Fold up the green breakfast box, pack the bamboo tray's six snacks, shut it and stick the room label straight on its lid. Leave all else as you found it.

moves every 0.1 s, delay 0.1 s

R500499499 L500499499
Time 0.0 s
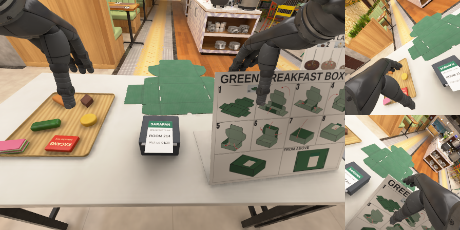C544 R543544321500600500482500598096t515488623i521606624m504606625r487607622l472604602e609545292 L457540310500600500518500402096t515512623i521394624m504394625r487393622l472396602e395532270 E489531

R500496498 L500496498
R500490497501500500500e499492498 L500490497501500500500e501493497
R499482497e500484494 L500482496e501486495
R499475496e501477491 L500476496e503481493
R500473496e500474491 L499473497e504480494
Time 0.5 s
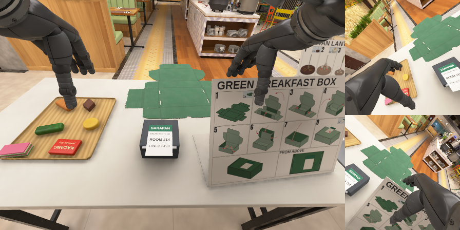C543 R543544323500600501482499598096t515488623i521606624m504606625r487607622l472604602e608547294 L456540313500600501518501402096t515512623i521394624m504394625r487393622l472396602e395534272 E489531

R500470499e499473493 L499470499e506480495
R499474500e499475493 L500474500e506481496
R499476500e500476493 L500476500e505481495
R499477499e501477492 L499478499e503481495
R500476499e501476492 L499476499e503481495
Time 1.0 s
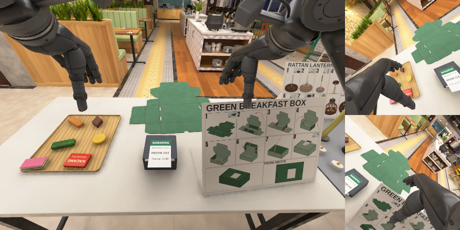C539 R541546332500600500482500598096t515488623i521606624m504606625r487607622l472604602e606547299 L455542321500600500518500402096t515512623i521394624m504394625r487393622l472396602e396538278 E489531

R500476499e501476493 L499476499e503482495
R499478500e501478494 L499478500e504483496
R499478500e500477494 L500479500e504483497
R499478500e501476494 L500478500e504481496
R499480500e500479495 L499481500e503483497
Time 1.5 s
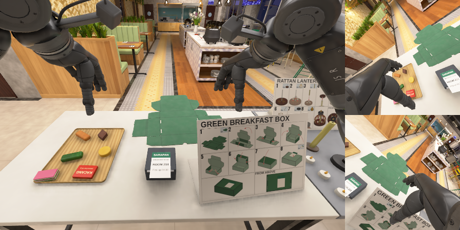C535 R539549341500600500482500598096t515488623i521606624m504606625r487607622l472604602e604550304 L453545330500600500518500402096t515512623i521394624m504394625r487393622l472396602e397544284 E489531

R499482500e500481496 L499483500e503485497
R499486500500500500500e502482494 L499486500500500500500e501486497
R499492500e502488496 L499492500e501491498
hold
R500500499
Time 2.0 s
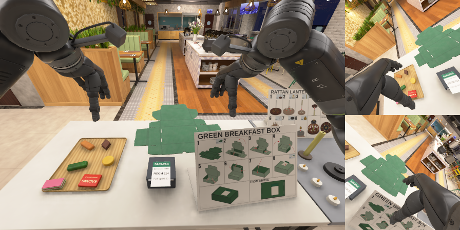C533 R538553346500600500482500598096t515488623i521606624m504606625r487607622l472604602e604551306 L452549335500600500518500402096t515512623i521394624m504394625r487393622l472396602e397546287 E489531

R500498499500500500500
hold
hold
R499495498 L500496498
R499489498e500490498 L500489498e501491499
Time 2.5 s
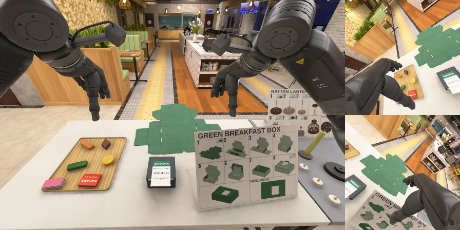C533 R538553346500600500482500598096t515488623i521606624m504606625r487607622l472604602e604551306 L452549335500600500518500402096t515512623i521394624m504394625r487393622l472396602e397546287 E489531

R500482498e501483497 L499482498e502485497
R500480498e501481496 L499480498e502482498
R499487499e500487498 L499488499e501489499
hold
R499500500
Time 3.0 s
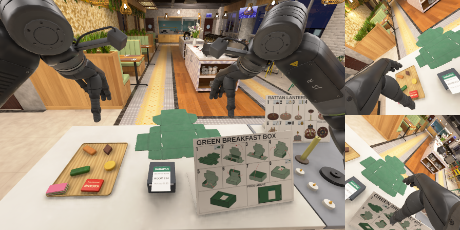C532 R538553348500600500482500598096t515488623i521606624m504606625r487607622l472604602e604552307 L451550337500600500518500402096t515512623i521394624m504394625r487393622l472396602e397548289 E489531

hold
hold
hold
B501500500
B506497499
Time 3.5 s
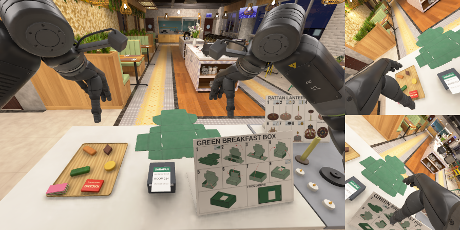C532 R538554348500600500482500598096t515488623i521606624m504606625r487607622l472604602e604551307 L451550337500600500518500402096t515512623i521394624m504394625r487393622l472396602e397548288 E489531

B515493498
B525489497
L502501506499500500500 B533486496
B541482494
B547479493
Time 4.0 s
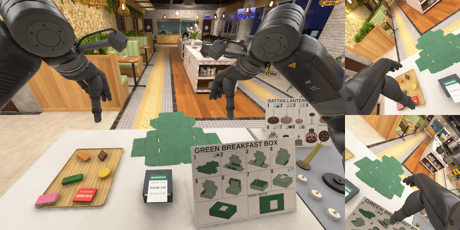C532 R538553349500600500482500598096t515488623i521606624m504606625r487607622l472604602e603551306 L451550338500600500518500402096t515512623i521394624m504394625r487393622l472396602e397548287 E489531

L500499499 B553476493
B556475493
B558474492
B560473491
B558474492
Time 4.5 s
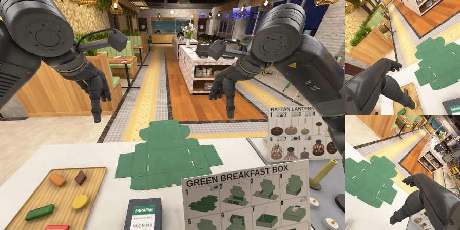C532 R538554348500600500482500598096t515488623i521606624m504606625r487607622l472604602e603551304 L451550337500600500518500402096t515512623i521394624m504394625r487393622l472396602e396548285 E489531

B556475493
B552477493
B547479493
B541482494
B533485496
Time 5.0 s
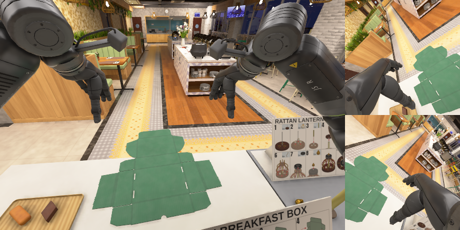C532 R538554348500600500482500598096t515488623i521606624m504606625r487607622l472604602e604551306 L451550337500600500518500402096t515512623i521394624m504394625r487393622l472396602e397548287 E489531

B525489497
B516493498
hold
hold
hold
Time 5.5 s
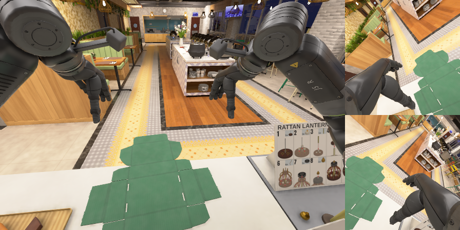C532 R538554347500600500482500598096t515488623i521606624m504606625r487607622l472604602e603551306 L451550336500600500518500402096t515512623i521394624m504394625r487393622l472396602e396547287 E489531

hold
hold
hold
hold
hold
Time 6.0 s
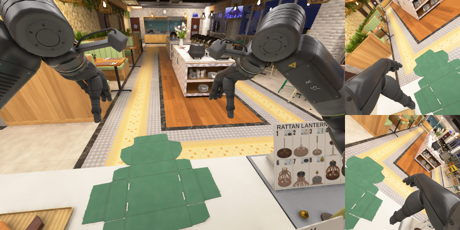C532 R538554348500600500482500598096t515488623i521606624m504606625r487607622l472604602e604551307 L451550337500600500518500402096t515512623i521394624m504394625r487393622l472396602e397548288 E489531

hold
hold
hold
E503509
E513533
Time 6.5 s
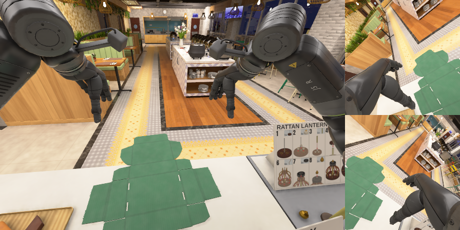C532 R538554348500600500482500598096t515488623i521606624m504606625r487607622l472604602e604551307 L451550337500600500518500402096t515512623i521394624m504394625r487393622l472396602e397548289 E489531

E525564
E535587
E536592
E529573
hold
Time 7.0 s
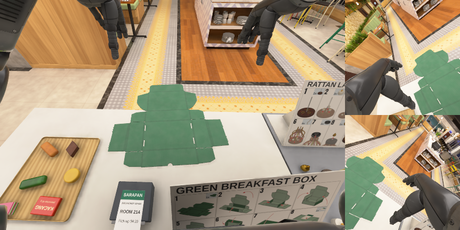C553 R555547344500600500496500600096t515488623i521606624m504606625r487607622l472604602e614544294 L467543346500600500504500400096t515512623i521394624m504394625r487393622l472396602e407541306 E498552

hold
hold
hold
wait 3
Lt520511495i501489495m500485496r498485494l497493495
Lt519517492i502492497m500481494r497482492l496495497
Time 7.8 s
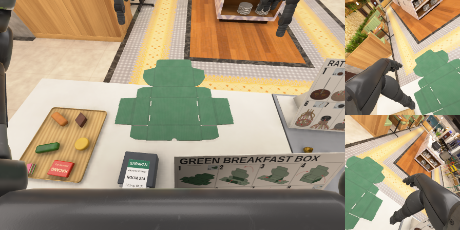C559 R559545343500600500500500600096t515488623i521606624m504606625r487607622l472604602e616543291 L472541349500600500500500400096t515512623i521394624m504394625r487393622l472396602e410539311 E500558

Lt520515491i503492496m501481493r497482491l495495497
Lt520508492i502492496m501482491r497483489l496495496
Lt519503493i502492495m500484491r498484488l497495496
Lt516501495i501490494m500487493r498486488l498495496
Lt517501492i501493495m500491495r499490490l498495496
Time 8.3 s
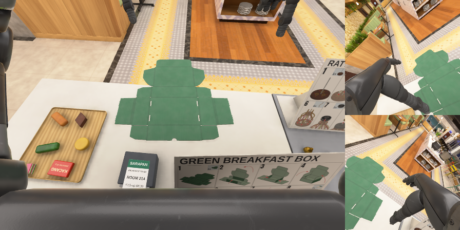C559 R559545343500600500500500600096t515488623i521606624m504606625r487607622l472604602e616543291 L472541349500600500500500400096t548527613i524380618m505365614r483365607l467389598e410539311 E500558

Lt515501492m500494496l498495495
Lt516501491i501493495m500494496l498495495
Lt513499492i501493495m500494496l498495495
Lt513499492i501493495m500495497
Lt514499489i500493495m500495496l498496495
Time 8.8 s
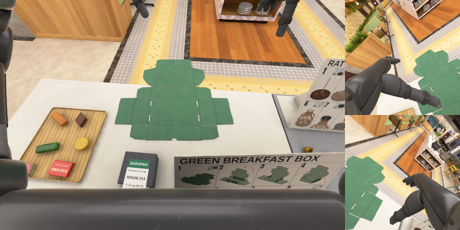C559 R559545343500600500500500600096t515488623i521606624m504606625r487607622l472604602e616543291 L472541349500600500500500400096t572524603i525375614m504352607r482355597l464383592e410539311 E500558

Lt513498490i500493494m500496496l499496495
Lt513498487i500494494l499496495
L499499498t512497488i501494494m500499499
L499498498t512495488i501491491l498496495
L498498498t510496490i501492491l498497495
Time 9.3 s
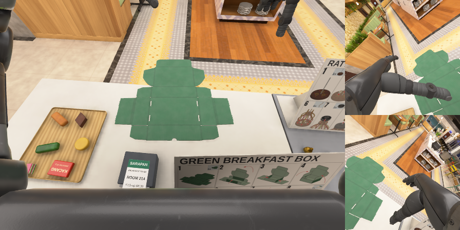C559 R559545343500600500500500600096t515488623i521606624m504606625r487607622l472604602e616543291 L472541349500600500500500400096t593521586i526365606m504346602r482355597l463378587e410539311 E500558

Lt509496490l499498497
Lt509495488
Lt510496483l500498497
L499500499t509495483
L498504502499502500500t508494484
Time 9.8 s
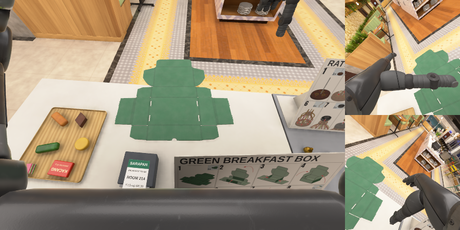C559 R559545343500600500500500600096t515488623i521606624m504606625r487607622l472604602e616543291 L472541348500600500500500400096t610511568i527357597m504347602r482355597l462377586e410539311 E500558

L496512506497506500500t507494483l499498497
L493521511495510499500t506494483
L489530515493514498500t505494481e484520494
L485539518493517498500t503498484e480525491
L481546520494519496500e477531488
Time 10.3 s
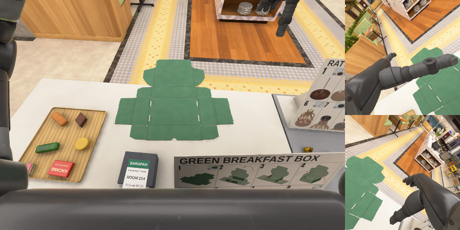C559 R559545343500600500500500600096t515488623i521606624m504606625r487607622l472604602e616543291 L470548352500600494489494401096t621496547i527357597m504347602r482355597l462376585e406545310 E500558

L477553521495520495500e476534485
L472558522497520494500e475536481
L468562521500518493500e475535477
L463565519503516493500e474534473
L459565516506514494500e475530471
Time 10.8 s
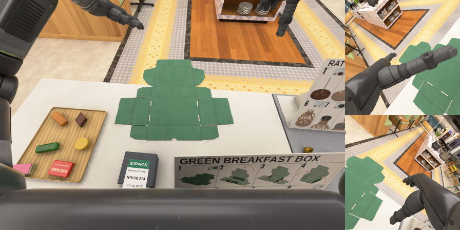C559 R559545343500600500500500600096t515488623i521606624m504606625r487607622l472604602e616543290 L458578364505599484452488413096t623493535i527357597m504347602r482355597l461376584e394562301 E500558

L455563512508511496500e477526470
L455557508509508498500e480520471
L456552505510506500500e482516472
L459545502509504502500e485512476
L464535500508503503500e488508480
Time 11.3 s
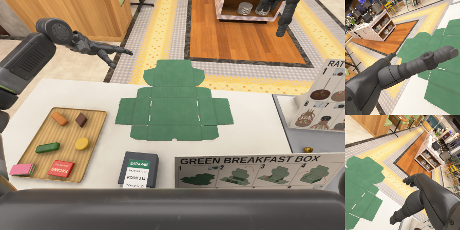C559 R559545343500600500500500600096t515488623i521606624m504606625r487607622l472604602e617543290 L438608371509599494436501423096t623493535i527357597m504347602r482355597l461376584e382575286 E500558

L472526499506502503500l500499499
L482516498504501502500
L491506498502500501500
L498500499
Ll500501501
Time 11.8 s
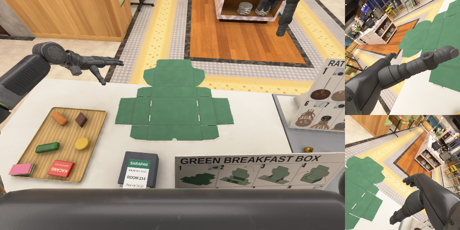C559 R559545343500600500500500600096t515488623i521606624m504606625r487607622l472604602e617543291 L422623371505600505433507426096t623494535i527357597m504347602r482355597l461375583e378577279 E500558

hold
Ll500501501
hold
hold
L502498499
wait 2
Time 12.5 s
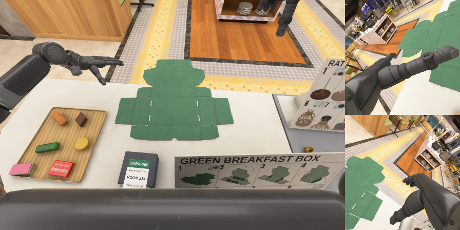C559 R559545343500600500500500600096t515488623i521606624m504606625r487607622l472604602e617543291 L423623372505600505433507426096t623494534i527357597m504347602r482355597l461376584e378577279 E500558

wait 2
Ri499500500m500492500r500498500 L500499499
Ri497500500m500470494r500475500l501490505
Ri495500500m501447474r501445484l504460505
Ri495500500m502449453r502441459l507438483
Rm502470457r502462446l506448457
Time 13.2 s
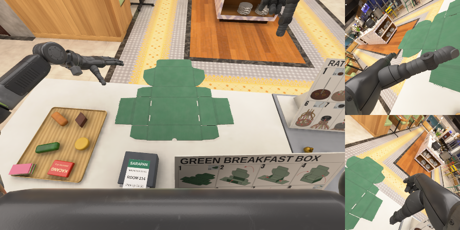C559 R559545343500600500500500600081t515488623i517605624m505562610r488565615l474577610e617543291 L422623372505600505433507426096t623495534i527357597m504347602r482355597l461376584e378577279 E500558

Rr501487462l503475456
Rr501498484l500497473
Rm500499498r501500496l500500493
Rl501500498
Rl501500498
Rl500501498
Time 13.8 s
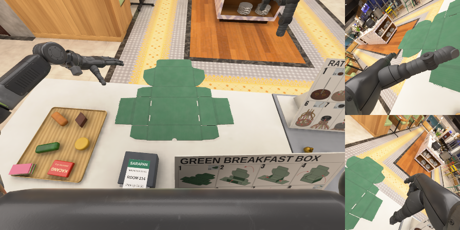C559 R559545343500600500500500600072t515488623i515605624m506543575r490540567l479538562e617543291 L422623372505600505433507426096t623495534i527357597m504347602r482355597l461376584e378577279 E500558

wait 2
R498501498499499501500
R495504497498498502500
R492506496497498504500e500501500
R488509495495497506500e502500498
R485511493494496508500e502502498
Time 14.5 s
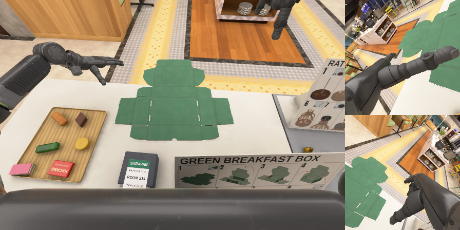C559 R556547342496600496498504600072t515488623i515605624m506543574r490540566l478539560e617543291 L422623372505600505433507426096t623495534i527357597m504347602r482355597l461376584e378578279 E500558

R482514490492495509500e503505498
R478515488490494511500e503505498
R475515486488495514500e502504498
R473515483486496516500e502505498
R471514479484496517500e503505497
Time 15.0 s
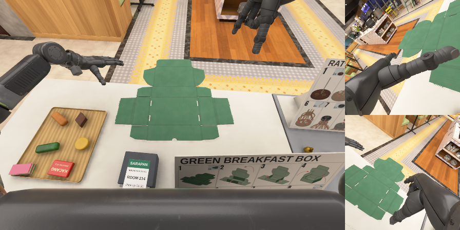C559 R544555336477595478487520597072t515488623i515605624m506543574r490540566l478539560e618545290 L422623372505600505433507426096t623495534i527357597m504347602r482355597l461376584e378578279 E500558

R470513477481496519500e502507498
R469508476479498521500e503506497
R468505474476501523500e504508496
R469498475473503524500e505508495
R471493477470505525500e504507495
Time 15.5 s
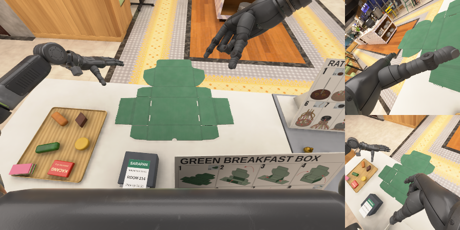C559 R526559323448566446471546584072t515488623i515605624m506543574r490540566l478539560e619548288 L423623372505600505433507426096t623495534i527357597m504347602r482355597l461376584e379578279 E500558

R473488481467507526500e504508495
R476484488465510525500e503509496
R480480496462512525500e504509495
R484476505459514524500e504507495
R488476515457517523500e504507495
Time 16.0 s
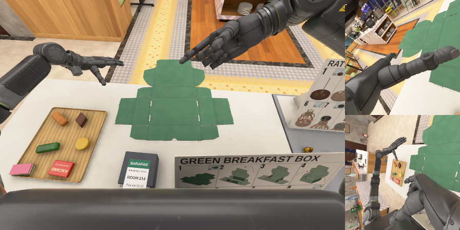C559 R512549317422496437455573551072t515488623i515605624m506543574r490540566l478539560e621552286 L422623372505600505433507426096t623495534i527357597m504347602r482355597l461376584e379578279 E500558

R493478525456518522500e504506495
R498482533454519520500e502504496
R501486540453519518500e502502497
R504493543453519517500e502500498
R507502545452519515500e500499500
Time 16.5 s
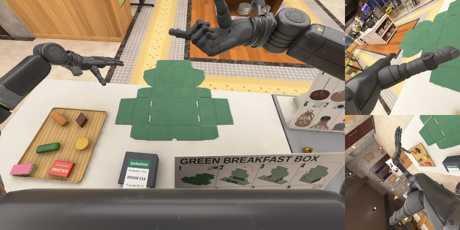C559 R510537336423436496436576505072t515488623i515605624m506543574r490540566l478539560e622555285 L422623372505600505433507426096t623495534i527357597m504347602r482355597l461376584e378577279 E500558

R510508544451519513500e501497499
R511516542451518512500e499496501
R511526537452517511500e500495501
R511533530452516509500
R511540522452515508500
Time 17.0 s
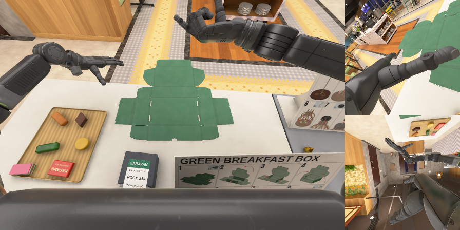C559 R516547362449453573416547472072t515488623i515605624m506543574r490540566l478539560e622552285 L422623372505600505433507426096t623495534i527357597m504347602r482355597l461376584e378577279 E500558

R511543513453515506500
R511548504454515505500e498493502
R510548496456514503500e497495503
R509548487457512502500
R509546480459511501500
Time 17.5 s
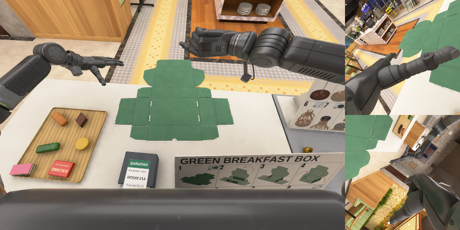C559 R522572367473517595406515470072t515488623i515605624m506543574r490540566l478539560e621550286 L422623372505600505433507426096t623495534i527357597m504347602r482355597l461376584e379578279 E500558

R508541475462511501500
R507537470463510500500
R507532467465509499500e498494502
R506526466468508498500e498493502
R506521466471507497500e498495502
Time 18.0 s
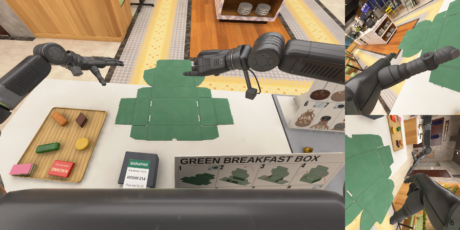C559 R527597351489578561401497486072t515488623i515605624m506543574r490540566l478539560e621547286 L423623372505600505433507426096t623495534i527357597m504347602r482355597l461376584e379578279 E500558

R505517467474506497500e498496502
R505513469477505497500e498497502
R504509472480504498500e499497501
R503506476483504498500e498497502
R503503480486503498500e499497501
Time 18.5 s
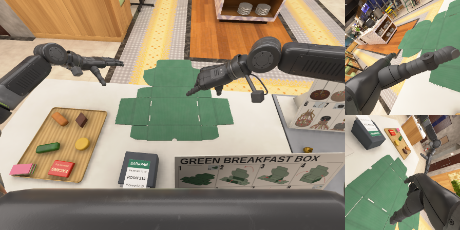C559 R529606334497597523400498497072t515488623i515605624m506543574r490540566l478539560e620545287 L423623372505600505433507426096t623495534i527357597m504347602r482355597l461376584e379578279 E500558

R503502484489502498500e498498502
R502501489493501499500e499498501
R501500494496501500500
R501499497
hold
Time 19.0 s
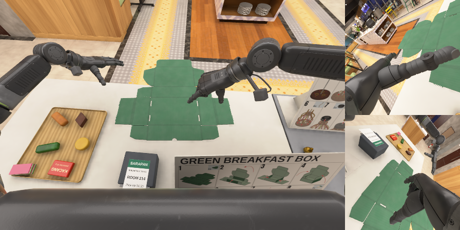C559 R530607327500600509400500500072t515488623i515605624m506543574r490540566l478539560e620544287 L423623372505600505433507426096t623495534i527357597m504347602r482355597l461376584e379578279 E500558

hold
hold
hold
hold
R501498498
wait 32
R485514492502495500500 L502518506501501500500
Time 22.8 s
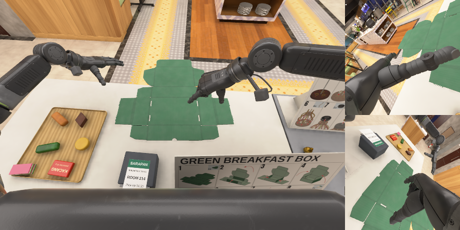C559 R530607327500600509400500501072t515488623i515605624m506543574r490540566l478539560e620544287 L422623372505600505433507426096t623495534i527357597m504347602r482355597l461376584e379578279 E500558

R471529485504491500500 L504536513501502499500
R466538482504490500500 L506546516501502499500
R470539484505491500500e479513523 L506541517502501499500
R476541485505492501500e479517520 L508539514502501499500
R482542486505493501500e482520516 L509535512502502499500
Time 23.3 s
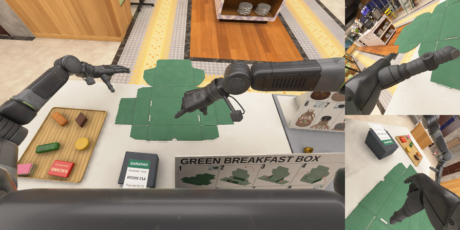C559 R517624320499599515401501486072t515488623i515605624m506543574r490540566l478539560e612549296 L425642379507600507431510428096t623495534i527357597m504347602r482355597l461376584e386586284 E500558

R488543488504495501500e486524511 L511532511
R492542491504497501500e489526507 L513530511501501500500
R497532495e494520503 L514528510501501500500
R500521498 L514526509
R501509499 L509514505501500500500
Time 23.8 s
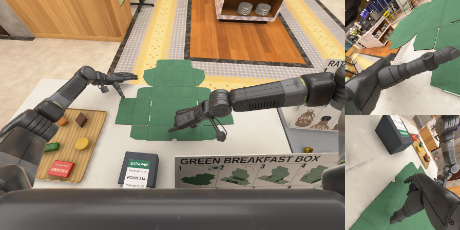C559 R511644316496598520402501480072t515488623i515605624m506543574r490540566l478539560e604560302 L431659385509599507430511430096t623495534i527357597m504347602r482355597l461376584e399594291 E500558

L504504501501500500500
L500499499
hold
hold
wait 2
R500499499 L500499500
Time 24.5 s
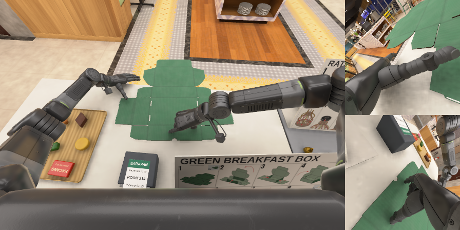C559 R512646316496598520402501480072t515488623i515605624m506543574r490540566l478539560e604562302 L433662386509599508430512430096t623495534i527357597m504347602r482355597l461376584e403595293 E500558

hold
hold
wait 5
R500502500
R500505500
R500506500
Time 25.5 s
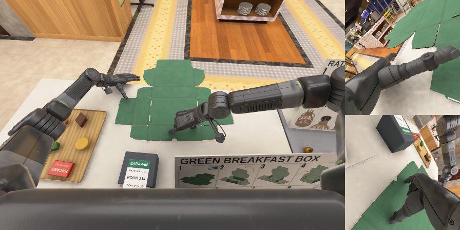C559 R511646317496598520402501480072t515488623i515605624m506543574r490540566l478539560e604562302 L433662386509599508430512430096t623495534i527357597m504347602r482355597l461376584e403595293 E500558

R500506501
R501507501
R501509501
R501509502500500499500
Rt501503501i501501500 L500499501
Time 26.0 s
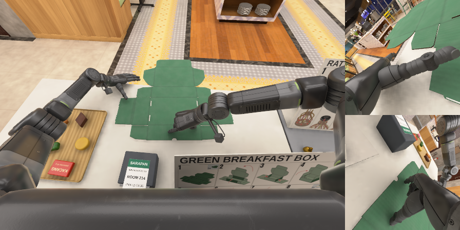C559 R511647317495598521402499479073t515486622i514605624m506543574r490540566l478539560e603563303 L432662387509599508430512430096t623495534i527357597m504347602r482355597l461376584e403595294 E500558

R502510502
hold
Rt501505502i502501500
hold
Rt501506502 L501500501
L510502506501500500500
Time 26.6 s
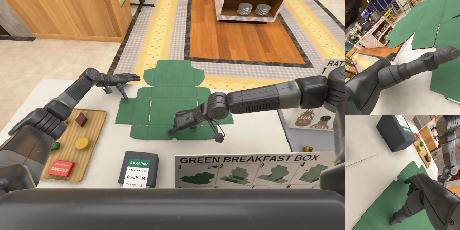C559 R511647317495598521402499479074t515486622i515605624m506543574r490540566l478539560e603563303 L433662387509599509430512430096t623495534i527357597m504347602r482355597l461376584e404595294 E500558

Rt500506502 L521505511501501499500
L528505514501501499500
Rt500507502 L529503513501501499500
L532501512501502500500
R501511501t500507502 L535499511500502500500
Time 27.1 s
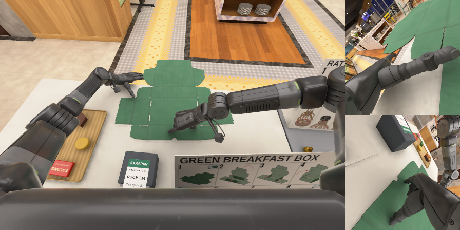C559 R511647317495598521402500480073t515486622i515606624m506543574r490540566l478539560e603563303 L443664391510599510429514431096t623495534i526357597m504347602r482355597l461376584e413596299 E500558

Ri502501500 L533497509500502500500i501499500
Rt500509503 L526496506500503500500i502500501
L516488503500503500500
Ri503501500 L508478501500503500500e488492501
Rt499509503 L502466500500504501500i499499499
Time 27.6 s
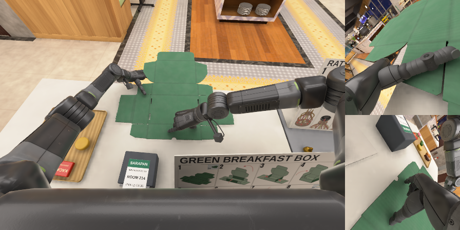C559 R511647318496598521402500480074t516486622i514606623m506543574r490540566l478539560e603563303 L457662395511599509426514435096t623495534i528357597m504347602r482355597l461376584e423594304 E500558

L500458499499506502500i499498497
Rt498510503i505500500 L497451500498509502500i499497496
L496447501498512503500i499495493
Ri506500500 L495446499498514503500i499495493
Rt498511503i507500501 L495446496498514502500i499495493
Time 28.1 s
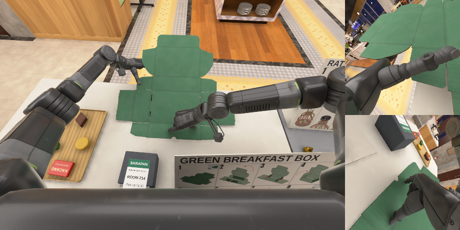C559 R511647318496598521402500481074t516486622i513606623m506543574r490540566l478539560e603563303 L457641394509599507417511445096t623495534i527355596m504347602r482355597l461376584e414586306 E500558

Ri507499501 L495447494498515502500i500495493
Rt497512503i507498501 L497447491498516503500i502496493e498469510
Ri507496502 L498448487498516503500i503497494
Rt497513504i507494503 L497449483498516503500i504498496
Ri507491504 L498454479499514503500
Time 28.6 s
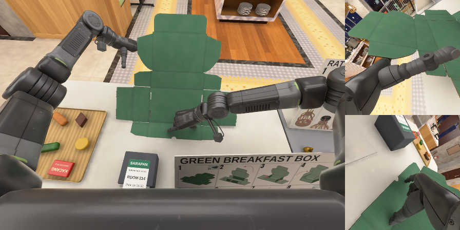C559 R511647318496598521402500481075t516485622i514608622m506543574r490540566l478539560e603563302 L455614390506600503405506470096t623495534i527350589m504347602r482355597l461376584e412572310 E500558

Rt496514504i506489504 L498456476499513503500i502499497
Ri506488504 L499460472499511503500i499499499
Rt496515504i506487504 L500462470499510502500i496500500
Ri506486504 L501472475499508502500i496502503
Rt496516504i506485504 L501483485i498505507e492492497
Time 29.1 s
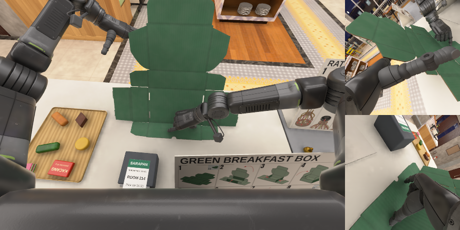C559 R511647318495598521402499481074t516485622i515606623m506543574r490540566l478539560e604564302 L454592377501600501400501492096t623495534i528350588m504347602r482355597l461376584e405564309 E500558

Rt496517504 L501502503499499500500i500506508
L500520519500495499500
Rt496518504 L501534528500491498500
L500540530500488497500
R503512498t497519504 L501544527501487497500
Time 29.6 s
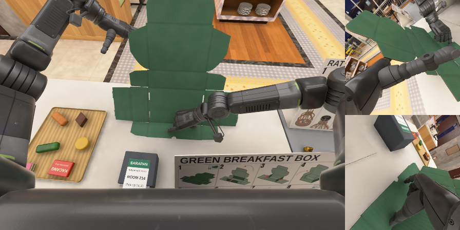C559 R510647318495598521402499482074t515485622i515606623m506543574r490540566l478539560e604564302 L454596380502600500401502489096t623495534i527356597m504347602r482355597l461376584e407565310 E500558

Rt497519504 L502545522502486498500
Rt497520504 L503547518502485499500
L503547515502484499500
Rt497520504 L502534509501489499500
L501514504
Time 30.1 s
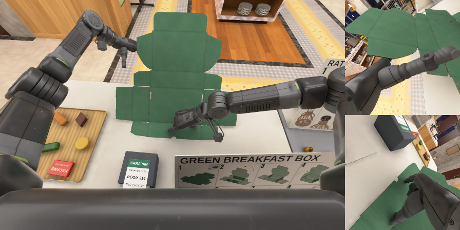C559 R511647318495598521402499482074t515486622i515606623m506543574r490540566l478539560e604563302 L455619392506600502407507463096t623495534i527357597m504347602r482355597l461376584e413575310 E500558

Rt497521504
hold
Rt498521504
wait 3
Rt499521504
hold
hold
Rt499520504
Rt499519504
Rt499518504
Rt499517504
Rt499516504
Ri505486504
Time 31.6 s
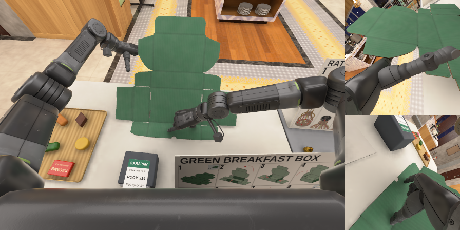C559 R510647318495598521402499481073t514487623i515606623m506543574r490540566l478539560e603563302 L455623393507600503409507460096t623495534i527357597m504347602r482355597l461376584e414577310 E500558

Rt500515504i505486504
hold
R504508496499497498500t500515504 L501512501501496500500e497504497
R505502494 L503532504502490499500e498514494
R505497494498497498500 L504545505502487499500
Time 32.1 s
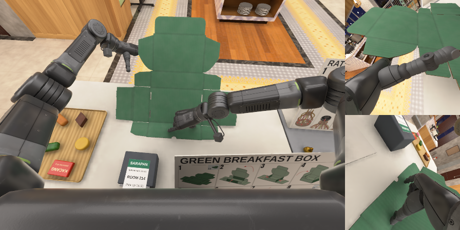C559 R511647318495598521402499480071t514488623i516605624m506543574r490540566l478539560e603563302 L455625393507600503409508458096t623495534i527357597m504347602r482355597l461376584e414577309 E500558

R504493495t502509502 L505545503502487498500
R502489498t502502500 L505541501502488498500
R500486501502500499500t501491498i498503499 L505539499503490498500
R499486505503501500500t501487497i496511497 L504536498503491498500
R498488509504502501500t500489497i495512497 L502533498502493499500
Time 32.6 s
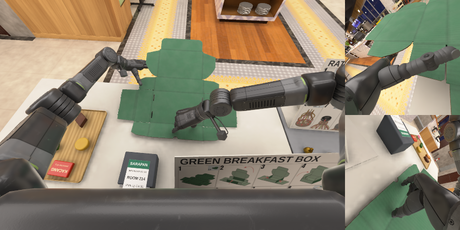C559 R512642317496598520402501478054t515499626i520593627m506543574r490540566l478539560e604559302 L458648395509599507421512440096t623496534i527357597m504347602r482355597l461376584e416589305 E500558

R498492514506503501500i497509497 L500527499501495499500i500500499
R498497518508503501500 L498521500501497500500
R497503524507503501500 L497513500
R496509529505502501500
R497514524503501501500 L499500499500500500500
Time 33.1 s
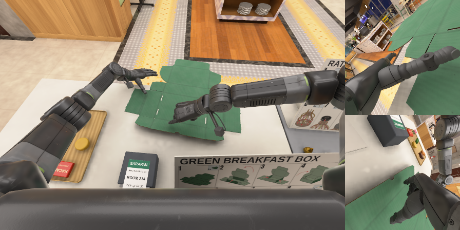C559 R511640326496595530401501483069t515488623i515602625m506543574r490540566l478539560e604560302 L457661395510599510426514434096t623496534i527357596m504347602r482355597l461376584e421594303 E500558

R498518511 Li500500501
R500514501
R501507498
Re499498501
R500500499i500505498
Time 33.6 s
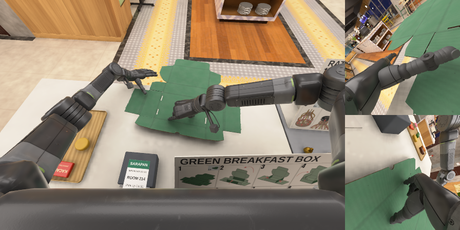C559 R510646332495594533401501484069t515488623i515602625m506543574r490540566l478539560e601564303 L457661395510599510426514434096t623496534i527357597m504347602r482355597l461376584e421594303 E500558

hold
Ri500506498
Ri501506498
Ri501506498
hold
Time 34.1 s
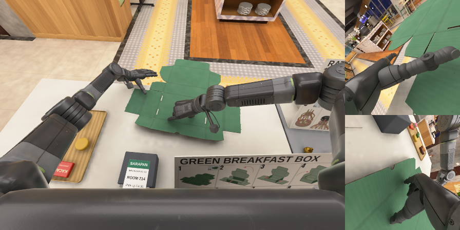C559 R510647332495594533401501484072t515488623i515606623m506543574r490540566l478539560e601563304 L457662395510599510426514434096t623496534i527357597m504347602r482355597l461376584e421594303 E500558

R500500500 L500499499
R500502500i500498501
R500505501t501500500
R500507502t501500500i500497501
R501508502i500497501
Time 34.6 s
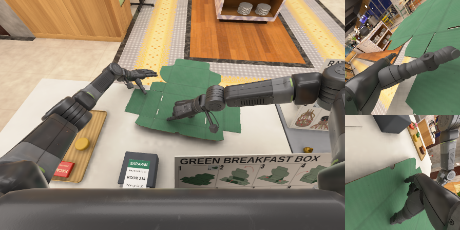C559 R510647333495594533401501484073t515487623i515608623m506543574r490540566l478539560e601563304 L457662395510599510426514434096t623496534i527357597m504347602r482355597l461376584e421594303 E500558

R501509502i500497501
R502511503t501503500
Ri500496502
Rt501505501
Rt502506502
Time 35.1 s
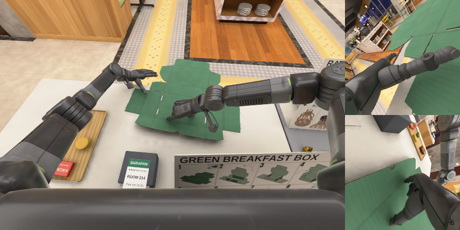C559 R509647334495594533401500484075t515485621i515607623m506543574r490540566l478539560e600564305 L457661395510599510426514434096t623496534i527357597m504347602r482355597l461376584e421594304 E500558

Rt501507502
Rt501508502i500496501
hold
R502512503t501507502
Ri501496502
hold
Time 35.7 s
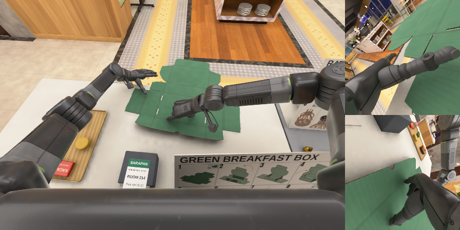C559 R509647334495594533401501484074t515485622i515606623m506543574r490540566l478539560e600564306 L457661395510599510426514434096t623496534i527357597m504347602r482355597l461376584e422594305 E500558

hold
Ri501495502
hold
Rt500507501
hold
Ri501494502
hold
Rt500507502i501493503
Ri501492503
Rt499507502
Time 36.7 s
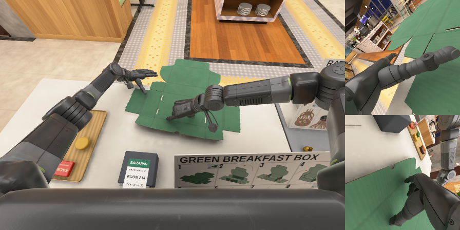C559 R509647334495594533401501484075t515486621i515608623m506543574r490540566l478539560e600563306 L457661395510599510426514434096t623496534i527357597m504347602r482355597l461376584e421594305 E500558

hold
Ri500493503
hold
hold
Ri501492503
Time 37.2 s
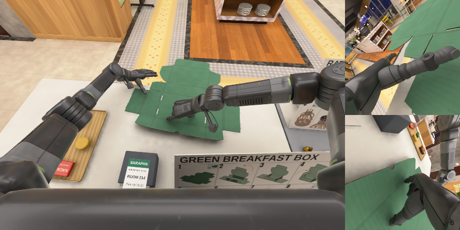C559 R509647334495594533401500484075t515485622i515607623m506543574r490540566l478539560e600564306 L457661395510599510426514434096t623496534i527357597m504347602r482355597l461376584e421594305 E500558

hold
Ri501491503
hold
hold
Ri501491503
hold
hold
Ri501490503
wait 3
R491512500500495499500 L487504502
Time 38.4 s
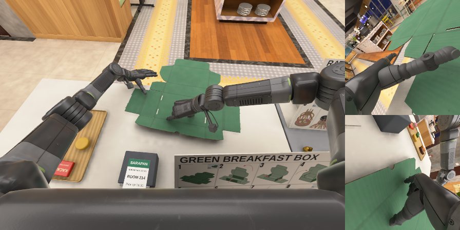C559 R509647334495594533401500484075t515485622i515606623m506543574r490540566l478539560e600564306 L457661395510599510426514434096t623496534i527357597m504347602r482355597l461376584e421594305 E500558

R480512498500491499500 L476507502499500499500
R475512496499490499500i503492503 L475507502
R476512494499490498500i505497502 L483505502
R480512493499491498500t502506501i507500501 L491502501
R484512492499492498500i508503500
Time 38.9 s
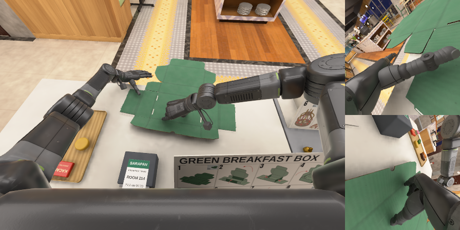C559 R500647333490594533404499472069t513486622i511597626m506543574r490540566l478539560e592562309 L448664396511599509426514434096t623496534i527357597m504347602r482355597l461376584e423593305 E500558

R490512493499494498500t502506501i509505499 L500500499
R494513494i509507499 L503500499
R497513494t502505501i510509498 L506499499
Ri510511497 L508498500i500499499
Ri510513497 Li501499498
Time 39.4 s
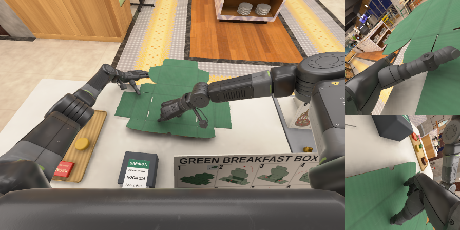C559 R496647333488594533406499466067t514487622i513596626m506543574r490540566l478539560e588563311 L449664395510599509426514434096t623496534i526357598m504347602r482355597l461376584e423593305 E500558

Ri511514496 L502499500i501498497
Rt502504501i511516495
Rt502504501i512517495 Li502498497
R497514492i512518494
Ri512519493 Li501499499
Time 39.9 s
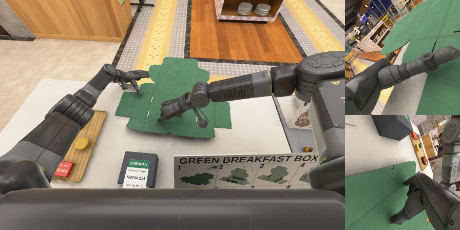C559 R496647333488594533406500467067t515489622i514597626m506543574r490540566l478539560e588563311 L450664395510599509427514434096t623496534i527356596m504347602r482355597l461376584e423593305 E500558

Ri512520493 Li500500501
Ri512520492 Li499502504
Ri512521491 Li499503504
Ri512522491 Li499503504
Ri512522490 Li499501501
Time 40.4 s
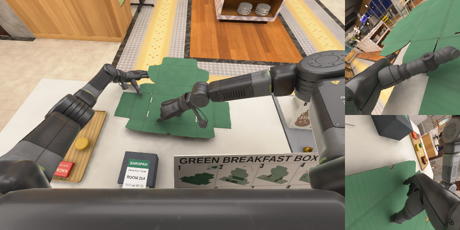C559 R496647333489594533406500467066t516491623i515600626m506543574r490540566l478539560e588562311 L450664396511599509427514434096t623496534i527358598m504347602r482355597l461376584e423593305 E500558

R497514491i512523490 Li500499498
Ri512523490 Li501497496m500499499
R497513491i512524489 Li501495493m500499498
Ri512524489
Ri512524489 Lm501499498
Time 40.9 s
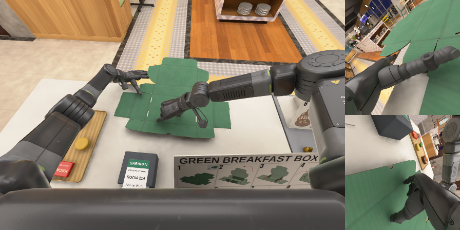C559 R496647333489594533405501467066t516492623i515602625m506543574r490540566l478539560e588562311 L450664395511599509427514434096t623496534i526358599m504347602r482355597l461376584e423593305 E500558

Ri512524488 Lm501498498
Lm502498498
Ri512524488 Lm502499499
Ri510507495 Lm502500501
Ri505502499 Lm501502503
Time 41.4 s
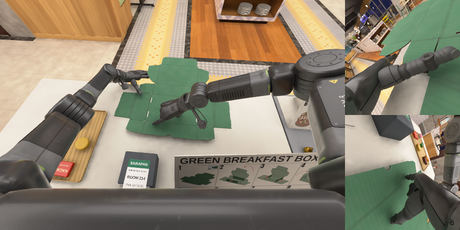C559 R495647332490594533406502467079t513488622i521621617m506543574r490540566l478539560e587562312 L451664395511599509427514434096t623496534i527357598m505345600r482355597l461376584e423593305 E500558

R501511495t504504501i504498501 Lm499503504
Ri502495503 Lm498503504
R501512495t505504501i501492505 Li501496494m498501500
R501512496i500488506 Li501495493m499499498
Rt506505501i500486507 Lm500496495
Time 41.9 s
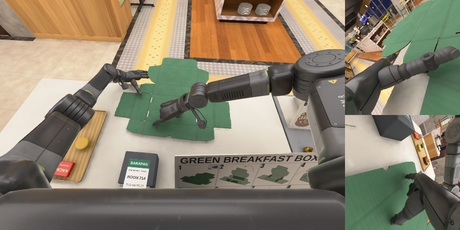C559 R495648332490594533406502466081t513487622i521622616m506543574r490540566l478539560e587562312 L451664396511599509426514434096t623496534i526357598m504348605r482355597l461376584e424593305 E500558

R502513497i501485507 Li501495493m501494493
Rt507506501i501483507 Li502495493
Ri500481508 Li502495493m500498498
Rt508507502i500480507 Li502495492
Ri500479507 Li501496493m500501501
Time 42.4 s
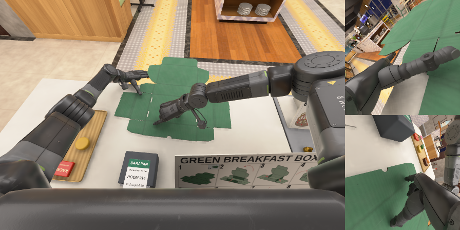C559 R495648332489594533407501464080t513484621i519615620m506543574r490540566l478539560e587563312 L451664396511599509426514434096t623496534i528352591m504344600r482355597l461376584e424593305 E500558

R504513499t508509502i499478507 Li500497496m500502502
Rt507508502i499476507 Li499498497
R504514500t504508502i500475508 Li498500501
Rt503508502i501475508 Li498505507
Rt507508502 Li498509512
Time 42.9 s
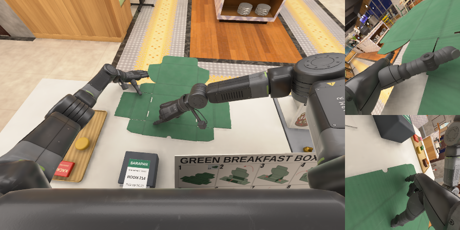C559 R494648331487594532407500464079t511484620i515613621m506543574r490540566l478539560e588564312 L451664396511599509426514434096t623496534i527349587m504347602r482355597l461376584e423593305 E500558

Rt503509502 Li499512515
Rt508508502 Li500514514
Rt504508502i502477506 Li501509508
Rt509507503 Li501498498
R501513498500496497500t504508503i502477506 Li501491491m500499499
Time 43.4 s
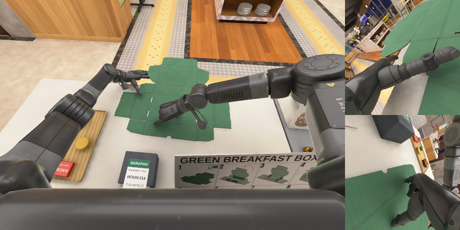C559 R494648331486594532407498463077t510484620i515610622m506543574r490540566l478539560e588565311 L451664396511599509426514434096t623496534i526367607m504347602r482355597l461376584e424593305 E500558

R495513493500489496500t508508503 Li501491491
R493514490500488496500i504479506 Lm501499498
R494515490500490496500t501510504i507484505 Li500495494m501500500
R498516490t503508503i508489503 Li500495493
R500516490499496495500t501508503i508493502 Li499495493m500501501
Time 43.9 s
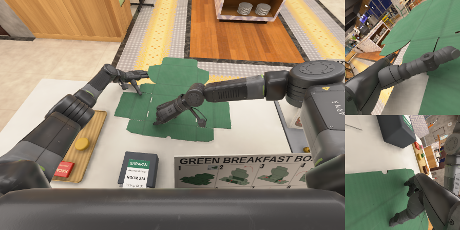C559 R490647329480593530413497451071t516484620i511596626m506543574r490540566l478539560e587569311 L450664395510599509426514434096t623496534i527357598m505346601r482355597l461376584e423593305 E500558

Rt499509503i509497502 Li499497495
Rt504508503i510501501 Li499500499
Rt503509503i510504500 Li500504504
Rt502508503i511505500 Li500506508
Rt503508502i512507499 Li501505507
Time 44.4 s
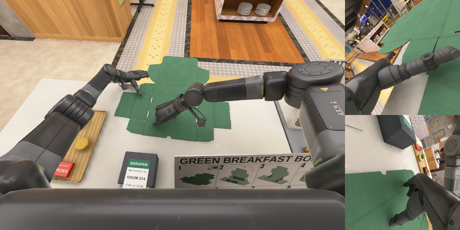C559 R490647329480593530413497451070t515484621i511594626m506543574r490540566l478539560e586569311 L450664395511599510426514434096t623496534i526355594m505347602r482355597l461376584e423594305 E500558

Rt504507502i514508499 Li502505507
R502516491i515509499
Ri515510498 Li501499499m499499500
R501515491t507506501i515508498 Li500496495m499499499
Rt506506501i513504499 Li499495494m499499499
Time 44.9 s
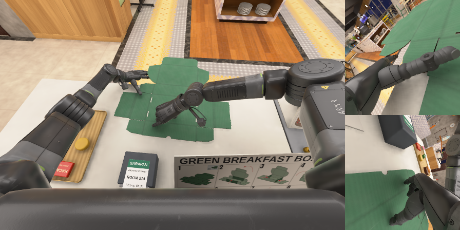C559 R490647329482593531413499450073t514486622i515604624m506543574r490540566l478539560e586568311 L451664395511599509426514434096t623496534i528361603m504347602r482355597l461376584e423593305 E500558

Rt505506501 Li499495494
Li498495493m500497496
R501514491i510499501 Li498495493m501496495
Rt504507502i509498501 Li498496493
Ri508497501 Li500499497
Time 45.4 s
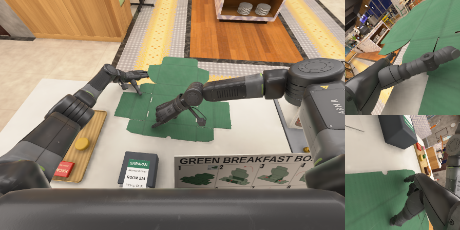C559 R490647329482594530413500450075t515486621i518609623m506543574r490540566l478539560e586567311 L450664395510599509426514434096t623496534i526355595m504348604r482355597l461376584e423594305 E500558

Ri508496502 Li501502502m500499498
Ri507496502 Li503505507
Rt505507502i507495502 Li504505507
Ri506495502 Li504505507m500497496
Ri506494502 Li503506507
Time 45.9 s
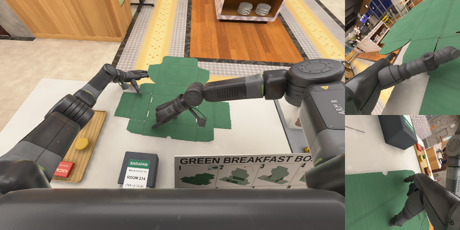C559 R491647328482594530414499450076t514485621i518609623m506543574r490540566l478539560e586568311 L451664395511599509427514434096t623496534i527358598m504348604r482355597l461376584e423593305 E500558

Ri505494502 Li500502503
Ri505492503 Li497497497
Ri505490503 Li496494493
Ri505488504 Li498495494
Ri505487504 Li500495494
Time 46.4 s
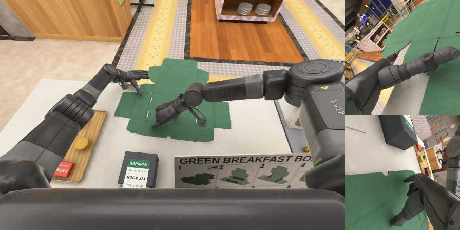C559 R490647328482594530414499449077t513484621i516609622m506543574r490540566l478539560e586568311 L451664395511599509426514434096t623496534i527360601m504346602r482355597l461376584e423593305 E500558

Ri505485505 Li501495493
R501513495i505484505 Li501495493
Li501495493
Ri505485504 Li502495493
Li502495493
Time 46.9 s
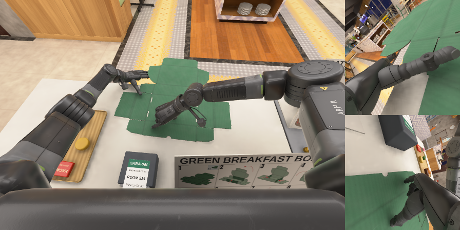C559 R490647328481594529414499449075t513485621i516605624m506543574r490540566l478539560e586568311 L451664395510599509426514434096t623496534i527355595m504346602r482355597l461376584e423593305 E500558

Li502495493
Li501495493
Li500496494
Li499498497
Li498500500
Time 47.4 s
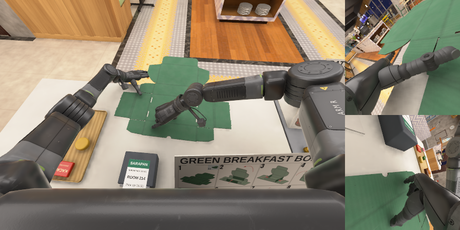C559 R490647328481594529414498449074t513485621i516605624m506543574r490540566l478539560e586568311 L451664395511599509426514434096t623496534i528350588m504346602r482355597l461376584e423593305 E500558

L491499497i497503505
L480499494500499500500i498506509
Ri505486504 L471500492500498500500i499509511
Ri504486504 L470500491500498500500i501505507
R503510497 L470499489499498500500e474501488
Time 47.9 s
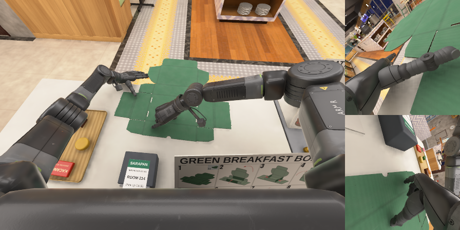C559 R490647328481594529414499449074t513485621i516605624m506543574r490540566l478539560e586568311 L442664393510599510428514433096t623496534i525357598m504346601r482355597l461376584e418595302 E500558

R503504497 L471497488499498501500i501499499e473499487
R503498498 L470496487499498501500e474499486
R503493500 L470493487i500499499
R503490502500502498500t501501501 L480493490499499501500
R503489504500506498500t498498500i502496500 Li500500499
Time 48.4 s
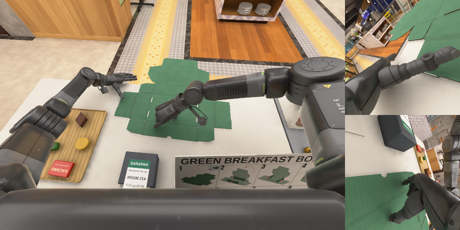C559 R491645327483594528414500449062t519491623i519594627m506543574r490540566l478539560e587566311 L426662387509599509430513430096t623496534i526356597m504346601r482355597l461376584e405594295 E500558

R504491505499511498500t497497500i499503499 L501498498i500499499
R505492506497515497500i496512497e496479504 L501499499i501498497
R505493507497518497500i495513497e493476505 Lm500499498
R507494508497519497500
R511496509497519498500
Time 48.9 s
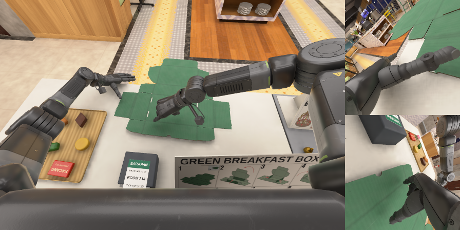C559 R493641331495596528404503471070t516488623i516604624m506543574r490540566l478539560e585557313 L426662386508599508430511430096t623496534i527357598m504346602r482355597l461376584e403594294 E500558

R515497510498519498500 Li500497496m500497496
R521499511499520499500i500501500
R525500511499520500500
R524501509499516500500
R518502506499511500500
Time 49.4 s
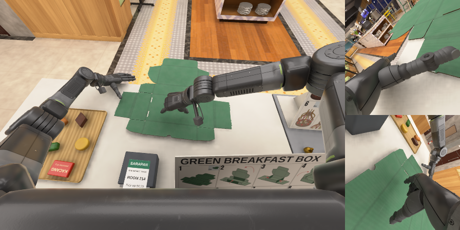C559 R503640337505597524400504506071t516488623i515605624m506543574r490540566l478539560e591556310 L426662386508599508430511430096t623496534i527356596m504346602r482355597l461376584e403594294 E500558

R510509503500506500500 Li500499498
R504516501500503500500
R501514500
hold
R501500499 Li500497496
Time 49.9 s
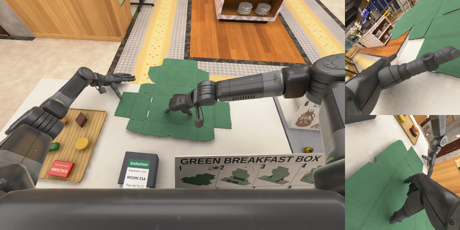C559 R507646338508597523401504514071t516488623i515606624m506543574r490540566l478539560e595562308 L426662386508599508430511430096t623496534i527357598m504346602r482355597l461376584e403594294 E500558

hold
hold
R501502499
R501504500
R501506501
R502508501
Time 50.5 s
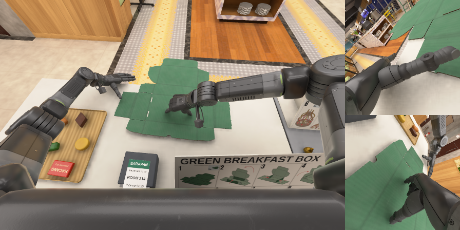C559 R507646338507597523401504514072t516488623i515606623m506543574r490540566l478539560e595562308 L426662386508599508430511430096t623496534i527356597m504346601r482355597l461376584e403594294 E500558

R502509501
R502510501i502498501
R502511501
hold
Ri503497501
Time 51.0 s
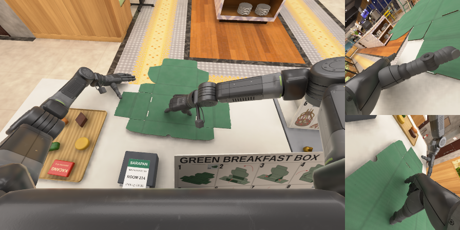C559 R506647339504597524401501513073t515487623i514607623m506543574r490540566l478539560e595564308 L426661387508599508430512430096t623496534i527356596m504346601r482355597l461376584e403594295 E500558

Rt500501500
Lm500499498
Ri504497502
R502511501
R502512501t500502501i504496502 Lm500497496
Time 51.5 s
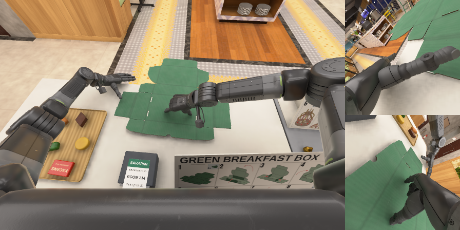C559 R507647339504597524401501513073t515487622i514607623m506543574r490540566l478539560e595564308 L426661387508599508430512430096t623496534i527356596m504347603r482355597l461376584e403594295 E500558

hold
R502512501499500496500t500503501
R498512499499496495500
R491513497499490495500
R489514496498489496500t499504501i506497501
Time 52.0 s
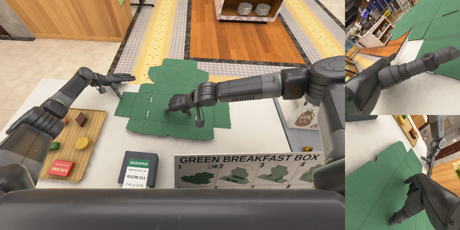C559 R505647340503597525400501509073t516486622i512605624m506543574r490540566l478539560e594563309 L425661387508599508430511430096t623496534i527356596m504346602r482355597l461376584e403594295 E500558

R492513495498492496500t498506501i508498501
Rt497507502i510499501
R499514495t497508502i511498502
Rt496508502i511496502
Rt496509502i512495503 Li500499499
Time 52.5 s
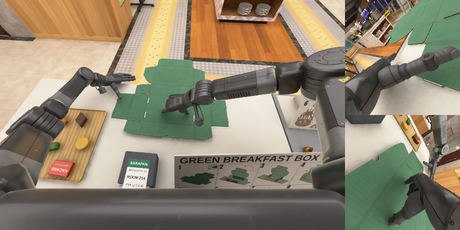C559 R502647339501597525400500502074t517484622i511604623m506543574r490540566l478539560e590560311 L425661387508599508430511430096t623496534i527355596m504346602r482355597l461376584e403594295 E500558

Rt496510502i513493503
Ri513492504
Rt498506501i513491504
Ri513490503 Li500501501
R501514493
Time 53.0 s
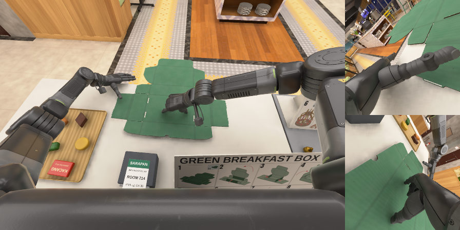C559 R502647340500597525400500502069t513489623i513602624m506543574r490540566l478539560e590560311 L425662387508599508430511430096t623496534i527355595m504346601r482355597l461376584e403594295 E500558

Rt500503500i512490503 Li500501501
R502515492t501502500i512490503 Li500501501
Ri512489503
Rt502502501
hold
Rt503503501
hold
Lm500499498
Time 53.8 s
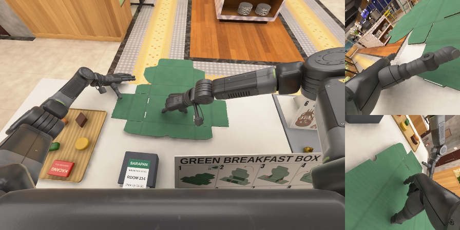C559 R502647340499597525400499502068t513489623i515601625m506543574r490540566l478539560e590560310 L426662387508599508430511430096t623496534i526357597m504346601r482355597l461376584e403594294 E500558

Rt503503501
Rt504502500
Lm500497496
hold
hold
Rt505502501
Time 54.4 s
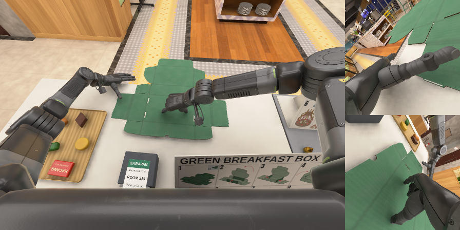C559 R502647340500597525400499502068t514489622i515601625m506543574r490540566l478539560e590560310 L426662387508599508430511430096t623496534i526357597m504347603r482355597l461376584e403594294 E500558

hold
hold
Rt505503501
hold
Rt506502501
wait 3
Rt506502500
hold
hold
Rt507502501
hold
Rt506502501
hold
hold
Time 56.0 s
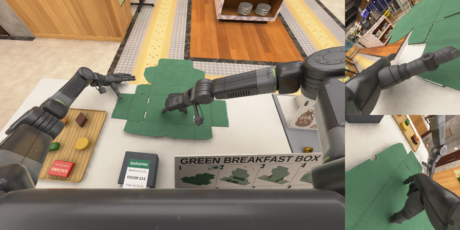C559 R502646340500597526400499501068t516489623i516601625m506543574r490540566l478539560e590560311 L426662386508599508430511430096t623496534i526357597m504346601r482355597l461376584e403594294 E500558

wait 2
Rt505502500
hold
Lm500499498
Rt507502500
hold
Rt506502501 Lm500497496
Rt504502501
Rt503502500
Rt503503500
hold
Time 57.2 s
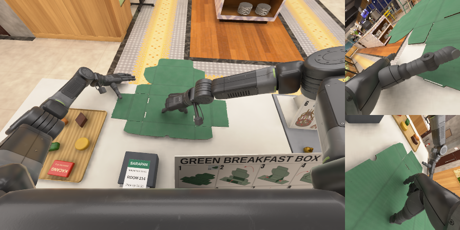C559 R502646340500597526400499502068t516489622i516601625m506543574r490540566l478539560e590560311 L426662386508599508430511430096t623496534i526357597m504346602r482355597l461376584e403594294 E500558

hold
hold
hold
R501516487498492494500
R498516482497485494500
R498517483498485495500
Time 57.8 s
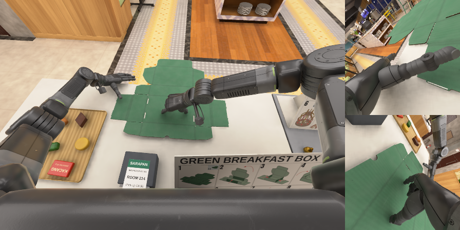C559 R501646339499597525400500496068t517489622i516601625m506543574r490540566l478539560e589559311 L426662387508599508430511430096t623496534i526357597m504346602r482355597l461376584e403594294 E500558

R500517488498491495500
Rt499503501
hold
Ri510491503
Rt498504501
Rt497504500
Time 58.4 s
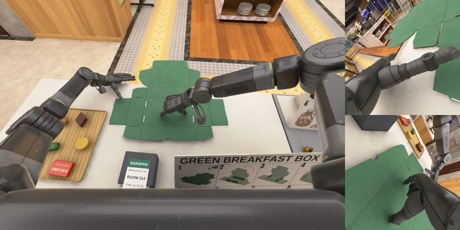C559 R500646338497597525401499489068t519488622i515600625m506543574r490540566l478539560e587556312 L426662387508599508430511430096t623496534i526357597m504346601r482355597l461376584e403594295 E500558

hold
R503516491
Rt498503501
Rt498503501i511492502
hold
Ri511493502
Rt498503500
Lm500499498
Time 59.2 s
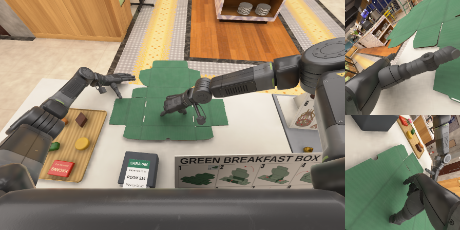C559 R500646337497597525401499489067t517489622i515600625m506543574r490540566l478539560e587556312 L426662387508599508430511430096t623496534i526357597m504346601r482355597l461376584e403594294 E500558

R503515491
hold
Lm500497496
Rt498502501
hold
hold
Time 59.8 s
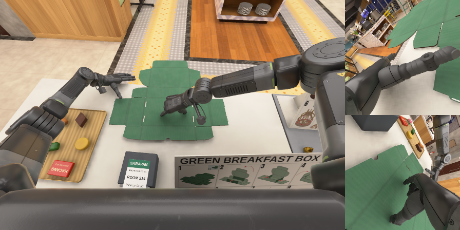C559 R500646337497597525401499489067t516490622i515600625m506543574r490540566l478539560e587556312 L426662387508599508430511430096t623496534i526357597m504346602r482355597l461376584e403594294 E500558

hold
Ri510493502
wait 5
Rt500502500
hold
R503515491
L507501500501501499500
L518504502
L527505506501502499500
L529503511501502499500
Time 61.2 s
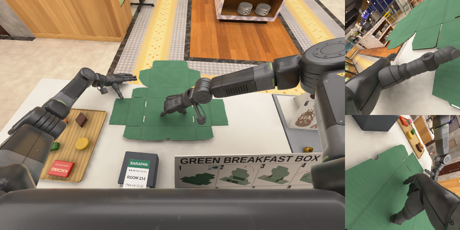C559 R500646337497597525401499488067t516490622i515600625m506543574r490540566l478539560e587556312 L429663387509599509429513431096t623496534i526357597m504346601r482355597l461376584e404595295 E500558

L531501514501502499500
L534499512
Ri510492502 L535497510501502500500i501499498
L530497506
Rt501502500 L523492504500503500500i501498497
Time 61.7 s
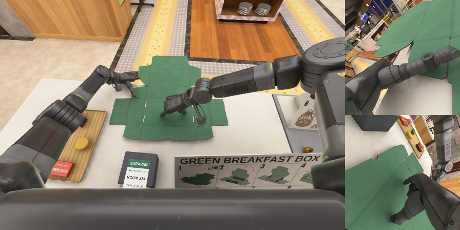C559 R500646337497597525401499488067t516490622i515600625m506543574r490540566l478539560e587556312 L445664393511599509427514433096t623496534i526357597m504346601r482355597l461376584e417595301 E500558

L513483501500503500500m500499498
Ri510492502 L506474500500504501500i500499499
L501468498500504501500i500501502e481487500
L500463496499507502500i499502503m500497496e481483501
L498461492498510503500i499502504
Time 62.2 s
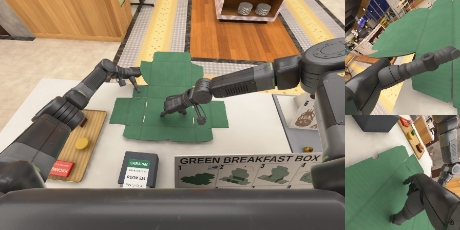C559 R500646337496597524401499488066t517490622i516599625m506543574r490540566l478539560e587556312 L452657394511599509424514437096t623496534i527356595m504347603r482355597l461376584e415592303 E500558

L497464490497514503500
L496469489498516502500i501500500
Ri509492502 L496475488499518502500i502495493
L496480487499518502500i504495493
L497484486498518503500i505495493
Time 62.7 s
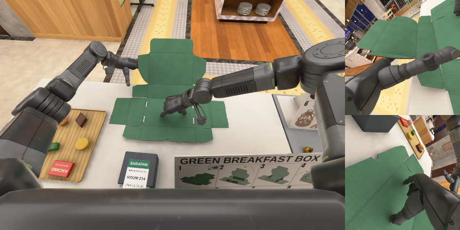C559 R500646337496597524401499488066t517490622i516599625m506543574r490540566l478539560e587556312 L450639389508600504410509458096t623496534i525359601m504346602r482355597l461376584e410584304 E500558

L498486484499519503500i507495493
L499490481499519504500i507495493
L500495480500520504500i506495493
L501499479500519504500i504495493
L501500478500516503500i501495493
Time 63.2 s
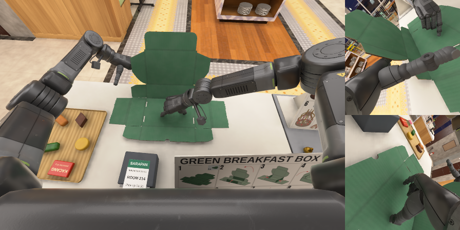C559 R500646337496597524401499488066t517490622i516599625m506543574r490540566l478539560e587556312 L448633380503600501401503490096t623496534i530354594m504346602r482355597l461376584e410580306 E500558

Ri508492502 L501504475499512502500i498495493
L500509472500508501500i496497495e481508486
L500510482500502500500i496501501
L498506503500495500500i500503505
L499501521500488500500i505505508
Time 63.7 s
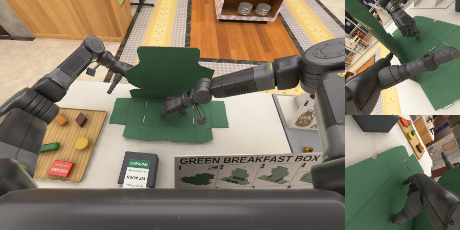C559 R500646337496597524401499488066t517490622i516599625m506543574r490540566l478539560e587556312 L448635369501600500400501508096t623496534i523349586m504346601r482355597l461376584e403583301 E500558

L500499527500484500500i509504506
L500501525501482498500i511504504
L501503520501483496500i509501500
L501506516502483496500i501498497
L502508515502483496500i495496496
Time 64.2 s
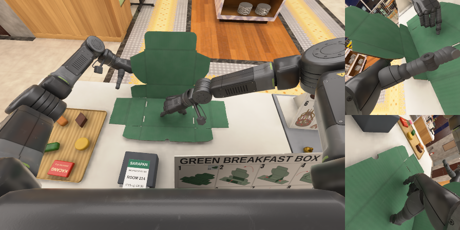C559 R500646337496597524401499488066t517490622i516599625m506543574r490540566l478539560e587556312 L448637380503600500402503481096t623496534i534357598m504346601r482355597l461376584e408583304 E500558

L503510513502482497500i493497497
L504513512502482497500i495499499
L503510509502486498500i497501502m500499498
L501505504501493499500
hold
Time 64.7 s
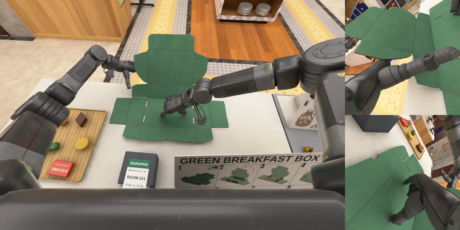C559 R500646337496597524401499488066t517490622i516599625m506543574r490540566l478539560e587556312 L450643387508600504412509453096t623496534i527355595m504346602r482355597l461376584e408588302 E500558

Li500499499m500497496
hold
hold
hold
L499500499
hold
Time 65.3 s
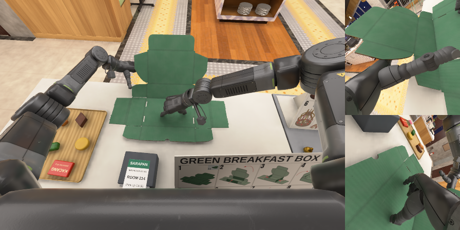C559 R500646337496597524401499488066t517490622i516599625m506543574r490540566l478539560e587556312 L450643388508600505413510451096t623496534i527355595m504346602r482355597l461376584e408588302 E500558

Li500501500
hold
Ri508492502 Li500501501
hold
hold
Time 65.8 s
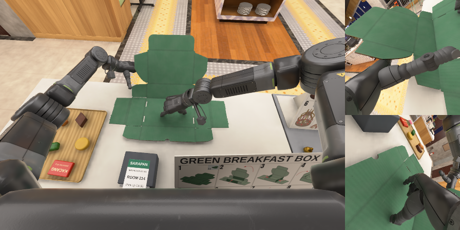C559 R500646337496597524401499488066t516490622i516599625m506543574r490540566l478539560e587556312 L450643387508600505413510451096t623496534i527356596m504346602r482355597l461376584e408588302 E500558

Li500501501
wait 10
Rt501501500
Lm500499498
Ri507492502
R504514493
Rt501502501 Lm500497496
R504515494
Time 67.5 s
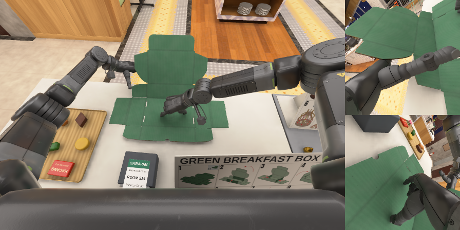C559 R500646337496597524401499487066t516490622i515599625m506543574r490540566l478539560e587556312 L450643387508600505413510451096t623496534i527357597m504347603r482355597l461376584e408588302 E500558

hold
hold
Ri508492502
hold
hold
hold
Rt502501500
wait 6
Ri509492502 L500499499500500501500
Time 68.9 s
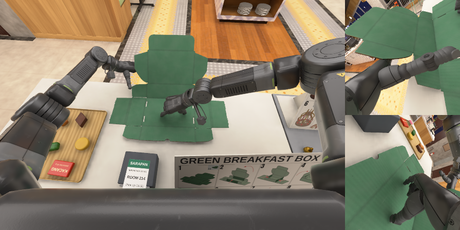C559 R500646337496597524401499487066t517490622i515599625m506543574r490540566l478539560e587556312 L450643387509600505413510451096t623496534i527357597m504346601r482355597l461376584e408588302 E500558

hold
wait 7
Lm500499498
Rt499513503i502489502 L502501501500499500500
Ri500487501 L505504503500497500500
R504513494t499512502 L507506504500496499500m500497496
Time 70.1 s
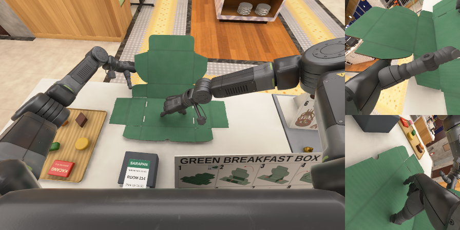C559 R500646336497597524401500487065t515491623i514599625m506543574r490540566l478539560e587556312 L450644388508600504414509450096t623496534i527357597m504347603r482355597l461376584e408588302 E500558

R503509496t501511502 L508507505501496499500
R503499498t502511501i504491501 L506506505501497500500
R503487499i504491502
R509480499t501506500i503492501
R518480497499501498500t500502500
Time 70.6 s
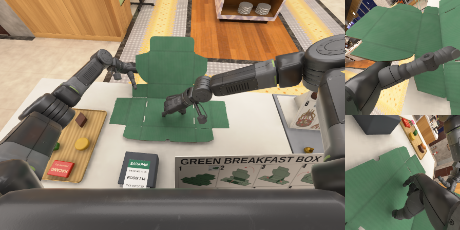C559 R501645335500597523401503486050t515502624i514592625m506543574r490540566l478539560e588554312 L453647389508600505416510446096t623496534i527357597m504346602r482355597l461376584e411589302 E500558

R533486496497503498500t500518500i501481500m500500498r500500498l501500498
R545489496496504499500t500503500i500498500m500501500r499500500l500500499
R554491497495505499500e542498473
R556492498494505499500m500500501r500500501l500500501e541499470
R556494501493505499500e536503470
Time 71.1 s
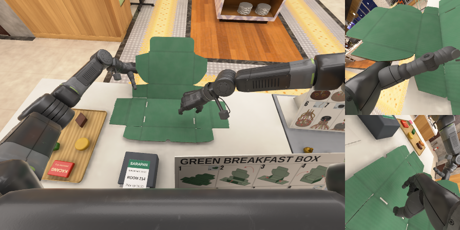C559 R522637334503599517400505492041t515509624i515585625m506544574r490540566l478539559e603551303 L453647389508600506416510446096t623496534i527357597m504346602r482355597l461376584e411589302 E500558

R555497505492505499500e530507472
R555498509491506499500e525509474
R552500510491505500500e517508481
R541504508492504500500
R524511505
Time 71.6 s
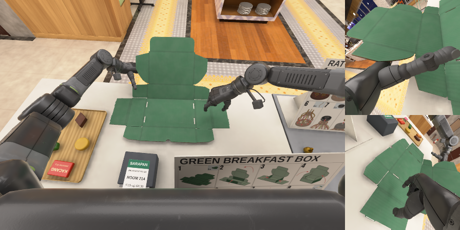C559 R550636337504600502400504501043t515507624i515587625m506544574r490540566l479539560e619553288 L453646389508600506416510446096t623496534i527357597m504346601r482355597l461376584e410589302 E500558

R509517501498501499500
R503521499
R500517499
R500509499
hold
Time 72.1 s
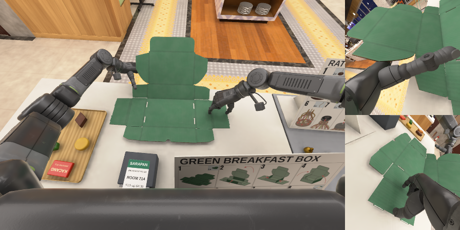C559 R555645337505600499400505502043t515507624i515587625m506544574r490540566l479539560e619558288 L453646389508600506416510446096t623496534i527357597m504346601r482355597l461376584e410589302 E500558

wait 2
Lm500499498
R499499499
hold
R499499500 Lm500497496
R499499500
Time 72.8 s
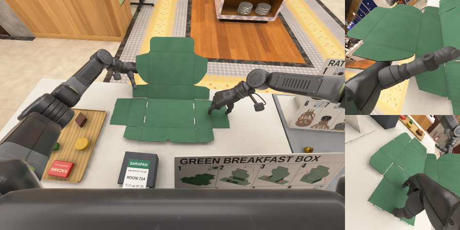C559 R555645337505600499400505502043t515507624i515587625m506544574r490540566l479539560e619558288 L453646389508600505416510446096t623496534i527357597m504347603r482355597l461376584e410589302 E500558

R499499499
hold
R500501499
R500503499
R500505499
R501508499
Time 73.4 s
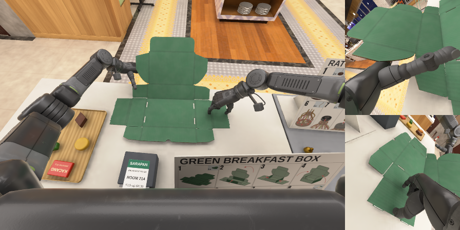C559 R555645338505600499400505502043t515507624i515586625m506544574r490540566l479539560e618559288 L453646389508600506416510446096t623496534i527357597m504346602r482355597l461376584e410589302 E500558

R501511499
R502513499
R502514498i500503501
R503515498i499504501
R503516498i499505501
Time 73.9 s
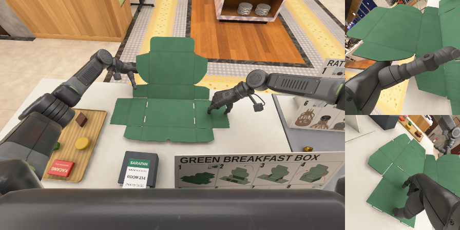C559 R554646339502600499400502502042t515507624i516584625m506544574r490540566l479539560e619560289 L453646390508600506416510446096t623496534i527357597m504346602r482355597l461376584e411589303 E500558

hold
Ri499506500
Ri499507500
Ri499508500
R503516498i498508501 L499496498500504500500
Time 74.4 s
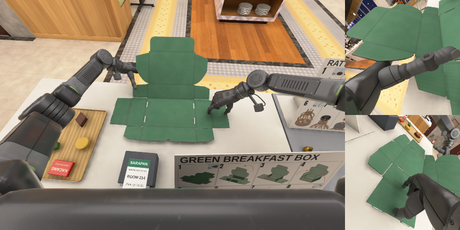C559 R554646339501600500400501502042t515507624i516584625m506544574r490540566l479539560e619561289 L453646390508599506416510446096t623496534i527357597m504346601r482355597l461376584e411589303 E500558

R503517498i498508501 L498489492499511501500e495491502
Ri498509501 L497484489499516502500
L497485487499518503500
Ri498510500 L497489487498518504500
L497491487498518505500
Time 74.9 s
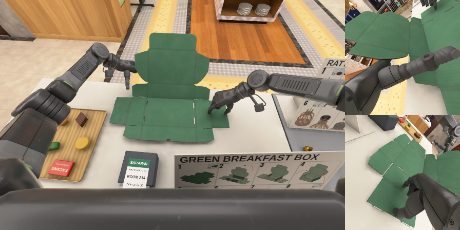C559 R554646339500600500400500502042t515507624i515585626m506544574r490540566l479539560e619561289 L452640385506600503406507467096t623496534i527357597m504346601r482355597l461376584e409586304 E500558

Ri498510499 L498494487498518505500
Ri498511498 L499497487499518503500m500499498
L500499486499518502500
L501500484499518501500
Ri498511499 L501502480499516500500i502499500m500497496
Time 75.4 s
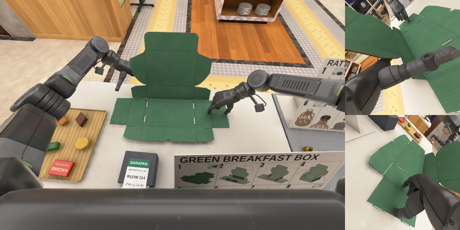C559 R554646339500600500400500502043t515507624i515586625m506544574r490540566l479539560e619561288 L451638377500600500400500496096t623496534i526357597m504347603r482355597l461376584e410583306 E500558

L500505472500512500500i503499499
Ri498511500 L499508467500507500500i504500500e473509480
L499511468i505501500
R502517498i499505500 L499514473i506501500
Ri499501500 L500516480i507501499
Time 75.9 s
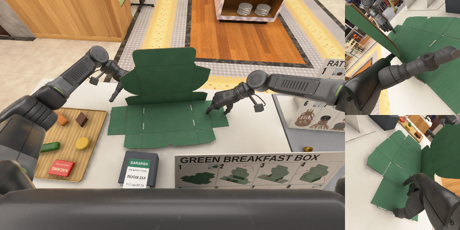C559 R554646339501600500400501501048t515507624i514597625m506544574r490540566l479539560e619561289 L451642362500600500401500514096t623496534i527357598m504346602r482355597l461376584e401586299 E500558

Ri499494501 L500514488i505499498
R502516499i499491502 L500508494i507499499
R502517499i499488502 L500503498500502501500i506502503
Ri499486502 Li507505507
Ri500485502
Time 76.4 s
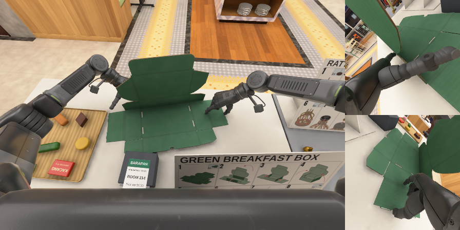C559 R554647339499600500400499501050t515506624i515599624m506544574r490540566l479539560e619562289 L451646357501600500401501513096t623496534i526356596m504346602r482355597l461376584e397589294 E500558

Rt500501501i500483502 L500502500i508505506
Ri500481502 L500496505
Ri500479501 L500483515i510498496
Rt500503500i500478501 L500474525
R506518499i500476500 L500474531500500500500i505495494
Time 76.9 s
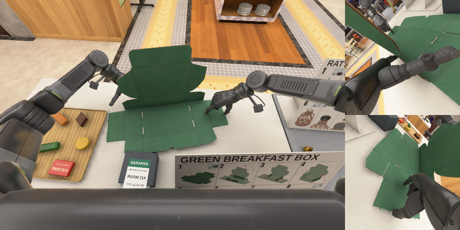C559 R554646339499600500400499501051t515504625i515596625m506544574r490540566l479539560e619562289 L451641361500600500401500513096t623496534i530362603m504346601r482355597l461376584e399588296 E500558

Rt500505500i501476500 L491478533500498500500i498494493
Rt500506500i501474500 L477483532500495500500i491494493
Ri501473500 L462487524501493500500i487494492
Rt500507500i501472499 L452490512500491501500i487495492
Rt500507500i502471499 L447489503500492501500i492495492
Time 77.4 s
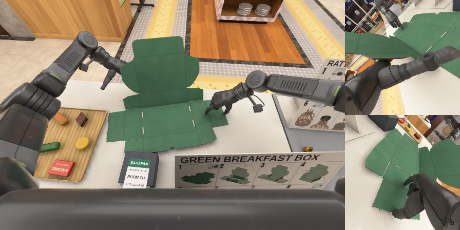C559 R553646339499600500400499501050t515504624i514594624m506544574r490540566l479539560e619562289 L439632374501600500400501505096t623496534i522355595m504346601r482355597l461376584e406580305 E500558

Ri502469499 L450488497500494500500i503497496e477489489
Rt500506500i502469499 L459486490500496500500i509499498
Ri502468499 L472486481i510501502
Rt500507500i502467498 L483485469500501501500i509501501m500499498
Ri502466498 L490485456500503501500i508498496
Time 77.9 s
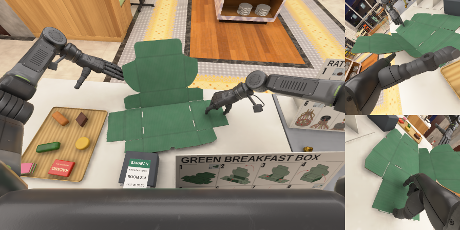C559 R553646339499600500400499501048t515505624i514593625m506544574r490540566l479539560e619562289 L417625368500600500400500497096t623496534i527354594m504346601r482355597l461376584e394576297 E500558

Rt501508501 L496487460500503500500i501500500m500495494
Ri503465498 L500494479i497499499m500496494
Ri503466497 Lm500497496
R510520500t502509500 Li498501501m500499499
Ri503466497
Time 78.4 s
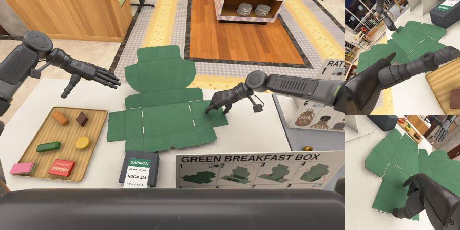C559 R553646339499600500400499501047t514505625i514591625m506544574r490540566l479539560e620562289 L415621355500600501400500500096t623496534i528354594m504345600r482355597l461376584e381576284 E500558

Li499502502m500500499
Rt501510500 Lm500501501
Ri503465496 L502500503m500502503
L503501504
Rt501511499
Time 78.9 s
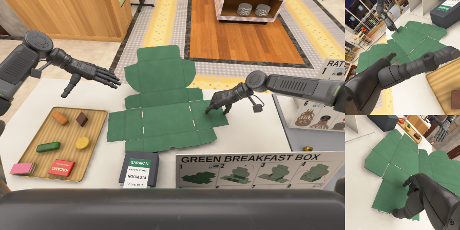C559 R553646339499600500400499501047t515505625i514591625m506544574r490540566l479539560e619562289 L416621356500600500400500501096t623496534i527356596m504345601r482355597l461376584e382576285 E500558

Rt502511499
Lm500500499
Rt502512500 Lm500499498
Rt502513500i504465496 Lt499503506i499502503m500501501
Lt488513534i495511512m499527519r500510509l501503503
Rt502514500 Lt466520560i491524521m499574522r503554524l504522516
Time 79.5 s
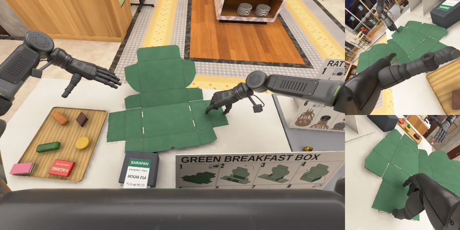C559 R553646339498600500400498501048t515505624i514591625m506544574r490540566l479539560e619562289 L416622356500600500400500501096t623496535i527356597m504346601r482355597l461376584e382577285 E500558

Rt501514500 Lt438518569i491533522m501601487r506594501l513564513
Lt413506556i493523514m503579457r507589461l516579482
Lt426497530i497516507r505550450l510557461
Rt500515500 Lt455494511l506521462
Lm500502493l504502486
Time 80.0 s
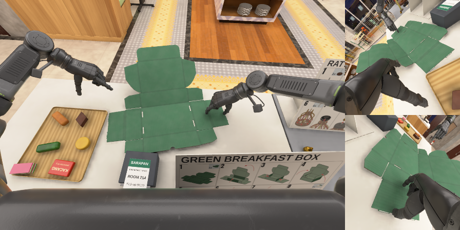C559 R553646339498600500400498502047t516505624i516591625m506544574r490540566l479539560e620562289 L416622356500600500400500501078t534516621i515390622m506455584r490459578l476459577e382577285 E500558

Lt494499501m500500494r500500495l501500495
Ri502465495
Rt501515499 Ll500500498
hold
R509516498t501510500i502472498 L503499496500500502500
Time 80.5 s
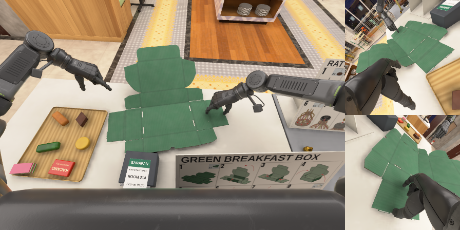C559 R553646339499600500400499502045t515506624i515588625m506544574r490540566l479539560e619562289 L416622356500600500400500500072t515513623i515395623m506456574r490460567l478460560e382577285 E500558

R507504498t502503502i502479502 L508497477501500506500e483493478
R505492497499500493500t502496502i502487504 L513496458503500510500e474488464
R504487496500499493500t502486500i501501504 L515495450504501511500e475486462
R505483494502496494500t499482498i500520501 L514495449503501510500e479485465
R510485489504492493500t498486497i499528496 L512496452503500509500
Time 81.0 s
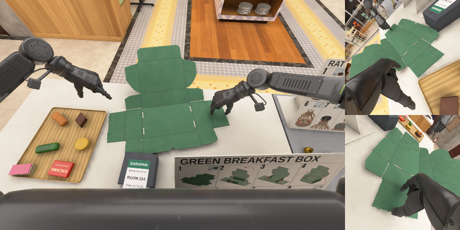C559 R554643337504600499400504502042t517502626i516575628m506543574r490540566l479539560e619558287 L419621341488599504401488501072t515513623i515395623m506456574r490460567l479461560e372573271 E500558

R515487486505489491500t498492498i499524495 L512497456503500509500
R519488483506487490500 L512497459502500508500
R521490481506486490500i500506498 L510498463502500507500
R520492480506486490500e509488486 L509498466502500507500
R517495480505488492500 L509499469502500507500
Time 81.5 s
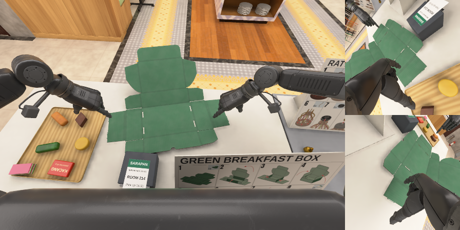C559 R563636331518598511404520483071t515488623i515605624m506543574r490540566l479539560e624552282 L424619319472596509404472500072t515513623i515395623m506456574r490460567l479461560e366565258 E500558

R513498481503492495500 L508499473501500506500
R509505483501496497500 L506500476501500505500
R506516486 L505499480501500504500
R504523490 L505500484501500503500
R502522495 L504500487500500503500
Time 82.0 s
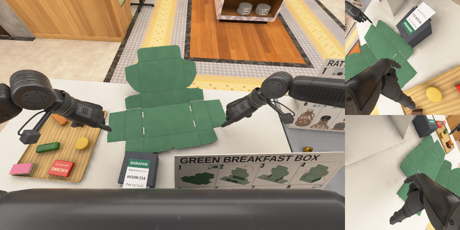C559 R569638322525595519409530472072t515488623i515605623m506543574r490540566l479539560e628550276 L427618305462592512408462499072t515513623i515395623m506456574r490460567l479461560e364562254 E500558

R501516500 L502501491
R500509501 L501506494
L501516497
L501531499
Ri501503499 L500541500
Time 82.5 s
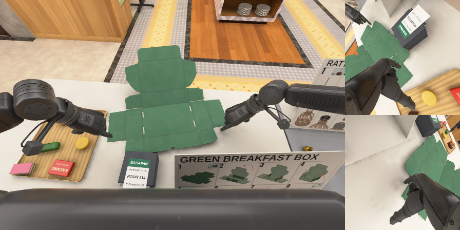C559 R569643321523596519408527472071t515488623i515603624m506543574r490540566l479539560e628553276 L428622301459591513409459498072t515513623i515395623m506456574r490460567l479461560e364562253 E500558

L500540501
R502507501501500496500i501504499 L501531501
L500522501
Ri501504498 L500515502
Ri501503499 L500508502
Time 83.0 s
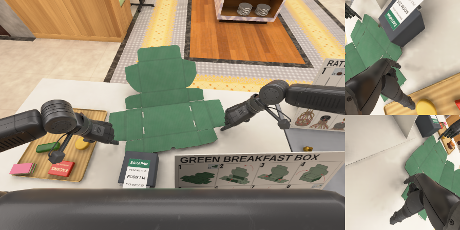C559 R569643321522596519408527471071t515488623i515604624m506543574r490540566l479539560e628553276 L428639300459591512409459499072t515513623i515395623m506456574r490460567l479461560e365568254 E500558

Ri501502499
Ri501501500 Li500499500
Ri501499500
Ri501498501
Ri501497501
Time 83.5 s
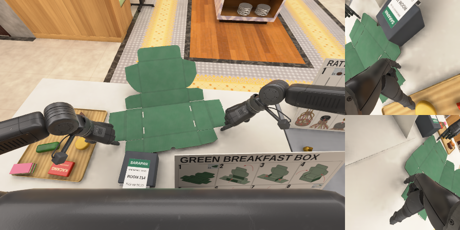C559 R569643321522596519408527471071t515488623i515604624m506543574r490540566l479539560e628553276 L428641300460591513408460498072t515513623i515395624m506456574r490460567l479461560e365569254 E500558

Ri501496502
Ri501495502 Li500499499
Ri501494502
Ri501494501
Ri501494501 Li501500500
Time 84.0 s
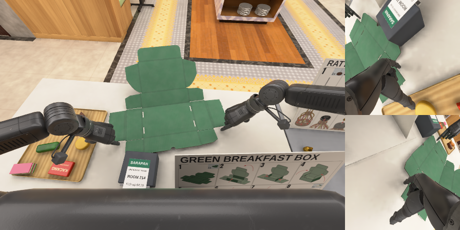C559 R569643321522596519408527471070t515488623i515602625m506543574r490540566l479539560e628553276 L428641300460591513408460498072t515513623i515395623m506456574r490460567l479461560e365569254 E500558

Li501502501
Ri501493502 Li501505502
Ri501492502 Li501506502
Ri501491502 L500500501500501501500i501507502
Ri502491502 Li501506502
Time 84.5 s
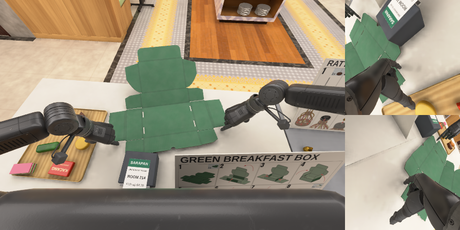C559 R569643321522596519408527471070t515488623i515601625m506543574r490540566l479539560e628553276 L428641300460591513408460499070t515513623i516398624m506456574r490460567l479461560e365569254 E500558

Ri502490502 L501500501500500501500i500506502
hold
Li500504501
Li500501500
hold
Li500498499
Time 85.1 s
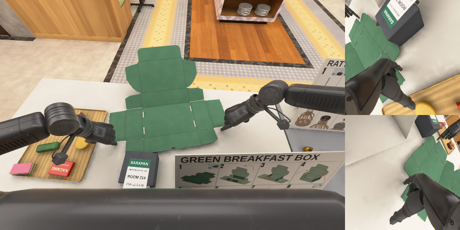C559 R569643321522596519408527471069t515488623i515600625m506543574r490540566l479539560e628553276 L428641300459590513409459499067t515513623i516406627m506456574r490460567l479461560e366569254 E500558

hold
Li500497499
Li500498500
Li500499500
hold
hold
Li500499500
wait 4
Li500498499
hold
hold
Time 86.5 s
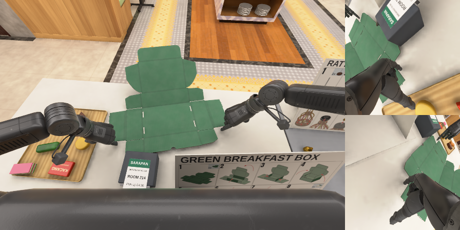C559 R569643321522596519408527471069t515488623i515600625m506543574r490540566l479539560e628553276 L428641300460590513409459499068t515513623i516403626m506456574r490460567l479461560e366569254 E500558

hold
Li499500500
hold
Li500501501
R506508505 L501500505
R506508510501502496500 L502500511
R504508514501506496500e494498511 L501500518500501500500
R499508514501513496500e493497512 L500500522500502500500i500499499
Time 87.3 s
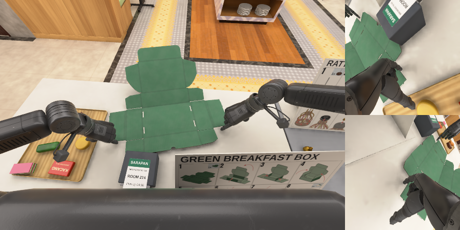C559 R569643323522596518408527473069t515488623i518601625m506543574r490540566l479539560e628553277 L429641303460591513409459499067t515513623i516404626m506456574r490460567l479461560e366570255 E500558

R497509511502514496500 L498500525500503500500i500498499
R499509507502509496500 L497500526500504501500i500497499
R503507502i498498501 L496500527500505500500i500494499
R504503498 L496500528500505500500i499494498
R504491497i497500500 L495500527500505501500i499494498
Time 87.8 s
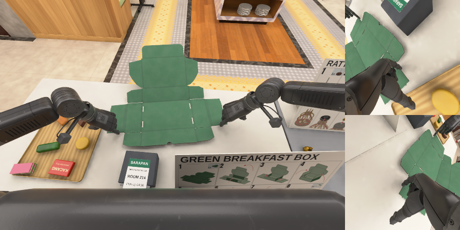C559 R567643325525596515405527486065t515488623i518592627m506543574r490540566l479539560e626552279 L427642316461591516409460506070t515513623i516399625m506456574r490460567l479461560e369574261 E500558

R501473498i497501499 L496501525500505501500i499495498
R498467500i498509498 L496501520500504501500i499497499
R498481500i499513497 L495501516501503501500i499500499
Ri500511497 L496501511501502501500i499502500
R500500500 L498501506i500504501
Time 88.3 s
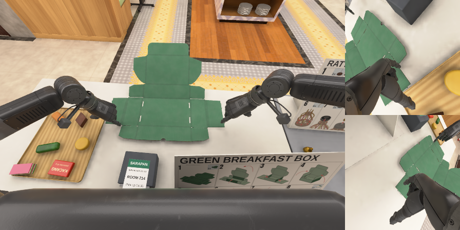C559 R567634324528595516405530487070t515488623i515602625m506543574r490540566l479539560e628549275 L425641326462591519409460513072t515513623i515394623m506456574r490460567l479461560e371577267 E500558

Ri501503499 L499499501i500506502
L499496496i500507503
L499485494500500500500i500503502
L500467495i500496499e494484499
Re499496502 L500465497i500494498
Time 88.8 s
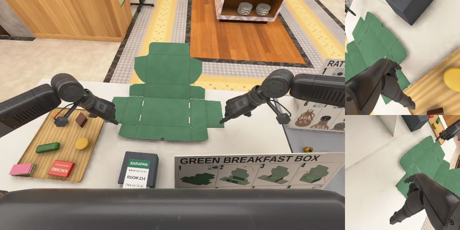C559 R567634323528595516406530487072t515488623i515606623m506543574r490540566l479539560e628549275 L424637325462591519409460513069t515513623i515400625m506456574r490460567l479461560e371576266 E500558

L501481498
L500495499
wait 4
L500499499
L499499498
hold
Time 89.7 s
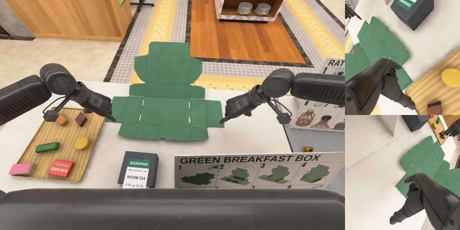C559 R567633323528595516406530487072t515488623i515606623m506543574r490540566l479539560e628548275 L424629324462591519410459513071t515513623i515397625m506456574r490460567l479461560e369571266 E500558

hold
hold
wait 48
R489499510498504506500t500510501i499488502 L492495506499495496500
R479499519495507512500t500515501 L485490512497489491500
R476500523494508514500t500514501i500490502 L481490518497487489500
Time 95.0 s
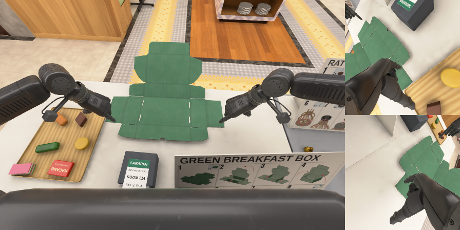C559 R565633325525596514404527489068t515490624i515603624m506543574r490540566l479539560e627548277 L423629325464591518408461511071t515513623i515397625m506456574r490460567l479461560e369571265 E500558

R477501521495508513500t500505500i500494500 L482492520497487489500
R480501518496507512500t500504501i500494501 L486494521498486490500
R483501515497506510500t501514500i501484500m500500498r500500497l500500498 L489496523498486491500
R486502512497505509500t500502500i500499500m500501500r500500499l501500500 L493498525499487491500
R488504509498504507500t500509500i500493500m500500499r500500499l500500499 L496499528500487491500
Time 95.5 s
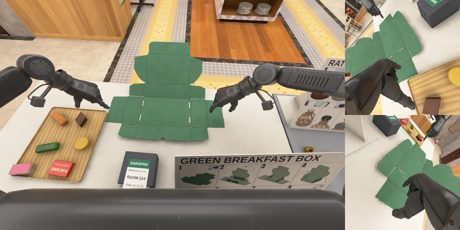C559 R553634335505600503400505500044t515506625i515587626m506543574r490540566l479539559e622553284 L416626335479598505403479489071t515513623i515397625m506456574r490460567l479461560e369570264 E500558

R492504507499503505500t500493499i500507499m500500501r500500501l500500501 L497502530501486491500
R495505505499502504500 L497505533501486492500
R497511502 L498507536501487492500
R499518499 L499509539501486493500
R501521499 L499512542501486493500
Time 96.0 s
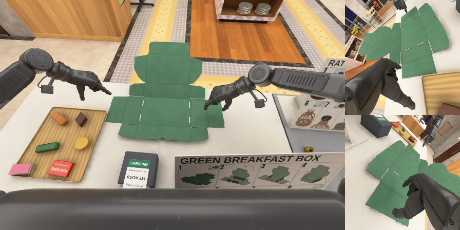C559 R549638338496600500400496505046t515505624i515589625m506544574r490540566l478539560e620558287 L414628352494600502406495465071t515513623i515397625m506456574r490460567l479461560e373575272 E500558

R501520499e495508504 L500513544502486493500
R500512499 L501515546503486494500
R500504499 L502516545503486495500
Rt499500501 L502511528502492497500
Rt499501501 L501503511
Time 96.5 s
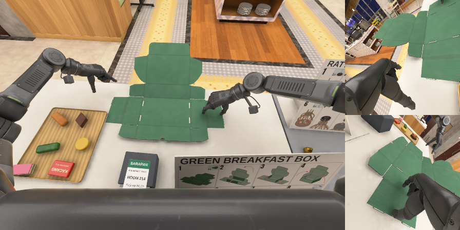C559 R548646338496600500400496505048t516503624i515589625m506544574r490540566l478539560e618562289 L415637375506600504418507443071t515513623i515397625m506456574r490460567l479461560e386583286 E500558

hold
Rt498501500
hold
Rt498501500
hold
L500497500
hold
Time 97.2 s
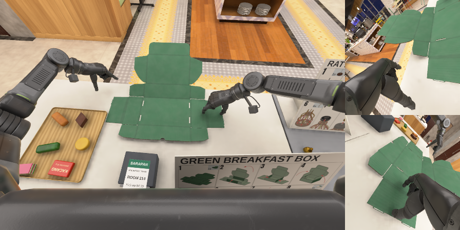C559 R548646338497600500400497505048t516503624i515589625m506544574r490540566l478539560e618562289 L415638379507600505420509441071t515513623i515397625m506456574r490460567l479461560e388584288 E500558

hold
L501499499
hold
R501503499t497501500
R501506499
R501509499
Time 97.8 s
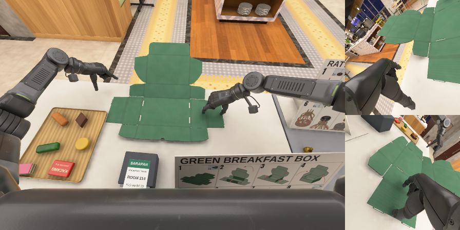C559 R548646339497600500400497505049t516503624i515589625m506544574r490540566l478539560e618562289 L415637379507600505420509441071t515513623i515397625m506456574r490460567l479461560e388584288 E500558

R502511498500500501500 L501499500500499500500
R503514498t496503500 L501499500
R503515498t496504500
R503515498
R504516498t496505501
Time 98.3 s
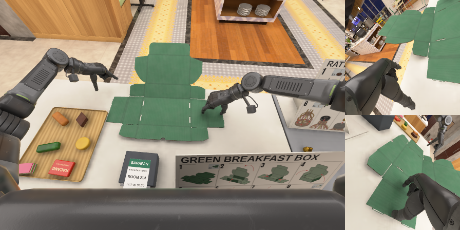C559 R548646340499600501400499506051t516501624i515589625m506544574r490540566l478539560e618562291 L415637379507600505420509440071t515513623i515397625m506456574r490460567l479461560e388584289 E500558

Rt496506501
Rt495506501
Rt495507501i499500501
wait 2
Rt495508500
R503516498499499502500t498507501i500498500
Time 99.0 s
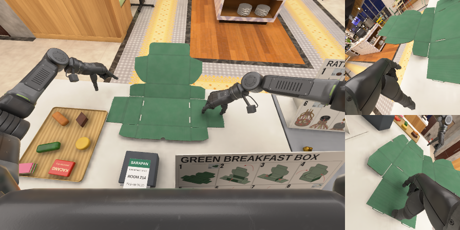C559 R548646340499600501400499506050t516502624i515590626m506544574r490540566l478539560e618561291 L415637379507600505420509440071t515513623i515397625m506456574r490460567l479461560e388584289 E500558

Rt499512500i500492500m500500498r500500498l501500498
Rt500517500i501485500m500500497r500500497
R503516498500500502500m500500497l501500497
Rt499515500i500488500m500500497r500500497l501500497
Rt499511501i500492500m500500497r500500497
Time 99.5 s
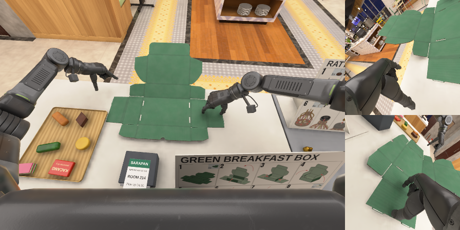C559 R548646340499600501400499506049t517502624i515588626m506544571r490540563l479539557e618562291 L415637379507600505420509440071t515513623i515397625m506456574r490460567l479461560e388584289 E500558

Rt499509501i500495500m500500497l500500498
Rt498507501i500498500m500500497r500501498l500501498
R504517497t498506500i500499500l500501499
Rm500500501r499501500l500501500
Rt498505500i500500501m500500502r499500502l500500502
Rm500500503
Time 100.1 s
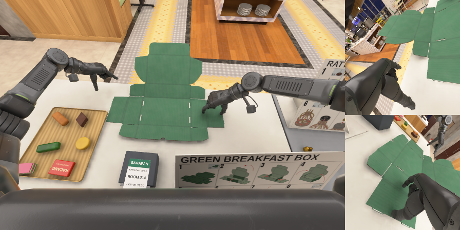C559 R548646340499600501400499506049t517501624i515588625m506544568r490541560l479540554e618562291 L415637379507600505420509440071t515513623i515397625m506456574r490460567l479461560e388584289 E500558

R503517497m500500503r500500503l500499502
Rt498504501i500501500
Rm500500502r500500502l500500502
hold
hold
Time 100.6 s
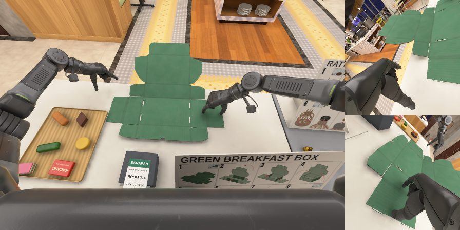C559 R548646340498600501400498506049t517501624i515588626m506544571r490541563l478539557e618562291 L415637379507600505420509440071t515513623i515397625m506456574r490460567l479461560e388584289 E500558

Rm500500501 Lt514507497i507490496m500505502r501504503l502503503
Rt499504501r500500501 Lt520516492i508492497m500501506r500499508l501499507
Lt518516492i508492497m499496511r499498510l499498509
Lt514510493i504492497m499495511r498497511l498498509
Lt516504494m499494511r499496510l498497509
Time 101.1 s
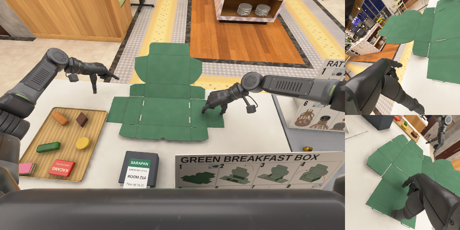C559 R548646340499600501400499506049t517501624i515587626m506544573r490541565l478540558e618562291 L415637379507600505420509440086t535525617i523393624m505456583r489460575l479460568e388584289 E500558

Rt498504500 Lt518503493i501492496m500493510r499494510l499496509
Lt515501495i500492496m500492510r500493510l499495509
Lt514499495i501492496m500491510r500492510l499494508
Lt514499494i500492496m500490509r500491509l500493508
Lt516499492i501493495m500489509r500490509l500492507
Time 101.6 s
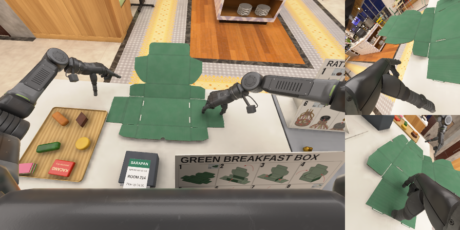C559 R548646340499600501400499506049t517501624i515588626m506544573r490541565l478540558e618562291 L415637379507600505420509440096t559528609i524381618m505445599r488451592l477454582e388584289 E500558

Lt514498493i500493495m500488508r500489508l499491507
Lt514498492i501491494m500487507r499488508l499490506
Lt515497490i501489491m500486506r499488507l499490506
Lt515497489i501491492m500485505r499487506l499489505
L502501502t515497486i501492492m500485504r499486505l498488504
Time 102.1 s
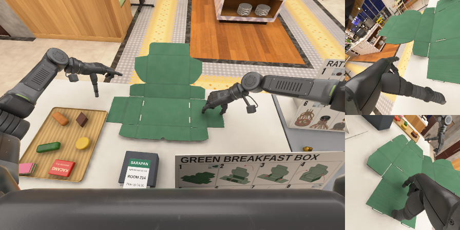C559 R548646340499600501400499506049t517501624i515588626m506544573r490541565l478540558e618562291 L415637379507600505420509440096t583523596i526368608m505425611r488433605l475439593e388584289 E500558

L502502503t515497485i501491490m500484503r499485504l498488503
Lt513498485i501493492m500484502r499485503l498487502
Lt510497487m500483500r499484501l498487501
Lt511497482m500483499r499484500l497487500
Lt510497482m500484498r499484499l497487499
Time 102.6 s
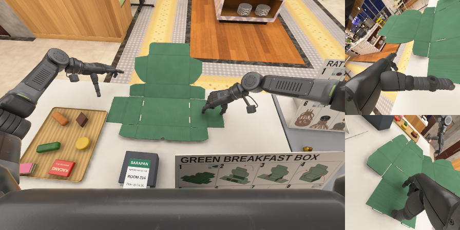C559 R548646340499600501400499506049t517501624i515588626m506544573r490541565l478540558e618562291 L415637379507600505420509440096t603513579i527357597m505402615r486412610l473421597e389584289 E500558

L504508509t508495486m500488499r499486499l497487498
L509524523501498499500t507494486m500491500r499489499l498489498
L518533531502498498500t507493484m500493500r500491500l498491499
L525530527501498499500t506493484m500494500r500493500l499494499
L532520520501499500500t505492483m500494500r500494500l498495500
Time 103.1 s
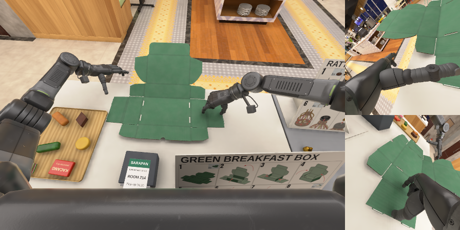C559 R548646340499600501400499506049t517501624i515588626m506544573r490541565l478540558e618562291 L420647388510599507422512439096t618503551i527357597m505381614r485389610l469401595e398587296 E500558

L540512513t504494485m500494500r499494500l498495499e518504510
L547506509m500494500r499494500l498495499e512505505
L549503505m500494500r500494500l499495499e510506503
L545501503m500494500r500494499l499495499e509505502
L537500501m500494499r500494499l499495499e507503501
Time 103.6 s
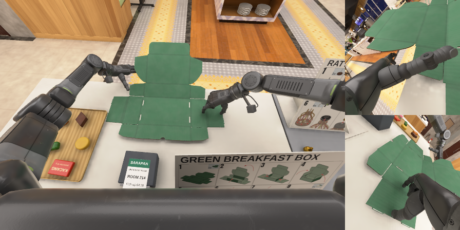C559 R548646340499600501400499506049t517501624i515588626m506544573r490541565l478540558e618561291 L442651392509599508422512438096t623494535i527357597m505371614r484379610l466393594e409589302 E500558

L524493499500503500500m500494498r499494498l499495499
L510481496499511501500m500494498r499494498l499495498
L499472494499517502500m500494498r499494498l498495497
L495471493498518502500m500495498r500495498l498495497
L494476492498518503500m500495498r500495498l498495497
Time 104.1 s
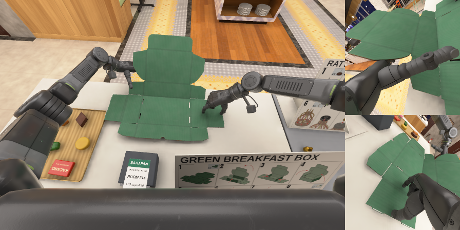C559 R548646340499600501400499506049t517501624i515588626m506544573r490541565l478540558e618561291 L449643390508599506413510452096t623494534i527357597m505361612r483369607l464384591e410587304 E500558

L495480491498518503500m500495497r500495497l499496497
L497484489498518503500m500495497r500495497l499496496
L498487486499518503500m500495497r500495497l499496497
L499489484499518503500m500496497r500496497
L500490484499519504500m500496497r499496497
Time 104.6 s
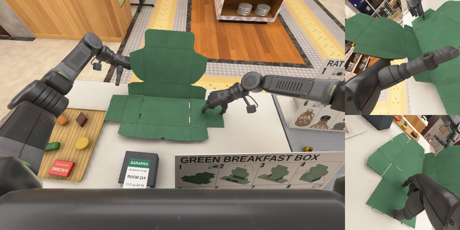C559 R548646340499600501400499506049t517501624i515588626m506544573r490541565l478540558e618561291 L447635384505600502402505480096t623495534i527357597m505354608r483362603l462378586e411581307 E500558

L501491483499518503500i500499500m500496497r499496496
L501494480499517503500m500496497r499496497
L500498475499514502500i502500500m500497497e483501490
L500503468500510501500r500499499e473506482
L499509463500507500500i505499497
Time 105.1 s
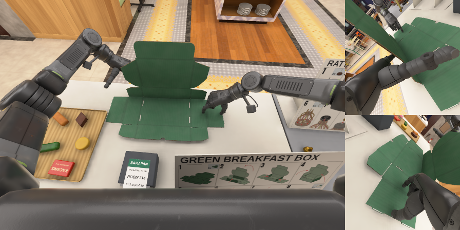C559 R548646340499600501400499506049t517501624i515588626m506544573r490541565l478540558e617561290 L446631372500600501401500512096t623495534i525356597m505347602r482355598l462377585e407579306 E500558

L499514464i506500498
L499518470i507501500
L499519477i506502502
L500521482i504503504
L500522487i501505507
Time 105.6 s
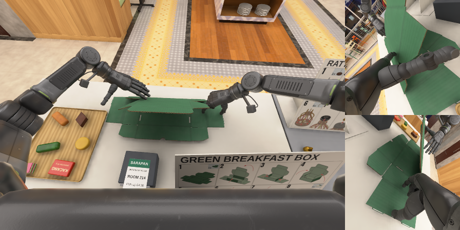C559 R548646340499600501400499506049t517502624i515588626m506544573r490541565l478540558e618561291 L445639356500600501401500516096t623495534i529355595m505347602r482355597l462377585e394585294 E500558

L500521491i501505507
L501516494i503506507
Li504510512m500500501
Li506514515m501501503
Li508514515m501503504
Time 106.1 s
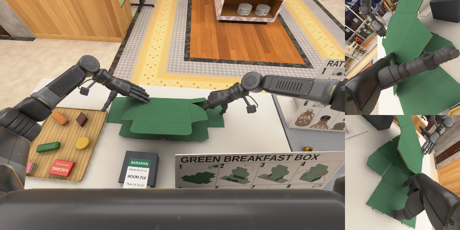C559 R548646340499600501400499506050t516501624i515588626m506544573r490541565l478540558e618562291 L445643353504600500401504515096t623495534i525353592m504346601r482355597l462377585e392588290 E500558

Li509513514m502503503
Li510513513m502498498
Li510511511m502494492
Li510506505
L500509499i509503502m499494492
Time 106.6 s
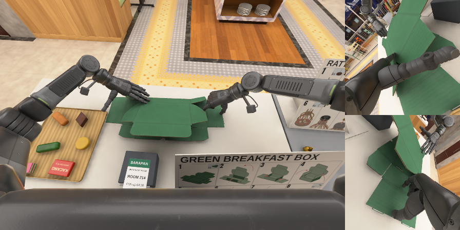C559 R548646340499600501400499506049t516502624i515588626m506544573r490541565l478540558e617561291 L445643353505600500401504514096t623495534i528355596m506346602r482355597l462377585e392588290 E500558

Li505501500m498496495
Li501503503m498498498
Li497506507m499502502
Li495511512m500503503
Li494513514m500503503
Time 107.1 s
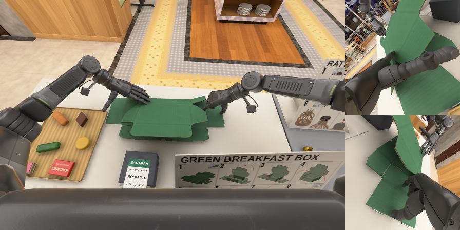C559 R548646340499600501400499506050t516501624i516588626m506544573r490541565l478540558e618562291 L445644353503600500401503515096t623495534i528352591m504345600r482355597l462377585e392588290 E500558

Li495512513
Li497509511
Li500508509m501501501
Li502507509m502501502
Li504509510
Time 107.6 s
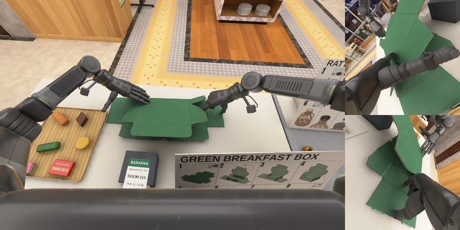C559 R548646340499600501400499506050t516501624i515588626m506544573r490541565l478540558e618562291 L445643352504600500401504517096t623495534i525354593m504347601r482355597l462377585e392588291 E500558

Li504509510m502502503
Li504512513
Li503513513
Li502514514m499501500
Li500513513m498497496
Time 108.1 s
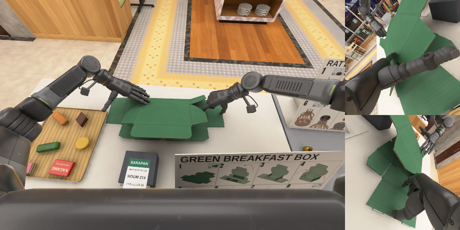C559 R548646340499600501400499506049t516502624i515588626m506544573r490541565l478540558e617562291 L446643353504600500401504516096t623495534i529355596m506348604r482355597l462377585e392588291 E500558

Li498514513m498498496
Li497513513m499499498
Li496513512m500501501
Li496513512
Li496513512
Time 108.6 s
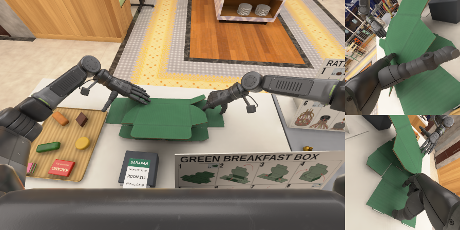C559 R548646340499600501400499506049t516502624i515589626m506544573r490541565l478540558e617562291 L446643352504600500401504517096t623495534i527356597m504346601r482355597l462377585e392588291 E500558

hold
hold
Li498512512
L498503506i499512512
L499492516i500512512
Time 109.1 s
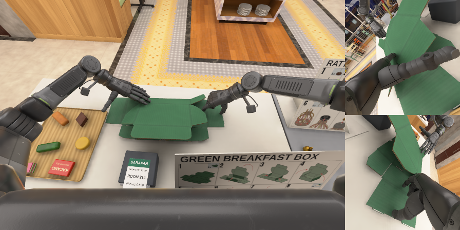C559 R548646340499600501400499506049t516502624i515589626m506544573r490541565l478540558e617562291 L446643352504600500402504517096t623495534i526356597m504347602r482355597l462377585e392588291 E500558

L500482525i500512511
L501479531i502506505
L501482534i504495495
L500487537500499502500i504488488
L494491538500497501500i502487486
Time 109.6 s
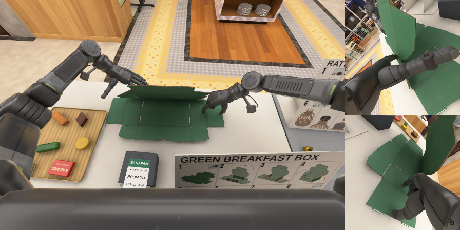C559 R548646340499600501400499506050t516501624i516588626m506544573r490541565l478540558e618561291 L445635365501600500401501516096t623495534i528363604m504347602r482355597l462377585e399584299 E500558

L479494533500494501500i499493491
L462495525500492501500i498499499
L451494514501491500500i498502503
L450492504501492500500i499503504
L452490498500494501500e481488493
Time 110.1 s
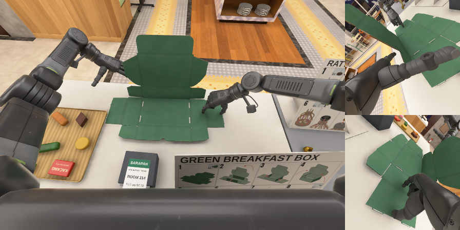C559 R548646340499600501400499506049t516502624i516589626m506544573r490541565l478540558e617561291 L429631377501600500400501504096t623495534i527355595m504347602r482355597l462377585e408576307 E500558

L458488494500496501500e479489491
L468487485e470496481
L479486474
L488486461500502500500
L494487456499503500500
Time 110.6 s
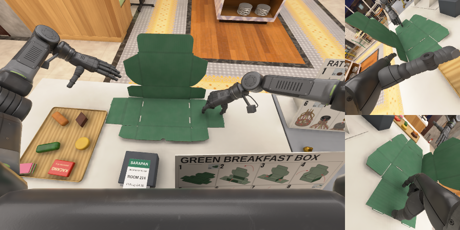C559 R548646340499600501400499506050t516501624i516588626m506544573r490541565l478540558e618561290 L411624368500600501400500500096t623495534i527357597m504347602r482355597l462377585e394573299 E500558

L498492472
L501497491499501500500
hold
R503518498
hold
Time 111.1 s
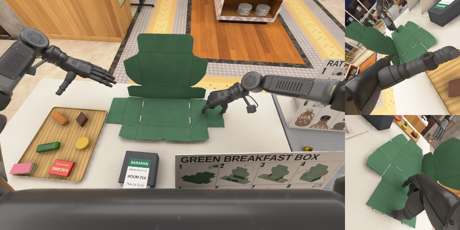C559 R548646340499600501400499506050t516501624i516588626m506544573r490541565l478540558e618562291 L410621358499600501400499502096t623495534i527357597m504347602r482355597l462377585e383574287 E500558

R503518497 Lt499502503i499502502m500504504r500504504l500503503
Lt488513535i491526521m499555524r503554523l508546519
Lt465520561i489537526m500598504r506595502l516578499
Lt437518572i491533521m502597466r507592458l514574467
Lt412507555i496516508l506540458
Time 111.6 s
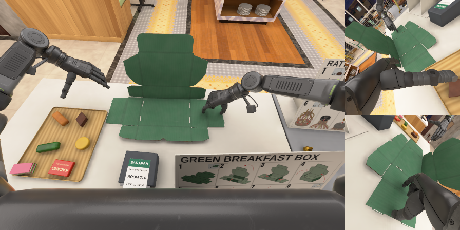C559 R548646340499600501400499506050t516501624i516588626m506544573r490541565l478540558e618562291 L410622358500600500400500502092t602512581i517384619m503425619r486432613l473439598e383574287 E500558

Lt426497530i499505502l506510475
Lm500502492l504500494
Lm500500494l501499497
Lt495498500
hold
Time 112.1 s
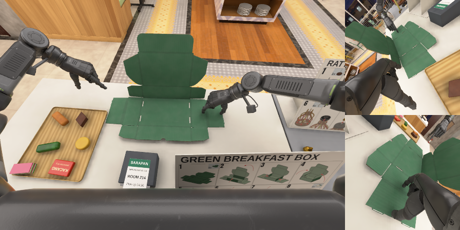C559 R548646340499600501400499506050t516501624i516588626m506544573r490541565l478540558e618562291 L410622358500600500400500502072t517513623i515396624m506456577r490460566l478461561e383574287 E500558

R504510497t499502501i499503500 L514500494500502501500
R504497496t499495501i499509500m500500501l501500501 L533500481500506503500t501500500
R502487497500499501500t499488500i500515499r500499501 L544500470500508505500
R498480499501499501500t500486499i501514498m500500502 L545500464500509506500e491499487
R484481503503498498500m500500501l500499501 L542501461500509505500
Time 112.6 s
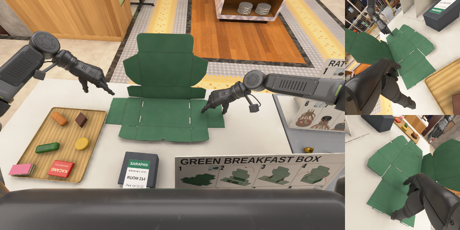C559 R548643338499600500400499505064t515493624i515601625m506544573r490540565l479540559e618560288 L422622349494600501401494511071t517512623i515396624m506456574r490460566l478461560e380575282 E500558

R464485508505495495500i500503499e478484526 L539502460501509505500t499500500
R452491510504494495500 L535503460501508505500t498500500
R451496509503495498500 L532503459501508505500
R454501506501497501500 L530504456502509506500
R456504503500498503500e469506522 L530507451504510506500
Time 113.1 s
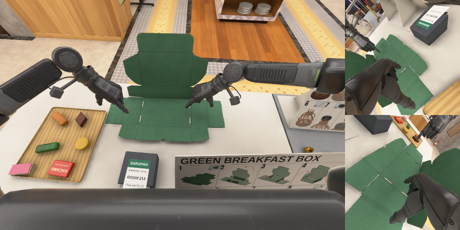C559 R529638343504600506400504497072t515488623i515606624m506544574r490540566l479539560e608555299 L441623328484599505405483526071t515512623i515396624m506456574r490460566l478461560e377576278 E500558

R456508502500498504500 L526511451507510504500
R456512503499499504500 L520517456509509502500
R466517502 L513526466508506500500
R484518501500500502500 L507534479506503499500
R497514500 L503534490
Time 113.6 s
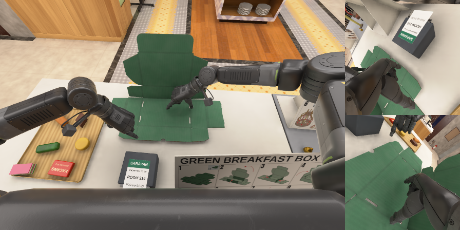C559 R508644345499600504400499495072t515488623i515606624m506544574r490540566l479539560e592562310 L451633308480596520411474537071t515512623i515396624m506456574r490460566l478461560e375578272 E500558

R501507499 L502528497501501499500
R502502499500500500500 L502517501
R502502499 L501508500
hold
L500499500
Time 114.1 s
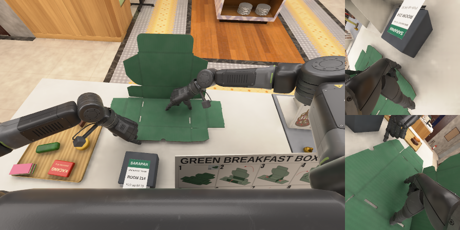C559 R507647345498600504400499495073t515487623i515606624m506544574r490540566l479539560e591565310 L452644306482596522411474537071t515512623i515396624m506456574r490460566l478461560e375583269 E500558

hold
hold
Rt500502501
L500498499
hold
hold
Rt500502501
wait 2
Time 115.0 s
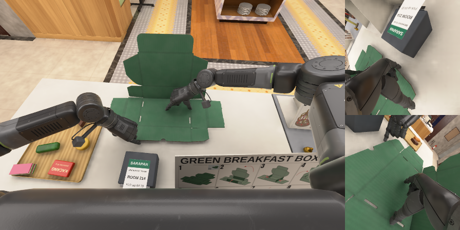C559 R507647345498600505400499495072t515487623i515606624m506544574r490540566l479539560e591565310 L451643306482596522411474537071t515512623i515396624m506456574r490460566l478461560e375582269 E500558

hold
Rt500503501
hold
R502504499
R502507499
R502509499
R502511499
R503513499
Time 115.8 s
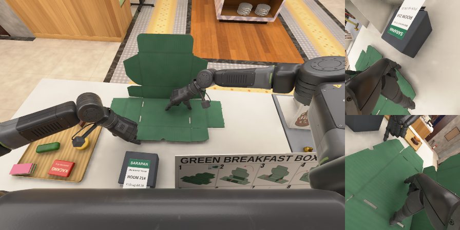C559 R507647345499600505400499495074t515486622i515606624m506544574r490540566l479539560e590565311 L452643307482596522411474537071t515512623i515396624m506456574r490460566l478461560e375582269 E500558

R503514499t500506502
R504515499
Rt500507502
R504515499t500508502
Rt501509503
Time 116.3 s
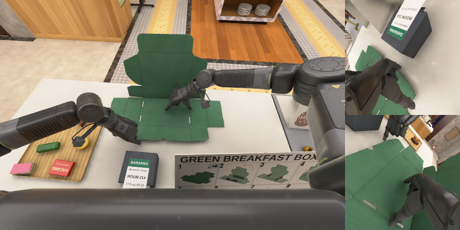C559 R507647346499600505400499495075t515485622i515606624m506544574r490540566l479539560e590565311 L452643307482596522411474537071t515512623i515396624m506456574r490460566l478461560e375582270 E500558

Rt501510503i501500500
hold
Rt500511503
R504516499
Rt500512504i500499501
Rt500513504
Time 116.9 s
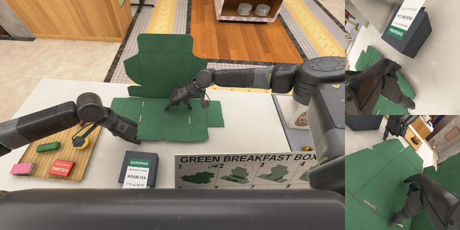C559 R507647346499600505400499495075t515485622i516607623m506544574r490540566l479539560e590565311 L452643307482596522411474537071t515512623i515396624m506456574r490460566l478461560e375582270 E500558

hold
Rt500513504
Rt500514504
Ri499499501
Rt500514504
hold
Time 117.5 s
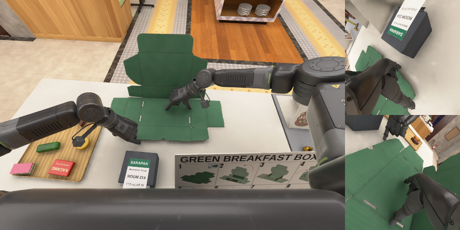C559 R507647346499600505400499495074t515486622i516606624m506544574r490540566l479539560e590565311 L451643307482596522411474537071t515512623i515396624m506456574r490460566l478461560e375582270 E500558

Rt500515504
Ri499497501
R503516498
Rt500515504i499496501
hold
Rt500516504
Ri500495501
Ri500494502
Rt501517505i500492503
Ri500490503
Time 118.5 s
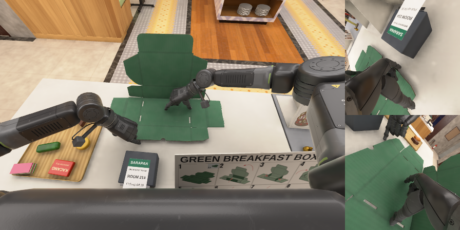C559 R507647346499600505400499495074t515486622i515607623m506544574r490540566l479539560e590565311 L452643307482596522411474537071t515512623i515396624m506456574r490460566l478461560e375582270 E500558

Ri500488503
Rt500517505i500487503
Rt501518505i501486504
Ri501485504
Rt501519505i501486504
Rt501519505 L501500503
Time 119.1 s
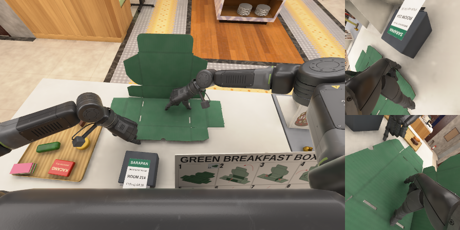C559 R507647346498600505400498495073t515487621i515605624m506544574r490540566l479539560e590566311 L452643307482596522411474537071t515512623i515396624m506456574r490460566l478461560e375582270 E500558

Rt501518505 L501500506
Rt501515504 L501500508500499500500
Rt500511503 L501501509
Rt500507503 L501501507
Rt499503502
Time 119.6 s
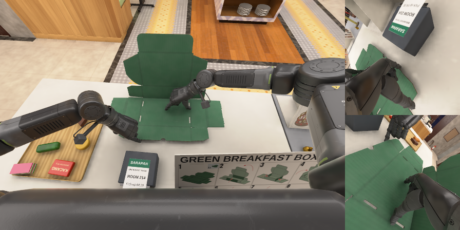C559 R507647346497600505400498495072t515488621i515605624m506544574r490540566l479539560e590566311 L452643309482596522410474536071t515512623i516395624m506456574r490460566l478461560e375583271 E500558

Rt499500501 L500500504i498499499
Rt499499501i501487503
Rt499499501
R506517499t499500501 Li497498499
hold
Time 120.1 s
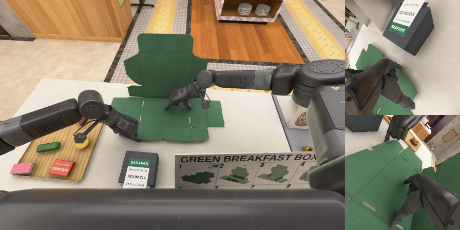C559 R506647346496600505400496495076t514482620i515602625m506544574r490540566l479539560e591567311 L452643310482596522411475537071t515512623i517396624m506456574r490460566l478461560e376583271 E500558

Rt500503501 Li497498499
L501500503
Ri502490502 L501496503
L502491504i497500500
L502487507
L502485510499499501500
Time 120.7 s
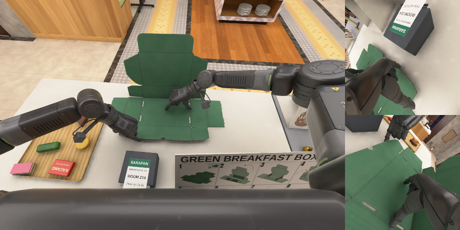C559 R506647346495600505400496495076t514481619i515602624m506544574r490540566l479539560e591567311 L452642310482596522411474537072t515512623i516394623m506456574r490460566l478461560e376583272 E500558

Ri502489503 L502483516495498502500i497501500
L503482522491496504500e513497526
L503481529491496504500
L503483535
R506518497 L503488538498498501500i495502500
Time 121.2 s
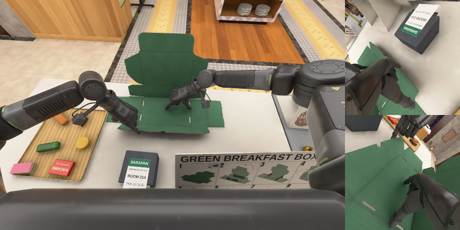C559 R506647347496600506400496496076t515481619i514602625m506544574r490540566l479539560e591567311 L452633317477597512411474537072t515512623i517393624m506456574r490460566l478461560e380581281 E500558

Rt499503501 L502494538500497501500
Ri505490503 L501502538500492501500
L500509537500486501500i496502500
L499514531501484501500
L499516522501487501500i497503501
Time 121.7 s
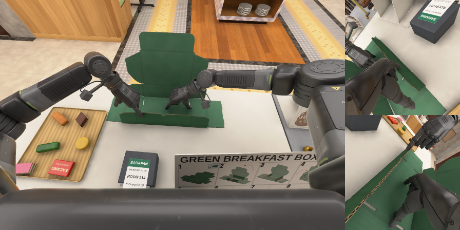C559 R506647347496600506400496496076t515482619i514602625m506544574r490540566l479539560e591567310 L453630332476597508409475532072t515512623i515393623m506456574r490460566l478461560e387582290 E500558

Rt498502501 L499511512501492500500i497504501
Ri505490502 Li496505501
Li494505501
Ri506490502
R506518497i506490503 Li493505501
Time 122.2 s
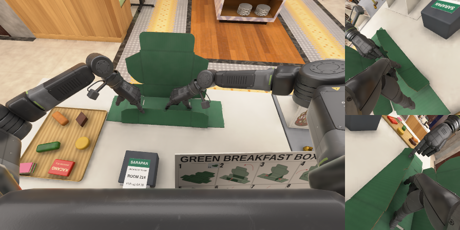C559 R506647347495600506400495497077t514481619i514602624m506544574r490540566l479539560e591567311 L452634339477597504405476519072t515512623i517394624m506456574r490460566l478461560e389583291 E500558

hold
Ri506489503
Li492505501
Rt498503501
hold
R506519496 Li491506501
Rt498502501i506489503 L499504505
hold
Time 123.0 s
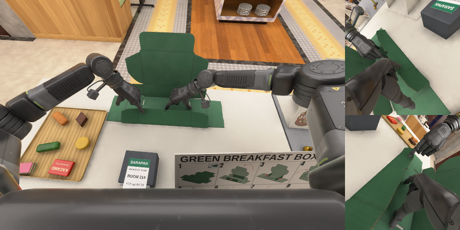C559 R506647347495600506400495497076t515482619i515602624m506544574r490540566l479539560e591567311 L453634339477597504405476519072t515512623i517394624m506456574r490460566l478461560e389583291 E500558

hold
Rt497502501
Ri506489503 Li491507501
hold
Rt497503501
hold
Li492508501
Rt497502501
hold
Ri507489503
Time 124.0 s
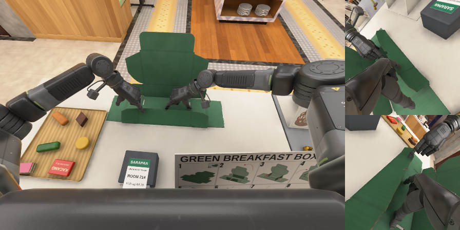C559 R506647347495600506400495497077t515481619i515602625m506544574r490540566l479539560e591567311 L453634339477597504405477520072t515512623i515394623m506456574r490460566l478461560e389583291 E500558

L499502503
L499495495502499503500
L498488485501500503500
L498486475500499501500i495506501
L498487471500498499500i497503500
R506518494i505489503 L494485475500496498500i498501500
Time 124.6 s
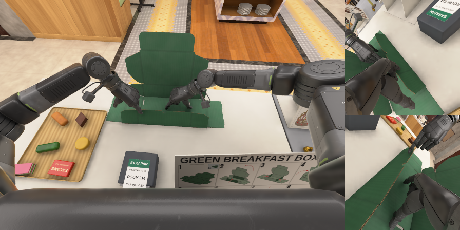C559 R506647347495600506400495497077t515481619i516602625m506544574r490540566l479539560e591567310 L452630332476597505405475520069t515512623i511399625m506456574r490460566l478461560e385581287 E500558

L487481485499494496500i499499499
L475477496499491495500i499497499
Rt496503501 L465477506499488494500i501496499e477477474
Ri504489502 L464486516501488494500i503496499e483482478
L466496526502489495500i504497500
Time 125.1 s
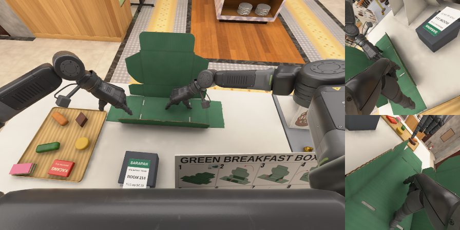C559 R506647347495600506400495498077t515481619i516602625m506544574r490540566l479539560e591567310 L444621325481598503402481510070t515512623i511398624m506456574r490460566l478461560e374574275 E500558

L469504537504490496500
L472506541505491497500i502499500
Ri505489503 L484504527503494499500
L496501511501498500500
hold
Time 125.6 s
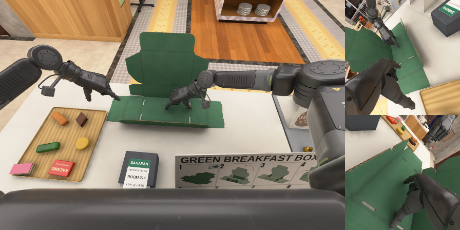C559 R506647347495600506400495497077t514481618i516602624m506544574r490540566l479539560e591567310 L427621341489599505401490490072t515512623i515395624m506456574r490460566l478461560e373573272 E500558

L502500501
hold
hold
L501501501
Rt498503502
L501501502
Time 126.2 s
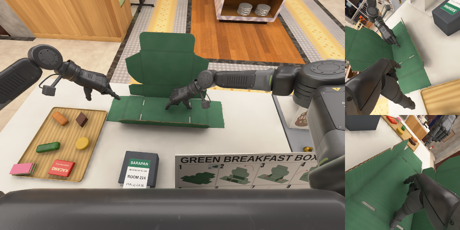C559 R506647347495600506400495497077t514481619i515602625m506544574r490540566l479539560e591567310 L428621342489599506401490490072t515512623i515394624m506456574r490460566l478461560e373573272 E500558

hold
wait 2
Rt498504501
hold
hold
Ri504489503
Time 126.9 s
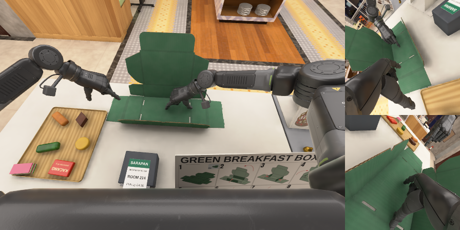C559 R506647347495600506400495497077t514481619i515602625m506544574r490540566l479539560e591567310 L428621342489599506401490490072t515512623i515394624m506456574r490460566l478461560e373573273 E500558

hold
hold
hold
Rt498503502
hold
hold
hold
hold
hold
Rt498504501
hold
hold
hold
Rt498503502i505489503
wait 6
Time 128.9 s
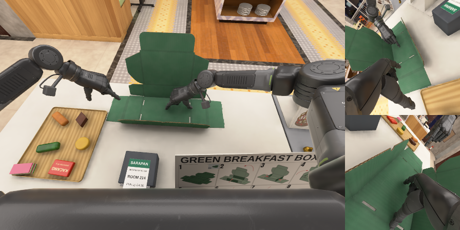C559 R506647347495600506400495497077t514480619i515602625m506544574r490540566l479539560e591567310 L427621342489599506401490490072t515512623i515394624m506456574r490460566l478461560e373573273 E500558

Rt499504501
hold
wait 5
Rt498502502
hold
hold
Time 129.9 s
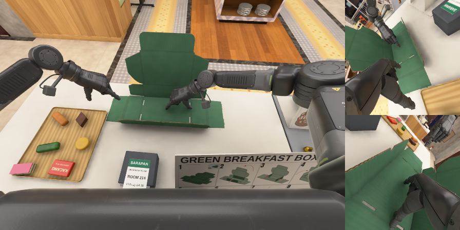C559 R506647347495600506400495497077t514481618i515602625m506544574r490540566l479539560e591567310 L427621342489599506401490490072t515512623i515394624m506456574r490460566l478461560e373573273 E500558

Rt499504501
Rt499505501
hold
hold
hold
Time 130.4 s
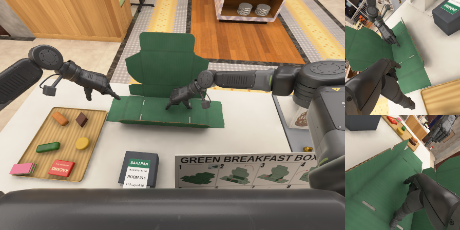C559 R506647347495600506400495497077t514481618i515602625m506544574r490540566l479539560e591567310 L427621342489599506401490490072t515512623i515394624m506456574r490460566l478461560e373573273 E500558

hold
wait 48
L497503520501498500500
L493507540503496499500
L494511551504495499500
L496515551504494500500
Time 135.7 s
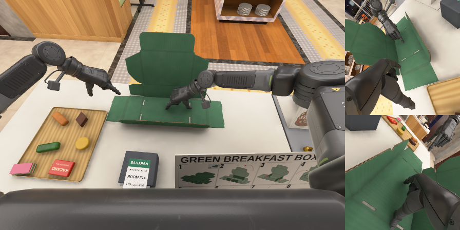C559 R506648347495600506400495497076t514481618i515602625m506544574r490540566l479539560e591567310 L425623352490599508401491486072t515512623i515394624m506456574r490460566l478461560e376575277 E500558

L499518548504493501500
L500523543505493502500
L505529531505494502500e518510516
L511533519504495501500e514511509
L521527507
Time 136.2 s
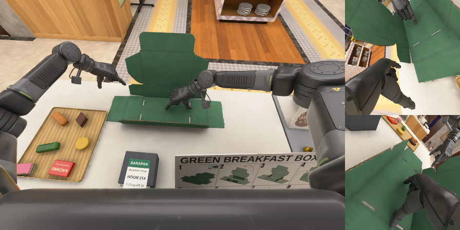C559 R506648346495600506400495497076t514481618i515602625m506544574r490540566l479539560e591567310 L426636373487598513404491474072t515512623i515394624m506456574r490460566l478461560e387581289 E500558

L528517498
L523506486501499501500
L513500475502498501500
L507498466503497501500
L507497462504496502500
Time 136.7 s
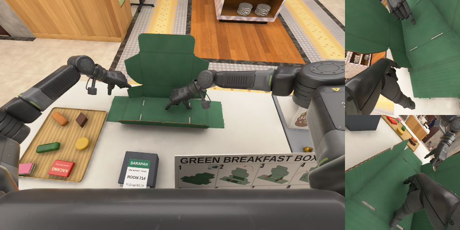C559 R506648347495600505400495497077t514481618i516602625m506544574r490540566l479539560e591567310 L435641366486598516405491470071t515512623i515395624m506456574r490460566l478461560e387585287 E500558

L514497464507493503500
L522497467509491504500
L530495472509489504500
L534494478508488504500i501499500
L537496488507487504500
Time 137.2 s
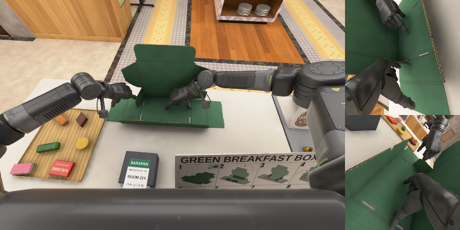C559 R507648347495600506400495497077t514481618i515602625m506544574r490540566l479539560e591567310 L443640351478594525410490457071t515512623i515395624m506456574r490460566l478461560e379585275 E500558

L540499498506485504500
L540501507504485502500
L537503512502486501500
L530505515501488501500
L522506515500490501500i500498499
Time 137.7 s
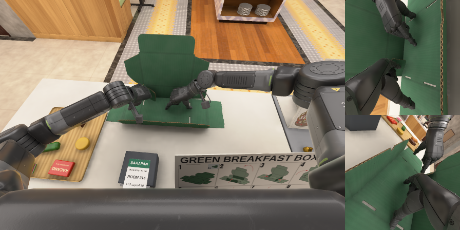C559 R506648347495600506400495497077t514481618i516602625m506544574r490540566l479539560e591567310 L463639350466590526426492433071t515512623i516395624m506456574r490460566l478461560e392597282 E500558

L511504510
L504501505
Ri504489503 L500500502i500496498
L500500501500500500500
Li500494497
hold
Li500493497
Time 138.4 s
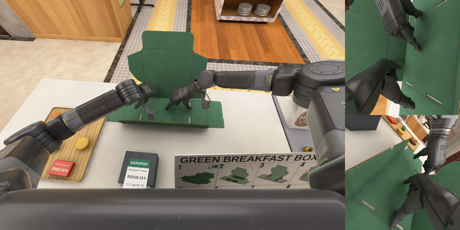C559 R506648347495600506400495497077t514481618i515602625m506544574r490540566l479539560e591567310 L467641353464590524431491428070t515512623i516397625m506456574r490460566l478461560e400601287 E500558

hold
Li499493497
hold
hold
Li500494498
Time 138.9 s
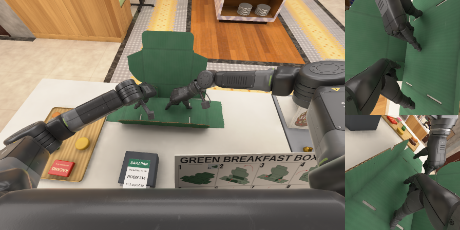C559 R506648347495600506400495497077t514481618i515602625m506544574r490540566l479539560e591567310 L467641353464590524431491428071t515512623i515395624m506456574r490460566l478461560e400601287 E500558

hold
hold
Li500498499
hold
Li500501500
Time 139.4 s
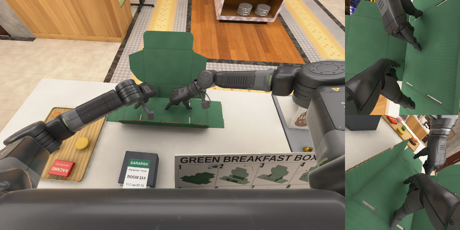C559 R506648347495600506400495497077t514481618i515602625m506544574r490540566l479539560e591567310 L467641353464590524431491428074t515512623i515390622m506456574r490460566l478461560e400601287 E500558

hold
Li500502501
Li500502501
Li501503501
Li501504501
Li500504501
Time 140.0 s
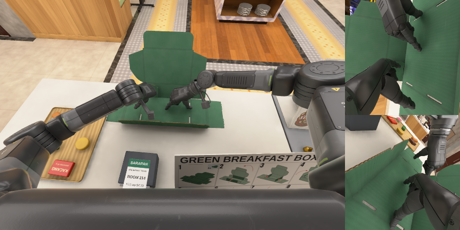C559 R506648347495600506400495497077t514481618i515602625m506544574r490540566l479539560e591567310 L467641353464590524431491428072t515512623i515394623m506456574r490460566l478461560e400601287 E500558

Li500506502
Li500506502
Li500506502
Li500504501
hold
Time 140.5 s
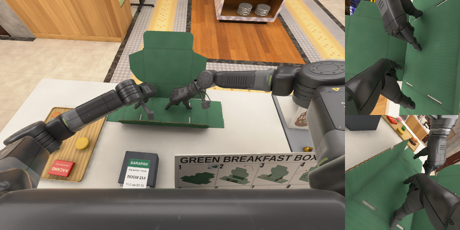C559 R506648347495600506400495497077t514481618i515602625m506544574r490540566l479539560e591567310 L467641353464590524431491428068t515512623i516402626m506456574r490460566l478461560e400601287 E500558

Li500499500
Li500499500
hold
Li500497499
Li499496498
hold
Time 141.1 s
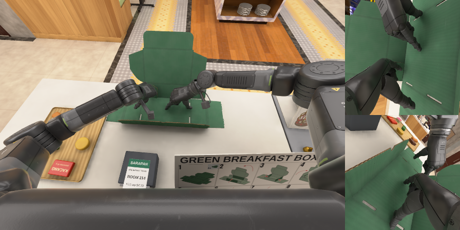C559 R506648347495600506400495497077t514481618i515602625m506544574r490540566l479539560e591567310 L467641353464590524431491428067t515512623i516404626m506456574r490460566l478461560e400601287 E500558

Li499496499
Li500498500
hold
Li501501500
hold
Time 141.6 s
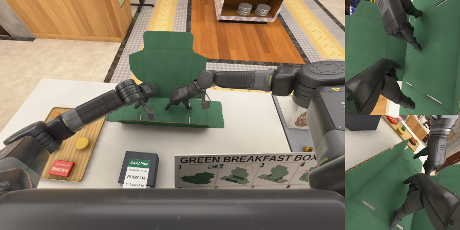C559 R506648347495600506400495497077t514481618i515602625m506544574r490540566l479539560e591567310 L467641353464590524431491428069t515512623i515400625m506456574r490460566l478461560e400601287 E500558

Li501501500
Li500501500
Li500501501
Li500502501
hold
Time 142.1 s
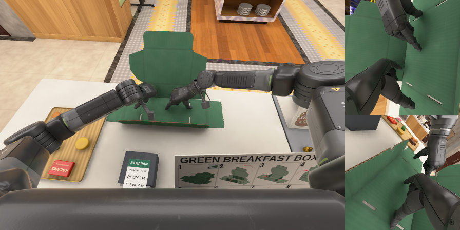C559 R506648347495600506400495497077t514481618i515602625m506544574r490540566l479539560e591567310 L467641353464590524431491428068t515512623i516402625m506456574r490460566l478461560e400601287 E500558

hold
hold
hold
Li500499500
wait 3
Li500498499
Li500497499
hold
Li499497499
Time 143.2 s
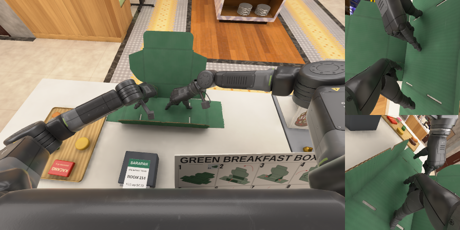C559 R506648347495600506400495497077t514481618i515602625m506544574r490540566l479539560e591567310 L467641353464590524431491428067t515512623i516403626m506456574r490460566l478461560e400601287 E500558

hold
Rt499503502
Li500499500
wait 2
Li501500500
hold
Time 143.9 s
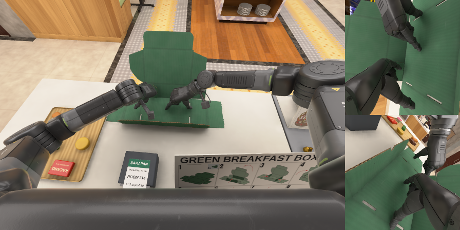C559 R506648347495600506400495497077t514481619i515602625m506544574r490540566l479539560e591567310 L467641353464590524431491428068t515512623i515401625m506456574r490460566l478461560e400601287 E500558

hold
hold
Li500501500
hold
hold
hold
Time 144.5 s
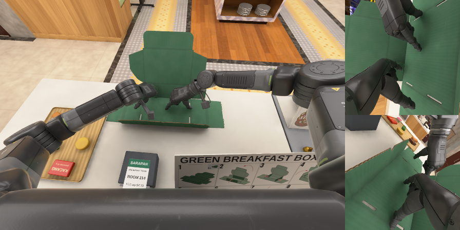C559 R506648347495600506400495497077t514481618i515602625m506544574r490540566l479539560e591567310 L467641353464590524431491428067t515512623i516403626m506456574r490460566l478461560e400601287 E500558

Ri504490502
Li499501500
hold
Ri504489503
hold
Li500501501
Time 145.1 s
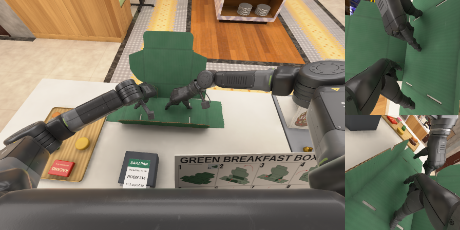C559 R506648347495600506400495497077t514481618i515603624m506544574r490540566l479539560e591567310 L467641353464590524431491428067t515512623i515404626m506456574r490460566l478461560e400601287 E500558

L494499495498504499500i501501501e487493496
L483496484496510496500
L475493480494514495500
L473493483494516495500i500493498
L472494488494517495500i499490497
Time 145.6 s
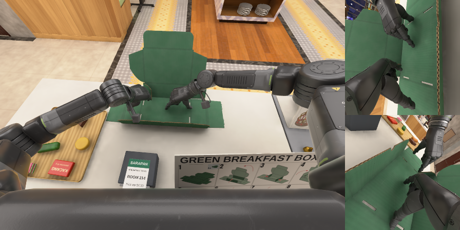C559 R506647347495600506400495497077t514481619i515603624m506544574r490540566l479539560e591567310 L461639348470593523422491438066t515512623i516405627m506456574r490460566l478461560e390595282 E500558

L472496491494518496500i499490497
L469495493494517498500
Rt500504502 L467494494493516499500
L464493494491515500500
L461492494489514501500
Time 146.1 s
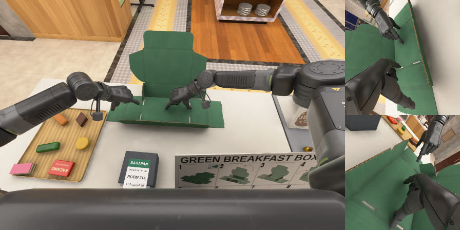C559 R506647347495600506400495497077t514481618i515602625m506544574r490540566l479539560e591567310 L446636342482596520407490465072t515512623i515394623m506456574r490460566l478461560e376582273 E500558

L462491492488514502500
L464491489488515502500
L469492483489515504500
L474493476490515507500
L484500470492513508500
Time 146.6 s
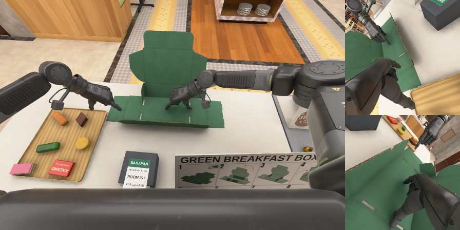C559 R507647347495600506400495497077t514481618i515602625m506544574r490540566l479539560e591567310 L425632334481598505402481496072t515512623i515394623m506456574r490460566l478461560e372575269 E500558

L495509467495509505500
L509515473498505502500
L521514484
L526508498500501500500
L524501511
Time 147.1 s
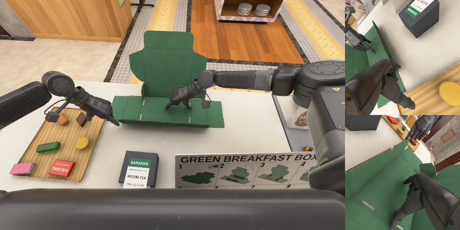C559 R507647347495600506400495497077t514481618i515602625m506544574r490540566l479539560e591567310 L427636321476597503403476509072t515512623i515394623m506456574r490460566l478461560e370573265 E500558

L519496524
L515495534e517508530
L518495537
L525496532
L533498523499500500500
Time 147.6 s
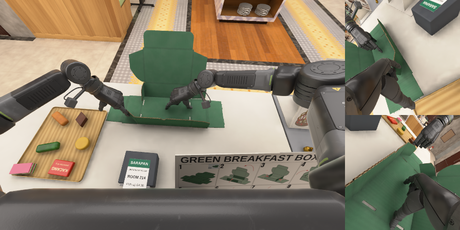C559 R507647347495600506400495497077t514481618i515602625m506544574r490540566l479539560e591567310 L437635335476597503403476510071t515512623i516395624m506456574r490460566l478461560e378578278 E500558

L536500513499501501500
L538503502497503501500
L537507491495505501500
L532509485494506501500
L523509482495506501500
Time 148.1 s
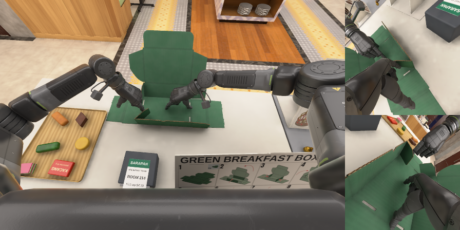C559 R506647346495600506400495497077t514481618i515602625m506544574r490540566l479539560e591567310 L455636336475597498404475516071t515512623i515395624m506456574r490460566l478461560e390584290 E500558

L513506486496504500500
L505503493498501500500i501500500
Li501501500
Ri505489503 Li501502500
Li501503501
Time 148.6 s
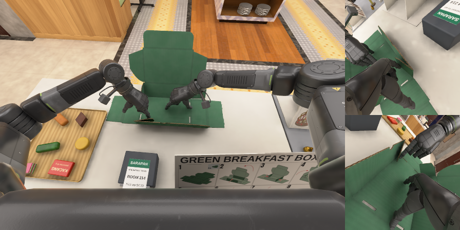C559 R506647347495600506400495497077t514481618i515602625m506544574r490540566l479539560e591567310 L460638331474596495405476521071t515512623i515396624m506456574r490460566l478461560e393586292 E500558

Li501503501
Li501504501
Li501504501
Li500504501
Li500504501
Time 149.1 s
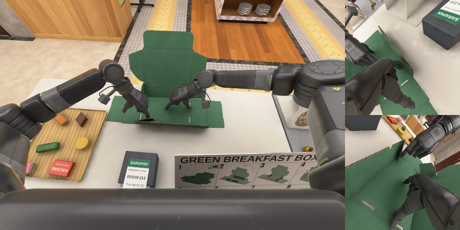C559 R506647347495600506400495497077t515481618i515603625m506544574r490540566l479539560e591567310 L460638331474596495405476521068t515512623i516402625m506456574r490460566l478461560e393586292 E500558

hold
Ri504489503 Li500503501
hold
hold
Li501501500
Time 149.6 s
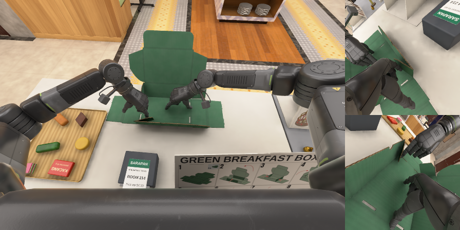C559 R506647347495600506400495497077t514481618i515602625m506544574r490540566l479539560e591567310 L460638331474596495405476521066t515512623i515406626m506456574r490460566l478461560e393586292 E500558

Li501500500
Li501499500
hold
Li500498500
hold
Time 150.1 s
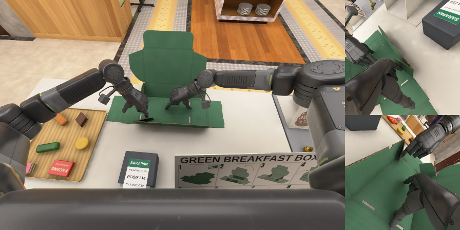C559 R506647347495600506400495497077t515481618i515602625m506544574r490540566l479539560e591567310 L460638331474596495405476521066t515512623i516406627m506456574r490460566l478461560e393586292 E500558

Li500498499
Li500497499
hold
hold
hold
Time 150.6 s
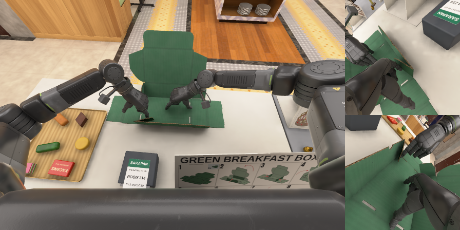C559 R506647347495600506400495497077t514481618i515602625m506544574r490540566l479539560e591567310 L460638331474596495405476521067t515512623i516404626m506456574r490460566l478461560e393586292 E500558

hold
L489498512502497495500
L477495521504494490500
L466494520505491489500i500497500
L464493512505491490500i500493498
L470482510503494493500i500493498
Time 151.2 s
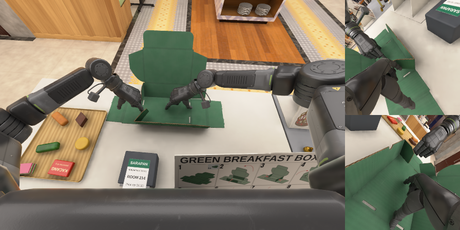C559 R506647346495600506400495497077t515481618i515602625m506544574r490540566l479539560e591567310 L452637337485599498402485513068t515512623i516402626m506456574r490460566l478461560e387585286 E500558

L480469511501498495500e489484495
Rt499504502 L490461511500500496500i500497499
L498460510499500497500
L511469508499501497500
L525478507500503497500
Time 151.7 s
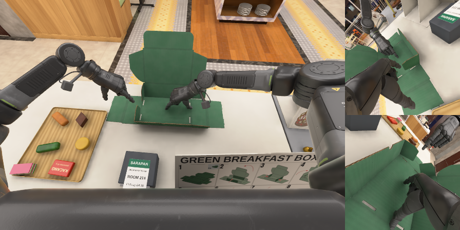C559 R506648347495600506400495497077t514481618i515602625m506544574r490540566l479539560e591567310 L443622342495600500400495507071t515512623i515395624m506456574r490460566l478461560e381579283 E500558

L541487506499505497500
L549492507499505498500
L535496505
L514498502
hold
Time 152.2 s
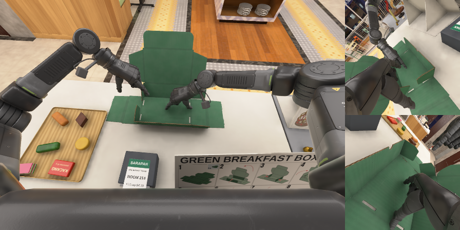C559 R506648346495600506400495497077t514481618i515602625m506544574r490540566l479539560e591567310 L460615345499600499401500514071t515512623i515394623m506456574r490460566l478461560e390580293 E500558

L500500500500501499500
hold
L501500501500500500500
hold
L500500501
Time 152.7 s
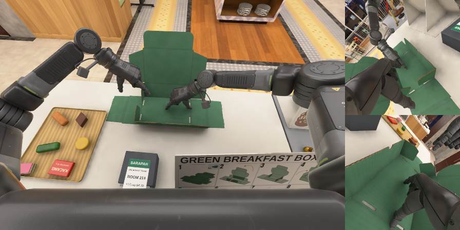C559 R506648347495600506400495497077t514481618i515602625m506544574r490540566l479539560e591567310 L461615345500600500401500514071t515512623i515394623m506456574r490460566l478461560e391580294 E500558

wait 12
Ri503489503
hold
hold
hold
hold
hold
hold
Ri504490502
hold
hold
Ri504489503
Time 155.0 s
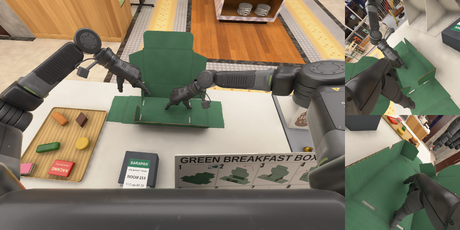C559 R506648347495600506400495497077t514481618i515603624m506544574r490540566l479539560e591567310 L461615345500600500401500514071t515512623i515394623m506456574r490460566l478461560e391580294 E500558

hold
hold
hold
hold
hold
hold
hold
Ri505489503
hold
hold
hold
hold
hold
hold
hold
hold
hold
hold
hold
hold
Ri504489503
hold
hold
hold
Rt500503502
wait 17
R505504495496499495500 L522503501500499500500t500492502i499510502
R505491496494500493500 L541507501500497500500t500490502i499512502e518505514
R504483497495502494500 L545512500500497500500t500491501e521506515
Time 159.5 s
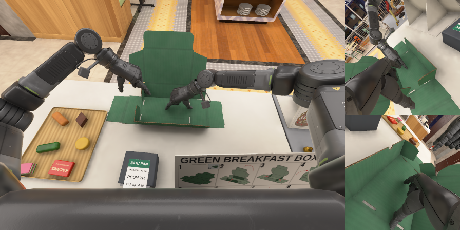C559 R507647346497600504400497497076t514482619i516602625m506544574r490540566l479539560e591566310 L464615345500600500401500513069t515511623i515397624m506456574r490460566l478461560e392581294 E500558

R506479498498503496500t501503502 L536516499t500495500i500505500
R514481497500504498500t501504503i497509498 L526528497501499500500t500497500
R524485496501505499500i496513497e519483492 L517539497501499499500t500497500i500504500
R535488496502506499500 L510549498t501487501i501513501m500500498r500499498l501500498
R543489498503507499500i498505498 L505551499t500499500i500502500m501500500r500499500l501500500
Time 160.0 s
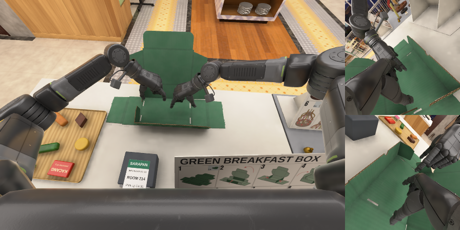C559 R513639344503600500400503503069t515488623i517600626m506544574r490540566l479539560e595557308 L480628344500600500401500510053t515500625i515408625m506456574r490460566l478461560e401586298 E500558

R548493499503507500500 L502541499t500501500i500496500m500500501
R549495500502507500500e532495475 L501526499r500500501
R547497502502507499500i500503499 L500512499
R543497506502508498500
R543498511501508496500
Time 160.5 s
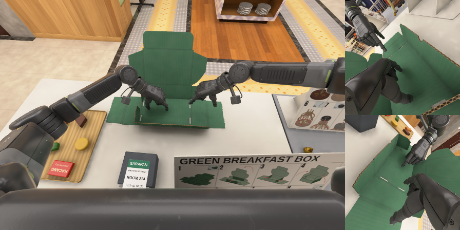C559 R537635344504600504401503516071t515488623i515603625m506544574r490540566l479539560e612552296 L482646344501600500401501510051t515498625i515408626m506456575r490459566l479461560e404594295 E500558

R543499516500509495500
R543500519500509495500e508496491 Lt500501499
R541500519500509494500e505494494
R525499512
R509499504501502498500
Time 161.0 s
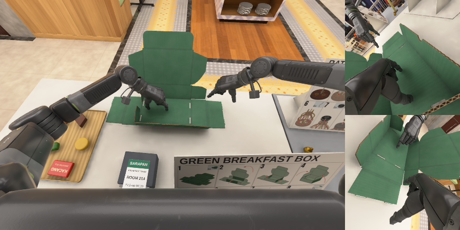C559 R560635352512599504406510532072t515488623i515605624m506544574r490540566l479539560e618551289 L481646345500600500400500510051t515498624i515408626m506456575r490459566l479461560e404594295 E500558

hold
R499499499
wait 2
L500499499
R498499499 L500498498
hold
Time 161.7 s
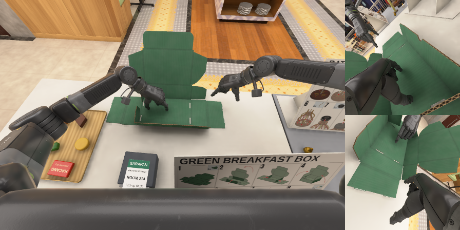C559 R562636354514599505406512533072t515488623i515605624m506544574r490540566l479539560e618551289 L482646344501600500400501510052t515499624i515408626m506456575r490459566l479461560e404594295 E500558

hold
hold
L499501499
L499504499
L499506499
L499508499t500499501
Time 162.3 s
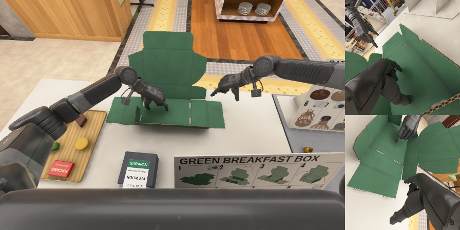C559 R562636354514599505406512533072t515488623i515605624m506544574r490540566l479539560e618551289 L482646344501600500400501510052t515499624i515408626m506456575r490459566l479461560e404594295 E500558

L499511499
L499513499
L498515499
Lt499497500
Lt498496500
Lt498495500i499497499
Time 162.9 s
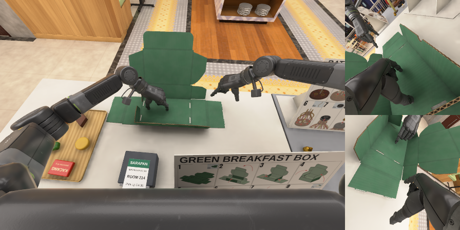C559 R562635354514599505406512533072t515488623i515605624m506544574r490540566l479539560e618551290 L482646345501600501401501510053t516501624i515410626m506456575r490459566l479461560e405595296 E500558

Lt498495501
Lt498494501
Li499497500
Lt498494501
Lt498493501
hold
Li499496500
Lt498493501
hold
Lt497492500
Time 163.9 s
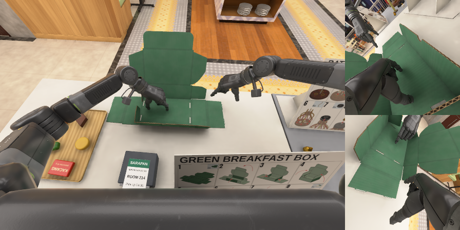C559 R562635354514599505406512533072t515488623i515605624m506544574r490540566l479539560e618551290 L482646345501600501400500510052t516500625i515409626m506456575r490459566l479461560e405595296 E500558

hold
hold
R497512520503503500500 L499516499t499493500i500503500m500500499
R495523536506505500500 Lt499489501i500510501m500500497r500500497l500500497
R491524532506504499500 Lt500488501i500511501
R488516519504502499500 L498516499t500490501i500507501m500500497r500500497
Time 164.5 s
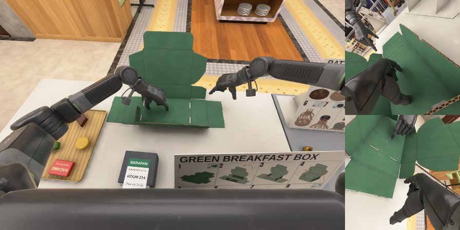C559 R561640362514599508408510537072t515488623i515606624m506544574r490540566l479539560e615555294 L482646346501600501400501510053t515500624i515409625m506456573r490459565l479461559e405595296 E500558

R480507503503501500500e489496511 Lt499491501i500504500m501500497r500500497l501500498
R474501489502501500500e493487507 Lm501500497l501499498
R477492474502502499500e505486496 Li500504500m500500497r500500497l500499498
R480488462502502498500i504509498e515491486 Lt499491501i500502501m500500497r500499498l500499498
R480489462504503497500i505513496e514496486 Lt499492501i500498501m500500499r500499499l500500499
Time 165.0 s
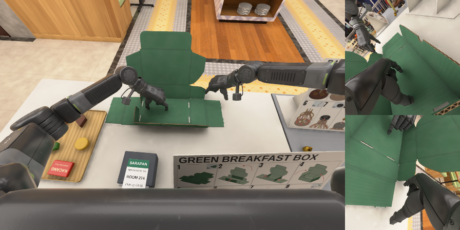C559 R554643363515598513409509541067t515488623i512596626m506544574r490540566l479539560e611553297 L482646345502600501401501510052t516502624i516413625m507456569r490460561l479460555e404595296 E500558

R476492468506505496500i505515496e509507490 Lt499493501i500497500m500500501r500499501l500500501
R474493475507508495500i503510497e503518495 Lm500500502r500500502l500501502
R470495478508511494500e495522504 Lm500500502
R465494485508513494500 Lm500500502
R460496493508515494500i500501500 Lt499496500i500498500r500500501l501500501
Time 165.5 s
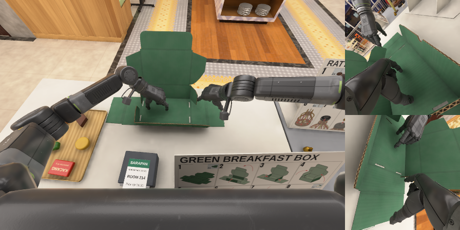C559 R542638345525595521416510554074t515488623i517610622m506544574r490540566l479539560e616558293 L482646346501600501400501510051t516501624i515412625m506456569r490459562l478460556e405595296 E500558

R458500502506515495500i499500500 Lm500500502
R458504510504515497500i498500500 Lr500500502
R465507515502514498500i498500500e455515526 Ll500500501
R472509517500513499500i499500500e461511520 Li500498500m500500501
R483508514500509500500i499500500e475508511
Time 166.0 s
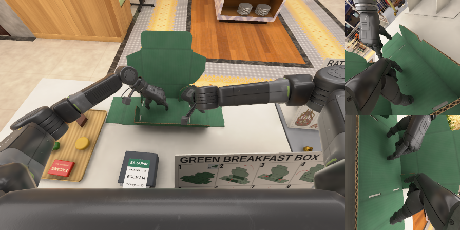C559 R523638346537590522434509575073t515488623i516608623m506544574r490540566l479539560e596568307 L482646345501600501400501510052t516501624i515412625m506456571r490459563l479460557e405595296 E500558

Re489505504 Ll500500501
R499501502i500499500 Lt499497501
Lr500500501
Lm500500501
Li500497500
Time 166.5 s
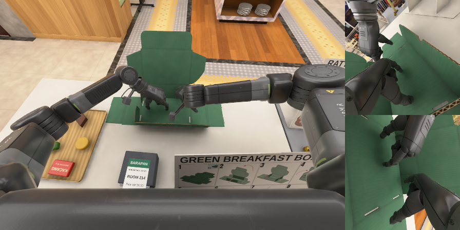C559 R518640349539590519441509580072t515488623i515606623m506544574r490540566l479539560e589570310 L482646346501600501400501510052t516501624i515412625m506456572r490459564l478460558e405595296 E500558

hold
R501501503
R502502504
hold
Ri500498500
Ri500497501
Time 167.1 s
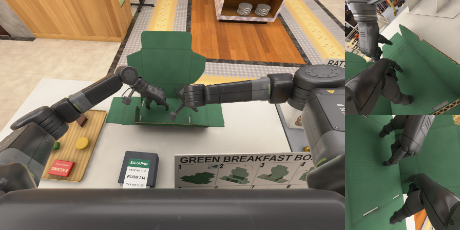C559 R519641350539590519440509580072t515488623i515606623m506544574r490540566l479539560e589570310 L482646345501600501400501510051t516501624i515412625m506456573r490459565l478460558e405595296 E500558

Ri500496501
Ri500496501
Ri500496501
Ri500496501
Ri500496501
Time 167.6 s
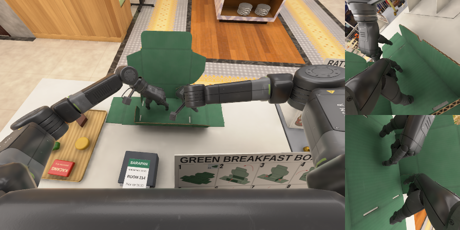C559 R519641350539590519440509580069t515488623i515600625m506544574r490540566l479539560e589570310 L482646345501600501400501510051t516501624i515412625m506456573r490459565l478460558e405595296 E500558

Ri500497501
Ri500498501
Ri500499501
Ri500499500
hold
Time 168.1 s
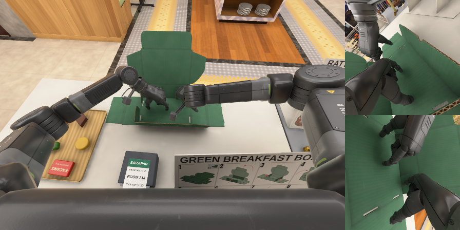C559 R519641350539590519440509580066t515488623i516595626m506544574r490540566l479539560e589570310 L482646345501600501400501510051t516501624i515412625m506456573r490459565l478460558e405595296 E500558

Ri500501499
Ri500503499
hold
hold
R508496488497494503500
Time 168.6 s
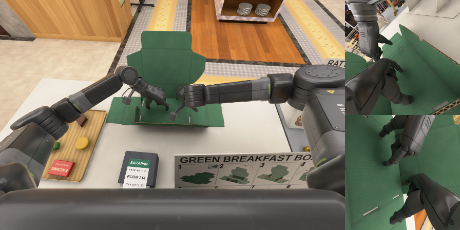C559 R519641350539590519440509580066t515488623i516595626m506544574r490540566l479539560e589570310 L482646345501600501400501510051t516501624i515412625m506456573r490459565l478460558e405595296 E500558

R516492476495487505500
R523492474495484506500i500503500
R525494479495483506500i500508499e541483475
R527495485494482505500i500508498
R528495489494482504500i500506498
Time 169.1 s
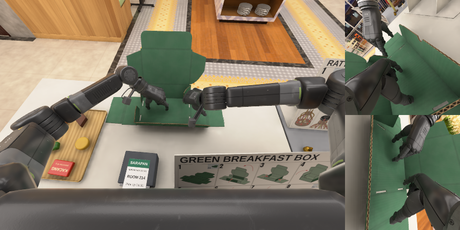C559 R527638340528594520424509565069t515488623i515600625m506544574r490540566l479539560e605565301 L482646346501600501400501510052t516501624i515412625m506456573r490459565l478460558e405595296 E500558

R532495490493483502500
R535494490492484501500
R538492490490485500500
R540491490488486500500
R537491487487487499500
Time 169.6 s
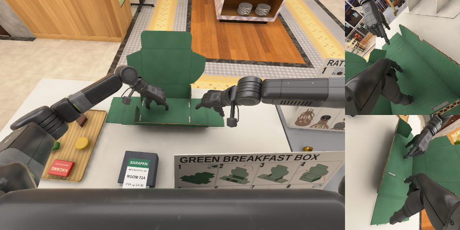C559 R543635333519597515408512538072t515488623i515606623m506544574r490540566l479539560e620553287 L482646346501600501400501510052t516501624i515412625m506456573r490459565l478460558e405595296 E500558

R530492482488486498500
R523493474489485496500
R518495468490486494500e507493488
R509505466492489494500e504498492
R498514468496492496500e502502497
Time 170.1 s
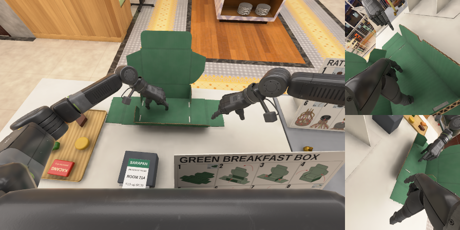C559 R558630321521598501403521511072t515488623i515606623m506544574r490540566l479539560e627547277 L482646345501600501400501510052t516501624i515412625m506456573r490459565l478460558e404595296 E500558

R484516478
R473514491499498499500
R474505508499499500500
R481499520
R488493531 L497517498
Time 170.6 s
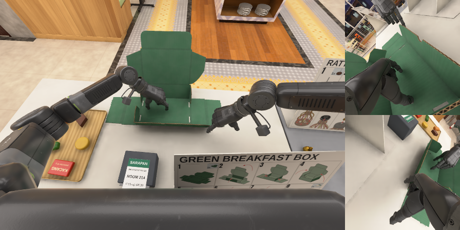C559 R551637313525597499403525502072t515488623i515606623m506544574r490540566l479539560e623549283 L482646346501600501400501510052t516501624i515412625m506456573r490459565l478460558e405595296 E500558

R490492537
R485494537
R476496533e475498527
R468499523i499501500e473497527
R464501514499499500500e471500526
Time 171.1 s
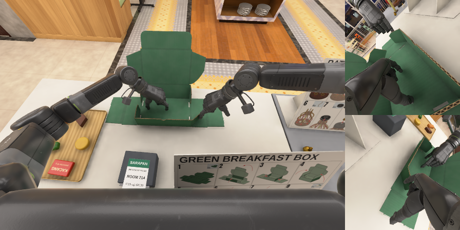C559 R545634328524597499403524502071t515488623i516604624m506544574r490540566l479539560e614549295 L482646346501600501400501510052t516501624i515412625m506456573r490459565l478460558e404595296 E500558

R463505503496496500500i499502499e471505524
R463509495494494500500
R469511488493494500500
R479509486495495500500i500505498
R489505490i500507497
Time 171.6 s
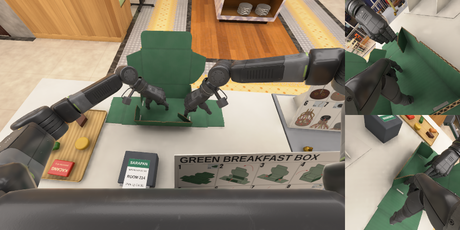C559 R525637329525597493403524493070t515488623i515601625m506544574r490540566l479539560e599551307 L482646345501600501400501510052t516501624i515412625m506456573r490459565l478460558e405595296 E500558

hold
Ri500508497
hold
Ri501507497
hold
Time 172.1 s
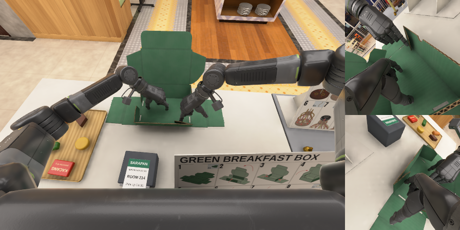C559 R522638326525596492403524491072t515488623i514605624m506544574r490540566l479539560e597553308 L482646345501600501400501510052t516501624i515412625m506456573r490459565l478460558e405595296 E500558

R502500503500501501500
R512499511502504504500
R525497519505507508500i501503499
R535495516506508510500e540502470
R541494509506508510500i500501500e542500464
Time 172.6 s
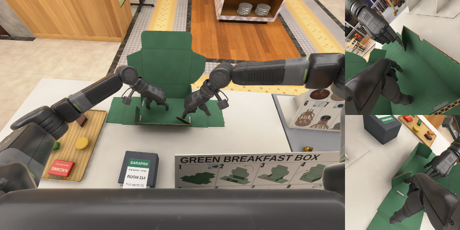C559 R527637330519598494402519497073t515488623i515607623m506544574r490540566l479539560e604554304 L483646345501600501400501510051t516501624i515412625m506456573r490459565l478460558e405595296 E500558

R547492507504509511500i500498501
R549490507502511512500
R543486506502512513500
R533483504502513512500
R524479500502514512500
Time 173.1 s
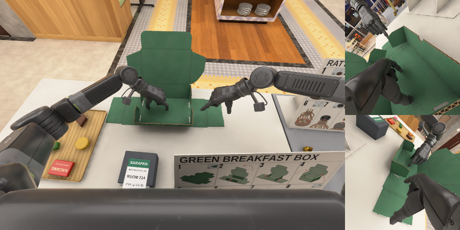C559 R548633334500600500401500514072t515488623i516606623m506544574r490540566l479539560e624556282 L482646346501600501400501510052t516501624i515412625m506456573r490459565l478460558e405595296 E500558

R518475498502515511500
R514472494503515510500
R512468492503516509500
R509464489504516508500
R505463488504515507500
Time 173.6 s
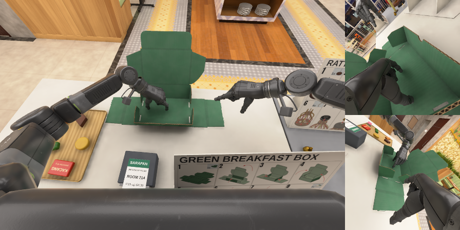C559 R558620332480598508410479538072t515488623i516606624m506544574r490540566l479539560e634555260 L482646346501600501400501510052t516501624i515412625m506456573r490459565l478460558e404595296 E500558

R502476492502510505500
hold
hold
hold
hold
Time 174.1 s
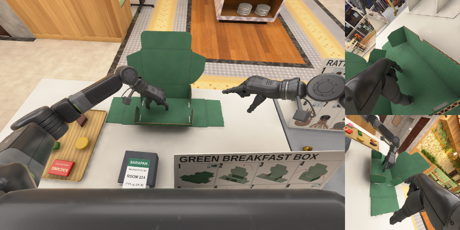C559 R561608329474595517421469552072t515488623i516606624m506544574r490540566l479539560e636553249 L482646346501600501400501510052t515501624i515412625m506456573r490459565l478460558e405595297 E500558

R499500501
hold
R500500503500501500500
R501501506501502499500
R503502509501504498500
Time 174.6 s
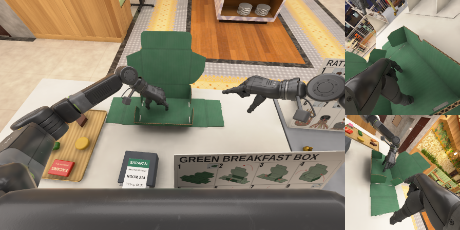C559 R561608329474595517421469553072t515488623i516606624m506544574r490540566l479539560e636553249 L482646346501600501400501510052t516501624i515412625m506456573r490459565l478460558e405595296 E500558

R504502512502505498500
R505501515503506498500
R506501518503507498500
R507500521504508499500
R506498522506508499500
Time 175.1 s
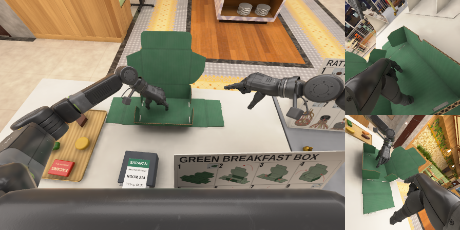C559 R564609335479595523425469559072t515488623i516606624m506544574r490540566l479539560e636553250 L482646346501600501400501510052t516501624i515412625m506456573r490459565l478460558e405595296 E500558

R506496523507508499500
R505494525508508500500e500497507
R504492525510507502500e499496507
R502489524511506503500
R499488522510504503500
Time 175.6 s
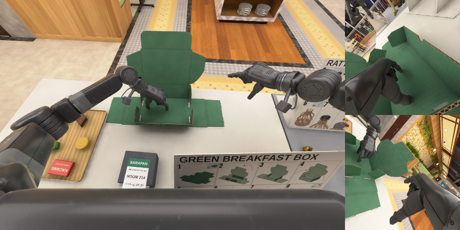C559 R567606347483591539434460564072t515488623i516606624m506544574r490540566l479539560e635553253 L482646346501600501400501510052t516501624i515412625m506456573r490459565l478460558e404595296 E500558

R496487520510501504500
R492486517510499505500e499498508
R489486513509496506500
R486487509508493506500
R484490504506491505500e497497508
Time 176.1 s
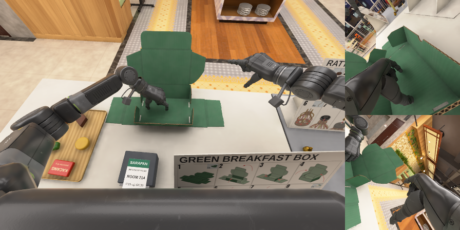C559 R564599356476580554439444556072t515488623i516606624m506544574r490540566l479539560e635552257 L482646346501600501400501510052t516501624i515412625m506456573r490459565l478460558e404595296 E500558

R482494499504489504500e498501506
R482499495501487503500e498503506
R482503492499486501500e498501507
R484507488497486499500e498498507
R486511486495486498500e497496509
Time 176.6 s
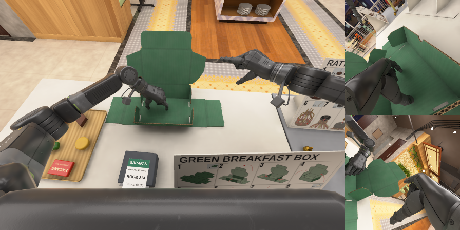C559 R555596354459575552433437539072t515488623i516606624m506544574r490540566l479539560e633552262 L482646346501600501400501510052t516501624i515412625m506456573r490459565l478460558e404595296 E500558

R489514485493487496500e497497508
R493517485491488494500e498498506
R497520485490489492500e498498506
R500520486490490491500e497497508
R503519488490492491500e498498505
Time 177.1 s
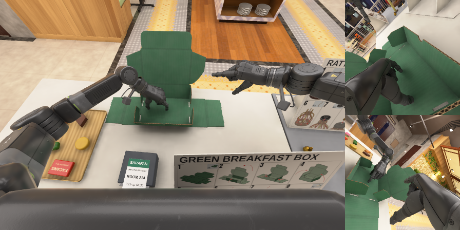C559 R551604344456584532420447529072t515488623i516606624m506544574r490540566l479539560e632550265 L482646346501600501400501510052t516501624i515412625m506456573r490459565l478460558e404595296 E500558

R505519489491494490500e498499505
R506518491491495490500e498498505
R507516493492496491500e498498505
R507513495494498492500e499497503
R507511496495499493500e499498502
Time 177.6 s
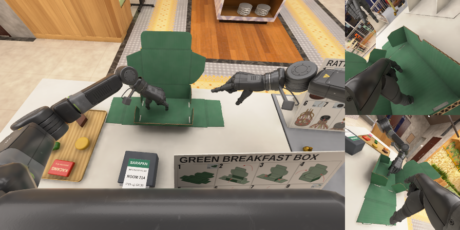C559 R554615337469594513410466527072t515488623i516606624m506544574r490540566l479539560e631550268 L482646346501600501400501510052t516501624i515412625m506456573r490459565l478460558e405595296 E500558

R505508497496499495500e499500502
R503505499497499496500e499500502
R501503500
hold
hold
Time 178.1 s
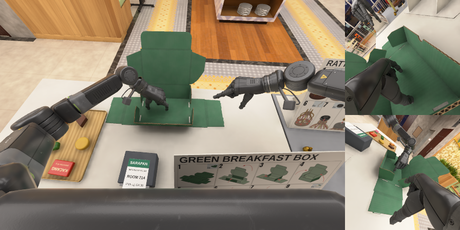C559 R557619335476597507407475527072t515488623i516606624m506544574r490540566l479539560e631549269 L482646346501600501400501510052t516501624i515412625m506456573r490459565l478460558e404595296 E500558

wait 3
R498499502
hold
R498500502
hold
hold
R498515507499500498500t500501501i500498501
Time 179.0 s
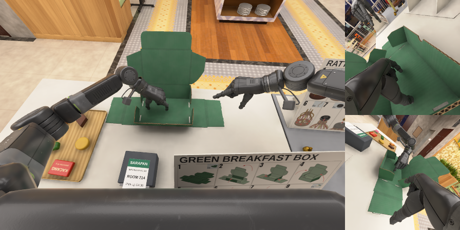C559 R557618335477597507407475527072t515488623i516606624m506544574r490540566l479539560e631549269 L482646346501600501400501510052t516501624i515412625m506456573r490459565l478460558e405595296 E500558

R498529513498500497500t500507502i499493502
R498536516498500497500t500511501i499489501
R498535516499500497500t500514501i500488501
R498535515499500497500t500511497i500488495
R499532514499500497500t500509492i500488488
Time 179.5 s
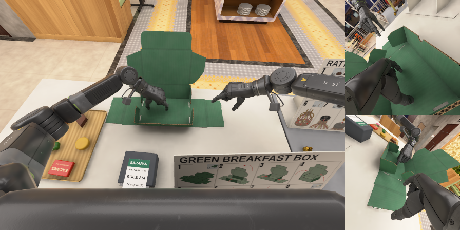C559 R557632340481598505406480527055t515499625i515594625m506544574r490540566l479539560e626554278 L482646346501600501400501510052t516501624i515412625m506456573r490459565l478460558e405595296 E500558

R499521509t500511485i501487483
R499507504t500510485i501491487
Rt500505491i501497493
Rt500501497i500501500
Rt501507498i501496499m500500499r500501499l500501499
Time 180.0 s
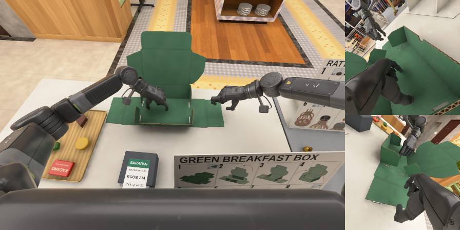C559 R557641344483598504405483527031t516514609i516577608m506544574r490540566l479539560e623558283 L482646346501600501400501510052t516501624i515412625m506456573r490459565l478460558e405595296 E500558

Rt500502499i500498500m501500500r500501500l501500500
R501504501500499499500t500505498i500496498m500500499
R503511499500497499500t500499499i499501500m500500501r500500501l500500501
R504515497500496500500i500501500
R504515497500496500500
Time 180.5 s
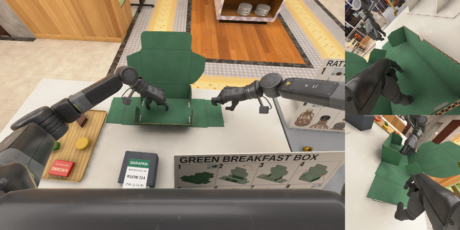C559 R557643343484599504405483525025t516519606i516574607m506544574r490541566l479539560e623559283 L482646346501600501400501510052t516501624i515412625m506456573r490459565l478460558e405595296 E500558

R502513499
R501511500500499500500
R500509501500499500500
R499508501
R498506502
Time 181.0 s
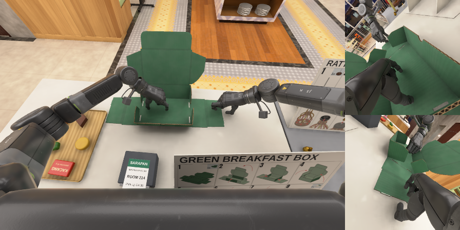C559 R559649342483599504404483521027t516518606i516575607m506544575r490540566l478539560e622563284 L482646346501600501400501510052t516501624i515412625m506456573r490459565l478460558e405595296 E500558

R499504502
R498505501
R497505501
R494505501
R492504501
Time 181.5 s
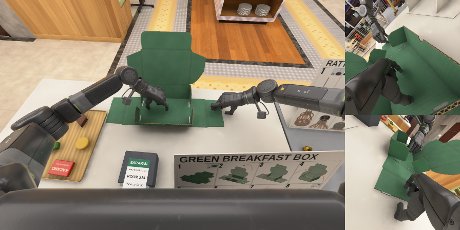C559 R559650343484599504404483521026t516518606i516575607m506544575r490540566l478539560e622563285 L482646346501600501400501510052t516501624i515412625m506456573r490459565l478460558e405595296 E500558

R490504501t500499501
R489504501
R491504500
hold
R496505500
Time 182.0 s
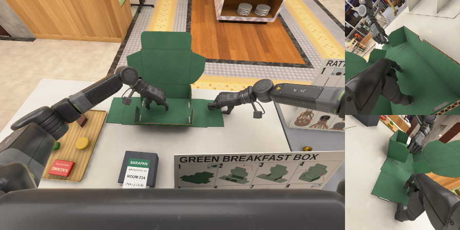C559 R555650343484599504404484521027t515517607i516576607m506544575r490540566l478539560e620563286 L482646346501600501400501510052t516501624i515412625m506456573r490459565l478460558e405595296 E500558

Rt502501500
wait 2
R496504500t502501500
R496501500
R495497500500500502500
R495491500500500504500
R495486500500500504500t502502499
R494484499500500504500
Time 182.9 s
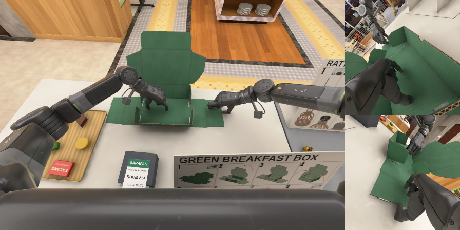C559 R555649343482598505404482521028t516516608i516576607m506544575r490540566l478539560e621563285 L482646345501600501400501510052t516501624i515412625m506456573r490459565l478460558e404595296 E500558

R492484500500500504500t502503498
R491485500500500504500
R490485500500500504500t502504498
R490486500500500504500
R489486500500500504500
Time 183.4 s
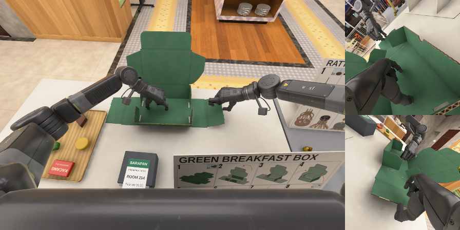C559 R553641343476597506405476521027t516517607i516576607m506544575r490540566l478539560e623561283 L482646346501600501400501510052t516501624i515413625m506456573r490459565l478460558e404595296 E500558

R488487500501500504500t502502499
R488488500501500503500
R488489500500500503500
R489488502500500504500t499499501
R491491502t499498501
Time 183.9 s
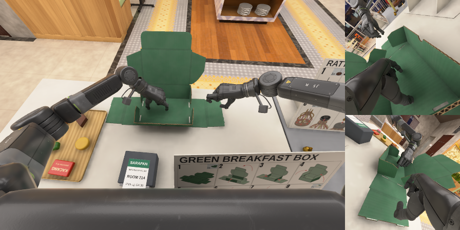C559 R548634342470595507407470520024t518520605i516576607m506544575r490540566l478539560e624560282 L482646346501600501400501510052t516501624i515412625m506456573r490459565l478460558e405595296 E500558

Rt499498501
hold
Rt499499500
hold
hold
R513504500499501498500
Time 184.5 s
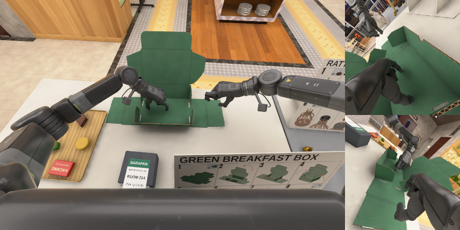C559 R546632343468594507408467520027t516518606i516576607m506544575r490540566l478539560e624560282 L482646346501600501400501510052t516501624i515412625m506456573r490459565l478460558e405595296 E500558

R525510499499502496500
R527519499499501494500
R520527500498500493500
R511532501498500494500
R504532502499500496500e493510509
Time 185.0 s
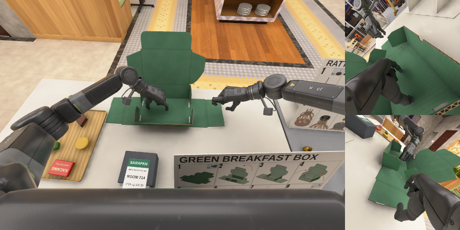C559 R557641342476597506406476522027t516518606i516576607m506544575r490540566l478539560e625561280 L482646346501600501400501510052t516501624i515412625m506456573r490459565l478460558e404595296 E500558

R499524501e494507508
R498514502500500499500e496504505
R496506501e498503502
R495502502
R493500502
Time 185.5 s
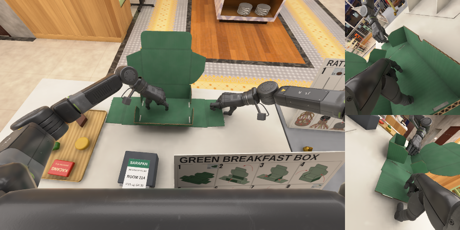C559 R557649342479598505405478522027t516518606i516576607m506544575r490540566l478539560e622564283 L482646346501600501400501510052t516501624i515412625m506456573r490459565l478460558e405595296 E500558

R492499502500500501500
R494500501
R496500501
Rt500501500
hold
R497499501
R496495501500500501500
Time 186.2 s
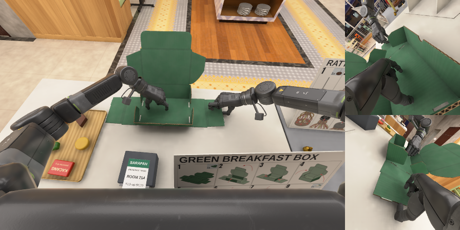C559 R554649342478597505405477522028t516517607i516576607m506544575r490540566l478539560e622565284 L482646346501600501400501510052t516501624i515412625m506456573r490459565l478460558e404595296 E500558

R495490501500500503500t501502499
R494486501501500504500
R492485501501500504500
R491484501500500504500t501503499
R489484501500499504500
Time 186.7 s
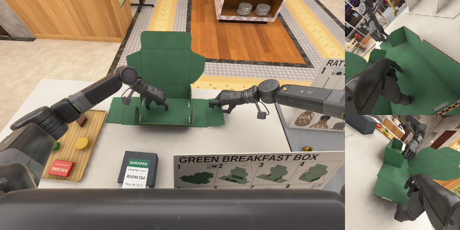C559 R553644342474596507406473522027t516517606i516576607m506544575r490540566l478539560e623564282 L482646346501600501400501510052t516501624i515413625m506456573r490459565l478460558e404595296 E500558

R488486502501500504500
R487487502501500504500
R488487502500500504500
R489488502500500504500
R492493501t500500501
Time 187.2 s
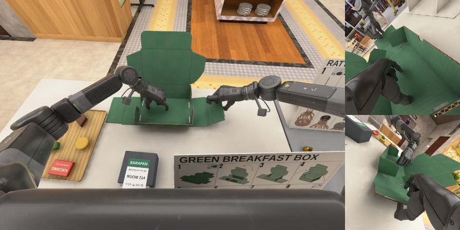C559 R548637342467594508408466521025t517519606i516576607m506544575r490540566l478539560e624563281 L482646346501600501400501510052t516501624i515412625m506456573r490459565l478460558e404595296 E500558

R496498501
R499500501500500500500t500499501
R499500502
R497499502
R488492502499500496500
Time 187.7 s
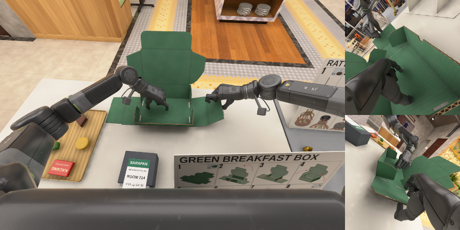C559 R546635342465593508409464521026t517518607i516576607m506544575r490540566l478539560e624563281 L482646346501600501400501510052t516501624i515412625m506456573r490459565l478460558e404595296 E500558

R477484502498499491500t499500499
R467475503498497490500
R460471503498496491500
R456474502498495493500
R453480502499494494500
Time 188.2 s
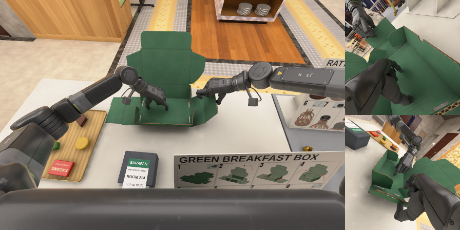C559 R535626343476597505405476519027t516518606i516576607m506544575r490540566l478539560e618551290 L482646346501600501400501510052t516501624i515412625m506456573r490459565l478460558e404595296 E500558

R451489502499494494500
R450496503499494494500
R456506503500496497500
R466514503500498500500
R481513502
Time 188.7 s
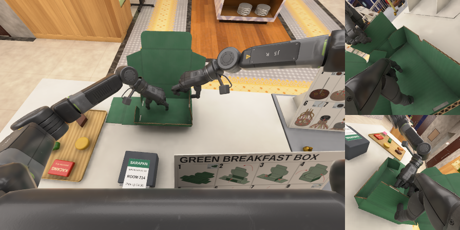C559 R511620343486599502401486509028t516516607i516576607m506544575r490541567l478539560e599540306 L482646346501600501400501510052t516501624i515412625m506456573r490459565l478460558e405595296 E500558

Rt501503499
Rt502504499
R500508503m500500499r500498498
Rt502505499
Rr500497498
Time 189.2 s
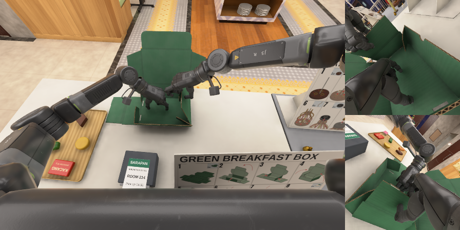C559 R506622343487599502401487508029t515516607i516576607m506544575r490542568l478539560e594540309 L482646346501600501400501510052t515501624i515412625m506456573r490459565l478460558e405595297 E500558

Rt502506498r500497497
hold
Rt503506498m500499500r501496496
Rt503506498
Rt503507498r501496496
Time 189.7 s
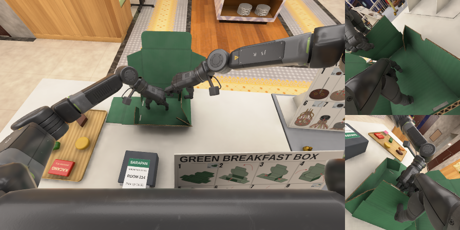C559 R506622343487599503401487507029t515516607i516576607m506544574r490542567l478539560e594540309 L482646346501600501400501510052t515501624i515412625m506456573r490459565l478460558e405595297 E500558

Rr501496496
Rr500496496
Rm500501500
Rt502508497
hold
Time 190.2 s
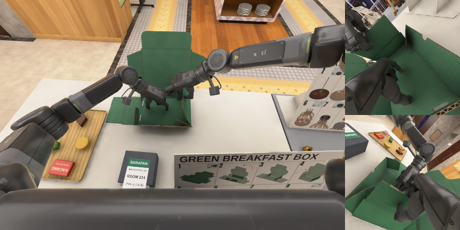C559 R506622344487599503401487507028t516516607i516576607m506543574r490540566l478539560e594540309 L482646346501600501400501510052t515501624i515412625m506456573r490459565l478460558e405595297 E500558

hold
Rt502508497
Rt502508497
hold
Rt502508497
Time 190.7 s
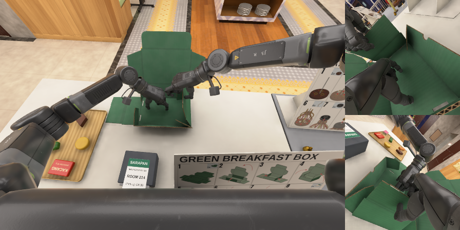C559 R506622344487599503401487507028t516517607i516576607m506544574r490540565l478539560e594540309 L482646346501600501400501510052t515501624i515412625m506456573r490459565l478460558e405595297 E500558

Rr500498499
hold
hold
R514494499498502505500t500504500i499504502
R530484496498502507500t499499510i499510511r499498500
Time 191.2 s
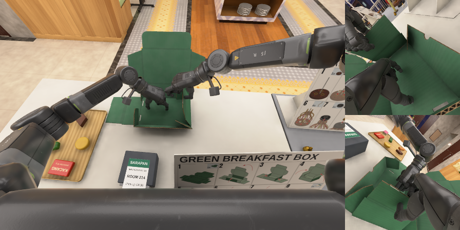C559 R506622343487599503401487507027t517518607i516576607m506544574r490540565l478539560e594540309 L482646346501600501400501510052t515501624i515412625m506456573r490459565l478460558e405595296 E500558

R542482495499503508500t498493516i499511517
R546486495500504509500t495488516i500515514
R548493496500503511500t500482509i500511507r500501500 L497516498
R548498496501501513500t502484503i500509502 L497516498
R549504497501500514500t502489499r501502501
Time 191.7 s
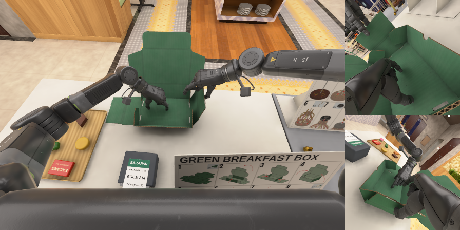C559 R526615340473596504404473512049t513506625i515595625m506544574r490538565l478539560e616546292 L482646346501600501400501510052t516501624i515412625m506456573r490459565l478460558e405595296 E500558

R548509498501500516500t500495499
R546514499501500517500r500501501
R545519500502500517500t500499500
R542525500502500516500
R536527500501500514500
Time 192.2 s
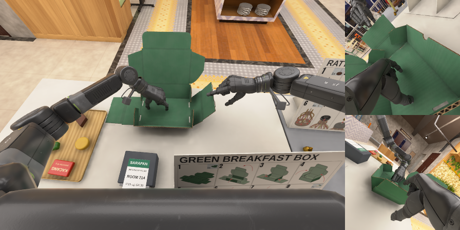C559 R550620339447584507416446511062t515495624i515599626m506544574r490540566l478539560e628562274 L482646346501600501400501510052t516501624i515412625m506456573r490459565l478460558e404595296 E500558

R521518500501500508500
R507507501
R499501502500499500500
hold
hold
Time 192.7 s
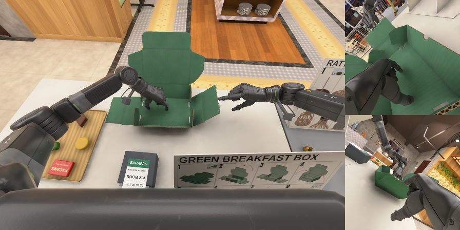C559 R560627338436576508424435509062t515495625i515599626m506544574r490540566l478539560e627568272 L482646346501600501400501510052t516501624i515412625m506456573r490459565l478460558e404595296 E500558

hold
Rt500499500i501501500m500500505
Rt500497500i504503500m499503522
Rt500495499i507505499m498524542
Rt500495499i507505499m500548543
Rm501557528
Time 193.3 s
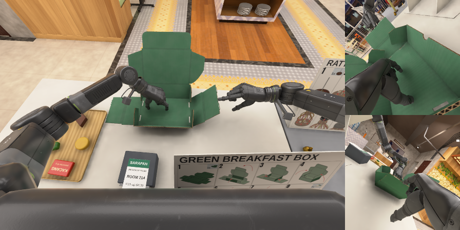C559 R560627338436576508424436509068t515491624i519601626m505547598r490540566l478539560e627568273 L482646346501600501400501510052t516501624i515412625m506456573r490459565l478460558e404595296 E500558

Rt500498499m502537508
Rm501520501
Ri501501500
Rm500504500
hold
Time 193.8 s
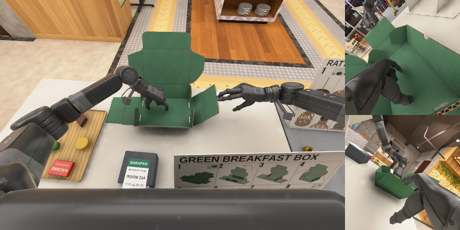C559 R560627338436576508424436509096t515488623i523605624m506605626r490540566l478539560e627568273 L482646346501600501400501510052t516501624i515412625m506456573r490459565l478460558e404595296 E500558

hold
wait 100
L497494498t499494500i500501500
L495487495498500501500t500483500i501511500m500500499
L494473496499499500500t501469497i502528497m500500497r500500498l500500498
L493463497500498500500t503455490i504543490r500500497
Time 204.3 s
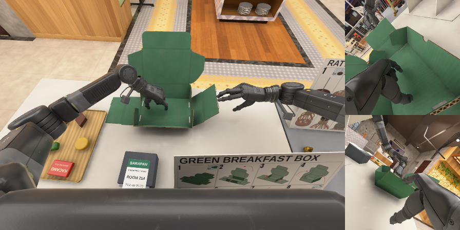C559 R560627338436576508424436509096t515488623i524605625m506606625r490540566l478539560e627568271 L481643344500600500400500510044t515494624i515414625m506456573r490459565l479460558e403594295 E500558

L491451502502497500500t499504500i499498500m500500503r500501502l500501502
L488449506503497500500t499513502i498486503m500500504
L480460513503497500500t498516504i497483505m500500502r500500502l500500502
L472477519502497499500t500505501i499494501m500500501r500500501
L463488526502497500500l501500500
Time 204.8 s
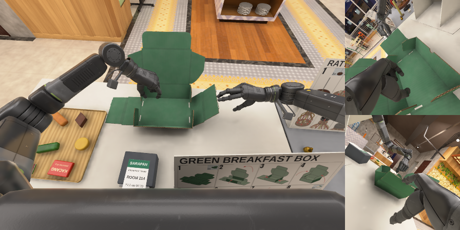C559 R560627338436576508424436509096t515488623i524605625m506606625r490540566l478539560e627568272 L476622347500600503400500505024t515481624i515426625m506456574r490460566l478461560e397585296 E500558

L461495529502498500500t500502500e492489499
L471506524503499500500
L485518517504499500500
L495526509
L499529503502500500500
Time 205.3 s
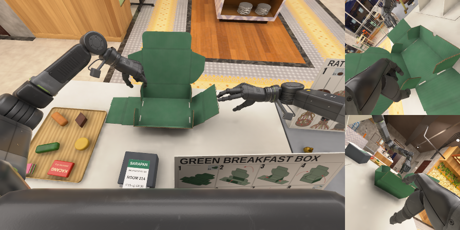C559 R560627338436577508424436509096t515488623i524605625m506606625r490540566l478539560e628568271 L461622360500600507400500501027t515482624i515424625m506456574r490460566l479461560e395582296 E500558

L500526500
L499521499501500500500
L499512499
hold
hold
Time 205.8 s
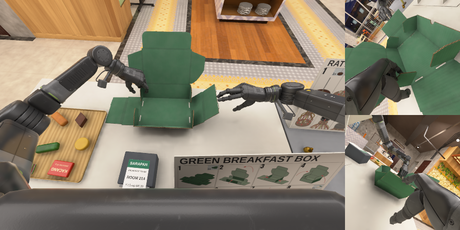C559 R560627338436577508424436509096t515488623i524605625m506606625r490540566l478539560e628568272 L460634361501600510400500501027t515482624i515424625m507457573r490460566l479461560e396587294 E500558

hold
hold
Lm499500503
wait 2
Lt500495500i500505500m500500502
Lm500500501
Li500505500
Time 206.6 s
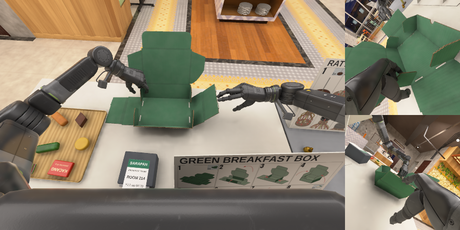C559 R560627338436577508424436509096t515488623i524605625m506606625r490540566l478539560e627568272 L461634361501600510400500501026t515482624i515424625m506457573r490460566l479461560e396587294 E500558

Lt500496500i500505500
Li500505500
Lt500496500i500505500
Lt500496500i500505500
Lt500496500i500505500
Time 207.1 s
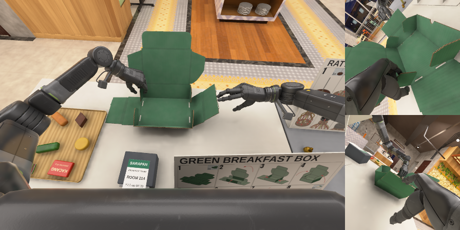C559 R560627338436577508424436509096t515488623i524605625m506606625r490540566l478539560e627568272 L460634361500600510400500501016t515476624i515432626m506457573r490460566l479461560e396587294 E500558

Lt500496500i500506500
Lt500496500i500506500
Lt500496500i501506500
Lt500496500i501506500
Lt500496500i500501499
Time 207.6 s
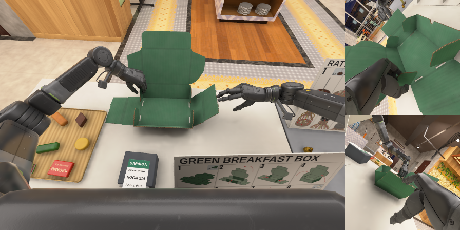C559 R560627338436577508424436509096t515488623i524605625m506606625r490540566l478539560e627568272 L460634361500600510400500501005t515469624i516440626m506457573r490460566l479461560e396587294 E500558

Lt500496500
Lt500496500
Lt500496500i500501500
Lt500496500i499500500
Lt500496500
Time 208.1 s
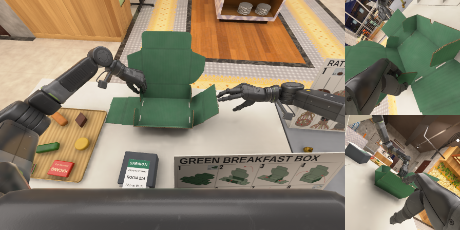C559 R560627338436577508424436509096t515488623i524605625m506606625r490540566l478539560e627568272 L460634361500600510400500501000t516463624i516440625m506457573r490460566l479461560e396587294 E500558

Lt499496500
Lt499498500i500502500
Lt501490496i502512496m500499500r500500499l500500499
Lt503477488i505526488m500499498r500500497l500500498
Lt505465478i508537477m501500497l500500497
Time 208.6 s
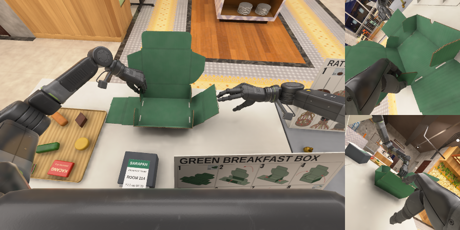C559 R560627338436577508424436509096t515488623i524605625m506606625r490540566l478539560e627568272 L460634361500600510400500501000t515457624i516441626m506457572r490460566l479461559e396587294 E500558

Lt506464476i509538475m500500497r500500497l501500497
Lm500500497r500500497
Lm500500497r500500497l501499497
Lm500500497r500500497
Lm500500497r500500497l500500498
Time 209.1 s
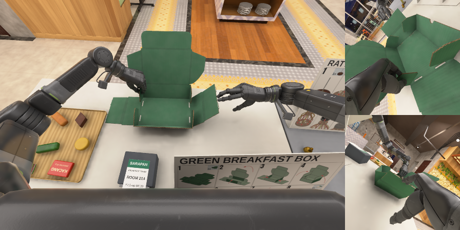C559 R560627338436577508424436509096t515488623i524605625m506606625r490540566l478539560e627568272 L460635361500600509400500501000t516455622i516444624m506456567r491460561l479461555e396587294 E500558

Lt506466477m500500497r499500497l500500498
hold
L499501494m500499498r500499498
L499504486498500500500t505466478l500499499
L498507482494500500500
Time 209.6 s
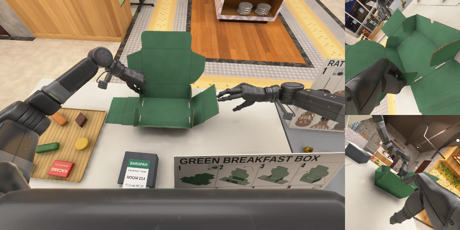C559 R560627338436577508424436509096t515488623i524605625m506606625r490540566l478539560e627568272 L460635361500600509400500501000t516455622i516444624m506456564r490460558l479460552e396587294 E500558

L498509483490500501500r499499499
L498511486489500501500
L499511488491500500500r499498499l500499499
L499511491494500501500
hold
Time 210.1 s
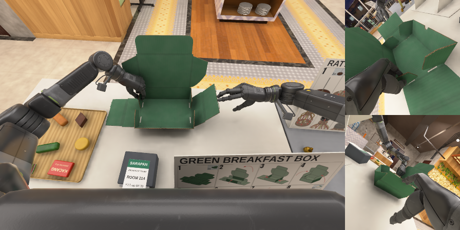C559 R560627338436577508424436509096t515488623i524605625m506606625r490540566l478539560e627568272 L460637353501600498400501501000t515454622i516444624m506455563r490459556l479459551e395589293 E500558

L499510494496501501500
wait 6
L498510495
L499511495
L499512495
hold
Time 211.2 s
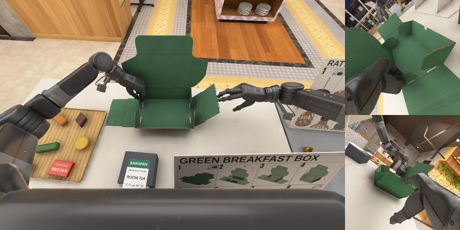C559 R560627338436576508424436509096t515488623i524604625m506606625r490540566l478539560e627568272 L460638353501600498400501501000t514454622i516444624m506455563r490458556l479458550e395589293 E500558

L498513495
hold
hold
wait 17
Re500494502
Re499488506
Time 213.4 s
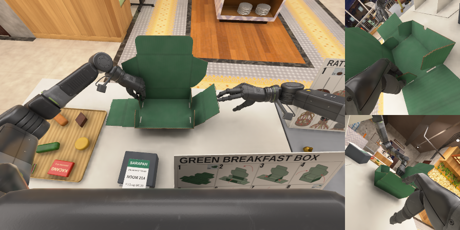C559 R560627338436576508424436509096t515488623i524604625m506606625r490540566l478539560e627568272 L460638353501600498400501501000t514454622i516444624m506455563r490458556l479459550e395589293 E500558

Re498487509
Re498487508
Re498488507
Re497487508
Re496487510
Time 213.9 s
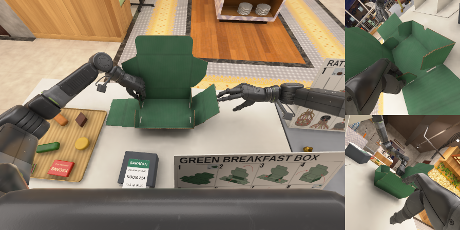C559 R560627338436576508424436509096t515488623i524604625m506606625r490540566l478539560e627562276 L460638353501600498400501501000t514454622i516444624m506455563r490458556l479459550e395589293 E500558

hold
Re498496505 L499513495
hold
hold
hold
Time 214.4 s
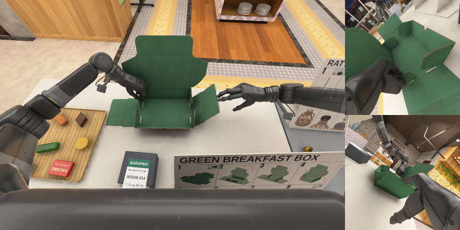C559 R560627338436576508424436509096t515488623i524604625m506606625r490540566l478539560e625558279 L460638353501600498400501501000t514454622i516444624m506455563r490458556l479459550e395589293 E500558

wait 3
R500500500t500502501i500499500m500499500
R501504499t500506502i500495501m500495500
R503509499500500501500i500496500
R504511499500500502500i500499499m500495500e499512499
R504511499t500505501i500504499m500498500l501500499
R504512499500500501500t500516502i500499500m500494501r500501498l501500498
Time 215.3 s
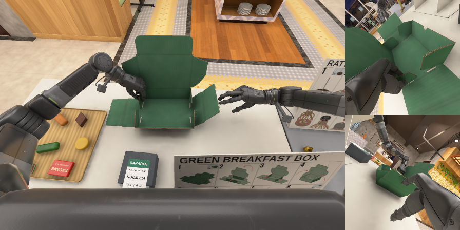C559 R562630337435576508425434509090t515493625i523596627m506601625r490540566l478539560e625561279 L460638353501600498400501501000t514454622i516444624m506455563r490458556l479459550e395589293 E500558

R503511499500500502500t500500499i500503498m500499500r500501500l501500500
Rt500505501i500502500m500495500r500500499l500500499
R500502500t500491499i501508498m500502500r500500501l500500501
Rt500495499i501504498r500500501
hold
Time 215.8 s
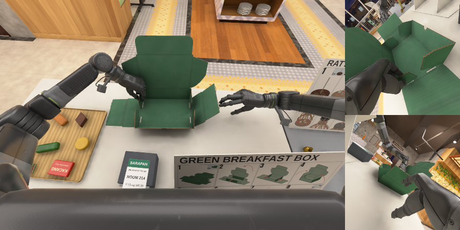C559 R563634337433574508426433509086t515498626i524600626m506598626r490540565l479539559e624564280 L460638353501600498400501501000t514454622i516444624m506455563r490458556l479459550e395589293 E500558

hold
hold
R500499500
hold
hold
R499499500
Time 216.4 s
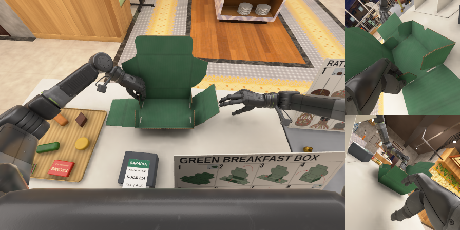C559 R563634337433574508426433509090t515495624i524599625m506599626r490540566l479539560e624564280 L460638353501600498400501501000t514454622i516444624m506455563r490458556l479459550e395589293 E500558

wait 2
R487499501t500506500i500495500m500496500
R475498502500500499500t500512500i500489500m500490500
R469495503t500512500i500489500m500489500 L498513496
R470491503500499500500t500511500i500489500m500489500
R470489502500498501500t500505500i500495500m500495500
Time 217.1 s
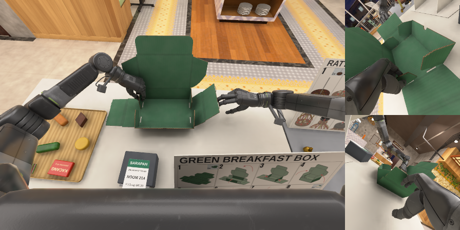C559 R555633337434575508426433509070t515505624i524589626m506591626r490540566l479539560e623564281 L460638353501600498400501501000t514454622i516444624m506455563r490458556l479459550e395589293 E500558

R471488503500497501500t500504500i500496500m500495500
R472489503500498502500t500501500i500499500m500499500
R472491503500499502500t500506500i499497500m500496499r500500499l500500499
R472495502t500512499i499494500m500494499r500500497l500500497
R472497502500500501500t501515498i499492499m500492498l501500497
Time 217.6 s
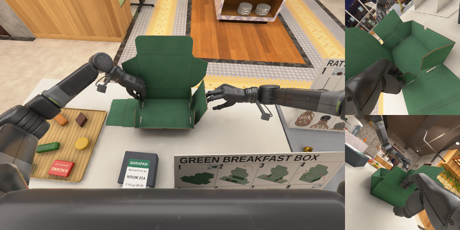C559 R540628338432573506427432506057t515511624i524583626m506583626r490540566l479539560e621563285 L460638353501600498400501501000t514454622i516444624m506455563r490458556l479459550e395589293 E500558

R473499501t500497500i500501500m500501500r500500501l500500501e491502511
R474500501l500500502
R477503502m500505501
R480505502i501505500
R484507501i501506500
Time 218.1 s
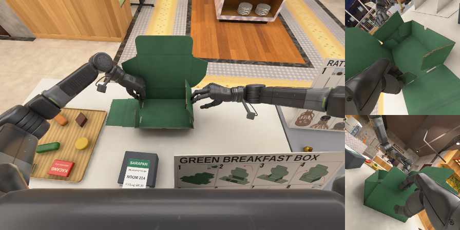C559 R527628339431572505428431506051t515514624i523577625m506582625r490540566l478539559e616565290 L460638353501600498400501501000t514454622i516444624m506455562r490458556l479459550e395589293 E500558

R487508501i501507500
R491510501i500507501
R493511501
Ri500499500m500500501
Ri500497500
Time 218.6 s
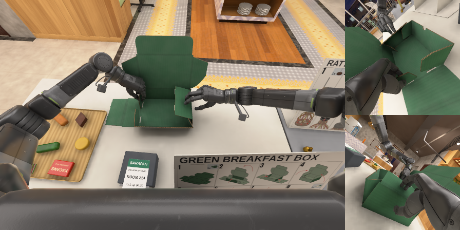C559 R522631339431572506428430506055t515513624i524584626m506581624r490540566l478539559e613568293 L460638353501600498400501501000t514454622i516444624m506455562r490458556l479459550e395589293 E500558

hold
Rm500500502
Ri500499500 Lt505473485i506530484
R499504500m500501502 Lt502490496i502511496
Lt500501500i500499500
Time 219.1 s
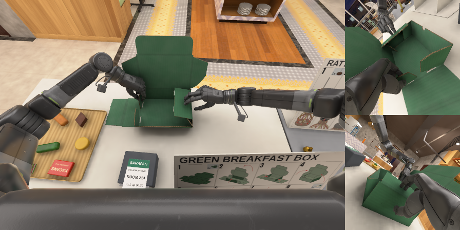C559 R522632340430572506429430506054t515512624i524582626m507581625r490540566l478539559e613569293 L460638353501600498400501501000t514455622i516444624m506455562r490458556l479459550e395589293 E500558

Lt500501500i500499500
Lt501501500i500498500
Lt501501499i500497500
Lt501506500i499494500m500501503r500501502l500501501
L498511498t502517501i499488501m500500507r500503503l500501504
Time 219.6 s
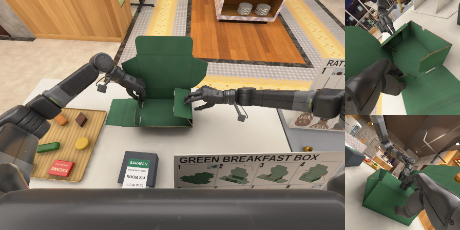C559 R522632340430571506429430506054t515512624i524582626m507582625r490540566l478539559e613569293 L460639353501600497400501501000t513460623i516441625m506454560r490458556l479459550e395589293 E500558

Lt503526501i499483501m500502510r500501506l500502508
Rm499500501 Lt503525500i500487500m500502515r500501504l500502508
Lt502517499i500494500m500501510r500500504l500501505
Lt500502500m500500506l500500505
Lt499495501m500500501r500500506l500500505
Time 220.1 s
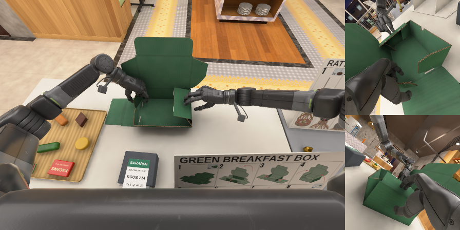C559 R522632339430572506429430506055t515512624i524582626m506583626r490540566l478539559e613569293 L460640352500600496400500502034t516490623i515424625m506457574r490460559l479462558e396590293 E500558

Rm500498500 Lt499493501r500500506l500499505
Lr500500511l500499504
Lr500500512
Rm500497500 Lr500499512
L499506497499500501500
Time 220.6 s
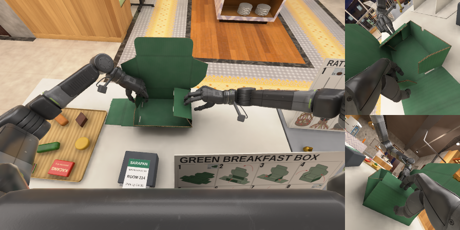C559 R522632340430572506429430506055t515512624i524582626m506583626r490540566l478539559e613569293 L460639352500600496400501502027t515483624i515424625m506457575r491461562l479461563e396589293 E500558

L499503493502500501500m500500499r499499510
L499497483505500501500r499498509l500499500
Rm500497500 L500491473507500501500
L499489468506500501500r500499505l500500498
L499490466r500501496l500501496
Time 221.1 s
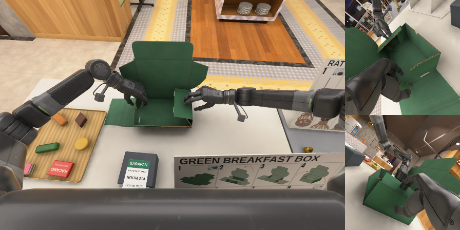C559 R522632339430572506429430506054t515512624i524581626m507582625r490540566l478539559e613569292 L460636344499600506400498501027t515483624i515424625m507456574r490459573l479460563e389589286 E500558

L498494464r500501494
Rm499498500 L498495465r500501494
L498497476r500500497
Lr500500498
L500500499
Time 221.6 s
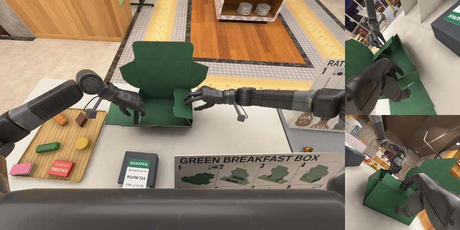C559 R522632339430572506429430506054t515512624i524581626m506581625r490540566l478539559e613569293 L459634329498600507400498501027t515483624i515424625m507457574r490460568l479461559e380586277 E500558

hold
Rm500499501
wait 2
Lt500495500i500505500
hold
Rm500499501 Li500505500
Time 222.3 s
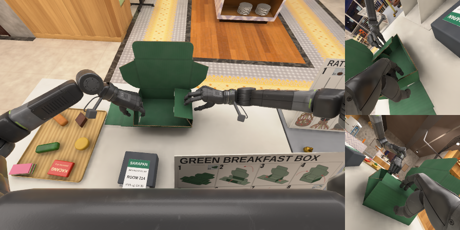C559 R522632339430572506429430506054t515512624i524581626m506581625r490540566l478539559e613569293 L459634329498600506400498501027t515483624i515424625m507457574r490460567l479461559e380586276 E500558

Lt500496500i500505500
Rm501499501 Li500505500
Lt500497500i500505500
Lt500496500i500505500
Rm500499501 Li500505500
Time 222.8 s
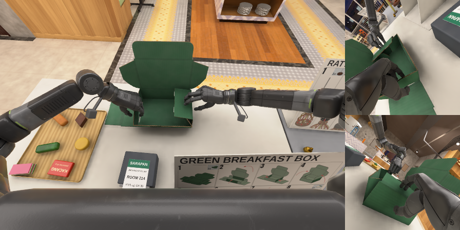C559 R522632339430572506429430506054t515512624i524581626m507581625r490540566l478539559e613569292 L459634329498600506400498501016t515476624i515433626m507457574r490460567l479461559e380586276 E500558

Lt499496500i500505500
Lt499496500i500506500
Lt500496500i501506500
Lt500496500i501506500
Lt500496500i501506500
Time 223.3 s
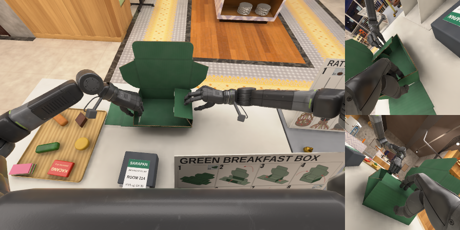C559 R522632339430572506429430506054t515512624i524581626m507581625r490540566l478539559e613569292 L459634329498600506400498501006t515470624i516441626m507457574r490460567l479461559e380586276 E500558

Lt500496500i500506500
Lt500496500i500505499
Lt500495500
Lt500495500
Rm499499501 Lt500493497i501508497r500500499
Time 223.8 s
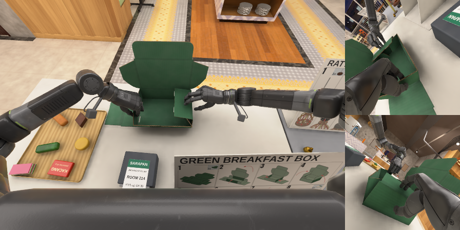C559 R522632339430572506429430506054t515512624i524581626m507581625r490540566l478539559e613569292 L459634329498600506400498501000t515465625i517448625m507457574r490460567l479461559e380586276 E500558

Lt503477490i505525488m500500497r500500497l500499498
Lt505464479i508538475l501500497
Rm500499500 Lt506460476i509540471m500500497r500500497l501499497
Lm500500497r500500497l501499498
Rm500498499 Lm500500497r500500497l501499498
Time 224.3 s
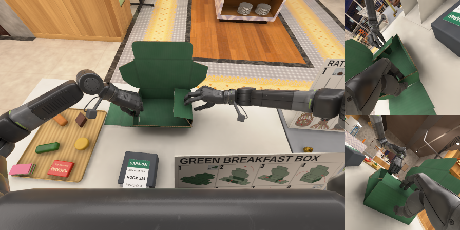C559 R522632339430572506429430506055t515512624i524581626m506583626r490540566l478539559e613569292 L459634329499600506400498501000t515461623i517450625m507457571r490460564l479461557e380587276 E500558

Li510540471m500500497r500500497l500500498
Lt506462477m500500497r500500497l500500498
Rm500497500
L500499501m500500497r500499497l500499498
Rm500496500 L500500503501500499500
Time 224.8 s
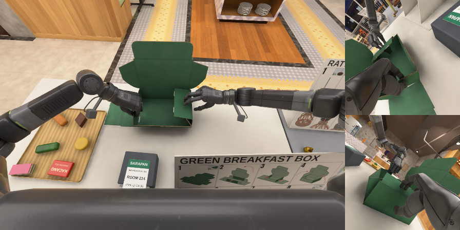C559 R522632339431572506428430506055t515512624i524582626m506583625r490540566l478539559e613569292 L459634329499600506400499501000t515461623i517450625m507456567r490460559l479460554e380587276 E500558

Ri499500500 L501502508502500499500
L501505514503500499500m500499498r500499498l500499498
Rm501496500 L502507516503500499500
L501509513
Ri501500500 L500508508r499498499
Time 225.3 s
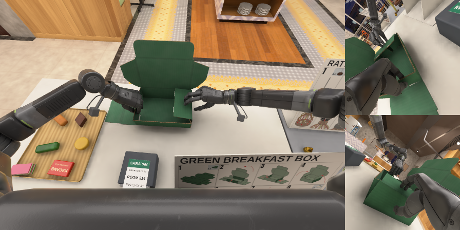C559 R522632339431572506428431506054t515512624i523582626m506582625r490540566l478539559e613569293 L460636334501600509400501501000t515461623i517450625m507456563r490459556l478458551e382588278 E500558

L500505503
Rm500497499
hold
hold
hold
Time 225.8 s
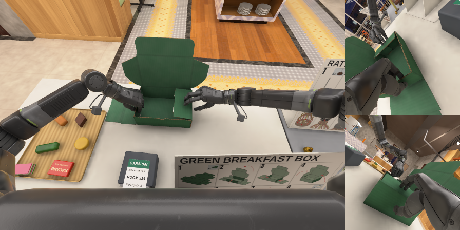C559 R521632339431572506428431506054t515512624i524582626m506581625r490540566l478539559e613569293 L460638336501600509400501501000t514461623i517450625m507455563r489457555l478458550e384589279 E500558

L500502499
L500504500
hold
L499504499
Rm500498500 L499505499
hold
L499506499
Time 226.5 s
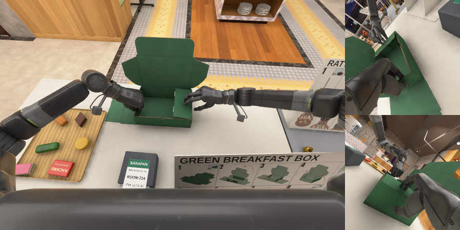C559 R521632339431572506428431506054t515512624i524582626m506581625r490540566l478539559e613569293 L460638337501600510400501501000t514461623i517450625m507455563r489457555l478458550e384589279 E500558

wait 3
R499502498500501500500t500505500i500495500m500499500
R498502497500502499500m501500500
R497502497500502498500t500505500i500499500m500501500
R498502498500501497500t500504500i500501500
R497502499499500493500t500504500
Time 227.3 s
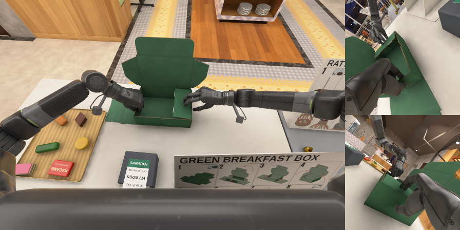C559 R521632339432573508428431508048t515517624i524580626m506582625r490540566l478539559e613569292 L460638337501599510400501501000t514461623i517450625m507455563r489457555l478458550e384589279 E500558

R497502500499498488500t500504500 Lt509462477
R495501501498497483500t500504500
R495501502498498481500t500503500
R496501501498499480500t500503500
R498501501498499481500t500503500 L499506499
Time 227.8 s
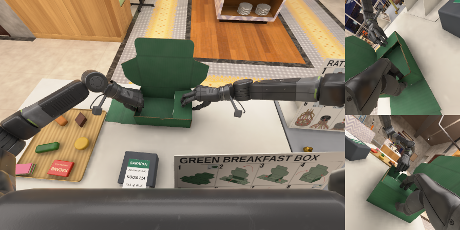C559 R520633339448585504415448507044t515522624i524581625m506583625r490540566l478539559e611559297 L460638337501599510400501501000t515461623i517450625m507455563r489457555l478458550e384590279 E500558

R499502501499499481500t500503500
R499503500499500481500t500503500
R500502500499500482500t500503500
R500503500498500482500t499503500
R500504500498500482500t499503500e465468513
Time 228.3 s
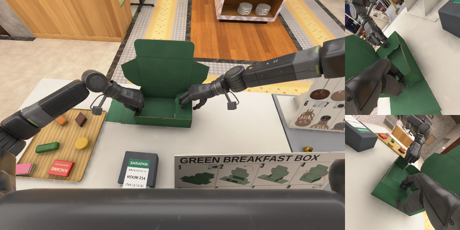C559 R520634339478598502403478508040t516526624i524581625m506583625r490540566l478539559e600540305 L461638337501599510400501501000t515461623i517450625m507455563r489457555l478458550e384590279 E500558

R500504500499500482500t500503500e467477511
R499505500499500482500t500503500e471484509
R498505500499500482500t500503500e473489508
R498505500499500482500t500503500e470490508
R498505501499500483500e469493508
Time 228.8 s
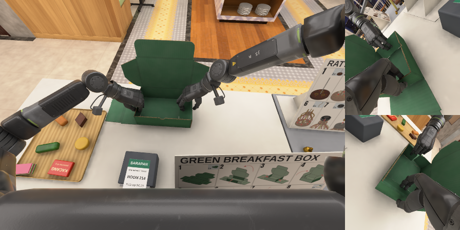C559 R521636339512599499401512508035t515531624i524581625m506582625r490540566l478539559e584529311 L461638337501599510400501501000t515461623i517450625m507455563r489457555l478458550e384590279 E500558

R499504501499500489500t500503500
Rt500503500
Rt500503500
Rt500500499i500499500m500499500
Rt500505498i499495500m500496500r500500499l500500499
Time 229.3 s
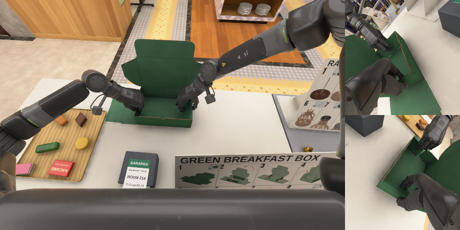C559 R521637339524597498403524508032t515535625i524581626m506582625r490540566l478539559e576527313 L461638337501599510400501501000t515461623i517450625m507455563r489457555l478458550e384590279 E500558

Rr500500497l500500498
Ri499496500m500497500l501500497
Rt501505499r500500497
R501501500500500497500t501506498i500496499m500497499r500501498l501501498
R500503500500500493500t501507497e486498503
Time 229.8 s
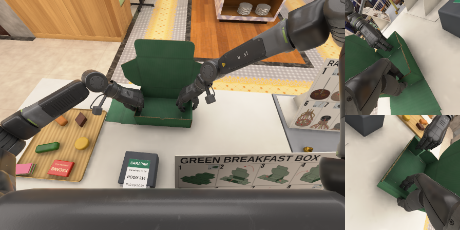C559 R521637339524597498403524508029t515536624i524580626m506580625r490540563l479539557e576527313 L461638337501599510400501501000t515461623i517450625m507455563r489457555l478458550e384590279 E500558

R498504500499500491500t501507497i500495499m500496499
R497504500499500492500t501508498i499495500m500496500e484502504
R498503500499500494500t501509497e489503503
R499502500500500496500t501511497
Rt501514496i500497500m500498500e499503501
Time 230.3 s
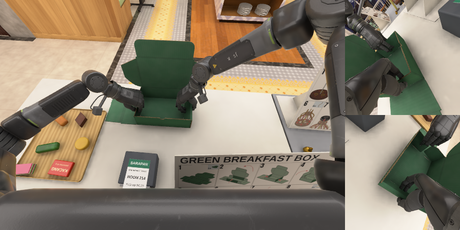C559 R521638339537593497407537507024t515536623i523575625m506576624r490541561l479540556e569527314 L461639337501599510400501501000t515461623i517450625m507455563r489457555l478458550e384590279 E500558

R500502500t501515495m500497500
Rt501517494i500495499m500496499r500500499
Rt502518493m500495499l500500499
Rt502519493i499494499m500494499
hold
Rt502521492i499493499m500493499
hold
Rt502522491i499492499m500492498r500501499l500500499
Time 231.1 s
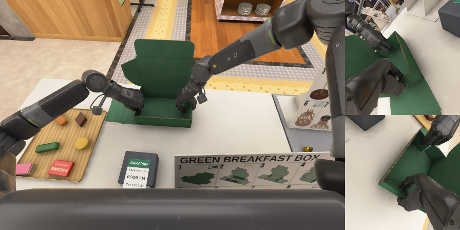C559 R521638339537593497408537507023t515537623i524575625m506577624r490541561l479540555e570527314 L461638337501599510400501501000t515461623i517450625m507455563r489457555l478458550e384590279 E500558

Rt502523490m500491498
Rt503524490i499491499
Rt503525489m499490498 Lt510462478i510540471
Rt503526488i499490498r499500499
R499503500t501514495i500495499m500495499
R499504500499500497500t501500500i501500500m501500500r500500501
R499504500499500495500t500499500i500501500m500501500r501500501e490501502
R499505500499500495500t500499500i500502500m500503500e489504503
R499505500500500495500e492503502
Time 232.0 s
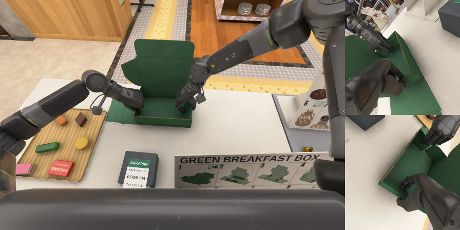C559 R521638339540592497409540507026t516534624i524575625m507577624r490542560l478540554e568527314 L461638337501599510400501501000t515461623i517450625m507455563r489457555l478458550e384590279 E500558

R500504500500500495500i500501500e494504502
R500503499499500496500
Rt500505499
Ri499500501
Rt500507499
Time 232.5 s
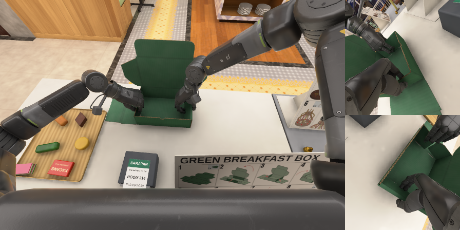C559 R520639339545589496411545507032t515531624i524577624m506579624r491542560l479540554e566529315 L461638337501599510400501501000t515461623i517450625m507455563r489457555l478458550e384590279 E500558

Rt500507498
Rt501515495i500493500m500494500r499499505l500499505
R500502500500500499500t504529487i499484497m499485497r499499502l500499503
Rt506539478i498476494m499478494r499500499l500500499
Rt505538479l501501498
Rt505535481r500500497l501501498
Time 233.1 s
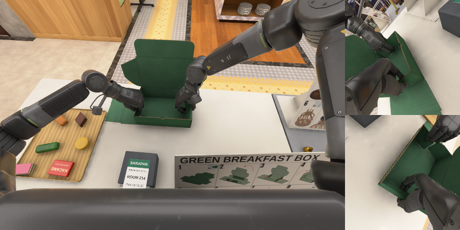C559 R521639339544589496411545507021t516537622i523573624m506574624r490541561l478540555e566529315 L460638337501599510400501501000t515461623i517450625m507455563r489457555l478458550e384590279 E500558

Rt505534481i499483495m500486495r500501497l501501498
Rt505533482m500489497
Ri499488497r500501497l500500498
Rl500500498
R497501499t504533481r500501498
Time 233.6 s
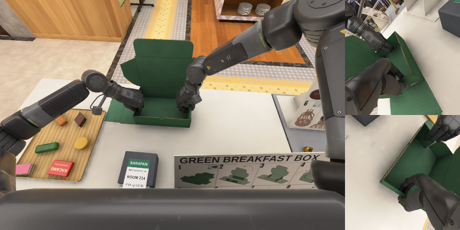C559 R521639339545589496411545507007t516542621i523564623m506565622r490542557l479541552e566529315 L460638337501599510400501501000t515461623i517450625m507455563r489457555l478458550e384590279 E500558

Ri499487496m500489496l500501499
hold
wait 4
R498500499500500506500e518507499
R499499499500500514500t504532482m499489495
R502499499501500516500e544520494
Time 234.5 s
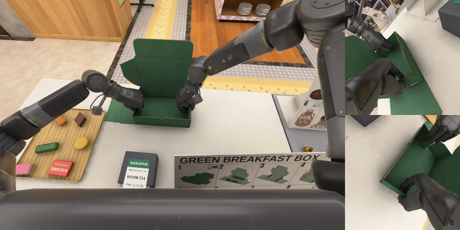C559 R521639339542591497409542508007t516543621i523564624m506565622r490543556l478542551e570530315 L461638337501599510400501501000t515461623i517451625m507455563r489457555l478458550e384590279 E500558

R501498499501500516500t504533482i498483494m499485494
R501499499501500515500
R502499499501500515500t504534480m500488495
R503500499500500513500t504535479i498486495
R503500499500501512500i498487495
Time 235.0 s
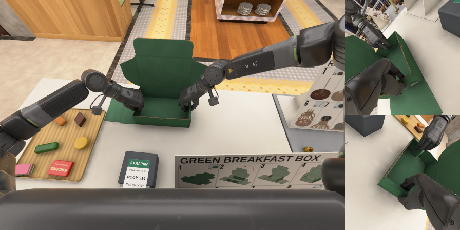C559 R521638339516599500402516507004t516543623i523561624m506561622r490544556l478542551e590539310 L461638337501599510400501501000t515461623i517451625m507455563r489457555l478458550e384589279 E500558

R503501499500502511500 Lt511462477
R503501499499502510500t504536478
R504503499499502509500m499491495
R504505500499502508500r500499499
R504507500499502507500t505537477i498489495
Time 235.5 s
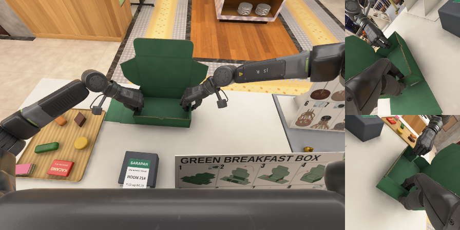C559 R521638339501600501400501506004t515542623i523560623m506560622r490545558l478542551e600547306 L461638337501599510400501501000t515461623i517451625m507455563r489457555l478458550e384589279 E500558

R505509500498502506500r500499499
L500507499
R504510500t506538476i498488495m500491496
Rr500499499
hold
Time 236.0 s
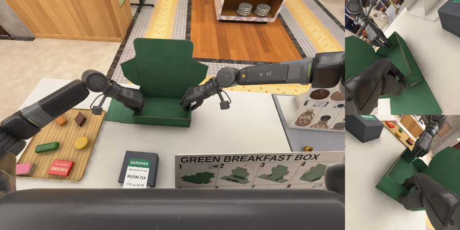C559 R521638340496600503400495506004t516542623i523560623m505560621r489546558l478542551e603551305 L461638337501599511400501501000t515461623i517450625m507455563r489457555l478458550e384590280 E500558

R501500502500500500500
hold
Rt505536477i499486494
hold
hold
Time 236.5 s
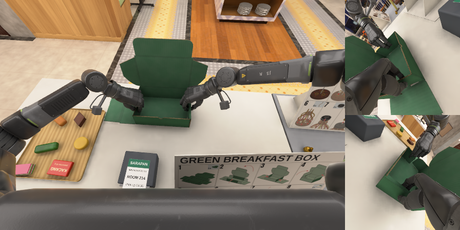C559 R521638340497600504400497504003t516543623i523561623m506561622r489546558l478542551e602550305 L460638337501599510400501501000t515461623i517451625m507455563r489457555l478458550e384589279 E500558

R500500500500500500500
hold
hold
Lt511463477i510539471
R500500500499501501500t503528485i498489496m500492496 Lt512462477
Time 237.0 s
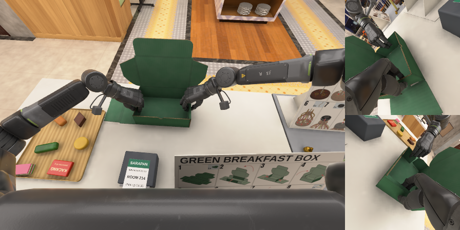C559 R521638339497600504400497504003t516543623i523561623m506561622r489546558l478542551e602549305 L460638337501599510400501501000t515461623i517451625m507455563r489457555l478458550e384589279 E500558

R501505499497502502500t501510496i499496499m500497499
R503509499496504503500t500499500i500501500m500501500r500500501
R503510498496504502500i501502500m500502500r500500501
R504511499497502500500t500500499i501503500m500502500r500500501
Rt501500499i500503500m500503500r500500501
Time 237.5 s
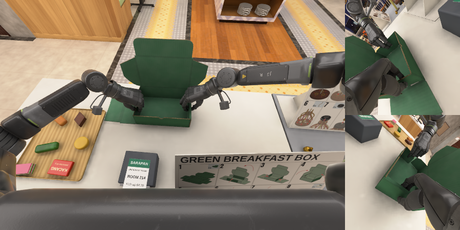C559 R521638340495600503400495508008t516539624i523562623m506562622r489546558l478542551e603551305 L461638337501599511400501501000t515462623i517451624m507455563r489457555l478458550e384590280 E500558

Rt501499499r500500501
Ri499500500m499500500r500500501
R504510499i500498500m500498500
R504508499497500498500i500496500m500496500
R503505499497500497500t500501500i500496500m500496500
R502500499497501496500i500497500
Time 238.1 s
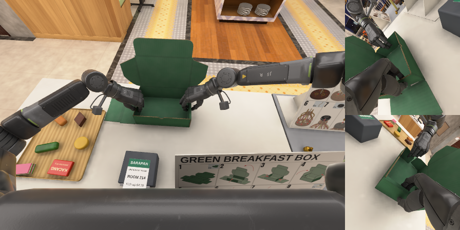C559 R521638340495600503400495507010t516538623i523563624m506563622r489546558l478542551e603550305 L461638337501599511400501501000t515462623i517451624m507455563r489457555l478458550e384590280 E500558

R501496499497501496500
R500496499i500497499 L500507498
Rm500497498
R501498500i500496499m500496498r500500499
L500506498
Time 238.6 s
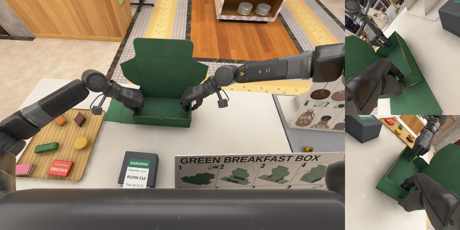C559 R521637339500600500400500508008t516538623i523562624m505562623r489546559l478542551e600547306 L461638337501599510400501501000t515462623i517451624m507455563r489457555l478458550e384589279 E500558

Rt499497502i500504501m501504502r501495507l501497509
R502500500t499499501
R502502500t499501501i500504501m501504502
R501503499t499503500m500502501r500499502l500500502
R501504499t500503501
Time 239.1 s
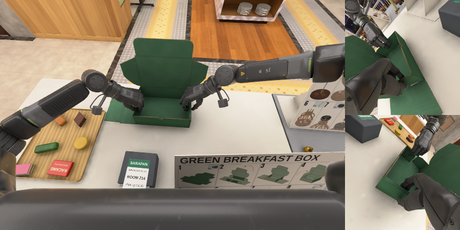C559 R521637339500600500400500508013t515537624i524565625m507566625r490541565l479539560e600547306 L460638337501599510400501501000t515462623i517451624m507455563r489457555l478458550e384589279 E500558

R502505499t500503500i500501500
Rt500504500
R502505499t501508497i499496499m500496499
Rt503524489i498487496m499488495r500500499l500501498
Rt505537478i497480493m499481491r500500497l501500497
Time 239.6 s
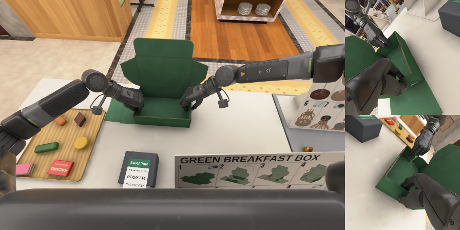C559 R521637339500600501400500508008t515541624i523564625m506564625r490541565l479539560e601547306 L461638337501599510400501501000t515462623i517451624m507455563r489457555l478458550e384590279 E500558

R501505499498500499500t506540474i498481492m499481491r500500497l501500497
Ri498482493r500500497l501500497 L499507498
R502506499m499484492
R502509499r500500497l500500498
R502511499r500501497l500500498
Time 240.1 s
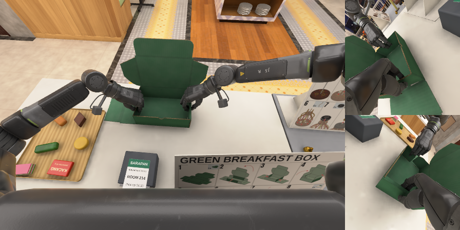C559 R521637339501600501400501507003t515543623i523561624m505561623r490542561l479539556e600547306 L460638337501599510400501501000t515462623i517451624m507455563r489457555l478458550e384590279 E500558

R502512499
Ri498482493m501483492r500501498l500501498
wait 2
Rr500499498l500501498 L500508499t507479491i504522489
Lt500499500i500501500
Lt500501500i500499500
Lt500501500i499498500
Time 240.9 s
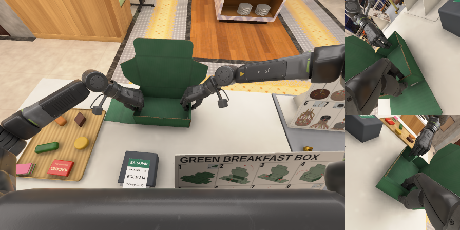C559 R521638340500600501400500508003t515543623i524561624m505561623r490544557l478541551e600548306 L461638337501599511400501501000t515463623i517451625m507455563r489457555l478458550e384590280 E500558

Lt501501499i500498499
Lt501502500i500498500
Lt501508500i499488500m500501505r500502504l500501503
L500500500t501515501i498482501
Lt500517501i498479501m500501511r500502507l501502506
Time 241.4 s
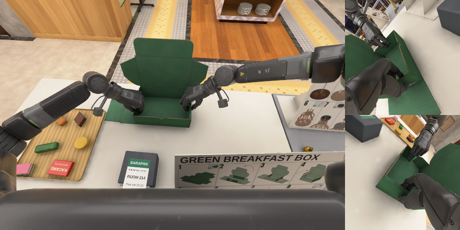C559 R521638340500600501400500508003t515543623i524561624m505561623r490544557l478541551e600547306 L460640337501599510400501501001t515467624i517446625m507456563r490457556l478458551e384590279 E500558

Lt500511500m499500511l501501503
Lt500504500i500493500m499499510r500500503l501502503
Lm499498510r500500502l501501503
Lr500500502
Lm500498510r500500502
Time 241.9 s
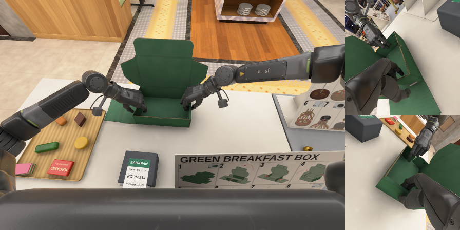C559 R521638340500600501400500508003t515543623i524561624m505561623r490544557l478541551e600548306 L460639337501599511400501501026t515482624i515425626m506457571r490459563l479461557e384590279 E500558

Lm500498510r500500502l500500501
hold
hold
hold
L499505501499501501500
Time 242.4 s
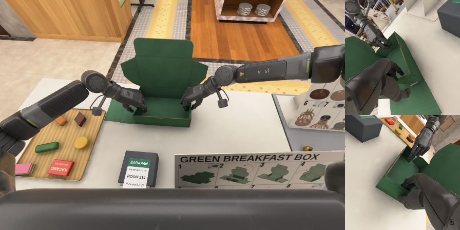C559 R521638340500600501400500508003t515543623i524561624m505561623r490544557l478541551e600548306 L460638337501599511400501501026t515482624i515424626m506457574r490459566l479461559e384590279 E500558

L498500501499503502500
L497497504498503502500
L499499509
L501500517m500498502
L502500524m500500499
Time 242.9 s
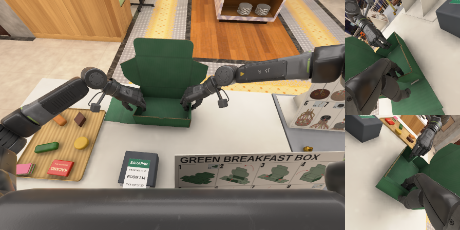C559 R521638340500600501400500508003t515543623i524561624m505561623r490544557l478541551e600547306 L460637339500600510400500504027t515482624i515424626m506455581r490459566l479461559e385589281 E500558

L503499532m500501494
L504499539m500502494
L504499533m500501495
L503499518
hold
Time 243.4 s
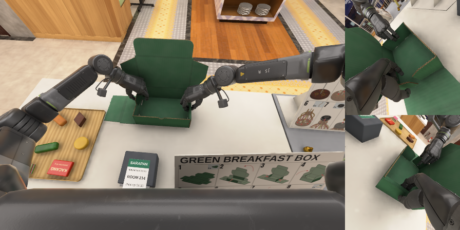C559 R521638339500600501400500508003t515543623i524561624m505561623r490544557l478541551e600547306 L461637353500600509400500504026t515482624i515424626m506456575r490459566l479461559e394590290 E500558

L500500500501500500500
L500500500
Lt500495500i500505500
hold
Li500505500
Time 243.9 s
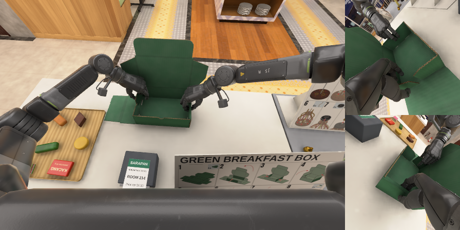C559 R521638339500600501400500508003t515543623i524561624m505561623r490544557l478541551e600547306 L461637355500599510400500505023t515480624i515427626m506456574r490459566l479461559e394590291 E500558

Lt500496500i500505500
Li500505500
Lt500496500i500506500
Lt500496500i500506500
Lt500496500i500506500
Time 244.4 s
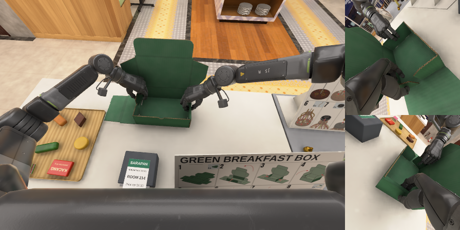C559 R521638339500600501400500508003t515543623i524561624m505561623r490544557l478541551e600547306 L461637355500599510400500505015t515475624i516433626m506456574r490459566l479461559e394590291 E500558

Lt499496500i500506500
Lt499496500i500506500
Lt500496500i501506500
Lt500495500i501506500
Lt500495500i501506500
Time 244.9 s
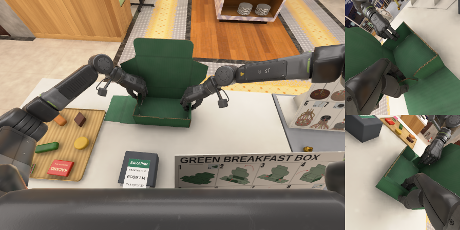C559 R521638339500600501400500508003t515543623i524561624m505561623r490544557l478541551e600547306 L461637354500599510400500505003t515468624i516443626m506456574r490459566l479461559e394590291 E500558

Lt500495500i500505499
Lt500495500
Lt500498500
Lt502484494i503517493m500500498r500500499l500500499
Lt504469484i507532482m500500497r500500497l501500498
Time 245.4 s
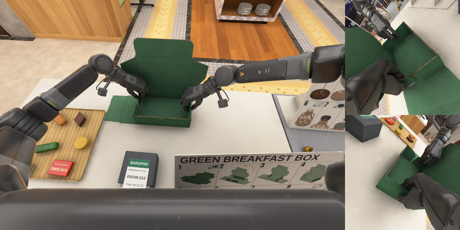C559 R521638339500600501400500508003t515543623i524561624m505561623r490544557l478541551e600547306 L461637355500599510400500504000t515464625i517448625m506456575r490459566l479461559e394590291 E500558

Lt506459475i509541471m500500497l501500497
Lm500500497r500500497
Lm500500497r500500497l501499497
Lt506460476m500500497
Lm500500497r500500497l500499498
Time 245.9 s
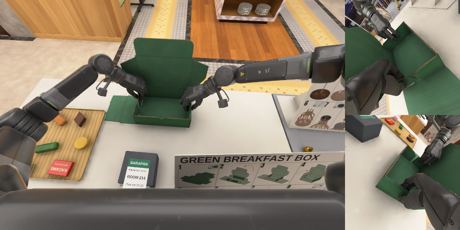C559 R521638339500600501400500508003t515543623i524561624m505561623r490544556l478541551e600547306 L461637355500599510400500504000t515461624i517451625m506456570r490460561l479461555e394590291 E500558

Lm500500497r500499497l500500498
L500501500495500500500
L500503499488500500500m500500497r500499497l500499498
L501503498486501501500
Lm500500497r500499498
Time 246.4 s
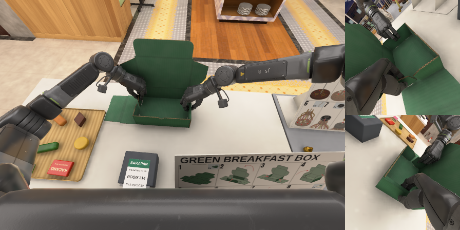C559 R521638339500600501400500508003t515543623i524561624m505561623r490544557l478541551e600547306 L461637354501600503400500504000t515461624i517451625m506456566r490459558l479460553e396590293 E500558

hold
Lm500499498r500499499l500499499
hold
L501504498498500500500
L501506498
L501508498
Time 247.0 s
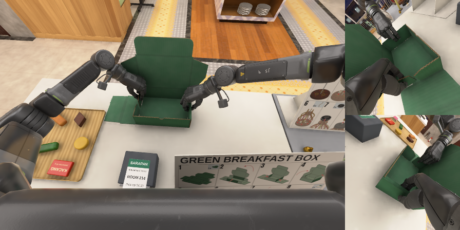C559 R521638339500600501400500508003t515543623i524561624m505561623r490544557l478541551e600547306 L461638354500600497400501505000t515461624i517450625m506455562r490457556l478458551e398590294 E500558

hold
L500509498
L500509498
L500509498
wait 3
R502512499499500502500t503522490i498491497m500491496 L500510498
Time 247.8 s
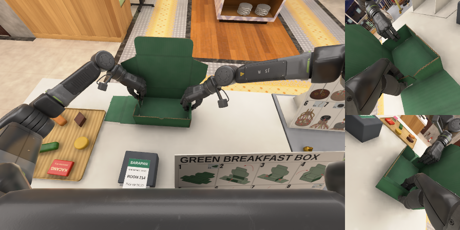C559 R521638340500600501400500508003t515543623i524561624m505561623r490544557l478541551e600548306 L461638354501600498400501504000t515461623i517450625m506455562r490457556l478458551e398590294 E500558

R502513499499500504500t500499500i500499500m500499500
R502514499499500503500i500501500m500501500
R502514499499500502500t500499500i501502500m500502500
Rt500501499i500503500m500503500r500500501
Rt500500499i500504500m500503500
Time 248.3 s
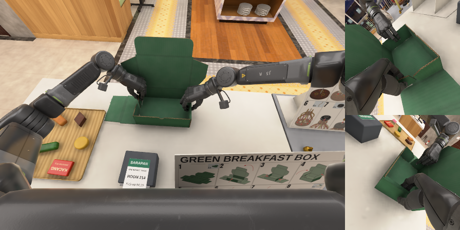C559 R521638340495600502400495507008t515538624i524562624m505562623r490544555l478541551e603551305 L461638354501600498400501505000t515461623i517450625m506455562r490457556l478458551e398590294 E500558

Rt500493500i500505501m500505501r500498505l501498502
R504512498497501499500t500490500i500503501m501503502r500496507l500498505
R504509498497501498500t499489500i500501501r500498508
R503506498496500497500t500495500i500499501m501499501r500497510l500500503
R501502499496500496500r499501511l500501504
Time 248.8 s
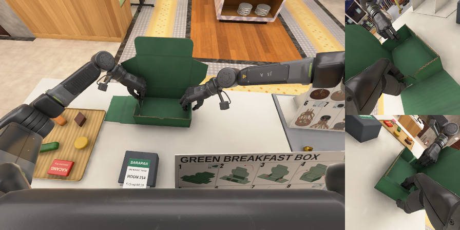C559 R521638340495600503400495508023t515529624i524567625m506567625r490541558l478539554e603550305 L461638354501600498400501505000t515461623i517450625m506455562r490458556l478458551e398590294 E500558

R499498499497500495500i500499500r499500512
R498498499t500501500r500502510 Lt508461476i510540471
Rr500501507l501500501 Lt506460476
Rr500501505
Rr500502503
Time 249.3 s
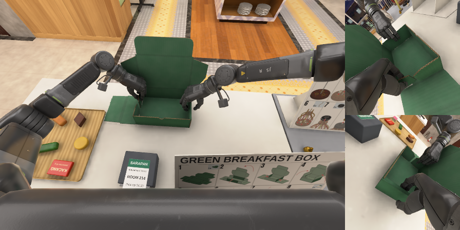C559 R521636339500600501400500508023t515528624i524565625m506566625r490540571l478540558e600546306 L461638354501600498400501505000t515461623i517450625m506455562r490458556l478458550e398590294 E500558

R500502500t500502500i500497500m500497500r500500498l500499501
R500504500t500504500i500495500m500495500r500500495
R500505500
R501505500t500503500i500495500m500495500
R503505499t500503500i499500500m500501500
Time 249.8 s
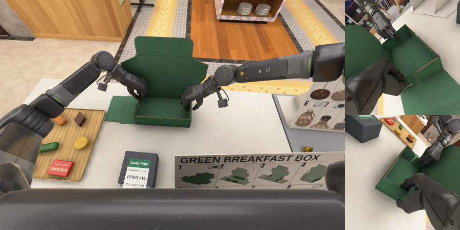C559 R521637339500600501400500508016t515531624i524562625m506562625r490541567l478539560e600546306 L461638354501600498400501505000t515461623i517450625m506455562r490458556l478458550e398590294 E500558

R503505499t500503500i500501500m500501500
R503506499t500503501
Rt500503500
Rt500504500
Rt500505500
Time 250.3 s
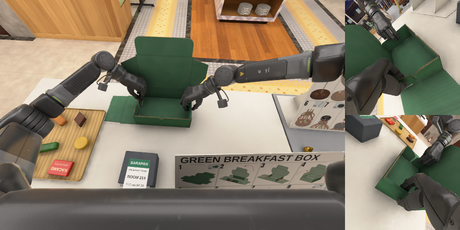C559 R521637339500600501400500508011t515536625i524562626m506562625r490541566l478539560e600547306 L461638354501600498400501505000t515461623i517450625m506455562r490458556l478458550e398590294 E500558

hold
R504506499
R504507499t501510496i499494498m500495498r500499499l501500499
R504510499t503525488i498487495m500487494r500500498l501501498
R504512499t505538477i497480491m499481490r500500497l501500497
R504512499t506541474i497480491m499482490r500501498l501500497 L500509499
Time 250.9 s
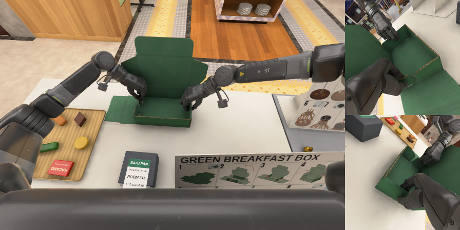C559 R521637340500600502400500507005t516540624i523559625m506559624r490542564l479539559e600547306 L462638354501600498400501505000t515461623i517450625m506455562r490458556l478458551e398590294 E500558

Rm499482491r500501498l501500498
Rr500501498l501500498
Ri493482492r500501498l500500498
Rt503532483i494486494m504485492
R504512498498500502500t501511496i499495499m504495498r500499500l500500501
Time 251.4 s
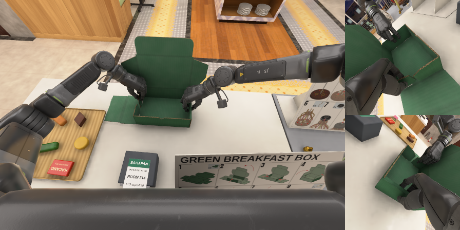C559 R521638340500600502400500508003t516540624i526558624m500558624r490545560l479539555e600547306 L461638354501600498400501505000t515461623i517450625m506455562r490458556l478458551e398590294 E500558

R504514499498501504500t501499500i503500500m502500500r500499501
R504515499499501504500t501499500i503501500m501501500
Rt501499500i502502500m500502500
R505514498t501500500i501502500m500503500r500500502 L500510499
Rt500495499i500506500m500506500r500498504l500500501
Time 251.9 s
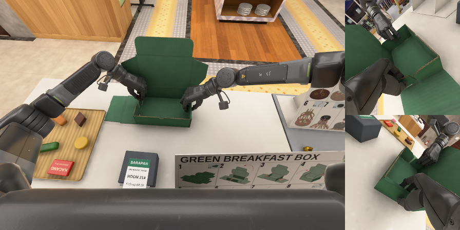C559 R521638340495600503400495508008t516536624i528559624m502560624r490545559l479539555e603551305 L461638354501600498400501505000t515461623i517450625m506455562r490458556l478458551e398590295 E500558

Rt499491500i498505501m502506501l500500502
R505513498t499490500i497503501m502504501r500495507
R505510498496500499500t499495501i497501501m503501501r500496507l500500502
R504507498496500497500t499499500r500497508l500500502
R503502498496500496500
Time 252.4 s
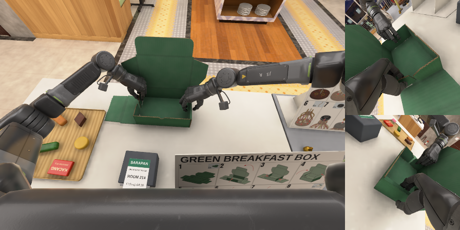C559 R521638340495600503400495508024t515527624i525565625m504566625r490542561l479539557e603550305 L462638354501600498400501505000t515461623i517450625m506455562r490457556l478458551e398590295 E500558

R501497498496500496500t500501500m501500500r501499508l501500502
R500498499497500497500r501498508
hold
R500500500r500499504
Rr500500502 L500509499
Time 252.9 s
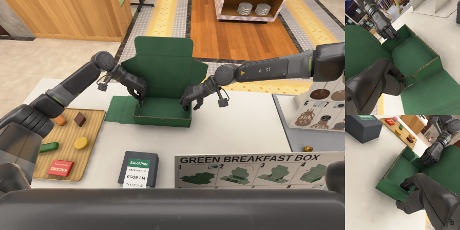C559 R521636339500600500400500508023t515528624i524565626m506566625r491539569l479539560e600546306 L461638354501600498400501505000t515461623i517450625m506455562r490458556l478458550e398590294 E500558

Rt500503500i499497500m500498500r499501499
R500503500t500505500i499494500m500495500r499502496
R501504500t500505500
R501505500t500505500i500494500m500495500r500501498
R502505500t500505500i500500499m500495500
R503505500t500504500i500500499m500501500
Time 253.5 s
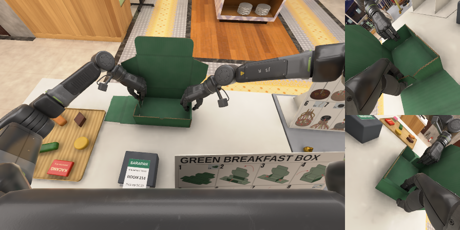C559 R521637339500600500400500508013t515533624i524561626m506561625r490540566l479539560e600547306 L462638354501600498400501505000t515461623i517450625m506455562r490458556l478458550e398590294 E500558

R503505499t500505500m500501500
Rt500505500
Rt500505500
Rt500508497i499497499m500496498l500500499
Rt503524489i498488496m499488494r500500498l500500498
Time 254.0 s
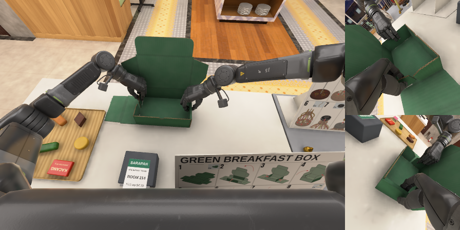C559 R521637339500600501400500508008t515538625i524561625m506561626r490540565l479539560e600547306 L462638354501600498400501505000t515461623i517450625m506455562r490457556l478458550e398590294 E500558

R503506500t505537478i497480492m499481490r500500497l500500497
R503507500t506541474i497479490m499480489r500500497l501500497
R503509499i496480491r500500497
R503511499m498481490l501501497
R503511499r500501497
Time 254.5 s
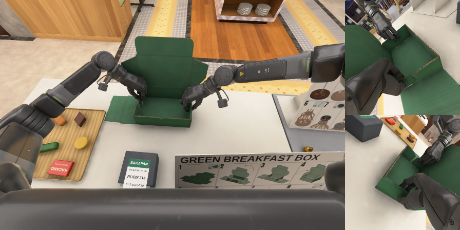C559 R521638340501600501400500507003t516541624i525558624m502558624r490542562l479539556e600547306 L462638354501600498400501505000t515461623i517450625m506455562r490457556l478458550e398590294 E500558

Rl500500498
Rr500501498l500500498
hold
R503511501499501500500t506532483i502484493m503484492r500500498 L499510499
R503513501499501502500t502511496i501495498m501495498r500499500
R503516501499501504500t500499500i499500500m499500500r500500501l500500501
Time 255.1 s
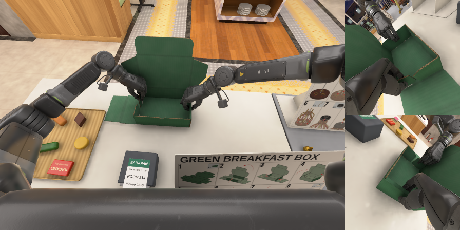C559 R521638339500600501400500507003t513541623i518559624m503559624r490544558l479540553e600548306 L461638354501600498400501505000t515461623i517450625m506455562r490457556l478458550e398590295 E500558

R504517500499501503500t499499500i499502500m498501500
Rt499500499i499503500m499503500
R504516500498500500500t499500499i499503500m499503500
Rt500495500i500506501m499506501r500498503l501500501
Rt500491500i503506501m502505501r500499505l500500503
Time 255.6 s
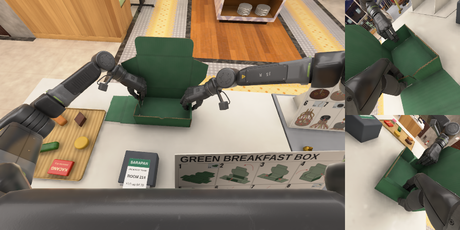C559 R521638340495600503400495507010t514536624i517561624m502561624r490544556l478540553e603551305 L461638354501600498400501505000t515461623i517450625m506455562r490457556l478458551e398590295 E500558

R505514499t501491500m503503501r500497509
R505511499496501498500t501495500i504501500r500497508l500500503
R504507499495501497500t501499500i503499500m502500500r500497513l500500503
R502502500495500496500i503498500r500499512
R500497500496500496500m501500500r500500512l501500502
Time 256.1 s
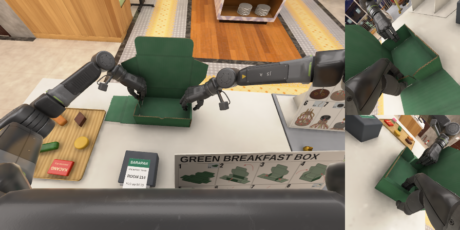C559 R521638340496600503400496508024t514527624i522566625m505566625r490540560l478539557e602549305 L461638354501600498400501505000t515461623i517450625m506455562r490457556l478458551e398590295 E500558

R499498500497500497500r500501509
Rr499501506
hold
R500501500
Rt500502500i500499500m500498500r500501498
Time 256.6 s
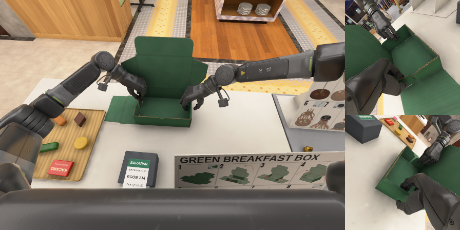C559 R521636339500600501400500508023t515528624i523565625m506566625r490539571l479539559e600546306 L461638354501600498400501505000t515461623i517450625m506455562r490457556l478458550e398590294 E500558

R500503500t500504500i500497500m500496500r501501496
R500505500r501500495
R501505500t500503500i500497500m500496500r500500497
R502505500t500503500i500497500m500496500
R503505500t500503500i500497500m500496500
R503505500t500503500i500497500m500501500
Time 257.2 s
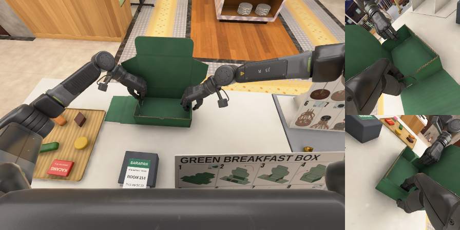C559 R521637339500600500400500508014t515532624i524561625m506561625r490541566l479539559e600547306 L461638354501600498400501505000t515461623i517450625m506455562r490457556l478458550e398590294 E500558

Rt500503500i500501500
Rt500503500
Rt500503500
Rt500503500
R503506500t500503500i500501500
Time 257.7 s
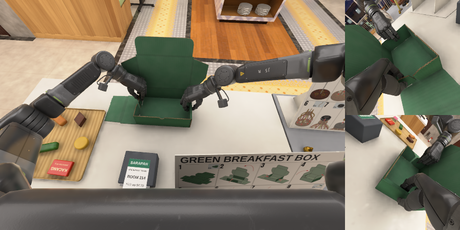C559 R521637339500600501400500508009t515537624i524561625m506562625r490541565l479540559e600547306 L462638354501600498400501505000t515461623i517450625m506455562r490457556l478458551e398590294 E500558

Rt500499500
R503509499t502515494i499493498m500492497r500499500l500500499
R504512499t504531485i498484495m499485493r500500498l500500497
R504512499t506540475i497480491m499480489r500501498
Rm499483490r500501498
Rt506540476i496483492m499483491r500501498l501501498
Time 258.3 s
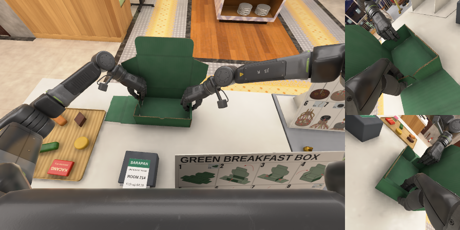C559 R521638340500600502400500507003t515539623i524557624m506557623r490543562l478540557e600547307 L462638354501600498400501505000t515461623i517450625m506455562r490457556l478458551e398590295 E500558

Rr500501498l501501498
Rt505537479i497484493m495485492r500500498l501501498
R504512498t503531484i499487495m495488494r500500498l500500498
R504513499t503526488i500489497m496490496l500500498
R504514499t503523490i500491497m499491496r500499498l500500498
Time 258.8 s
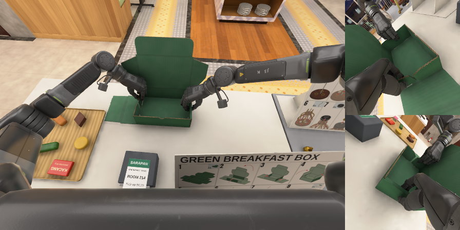C559 R521638340500600501400500508003t515540623i522558624m506558623r490545559l479541554e600548306 L461638354501600498400501505000t515461623i517450625m506455562r490457556l478458551e398590294 E500558

Rt503521491i500492497m500492497l500501498
Rt502519492i499493497m500493497
R504515499t502518493i499494498r500499499l500501499
Rt502517494m499494498r500499499
Rt502516494
Ri499495498r500499499
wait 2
Rt501516494i500495499
Rm500495498
hold
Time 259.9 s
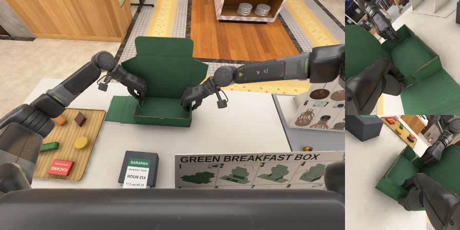C559 R521638340500600501400500507004t515539623i523558624m506558623r489545557l478542551e600548307 L461638354501600498400501505000t515461623i517450625m506455562r490457556l478458551e398590295 E500558

Rt501515495
hold
Rt501514495i499496499m500496499r500499499
R504516499t501512496i499497499m500497499
R505518499t501511497i499498500m500498500
R505519499t501510497
Ri500499500
R506519498t500510497
Rm500499500 L500510499
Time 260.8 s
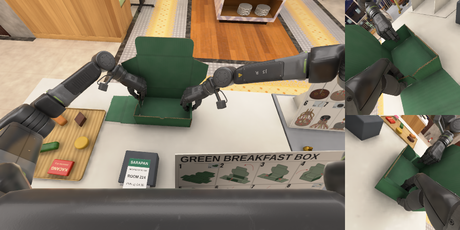C559 R521639341501600503400500507006t516536624i523557625m506557624r490544555l478542551e599548307 L462638354501600498400501505000t515461623i517450625m506455562r490457556l478458551e399590295 E500558

hold
R506519497t500510497
R506520497
hold
hold
Ri500501500
hold
L499510500
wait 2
R506514497494501501500t501521493i499494498m499495498r500499503l501500501
R506510496493502501500t503535484i498487495m499489494l501499502
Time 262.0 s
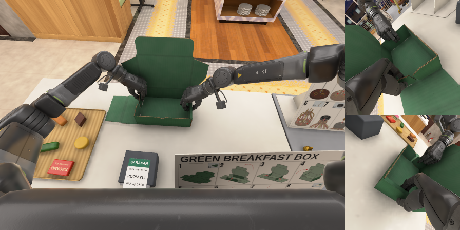C559 R521639341501600503400501507007t516535624i523558624m507557624r490544555l478542551e599547308 L462638354501600498400501505000t515461623i517450625m506455562r490457556l478458551e399590295 E500558

R506508497493502502500t506543475i497483492m499484491r500499502l500500501
R505507497494502502500t506542474r500499501
R505507497t507543474i498483492m500483490
Rl501500499
Rt507543474
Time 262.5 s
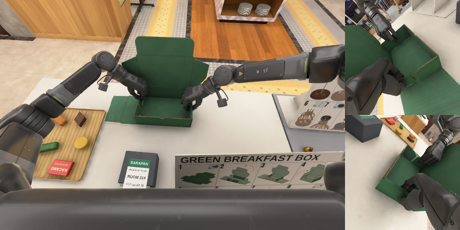C559 R521638340501600499400501507003t514537624i524555624m503556623r490544556l478542552e600548306 L462638354501600498400501505000t515461623i517450625m506455562r490457556l478458551e399590294 E500558

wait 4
R505508497
R505511497
R505514497t508544473i494483491
R505517497t507544474i494485493
R506518497
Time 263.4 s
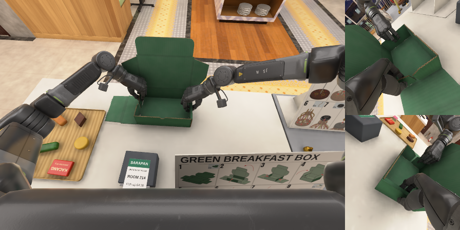C559 R521639340500600500400500508003t515537624i526555624m504555623r490544555l478542551e600548307 L462638354501600498400501505000t515461623i517450625m506455562r490457556l478458551e399590295 E500558

R506519497
R506520497i499484492m501484491
hold
hold
hold
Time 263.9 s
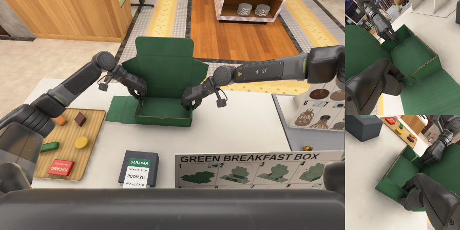C559 R521639341500600500400500507003t515537624i518554623m506555623r490543555l478541551e600549307 L462638354501600498400501505000t515461623i517450625m506455562r490457556l478458551e399590295 E500558

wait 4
Rt506540478i502487494m499487492r500500501
Rt505537481i502489495m499489494
Rt505534484i502490496m500490495
Rt504532485i500491496m501491495
Rt504531486
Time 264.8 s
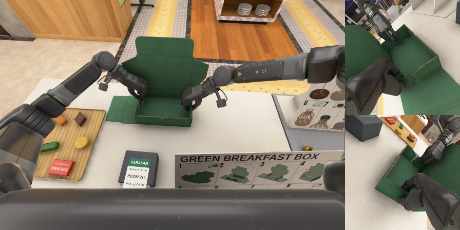C559 R521639341500600500400500507003t515536625i522554623m506555623r490544555l478541551e599549308 L462638354501600498400501505000t515461623i517450625m506455562r490457556l478458551e399590295 E500558

R506520496t503530487i499492497m500492496
Ri499493497
Rt503529487
Rm499493496
hold
Rt503528488
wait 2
Rt501515495i500497499m500496498
Rt500501500i500500501m500499500r500500501
Rt500499500i500501500m500501500r500500501
Rt500499500i500502500m500502500
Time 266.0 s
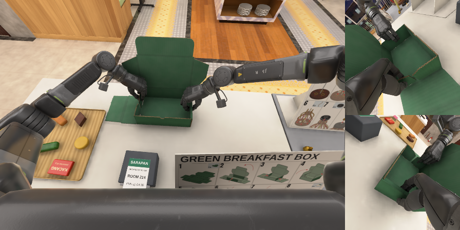C559 R521639341500600501400500508005t515535625i522555624m506555623r490544555l478541551e600549307 L462638354501600498400501505000t515461623i517450625m506455562r490457556l478458551e399590295 E500558

Rt500500499i500502499m500503500r500500501
Rt500499499i500503500m500503500
Rt500495499i500507501m500506501r500499506l501498502
Rt500496499i501506501r500498508l500498505
R508518496i501504501m500505501r500498514l500499504
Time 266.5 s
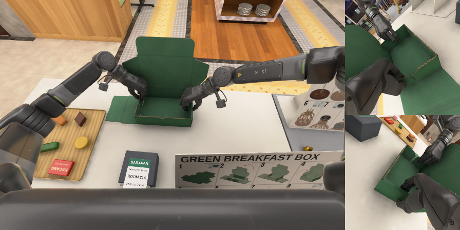C559 R521639341500600500400500508017t515529624i522561624m506560624r490543553l478540551e600549307 L462638354501600498400501506000t514461623i517450625m506455562r490457556l478458551e399590295 E500558

Rt500501500i501502501m500503501r499498515l501499506
hold
Rr499500515l501500504 L499510500
Rr500500515l500500502
Rr500501515
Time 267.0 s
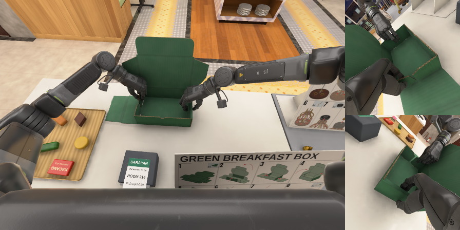C559 R521638341499600501400498509020t515529624i523564625m506564625r490540557l479539559e600549307 L462638355501600498400501505000t514461623i517450625m506455562r490457556l478458551e399590295 E500558

Rr500501516
Rr500502517 L499511500
Rr499502517
Rr499503518
Rr499504519
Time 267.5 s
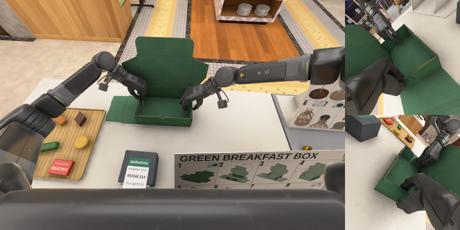C559 R521638341498600502400498509020t515529624i523564625m506564625r490538560l478539559e601549307 L461638355501600498400501505000t514461623i517450625m506455562r490457556l478458551e399590296 E500558

Ri498490499m498488498
hold
Ri498489498m499488497
Ri499490497m500489496
Ri498487495m501486493
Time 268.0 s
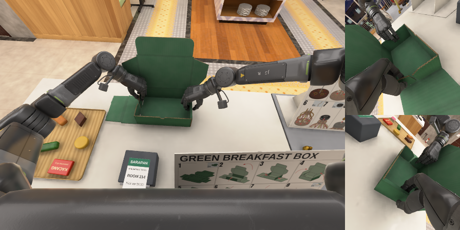C559 R521638341497600502401497510012t515529624i522556625m504556624r490538564l478539559e601549307 L461638355501600498400501505000t514461623i517450625m506455562r490457556l478458550e398590296 E500558

Ri498486495m501485492
Ri499485494m501485491
Ri500484493m500484490r499504515
Ri499484492m501484489
Ri499487493
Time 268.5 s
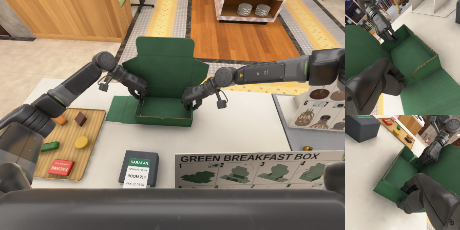C559 R520639341497600501401497510006t515528624i520549623m502550622r490538564l478539559e601550307 L462638354501600498400501505000t514461623i517450625m506455562r490457556l478458551e399590295 E500558

Ri500490494
Ri498493495m501488491
Ri497495496m501491492
R510519496t502519495i500500501m501501501r500502501l501500499 Lt503478491i504523489
R511516496t504535486i498492497m500494497r500502500l501501498 Lt500499500i500501500
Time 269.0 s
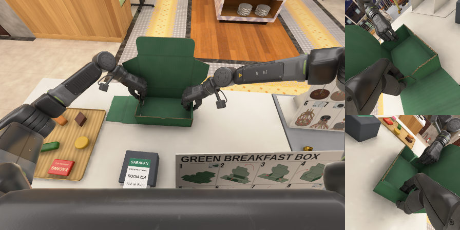C559 R520639341498600501400498509006t515528625i522549622m505549621r490538563l478539559e600549307 L462638354501600498400501506000t514461623i517450625m506455562r490457556l478458551e399590295 E500558

R510514496494499499500t506546476i497484492m499487492r500501498l501501497 Lt500501500i500499500
R509511497r500501498 Lt500502500i500499500
R508509497i497483491m499485492r500501498l501500498 Lt501501499i500498499
R507508497r500501498l500500498 L499504500t501501500i499496500
R506507497l500500498 L499496500t502507500i498486499m500502504r500500503l501501503
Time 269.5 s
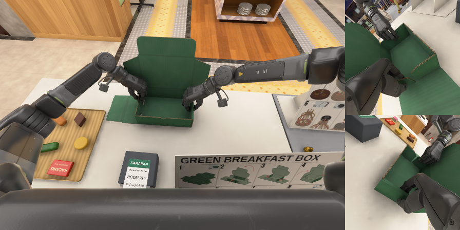C559 R521639340500600498400500508003t515533623i523551624m506551622r490544559l479540556e600549306 L462640353500600497400501505000t513465624i517450625m506455561r490457556l478458551e399590294 E500558

R506506497498500500500i496481490m499484490r500500498l500500498 L499483500t502514500i497473499m500500507r500501504l500502504
L500470501t502518500i499475498m500501511r500503504l501502507
Rm499485491r500499498l500501498 L501463500t500518500i499480500m500500506r500502505l500501503
L498463494501499499500t500517501i500486501m500500505r500500504l500500502
L492466485504497497500t499517500i500486501m500500503r500500504l500500502
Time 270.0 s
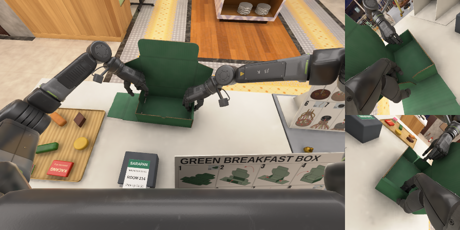C559 R522639339499600497400499508003t516533624i522551624m506551622r490543556l478540553e601550305 L461627353500600496400500505032t515485624i515421625m506456571r490460562l479461557e397587295 E500558

R504506498l500501499 L485470474508495493500t500517500i500484500l500501502
R507506499 L478473463511494490500t500517499i500484500r500500502l500500502
R512506500499499500500 L480479466510495491500t501514498i501485498e460489453
R517506501500498500500 L491489482t500508499
R521506503500498500500 Ll501500501
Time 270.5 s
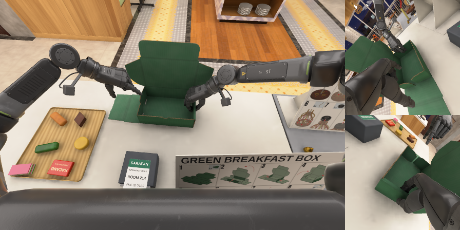C559 R525639340499600496400499507003t516533623i522551624m506551622r490543556l478541552e603551305 L453614340512599512401513497069t515510623i515396624m506456574r490460566l478461559e380582278 E500558

R523507505499498500500 L503501501499500500500t500501500i500499500
R524507505499497499500 L501501501
R522506504
R519507503500498499500
R515507502
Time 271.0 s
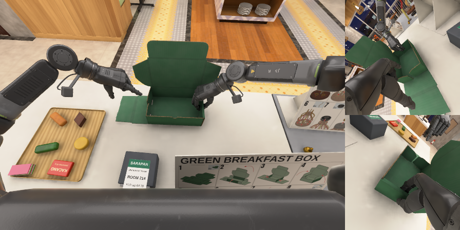C559 R534639342499600496400499503003t516533623i522551624m506551622r490543556l478541552e607553301 L453614340513599511401513497072t515512623i515395624m506456574r490460566l479461560e378582276 E500558

R511509501
R508514500
R506516499
R506516499
hold
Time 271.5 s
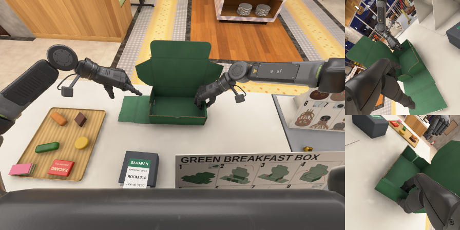C559 R536639343499600497400499502003t516533623i522551624m506551622r490543556l478541551e609554301 L453614340513599511401513497071t515512623i515395624m506456574r490460566l479461560e379582277 E500558

L502500502
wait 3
L503500503
L503500504
hold
hold
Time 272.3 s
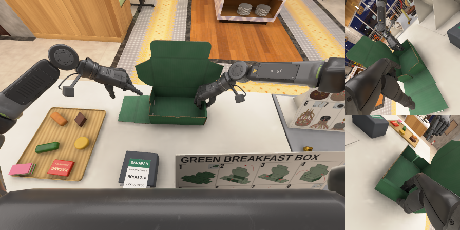C559 R536639343499600497400499502003t516533623i522551624m506551622r490543555l478541551e608554301 L454614341513599511401513497071t515512623i515395624m506456574r490460566l479461560e379582278 E500558

hold
L509494507505495496500
L516488512510491493500
L514487516511490493500
L508489519509491494500
L499494523505491496500
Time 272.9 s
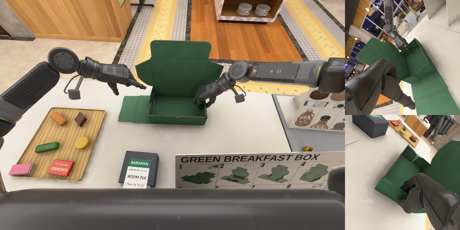C559 R536639343499600497400499502003t516533623i522551624m506551622r490543555l478541551e608554301 L458610345518596523403521489071t515512623i515395624m506456574r490460566l479461560e379583276 E500558

L493498527502492498500
L488499532501494499500
L487500535501496500500
L490500538500497500500
L495500539500496500500
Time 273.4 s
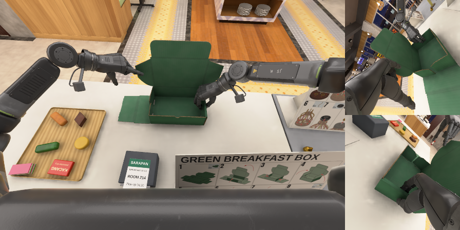C559 R536639343499600497400499502003t516533623i522551624m506551622r490543555l478541551e608554301 L454608359519593531406526479071t515512623i515395624m506456574r490460566l479461560e381584279 E500558

L501500535500493501500
L505500528500490501500
L503500507i498499499
L496500485501500500500
L483502468501506501500i498498499e476494473
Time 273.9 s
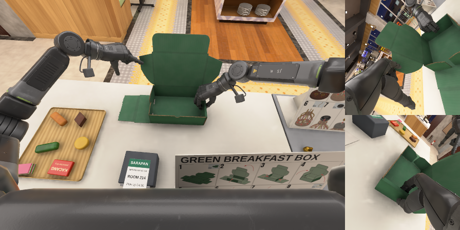C559 R536639343499600497400499502003t516533623i522551624m506551622r490543555l478541551e608554300 L453608373515593532409526469071t515512623i516396624m506456574r490460566l479461560e387585287 E500558

L476502461500511501500
L476503463499513500500i500496499
L480505469498513498500i501498499
L490507478496511496500i501499500
L498508485494508494500
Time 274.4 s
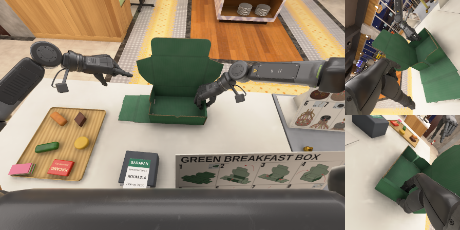C559 R536639343499600497400499502003t516533623i522551624m506551622r490543555l478541551e609554301 L443609355521593530405526485072t515512623i515395624m506456574r490460566l479461560e376582272 E500558

L502510490491507493500
L502513493490507492500
L503515497488508491500
L504515499487507491500
L503510501491504494500
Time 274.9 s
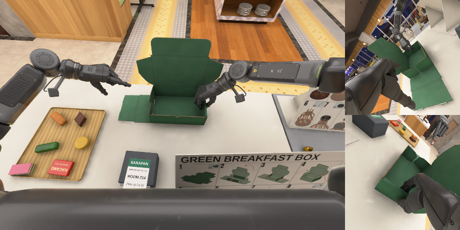C559 R536639343499600497400499502003t516533623i522551624m506551622r490543555l478541551e609554301 L442615348537592511408538493072t515512623i515394624m506456574r490460566l479461560e378586273 E500558

L502504502
hold
hold
hold
L501500502500500500500i501500500m500500504
Li504500500m499497522
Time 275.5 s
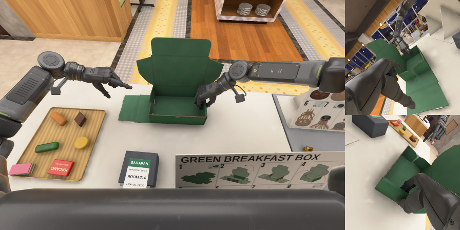C559 R536639343499600497400499502003t516533623i522551624m506551622r490543555l478541551e609554301 L443617347542591503410542494072t515512623i515394624m506456574r490460566l479461560e381588275 E500558

Li507500500m499475542
Li507499501m500451544
Lm501443527
Lm501464508
Lm501481500
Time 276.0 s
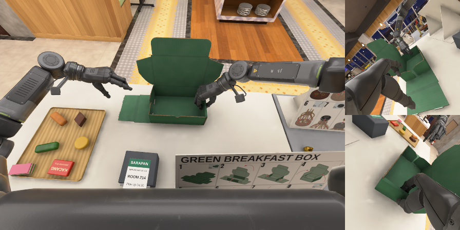C559 R536639343499600497400499502003t516533623i522551624m506551622r490543555l478541551e609554301 L443617347542591503410542494089t515512623i523393624m505423622r490460566l479461560e381588275 E500558

hold
L501502502t500498501i500503501m500503501
R506513499 L499510503500499500500t500496501i500506501m500506500
R506510499 L497520504500497500500t500496501
R506508499 L497524505500496500500t500495502i501500500
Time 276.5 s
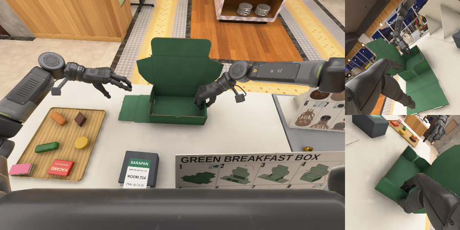C559 R536639343499600497400499502003t516533623i522551624m506551622r490543555l478541551e609554301 L443618347542591503410542494096t515511623i523397625m506398625r490460566l479461560e381589275 E500558

R505507499 L498523504500497501500t500483503i500503500m500507500r500500498l500500498
R506507499499500500500 L500521502500498501500t500498500i500497498m500500501r499500500l500501500e502504499
R505507499499500501500 L501520501t500493501i500498499m500504500r500500499l500500499
R506507499500500503500 L501520501t500507498i501492497m500496500r500500501l500500501
R507507499500500504500 L502520500
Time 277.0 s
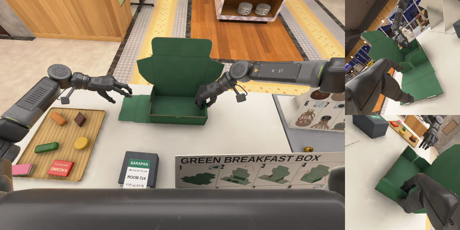C559 R536639342498600496400498502003t516533623i522551624m506551622r490543556l478541551e609554299 L441631349542591505410542489081t515501626i523406628m506403626r490460565l479461559e382592273 E500558

R507507499500500504500 L503517499
R507507499500500505500 L505513499
L508508500i500495498
L514503500
R504507499 L523500499
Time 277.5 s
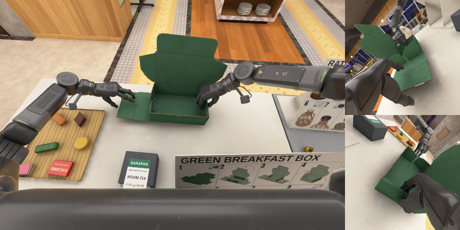C559 R537639343491600497400491501003t516533623i523551624m506551622r490543556l478541551e612558297 L442639349542591505410542489088t515505624i524403627m506401625r490460566l479461560e385596273 E500558

L529500499
L521500499
L512499499
Lt501493502
Lt501492502
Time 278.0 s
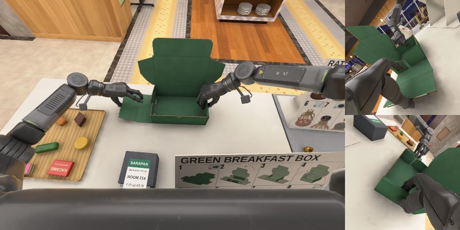C559 R538639343491600497400491501003t516533623i522551624m506551622r490543556l478541551e612557297 L452639348541591505410542489094t514511623i523403627m506401625r490460566l479461560e387598274 E500558

L504497500t501491503
L508481500t501490503
L514464499t502489503e493487504
L522457498500501499500t502488503e494486508
L528459498499502499500t502489502e500489512
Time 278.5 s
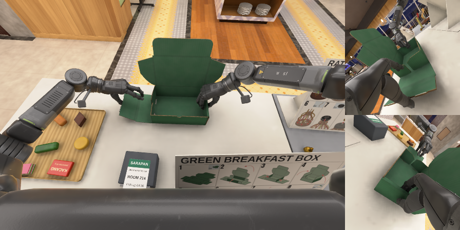C559 R538639343491600497400491501003t516533623i522551624m506551622r490543556l478541551e612557297 L454632348541591505410541489092t514509624i523403627m506401625r490460566l479461560e386595275 E500558

R501507498499500499500 L534464497499504501500
R500507498499500497500 L540469497500505503500
R499507498499500496500 L544478496500505506500t501497501
R499507498499500496500 L547487496499504510500t501499500
R499507498499500497500 L549495496499505513500t501500500
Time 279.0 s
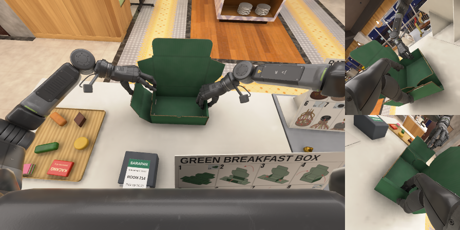C559 R537639343495600497400495501003t516533623i522551624m506551622r490543555l478541551e610556298 L471615347537593502407537495084t515500626i523403627m506401625r490460566l479461560e389591285 E500558

R498507498499500497500 L549501496500506513500t501501500
L545509497500504508500t500501500e529498525
R499508498 L538513497t500501500
R499510498 L521508498500500499500t500501500
R499512498 L503497499501500496500
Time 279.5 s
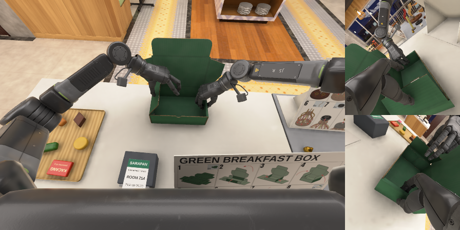C559 R536639343499600496400499502003t516533624i522551624m506551622r490543556l478541551e608554299 L492616345520598499402520502087t516504625i523403627m506401625r490460566l479461560e403589299 E500558

R499514498 L482484502501499492500t501496501
R499516498 L466476503500498489500t501494501
L455480504500497488500t501494501
L452489505499497488500
L450497505499499489500
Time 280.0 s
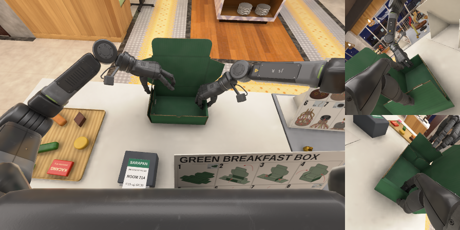C559 R536639343499600497400499502003t516532624i522550624m506550621r490543555l478541551e608554300 L487610345531595500405531500088t515505625i523403627m506401625r490460566l479461560e396589293 E500558

L451502504500500490500
L452507504500500490500t499502500e482502476
L451510504500500490500
L453514504500500490500
L455518504499500490500
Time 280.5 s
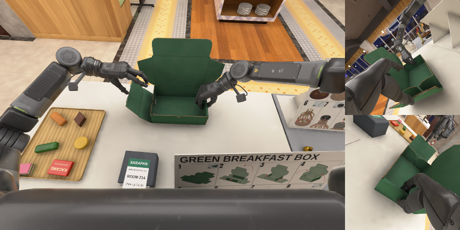C559 R537639343499600497400499502003t516532624i522550624m506550621r490543555l478541551e608554300 L460610347551586502414551499088t515505625i523403627m506401625r490460566l479461560e385591280 E500558

L455523503499500490500
L455528502500500491500
L463532501500501493500
L474533501499501495500
L488533501e508506506
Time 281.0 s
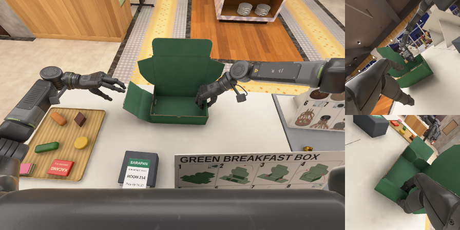C559 R537639343499600497400499502003t516532624i522550624m506550621r490543555l478541551e609554300 L437622347565576502424565499088t515505625i523403627m506401625r490460566l479461560e385596275 E500558

L498529502
L501518502500500501500
L501508502
hold
hold
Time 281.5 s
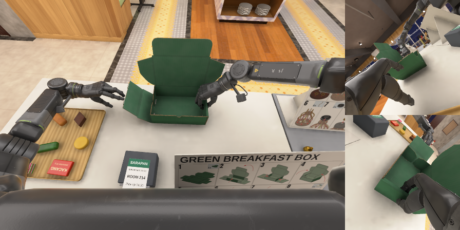C559 R537639343499600497400499502003t516532624i522550624m506550621r490543555l478541551e609554300 L434634347567574501426567499088t515505625i523403627m506401625r490460566l479461560e389599277 E500558

hold
hold
hold
L499500502
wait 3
L516500502t500497500i500499499m500506500
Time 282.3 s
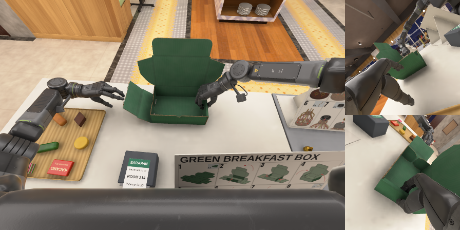C559 R537639343499600497400499502003t516532624i522550624m506550621r490543555l478541551e609554300 L434634347567575501425567499089t515505625i523402627m506401625r490460566l479461560e389599277 E500558

L531499502t500491500i500505499m500511500
L536496501t500490499m500512500
L530492500t500492499m500512500
L528489501500502499500t500491500i501506499m500505500
L528489501500503498500t500496500i500509499m500505500e506501506
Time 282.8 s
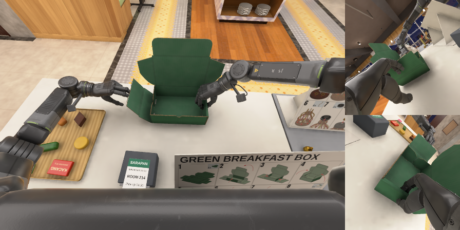C559 R537639343499600497400499502003t516532624i522550624m506550621r490543555l478541551e608554300 L448631347567575501425567499067t515494624i523408626m506416625r490460566l479461560e390601276 E500558

L528490502500503497500t500496500i500510500m500502500e506502506
L528492501t500497500i500504500e506504504
L529495501499500498500t500498500m500501500e507506502
L528498500t500493500i500502500m500503500r500500499l500500499
L526500500500500499500t501488499i500506500m500506499r500500497l501500497
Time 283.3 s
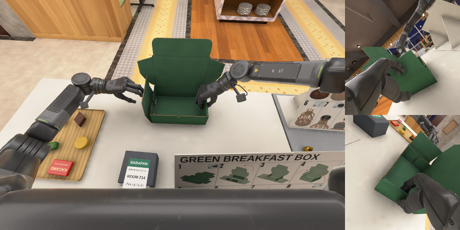C559 R537639343499600497400499502003t516532624i522550624m506550621r490543555l478541551e608554300 L461627347569572499428569501055t515489625i524417626m506419625r490460566l479461560e393603278 E500558

L525501500t500501500i500501500m500499500r500500501l501500500
L522504501l500500501
L519506501i500496499r500500502
L515507501i500494500
L512509501
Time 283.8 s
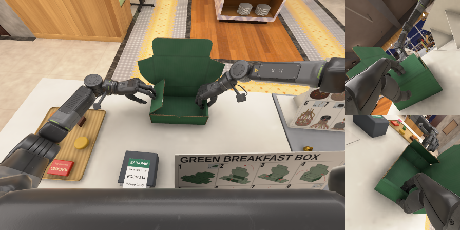C559 R537639343499600497400499502003t516532624i522550623m506550621r490543555l478541551e609554300 L473628346570572499428570501051t515487625i523423625m506419625r490460566l479461559e398606279 E500558

L509511501i501496501m500498501
L506512501i501500500m500497501
L503509501i500502500m500497501
Lm500498501
hold
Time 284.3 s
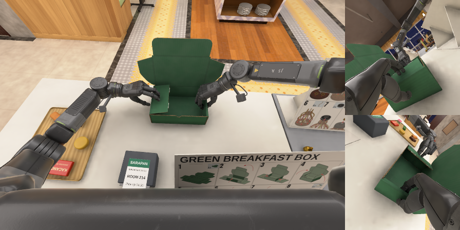C559 R537639343499600497400499502003t516532624i522550624m506550621r490543555l478541551e608554300 L477632346570571499429570501055t515488625i524418625m506418625r490460566l479461560e401608279 E500558

hold
L501503501t500495500i500505500
L502504502
L502504502499500502500i500499500
L501503502500500503500t500496500i500499500
L501502502500501507500t500496500
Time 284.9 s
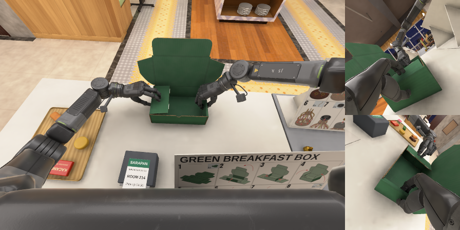C559 R536639343499600497400499502003t516532624i522550624m506550621r490543555l478541551e608554300 L478632346569572499428569501050t515484625i524420625m506417626r490460566l479461560e401608280 E500558

L502502503500502512500t500496500i500499500
L503501503500502517500t500496500e492482513
L503500503501502519500t500496500
L502500503501501519500t500496500
L503501502500501518500t500496500
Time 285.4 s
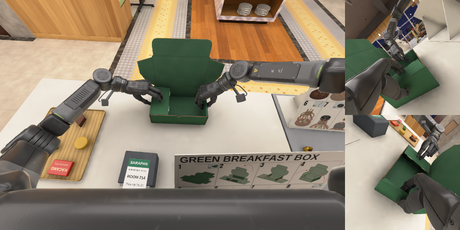C559 R536639343499600497400499502003t516532624i522550624m506550621r490543555l478541551e608554300 L478633346552586498415552504046t515479625i524418625m506417626r490460566l479461560e398602284 E500558

L502502502500500518500t500496500
L501502502501500518500t500496500
L500502501501500518500t500496500
L500502501501500518500t500496500
L501504501500500517500t500496500
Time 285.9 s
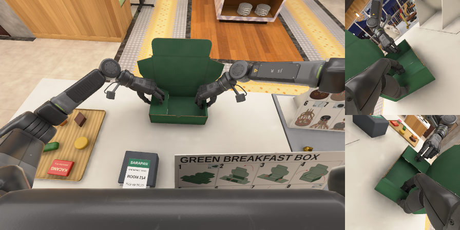C559 R536639343499600497400499502003t516532624i522550624m506550621r490543555l478541551e608554300 L478634347519598499402519505040t516472625i524418625m506416626r490460566l479461560e398594291 E500558

L501505501500500517500t499496500
L502505501501500517500
L503505501501500518500t500497500e511487517
L503506501500500518500t500496500
L503505501500500516500t500499499i500501500m500502499
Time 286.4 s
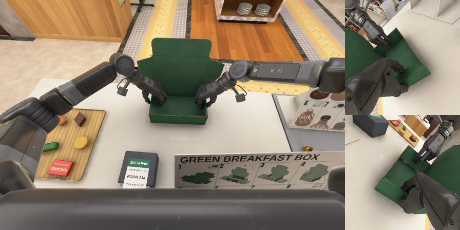C559 R536639343499600497400499502003t516532624i522550624m506550621r490543555l478541551e608554300 L477635346488599501401488505035t515468625i524418625m506416626r490460566l479461560e402588299 E500558

L502504502500500510500t501494498i500504500m500504499r500500498l500500499
Lr500500497l501500497
hold
L500501501500501500500t500493498i499503500m500503500r500500497
Lt500492498i499504500m500503500r500500497l500500498
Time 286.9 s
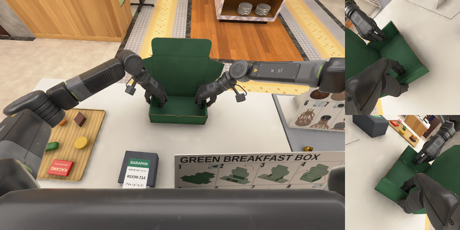C559 R536639343499600497400499502003t516532624i522550624m506550621r490543555l478541551e608554300 L477636347476597501403476505032t515467624i524420625m506419625r490460564l479461557e406585303 E500558

Lt500491498i499505500m500504500l500500498
Lt501490497r500500497l500500498
Lt501489496i500506499m500505499l500499498
Lt501487496i500506499m500505499r500499497l501499498
L502500501l500499498
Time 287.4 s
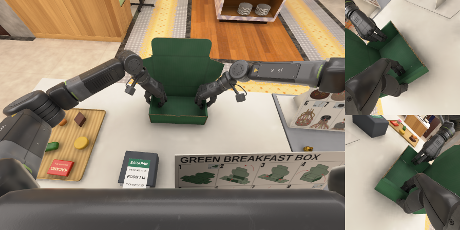C559 R536639343499600497400499502003t516532624i522550624m506550621r490543555l478541551e608554300 L477637346476597501403476505028t515465624i524422625m506421625r490460559l479460554e406585303 E500558

L503501501500500502500t501485495i499506499m500505499r499499499l500499499
L504503501501500506500t501484494i499506499m500505499r499499501l500500501
L505504501501500509500t501483494i499507499m500505499
L505504500500500509500t502482493m500505499
L505504500500500506500t502481493r500500501
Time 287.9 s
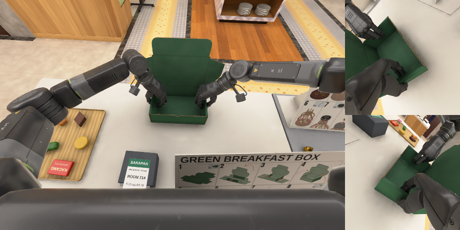C559 R536639344499600497400499502003t516532624i522550624m506550621r490543555l478541551e609554300 L477637347467594502406467505022t515463623i523426624m506425624r490458559l479460554e409584304 E500558

L505504500t502479492i500505499
L504504500499501501500t503477491m500504499
Lt503476490i500505499
Lt503475490i499506500m499505500
Lt503474489i499506499
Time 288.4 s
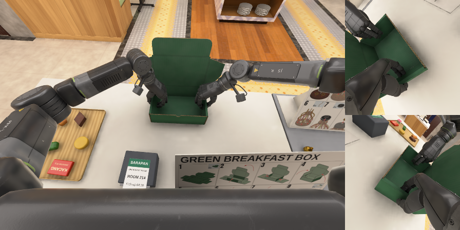C559 R536639344499600497400499502003t516532624i522550624m506550621r490543555l478541551e609554300 L477637347463593502407463505022t515464624i523428625m506426624r490459560l479460554e411584306 E500558

Lt503473488i499507499m500506499r500500499
Lt503472488m500506499
Lt504471487i500507499m500507499
Lt504470486i500508498r500499499
hold
Lt504468485i499509498m499508498l500499499
Lt504467484m499509498
hold
Lt505465483i499510498r500500499
L503503500500500503500t505464482i499511498m500510498
L503502500500500505500
L503502500500500506500t505463480i499513497m500512497l500500499
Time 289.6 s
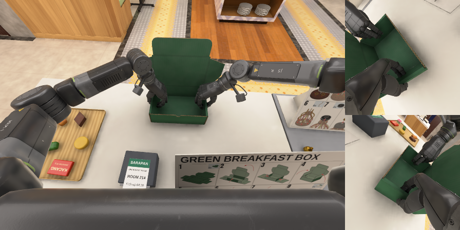C559 R536639344499600497400499502003t516532624i522550624m506550621r490543555l478541551e609554300 L477637347463593502407463505021t515464624i523428624m506426624r490458558l478459553e411584306 E500558

L502501500500500507500
L502501500500500506500t505461478i499514496m499513496r500499499
L502501500499500506500
Li498515496m499514496
Lt506460477i498516497m499514497
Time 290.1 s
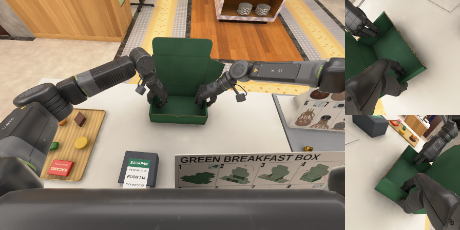C559 R536639343499600497400499502003t516532624i522550624m506550621r490543555l478541551e609554300 L477636347457590502410457504020t515462623i523428624m506426623r490457557l478459552e412583307 E500558

L503501500500501503500
hold
Lt506464478i499514495m500512495r500500499l500499499
hold
hold
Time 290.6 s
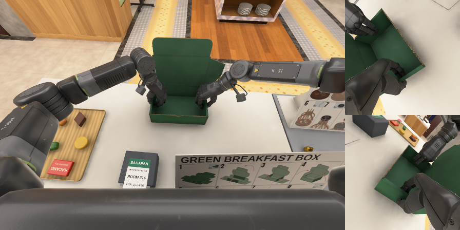C559 R537639343499600497400499502003t516532624i522550624m506550621r490543555l478541551e609554300 L476637347455589502411455505007t515456622i522434624m505433623r490457557l478459552e413582307 E500558

L507500500500500499500i499513496
L506500500500500492500
L505499500499501485500
L505499500498501482500
L505500500499501482500
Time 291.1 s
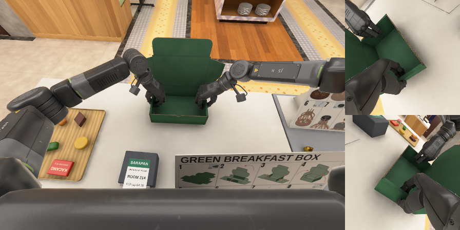C559 R537639343499600497400499502003t516532624i522550624m506550621r490543555l478541551e609554300 L476637347465594502406465504005t515456622i523435624m506435622r490457556l478458551e409584305 E500558

L505500500499500483500m500510496
L505501500499500485500m500509496
L506502500499501487500
L506502500499501489500
L507503500499500491500
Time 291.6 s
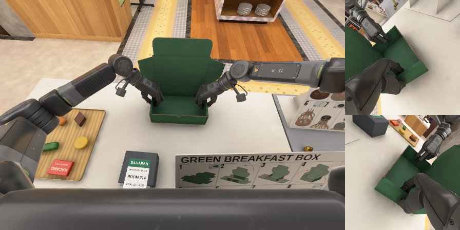C559 R537639344499600497400499502003t516532624i522550623m506550621r490543555l478541551e609554300 L476637347493600501400493505004t515455621i523436624m506436622r490457556l478458551e402589298 E500558

L507504500499500494500
L507506500499500495500m500510496
L506508500
L506511499
L506513499499500498500
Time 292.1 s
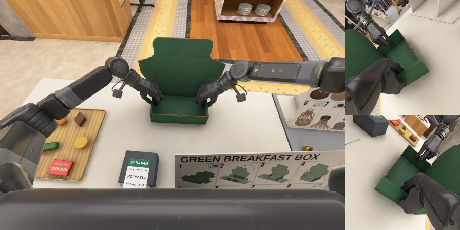C559 R537639344499600497400499502003t516532624i522549623m506549621r490543556l478541551e609554300 L476637347500600501400500505003t515455622i523436624m506436623r490456557l478458551e400591296 E500558

hold
hold
L506513499t504473485i499509497m499507497
Lt501490496i499503499m500503499
Lt500501500i500499500m500499500r500500501
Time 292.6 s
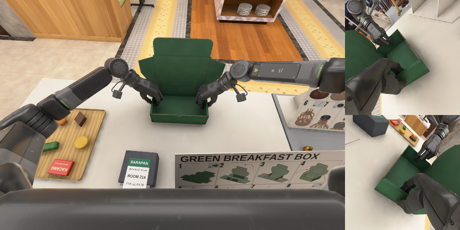C559 R537639344499600497400500502003t516531624i522549623m506549621r490543556l478541551e609554301 L476638348501600502400501506004t515455622i523436624m506436623r490456557l478458551e400591296 E500558

Lt500501500i500498500r500500501
Lm500498500r500500501
Li500499500m500499500r500500501
Li500502500m500501500
Lt501493498i500504500m500503500r500500502
Lt501492497i500505500m500504500
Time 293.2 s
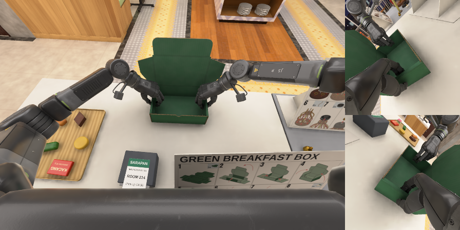C559 R537639344499600497400499502003t516532624i522549623m506549621r490543556l478541551e608554301 L477638347502600502400502505012t515462623i523435623m506435622r490456555l478458551e400591295 E500558

Lt501491497i500504500m500504500
Lt501490497i500503500
Lt501489496r500500503
Lt501488496
Lt501487495
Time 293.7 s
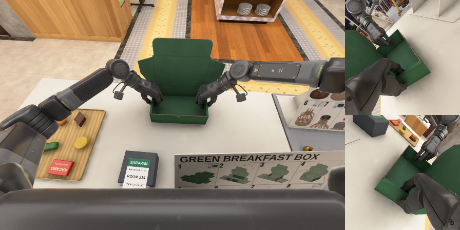C559 R537639344499600497400499502003t516531624i522549623m506549621r490543556l478541551e608554301 L477638347502600502400502505007t515462623i523440624m506440623r490456556l478458551e400591295 E500558

Lt501487495i500501499
Lt501486495r499501503
Lt501485494
Lt502485494i499502499
Lt502484493m500501499
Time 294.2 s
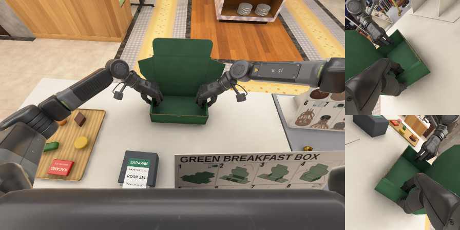C559 R537639344499600497400499502003t516531624i522549623m506549621r490543556l478541551e608554301 L477638347502600502400502505006t515461623i523440623m506440623r490456556l478458551e400591295 E500558

Lt502484493
Lt502483493
Lt502482493i500503499
Lr501501503
Rt503532486i498488494m499490495 Lt502489497i500499501m500499501r501503511l501503508
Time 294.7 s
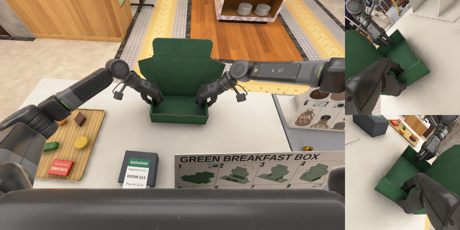C559 R537639344499600497400499502003t516531624i522549623m506549621r490543556l478541551e608554301 L477638347502600502400502505006t515460623i523440623m506440622r489456556l478458551e400591295 E500558

R501515497t501510498i499496499m500497499 L502509500t503479490i499506498m499507498r500503507l501503506
R503515496t500499500i499501500m500501500 L502510501497500501500t505466481i498514495m499514494r500501503l501501503
R504514496i498502500 L503511501t506463477i498516493m499516492r499499499l501499498
R505511497t500500499i500503500m501503500 L502511502t506462477i498516493m499516492r500499498
R506510497t500500499i500503500m501503500 L502511502497500502500r500499498l500499498
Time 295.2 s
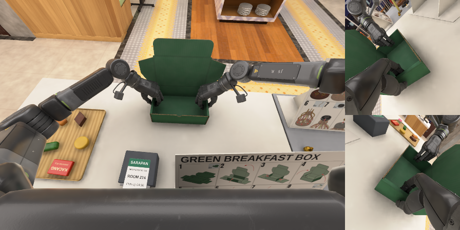C559 R537640343499600498400499501007t516528624i522550623m506550621r490543554l478541551e609555300 L477638347502600503400502506003t515460623i523441623m506441623r490458559l479460555e401591295 E500558

R506508498498500500500t500497500i500509501m501509502r500498503l500500501 L502511503i497515494l500500498
R505506498t500492500i500516501m500516503r500498507l501498503 Lr500500499l500499498
R505502499t500487500i501521501m500521503r500498508l501498505 Lr500500499l500499498
R506495499498501503500t500485500i501521501m500522502r500498513l501499503
R506487500499503505500t500485500i501520501m500520501r500498512
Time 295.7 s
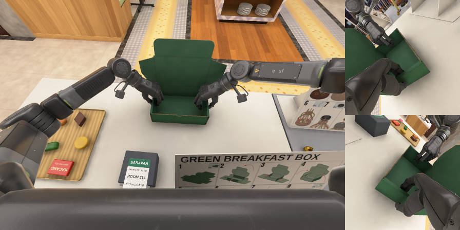C559 R538639343500600497400500501031t515520624i523566624m507566624r490542557l478540554e609554300 L478638348500600501400500506003t515460623i522442623m505442622r490457556l478459552e402591296 E500558

R509476502499504508500t500484501i500519501m500519501r500500508l501500502
R512467503500506509500t500483500i500518500m500518500l500500502
R522466498502507507500t500483499i500516500m500518500r500500499
R530469493504508505500t500488498i500511499m500515500r500500498l500500502
R537471488505510504500i500508499l501499502
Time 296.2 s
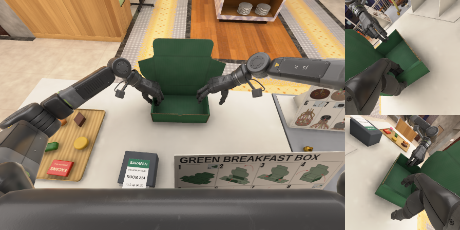C559 R543626342488599499401488509088t515494624i524598626m507597625r490541569l478540557e618551290 L478638348500600501400500506003t515460623i522442623m504442622r490456556l478458552e401591296 E500558

R539472485504511504500l501500501
R536474485502511504500t500499500r500500499l500500501
R533475485500512505500l500500501
R529476484500513507500
R527477483499513508500
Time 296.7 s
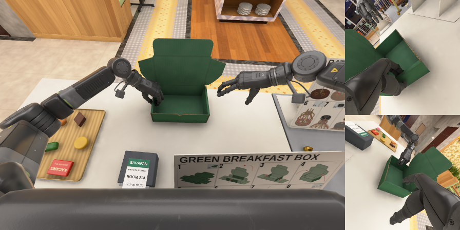C559 R562611335481598508406479528096t515487623i524605624m507606626r490540566l478539559e633549264 L477638348500600501400500506003t515460623i522442623m504442622r490456556l478458552e401591296 E500558

R525477482499514509500
R522480483499513508500
R513488490499508505500
hold
hold
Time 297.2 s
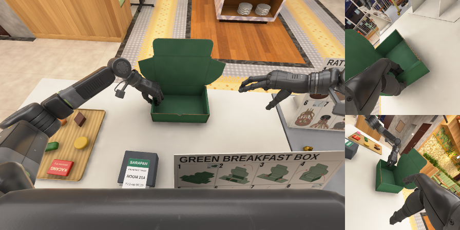C559 R573601326470594514418467547096t515488623i524606624m507606626r490540566l479539560e637553241 L477638348500600501400500506003t515460623i522442623m504442622r490456556l478458552e401591297 E500558

R498501502
hold
Ri498500500m499492500
Ri496500500m498465493
Ri493500500m499444471
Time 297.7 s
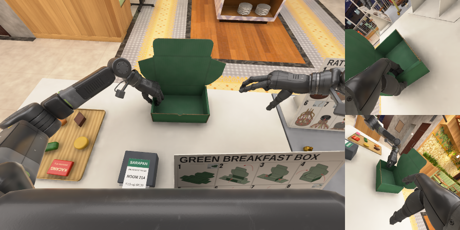C559 R574601326470594513418467548096t515488623i523606624m507605626r490540566l479539560e637553240 L477638348500600501400500506003t515460623i522442623m504442622r490456556l478458552e401591296 E500558

Ri493500500m500450455
Rm503473462
hold
Rm500498493
Rm500500495
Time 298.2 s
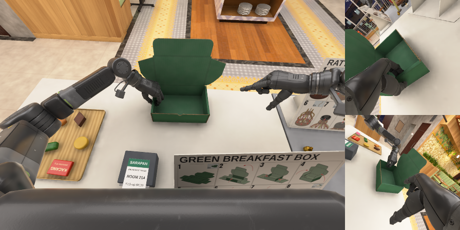C559 R574601326470594513418467547071t515488623i515604624m506544580r490540566l479539560e637553240 L477638348500600501400500506003t515460623i522442623m504442622r490456556l478458552e401591296 E500558

Rm500500495
R499499503
R497497504501500501500m500500499
R495494505503500503500
R493492506504500505500
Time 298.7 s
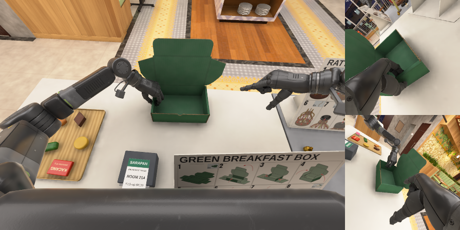C559 R573600326469594514418467547071t515488623i515604624m506543574r490540566l479539560e637553241 L477639348500600501400500506003t515460623i522442623m504442622r490456556l478458552e401591296 E500558

R492489507505500506500
R490486509506500507500
R490483511507501508500
R490480514509502509500
R490478515510503510500
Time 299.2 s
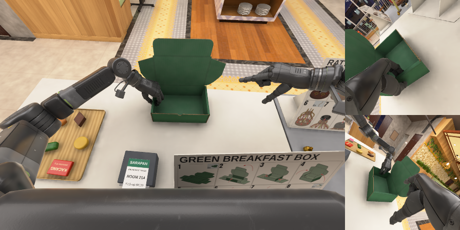C559 R569594330459588523423453544071t515488623i515604624m506543574r490540566l479539560e637553241 L477638348500600501400500506003t515460623i522442623m504442622r490456556l478458552e401591296 E500558

R491476516510504510500
R494475518510505510500
R496475520510507510500
R499475522509509509500
R502476523509510509500
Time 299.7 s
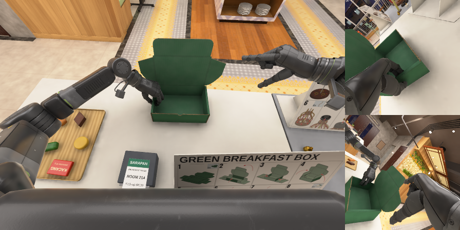C559 R565582338448575540435434539071t515488623i515604624m506543574r490540566l479539560e637553242 L477639348500600501400500506003t515460623i522442623m504442622r490456556l478458552e401591296 E500558

R505479523508512508500
R508483523506513507500
R509486523503514505500
R512491523501515504500
R513497520499514502500
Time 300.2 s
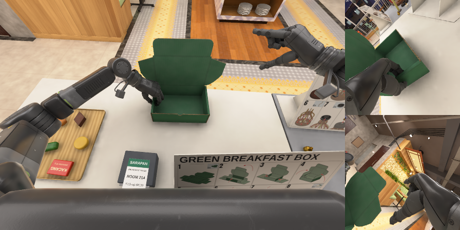C559 R569570351450561562455421541071t515488623i515604624m506543574r490540566l479539560e637552244 L477638348500600501400500506003t515460623i522442623m504442622r490456556l478458552e401591296 E500558

R515503518496514499500
R517510518494514495500
R518519515492512490500
R519525511490510487500
R518528506489507484500e500500503
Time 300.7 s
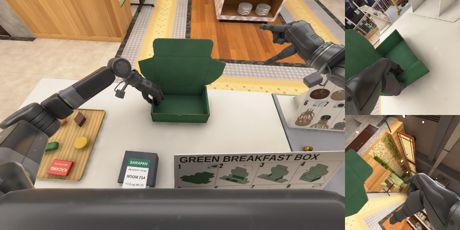C559 R578574360469568567463427557071t515488623i515604624m506543574r490540566l479539560e637552246 L477639348500600501400500506003t515460623i522442623m504442622r490456556l478458552e401591296 E500558

R514530500487502483500e500502503 Le500500500
R510531495486498483500e499502503
R506530490486494484500e499500504
R502526488487491485500e499500504
R498524485487488487500e499501504
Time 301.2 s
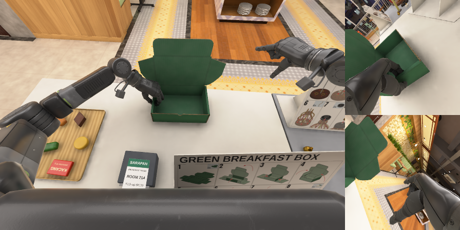C559 R586590357493586550447454572071t515488623i515604624m506543574r490540566l479539560e636552248 L478639348500600501400500506003t515460623i522442623m504442622r490456556l478458552e401590297 E500558

R495520483488486490500
R494516482490485492500
R492513482491484494500
R491510483492484495500
R491507485494485497500
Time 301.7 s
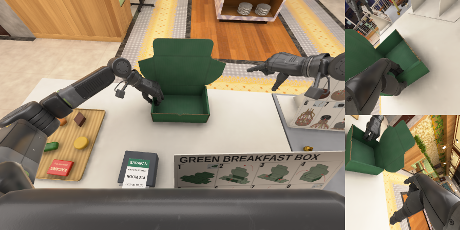C559 R585600347499595531424479562071t515488623i515604624m506543574r490540566l479539560e636552249 L478638348500600501400500506003t515460623i522442623m504442622r490456556l478458552e401590297 E500558

R491505486495486498500
R491503488496487499500
R492501490497489500500
R493501493498491501500
R495501495498493501500
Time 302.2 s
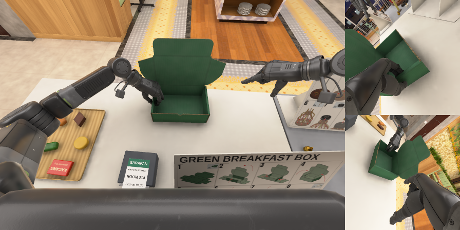C559 R580603338496597523410486542071t515488623i515604624m506543574r490540566l479539560e636552250 L478638348500600501400500506003t515460623i522442623m504442622r490456556l478458552e401590297 E500558

R497500498499495500500
R498499500
hold
hold
hold
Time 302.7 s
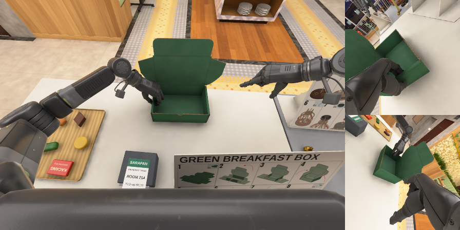C559 R579603336493597522408486536071t515488623i515604624m506543574r490540566l479539560e636552251 L478638348500600501400500506003t515460623i522442623m504442622r490456556l478458552e401590297 E500558

hold
hold
R499501502
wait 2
R499500502
hold
R499500506
R497503524500496498500
R494505544500491495500
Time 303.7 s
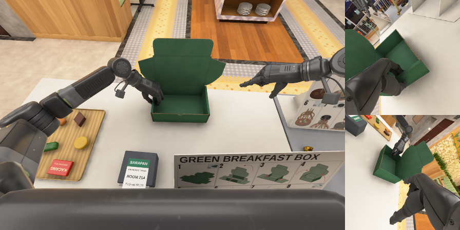C559 R579603337493597522408486536071t515488623i515604624m506543574r490540566l479539560e636553251 L478638348500600501400500506003t515460623i522442623m504442622r490456556l478458552e401590297 E500558

R492506556500490495500
R491505557501492497500
R489503552501495498500
R486501543501497499500
R478500525503498499500
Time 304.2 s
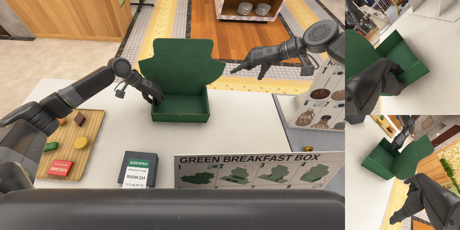C559 R575606362496598521403491522071t515488623i515604624m506543574r490540566l479539560e626555278 L478638348500600501400500506003t515460623i522442623m504442622r490456556l478458552e401590296 E500558

R471499505505500499500
R475499482507501498500
R484499466507502498500
R484500461507504498500e518493469
R478501465506507498500i501504499e513492476
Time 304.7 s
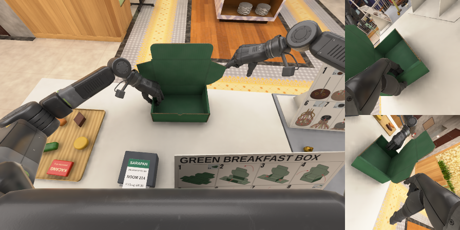C559 R565605362498596530403492521070t515488623i515603625m506543574r490540566l479539560e626555278 L478638348500600501400500506003t515460623i522441623m504442622r490457556l478458551e401590296 E500558

R471501473505511498500i501505498e506493488
R469501479505515498500i501505498
R472499486504516499500i501504499
R476500490503517499500
R478500494502518499500i502504499
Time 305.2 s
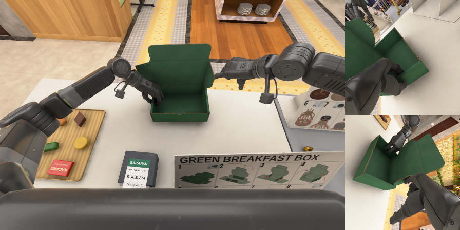C559 R553606348509592538409492541071t515488623i514604624m506543574r490540566l479539560e629553272 L477639348501600501400501506003t515460623i522442623m504442622r490457556l478458551e401590296 E500558

R479500498502519498500i502504499
R478500502503519498500
R477500505503519498500
R477500509502517497500
R479501513502515497500e470503536
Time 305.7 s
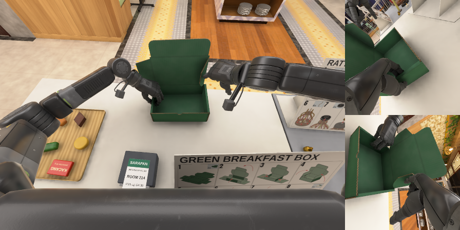C559 R542606347524590537428491568072t515488623i515605624m506543574r490540566l479539560e622556285 L477639348501600501400501506003t515460623i522442623m504442622r490457556l478458551e401590297 E500558

R481502521502512498500
R484503526501508498500
R490504526
R495503523
R499501514
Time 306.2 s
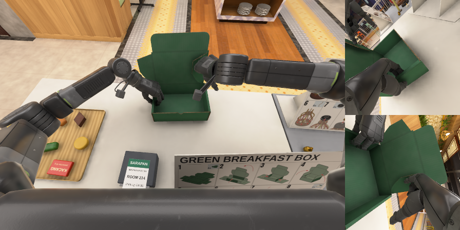C559 R534607356533588533441492580072t515488623i516606624m506543574r490540566l479539560e609558299 L478639348501600501400501506003t515459623i522441623m504442622r490457556l478458551e401590296 E500558

hold
hold
hold
R501500487498500503500i499503498
R503499473496498506500
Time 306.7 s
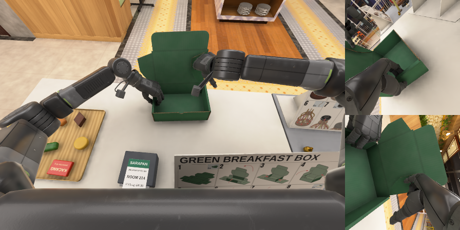C559 R534607359533588534441492580072t515488623i517606624m506543574r490540566l479539560e607558300 L478639348501600501400501506003t515459623i522441623m504442622r490457556l478458551e401590296 E500558

R506499469495497507500e521496481
R507499473494496507500e522497479
R511498478493494508500e524496474
R515497481492492509500
R519496486491490509500
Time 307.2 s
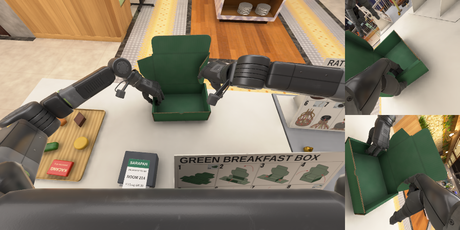C559 R537606345518595526436491576071t515488623i515604624m506543574r490540566l479539560e618557290 L478638348501600501400501506003t515459623i522441623m504442622r490457556l478458551e401590296 E500558

R520494490492490508500i500502499
R514496495495494506500
Ri500501500
R499500501i500503499
hold
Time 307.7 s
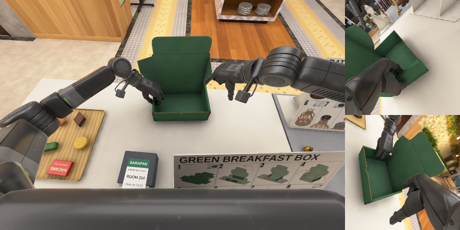C559 R544605340505598519429490569071t515488623i515604624m506543574r490540566l479539560e627555277 L478638348501600501400500506003t515459623i522441623m504442622r490457556l478458551e401590297 E500558

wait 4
R499499500
hold
hold
hold
L499500501500500500500
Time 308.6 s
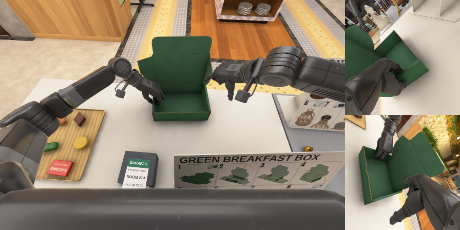C559 R544605340506598519429491569072t515488623i515606624m506543574r490540566l479539560e627555277 L478638348501600501400501506003t515459623i522441624m504442622r490457556l478458551e401590297 E500558

hold
hold
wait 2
L500499499
hold
hold
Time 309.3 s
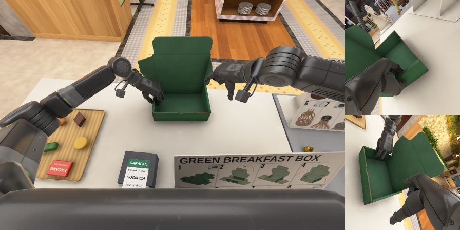C559 R544605340506598519429491570072t515488623i515606624m506543574r490540566l479539560e627555276 L478638348500600501400500506003t515459623i522440624m504441623r490457556l478458551e401590296 E500558

hold
R507499499499492500500 L498505498t505469483i499514494m501513494
R515499500498485500500 L497510497499500500500t501488495i500506498m501505498
R522498502498483501500 Lt500501500i500499500m499500500
R524498503499484501500 Lt500501500m499499500
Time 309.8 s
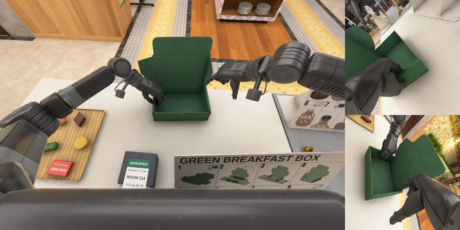C559 R548605340503598518420492559072t515488623i515606624m506543574r490540566l479539560e628554274 L478638348501600501400501506004t515460623i522440624m505441623r490457556l478458551e401590296 E500558

R526498503499486501500 L497508497t500501500i500498500m499498500
R527497502499488501500 L497506497t500501500i500498500m500498500
R529497502499490500500 L497504497498499501500t500506500i500494501m500494501r500501502l500500501
R532497502500491500500 L497500498t500518500i500488501m501488501r500501505l501502503
R536497502500493500500 L498491498499498498500t500523501i501482501m501482502r500503509l501503504
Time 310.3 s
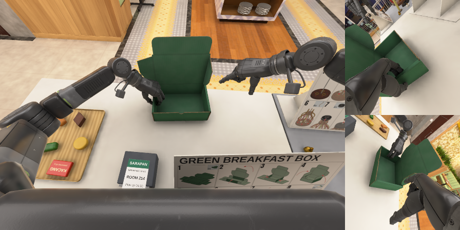C559 R562604341498599516409491540072t515488623i515606624m506543574r490540566l479539560e632554265 L478638348501600501400501505014t515465623i522435624m504436623r490457556l478458552e401590296 E500558

R540497502500494500500 L500480499499497494500t500522501i501480501m501480502l500501504
R544496503500495499500 L501469501499495492500t500519501i501480500m501480501r500503505l500500503
R544496503500497499500 L500464501500493493500t500518500i501481500m501481500r500500503l500500503
R529497501 L494466498502491496500t500518500i500485500m501482500r500500502
R510498499 L486471494503490499500t500518499i500490500m501485500
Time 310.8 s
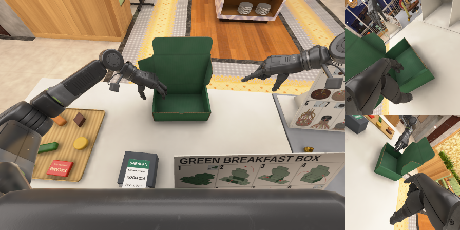C559 R584602343496599516406491532072t515488623i515606624m506543574r490540566l479539560e634554258 L478625348510599501401510497078t515497624i524403626m506405625r490460565l478461558e397588294 E500558

L474474490504489500500i500493499m500491500l501500501
L465476486505489501500l501500501
L457479482507488502500e461479465
L456482481507487503500l500500501
L471489487505492502500
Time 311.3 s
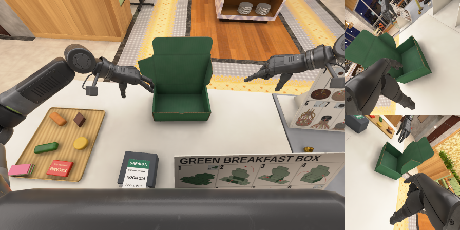C559 R585602343497599516406492532072t515488623i515606624m506543574r490540566l479539560e634554257 L462613342507599513403509477096t515512623i524394624m506394626r490460566l479461559e382581282 E500558

L489496495502497501500
hold
hold
hold
hold
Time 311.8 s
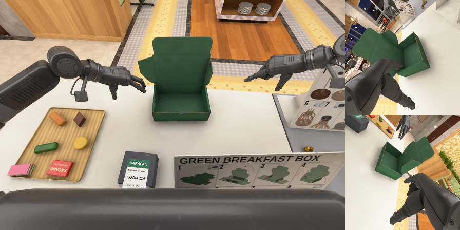C559 R585602343497599516406492532072t515488623i515606624m506543574r490540566l479539560e634554257 L457611340504599516404509472096t515512623i524394624m506394626r490460566l479461560e375577275 E500558

L499499498
R499498499 L498499497
hold
hold
hold
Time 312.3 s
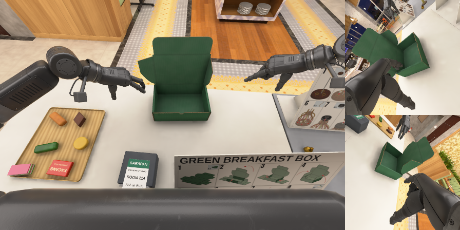C559 R585602343497599516406492532072t515488623i515606624m506543574r490540566l479539560e634554258 L456611339504599516404509472096t515512623i524394624m506394626r490460566l479461560e375576275 E500558

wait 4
Li498500500m500511500
Li495500500m499539491
Li493500500m499557468
Li494501500m500548452
Lm501523460
hold
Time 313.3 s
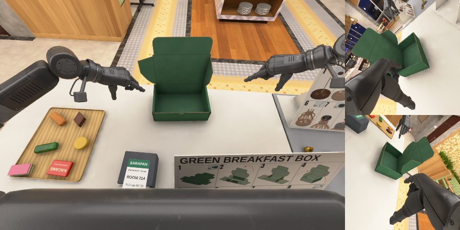C559 R585602343497599516406492532072t515488623i515606624m506543574r490540566l479539560e634554258 L456611339505599516404509472072t515512623i516395624m505455587r490460566l479461560e375577275 E500558

Lm501501494
hold
Lm500500499 B500502500
B500512500
B500527500
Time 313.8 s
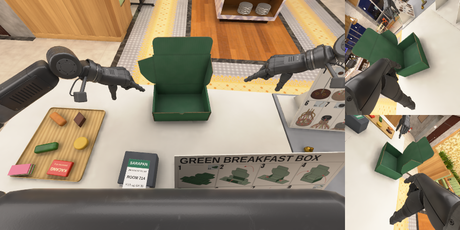C559 R585602343497599516406492532072t515488623i515606624m506543574r490540566l479539560e634554258 L456611339504599516404509472071t515512623i516395624m506457575r490460566l479461560e375577275 E500558

B500538500
B500539501
R497498499 B500530501
B500514500
hold
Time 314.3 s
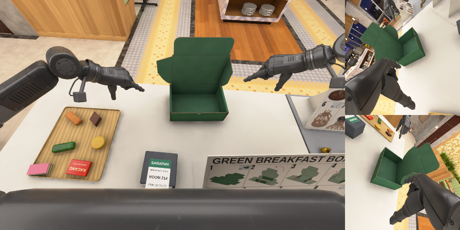C559 R586601343498599516406493532072t515488623i515606624m506543574r490540566l479539560e639554258 L457612340506599516405510472072t515512623i516395624m506456574r490460566l479461560e379576275 E500558

hold
hold
hold
hold
hold
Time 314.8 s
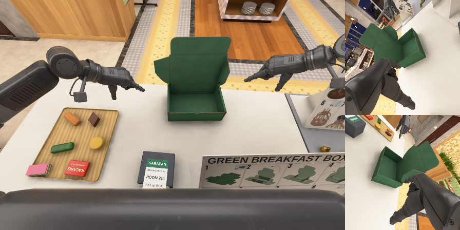C559 R585602343497599516406492532072t515488623i515606624m506543574r490540566l479539560e634554257 L456611339504599516404509472072t515512623i516395624m506456574r490460566l479461560e374577275 E500558

hold
hold
hold
hold
L485513493502506504500t500495501i499505501
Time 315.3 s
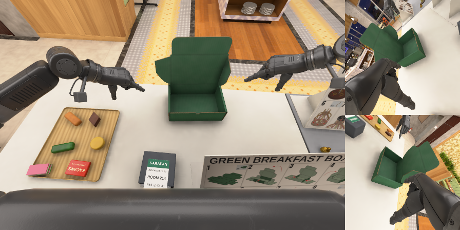C559 R585602343497599516406492532072t515488623i515606624m506543574r490540566l479539560e634554257 L456611339504599516404509472072t515512623i516395624m506456574r490460566l479461560e375577275 E500558

L470525486504512508500t500489501i499511501
L461528484504514508500t500488501i500512501
L460524486502514506500t500487500i500513500
L458521489501514504500t500488500i500511500
L457518491500514502500t500488501i500512501m500500499r500500499l500500499
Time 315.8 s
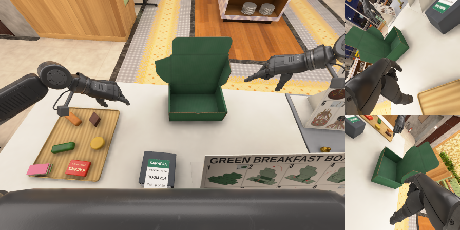C559 R585602343497599516406492532072t515488623i515606624m506543574r490540566l479539560e635554258 L442622334498598520400500490051t515499624i515409625m506456574r490460566l479461560e370574266 E500558

L454516491499514501500t500498500i500502500m500500499r499500500l501500500
L452514492500513500500t500492500i500508500r500500499
L450511493500513499500t500501500i500498500m500500501r500500501l500500501
L452508495500513498500i500498500m500500501
L469504497500509499500t500503500
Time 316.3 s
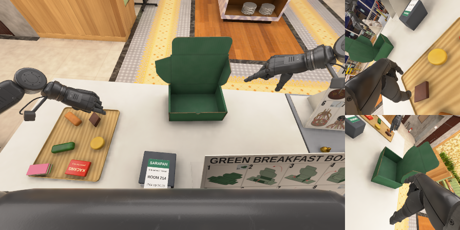C559 R585602343497599516406492532072t515488623i515606624m506543574r490540566l479539560e635554258 L415631329503598521402499517035t515488625i515419626m506456574r490460566l479461560e366570257 E500558

hold
hold
hold
hold
hold
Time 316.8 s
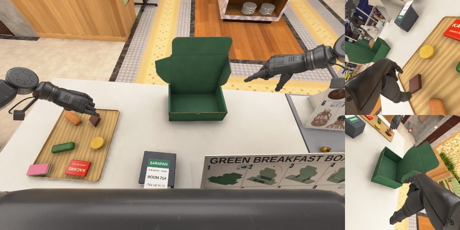C559 R585602343497599516406492532072t515488623i515606624m506543574r490540566l479539560e635554257 L410631329505598520403500523039t515490625i515416626m506456575r490460566l478461560e366569256 E500558

hold
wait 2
L500515501500501500500t500497500i500502500
L499530502500503499500t501488499i501511499m500500498r500500498l501500498
L499533501t500497500i500503500m500500499r500500499l501500500
L499525501t500501500i500499500m500501500e504509505
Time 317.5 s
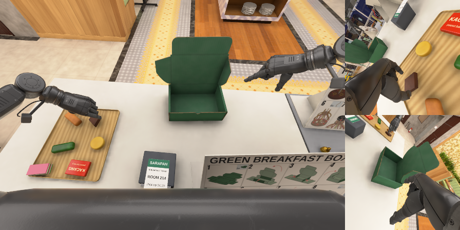C559 R585602343497599516406492532072t515488623i515606624m506543574r490540566l479539560e635554258 L410639329506598520403501525030t515484624i515422625m506456574r490460566l479461559e367573257 E500558

L500513500500500501500t500505500m500500501r500500501l500500501e501501502
Lt500503500
L500499499
hold
hold
hold
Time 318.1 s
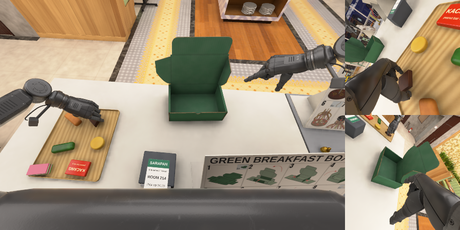C559 R585602343497599516406492532072t515488623i515606624m506543574r490540566l479539560e635554258 L410644329505598520403500525036t515488625i515419625m506456574r490460566l479461560e368574259 E500558

Lt500494500i500505500
hold
Li500505500
Lt500496500i500505500
Lt500496500i500505500
Lt500496500i500505500
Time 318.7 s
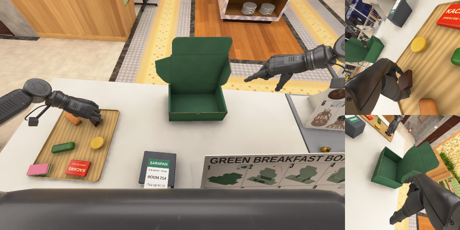C559 R585602343497599516406492532072t515488623i515606624m506543574r490540566l479539560e635554258 L410644329505598520403500525026t515482625i515425625m506456574r490460566l479461560e368574259 E500558

Lt500496500i500505500
Lt500497499i500504499
Lt500493498i501508498m500500498r500499498l500500498
Lt500488498i501511498m500500497r500500497
Lm500500497l501500497
Lt501488498i501511498m500500497r500500497
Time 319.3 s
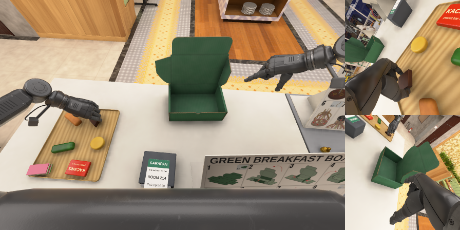C559 R585602343497599516406492532072t515488623i515606624m506543574r490540566l479539560e635554257 L410644329505598520403500525023t515480624i515428625m506456573r490460565l479461558e368574259 E500558

Lm500500497r500500497l501499497
Lm500500497r500500497
hold
Lm500500497r500500497l500500498
L500492500
L500479500
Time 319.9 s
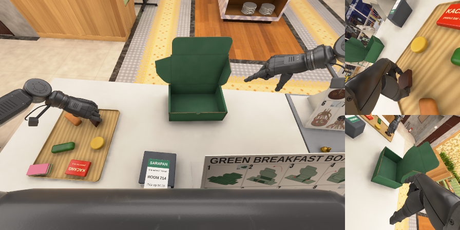C559 R585602343497599516406492532072t515488623i515606624m506543574r490540566l479539560e635554257 L410644329505598520403500525022t515479624i515428625m506456568r490460560l479460554e368574259 E500558

L508469501500497500500m500500497r500499498l500499498
L523466503500493500500
L540468505500488500500
L553468508500484500500m500499499r499499499l500499499
L561473510500482499500
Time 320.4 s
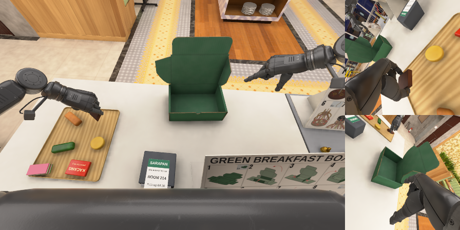C559 R585602343497599516406492532072t515488623i515606624m506543574r490540566l479539560e635554258 L419630331503598520401500516022t515479624i515428625m506456564r490459557l478459552e367571258 E500558

L563478510500481499500
L562484509500481499500r500498499
L558489509500482500500
L556493509500483500500
L556494509500482499500
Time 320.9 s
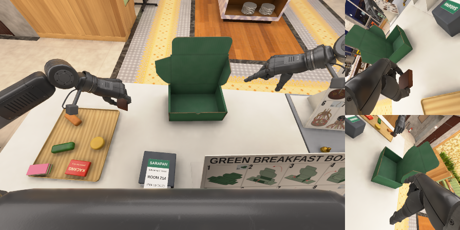C559 R585602343497599516406492532072t515488623i515606624m506543574r490540566l479539560e635554258 L450620336496598520401499483022t515479624i515428625m506455563r490457556l478458551e373577271 E500558

L558494508500482499500e535518540
L557495508501483500500
L558496509501486500500
L557497510500489499500
L558499511500493500500
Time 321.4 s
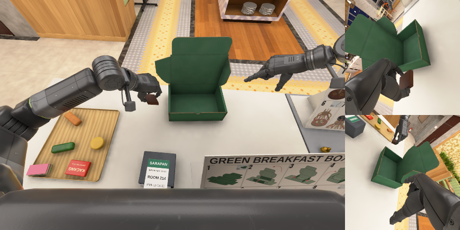C559 R585602343497599516406492532072t515488623i515606624m506543574r490540566l479539560e634554257 L481618340490598518411500455022t515479624i515428625m506455563r490457556l478458551e393587292 E500558

L562502512
L558507512
L546512511501500499500
L528522508
L511537504
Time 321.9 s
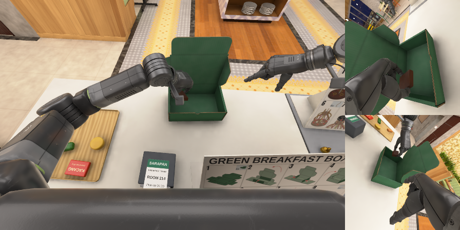C559 R585602343497599516406492532072t515488623i515606624m506543574r490540566l479539560e634554257 L508620346489598517414499449022t515479624i515428625m506455563r490457556l478458551e421592305 E500558

L500544502
L497541500e499515490
L498532499
L499523499
L499514499
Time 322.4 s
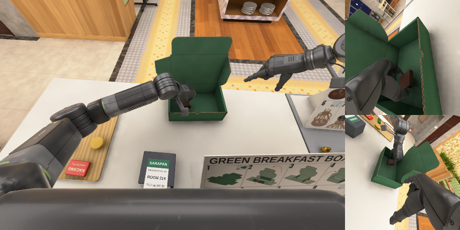C559 R585602343497599516406492532072t515488623i515606624m506543574r490540566l479539560e634554257 L513639348490598518414500449022t515479624i515428625m506455563r490457556l478458551e424600301 E500558

hold
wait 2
Lt501491499i501509499
Lt500497500i500503500
Lt500501500i500499500
Lt500501500i500499500
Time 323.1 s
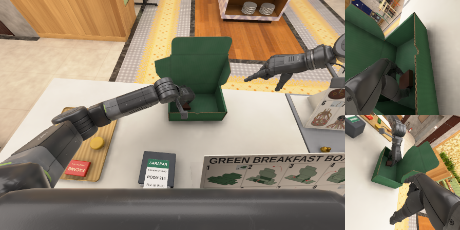C559 R585602343497599516406492532072t515488623i515606624m506543574r490540566l479539560e634554257 L514643348490598518414501449023t515480624i515428626m506455563r490457556l478458551e424601300 E500558

Lt500502500i500498500
Lt500502500i500498500
Lt500505500i500494500m500500502r500501501l500501501
Lt500510500i500489500m500501506r500501502l500500503
Lt500514500i500485500m500500506r500502506l500501504
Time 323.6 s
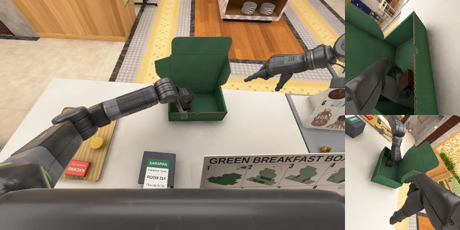C559 R585602343497599516406492532072t515488623i515606624m506543574r490540566l479539560e634554257 L513644348490598518414500449030t515484624i515422626m506455564r490457556l478458551e424601300 E500558

Lm500500506r500501504l501503504
Lm500500505r500503504l501502505
Lm500501504r500501505
Lm500501503
L499494500r500499503l500500502
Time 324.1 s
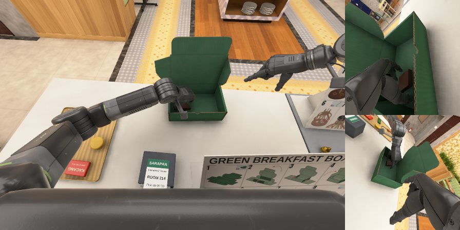C559 R585602343497599516406492532072t515488623i515606624m506543574r490540566l479539560e634554257 L513644348490598518414500449049t515497624i514409626m506456573r490461563l479461558e424601300 E500558

L499487499m500500501
L499470499
L499455499
L498449498
L492455495
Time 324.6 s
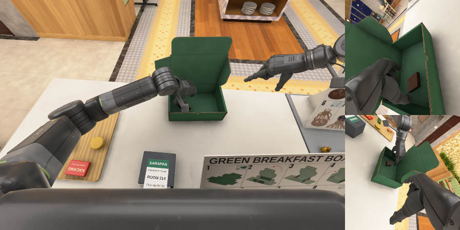C559 R585602343497599516406492532072t515488623i515606624m506543574r490540566l479539560e634554257 L513630348490598518414501449049t515497624i514409626m506457574r490460566l478461560e423597303 E500558

L472467491
L452480487
L441490485e447490480
L440496484500501501500
L442500484501504501500
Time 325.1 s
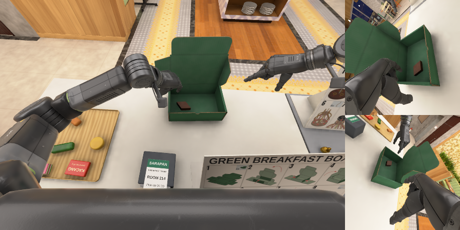C559 R585602343497599516406492532072t515488623i515606624m506543574r490540566l479539560e634554257 L496618343490598518414501449049t515497624i514409626m506457574r490460566l478461560e408590300 E500558

L444503483503506501500
L445503482504508501500
L445504481505510502500
L444505481506512502500
L445506480506512502500
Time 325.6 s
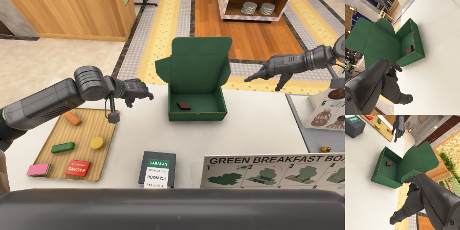C559 R585602343497599516406492532072t515488623i515606624m506543574r490540566l479539560e634554257 L465619334491596527408502462049t515497624i514409626m506457574r490460566l478461560e381583280 E500558

L447508479506513502500
L449511477506513502500
L451514475506513502500
L454515472506513502500
L458515467506511502500
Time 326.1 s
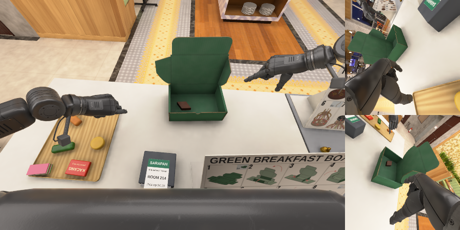C559 R585602343497599516406492532072t515488623i515606624m506543574r490540566l479539560e635554258 L438625323496592540401502485049t515497624i514409626m506457574r490460566l478461560e364564252 E500558

L464514462505509501500
L470512457503507501500
L475510455503506501500
L485506468
L494502487
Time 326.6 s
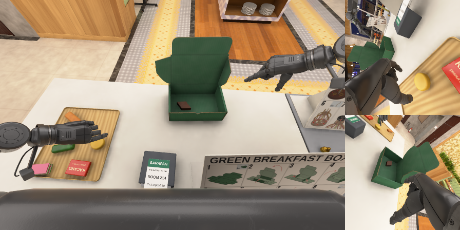C559 R585602343497599516406492532072t515488623i515606624m506543574r490540566l479539560e635554258 L422631302499588547400500498049t515497624i514409626m506457574r490460566l478461560e362542233 E500558

hold
hold
hold
L500500501
L500504501
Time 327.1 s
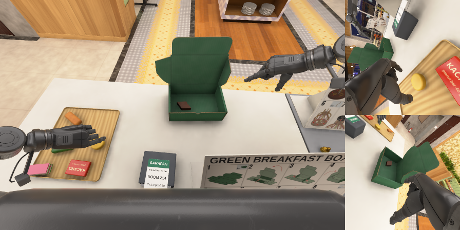C559 R585602343497599516406492532072t515488623i515606624m506543574r490540566l479539560e635554258 L421631300500588547400501499049t515497624i514409626m506457574r490460566l478461560e363540230 E500558

L499515501500501501500t501495500i501504500m500500499l501500499
L499523501t500499500i501500500m499500500l501500500
L499523501t500498500i500501500m499500500
L500520501t500501500m500500501
L500516501
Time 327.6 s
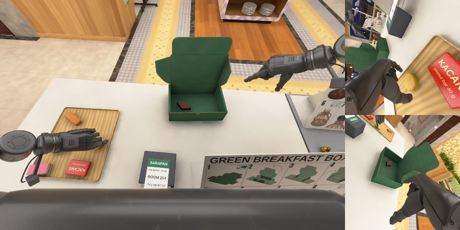C559 R585602343497599516406492532072t515488623i515606624m506543574r490540566l479539560e635554258 L421640301500588547400500500046t515495624i515410626m505457574r490460566l479461559e362545234 E500558

L500513500
hold
Li502500500
Li503499500
hold
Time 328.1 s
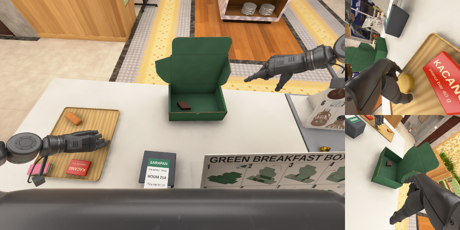C559 R585602343497599516406492532072t515488623i515606624m506543574r490540566l479539560e635554258 L421644301501588548400501500046t515495624i513412625m506457575r490460566l479461560e362548236 E500558

Lt500496500i503505501
L497504500i502506501
Lt500496500
Lt500496500
Lt500496500i502505500
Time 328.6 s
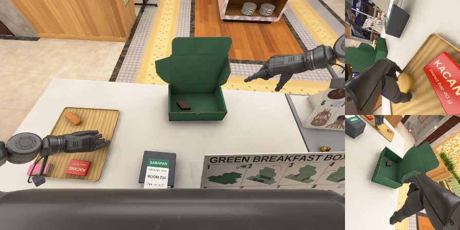C559 R585602343497599516406492532072t515488623i515606624m506543574r490540566l479539560e634554258 L421644301501588547400501500041t515492624i513414625m506457575r490460566l479461560e362548236 E500558

Lt500496500
Lt500496500i502500500
hold
Lt500497500
Lt500497500
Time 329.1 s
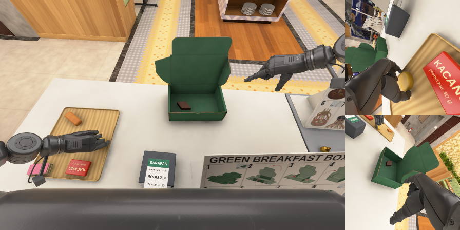C559 R585602343497599516406492532072t515488623i515606624m506543574r490540566l479539560e635554258 L421644301501588547400501500037t515487624i513413625m506457575r490460566l479461560e362548236 E500558

Lt500497500
Lt500497500
Lt500497500
hold
Lt500497500
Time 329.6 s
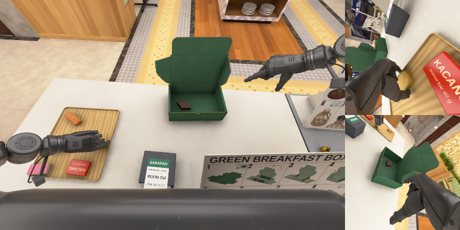C559 R585602343497599516406492532072t515488623i515606624m506543574r490540566l479539560e635554258 L421644301501588547400501500033t515483624i513413625m506457575r490460566l479461560e362548236 E500558

Lt500497500
hold
Lt500501500i502503501
Lt501497499i503508501m500500499r500500499l500500499
Lt501492498i503512500m500500497r500500497l500500497
Lt501490498i503514500
Lm500500497r500500497
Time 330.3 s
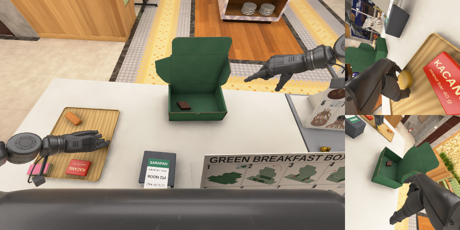C559 R585602343497599516406492532072t515488623i515606624m506543574r490540566l479539560e634554258 L421644301501588547400501500030t515480624i513414625m506457573r490460565l479461558e362548236 E500558

Li503514500m500500497r500500497l501499498
Lm500500497l501499498
Lt500492499m500500497r500500497l501499498
Lm500500497r500500497l500500498
L496499501
L496488501t500491499m500500497r500499497l500500498
L500477506
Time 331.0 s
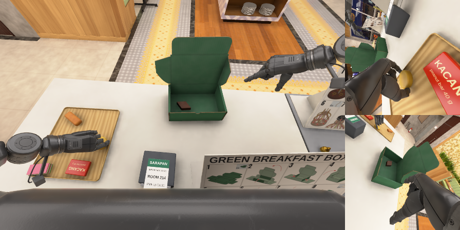C559 R585602343497599516406492532072t515488623i515606624m506543574r490540566l479539560e634554258 L421644301501588547400501500029t515480624i514415625m506456567r490460559l479460554e362548236 E500558

L510471519t500489498m500500497l500499498
L519471534
L528472546t501488498m500499498r499499499
L535475548
L540478541
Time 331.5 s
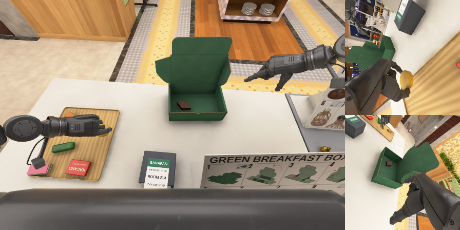C559 R585602343497599516406492532072t515488623i515606624m506543574r490540566l479539560e635554258 L428630313500588547400500500029t515481624i515416625m506456563r490459556l478459551e362551240 E500558

L544481531e509537540
L548485525
L551488521
L553491518
L553493516t502489498i500511499r500499500l500499500
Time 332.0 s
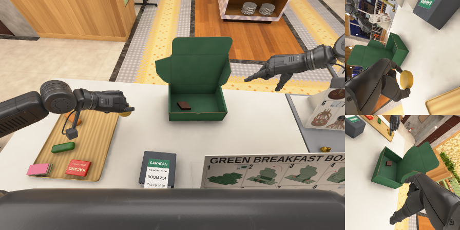C559 R585602343497599516406492532072t515488623i515606624m506543574r490540566l479539560e635554258 L449622328499588547400499500030t515481624i515416625m506455563r490458556l478459551e368572262 E500558

L554494515
L555495515
L555496515
L554497516
L552498518
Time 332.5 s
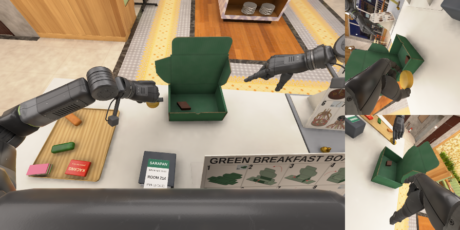C559 R585602343497599516406492532072t515488623i515606624m506543574r490540566l479539560e634554257 L478619337499588547400499499030t516480624i514416625m506455563r490457556l478458551e387586286 E500558

L553500522
L555504527
L550509529
L535513527
L518521523
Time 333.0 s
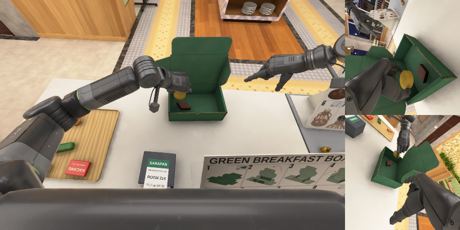C559 R585602343497599516406492532072t515488623i515606624m506543574r490540566l479539560e634554257 L509621350499589546400499499030t516480624i514416625m506455563r490457556l478458551e414592303 E500558

L505534519
L499543514
L497540507
L497531503
L498523500
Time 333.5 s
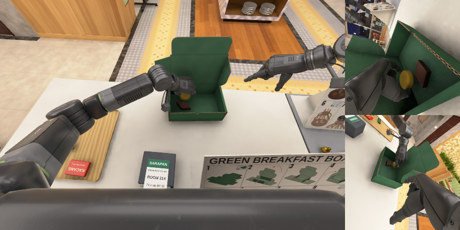C559 R585602343497599516406492532072t515488623i515606624m506543574r490540566l479539560e634554257 L514638360499588547400499499030t516480624i514416625m506455563r490457556l478458551e423597302 E500558

L498515499
L498508499i502511500
hold
hold
L499500501500500500500
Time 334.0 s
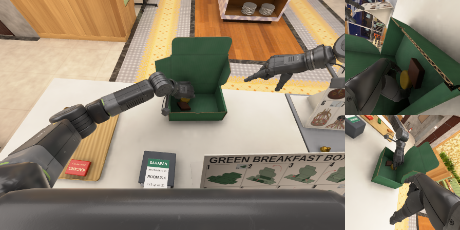C559 R585602343497599516406492532072t515488623i515606624m506543574r490540566l479539560e634554258 L515644360500588548400501500029t516481624i513418625m506455563r490457556l478458551e423600301 E500558

hold
Lt502487498
hold
hold
L499499500500500500500
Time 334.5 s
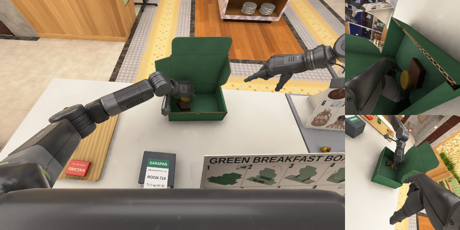C559 R585602343497599516406492532072t515488623i515606624m506543574r490540566l479539560e634554257 L515643360501588548400501500029t516481624i514418625m506455563r490457556l478458551e423600301 E500558

hold
hold
hold
L499499499
hold
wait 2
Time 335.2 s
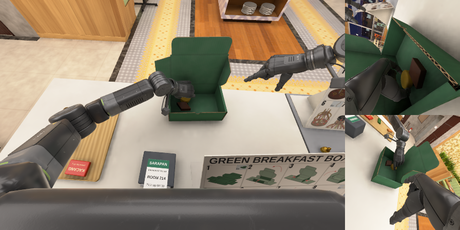C559 R585602343497599516406492532072t515488623i515606624m506543574r490540566l479539560e634554257 L515643360501588548400501500028t517480624i514418625m506455563r490457556l478458551e423599301 E500558

Lt501489498i501510499
Lt500495500i500505500
Lt500501500i500499500
hold
Lt500501500i500498500
Lt500502500i500498500
Lt500503500i500497500
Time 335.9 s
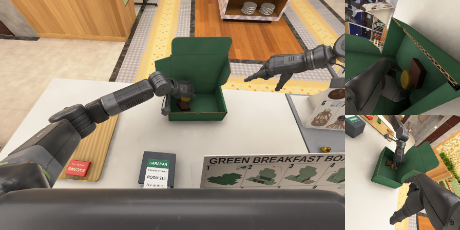C559 R585602343497599516406492532072t515488623i515606624m506543574r490540566l479539560e634554257 L515643360501588548400501500031t516482624i514416625m506455563r490457556l478458551e423599301 E500558

Lt500513500i501492500m500501505r500501504l500500502
Lt499518500i500487500m500501506l501502505
Lt499518500i501487500m500499507r500503505l500502503
Li500493500m500500506r500501505l501502505
Li501500500m500500505r500501505
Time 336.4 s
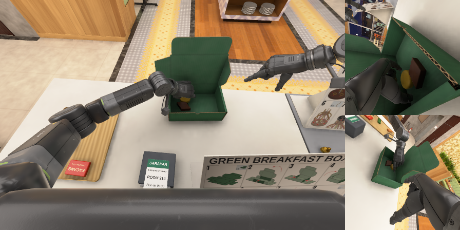C559 R585602343497599516406492532072t515488623i515606624m506543574r490540566l479539560e634554257 L515643360501588548400501500051t516496625i514404626m506456568r490459560l478459554e423599301 E500558

Lt500502500i500502500r500499503l501501504
L498498499m500500502r500500502
L497497498499500501500
L497484497
L498464495499500501500
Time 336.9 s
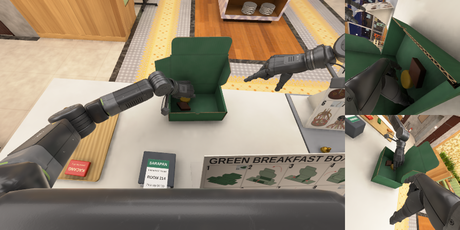C559 R585602343497599516406492532072t515488623i515606624m506543574r490540566l479539560e634554257 L514642360500588548400501500061t515505624i515402625m506456574r490460566l479461559e422599301 E500558

L498452489
L497452481
L485463473
L467476469
L452488469
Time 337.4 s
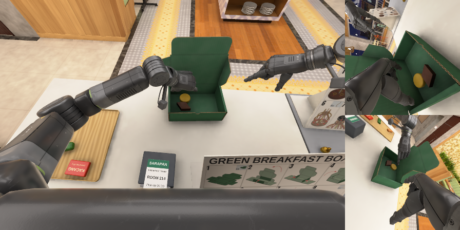C559 R585602343497599516406492532072t515488623i515606624m506543574r490540566l479539560e634554257 L512622353500588547400500500061t515505624i515402625m506456574r490460566l479461559e417593303 E500558

L443494472
L441497477
L443499483498500500500
L443500488497499500500
L442501490497499500500
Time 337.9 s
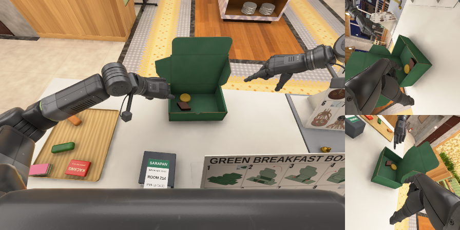C559 R585602343497599516406492532072t515488623i515606624m506543574r490540566l479539560e634554257 L485618340500588547400500500061t515505624i515402625m506456574r490460566l479461559e391588289 E500558

L440502491497499500500
L440502492496499500500
L440502492495499500500
L440502493495499500500
L442503492495499500500
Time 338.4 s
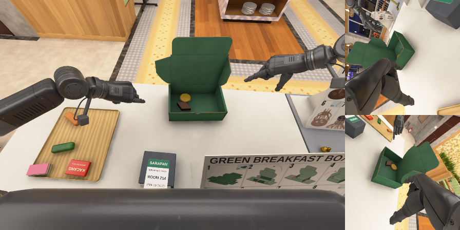C559 R585602343497599516406492532072t515488623i515606624m506543574r490540566l479539560e635554257 L454619335499591541400500498061t515505624i515402625m506456574r490460566l479461559e371576268 E500558

L443502491495498500500
L445503490495498500500
L446503488495499500500
L449504483495499500500
L452505477496499500500
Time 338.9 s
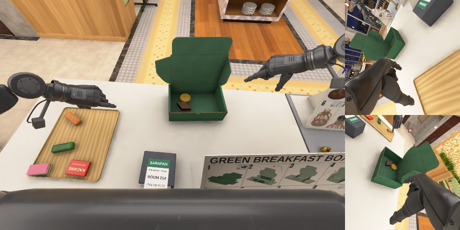C559 R585602343497599516406492532072t515488623i515606624m506543574r490540566l479539560e635554258 L427621331499594534400500496061t515505624i515402625m506456574r490460566l479461559e363562250 E500558

L454508469496499500500
L455509463495499500500
L457508460495499500500e502467474
L460507460495499500500e503472474
L463506459496499500500
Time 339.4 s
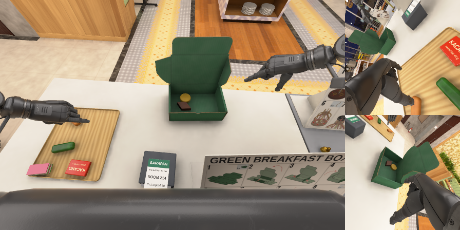C559 R585602343497599516406492532072t515488623i515606624m506543574r490540566l479539560e635554258 L400625313498597526400500493061t515505624i515402625m506456574r490460566l479461559e362544236 E500558

L464505457496499500500
L467505455
L467504454497500500500
L469504452497500500500
L472503451497500500500e509491475
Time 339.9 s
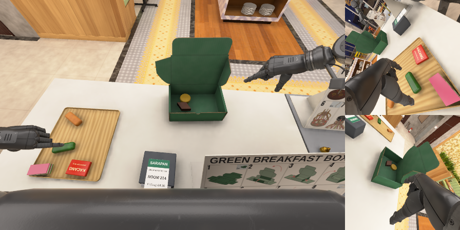C559 R585602343497599516406492532072t515488623i515606624m506543574r490540566l479539560e635554258 L381629290498598520400500492061t515505624i515402625m506456574r490460566l479461559e365532224 E500558

L480502463e507498477
L492501483e503501488
Le500500498
hold
hold
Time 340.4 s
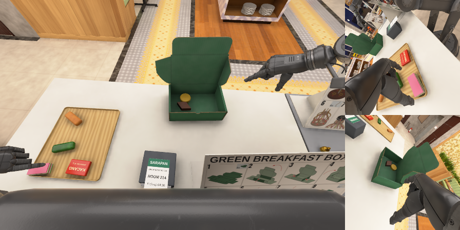C559 R585602343497599516406492532072t515488623i515606624m506543574r490540566l479539560e635554258 L372629275499598518400500492061t515505624i515402625m506456574r490460566l479461559e368530216 E500558

L500499501499499500500
L500503500t500499500i500501500
L500517500t500495501i500505501m500500499
L500529500t500498500i500502500m500500501
L500530501t500496501i500504501m500500499
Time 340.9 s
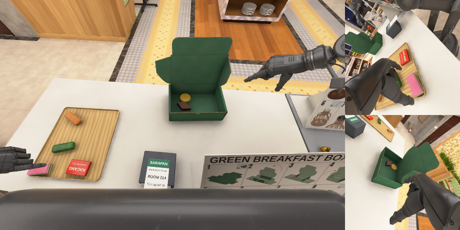C559 R585602343497599516406492532072t515488623i515606624m506543574r490540566l479539560e635554258 L372632274498599517400500491059t515504625i515403626m506456574r490460566l479461559e367531217 E500558

L500523501t500501499i500499499m500500501
L500513501t500498500i500503500m500500499
Lt500494501i500507501m500500498r500500498l500500498
Lt500501500i500498500m500500501r500500501l500500501
Lm500500501r500500501l500500501
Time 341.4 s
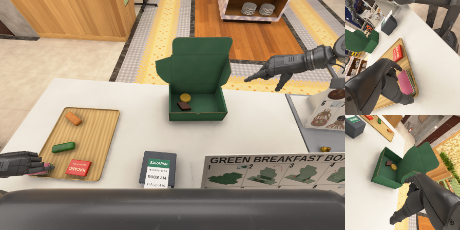C559 R585602343497599516406492532072t515488623i515606624m506543574r490540566l479539560e635554258 L372643274499599517400500491052t515500625i515408626m506456573r490460565l479461559e365537221 E500558

Ll500500501
hold
hold
L501499502
hold
hold
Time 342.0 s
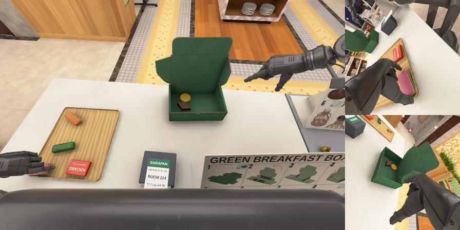C559 R585602343497599516406492532072t515488623i515606624m506543574r490540566l479539560e635554258 L372643274498599517400500491057t515502625i515404626m506456574r490460566l478461560e365537221 E500558

Lt500501500
Lt500497500i500504500
hold
Li500504500
Lt500497500i500504500
Lt500497500
Li500504500
Lt500497500i500504500
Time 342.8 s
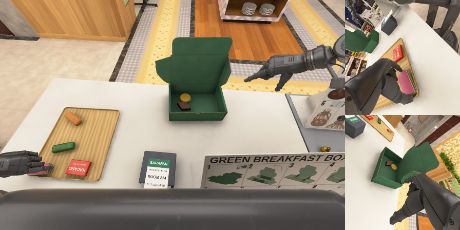C559 R585602343497599516406492532072t515488623i515606624m506543574r490540566l479539560e635554258 L372642275498599517400500491049t515498625i515411626m506456574r490460566l478461560e365537221 E500558

Lt500497500i500504500
Li500504500
Li500502500r500500499
Lt500493500i501507500m500500497r500500497l501500498
Lt500489500i501511500
Lm500500497r500500497l501500497
Lt500488500i500512500m500500497r500500497
Lm500500497r500500497l501500497
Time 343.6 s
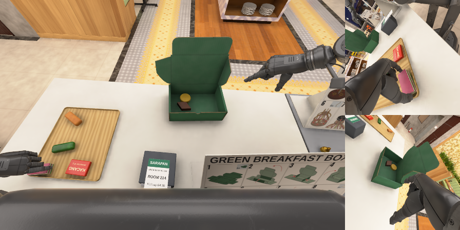C559 R585602343497599516406492532072t515488623i515606624m506543574r490540566l479539560e635554258 L372642275498599517400500491044t515495625i515415626m506456571r490460563l479461557e365537221 E500558

Lm500500497r500500497
Lm500500497r500500497l500500498
Li501511499m500500497l500500498
L500492501m500500497r500499497l500500498
L500480501
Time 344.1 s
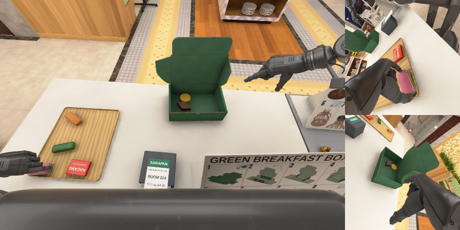C559 R585602343497599516406492532072t515488623i515606624m506543574r490540566l479539560e635554258 L372642275499599517400500491044t515495625i515415626m506456566r490460559l479461554e365537221 E500558

L506474508m500499497l500499499
L514477521499500500500
L523481536r499499499l500499499
L531484549
L538486556500501500500
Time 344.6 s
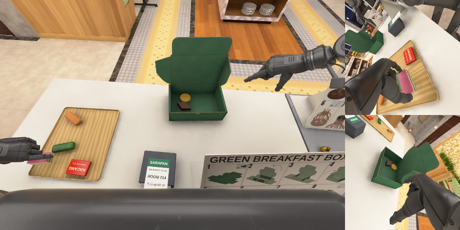C559 R585602343497599516406492532072t515488623i515606624m506543574r490540566l479539560e635554258 L379631285498599516400500491045t515495625i515415625m506455563r490459557l479460552e366534221 E500558

L541487555r500498499l500499499
L542487550
L542488544501501500500
L543489539
L545490537500501500500
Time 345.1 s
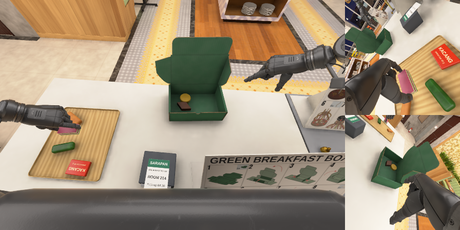C559 R585602343497599516406492532072t515488623i515606624m506543574r490540566l479539560e635554258 L398626309498599516400500493045t515495625i515415625m506455563r490457556l478459551e362546234 E500558

L547491533500501500500
L549492528
L550493522500501500500
L551494517
L553496514501501499500
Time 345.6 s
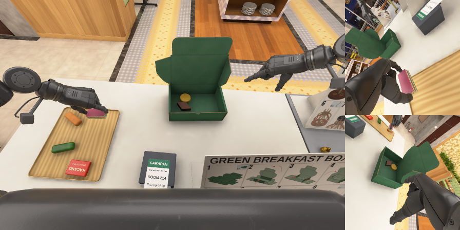C559 R585602343497599516406492532072t515488623i515606624m506543574r490540566l479539560e635554258 L426621326498599516400499495045t515495625i515415625m506455563r490457556l478459551e364561252 E500558

L554496514501501499500
L555496513
L556496512500501500500
L556496511500502500500e527516543
L557496511e530513543
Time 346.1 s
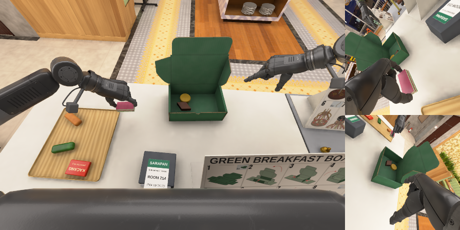C559 R585602343497599516406492532072t515488623i515606624m506543574r490540566l479539560e635554257 L455620333499599516400500497045t515495625i515415625m506455563r490457556l478459551e373574273 E500558

L556497509
L557498508
L556498507501501500500
L555498506
L556498504
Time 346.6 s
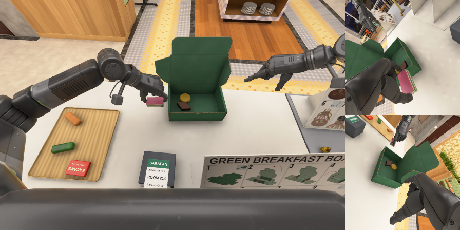C559 R585602343497599516406492532072t515488623i515606624m506543574r490540566l479539560e634554257 L485619337499599516400499499045t515495625i515415625m506455563r490457556l478459551e392581294 E500558

L558499502
L562500501
L566501501e556502524
L565503500e557500519
L563503499
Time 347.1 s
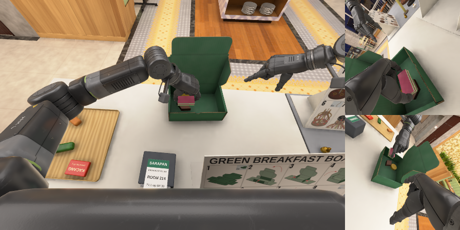C559 R585602343497599516406492532072t515488623i515606624m506543574r490540566l479539560e634554257 L518620339499599516400499499045t515495625i515415625m506455563r490457556l478459551e418584308 E500558

L553504499
L540506499t502488500
L525512499
L511520499
L502532499
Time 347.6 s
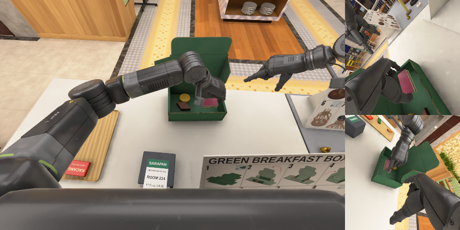C559 R585602343497599516406492532072t515488623i515606624m506543574r490540566l479539560e634554257 L540623338499599516400499499045t516495625i515415625m506455563r490457556l478459551e441585312 E500558

L499542499
L499540498500500499500
L499529498
L499514499t499488500
hold
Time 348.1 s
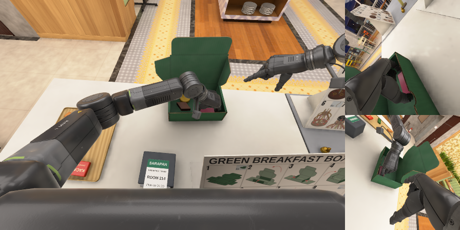C559 R585602343497599516406492532072t515488623i515606624m506543574r490540566l479539560e634554257 L541643338499599516400500499045t517495625i515415625m506455563r490457556l478459551e443594308 E500558

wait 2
L499501500t500489500
Lt500495500i500505500
Lt500501500i500499500
hold
Lt500501500i500498500
Lt500502500i500498500
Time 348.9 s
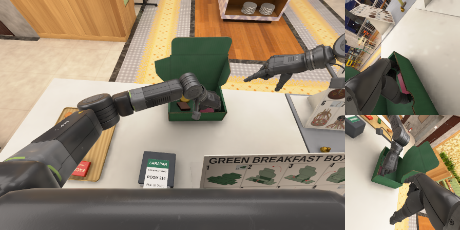C559 R585602343497599516406492532072t515488623i515606624m506543574r490540566l479539560e634554258 L541643338499599517400500499047t516497625i515413625m506455563r490457556l478459551e443594307 E500558

Lt500503500i500497500
Lt499509500i500489500m500501505r500501502l501502502
Lt499513499i500486500m500502507r500502506l501502505
Lt499510499i500488499m500501508r500501505l500501504
Lt500504499m500500506r500501503l500500503
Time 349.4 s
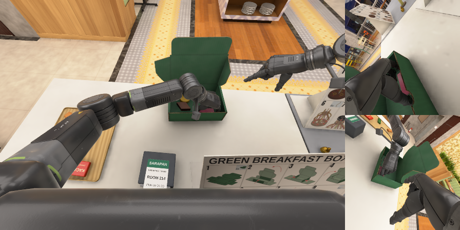C559 R585602343497599516406492532072t515488623i515606624m506543574r490540566l479539560e634554257 L541644338500599516400500499065t515508624i515399625m506457568r490459559l479461554e443594307 E500558

Lm500500504r500502504l500500502
Lm500500503
L499494499r500501503l500500502
L499488499r500500502
L500471499i501498499l501500502e499485509
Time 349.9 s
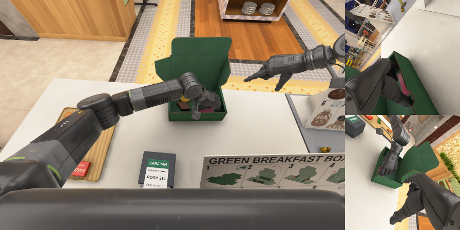C559 R585602343497599516406492532072t515488623i515606624m506543574r490540566l479539560e634554257 L540642338500599517400500499067t515510624i515398625m506457574r490461564l478461557e443594307 E500558

L500452500r500499501
L497449500r500499501
L493463499l500500501
L482478499
L467486500i500501500
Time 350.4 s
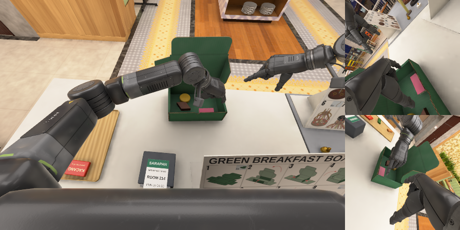C559 R585602343497599516406492532072t515488623i515606624m506543574r490540566l479539560e634554257 L540624338500599517400500499068t515510624i516396624m506457574r490460566l479461559e441585312 E500558

L452491500i499501501
L441494499
L433496498
L430496498
L432497497e443492476
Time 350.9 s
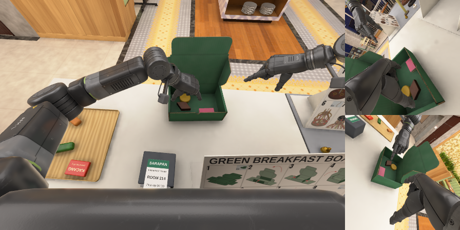C559 R585602343497599516406492532072t515488623i515606624m506543574r490540566l479539560e634554257 L511619338500599517400500498068t515510624i515397624m506457574r490460566l479461559e418584308 E500558

L437499495
L441500493501501500500
L442501491502501500500
L441502488503502501500
L442502486504502500500
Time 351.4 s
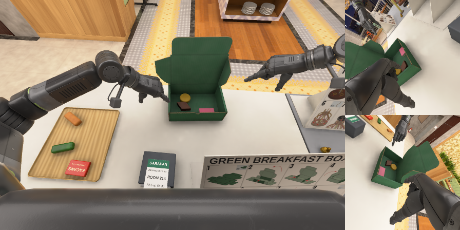C559 R585602343497599516406492532072t515488623i515606624m506543574r490540566l479539560e634554257 L482619336500598519400500499068t515510624i515397624m506457574r490460566l479461559e390581292 E500558

L442503483505503500500
L443504481506503500500
L445504479506503500500
L448505478506503500500
L452506475505503500500
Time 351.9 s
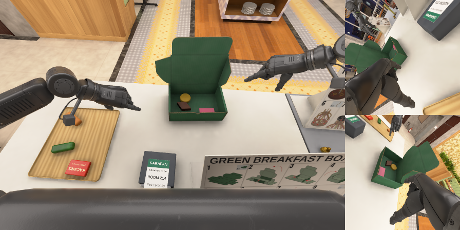C559 R585602343497599516406492532072t515488623i515606624m506543574r490540566l479539560e635554257 L449621327502595530400500505068t515510624i515397624m506457574r490460566l479461559e370572267 E500558

L454508470505503500500
L457509464506503499500
L460511458506503499500
L464511456505502500500
L466511454504502500500e505460460
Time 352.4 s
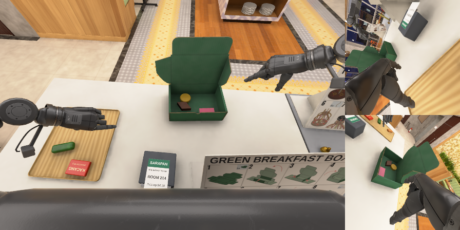C559 R585602343497599516406492532072t515488623i515606624m506543574r490540566l479539560e635554258 L427626309505592539400501510068t515510624i515397625m506457574r490460566l479461559e362551240 E500558

L469510453504502500500
L472509452504502500500
L475510449503502500500
L477509448502502500500e515490455
L485507461501502500500e512498463
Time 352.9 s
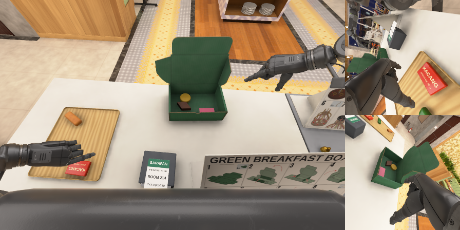C559 R585602343497599516406492532072t515488623i515606624m506543574r490540566l479539560e635554258 L413630286505589545401500512068t515510624i515397625m506457574r490460566l479461559e366533218 E500558

L493504481e506501481
hold
hold
hold
L500499501
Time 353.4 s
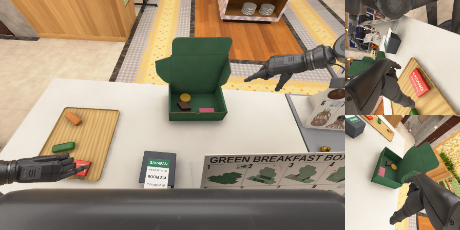C559 R585602343497599516406492532072t515488623i515606624m506543574r490540566l479539560e635554258 L409633276506589546401500513068t515510624i515397625m506457574r490460566l479461559e369533209 E500558

L500502500t500498501i500502501
L500516500e496515503
L499529501e493526505
L499531502501501500500e493527507
L499523501e495518508
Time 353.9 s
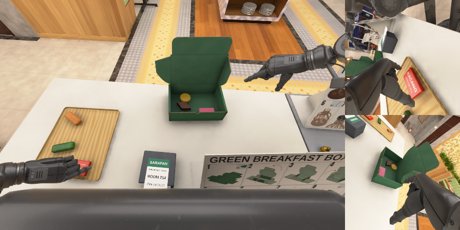C559 R585602343497599516406492532072t515488623i515606624m506543574r490540566l479539560e635554258 L408640276506589546401500513064t515508624i515400626m506457574r490460566l479461559e368539210 E500558

L499512500e497507506
L500503500e499501502
hold
hold
Lt500498500i500501500
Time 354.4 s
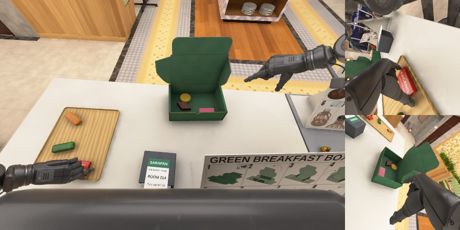C559 R585602343497599516406492532072t515488623i515606624m506543574r490540566l479539560e635554258 L408645276507588547401500514064t515508624i515400626m506457574r490460566l479461559e366543212 E500558

Lt500496500i500502500
Lt500496500
Lt500496500
Lt500496500
Lt500501500
Lt500497500
Lt500493501i500501500m500500498r500500497l500500498
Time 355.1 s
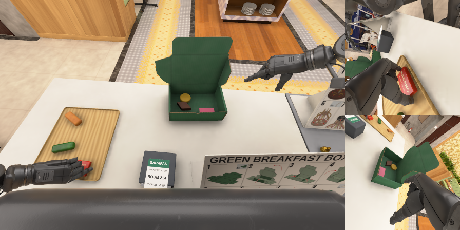C559 R585602343497599516406492532072t515488623i515606624m506543574r490540566l479539560e635554258 L408645276507588547401500514057t515503624i515406627m506457574r490460566l479461559e366543212 E500558

Lt500487501i500505501m500500497l501500497
Lt500490501m500500497r500500497
Lt500490501i500505501m500500497r500500497l501499497
Li500506501m500500497r500500497
Lm500500497r500500497l500500498
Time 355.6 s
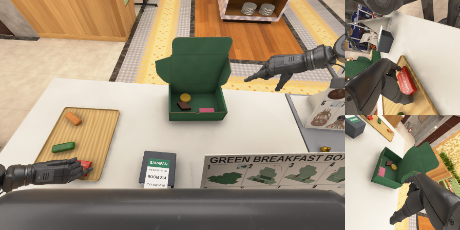C559 R585602343497599516406492532072t515488623i515606624m506543574r490540566l479539560e635554258 L408645276507588547401500514053t515500625i515407627m506457570r490460562l479460556e366543212 E500558

Lm500500497r500500497l500500498
hold
Lm500500497r500499497l500499498
L500497501
L501488502499500500500m500500497l500499498
L502478504m500499498r499499499
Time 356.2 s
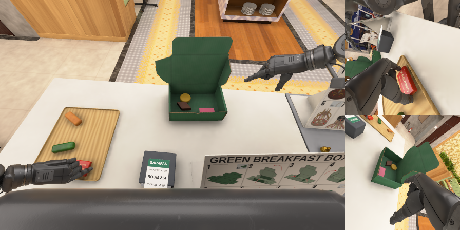C559 R585602343497599516406492532072t515488623i515606624m506543574r490540566l479539560e635554258 L408644276507588547401500514053t515500625i515407627m506457565r490459557l479459552e366543212 E500558

L506475514
L511476527500499500500
L519478542500499500500m500499499r500499499
L523480553500499500500
L527481559500498500500
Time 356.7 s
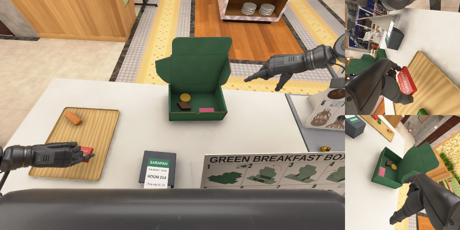C559 R585602343497599516406492532072t515488623i515606624m506543574r490540566l479539560e635554258 L414632289506589546401500513053t515500625i515407627m506455563r490458556l478459551e366540215 E500558

L529483558
L531485554500498500500
L532487549500497500500
L533488545501497500500
L536489543501497500500
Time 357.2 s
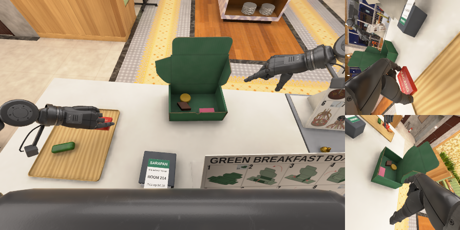C559 R585602343497599516406492532072t515488623i515606624m506543574r490540566l479539560e635554258 L430625317504589546400499510054t515500625i515407627m506455563r490458556l478459551e362552240 E500558

L539491536500497500500
L543493529500497500500
L546494522501497500500e515516545
L549494518501497499500e519513546
L552494514500497499500
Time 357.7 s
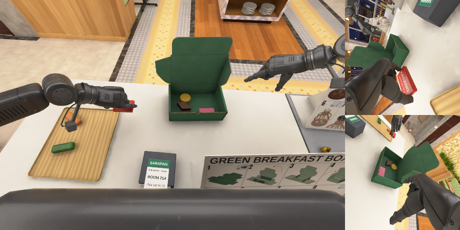C559 R585602343497599516406492532072t515488623i515606624m506543574r490540566l479539560e635554257 L452621333502589546400499505054t515500625i515407627m506455563r490458556l478459551e367564264 E500558

L555495513500497500500
L555496513500497500500
L556497512500497500500
L556497512
L555497512501499499500
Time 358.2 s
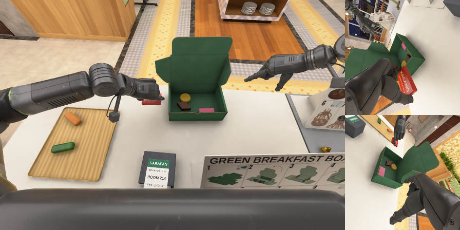C559 R585602343497599516406492532072t515488623i515606624m506543574r490540566l479539560e634554257 L481619340499589546400499500054t515500625i515407627m506455563r490458556l478459551e383573289 E500558

L556498513501499499500
L558500513
L561501514e557506530
L564502514
L563503514
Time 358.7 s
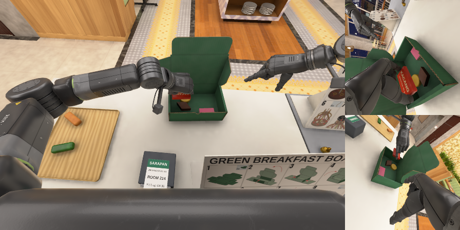C559 R585602343497599516406492532072t515488623i515606624m506543574r490540566l479539560e634554257 L513619348499589546400499499053t515500625i515407627m506455563r490458556l478459551e410579307 E500558

L558505513
L549505513
L538507513
L521512513
L508520513
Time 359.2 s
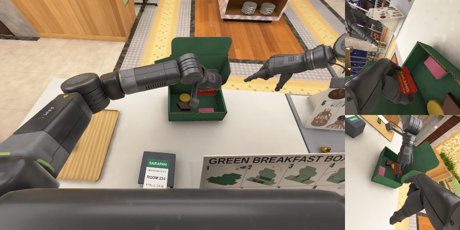C559 R585602343497599516406492532072t515488623i515606624m506543574r490540566l479539560e634554257 L539623355499589546400499499053t515500625i515407627m506455563r490458556l478459551e439580314 E500558

L500533514
L498542512
L498540507
L498530502
L498520500e504506497
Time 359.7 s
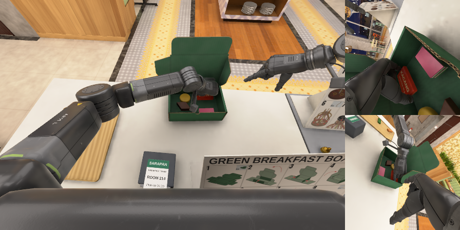C559 R585602343497599516406492532072t515488623i515606624m506543574r490540566l479539560e634554257 L540641361499589546400500499053t515500625i515407627m506455563r490458556l478459551e445587311 E500558

L499514499
L499506499
hold
hold
L499499500500500500500t503491501r500499500
hold
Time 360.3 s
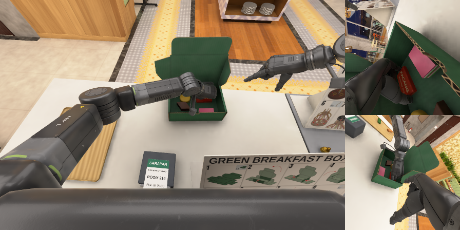C559 R585602343497599516406492532072t515488623i515606624m506543574r490540566l479539560e634554257 L540646361500588547400500499054t514500625i514407627m506455563r490457556l478459551e446589310 E500558

hold
hold
hold
L499499499
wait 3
Lt500494501i500504501
Lt500499500i500501500
Lt500501500i500499500
Lt500501500i500499500
Lt500501500i500497499
Lt500502500
Lt500508499i500495499m500501503r500501502l500501501
Lt501510498i501490497m500501506r500500504l501503503
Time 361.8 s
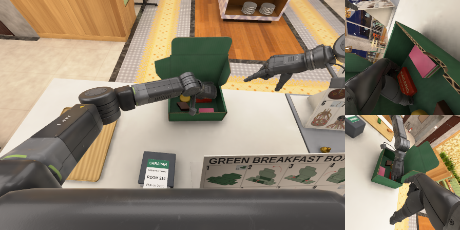C559 R585602343497599516406492532072t515488623i515606624m506543574r490540566l479539560e634554257 L540646361500588547400500499058t514504625i515407627m506455563r490457556l478459551e446589310 E500558

Lt501507498i501487496r500501504l500502505
Lt500503499i500491497m500500506
Li500494498m500500506r500503504l500500502
Lr500502504l501500502
Lr500501505
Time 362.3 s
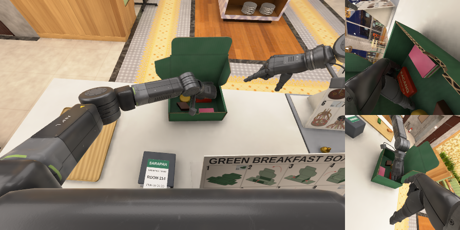C559 R585602343497599516406492532072t515488623i515606624m506543574r490540566l479539560e634554257 L540646361499588547400500499070t515512623i515398625m506456572r490460562l478461556e446589310 E500558

Li500496498m500500501r500500502l501500502
Li500495498r500500502l500500502
Li500494498
Li500495498
Li500495498l500500501
Li500497499
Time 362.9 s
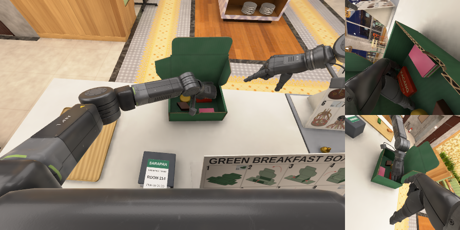C559 R585602343497599516406492532072t515488623i515606624m506543574r490540566l479539560e634554257 L540646361499588547400500499072t515512623i515395624m506456574r490460566l479461559e446589310 E500558

hold
hold
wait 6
Li499499499
hold
Li499499500
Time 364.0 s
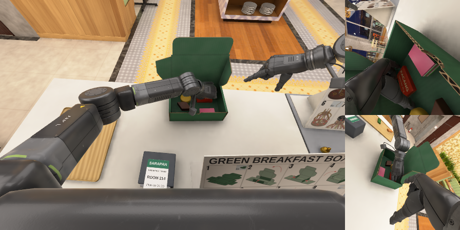C559 R585602343497599516406492532072t515488623i515606624m506543574r490540566l479539560e634554257 L540646361499588547400500499072t515512623i515394624m506456574r490460566l478461560e446589310 E500558

hold
hold
Li501500500
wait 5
L499498499
L499496499
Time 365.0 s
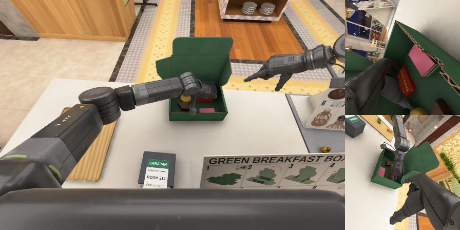C559 R585602343497599516406492532072t515488623i515606624m506543574r490540566l479539560e634554257 L540646361500588547400500499072t515512623i516394623m506456574r490460566l478461560e446589310 E500558

L499490499
L499474498
L499458495
L499449488
L497453482
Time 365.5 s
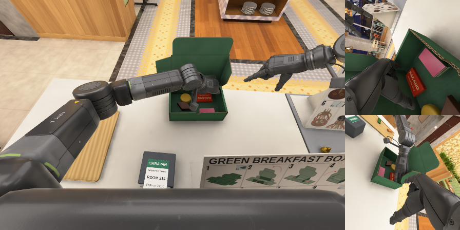C559 R585602343497599516406492532072t515488623i515606624m506543574r490540566l479539560e634554257 L540636360500588547400500499072t515512623i516394623m506456574r490460566l478461560e444585312 E500558

L490467482
L478484484499500501500
L464491485e465495498
L452493485e453495494
L441494485
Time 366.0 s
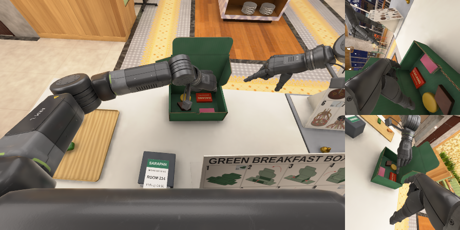C559 R585602343497599516406492532072t515488623i515606624m506543574r490540566l479539560e634554257 L532621352499588547400500499072t515512623i516394623m506456574r490460566l478461560e432580313 E500558

L436496484
L434497485
L436498485
L440498486
L444499487
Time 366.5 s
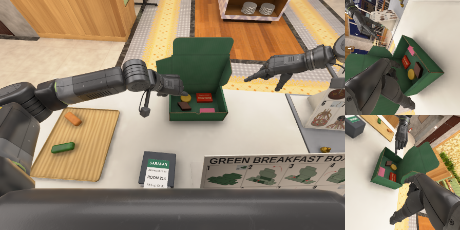C559 R585602343497599516406492532072t515488623i515606624m506543574r490540566l479539560e634554257 L497619344499588547400500499072t515512623i516394623m506456574r490460566l478461560e402578303 E500558

L445500488499499500500
L445501489498499500500e459483463
L445501489497498500500
L446501490497498500500
L445502490497498500500
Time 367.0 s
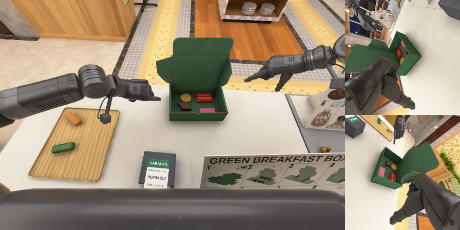C559 R585602343497599516406492532072t515488623i515606624m506543574r490540566l479539560e634554257 L469619338498590544400500497072t515512623i516394623m506456574r490460566l478461560e379571284 E500558

L445502490496498500500
L446503489496497500500
L446503489496497500500
L447503488496498500500
L448504487496498500500
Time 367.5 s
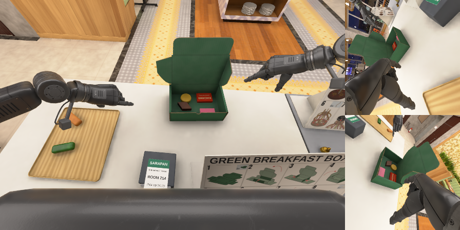C559 R585602343497599516406492532072t515488623i515606624m506543574r490540566l479539560e635554258 L440621332497592539400500493072t515512623i516394623m506456574r490460566l478461560e366562262 E500558

L449505485496497500500
L449507483496497500500
L450509480496497499500
L452511477496497500500
L454511473496497500500
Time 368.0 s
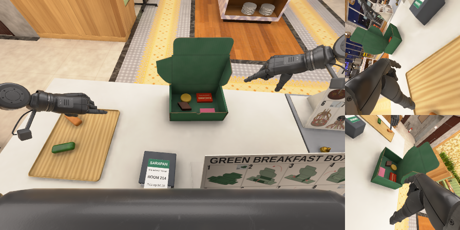C559 R585602343497599516406492532072t515488623i515606624m506543574r490540566l479539560e635554258 L413625323496595532401500487072t515512623i516394623m506456574r490460566l478461560e362554243 E500558

L458509470496498500500
L462508466497499500500e502487470
L464509461497499500500e504487470
L467508457497498500500e506485469
L472507459
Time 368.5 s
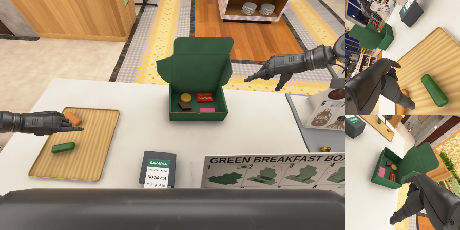C559 R585602343497599516406492532072t515488623i515606624m506543574r490540566l479539560e635554258 L392630305496596527401500484072t515512623i516394623m506456574r490460566l478461560e363545227 E500558

L485503476
L495501493
L500500501499500500500
hold
hold
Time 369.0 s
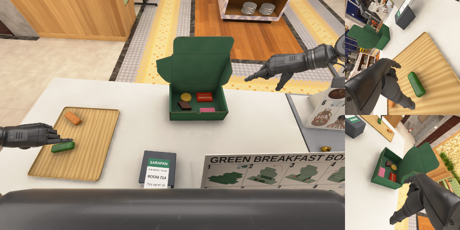C559 R585601343497599516406492532072t515488623i515606624m506543574r490540566l479539560e635554258 L387631296495597525401500483072t515512623i516394623m506456574r490460566l478461560e365541220 E500558

hold
hold
hold
hold
hold
hold
hold
hold
hold
L500500501
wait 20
L500515501500496500500t500498501i499502501
L501530501500493500500
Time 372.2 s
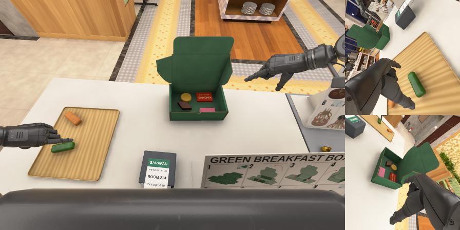C559 R585601343497599516406492532072t515488623i515606624m506543574r490540566l479539560e635554258 L387631296495597525401500483072t515512623i516394623m506456574r490460566l478461560e364541220 E500558

L501533501i500502501
L500525501500498500500
L500513500
L500504500
hold
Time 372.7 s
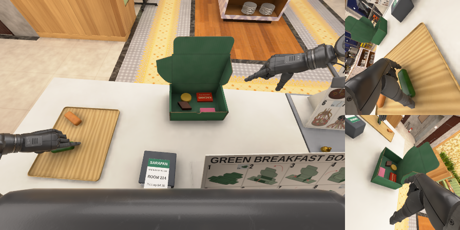C559 R585601343497599516406492532072t515488623i515606624m506543574r490540566l479539560e635554258 L387644296494597524403500476069t515511624i515396624m506456574r490460566l478461560e363545225 E500558

hold
Lt500498501i499503501
Lt500496501i499505501
Lt500495501i500505501
Lt500499500i500504500
Li500504500
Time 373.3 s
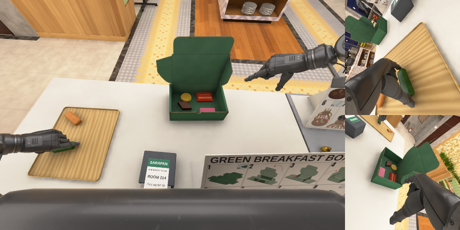C559 R585601343497599516406492532072t515488623i515606624m506543574r490540566l479539560e635554258 L387644296494597525403500476065t515509624i515401626m506456574r490460566l478461560e363545226 E500558

Li500504500
Li500505500
Lt500497501i500502500
Lt500493502i500505501m500500499r500500498l501499499
Lt500489502i500509501m500500497r500500497l501500497
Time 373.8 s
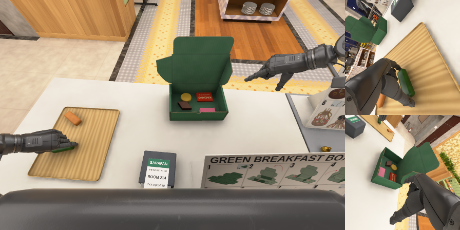C559 R585601343497599516406492532072t515488623i515606624m506543574r490540566l479539560e635554258 L387644296494597525403500477061t515508624i515407625m506456574r490460566l478461560e363545226 E500558

Lt501489502i501511501
Li501511501m500500497r500500497l501500497
Li501512501m500500497r500500497l501500497
Lm500500497r500500497
Lt499491502m500500497r500500497l500500498
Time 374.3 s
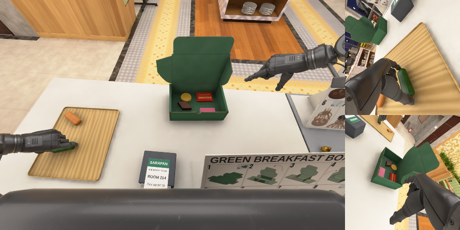C559 R585601343497599516406492532072t515488623i515606624m506543574r490540566l479539560e635554258 L387644296494597525403500476058t515504625i515407626m506456570r490460562l479461556e363545226 E500558

hold
L500498500m500500497r500499497l500499498
L500488500
L501478502t500489502i500511501m500500497l500499498
L508473511500501500500
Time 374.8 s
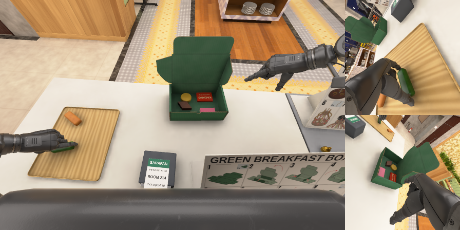C559 R585601343497599516406492532072t515488623i515606624m506543574r490540566l479539560e635554258 L387642296494597525403500477059t515506625i515407626m506456565r491460558l479460553e363544224 E500558

L517474523500502500500m500499498r499499499l500499499
L528476537500502500500
L536478546500502499500
L542480546500503499500i501512501r500499499l500499499
L544482541500503500500
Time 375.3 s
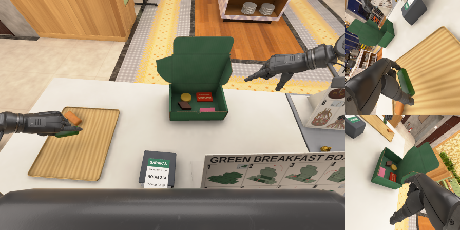C559 R585601343497599516406492532072t515488623i515606624m506543574r490540566l479539560e635554258 L395630308494597525402500479058t515505625i515407626m506455563r490459557l479459551e362546230 E500558

L546484533500503500500
L548486527500504500500
L550488523501504500500
L552490521501504500500e508516541
L552493517500504500500e510514541
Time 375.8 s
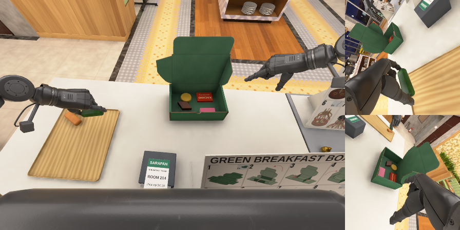C559 R585601343497599516406492532072t515488623i515606624m506543574r490540566l479539560e635554257 L419622326496597525401500485058t515505625i515407626m506455563r490458556l478458550e363557249 E500558

L553494515500504500500e513514542
L554496514500504499500e516515543
L553495514501504499500t501491502i500512501r500499500
L553496513501503500500
L554495512500503500500
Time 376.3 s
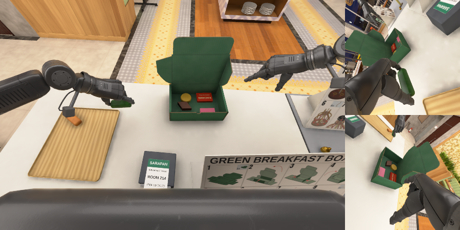C559 R585602343497599516406492532072t515488623i515606624m506543574r490540566l479539560e635554257 L447620334498597525400500493058t515505625i515407626m506455563r490458556l478458550e370565272 E500558

L555496511500503500500
L555496510501503500500
L554497509501502500500e536506538
L554497508500502499500e539504536
L554498507e541504533
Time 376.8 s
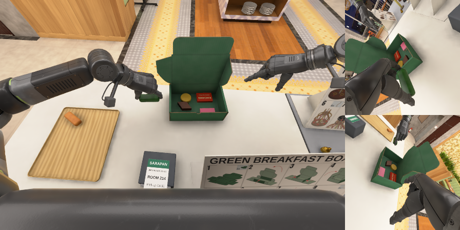C559 R585602343497599516406492532072t515488623i515606624m506543574r490540566l479539560e634554257 L479618341499597526400499498060t516506625i515407626m506455563r490457556l478458550e387570294 E500558

L556499506
L560499505
L564500504501501500500
L567501504
L567503505e563502519
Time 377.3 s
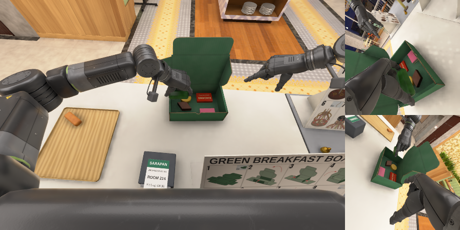C559 R585602343497599516406492532072t515488623i515606624m506543574r490540566l479539560e634554257 L510619344500597525400500500060t516506625i515407626m506455563r490457556l478458550e413573310 E500558

L560504504e558501513
L550505503e549501507
L534506502
L518511502t499490502
L506526502
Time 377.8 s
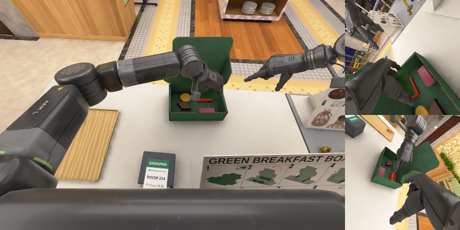C559 R585602343497599516406492532072t515488623i515606624m506543574r490540566l479539560e634554257 L539621346499597525400499500060t516506625i515407626m506455563r490457556l478458550e440574316 E500558

L501540501
L499543500
L499535499
L499526499
L499517499
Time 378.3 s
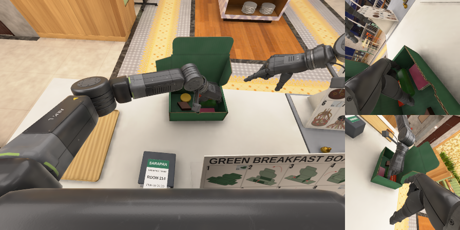C559 R585602343497599516406492532072t515488623i515606624m506543574r490540566l479539560e634554257 L541639347500597525400500500060t515506625i515407626m506455563r490457556l478458550e444583313 E500558

L499508499
hold
hold
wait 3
L498498498
hold
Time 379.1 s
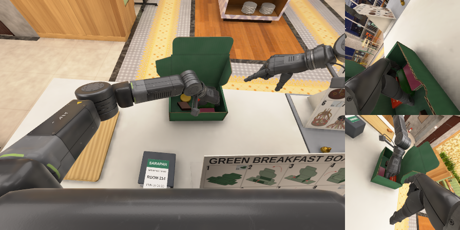C559 R585602343497599516406492532072t515488623i515606624m506543574r490540566l479539560e634554257 L541644347500597526400500500060t515506625i515407626m506455563r490457556l478458550e444586311 E500558

L498498499
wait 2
Lt500492502i501510501
Lt500497501i500504501
Lt500501500i500499500
Li500499500
Lt500501500i500498500
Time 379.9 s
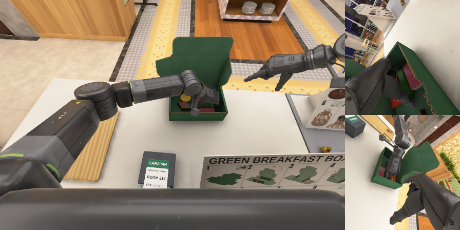C559 R585602343497599516406492532072t515488623i515606624m506543574r490540566l479539560e634554257 L541644347500597526400500500061t515507625i515406626m506455563r490457556l478458550e444586312 E500558

Lt500502499i500498500
Li500494499m500500501r500500501l500500501
Lt500503499i500492498m500501505r500500503l500502503
Li500492498m500500506r500501503l501503504
Lt500503499m500500506r500502506l500501504
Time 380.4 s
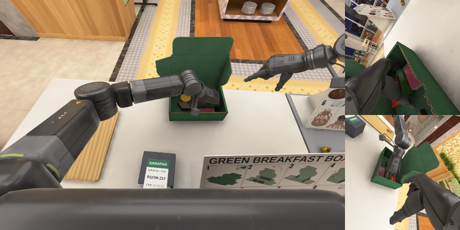C559 R585602343497599516406492532072t515488623i515606624m506543574r490540566l479539560e634554257 L541644347500597526400500500068t515510624i515398625m506456566r490457558l478459552e444586312 E500558

Lm500500506r500501504l500501503
Lm500501505r499500504l500500502
Li500497499r500500502l500500502
Lr500500502l501500502
Lm500500501r500500502
Li500497499r500500502l500500502
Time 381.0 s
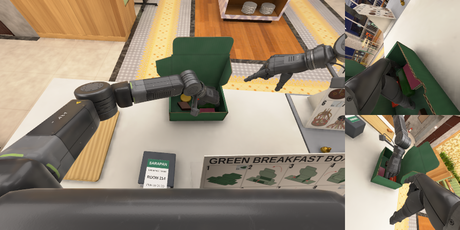C559 R585602343497599516406492532072t515488623i515606624m506543574r490540566l479539560e634554257 L541644347500597526400500500071t515512623i515395624m506456574r490459564l478461557e444586312 E500558

Lr500501501l500500502
Lr500501501
hold
hold
hold
hold
hold
hold
hold
hold
hold
Li500497499
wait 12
Li501498499
hold
hold
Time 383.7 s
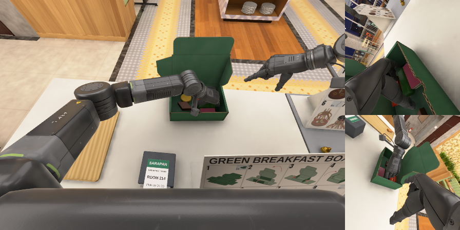C559 R585602343497599516406492532072t515488623i515606624m506543574r490540566l479539560e634554257 L541644347500597526400500500072t515512623i515394623m506456574r490460566l478461560e444586312 E500558

Li500499499
Li500501500
Li500502500
Li500502501
Li500500501
L499499499
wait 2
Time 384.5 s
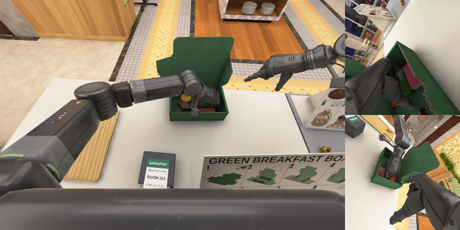C559 R585602343497599516406492532072t515488623i515606624m506543574r490540566l479539560e634554257 L541644347500597526400500500072t515512623i516395624m506456574r490460566l478461560e444586312 E500558

L499495499
L499490499
L499474499e498485506
L499458499e496477509
L499450499e496475509
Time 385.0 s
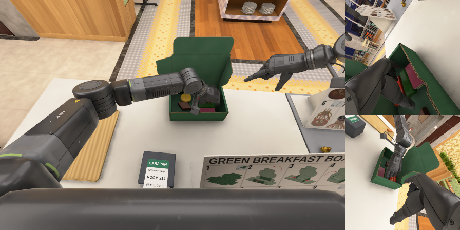C559 R585602343497599516406492532072t515488623i515606624m506543574r490540566l479539560e634554257 L541639347500597526400500500071t515512623i516395624m506456574r490460566l478461560e443584313 E500558

L497454497e497478507
L489466497e490483505
L478482497
L464492496
L451493495
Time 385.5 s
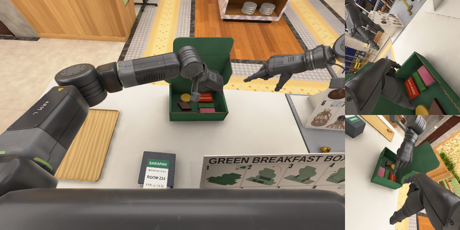C559 R585602343497599516406492532072t515488623i515606624m506543574r490540566l479539560e634554257 L537621346500597526400500500071t515512623i516395624m506456574r490460566l478461560e437574316 E500558

L441494494
L436495494
L435497494e443494479
L437498494e446493475
L441499493e452494473
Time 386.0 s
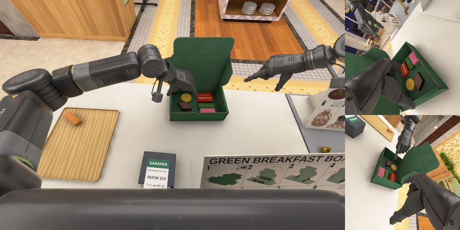C559 R585602343497599516406492532072t515488623i515606624m506543574r490540566l479539560e634554257 L507618344500597526400500500071t515512623i516395624m506456574r490460566l478461560e409573309 E500558

L444500493499501500500e457495472
L445501494499503500500
L445501494499505501500
L445501494499507501500
L444502493498508501500
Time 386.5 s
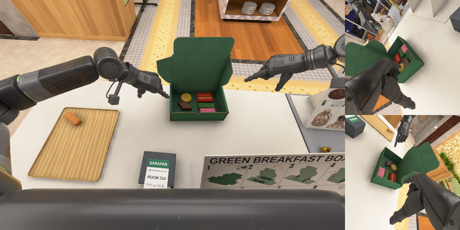C559 R585602343497599516406492532072t515488623i515606624m506543574r490540566l479539560e634554257 L480618341501597526400500503071t515512623i516395624m506456574r490460566l478461560e386570293 E500558

L445502493498509500500
L445502493498509500500
L444503494499510501500e482490474
L444503493498511501500
L446503494498510501500
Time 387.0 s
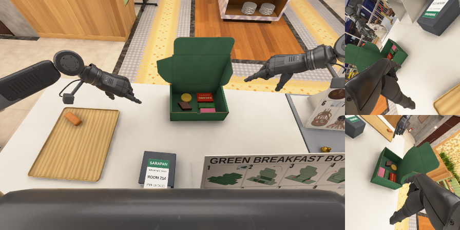C559 R585602343497599516406492532072t515488623i515606624m506543574r490540566l479539560e635554257 L449619337504597523402500520071t515512623i516395624m506456574r490460566l478461560e373567277 E500558

L446504493498510501500
L446505494499510501500
L446507494499509501500
L446508494499509501500
L447510494498509501500
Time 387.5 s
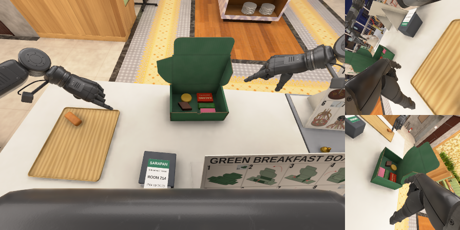C559 R585602343497599516406492532072t515488623i515606624m506543574r490540566l479539560e635554257 L420622334507598520407500537071t515512623i516395624m506456574r490460566l478461560e368565267 E500558

L447511494498510501500
L448513494498510501500e501499502
L448514494499510501500
L450514494499509501500
L467510496499506501500
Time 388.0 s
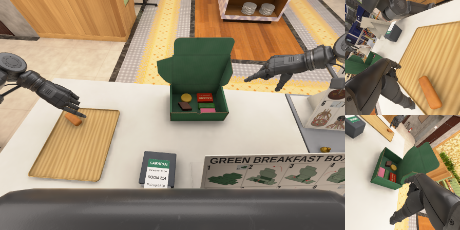C559 R585602343497599516406492532072t515488623i515606624m506543574r490540566l479539560e635554257 L392629331510598516415501553071t515512623i516395624m506456574r490460566l478461560e368565266 E500558

hold
hold
L501499500
hold
hold
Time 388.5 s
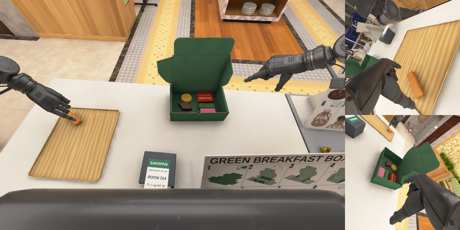C559 R585602343497599516406492532072t515488623i515606624m506543574r490540566l479539560e635554257 L384631330511598514418501558071t515512623i516395624m506456574r490460566l478461560e369566268 E500558

hold
L501500501
hold
hold
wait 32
L500515499
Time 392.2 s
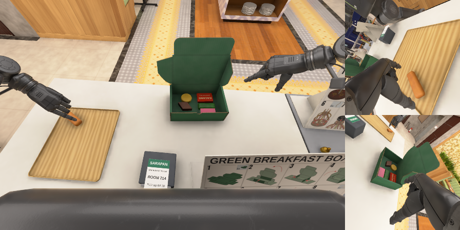C559 R585602343497599516406492532072t515488623i515606624m506543574r490540566l479539560e635554257 L384632330510598514418500557071t515512623i516395624m506456574r490460566l478461560e369566268 E500558

L500529498500501501500
L500532498
L500524499
L500513500
hold
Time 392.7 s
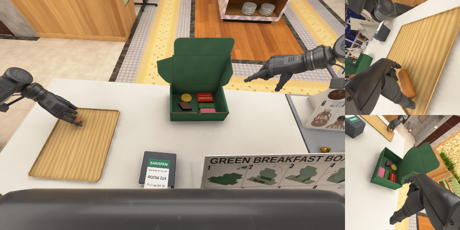C559 R585602343497599516406492532072t515488623i515606624m506543574r490540566l479539560e635554257 L384644330510599514419500558071t515512623i516395624m506456574r490460566l478461560e371571270 E500558

hold
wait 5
Lt500498501
Lt500490501i499504501
hold
Lt500493501i500504501
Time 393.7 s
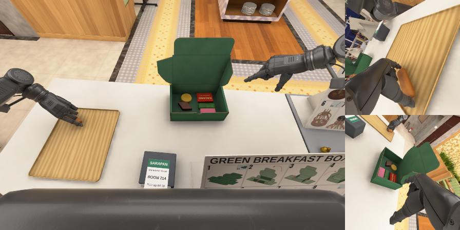C559 R585602343497599516406492532072t515488623i515606624m506543574r490540566l479539560e635554257 L384644330510599514419500558068t515509624i516396624m506456574r490460566l478461560e371571270 E500558

Lt500499500i500504501
Lt500495501i500508502m500500499r500500499l500500499
L501499499t500489502i500512503m500500497r500500497l501500497
Lt500486502i500513503
Lm500500497r500500497
Lm500500497r500500497l501500498
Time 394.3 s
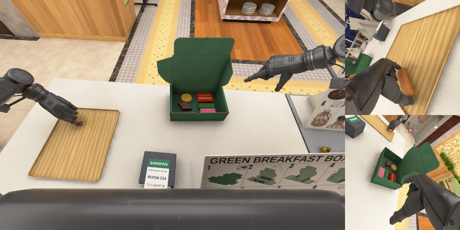C559 R585602343497599516406492532072t515488623i515606624m506543574r490540566l479539560e635554258 L384644330510599514419500558061t515504624i515401626m506456572r490460564l479461557e371571270 E500558

Lm500500497l501500498
Lm500500497r500500497l500500498
Lm500500497r500500497l500500498
hold
Lm500500497r500499497l500499498
L500494500
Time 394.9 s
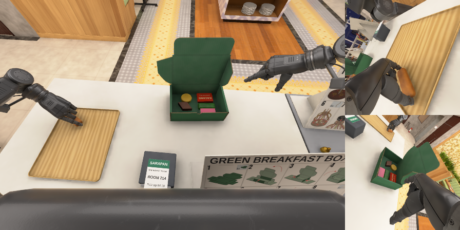C559 R585602343497599516406492532072t515488623i515606624m506543574r490540566l479539560e635554258 L384644330510599514419500558061t515504624i515401626m506456566r490460559l479461554e371571270 E500558

L500483500501499499500
L505475500501498499500m500499498r499499499l500499499
L514472500500497500500
L528473501500494500500e494488492
L543473503500492500500i501511502r500498499l500499499e495489494
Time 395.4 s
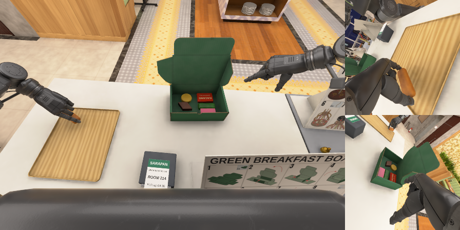C559 R585602343497599516406492532072t515488623i515606624m506543574r490540566l479539560e635554257 L387636330510598515417500556061t515504624i515401626m506455563r490459557l478459552e369568267 E500558

L555475504500490500500e496491494
L562477505500489499500e499495500
L565480504500489499500
L565484504500489499500
L562489504500489499500
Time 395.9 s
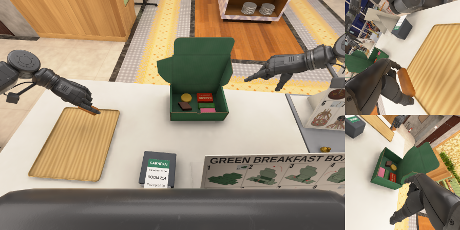C559 R585602343497599516406492532072t515488623i515606624m506543574r490540566l479539560e635554257 L415624332507598516409500541060t515504624i516402626m506455563r490457556l478458551e368564266 E500558

L558492504500490499500
L555494504500490499500
L555494504501490499500e512504522
L555495504501490500500e514502525
L555495504500490500500
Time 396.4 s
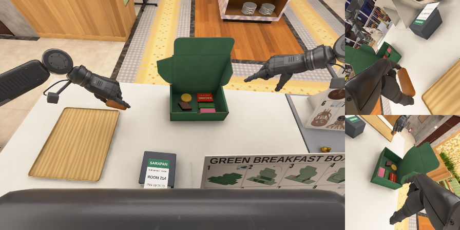C559 R585602343497599516406492532072t515488623i515606624m506543574r490540566l479539560e635554257 L445620334504598517403500523060t515504624i516401626m506455563r490457556l478458551e373567275 E500558

L556496503500490499500
L556496504500490499500
L555497504500491500500
L554497503501493500500e532503533
L554497503501495499500e535502532
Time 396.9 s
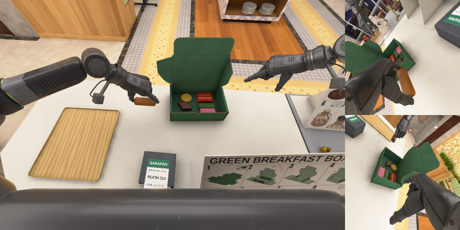C559 R585602343497599516406492532072t515488623i515606624m506543574r490540566l479539560e634554257 L474618336501599517400500506060t515504624i516401626m506455563r490457556l478458551e385570292 E500558

L554498503500496499500e538503531
L558501502t502487502i499510502
L562504501
L555508500
L539514499
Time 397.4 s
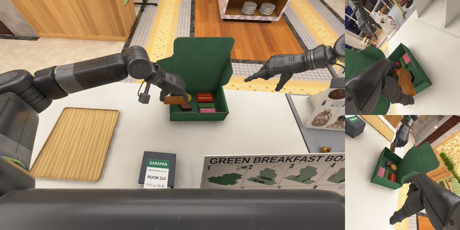C559 R585602343497599516406492532072t515488623i515606624m506543574r490540566l479539560e634554257 L505618338500599517400500500060t516503625i515400626m506455563r490457556l478458551e407572308 E500558

L519525499
L506538499t499487501i500512502
L499542499e504519494
L499537499
L500528499501500500500
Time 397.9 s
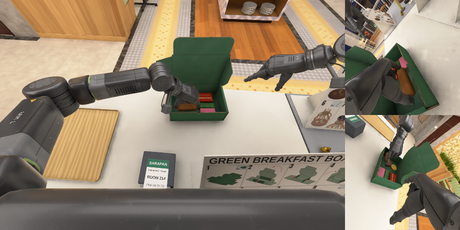C559 R585602343497599516406492532072t515488623i515606624m506543574r490540566l479539560e634554257 L516632338500599517400500500060t516503625i514401626m506455563r490457556l478458551e417580310 E500558

L500521499
L499511499
hold
hold
hold
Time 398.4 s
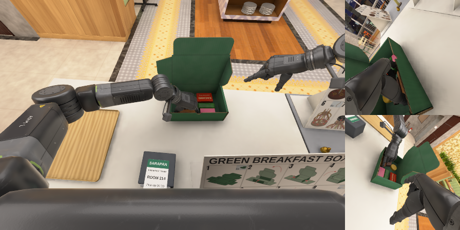C559 R585602343497599516406492532072t515488623i515606624m506543574r490540566l479539560e634554257 L516644338500598517400500500060t515503625i514401625m506455563r490457556l478458551e419585308 E500558

L499499500
hold
hold
hold
Re501492500
hold
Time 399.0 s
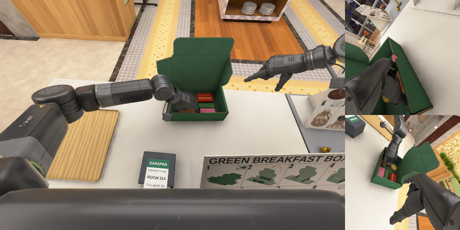C559 R585602343497599516406492532072t515488623i515606624m506543574r490540566l479539560e634554257 L516644338500598517400500500060t515503625i514401625m506455563r490457556l478458551e419585308 E500558

Re500490500 Le501501500
hold
Re500490501 Lt498487501i501511502e501501500
hold
Re499489501 Le500500500
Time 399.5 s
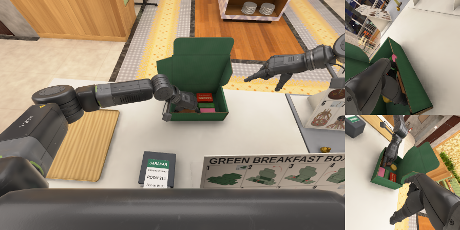C559 R585602343497599516406492532072t515488623i515606624m506543574r490540566l479539560e634549258 L516644338500598517400500500060t515503625i515401625m506455563r490457556l478458551e419585308 E500558

Re498488501 Lt501487501
hold
hold
hold
hold
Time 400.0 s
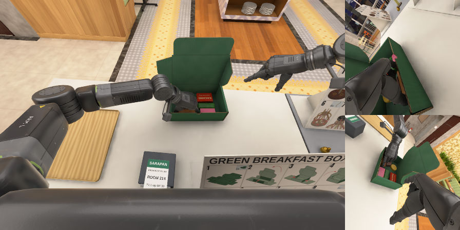C559 R585602343497599516406492532072t515488623i515606624m506543574r490540566l479539560e634545258 L516644338500598517400500500059t514503624i515401626m506455563r490457556l478458551e419585308 E500558

Ri502500500m499501511
Ri505500501m499512533
Ri507500500m499541547
Ri506500500m501555538
Rm501549517
Rm501528502 Lt502487502i500510502
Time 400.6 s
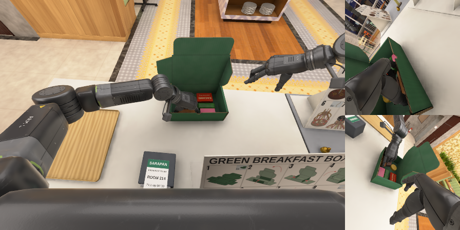C559 R585602343497599516406492532092t515488623i523602625m505588625r490540566l479539560e634545258 L516644338500598517400500500059t514503624i515401626m506455563r490457556l478458551e419585308 E500558

Ri501504499
hold
R489504496500494498500t500505501i500496500m500493500 Lt500494501i500506501
R470515492500483495500t500511501i500489500m500487500e493494520 Lt499500499i500501500
R458523490500477494500t500513501i500489500m500487500e490494529 L499496499t499501500i500499500
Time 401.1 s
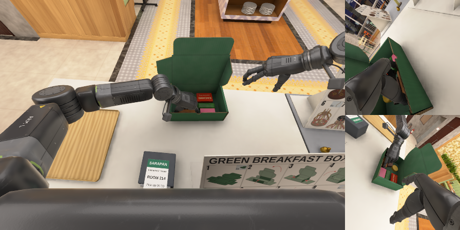C559 R582604342498599516404493526095t515491624i523600626m506602625r490540566l479539560e633545259 L516644338500598517400500500060t515503625i515401625m506455563r490457556l478458551e419585308 E500558

R459524491501479495500t500513500m500488500e489496528 L498490499t499502500
R465524492501486497500t500512500i500493499m500488500e489499525 L499476500t500502500i500499500
R471524494500493498500t500512500i500489500m500489500 L500459499t500502500i500499500
R477523496t500506500i500489500m500495500 L498450498t500507499i500495499m500501504r500501504l500502503e496473509
R482522499t500504500i500495500m500496500 L495452498m500500506l500501503
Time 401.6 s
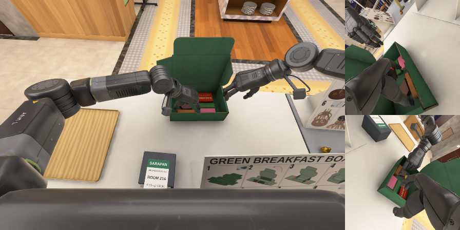C559 R564617338500599515400501499058t515510624i523584625m506582625r490540566l479539560e628543273 L516631338500598518400500500065t515507624i515398625m506455563r490457556l478458551e418581309 E500558

R487517499t500503500 L480464499m500500506r500502507l501502505
Rt500515499i500495500m500492499r500500498l500500498 L456478499m500500506r500500504
R497500499t500501500i500499500m500499500r500500499l501500500 L440487500500500499500m500501505r500499503l500500503
Rm500501500r500500501 L437489502500500498500m500501504r500500502l500500503
Rr500500501l500500501 L441491508500500494500l500500502
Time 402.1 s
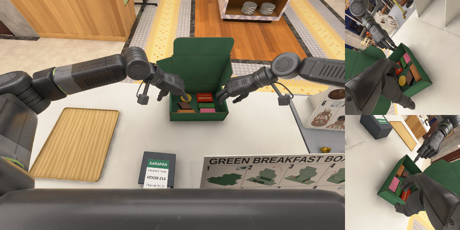C559 R560623338500599516400500500044t515519624i523578625m506577625r490540565l479539559e626545277 L498618338501598518400501500071t515512623i515396624m506456572r490458563l478460557e403572306 E500558

L444492516501500488500m500500501
L446492525501500482500r500501501l501500501
L446493532502500477500
L458495528502500480500r500501501e485512476
L478498515502499490500r500500501l500501501
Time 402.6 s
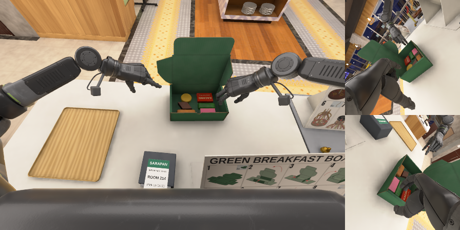C559 R560623339500599516400500500051t515514624i523580625m506579625r490540566l478539560e626545277 L473614348525595520403526500071t515512623i515396624m506457574r490459565l479460559e383575287 E500558

L495498504501500497500r500500501
hold
hold
hold
hold
hold
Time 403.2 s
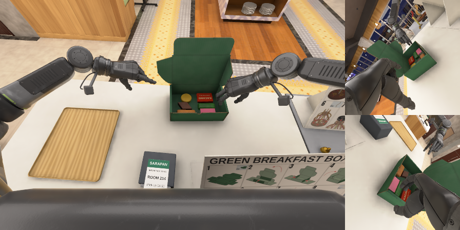C559 R560624339500599516400500500051t515514624i523580625m506579625r490540566l478539560e626545277 L468613352534592521406535500071t514512623i515396624m506457574r490460566l479461560e381576284 E500558

L500500498
hold
L500499498
hold
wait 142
R500511501t500505500i500496500m500497500
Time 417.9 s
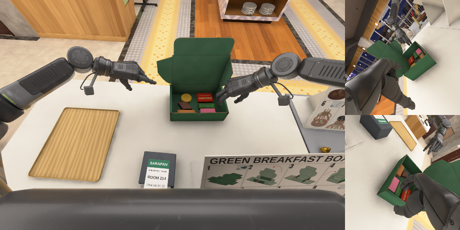C559 R560623339500599516400500500051t515514624i523580625m506579625r490540566l478539560e626545277 L468613352534592521406535500071t514512623i515396624m506457574r490460566l479461560e381576284 E500558

R500523502500499500500t500506500i500495500m500496500
R500529502500498501500i500495500m500496500
R500527502t500504500i500496500m500496500
R500516501t500509498i500495499m500496499r500500499l501500499
R500505500t500501500i500499500m500499500r500500499l501500500
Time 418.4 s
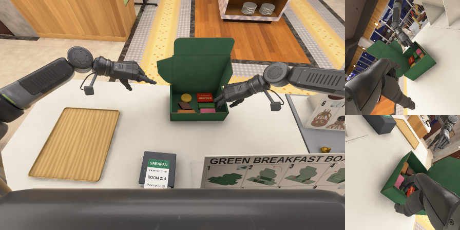C559 R560635340499599515400499498040t515519624i523574625m506575625r490540566l478539560e624551281 L468613352534592521406535500071t514512623i515396624m506457574r490460566l479461560e381576284 E500558

Rt500507499i500496500m500497500
Rt500497501i500501501m500500501r500500501
Ri500501500
hold
hold
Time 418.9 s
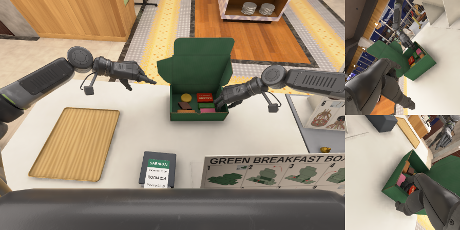C559 R560636340499599516400499498034t515523624i523572626m506572625r490540566l479539560e624552281 L468613352534592521406535500071t514512623i515396624m506457574r490460566l479461560e381576284 E500558

R501499499
Re500496500
hold
R499498499
hold
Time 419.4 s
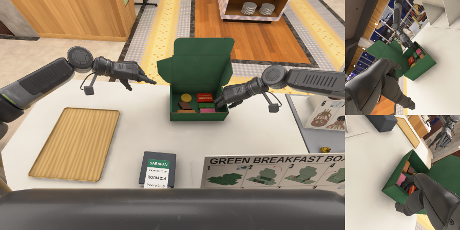C559 R560636340499599516400499498036t515521624i523573625m506573625r490540566l479539560e624551281 L468613352534592521406535500071t514512623i515396624m506457574r490460566l479461560e381576284 E500558

hold
R500499499
hold
Rt500503500i500498500m500497500
R500499499500499499500t500505500i500496500m500495500
Ri500496500
R499500499t500504500i500496500m500495500
Rt500504500i500496500m500495500
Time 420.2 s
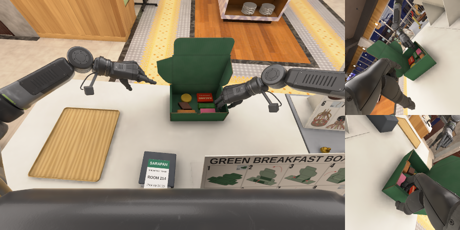C559 R560636340500599516400500497028t515526624i523569625m506568625r490540566l479539560e624551282 L468613352534592521406535500071t514512623i515396624m506457574r490460566l479461560e381576284 E500558

R499501498t500504500i500496500m500495500
R499501499t500504500i500496500m500495500
R499502499t500504500i500495500m500495500
R500502499t499504500i500495500m500495500
R500504499t499504500i500495500m500495500
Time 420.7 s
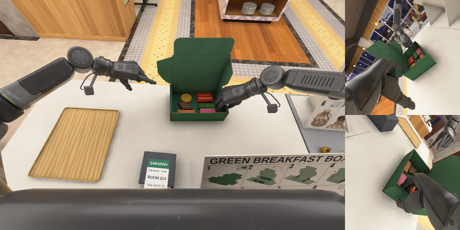C559 R560637340500599516400500497016t516531624i523563625m506561625r490540566l479539560e623551282 L468613352534592521406535500071t514512623i515396624m506457574r490460566l479461560e381576284 E500558

R500505499t500504500i500495500m501500500
R500509499t500505500i500495500
R501512498t500505500i500499500
R502512498t501508497i499496498m499495498r500500501
Rt503525489i498489495m499487494r500501500l500500498
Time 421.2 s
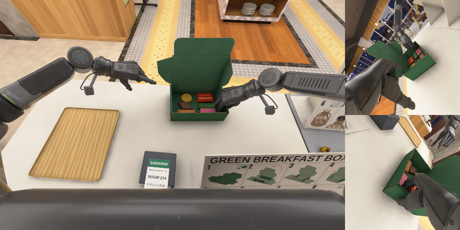C559 R560639341500598517400500497008t515535625i524557626m507559625r490541563l479539560e624553283 L468613352534592521406535500071t514512623i515396624m506457574r490460566l479461560e382576285 E500558

Rt505539478i496481491m498480489r500500498
Rt506542475i496480490m498481489r500501498l501500497
Rt506542475r500501498
Rr500501498l501501497
Rr500500498
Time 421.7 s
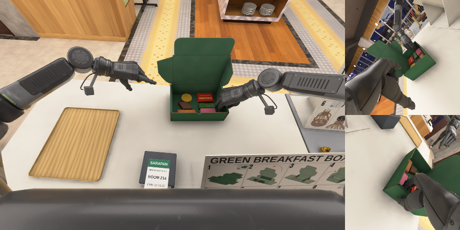C559 R560640341500598517400501497003t516537624i523555624m507554623r490544559l479539556e623553283 L468613352534592521406535500071t514512623i515396624m506457574r490460566l479461560e382576285 E500558

Ri496481491l500500498
Rr500500498l500500498
hold
hold
Rm497482490r500499499l500501498
hold
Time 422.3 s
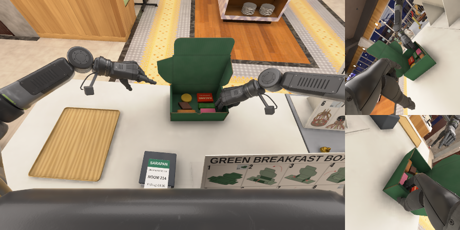C559 R560640341500599517400500497003t516537624i522555624m507555624r490544556l478540552e623553283 L468613352534592521406535500071t514512623i515396624m506457574r490460566l479461560e382576285 E500558

hold
hold
Rl500501499
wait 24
L493498522499498496500
L487497544499497492500
L492496552500498493500
L504494546501499496500
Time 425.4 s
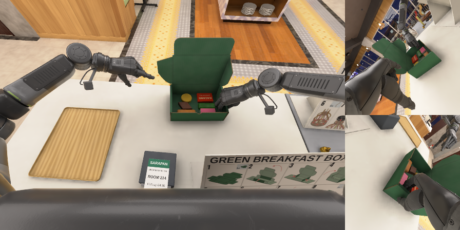C559 R560640341500599517400500497003t515537624i522555624m507555624r490543556l478542551e623553284 L465613361539590521408540498071t515512623i515396624m506457574r490460566l479461560e385579288 E500558

L519494528503498498500e520499521
L528497506505497500500
L525498481506497501500
L518499464506496501500
L517500459507493501500
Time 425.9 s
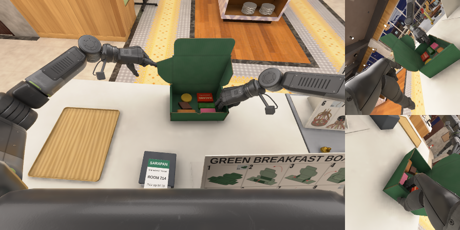C559 R560639340499599517400500497003t515537624i522555624m507555624r490543556l478542551e623553283 L473611370541587527410544497071t515512623i515396624m506457574r490460566l479461560e392580294 E500558

L522500464507490501500i500497499
L522499475505490500500
L519499484503491500500i501495498
L518500488502491500500
L518501489502491501500i503493498
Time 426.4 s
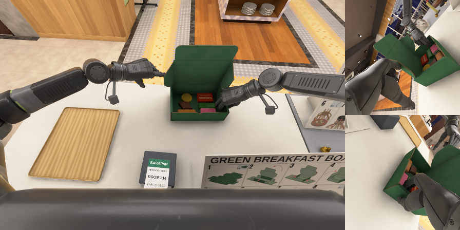C559 R560639341500599517400500497003t515537624i522555624m507555624r490543556l478542551e624553283 L482611356534584542411543486070t515512623i513398625m506457574r490460566l479461560e383576287 E500558

L519500490502489501500i504491497
L518500491502486501500
L517500495502483501500i503492497
L517499498502481501500
L518499502503480502500
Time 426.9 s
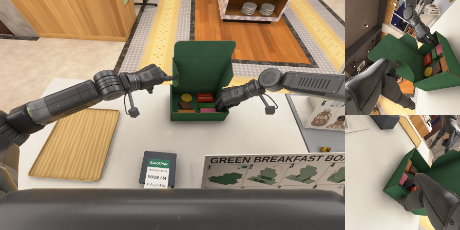C559 R560639341500599517400500497003t515537624i522555624m507555624r490543556l478542551e624553283 L491611351523583551416543468071t515512623i516395624m506457574r490460566l479461560e389588286 E500558

L519500505503479502500
L519501507503480502500
L519501509502483502500
L518502516501486502500
L516505524501489502500i500494497
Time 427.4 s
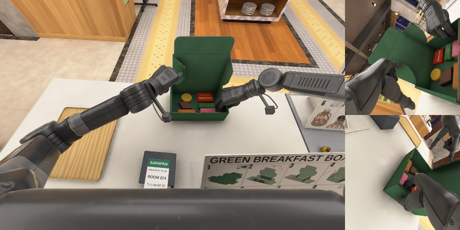C559 R560639341500599517400500497003t515537624i522555624m507555624r490543556l478542551e623553283 L498610352505580559428544446072t515512623i516394624m506457574r490460566l479461560e408605289 E500558

L511505527501493502500i499495498
L505504525
L501502517
Li500498499
Li500499499
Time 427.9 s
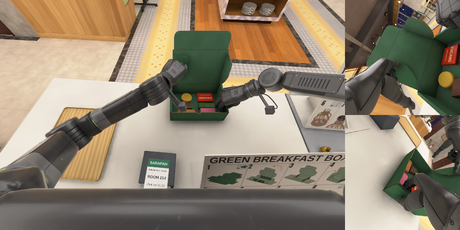C559 R560639341499599517400500497003t515537624i522555625m507555624r490543556l478542551e623553283 L504612363496579561435544438073t514512623i516391622m506457574r490460566l479461560e419607293 E500558

Li499500500
Li499501500
Li499502501
Li499502501
Li499503501
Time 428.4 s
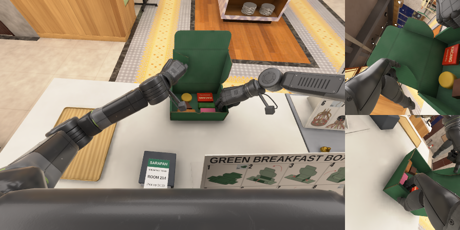C559 R560639341499599517400500497003t515537624i522555625m507555624r490543556l478542551e623553283 L504612364496579561435544438073t515512623i516391623m506457574r490460566l479461560e419607294 E500558

hold
L499500497498500500500i499503501
L497500484496503498500
L495499473494505496500
L493499472492507495500e478496492
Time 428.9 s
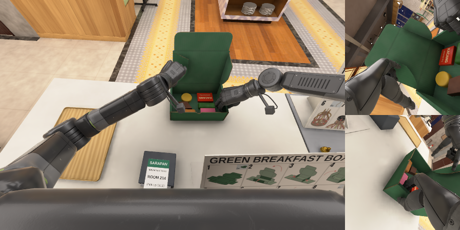C559 R559639341499599517400500497003t515537624i522555625m507555624r490543556l478542551e623553283 L503612359499581558434543439072t515512623i514395624m506457574r490460566l479461560e417607293 E500558

L491498476491508495500i501500500
L488496479490509495500
L485495483490510496500
L482493487490511496500i501498499
L482492491490511496500
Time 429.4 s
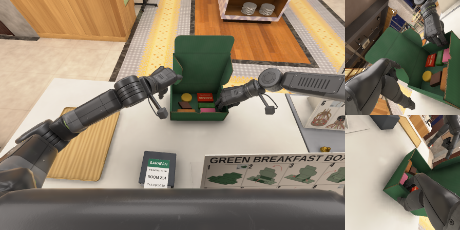C559 R560640341499599517400500497003t515537624i522555625m506555624r490543556l478542551e623553283 L498611347513589543428539443071t515512623i515396624m506457574r490460566l479461560e404603289 E500558

L489494495i500499500
L497498499497502499500
L501500500
hold
hold
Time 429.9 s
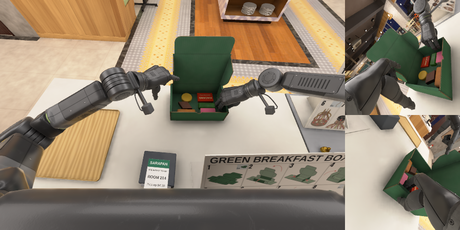C559 R560640341499599517400500497003t515537624i522555625m506555624r490543556l478542551e623553283 L494609345519592535425537445072t515512623i515394624m506457574r490460566l479461560e397597288 E500558

hold
R502508496t503528487i498487495m499488494 L481490501494502499500
R502508495499502499500t501507498i500497499m500497499 L462480501489504498500
R501508494t500499500i500501500m500501500 L456471503489504497500
R501507494499502500500t500499500i500501500 L463468503491504496500
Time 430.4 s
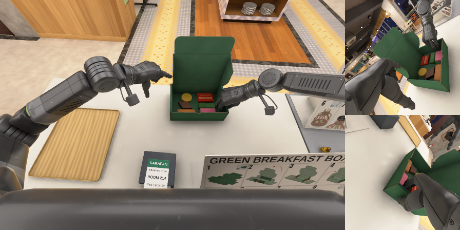C559 R560640340500599517400500499005t515536624i522556625m507556624r490543556l478542551e623553283 L484604345522594525423533445072t515512623i515394624m506457574r490460566l479461560e390590286 E500558

R502506494t501499500i500502500m500502500 L472464504494505496500
R503504495t501499500i500503500m500502500 L479461505497507497500
R503501496t501494499i500507500m500507500r500499502l500499501 L484457506501509496500
R502498497t501487500i501513501m500513501r500496505l500499503 L488456507504510496500
R501490497t500483500i501517500m500517501r500497509l501498506 L493470505503507497500
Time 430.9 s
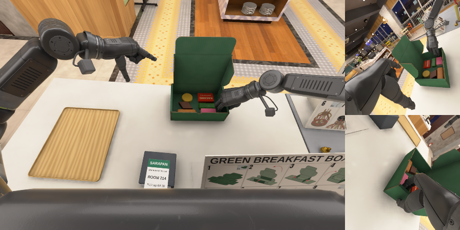C559 R560640339500599517400500500012t515533624i522560625m507559624r490543556l478541551e624552282 L473586347530594517420534451072t515512623i515394624m506457574r490460566l479461560e381577283 E500558

R500480498499500500500t500483500i501519500m500519501r500499508
R500468499t499483500i500519500m499519500r500499504l501500502
R500462499t500483500i500518500m499518500r500500503l500500502
R503465499500501500500t500482500i500515500m500518500
R508471500t500482499i500517499m500518500
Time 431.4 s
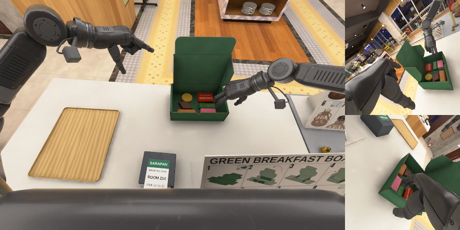C559 R560628339500599516400500500066t515507624i523588626m506587625r490540565l479540556e626548278 L471579348533593517418538457072t515512623i515394624m506457574r490460566l479461560e381575284 E500558

R522477502499504502500t500486499i500513499m500513500l500500502
R537480505498507503500
R548483506498509504500
R552483507498511505500m500501500l501500501
R548483507497512504500e508500482 L500499499
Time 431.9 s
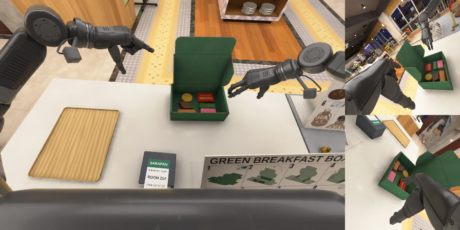C559 R577615341497599514401495511096t515488623i523605625m506606625r490540566l478539559e631547268 L471579348533593517418538457072t515512623i515394624m506457574r490460566l479461560e381576284 E500558

R539482507496513503500e505498487
R526479507497513503500e503497491
R516478507497514502500e501497493
R510474508497515501500e501494495
R507473509496516501500
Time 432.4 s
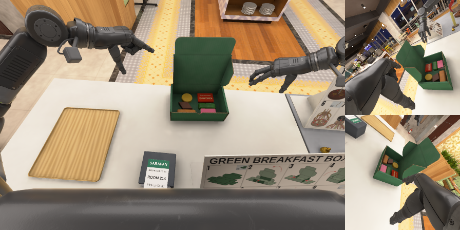C559 R593605345494599509407491535096t515487623i523605625m506606625r490540567l479539560e633547261 L471579348533593517418538457072t515512623i515394624m506457574r490460566l479461560e381575285 E500558

R504471510496517502500
R502473509496516501500
R500481506498511500500
hold
hold
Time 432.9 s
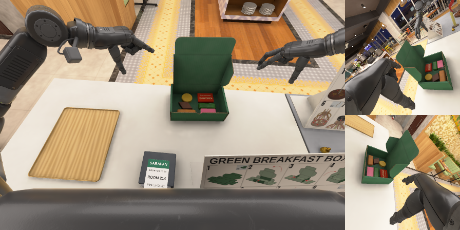C559 R595594349494600505419492558096t515487623i523605625m506606625r490540567l479539560e634544260 L471579348533593517418538457072t515512623i515394624m506457574r490460566l479461560e381576285 E500558

R500499499
hold
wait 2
L498499500
hold
hold
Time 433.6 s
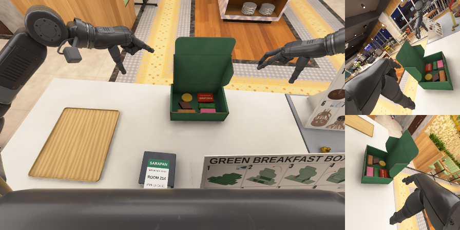C559 R595594349494600505419492558096t515487623i523605625m506606625r490540567l479539560e634544259 L471579348533593517418538457072t515512623i515394624m506457574r490460566l479461560e381576285 E500558

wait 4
Lt501500500
Lt516492502i501493497m500500506r500500501
Lt547462498i505480490m498490532r499500517l500500504
Lt559432480i508471482m497447551r496473548l496492530
Lt540412460i510468476m498403529r491422546l487458544
Lt498418454m500402495r493402516l478425524
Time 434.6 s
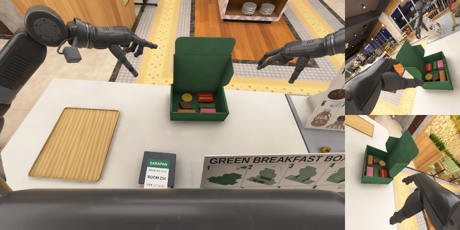C559 R595594349494600505419492558096t515487623i523605625m506606625r490540567l479539560e634544259 L471579348533593517418538457049t571465615i521373613m503429621r488451602l480459579e381576285 E500558

Lt481447467i504489489m502440476r496423484l484429499
Lt484477485i501497496r500466480l493458484
Lt492492495m500495494r500489490l500484488
Lt494497499r500496496l501493493
Lt495498500i500497496m500499499
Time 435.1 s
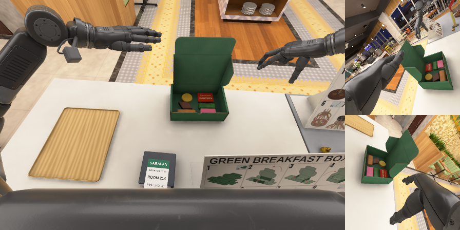C559 R595594349494600505419492558096t515487623i523605625m506606625r490540567l479539560e634544259 L471579348533593517418538457029t560398574i526360601m504347603r482357599l459380588e381576285 E500558

hold
hold
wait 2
Ri499501500m499500500r500498512l500499504
Ri498501500r498509538l501500525
Rm498500500r496541553l497522545
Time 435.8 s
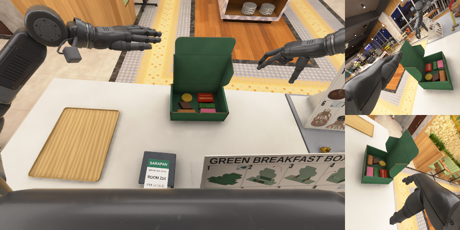C559 R595594349494600505419492558096t515487623i523605624m506606625r490538574l479538562e634544259 L471579348533593517418538457028t555396574i526359600m504346602r482355598l460377585e381576285 E500558

Rr496568540l491556540
Rr498549518l492559519
Rr502525501l497541498
Rr501510498l500518493
hold
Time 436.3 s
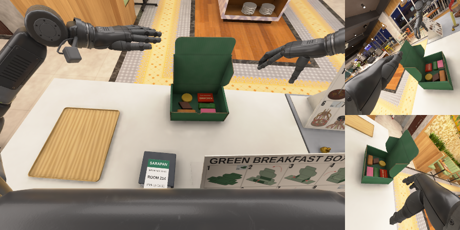C559 R595594349494600505419492558096t515487623i521604625m504606625r487599623l472599605e634544259 L471579348533593517418538457028t555396574i526359600m504346602r482355598l460377585e381576285 E500558

Rr500506499
hold
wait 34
R488488515499505500500t500511502i500495501m500494500r500494500l500497502 L520500509502502498500
R476477529498511499500t500516502i500489501m500489500r500488500l500492504 L540500518503503497500
R470472535498514499500t500515501i500490500m500488500r500488500e486478528 L547500523503503497500
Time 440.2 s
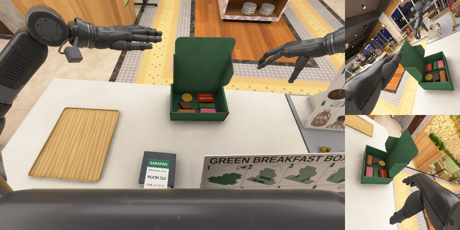C559 R594592351494600505420492560096t515490623i521602625m504605625r487606622l472604603e633543262 L473579350534592518418539458029t555396574i526359600m504346602r482355598l460377585e383577287 E500558

R473475529499515499500t500509500i500494499m500488500r500488500l501493503e486476523 L541501522503503497500
R474474520500515499500t500503500i500499499m500495500r500495500l501494503 L537500519503502496500
R474474511500515499500t500501500i500497500m500495500r500495500 L532500516503502497500
R475474505501516500500t500504500i500499500m499500500r500498500 L527500514503502497500
R475474502501517500500t500512500i500495501m500498500 L522500514
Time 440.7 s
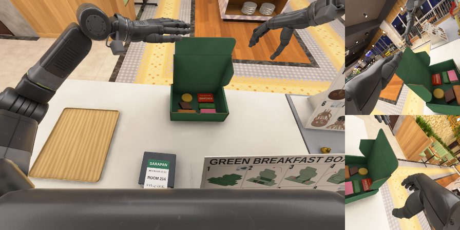C559 R580579364496600503439495579071t515505625i521591626m504590625r487591622l473592608e626532272 L495580360540589520418545464029t555396574i526359600m504346602r482355598l460377585e400580300 E500558

R476475501500518500500t500499500i500501500 L515501513502500498500
R476476501500518500500t500496500i500499500 L511503512
R476479501500517500500i500500499 L505508511
R476484500500515500500 L501512510
R476491500500513500500e486487511 L499516506
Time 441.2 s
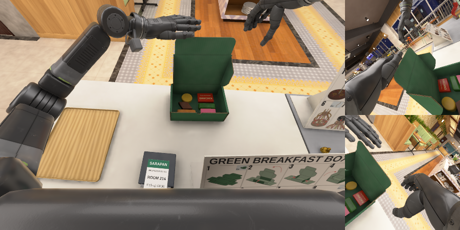C559 R568567366498600505466494594068t515506625i521589626m504588625r487589622l473591608e620521275 L504582368543588522419548466029t555396574i526359600m504346602r482355598l460377585e409582305 E500558

R476496500500512500500 L500517502501501500500e500507497
R475499500500511500500 L500513497502501500500e496506496
R475500500500509500500 L499507491504500500500
R475503500500508500500 L498505485506500500500
R477504499500507500500 L498505481508500500500i501499498
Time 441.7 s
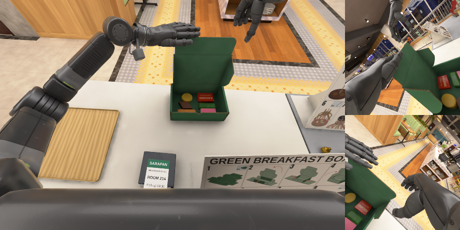C559 R555565366499600505487495599068t515505625i521588625m504588625r487589622l473591608e612514281 L504588368543587524419549468029t555396574i526357598m504346602r482355598l460377585e408585303 E500558

R485503499500504500500 L499508480510500500500
L499512481512500500500i502500499
L499518482513500501500i502501499
L499524483513500502500i502503502
L499529488512500502500i502504503
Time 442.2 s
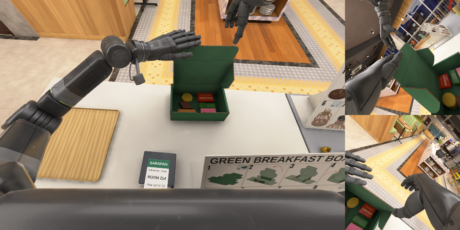C559 R549566367499600505493495600068t515505625i521588625m504588625r487589622l473591608e608512285 L504591361545580539420556477031t555396574i526354594m504346602r482355598l460377585e402591296 E500558

L499534492511499503500i502506505
L498537498508499504500i503508508
L499537504504499504500
L499527508503499503500i501509509m500502502
L499521509i500506508
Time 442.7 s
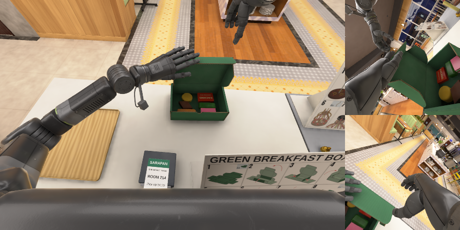C559 R549566367499600505493495600068t515505625i521588625m504588625r487589622l473591608e608512285 L504604357546570555421560489031t555396574i528353591m504346602r482355598l460377585e399599287 E500558

L499513505i500506508
L499506502m500499499
Li500505507
hold
Li499505506
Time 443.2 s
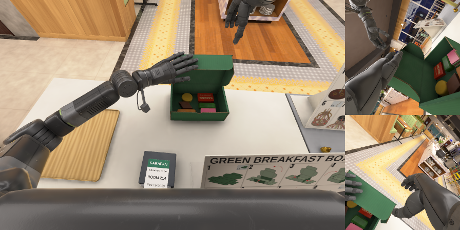C559 R549566367499600505493495600068t515505625i521588625m504588625r487589622l473591608e608512285 L504609359545570556420559490030t555396574i528356595m504347602r482355598l460377585e400600287 E500558

Li499505506
hold
R498502499 Li500505505
R491514500 L499501501500500501500
R483527500e489502513 Li500504504
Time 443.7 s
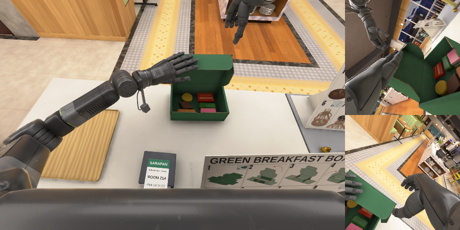C559 R549566367499600505493495600068t515505625i521588625m504588625r487589622l473591608e608512285 L504609359545570556420559490030t555396574i527357597m504346602r482355598l460377585e400600287 E500558

R483532500500501499500
R488530500e494511514
R494528499500500500500e502520512
R499526499 Li499504505
R500524499
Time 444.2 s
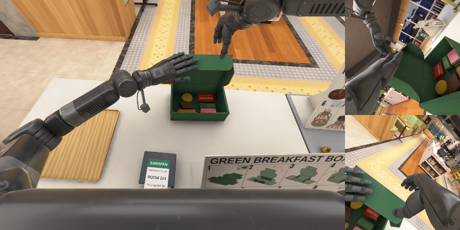C559 R543582367500600505494495600068t515505625i521588625m504588625r487589622l473591608e605517292 L504610359545569556420559490029t555396574i527357597m504346602r482355598l460377585e400599287 E500558

R500521499 Li500504504
R500519499
R500516500 Li501503503
R500510500 Li500502502
Rt500501500 Li500498498
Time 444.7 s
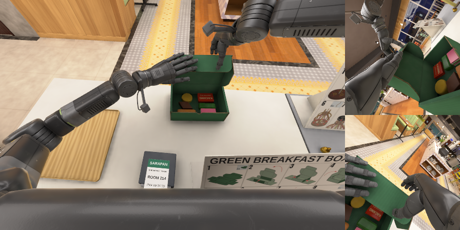C559 R543593367500600505494495600069t515504625i521588625m504588625r487589622l473591608e605523295 L504610359544570556420559490028t555396574i527360601m504346602r482355598l460377585e400600287 E500558

Rt500502500 Li500496496
hold
Ri500497500m500497500r500497500l500496501
R500503499t500505500i500494500m500495500r500495500l500494501
R500505500m500495500r500495500 L500498499
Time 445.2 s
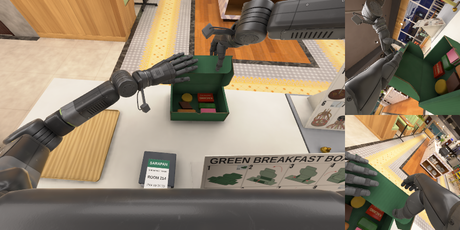C559 R543594367500600505494495600069t515504624i521588625m504588625r487589622l473590609e605523295 L504610359544570556420559490030t555396574i527357597m504346602r482355598l460377585e400600287 E500558

R500507500t500505500i500495500m500495500r500495500l500496500 L500495499
R500507500t500499500i500495500m500495500r500495500l500497500 L500491499
R501507500t500499500i500495500m500495500r500495500l500497500 L497482499
R501506500i500495500m500495500r500495500l500497500 L493476498
R500506500i500495500m500495500r500495500l500497500 L480477495
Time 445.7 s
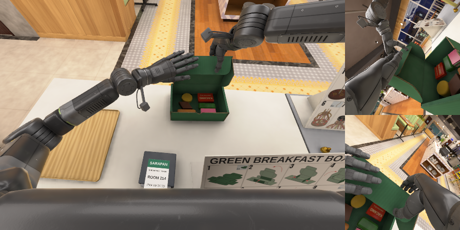C559 R543597368500600505493495600059t515505624i521579625m504580625r488580622l473582610e605525296 L504607359544570556420559490030t555396574i527357597m504346602r482355598l460377585e399599288 E500558

R500505500i500495500m500495500r500495500l500497500 L470484492
R500504500i500495500m500495500r500495500l500497500e498499501 L476487494
R500504500i500495500m500495500r500495500l500497500 L490488496499500500500
R501504500i500495500m500495500r500495500l500497500 L498488499498500501500
R501503501i500495500m500495500r500495500l500497500 L501487500498500502500
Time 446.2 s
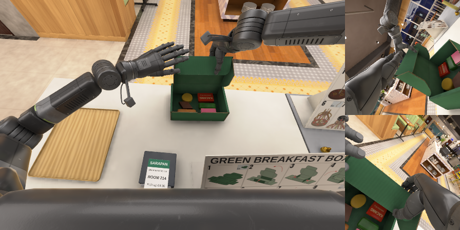C559 R543599368500600505493495600053t514504624i521571625m504572625r488573622l473578610e605525297 L494598357544570556420559489030t555396574i527357597m504346602r482355598l460377585e391592285 E500558

R501502502i500495500m500495500r500495500l500497500 L501487500497500503500
Ri500495500m500495500r500495500l500497500 L502487500496500503500
R501501501i500495500m500495500r500495500l500496500 L502487500495500504500
Ri500495500m500495500r500495500l500496500 L502487501494500504500
R501501501i500495500m500495500r500495500l500496500 L502487501493500505500
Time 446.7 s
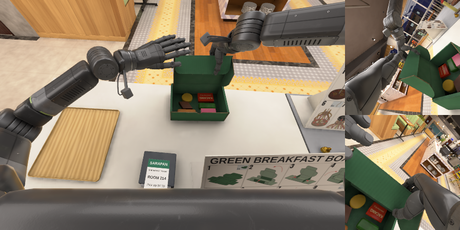C559 R543600369500600505494495600045t515504624i521564625m504564625r488565622l473573610e604525297 L494592357540576551417554486030t555396574i527357597m504346602r482355598l460377585e392588290 E500558

R500501500i500495500m500495500r500495500l500495500 L503487501492500505500
Ri500495500m500495500r500495500l500495500 L504487501492500506500
Ri500495500m500495500r500495500l500494500 L505488501491500507500
Ri500495500m500495500r500495500l500494500 L506487501490500508500
Ri500494500m500494500r500494500l500494500 L506487503489499508500
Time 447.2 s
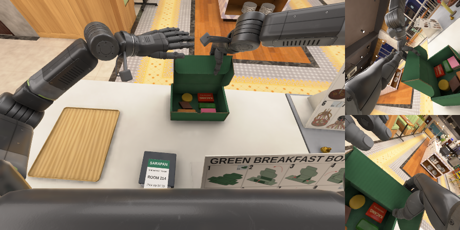C559 R543600369500600505494495600037t515504624i521556626m504556626r488557622l472565610e604526297 L496586357532586539412542479030t555396574i527357597m504346602r482355598l460377585e396581298 E500558

Rt500509500i500498499m500499499r500494500l500492500 L507487503488499508500
Rt501514500i499497498l500490500 L509488503488500509500
Rt501518500i499496498m500498499 L510488503488500509500
Ri499492498m500495499r500497499l501493499 L510488504487500510500
Rt500515499i500489497m500493499r501496498 L511488504486500511500
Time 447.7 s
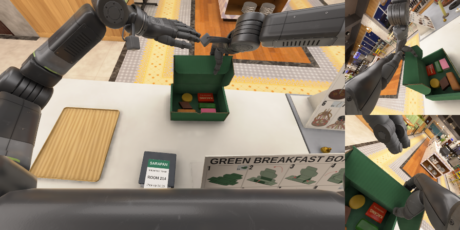C559 R543601369500600505494495600031t515508624i521554625m504554625r487551622l472554610e604526297 L499581359518596522407524472030t555396574i527357597m504346602r482355598l460377585e407570308 E500558

Rt500515498i499487496m500492498r501495498 L512489504486499510500
Rt500516498i499487496m500492498 L508493502491499506500
Rt500516498i499489496m500493498r500499500
Rt501516497i499490495
Rt501517497i499493497m501497499 L498498499
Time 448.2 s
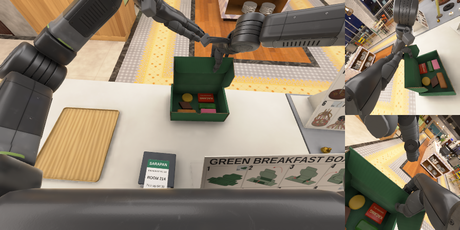C559 R543601369500600505494495600008t515521624i521545624m504544624r488546620l473549609e604526297 L503577360503600501405503468030t555396574i527357597m504346602r482355598l460377585e418560314 E500558

Rt501517497i499493497 L499498499500500500500
Rt502517496i500491496m501497498
R499497499t502517496i499489495m500495497r500499500
R498497499t502518495
hold
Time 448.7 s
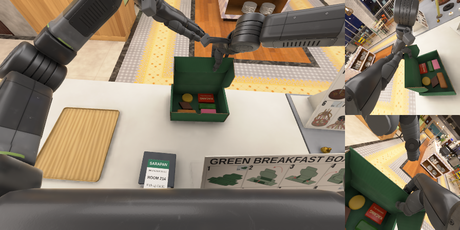C559 R543601369500600505494495600005t514524624i520545624m504544624r488547621l473549609e604526297 L503577360503600501405503468030t555396574i527357597m504346602r482355598l460377585e419560314 E500558

Rt501518495i498491496m502496498
hold
hold
Lt503502501i499501502m500501502
Lt519519512i496509510m499519514r500509508l500502502
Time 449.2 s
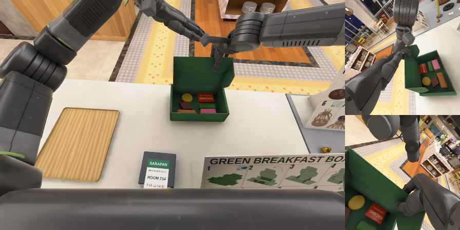C559 R542601369500600505494495600005t515524624i522544624m505544624r488546621l473549609e604526297 L503577360503600501405503468030t555396574i527357597m504346602r482355598l460377585e419560314 E500558

Lt521547530i491523520m499572522r502548523l502518514
Lt500576544i490528521m501602489r506590505l511561515
Lt457590540i493529517m503584459r507590465l518579485
Lt442571521m503539456r505554447l514560462
Lt458541505i499509504l511523461
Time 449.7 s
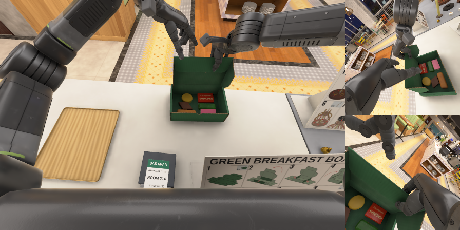C559 R542601369500600505494495600005t515524624i522544624m506544624r488546621l473549609e604526297 L503577360503600501405503468037t563469619i516385620m505448600r488444605l468438600e419560314 E500558

Lt482520497m500502493l505502482
Lt491508498m500500495r500501496l502500494
Rt501509498i499496498m499498498 Lm500500496l501500498
R499498498t499500500i500501500m500499500
R499498497t500499500m500501500r500501500l500501500
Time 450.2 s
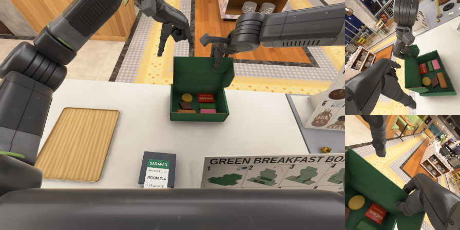C559 R542601369500600505494495600005t515524624i522545624m505544624r488546621l473549609e604526297 L503577360503600501405503468072t516512623i515394624m506456575r490460566l479461560e419560314 E500558

R500498497t500499500i500502501m501502500r500502500l500502500
R500497497t500500499i501503501m500503500r500503500l500503500
R499497497t500500499i501503501m501503500r500504500l500504500
R499497497t500498499i500509499m501514501r500511501l499511500
R499496497t499494500i501526499m500523502r500522501l500521500
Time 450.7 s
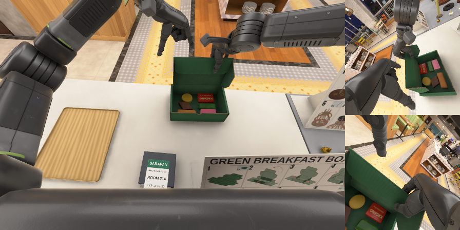C559 R543600368500600505494495600014t515518624i522547625m506547625r488548621l473551609e604525296 L503577360503600501405504468072t515512623i515394624m506456575r490460566l479461560e419560314 E500558

R499495497t499489500i498537496m499525501r500525501l499520501
R499495497t499483499i497536496m498522500r500523500l500520501
R500494498t500479498i498520500m498517499r500515500l499520500
R500493498t500480497i500507502m499515499r500515500l501514499
R500490498t502486498i501500503
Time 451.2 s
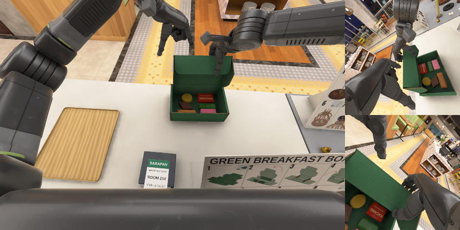C559 R542598367500600505494495600071t515499624i520590622m505580626r488580622l471582610e605525296 L503577360503600501405504468072t515512623i515394624m506456575r490460566l479461560e419560315 E500558

R499485497t502494499l501504499
R499479497t501499500i500499501m500502500l500502500
R499473498t499505502l500502500e499486494
R499468499t498509502
R499463499t499510502
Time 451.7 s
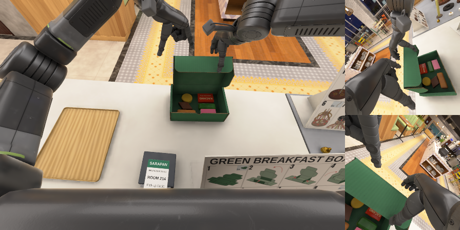C559 R542591366500600505494495600088t516486622i521590625m504589625r488590622l472591609e605521293 L503577360503600501405503468072t515512623i515394624m506456575r490460566l479461560e419560315 E500558

R505467499500499500500t500509501
R515476499500497500500t500506501
R530485500500493500500t500505500
R545490501500489500500t500505500e529512475
R553494500500487500500t500505500e531517472
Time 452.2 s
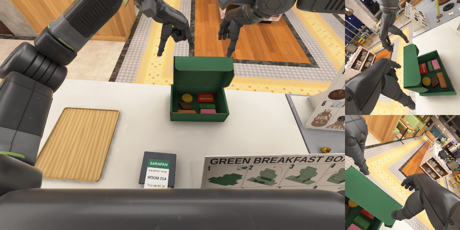C559 R549576367500600505488495599075t515499624i521590625m504589625r488590622l472591608e611518287 L503577360504600501405504468072t515512623i515394624m506456575r490460566l479461560e419560315 E500558

R551499499500486500500e527521476
R547504499500485500500e523522479
R545510499500483499500
R545516499500482499500
R545522498500481500500
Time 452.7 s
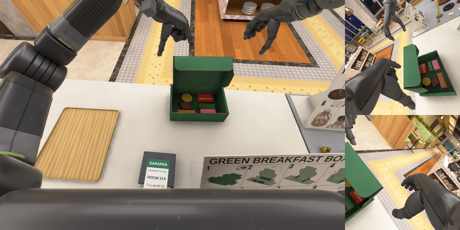C559 R575577367498600505463495593070t515504624i521590625m504589625r488590622l472591608e624529274 L503577360503600501405504468072t515512623i515394624m506456575r490460566l479461560e419560315 E500558

R535519497501485500500
R518510498501492499500
hold
hold
R498498499500500500500
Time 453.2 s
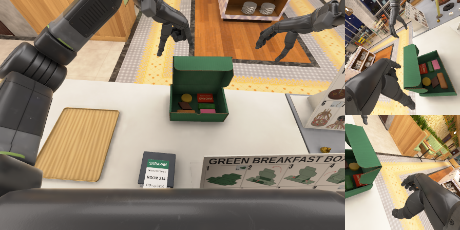C559 R589585366497600505445495583070t515504624i521590625m504589625r488590622l472591608e627537271 L503577360503600501405503468072t515512623i515394624m506456575r490460566l479461560e418560315 E500558

hold
hold
L521501510499501505500
L541503520498503510500
L550505518497504511500
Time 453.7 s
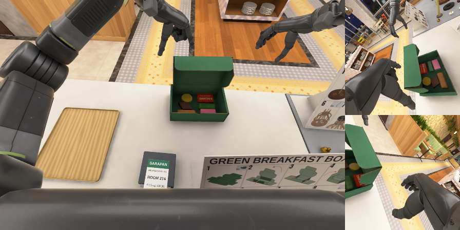C559 R589584366497600504445495583070t515504624i521590625m504589625r488590622l472591608e628537271 L506577362501600500405501468072t515512623i515394624m506456575r490460566l479461560e423559316 E500558

L547508512498503509500
L540513505499502506500e548488499
L533518501500501503500e537490498
L520520501501501502500e522494497
L509520500e511500499
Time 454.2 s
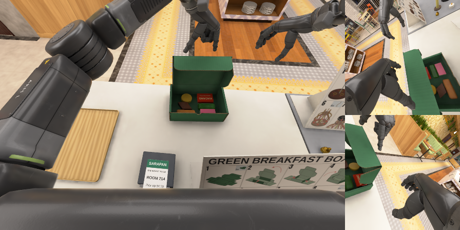C559 R589584366497600504445495583070t515504624i521590625m504589625r488590622l472591608e627537271 L528584367487599496405486474072t515512623i515394624m506456575r490460566l479461560e451551318 E500558

L501515497e498501500
L499511491e492502501
L499507484e487503501
L498507478e484505501
L498507476500500499500
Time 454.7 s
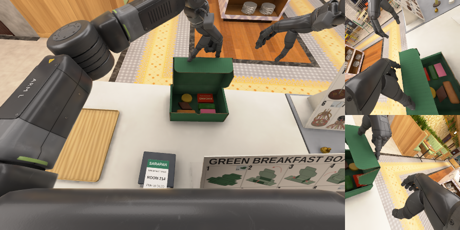C559 R589584366497600504445495583070t515504624i521590625m504589625r488590622l472591608e627537271 L530591365486599497405485474073t515513623i515394624m506456575r490460566l479461560e450551319 E500558

L498507476500501498500
L498508475500501497500t501498501
L498509475501500495500
L497510476502499493500
L496512477502498491500
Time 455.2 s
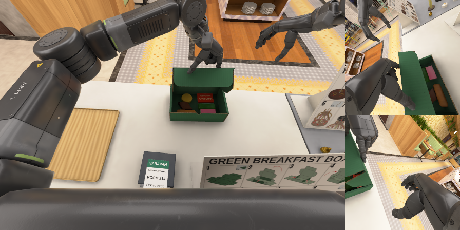C559 R589584366497600504445495583070t515504624i521590625m504589625r488590622l472591608e627537271 L530595354488599498404488475073t515513623i515394624m506456575r490460566l479461560e440555319 E500558

L496513478503497489500t500497501
L495515479503497488500e472518494
L495516480504496487500
L495516482504496487500
L497510487502498491500
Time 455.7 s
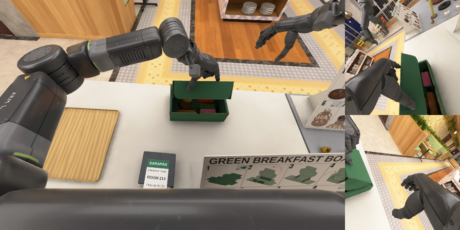C559 R589584366497600504445495583070t515504624i521590625m504589625r488590622l472591608e628537271 L529602343506600503405506470072t516512623i515394623m506456575r490460566l479461560e426564316 E500558

L498503494t499498500
Lt499499500i502502501
Li502503501
L499501498501500498500t499500500
L496507494503497492500
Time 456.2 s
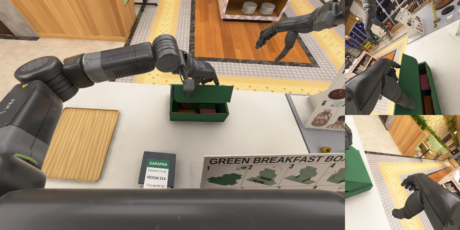C559 R589584366497600504445495583070t515504624i521590625m504589625r488590622l472591608e628537271 L529605339516599506407517467071t516511623i515393623m506456575r490460566l479461560e422568314 E500558

L493513491505495487500
L493517492504495489500t499500500i501502501
L496518496503495494500
L498520500501495497500t498501500i500503501
L499520502500495499500i499500500
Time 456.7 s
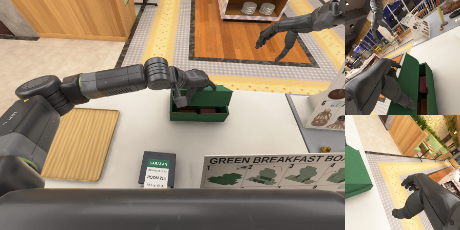C559 R589584366497600505445495583070t515504624i521590625m504589625r488590622l472591608e628537271 L528610337529595512413532462071t516511623i516395624m506456574r490460566l479461560e415580309 E500558

L499520502499494503500i499499500
L499518501498494505500i499498499
L499512500
hold
L498502500500499501500
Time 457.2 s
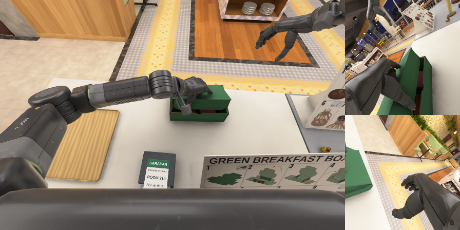C559 R589584367497600504445495583070t515504624i521590625m504589625r488590622l472591608e628537271 L528620338525596514416529453073t515513623i515394623m506456574r490460566l479461560e417586307 E500558

Lt498498500i499500500
hold
L499501500499500502500t499499500
L499504497496499507500t498499501i500502501
L499507493493497512500
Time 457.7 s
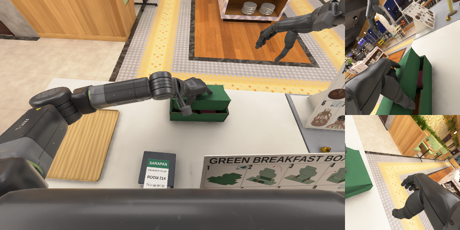C559 R589584367497600504445495583070t515504624i521590625m504589625r488590622l472591608e628537271 L528621338525596514417528453073t515512623i515392623m506456574r490460566l479461560e417586307 E500558

L497507489491499516500t499499500
L494506487491502517500i500505502
L493504487491504516500i501507503
L494504487492504513500t501500500
L495505490495502509500t500501500
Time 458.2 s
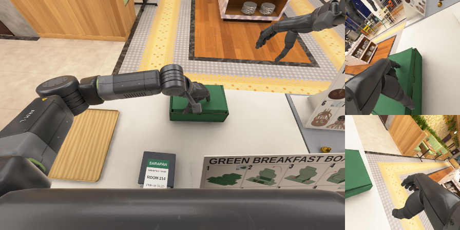C559 R589584366497600504445495583070t515504624i521590625m504589625r488590622l472591608e627537271 L525624332500600500413500451072t514511623i514393623m506456574r490460566l479461560e425580312 E500558

L495507492497501506500t501501500i501505502
L496505495t501501500i502505502
hold
Li501503501
hold
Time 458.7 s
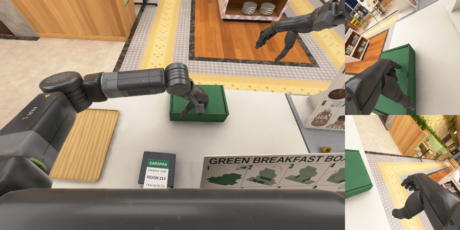C559 R589584366497600504445495583070t515504624i521590625m504589625r488590622l472591608e628537271 L523627329490599495412489453071t515513623i515396624m506456574r490460566l479461560e427578313 E500558

hold
R507484489502497501500 L497487500500502499500t500497501i500507502e498490503
R516470480503493502500 L495475502501503498500t500492501i500511501
R521463475504492503500 L493469503502502496500t500489501i500514500
R521464475504492504500 L491471504503499495500t500488501i500511500
R520464476504492504500e507501480 L487472507504492493500t499488500i499510500
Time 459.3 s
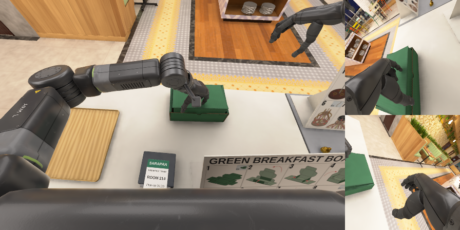C559 R596573359493599509438489578070t515504624i521590625m504589625r488590622l472591608e631538264 L521617330494600497411493455055t516503624i516410625m506456574r490460566l479461560e424574314 E500558

R519466479504493503500 L482473509505485492500t499488500i499512500
R511478486502495502500 L477475510507476491500t500489500i500511500
L476478509508472491500t500489500i500511500
R499498499 L484486506505481494500t500490500i500505500
Lt500491500i500506500
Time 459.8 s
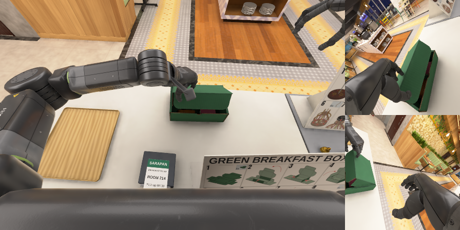C559 R602562352488599512432483571070t515504624i521590625m504589625r488590622l472591608e633540257 L512605336508599509432512428030t515486625i515426626m506456574r490460566l479461560e414573311 E500558

L499499500500499500500t500499500i500502500
Lt501497499i501509498m500500499l500500499
Lt500499500i500502500m499500500
Lt500495500m500500501
Lt500499500m500500501
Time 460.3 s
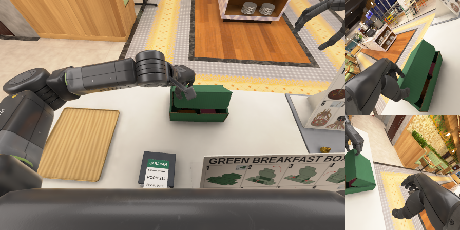C559 R602562352488599512432483572070t515504624i521590625m504589625r488590622l472591608e633539258 L511605336508599510434513426020t515480624i516432625m506457574r490460566l478461559e412573310 E500558

R498499499 Lt501492499i501508499m500500499r500499499
Lt500498500i499500500m500500499r500499500l501500500
Li500499500
Li499496500m500500501r500500501
hold
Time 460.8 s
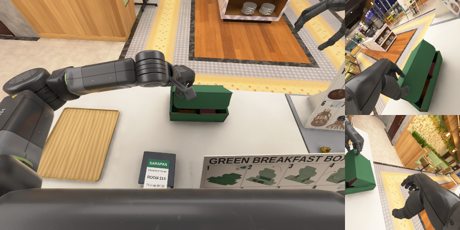C559 R602562352488599512432483571070t515504624i521590625m504589625r488590622l472591608e633539258 L512605336508599510434513426016t515475624i515432626m506457574r490460565l479461559e413573310 E500558

L502499498501504499500t500505500i500494500
L507497497501511499500t500511500i500489500
L509496496501517499500t500515500i500485500
L510495496501518498500t500518500i500483500
L510496496501517498500t500518500i500483500
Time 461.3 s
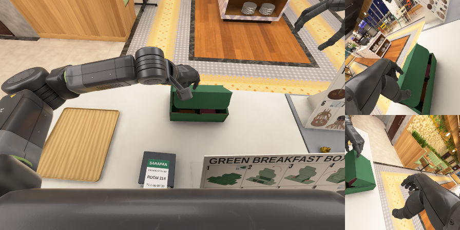C559 R602563352488599512432483572070t515504624i521590625m504589625r488590622l472591608e633539258 L515604335511599509422514439035t515488625i515418626m506457574r490460566l479461559e412573310 E500558

L509497497501515499500t500518499i500483499
L509497497501514499500t500516498i500485498
L509498497501513498500
L509498498500510498500
L508499498500508499500
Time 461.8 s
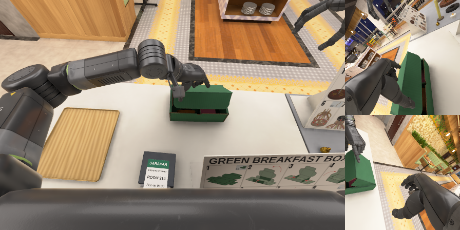C559 R602563352488599512432483572070t515504624i521590625m504589625r488590622l472591608e633539258 L521603334516599507410517461071t515511623i515394624m506457574r490460566l479461559e413571311 E500558

L507499499500505500500e506495504
L506499499500503500500
L506499500
L506500500
L506501500
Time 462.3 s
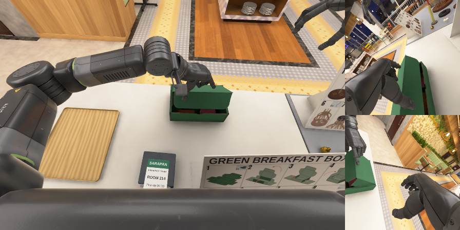C559 R602562352488599512432483572070t515504624i521590625m504589625r488590622l472591608e633539257 L525603334516598506407517467072t515512623i515394624m506457574r490460566l479461559e417570313 E500558

L505502500
L505503501
L504504501
L503504501
L502505501
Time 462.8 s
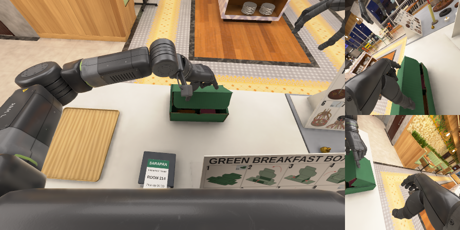C559 R602562352488599512432483572070t515504624i521590625m504589625r488590622l472591608e633539258 L528605335516599506407517467072t515512623i515394624m506457574r490460566l479461559e420571313 E500558

L501507501501499498500
L499510500502498496500
L496513501503497494500
L495516501503495493500
L495517502503494492500
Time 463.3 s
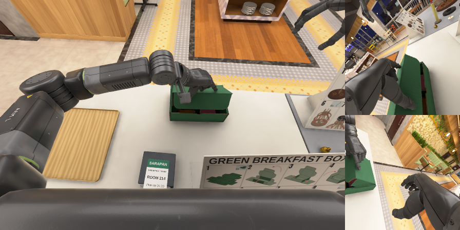C559 R602562352488599512432483572070t515504624i521590625m504589625r488590622l472591608e633539258 L528611336522597509410524464072t516512623i515394624m506457574r490460566l479461559e418576312 E500558

L496517502503493493500
L496518503502493497500
L498518502500493501500t497499500
L500514500498495503500
hold
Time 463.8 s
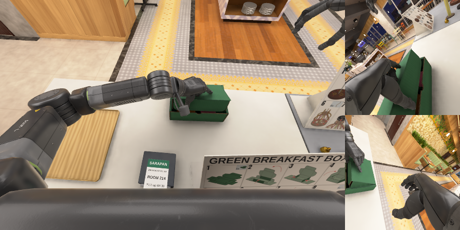C559 R602562352488599512432483571070t515504624i521590625m504589625r488590622l472591608e633539258 L527619337527595514416530455072t516513623i515394624m506457574r490460566l479461559e416587306 E500558

hold
L499500500
hold
Lt499498500
Lt499497500i501502501
Lt499495501i500502501
hold
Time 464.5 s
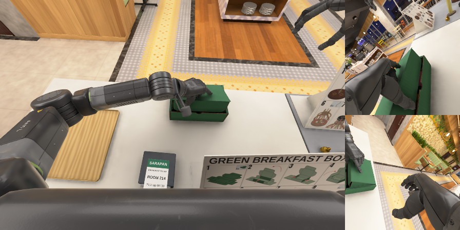C559 R602562352488599512432483572070t515504624i521590625m504589625r488590622l472591608e633539258 L527621337525596514416528453072t515512622i515393623m506457574r490460566l479461559e417588306 E500558

Li500502501
L499500499
hold
hold
Lt499498500
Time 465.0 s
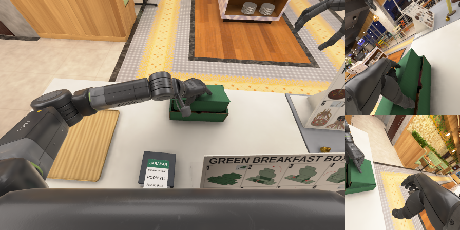C559 R602562352488599512432483572070t515504624i521590625m504589625r488590622l472591608e633539258 L527621337525596514416528453069t515510623i515394623m506457574r490460566l479461559e417588306 E500558

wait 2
Li500503501
hold
L499500500500500501500
L500503497497499506500
L500507494494497511500
L497507491492498515500
L493505488491501516500t500501500
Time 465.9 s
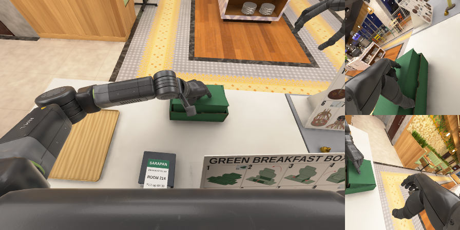C559 R602562352488599512432483572070t515504624i521590625m504589625r488590622l472591608e633539258 L527623336514599509415517450068t515508623i515394624m506457574r490460566l479461559e420587308 E500558

L491504486491503515500t500503500
L491504485492504513500t501504500i501503501
L490504488494503510500e507488507
L490505491496501507500
L492504495498500504500
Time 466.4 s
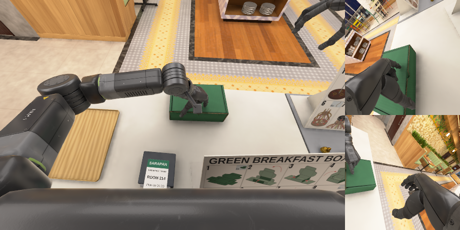C559 R602562352488599512432483572070t515504624i521590625m504589625r488590622l472591608e633539258 L522626329493600496412492453071t515512623i515395624m506457574r490460566l479461559e425580312 E500558

L494503497
L496503498
L498503498i500502500
L498504498
hold
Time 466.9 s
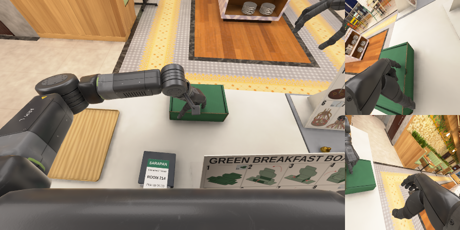C559 R602562352488599512432483571070t515504624i521590625m504589625r488590622l472591608e633539258 L520627328490599495412489453072t515512623i516394623m506457574r490460566l479461559e425579312 E500558

L498504499i501505502
L499504499499500502500i501507502
Li501509503
Li501511503
Li501512504
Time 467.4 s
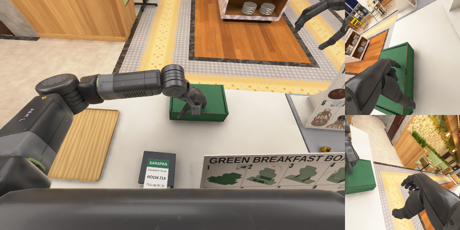C559 R602562352488599512432483572070t515504624i521590625m504589625r488590622l472591608e633539258 L520627328490599495412489453072t516512623i515394623m506457574r490460566l479461559e425579312 E500558

Li501513504
Li501514504
hold
Li501513503
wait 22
Li502512503
hold
hold
hold
hold
hold
Li501512503
hold
hold
hold
hold
hold
hold
hold
hold
hold
hold
hold
hold
hold
hold
hold
hold
Li500512502
hold
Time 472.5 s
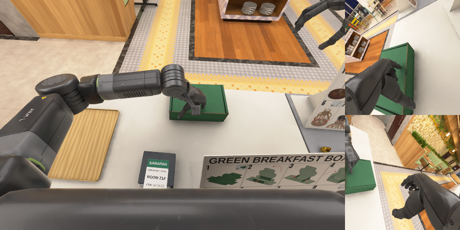C559 R602562352488599512432483572070t515504624i521590625m504589625r488590622l472591608e633539258 L520627328491599495412490453070t516512623i515397625m506457574r490460566l479461559e424579312 E500558

hold
Li501512503
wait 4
L497503499
L497502499
L497501499
L498500499i501510502
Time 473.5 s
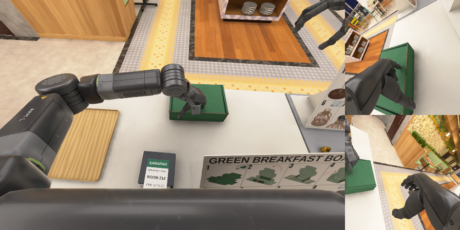C559 R602562352488599512432483572070t515504624i521590625m504589625r488590622l472591608e633539258 L520627328490599495412489453069t516512623i515399625m506457574r490460566l479461559e424579312 E500558

L498499499
L499498499
L499497499
L499496499
L499495499i499500500
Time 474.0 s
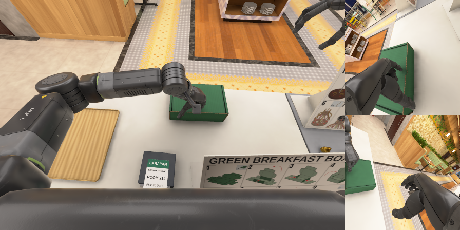C559 R602562352488599512432483572070t515504624i521590625m504589625r488590622l472591608e633539258 L520626328489599494413488453065t516512623i516407627m506457574r490460566l479461559e425578313 E500558

L500495499i500497500
L500495499i499490498
L500495499i500489497
L499496499i500491497
hold
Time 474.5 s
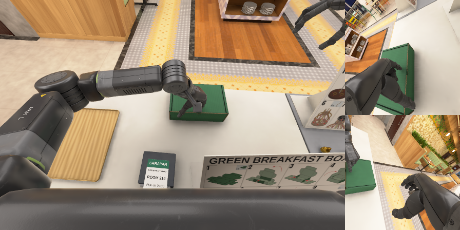C559 R602562352488599512432483572070t515504624i521590625m504589625r488590622l472591608e633539258 L520624328488599494413487453068t515512623i516402626m506457574r490460566l479461559e425577313 E500558

hold
hold
hold
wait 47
L498486500502499497500t499491502i499511502
L496473501503498493500t499486502i499516502
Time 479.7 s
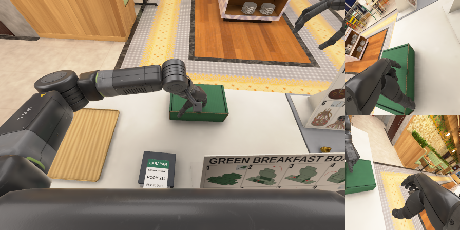C559 R602562352488599512432483572070t515504624i521590625m504589625r488590622l472591608e633539257 L520623328489599494413487453071t515512623i516395624m506457574r490460566l479461559e425577313 E500558

L493469502504496492500t500484501i500517501
L491473503505494492500t500489500i500513500
L490477503505491493500t500491499i500512500
L488479504506488493500t500489500i500513500
L485481504506483493500t500488500i500512500
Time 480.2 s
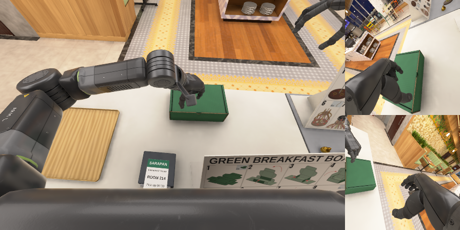C559 R602562352488599512432483571070t515504624i521590625m504589625r488590622l472591608e633539258 L517609330503600502418503443039t515493624i515419625m506457574r490460566l479461559e418575312 E500558

L481483505506480493500t500489500i500505500
L479487505507477493500t500491500i500505500
L479490506507476494500t500501500i500502500
L487493503504484496500t501496499i501510498m500500498r500500499l500500499e498502498
L495497501t500497500i500502500m500499500r500500501l500500501
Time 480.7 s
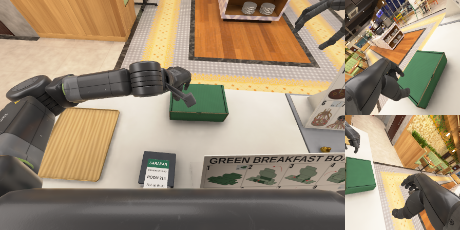C559 R602562352488599512432483571070t515504624i521590625m504589625r488590622l472591608e633539258 L508602334511598517446520418023t515481625i515429625m506457574r490460566l479461559e411578308 E500558

L499499500501499500500t500495499i500503499m500499500r500500499l500499500
Lt501489498i501508498m500500498r500500498l500500498
L499500499500500500500t500501500i499498500m500500501r500500501l501500500
Lt500495500i500504500m500501500r500500499l500501500
Lt499504502i499494502m500500502r500500501l500500501
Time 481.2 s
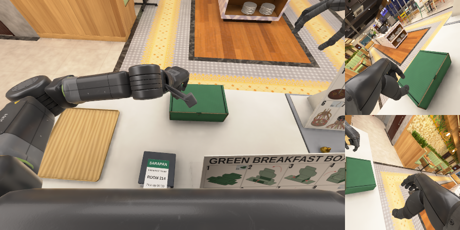C559 R602562352488599512432483572070t515504624i521590625m504589625r488590622l472591608e633539258 L507602334512598518448521417010t516472623i516437624m506456573r490460565l479461558e411578308 E500558

L499499498t500502501
L501498497500499500500r500500501e503496503
L504497494500498500500t500501500e506487507
L506497491500496499500e508477511
L506497488500494499500e510469513
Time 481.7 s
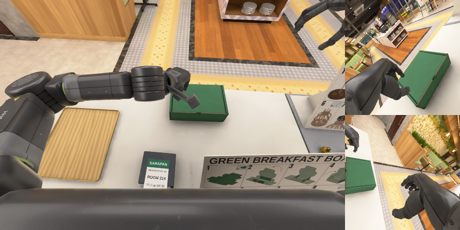C559 R602562352488599512432483572070t515504624i521590625m504589625r488590622l472591608e633539258 L508602333511598518450521416017t515476625i515431626m506456574r490460566l478461559e412575309 E500558

L504498487500493499500e513464513
L500499488501491500500e514458512
L495500491502489500500e516453510
L489499496504487500500e517448507
L484499499505486499500e517450503
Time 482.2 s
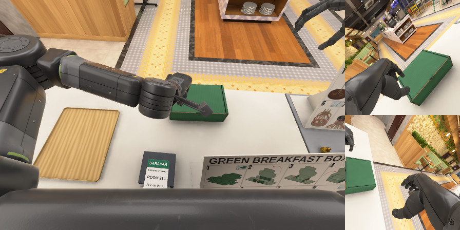C559 R602562352488599512432483572070t515504624i521590625m504589625r488590622l472591608e633539258 L509602327509597522465524410017t515476625i515431626m506456574r490460566l478461559e418556315 E500558

Re500500500 L480498503507486499500e515452500
L478496506507487499500e514457497
L479495507506489499500e512463495
L483494506505491499500e508472496
L488496504504495499500e505484497
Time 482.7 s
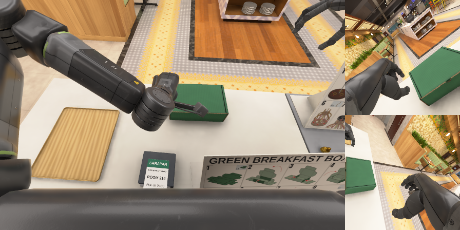C559 R602562352488599512432483572070t515504624i521590625m504589625r488590622l472591608e633539258 L499600331505594535486535407017t515476625i515431626m506456574r490460566l478461559e425532315 E500558

L494498502502498500500e503493499
Le502498500
hold
hold
hold
B497500500
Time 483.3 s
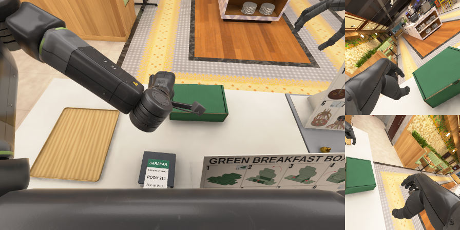C559 R602562352488599512432483572070t515504624i521590625m504589625r488590622l472591608e633539258 L497600332504593537489538408017t515476625i515431626m506456574r490460566l478461559e426528314 E500558

L499499499 B489502500
B478503500
B468505500
B459506500
B451507500
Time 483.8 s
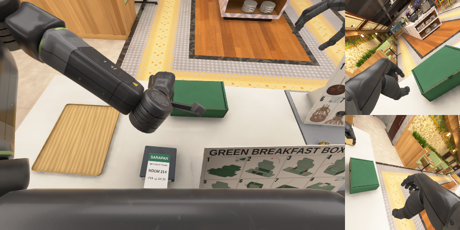C560 R602563351488599512432483571070t515504624i521590625m504589625r488590622l472591608e633539255 L497600330504593537489537408017t515476625i515431626m506456574r490460566l478461559e426528312 E500558

B445508500
B441509500
B437509500
B435509500
B436509500
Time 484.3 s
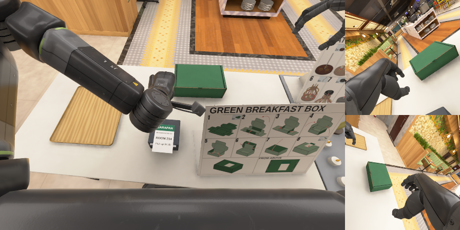C559 R602562352488599512432483572070t515504624i521590625m504589625r488590622l472591608e633539257 L497600331504593537489537408017t515476625i515431626m506456574r490460566l478461559e426528313 E500558

B438509500
B442509500
B447508500
B453507500
B461505500
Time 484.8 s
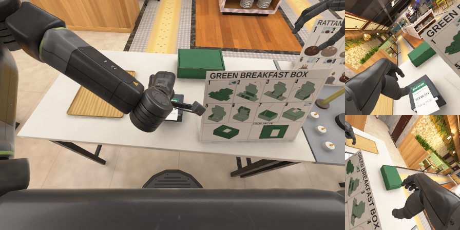C559 R602562353488599512432483571070t515504624i521590625m504589625r488590622l472591608e633539258 L497600332504593538489538408017t515476625i515431626m506456574r490460566l478461559e426528315 E500558

B470504500
B480503500
B490502500
hold
hold
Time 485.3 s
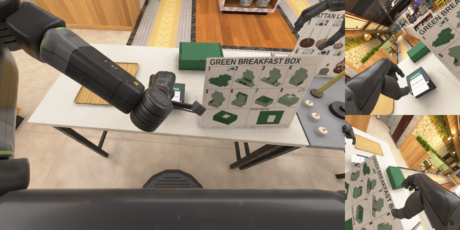C559 R602562353488598512432483571070t515504624i521590625m504589625r488590622l472591608e633539259 L497600332504593538489538408017t515476625i515431626m506456574r490460566l478461559e426528316 E500558

hold
hold
hold
hold
hold
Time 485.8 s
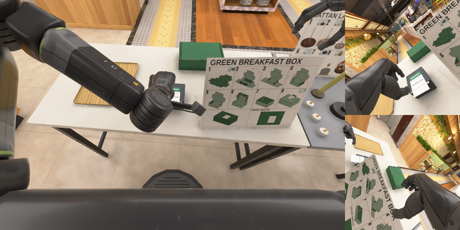C559 R602562352488599512432483572070t515504624i521590625m504589625r488590622l472591608e633539258 L497600332504593537489538408017t515476625i515431626m506456574r490460566l478461559e426528314 E500558

hold
L499520499503499499500
Re500500501 L499539497506498499500e518542513
L499544496507498499500e514557512
L499538498507499499500e505559506
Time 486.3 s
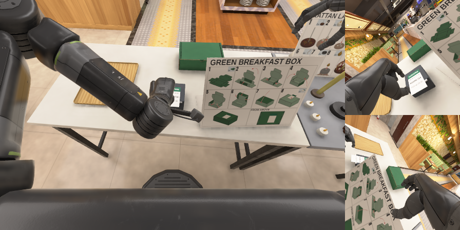C559 R602562352488599512432483572070t515504624i521590625m504589625r488590622l472591608e633539258 L497608332504591541491541409017t515476625i515431626m506456574r490460566l478461559e429536317 E500558

L498533500506500500500e500552501
L498526500505500500500e499539499
L499515500e500524498
Le501508499
L499500499
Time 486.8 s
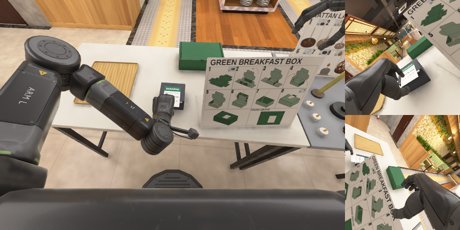C559 R602562352488599512432483572070t515504624i521590625m504589625r488590622l472591608e633539258 L497623332504587549492550414017t515476625i515431626m506456574r490460566l478461559e430559318 E500558

L499499499
L499501500501500499500
L500507505505500499500e502515498
L501514509509500499500e502525497
L501512511507500499500e499523496
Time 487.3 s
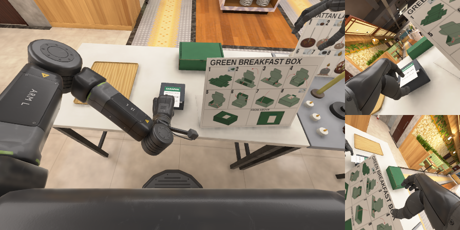C559 R602562352488599512432483572070t515504624i521590625m504589625r488590622l472591608e633539258 L497624332505586551492551414017t515476625i515431626m506456574r490460566l478461559e429562318 E500558

L501505512e496514496
L500501512e494507497
L499500511e495505497
L499499506
hold
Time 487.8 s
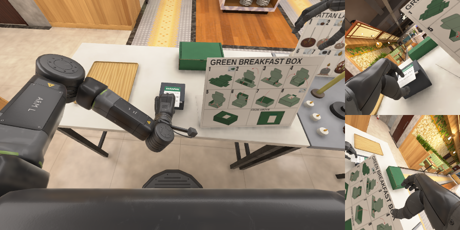C559 R602562352488599512432483572070t515504624i521590625m504589625r488590622l472591608e633539258 L498628339505582557493557418017t515476625i515431626m506456574r490460566l478461559e427569316 E500558

hold
Lt500496500i500503500
Lt500494500i500506500
Lt500494500
Lt500495500i500506500
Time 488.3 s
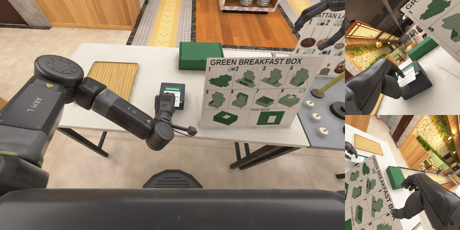C559 R602562352488599512432483572070t515504624i521590625m504589625r488590622l472591608e633539258 L498628340506582557493557418011t515472625i515435626m506456574r490460566l478461559e426569316 E500558

Lt500495500i501506500
Lt500495500i501506500
Lt500495500i501506500
Lt499495500i500506500
Lt500495500i500504500
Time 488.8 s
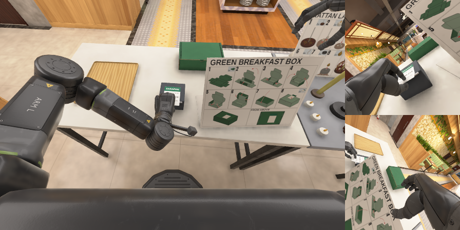C559 R602562352488599512432483572070t515504624i521590625m504589625r488590622l472591608e633539258 L498628340506582557493557418000t515465625i516443626m506456574r490460566l478461559e426569316 E500558

Lt500496498i500505498
L499500500t501492497i502509496m500500498r500500498l500500499
Lt501489496i502513495m500500497r500500497l501500497
Li502513495m500500497
Lm500500497r500500497l501499497
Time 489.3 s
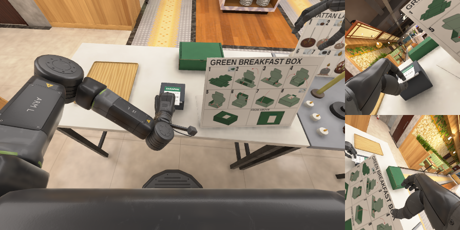C559 R602562352488599512432483572070t515504624i521590625m504589625r488590622l472591608e633539258 L498628340506582557493558419000t515461624i516444626m506456572r490460564l479461557e426569316 E500558

L499501499500500500500t501493497m500500497r500500497l501499498
Lm500500497l500500498
Lt501494498m500500497r500500497l500500498
Lm500500497l500500498
hold
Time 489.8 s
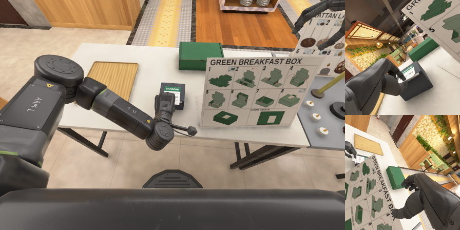C559 R602562352488599512432483572070t515504624i521590625m504589625r488590622l472591608e633539258 L498628340506581558493558419000t515460623i516445626m506456568r490460560l479460554e427569316 E500558

Lm500500497r500499498l500499498
L499500499498500501500
L500492501493500501500
L500484504487499501500m500499498r500499499l500499499
L500479506486500501500
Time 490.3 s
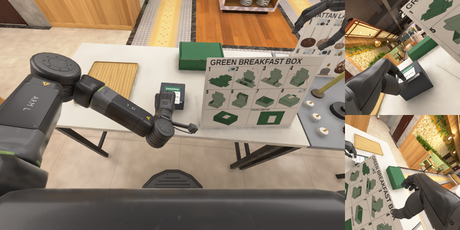C559 R602562352488599512432483572070t515504624i521590625m504589625r488590622l472591608e633539257 L498626341505585553493553416000t515460623i516447625m506456565r490459557l478459552e426567316 E500558

L500478508488500501500e491475501
L500476510490500501500t501493498r499499499e493474501
L501473512491500501500e493475500
L500471509491500500500e492477498
L499467507491500500500e493473498
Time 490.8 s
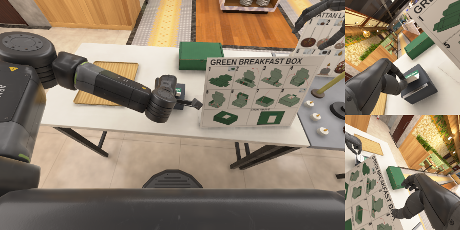C559 R602562352488599512432483572070t515504624i521590625m504589625r488590622l472591608e633539258 L499615345503594534492535407000t515460623i517449624m506455563r490458556l478458551e421555316 E500558

L499462504490500501500
L499462503491500501500
L500472501495500500500
L499490499498500500500
hold
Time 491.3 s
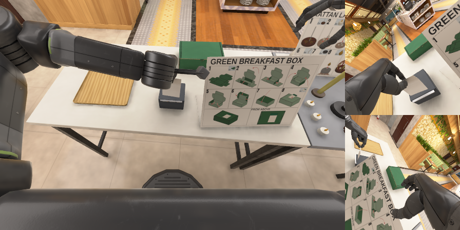C559 R602562352488599512432483572070t515504624i521590625m504589625r488590622l472591608e633539258 L499599346502598521492521403000t515460623i517449624m506455563r490458556l478458551e417542314 E500558

hold
hold
B506498500
B516493500
B527489500
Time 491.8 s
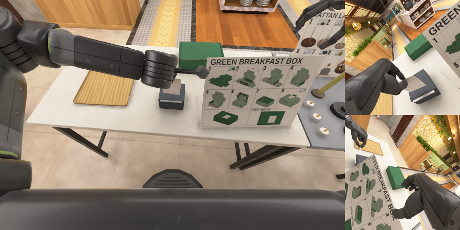C559 R602561352488599512432483571070t515504624i521590625m504589625r488590622l472591608e633539258 L499598347502598522492522403000t515460623i517449624m506455563r490458556l478458551e417542315 E500558

B537485500
B545481500
B551478501
B556477501
B559476500
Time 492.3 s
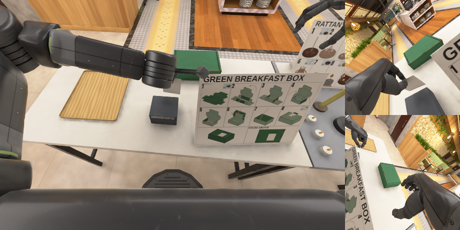C559 R602562352488599512432483572070t515504624i521590625m504589625r488590622l472591608e633539258 L499599347502598521492521403000t515460623i517449624m506455563r490458556l478458551e418542315 E500558

B559475500
B556476500
B554478501
B548480500
B539484500
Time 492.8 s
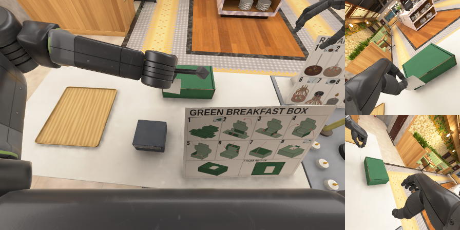C559 R602562352488599512432483572070t515504624i521590625m504589625r488590622l472591608e631539254 L499599346502598521492521403000t515460623i517449624m506455563r490458556l478458551e416542311 E500558

B530487500
B519492500
B508496500
hold
hold
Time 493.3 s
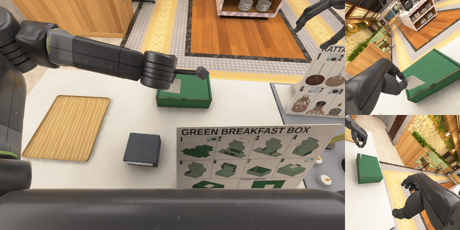C560 R601562351488599512432483571070t515504624i521590625m504589625r488590622l472591608e633539255 L498599345502598521492521403000t515460623i517449624m506455563r490458556l478458551e416542313 E500558

hold
hold
hold
hold
hold
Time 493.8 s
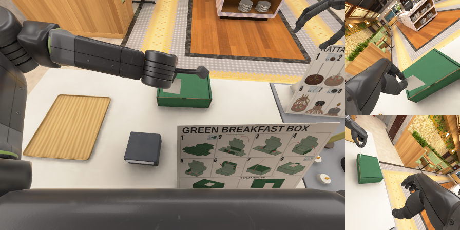C559 R602562352488599512432483572070t515504624i521590625m504589625r488590622l472591608e633539257 L499599346502598521492521403000t515460623i517449624m506455563r490458556l478458551e417542314 E500558

hold
Lt501492497i501508497r500499500
hold
L506497505501499500500
L521493517503496500500
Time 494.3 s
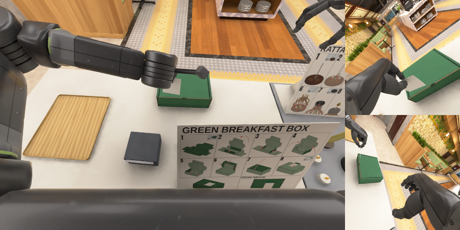C559 R602562352488599512432483572070t515504624i521590625m504589625r488590622l472591608e633539258 L499599347502598521492521403000t515459623i517448625m506455563r490457556l478458551e417542314 E500558

L531491526504495500500
L532492529504495500500
L525494528504496499500e531499505
L515496527505497499500
L507498527505498499500
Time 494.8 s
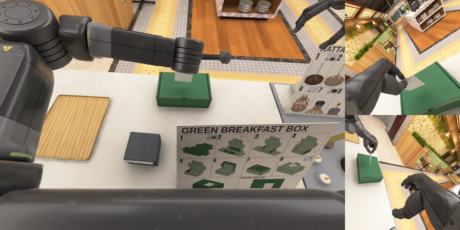C559 R602562352488599512432483572070t515504624i521590625m504589625r488590622l472591608e633539257 L513596361500596527500527404000t515459623i517448625m506455563r490457556l478458551e433543318 E500558

L502502527504499500500
L501504527504500500500
L500507526e507506501
L499507521503501499500e505505501
L499503510
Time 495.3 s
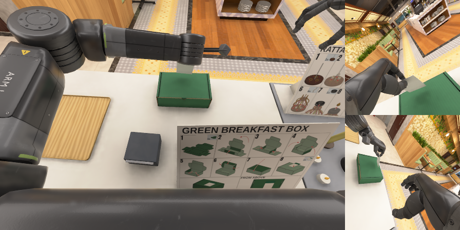C559 R602562352488599512432483572070t515504624i521590625m504589625r488590622l472591608e633539257 L515598374499595532501532405000t515459623i517448625m506455563r490457556l478458551e438545319 E500558

L498500502501500500500
hold
L499498498
L499501498500500499500
L499506499500499497500
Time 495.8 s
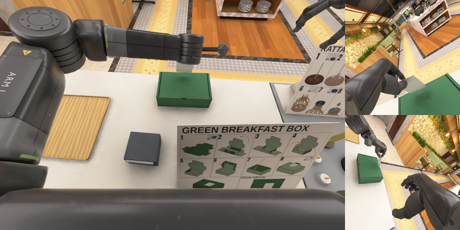C559 R602561352488599512432483572070t515504624i521590625m504589625r488590622l472591608e633539257 L515598377500594534500534406000t515459623i517448625m506455563r490457556l478458551e438545319 E500558

L498512497501499496500
L498516492503499497500
L498518486504500498500
L498517482
L498517480499500500500e501507500
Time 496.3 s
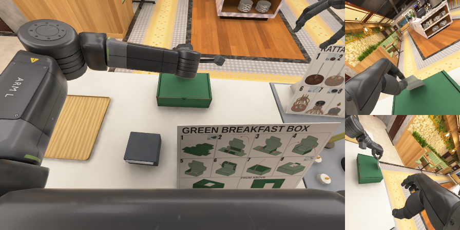C559 R602562352488599512432483572070t515504624i521590625m504589625r488590622l472591608e633539257 L515606373504593537503537407000t515460623i517448625m506455563r490457556l478458551e437551319 E500558

L498517481496500501500
L498517482493500501500
L498519484489500500500
L499519487487500500500
L499520489486500501500
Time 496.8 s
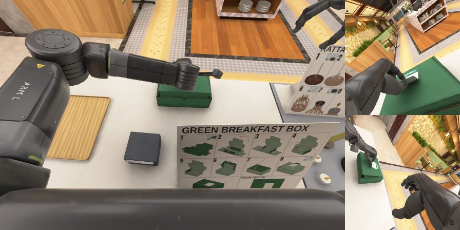C559 R602562352488599512432483572070t515504624i521590625m504589625r488590622l472591608e633539257 L514616364503597526503526403000t515460623i517449624m506455563r490457556l478458551e436555319 E500558

L499518490487500501500e504505500
L499516491489500501500e503504500
L499510493492500500500e502503500
L499505496
hold
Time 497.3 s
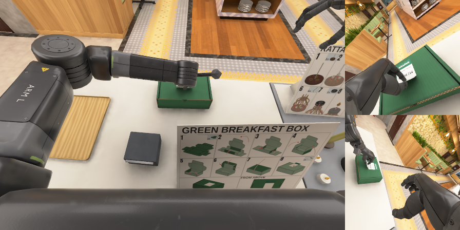C559 R602562352488599512432483572070t515504624i521590625m504589625r488590622l472591608e633539257 L514624360502600508503508400000t515461623i517448625m506455563r490457556l478458551e437558319 E500558

hold
L499503500495501501500t501492498i501507498
L499503502491501501500t500497499i500503499
L499504504489501501500t500500499i500499500
L499505504489501501500t500500499i500498500
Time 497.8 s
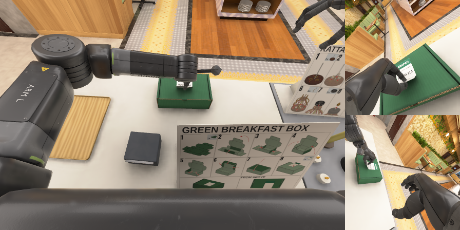C559 R602562352488599512432483572070t515504624i521590625m504589625r488590622l472591608e633539258 L514624361502600500502500400000t515463624i517448625m506455563r490457556l478458551e437558319 E500558

L499505504490501500500t501500499i500497500
L499504504492500500500t501499500i500497500
L499503504493500501500t501501500i499493500m500500501r500500501l500500501
L499502504494500501500t501508500i498485501m500502504r500501502l501502503
L498501503496500500500t502515499i498477500m500501503r500502506l500501503
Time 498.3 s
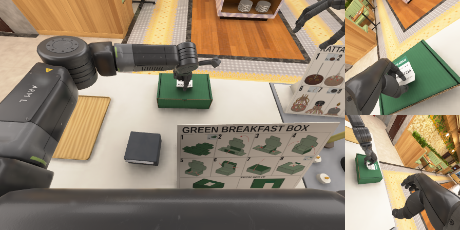C559 R602562352488599512432483572070t515504624i521590625m504589625r488590622l472591608e633539258 L514625361500599485501485401004t514469624i517445624m506455563r490457556l478458551e439559319 E500558

L498500501497500500500t502521499i499479500m500501507r500501504l501502505
L499499499498500500500t502526499i500478501m500500505
L500499497498500500500t501525498i500478501m500500506r500500502l500500503
L499500497498500500500t500522498i499476501m500500504r500500502l500500502
L498501498498500500500t498500500i499480499r500500502
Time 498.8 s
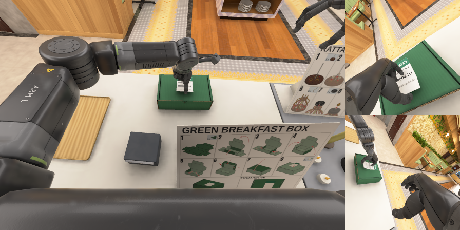C559 R602562352488599512432483571070t515504624i521590625m504589625r488590622l472591608e633539257 L514625362500598480501480402039t517495624i516424625m506457571r490459562l478461557e440559319 E500558

L498502498498500500500t499491502i499483500r500500502l501500501
L498503498t499489502r500500502l501500501
L498503498498500500500
L497503497t500497500r500501501
L497503496t500498500i500491499r500501501l500500501
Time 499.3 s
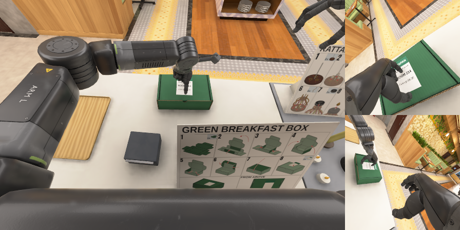C559 R602561352488599512432483571070t515504624i521590625m504589625r488590622l472591608e633539258 L514624361501598478500478402041t515491624i515413625m506457574r490459565l479461559e440559319 E500558

L497503495
Li500495499
Li500498500
Li499501500
Li499502501
Li499504501
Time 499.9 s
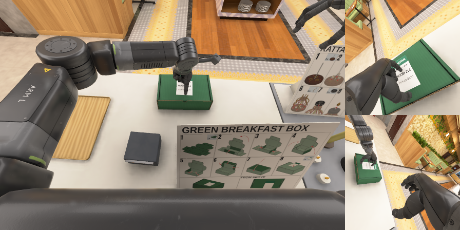C559 R602562352488599512432483572070t515504624i521590625m504589625r488590622l472591608e633539258 L514624359501598478500478402042t515490624i515409625m506457574r490460566l479461560e439559319 E500558

Li499505501
Li500505500
Li500506500
Li500506500
Li500506500
L498502498501500501500t500497500
L499500500507501501500t500496500i500505500e500495500
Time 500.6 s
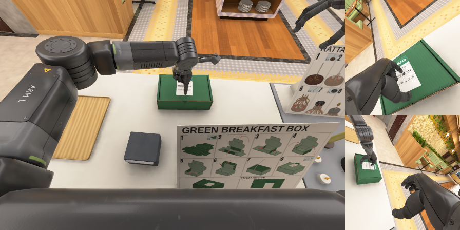C559 R602562352488599512432483572070t515504624i521590625m504589625r488590622l472591608e633539257 L514624359501597478500478403039t515490624i515415625m506457574r490460566l479461560e439559319 E500558

L500498502512502500500i500505500
L501497506513502500500t500501500i500501500
L500499508511501500500t500496500i501506500m500500499r500500499l500500499
L500502509508501500500t500498500i500502500m499500500r500500501l500501500
L499505507505500500500t500496500i500504500r500500499l500500499
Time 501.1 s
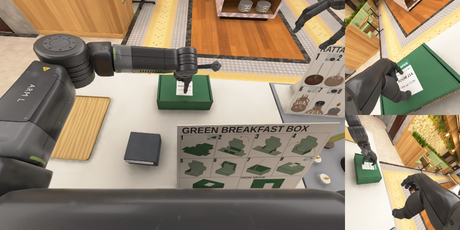C559 R602562352488599512432483572070t515504624i521590625m504589625r488590622l472591608e633539257 L514624362500600495498495400033t515487624i515420625m506457574r490460566l479461560e438558319 E500558

L499507503t500501500i500499500m500500501r500500501l501500500
L499507500t500501500
L499505499t500501500
Li500497501
Li500496501
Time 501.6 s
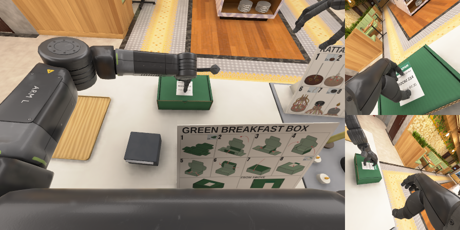C559 R602562352488599512432483571070t515504624i521590625m504589625r488590622l472591608e633539258 L515627365500600501498501400029t515485624i515424625m506457574r490460566l479461559e439559319 E500558

hold
L499500500500500500500
Li500495500
Li500495500
hold
hold
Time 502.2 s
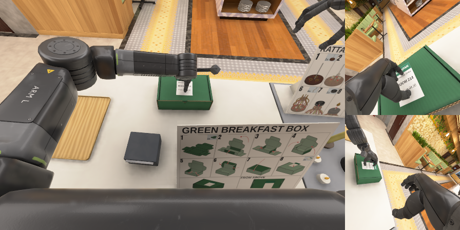C559 R602562352488599512432483572070t515504624i521590625m504589625r488590622l472591608e633539257 L515626365500600501498501400031t515485624i515421625m506457574r490460566l479461559e439559319 E500558

L499499499500500500500
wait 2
Li501500500
Lt500502500i501498500
L498501499t500508500i501492500
L498504498499500500500t500513500i500485499
L498505498t500516500i500479499
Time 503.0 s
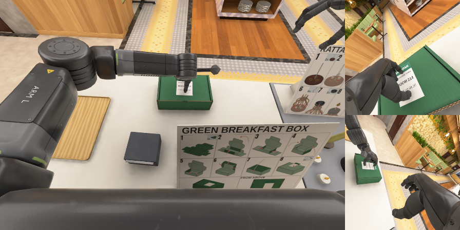C559 R602562352488599512432483571070t515504624i521590625m504589625r488590622l472591608e633539257 L515626365500600501498501400037t515489624i516417625m506457574r490460566l479461559e439559319 E500558

Lt500511500i500480498
Li500485498
hold
Lt500498500i500503501
L498501499499500500500t500493501i500513503m500500498r500500498l500500499
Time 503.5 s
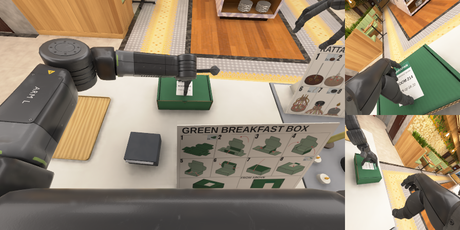C559 R602562352488599512432483572070t515504624i521590625m504589625r488590622l472591608e633539257 L515627365500600501498501400062t515503624i515394624m506457574r490460566l479461559e439560319 E500558

Lt500489501i500518504m500500497r500500497l500500497
L499502498t500488501i500518503m500500497
Lm500500497r500500497l501500497
Lt500496500i500510501m500500497r500500497
Lt501500500i500507501m500500497l500500498
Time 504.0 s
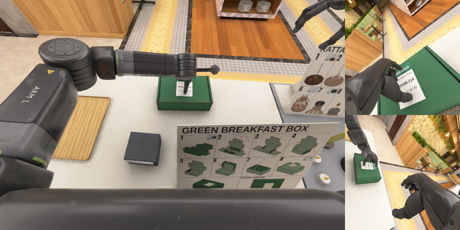C559 R602562352488599512432483572070t515504624i521590625m504589625r488590622l472591608e633539258 L515627365500600501498501400050t515494625i515402625m506457570r490460563l479461556e439560319 E500558

Lt500502500i500506501m500500497r500500497l500500498
Lt500503500i500504501m500500497r500499498l500499498
Lt500504500i500503501m500499499l500499499
Lt500505500m500500501r500499501l500499501
Li500503501m500500503l500500502
Lt501500500i501505501r500500502
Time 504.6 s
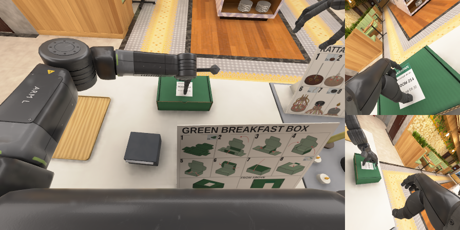C559 R602562352488599512432483572070t515504624i521590625m504589625r488590622l472591608e633539258 L515627365500600501498501400053t514497625i515401625m506456567r490459560l479460554e439560319 E500558

Lt501496500i501509502m500500501r500499500
Lm500500499l500500499
Lm500500498
L499503498r499500499
L499502498
L499500497m500500499r500500499
L499498497r500500499l500500499
L499496497t500507499i500501499m500500501r500500501l501500501
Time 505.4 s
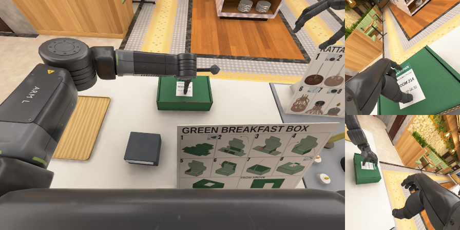C559 R602562352488599512432483572070t515504624i521590625m504589625r488590622l472591608e633539257 L515627365500600501498501400051t515495625i515402626m506456567r490459560l478460554e439560319 E500558

L498491498t500508499m500500506r500501506l501501506
L498487499
L498490499i500499500m500500506
Lt500502500l500500501
Lt500501500
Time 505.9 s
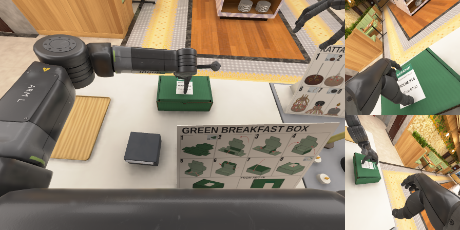C559 R602562352488599512432483571070t515504624i521590625m504589625r488590622l472591608e633539257 L514623365500600500498500400057t515502624i515403625m506456573r490460565l479461560e438558319 E500558

L499499499
L500504499
L500508499
L499501499t500499500
L498488499
L497476500
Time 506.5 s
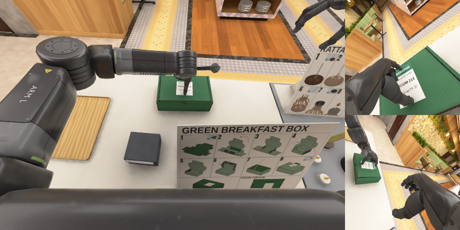C559 R602562352488599512432483572070t515504624i521590625m504589625r488590622l472591608e633539257 L514625364500600500498500400058t515504624i515404625m506457575r490459566l479461560e438559319 E500558

L495470499
L491469499501501500500e491481500
L486470499501502500500
L479473498501503500500
L473474498501504500500
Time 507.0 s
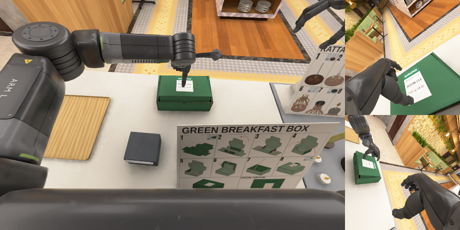C559 R602562352488599512432483572070t515504624i521590625m504589625r488590622l472591608e633539257 L512612365500600501497501400057t515503624i515404625m506457575r490459566l479461560e433551318 E500558

L467474498501506499500
L461474497502507499500e460486488
L454475496503508500500e452485482
L450476496503509500500
L444476496503510499500
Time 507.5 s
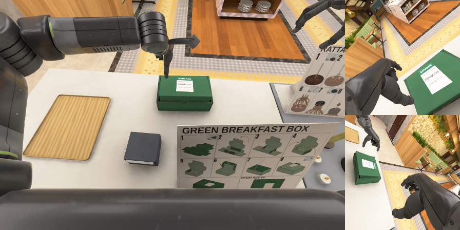C559 R602562352488599512432483572070t515504624i521590625m504589625r488590622l472591608e633539257 L493598364501600505486505401057t515503624i515404625m506457575r490459566l479461560e413544313 E500558

L443478496503511499500
L460485497502508500500
L485494498
hold
hold
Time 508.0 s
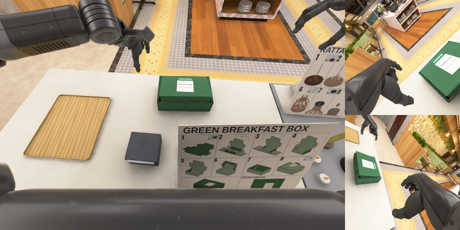C559 R602562352488599512432483572070t515504624i521590625m504589625r488590622l472591608e634539258 L472589363503600509471509405057t515503624i515404625m506457575r490459566l479461560e393543301 E500558

hold
L498499499
L497499499
L497499499
L498499499
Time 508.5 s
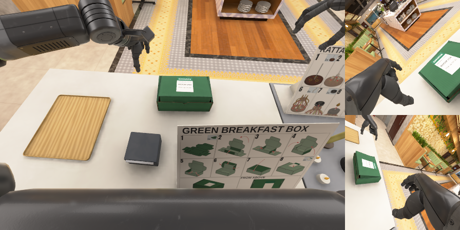C559 R602562352488599512432483572070t515504624i521590625m504589625r488590622l472591608e633539257 L472590363502600508472509404057t515503624i515404625m506457575r490459566l479461560e392543300 E500558

hold
hold
hold
L508505485499507500500t500505500i500495500e499499499
L517512472498514500500t500510498i500491498e498503499
L522516468497518501500i500492498e502505502
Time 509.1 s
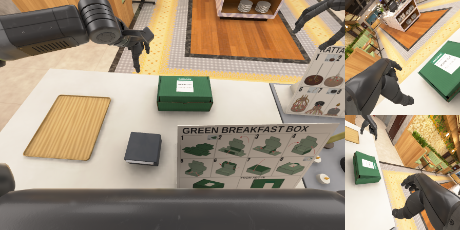C559 R602562352488599512432483572070t515504624i521590625m504589625r488590622l472591608e633539257 L473591361502600508469508405059t515504624i515402626m506457575r490459566l479461560e392543300 E500558

L522517471497518502500t500505499e504505504
L522516475497517502500
L521519478497517502500
L522520482496517502500
L522520486496516502500
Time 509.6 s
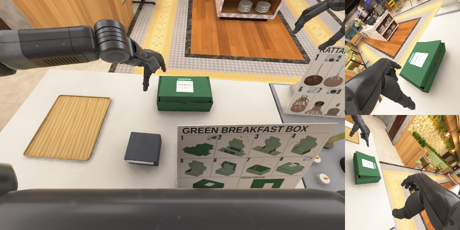C559 R602562352488599512432483572070t515504624i521590625m504589625r488590622l472591608e633539258 L484599348501600503443502418071t515513623i515396624m506457575r490459566l479461560e394546303 E500558

L523520490496517503500
L524522493496518504500
L524522496496517505500
L522523497496514505500
L515521497498509503500
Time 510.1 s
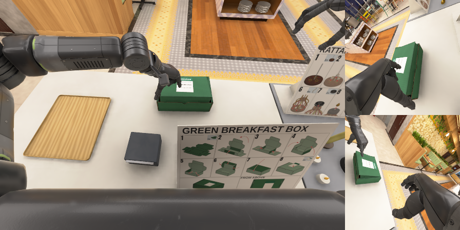C559 R602562352488599512432483572070t515504624i521590625m504589625r488590622l472591608e633539257 L497612342493600495419491442071t515512623i515396624m506457575r490459566l479461560e405550310 E500558

L507520497e510508505
L501517498e504506502
L499515498
L499513498
L500513498i500497499
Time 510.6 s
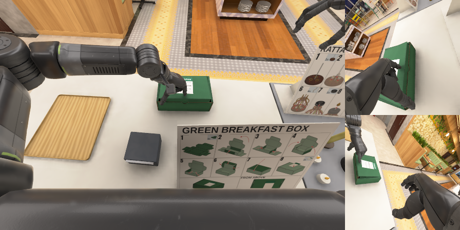C559 R602562352488599512432483571070t515504624i521590625m504589625r488590622l472591608e633539257 L502621341490599494415488449071t515512623i515396624m506457575r490459566l479461560e411554313 E500558

L500510499
L499507499
L499505499i500497499
L499504499
L499503499
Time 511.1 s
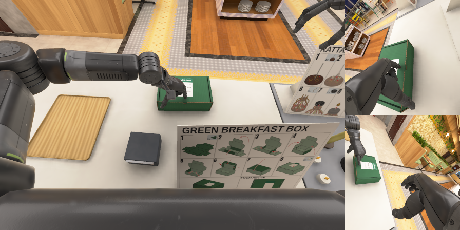C559 R602562352488599512432483572070t515504624i521590625m504589625r488590622l472591608e633539257 L502627340490599494415488449072t515512623i515394624m506457575r490459566l479461560e411557313 E500558

hold
L499503500
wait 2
L499501499
L499500499
L499498500
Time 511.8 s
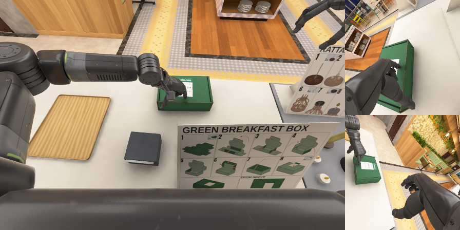C559 R602562352488599512432483572070t515504624i521590625m504589625r488590622l472591608e633539258 L502627341491599495415490449072t515512623i515394624m506457575r490459566l479461560e411558313 E500558

L499497500
L499496500
L499495499i500499500
L499494499
L499495499i500501500
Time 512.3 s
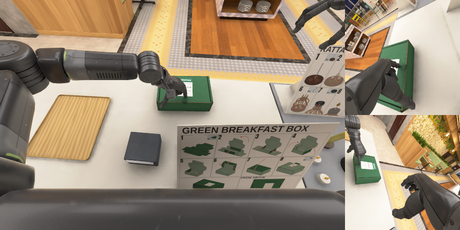C559 R602562352488599512432483572070t515504624i521590625m504589625r488590622l472591608e633539257 L502625341490599494415488449073t515512623i515393623m506457575r490459566l479461560e411557312 E500558

L499495499
L499495499
L499494499
L499495499
Li500502501
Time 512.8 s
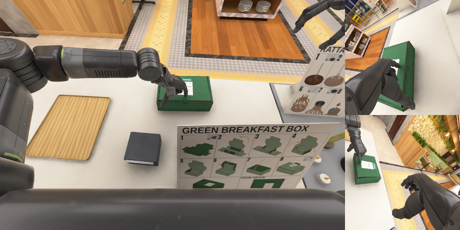C559 R602562352488599512432483572070t515504624i521590625m504589625r488590622l472591608e633539257 L502623341490599494415488449072t515512623i515393623m506457575r490459566l479461560e411556312 E500558

L499498499i500501501
hold
hold
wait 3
L500499499
hold
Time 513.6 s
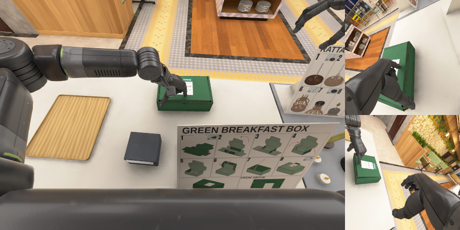C559 R602562352488599512432483572070t515504624i521590625m504589625r488590622l472591608e633539257 L502623341490599494415488449071t515512623i515395624m506457575r490459566l479461560e411555312 E500558

hold
hold
L498504499
L498509500
L498511500
L498510499
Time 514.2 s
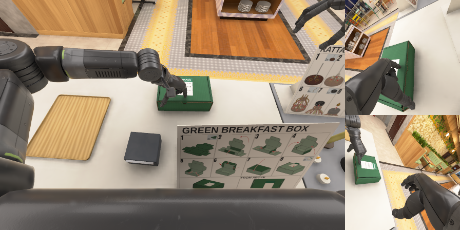C559 R602562352488599512432483572070t515504624i521590625m504589625r488590622l472591608e633539257 L502624341490599494415488449071t515512623i515395624m506457575r490459566l479461560e411557312 E500558

L498508499
L498506500i500499500
L498507499499500501500
L499508500
L499508500
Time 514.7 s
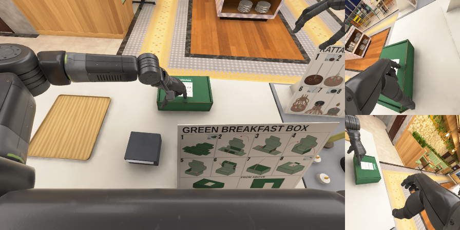C559 R602562352488599512432483571070t515504624i521590625m504589625r488590622l472591608e633539258 L502627341491599495414490449072t515512623i515394624m506457575r490459566l479461560e411559313 E500558

hold
hold
Li500498499
R499499501
hold
hold
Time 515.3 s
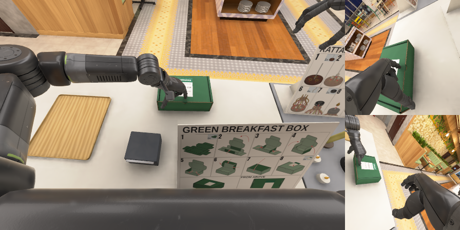C559 R602562352488599512432483572070t515504624i521590625m504589625r488590622l472591608e633539258 L502627341492600496414491449071t515512623i515395624m506457575r490459566l479461560e411559313 E500558

hold
hold
Li500498499
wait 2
Li501500500
Li500501501
Li500503501
Li500505501
Li500505501
Li501506502
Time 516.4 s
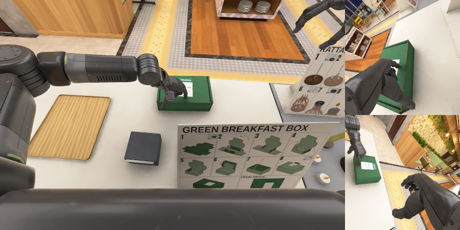C559 R602562352488599512432483571070t515504624i521590625m504589625r488590622l472591608e633539258 L502627341493600496414491450071t515512623i515396624m506457575r490459566l479461560e411559313 E500558

Li501507502
Li501509503
Li501510503
Li501511503
hold
Li501511502
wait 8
Li500511503
hold
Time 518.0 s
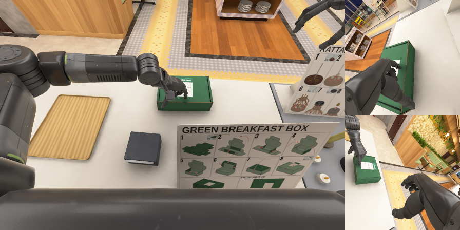C559 R602562352488599512432483571070t515504624i521590625m504589625r488590622l472591608e633539258 L502627342493600496414492449070t515512623i516398624m506457575r490459566l479461560e410559312 E500558

hold
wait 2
L496506498
L496504498
L496503498e506495503
L496501498i500510502
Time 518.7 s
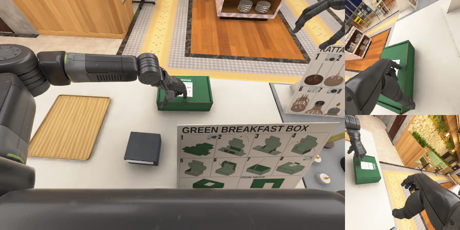C559 R602562352488599512432483572070t515504624i521590625m504589625r488590622l472591608e633539258 L502627341492600495414491449070t515512623i515398625m506457575r490459566l479461560e410559312 E500558

L496500498
L497499498
L498498498
L499497499
L499496499i500502500
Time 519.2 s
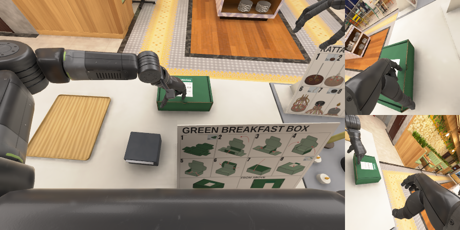C559 R602562352488599512432483572070t515504624i521590625m504589625r488590622l472591608e633539257 L502626341490599494415489449066t515512623i515405626m506457575r490459566l479461560e411557312 E500558

L499495499i501500500
L499496499i500499500
L499496499i500491498
Li499489498
Li500490498
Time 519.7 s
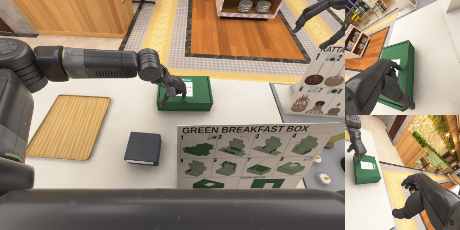C559 R602562352488599512432483572070t515504624i521590625m504589625r488590622l472591608e633539257 L502624341489599493415488449067t515512623i516404626m506457575r490459566l479461560e411556313 E500558

hold
hold
L498488500
L497476500
L495470502
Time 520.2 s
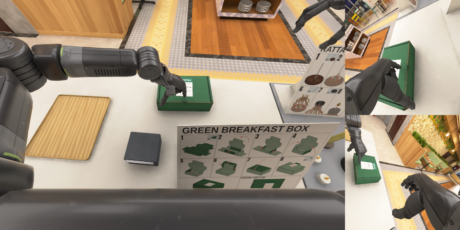C559 R602562352488599512432483572070t515504624i521590625m504589625r488590622l472591608e633539257 L501621341489599494415488449071t515512623i516397625m506457575r490459566l479461560e411555312 E500558

L493471504501498499500
L485468514504492496500e484485492
L476467524506486493500e476485487
L468466530507481491500
L465468530507479491500
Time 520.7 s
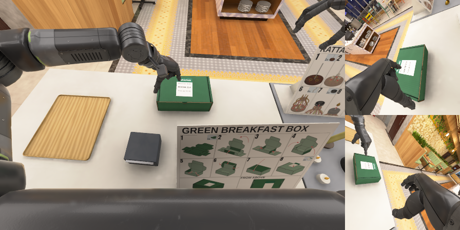C559 R602562352488599512432483572070t515504624i521590625m504589625r488590622l472591608e633539257 L494605349497600499422497437071t515512623i516397625m506457575r490459566l479461560e404548309 E500558

L463470524505481494500
L462472517503484496500
L459473512502486498500
L455475509501487499500
Re500501500 L452475506501489500500e477490476
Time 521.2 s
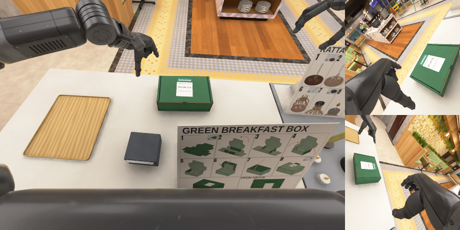C559 R602562352488599512432483572070t515504624i521590625m504589625r488590622l472591608e633539257 L477592360505600506444508418071t515512623i516397625m506457575r490459566l479461560e390544299 E500558

L452478503501490500500e477492475
L469487500e487494484
L488495499500498500500e496499495
Le501501501
hold
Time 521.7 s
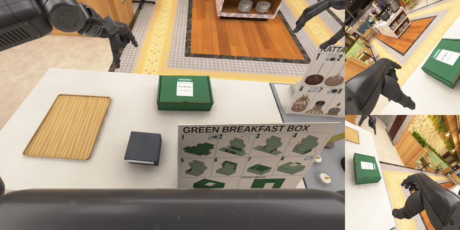C559 R602561352488599512432483572070t515504624i521590625m504589625r488590622l472591608e634539258 L459583362505600508456509411071t515512623i516397625m506457575r490459566l479461560e382541290 E500558

hold
hold
L499499499
hold
hold
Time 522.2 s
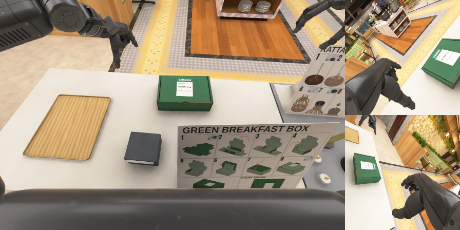C559 R602562352488599512432483572070t515504624i521590625m504589625r488590622l472591608e633539257 L459583362504600508456509411071t515512623i516397625m506457575r490459566l479461560e382541290 E500558

hold
hold
hold
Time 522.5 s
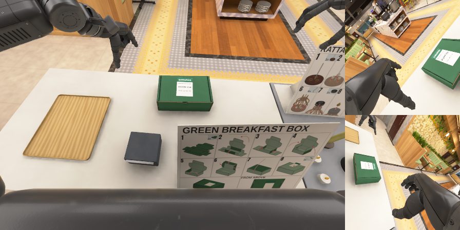C559 R602562352488599512432483572070t515504624i521590625m504589625r488590622l472591608e633539257 L459583362504600508456509411071t515512623i516397625m506457575r490459566l479461560e382541290 E500558

hold
hold
hold
hold
hold
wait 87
done
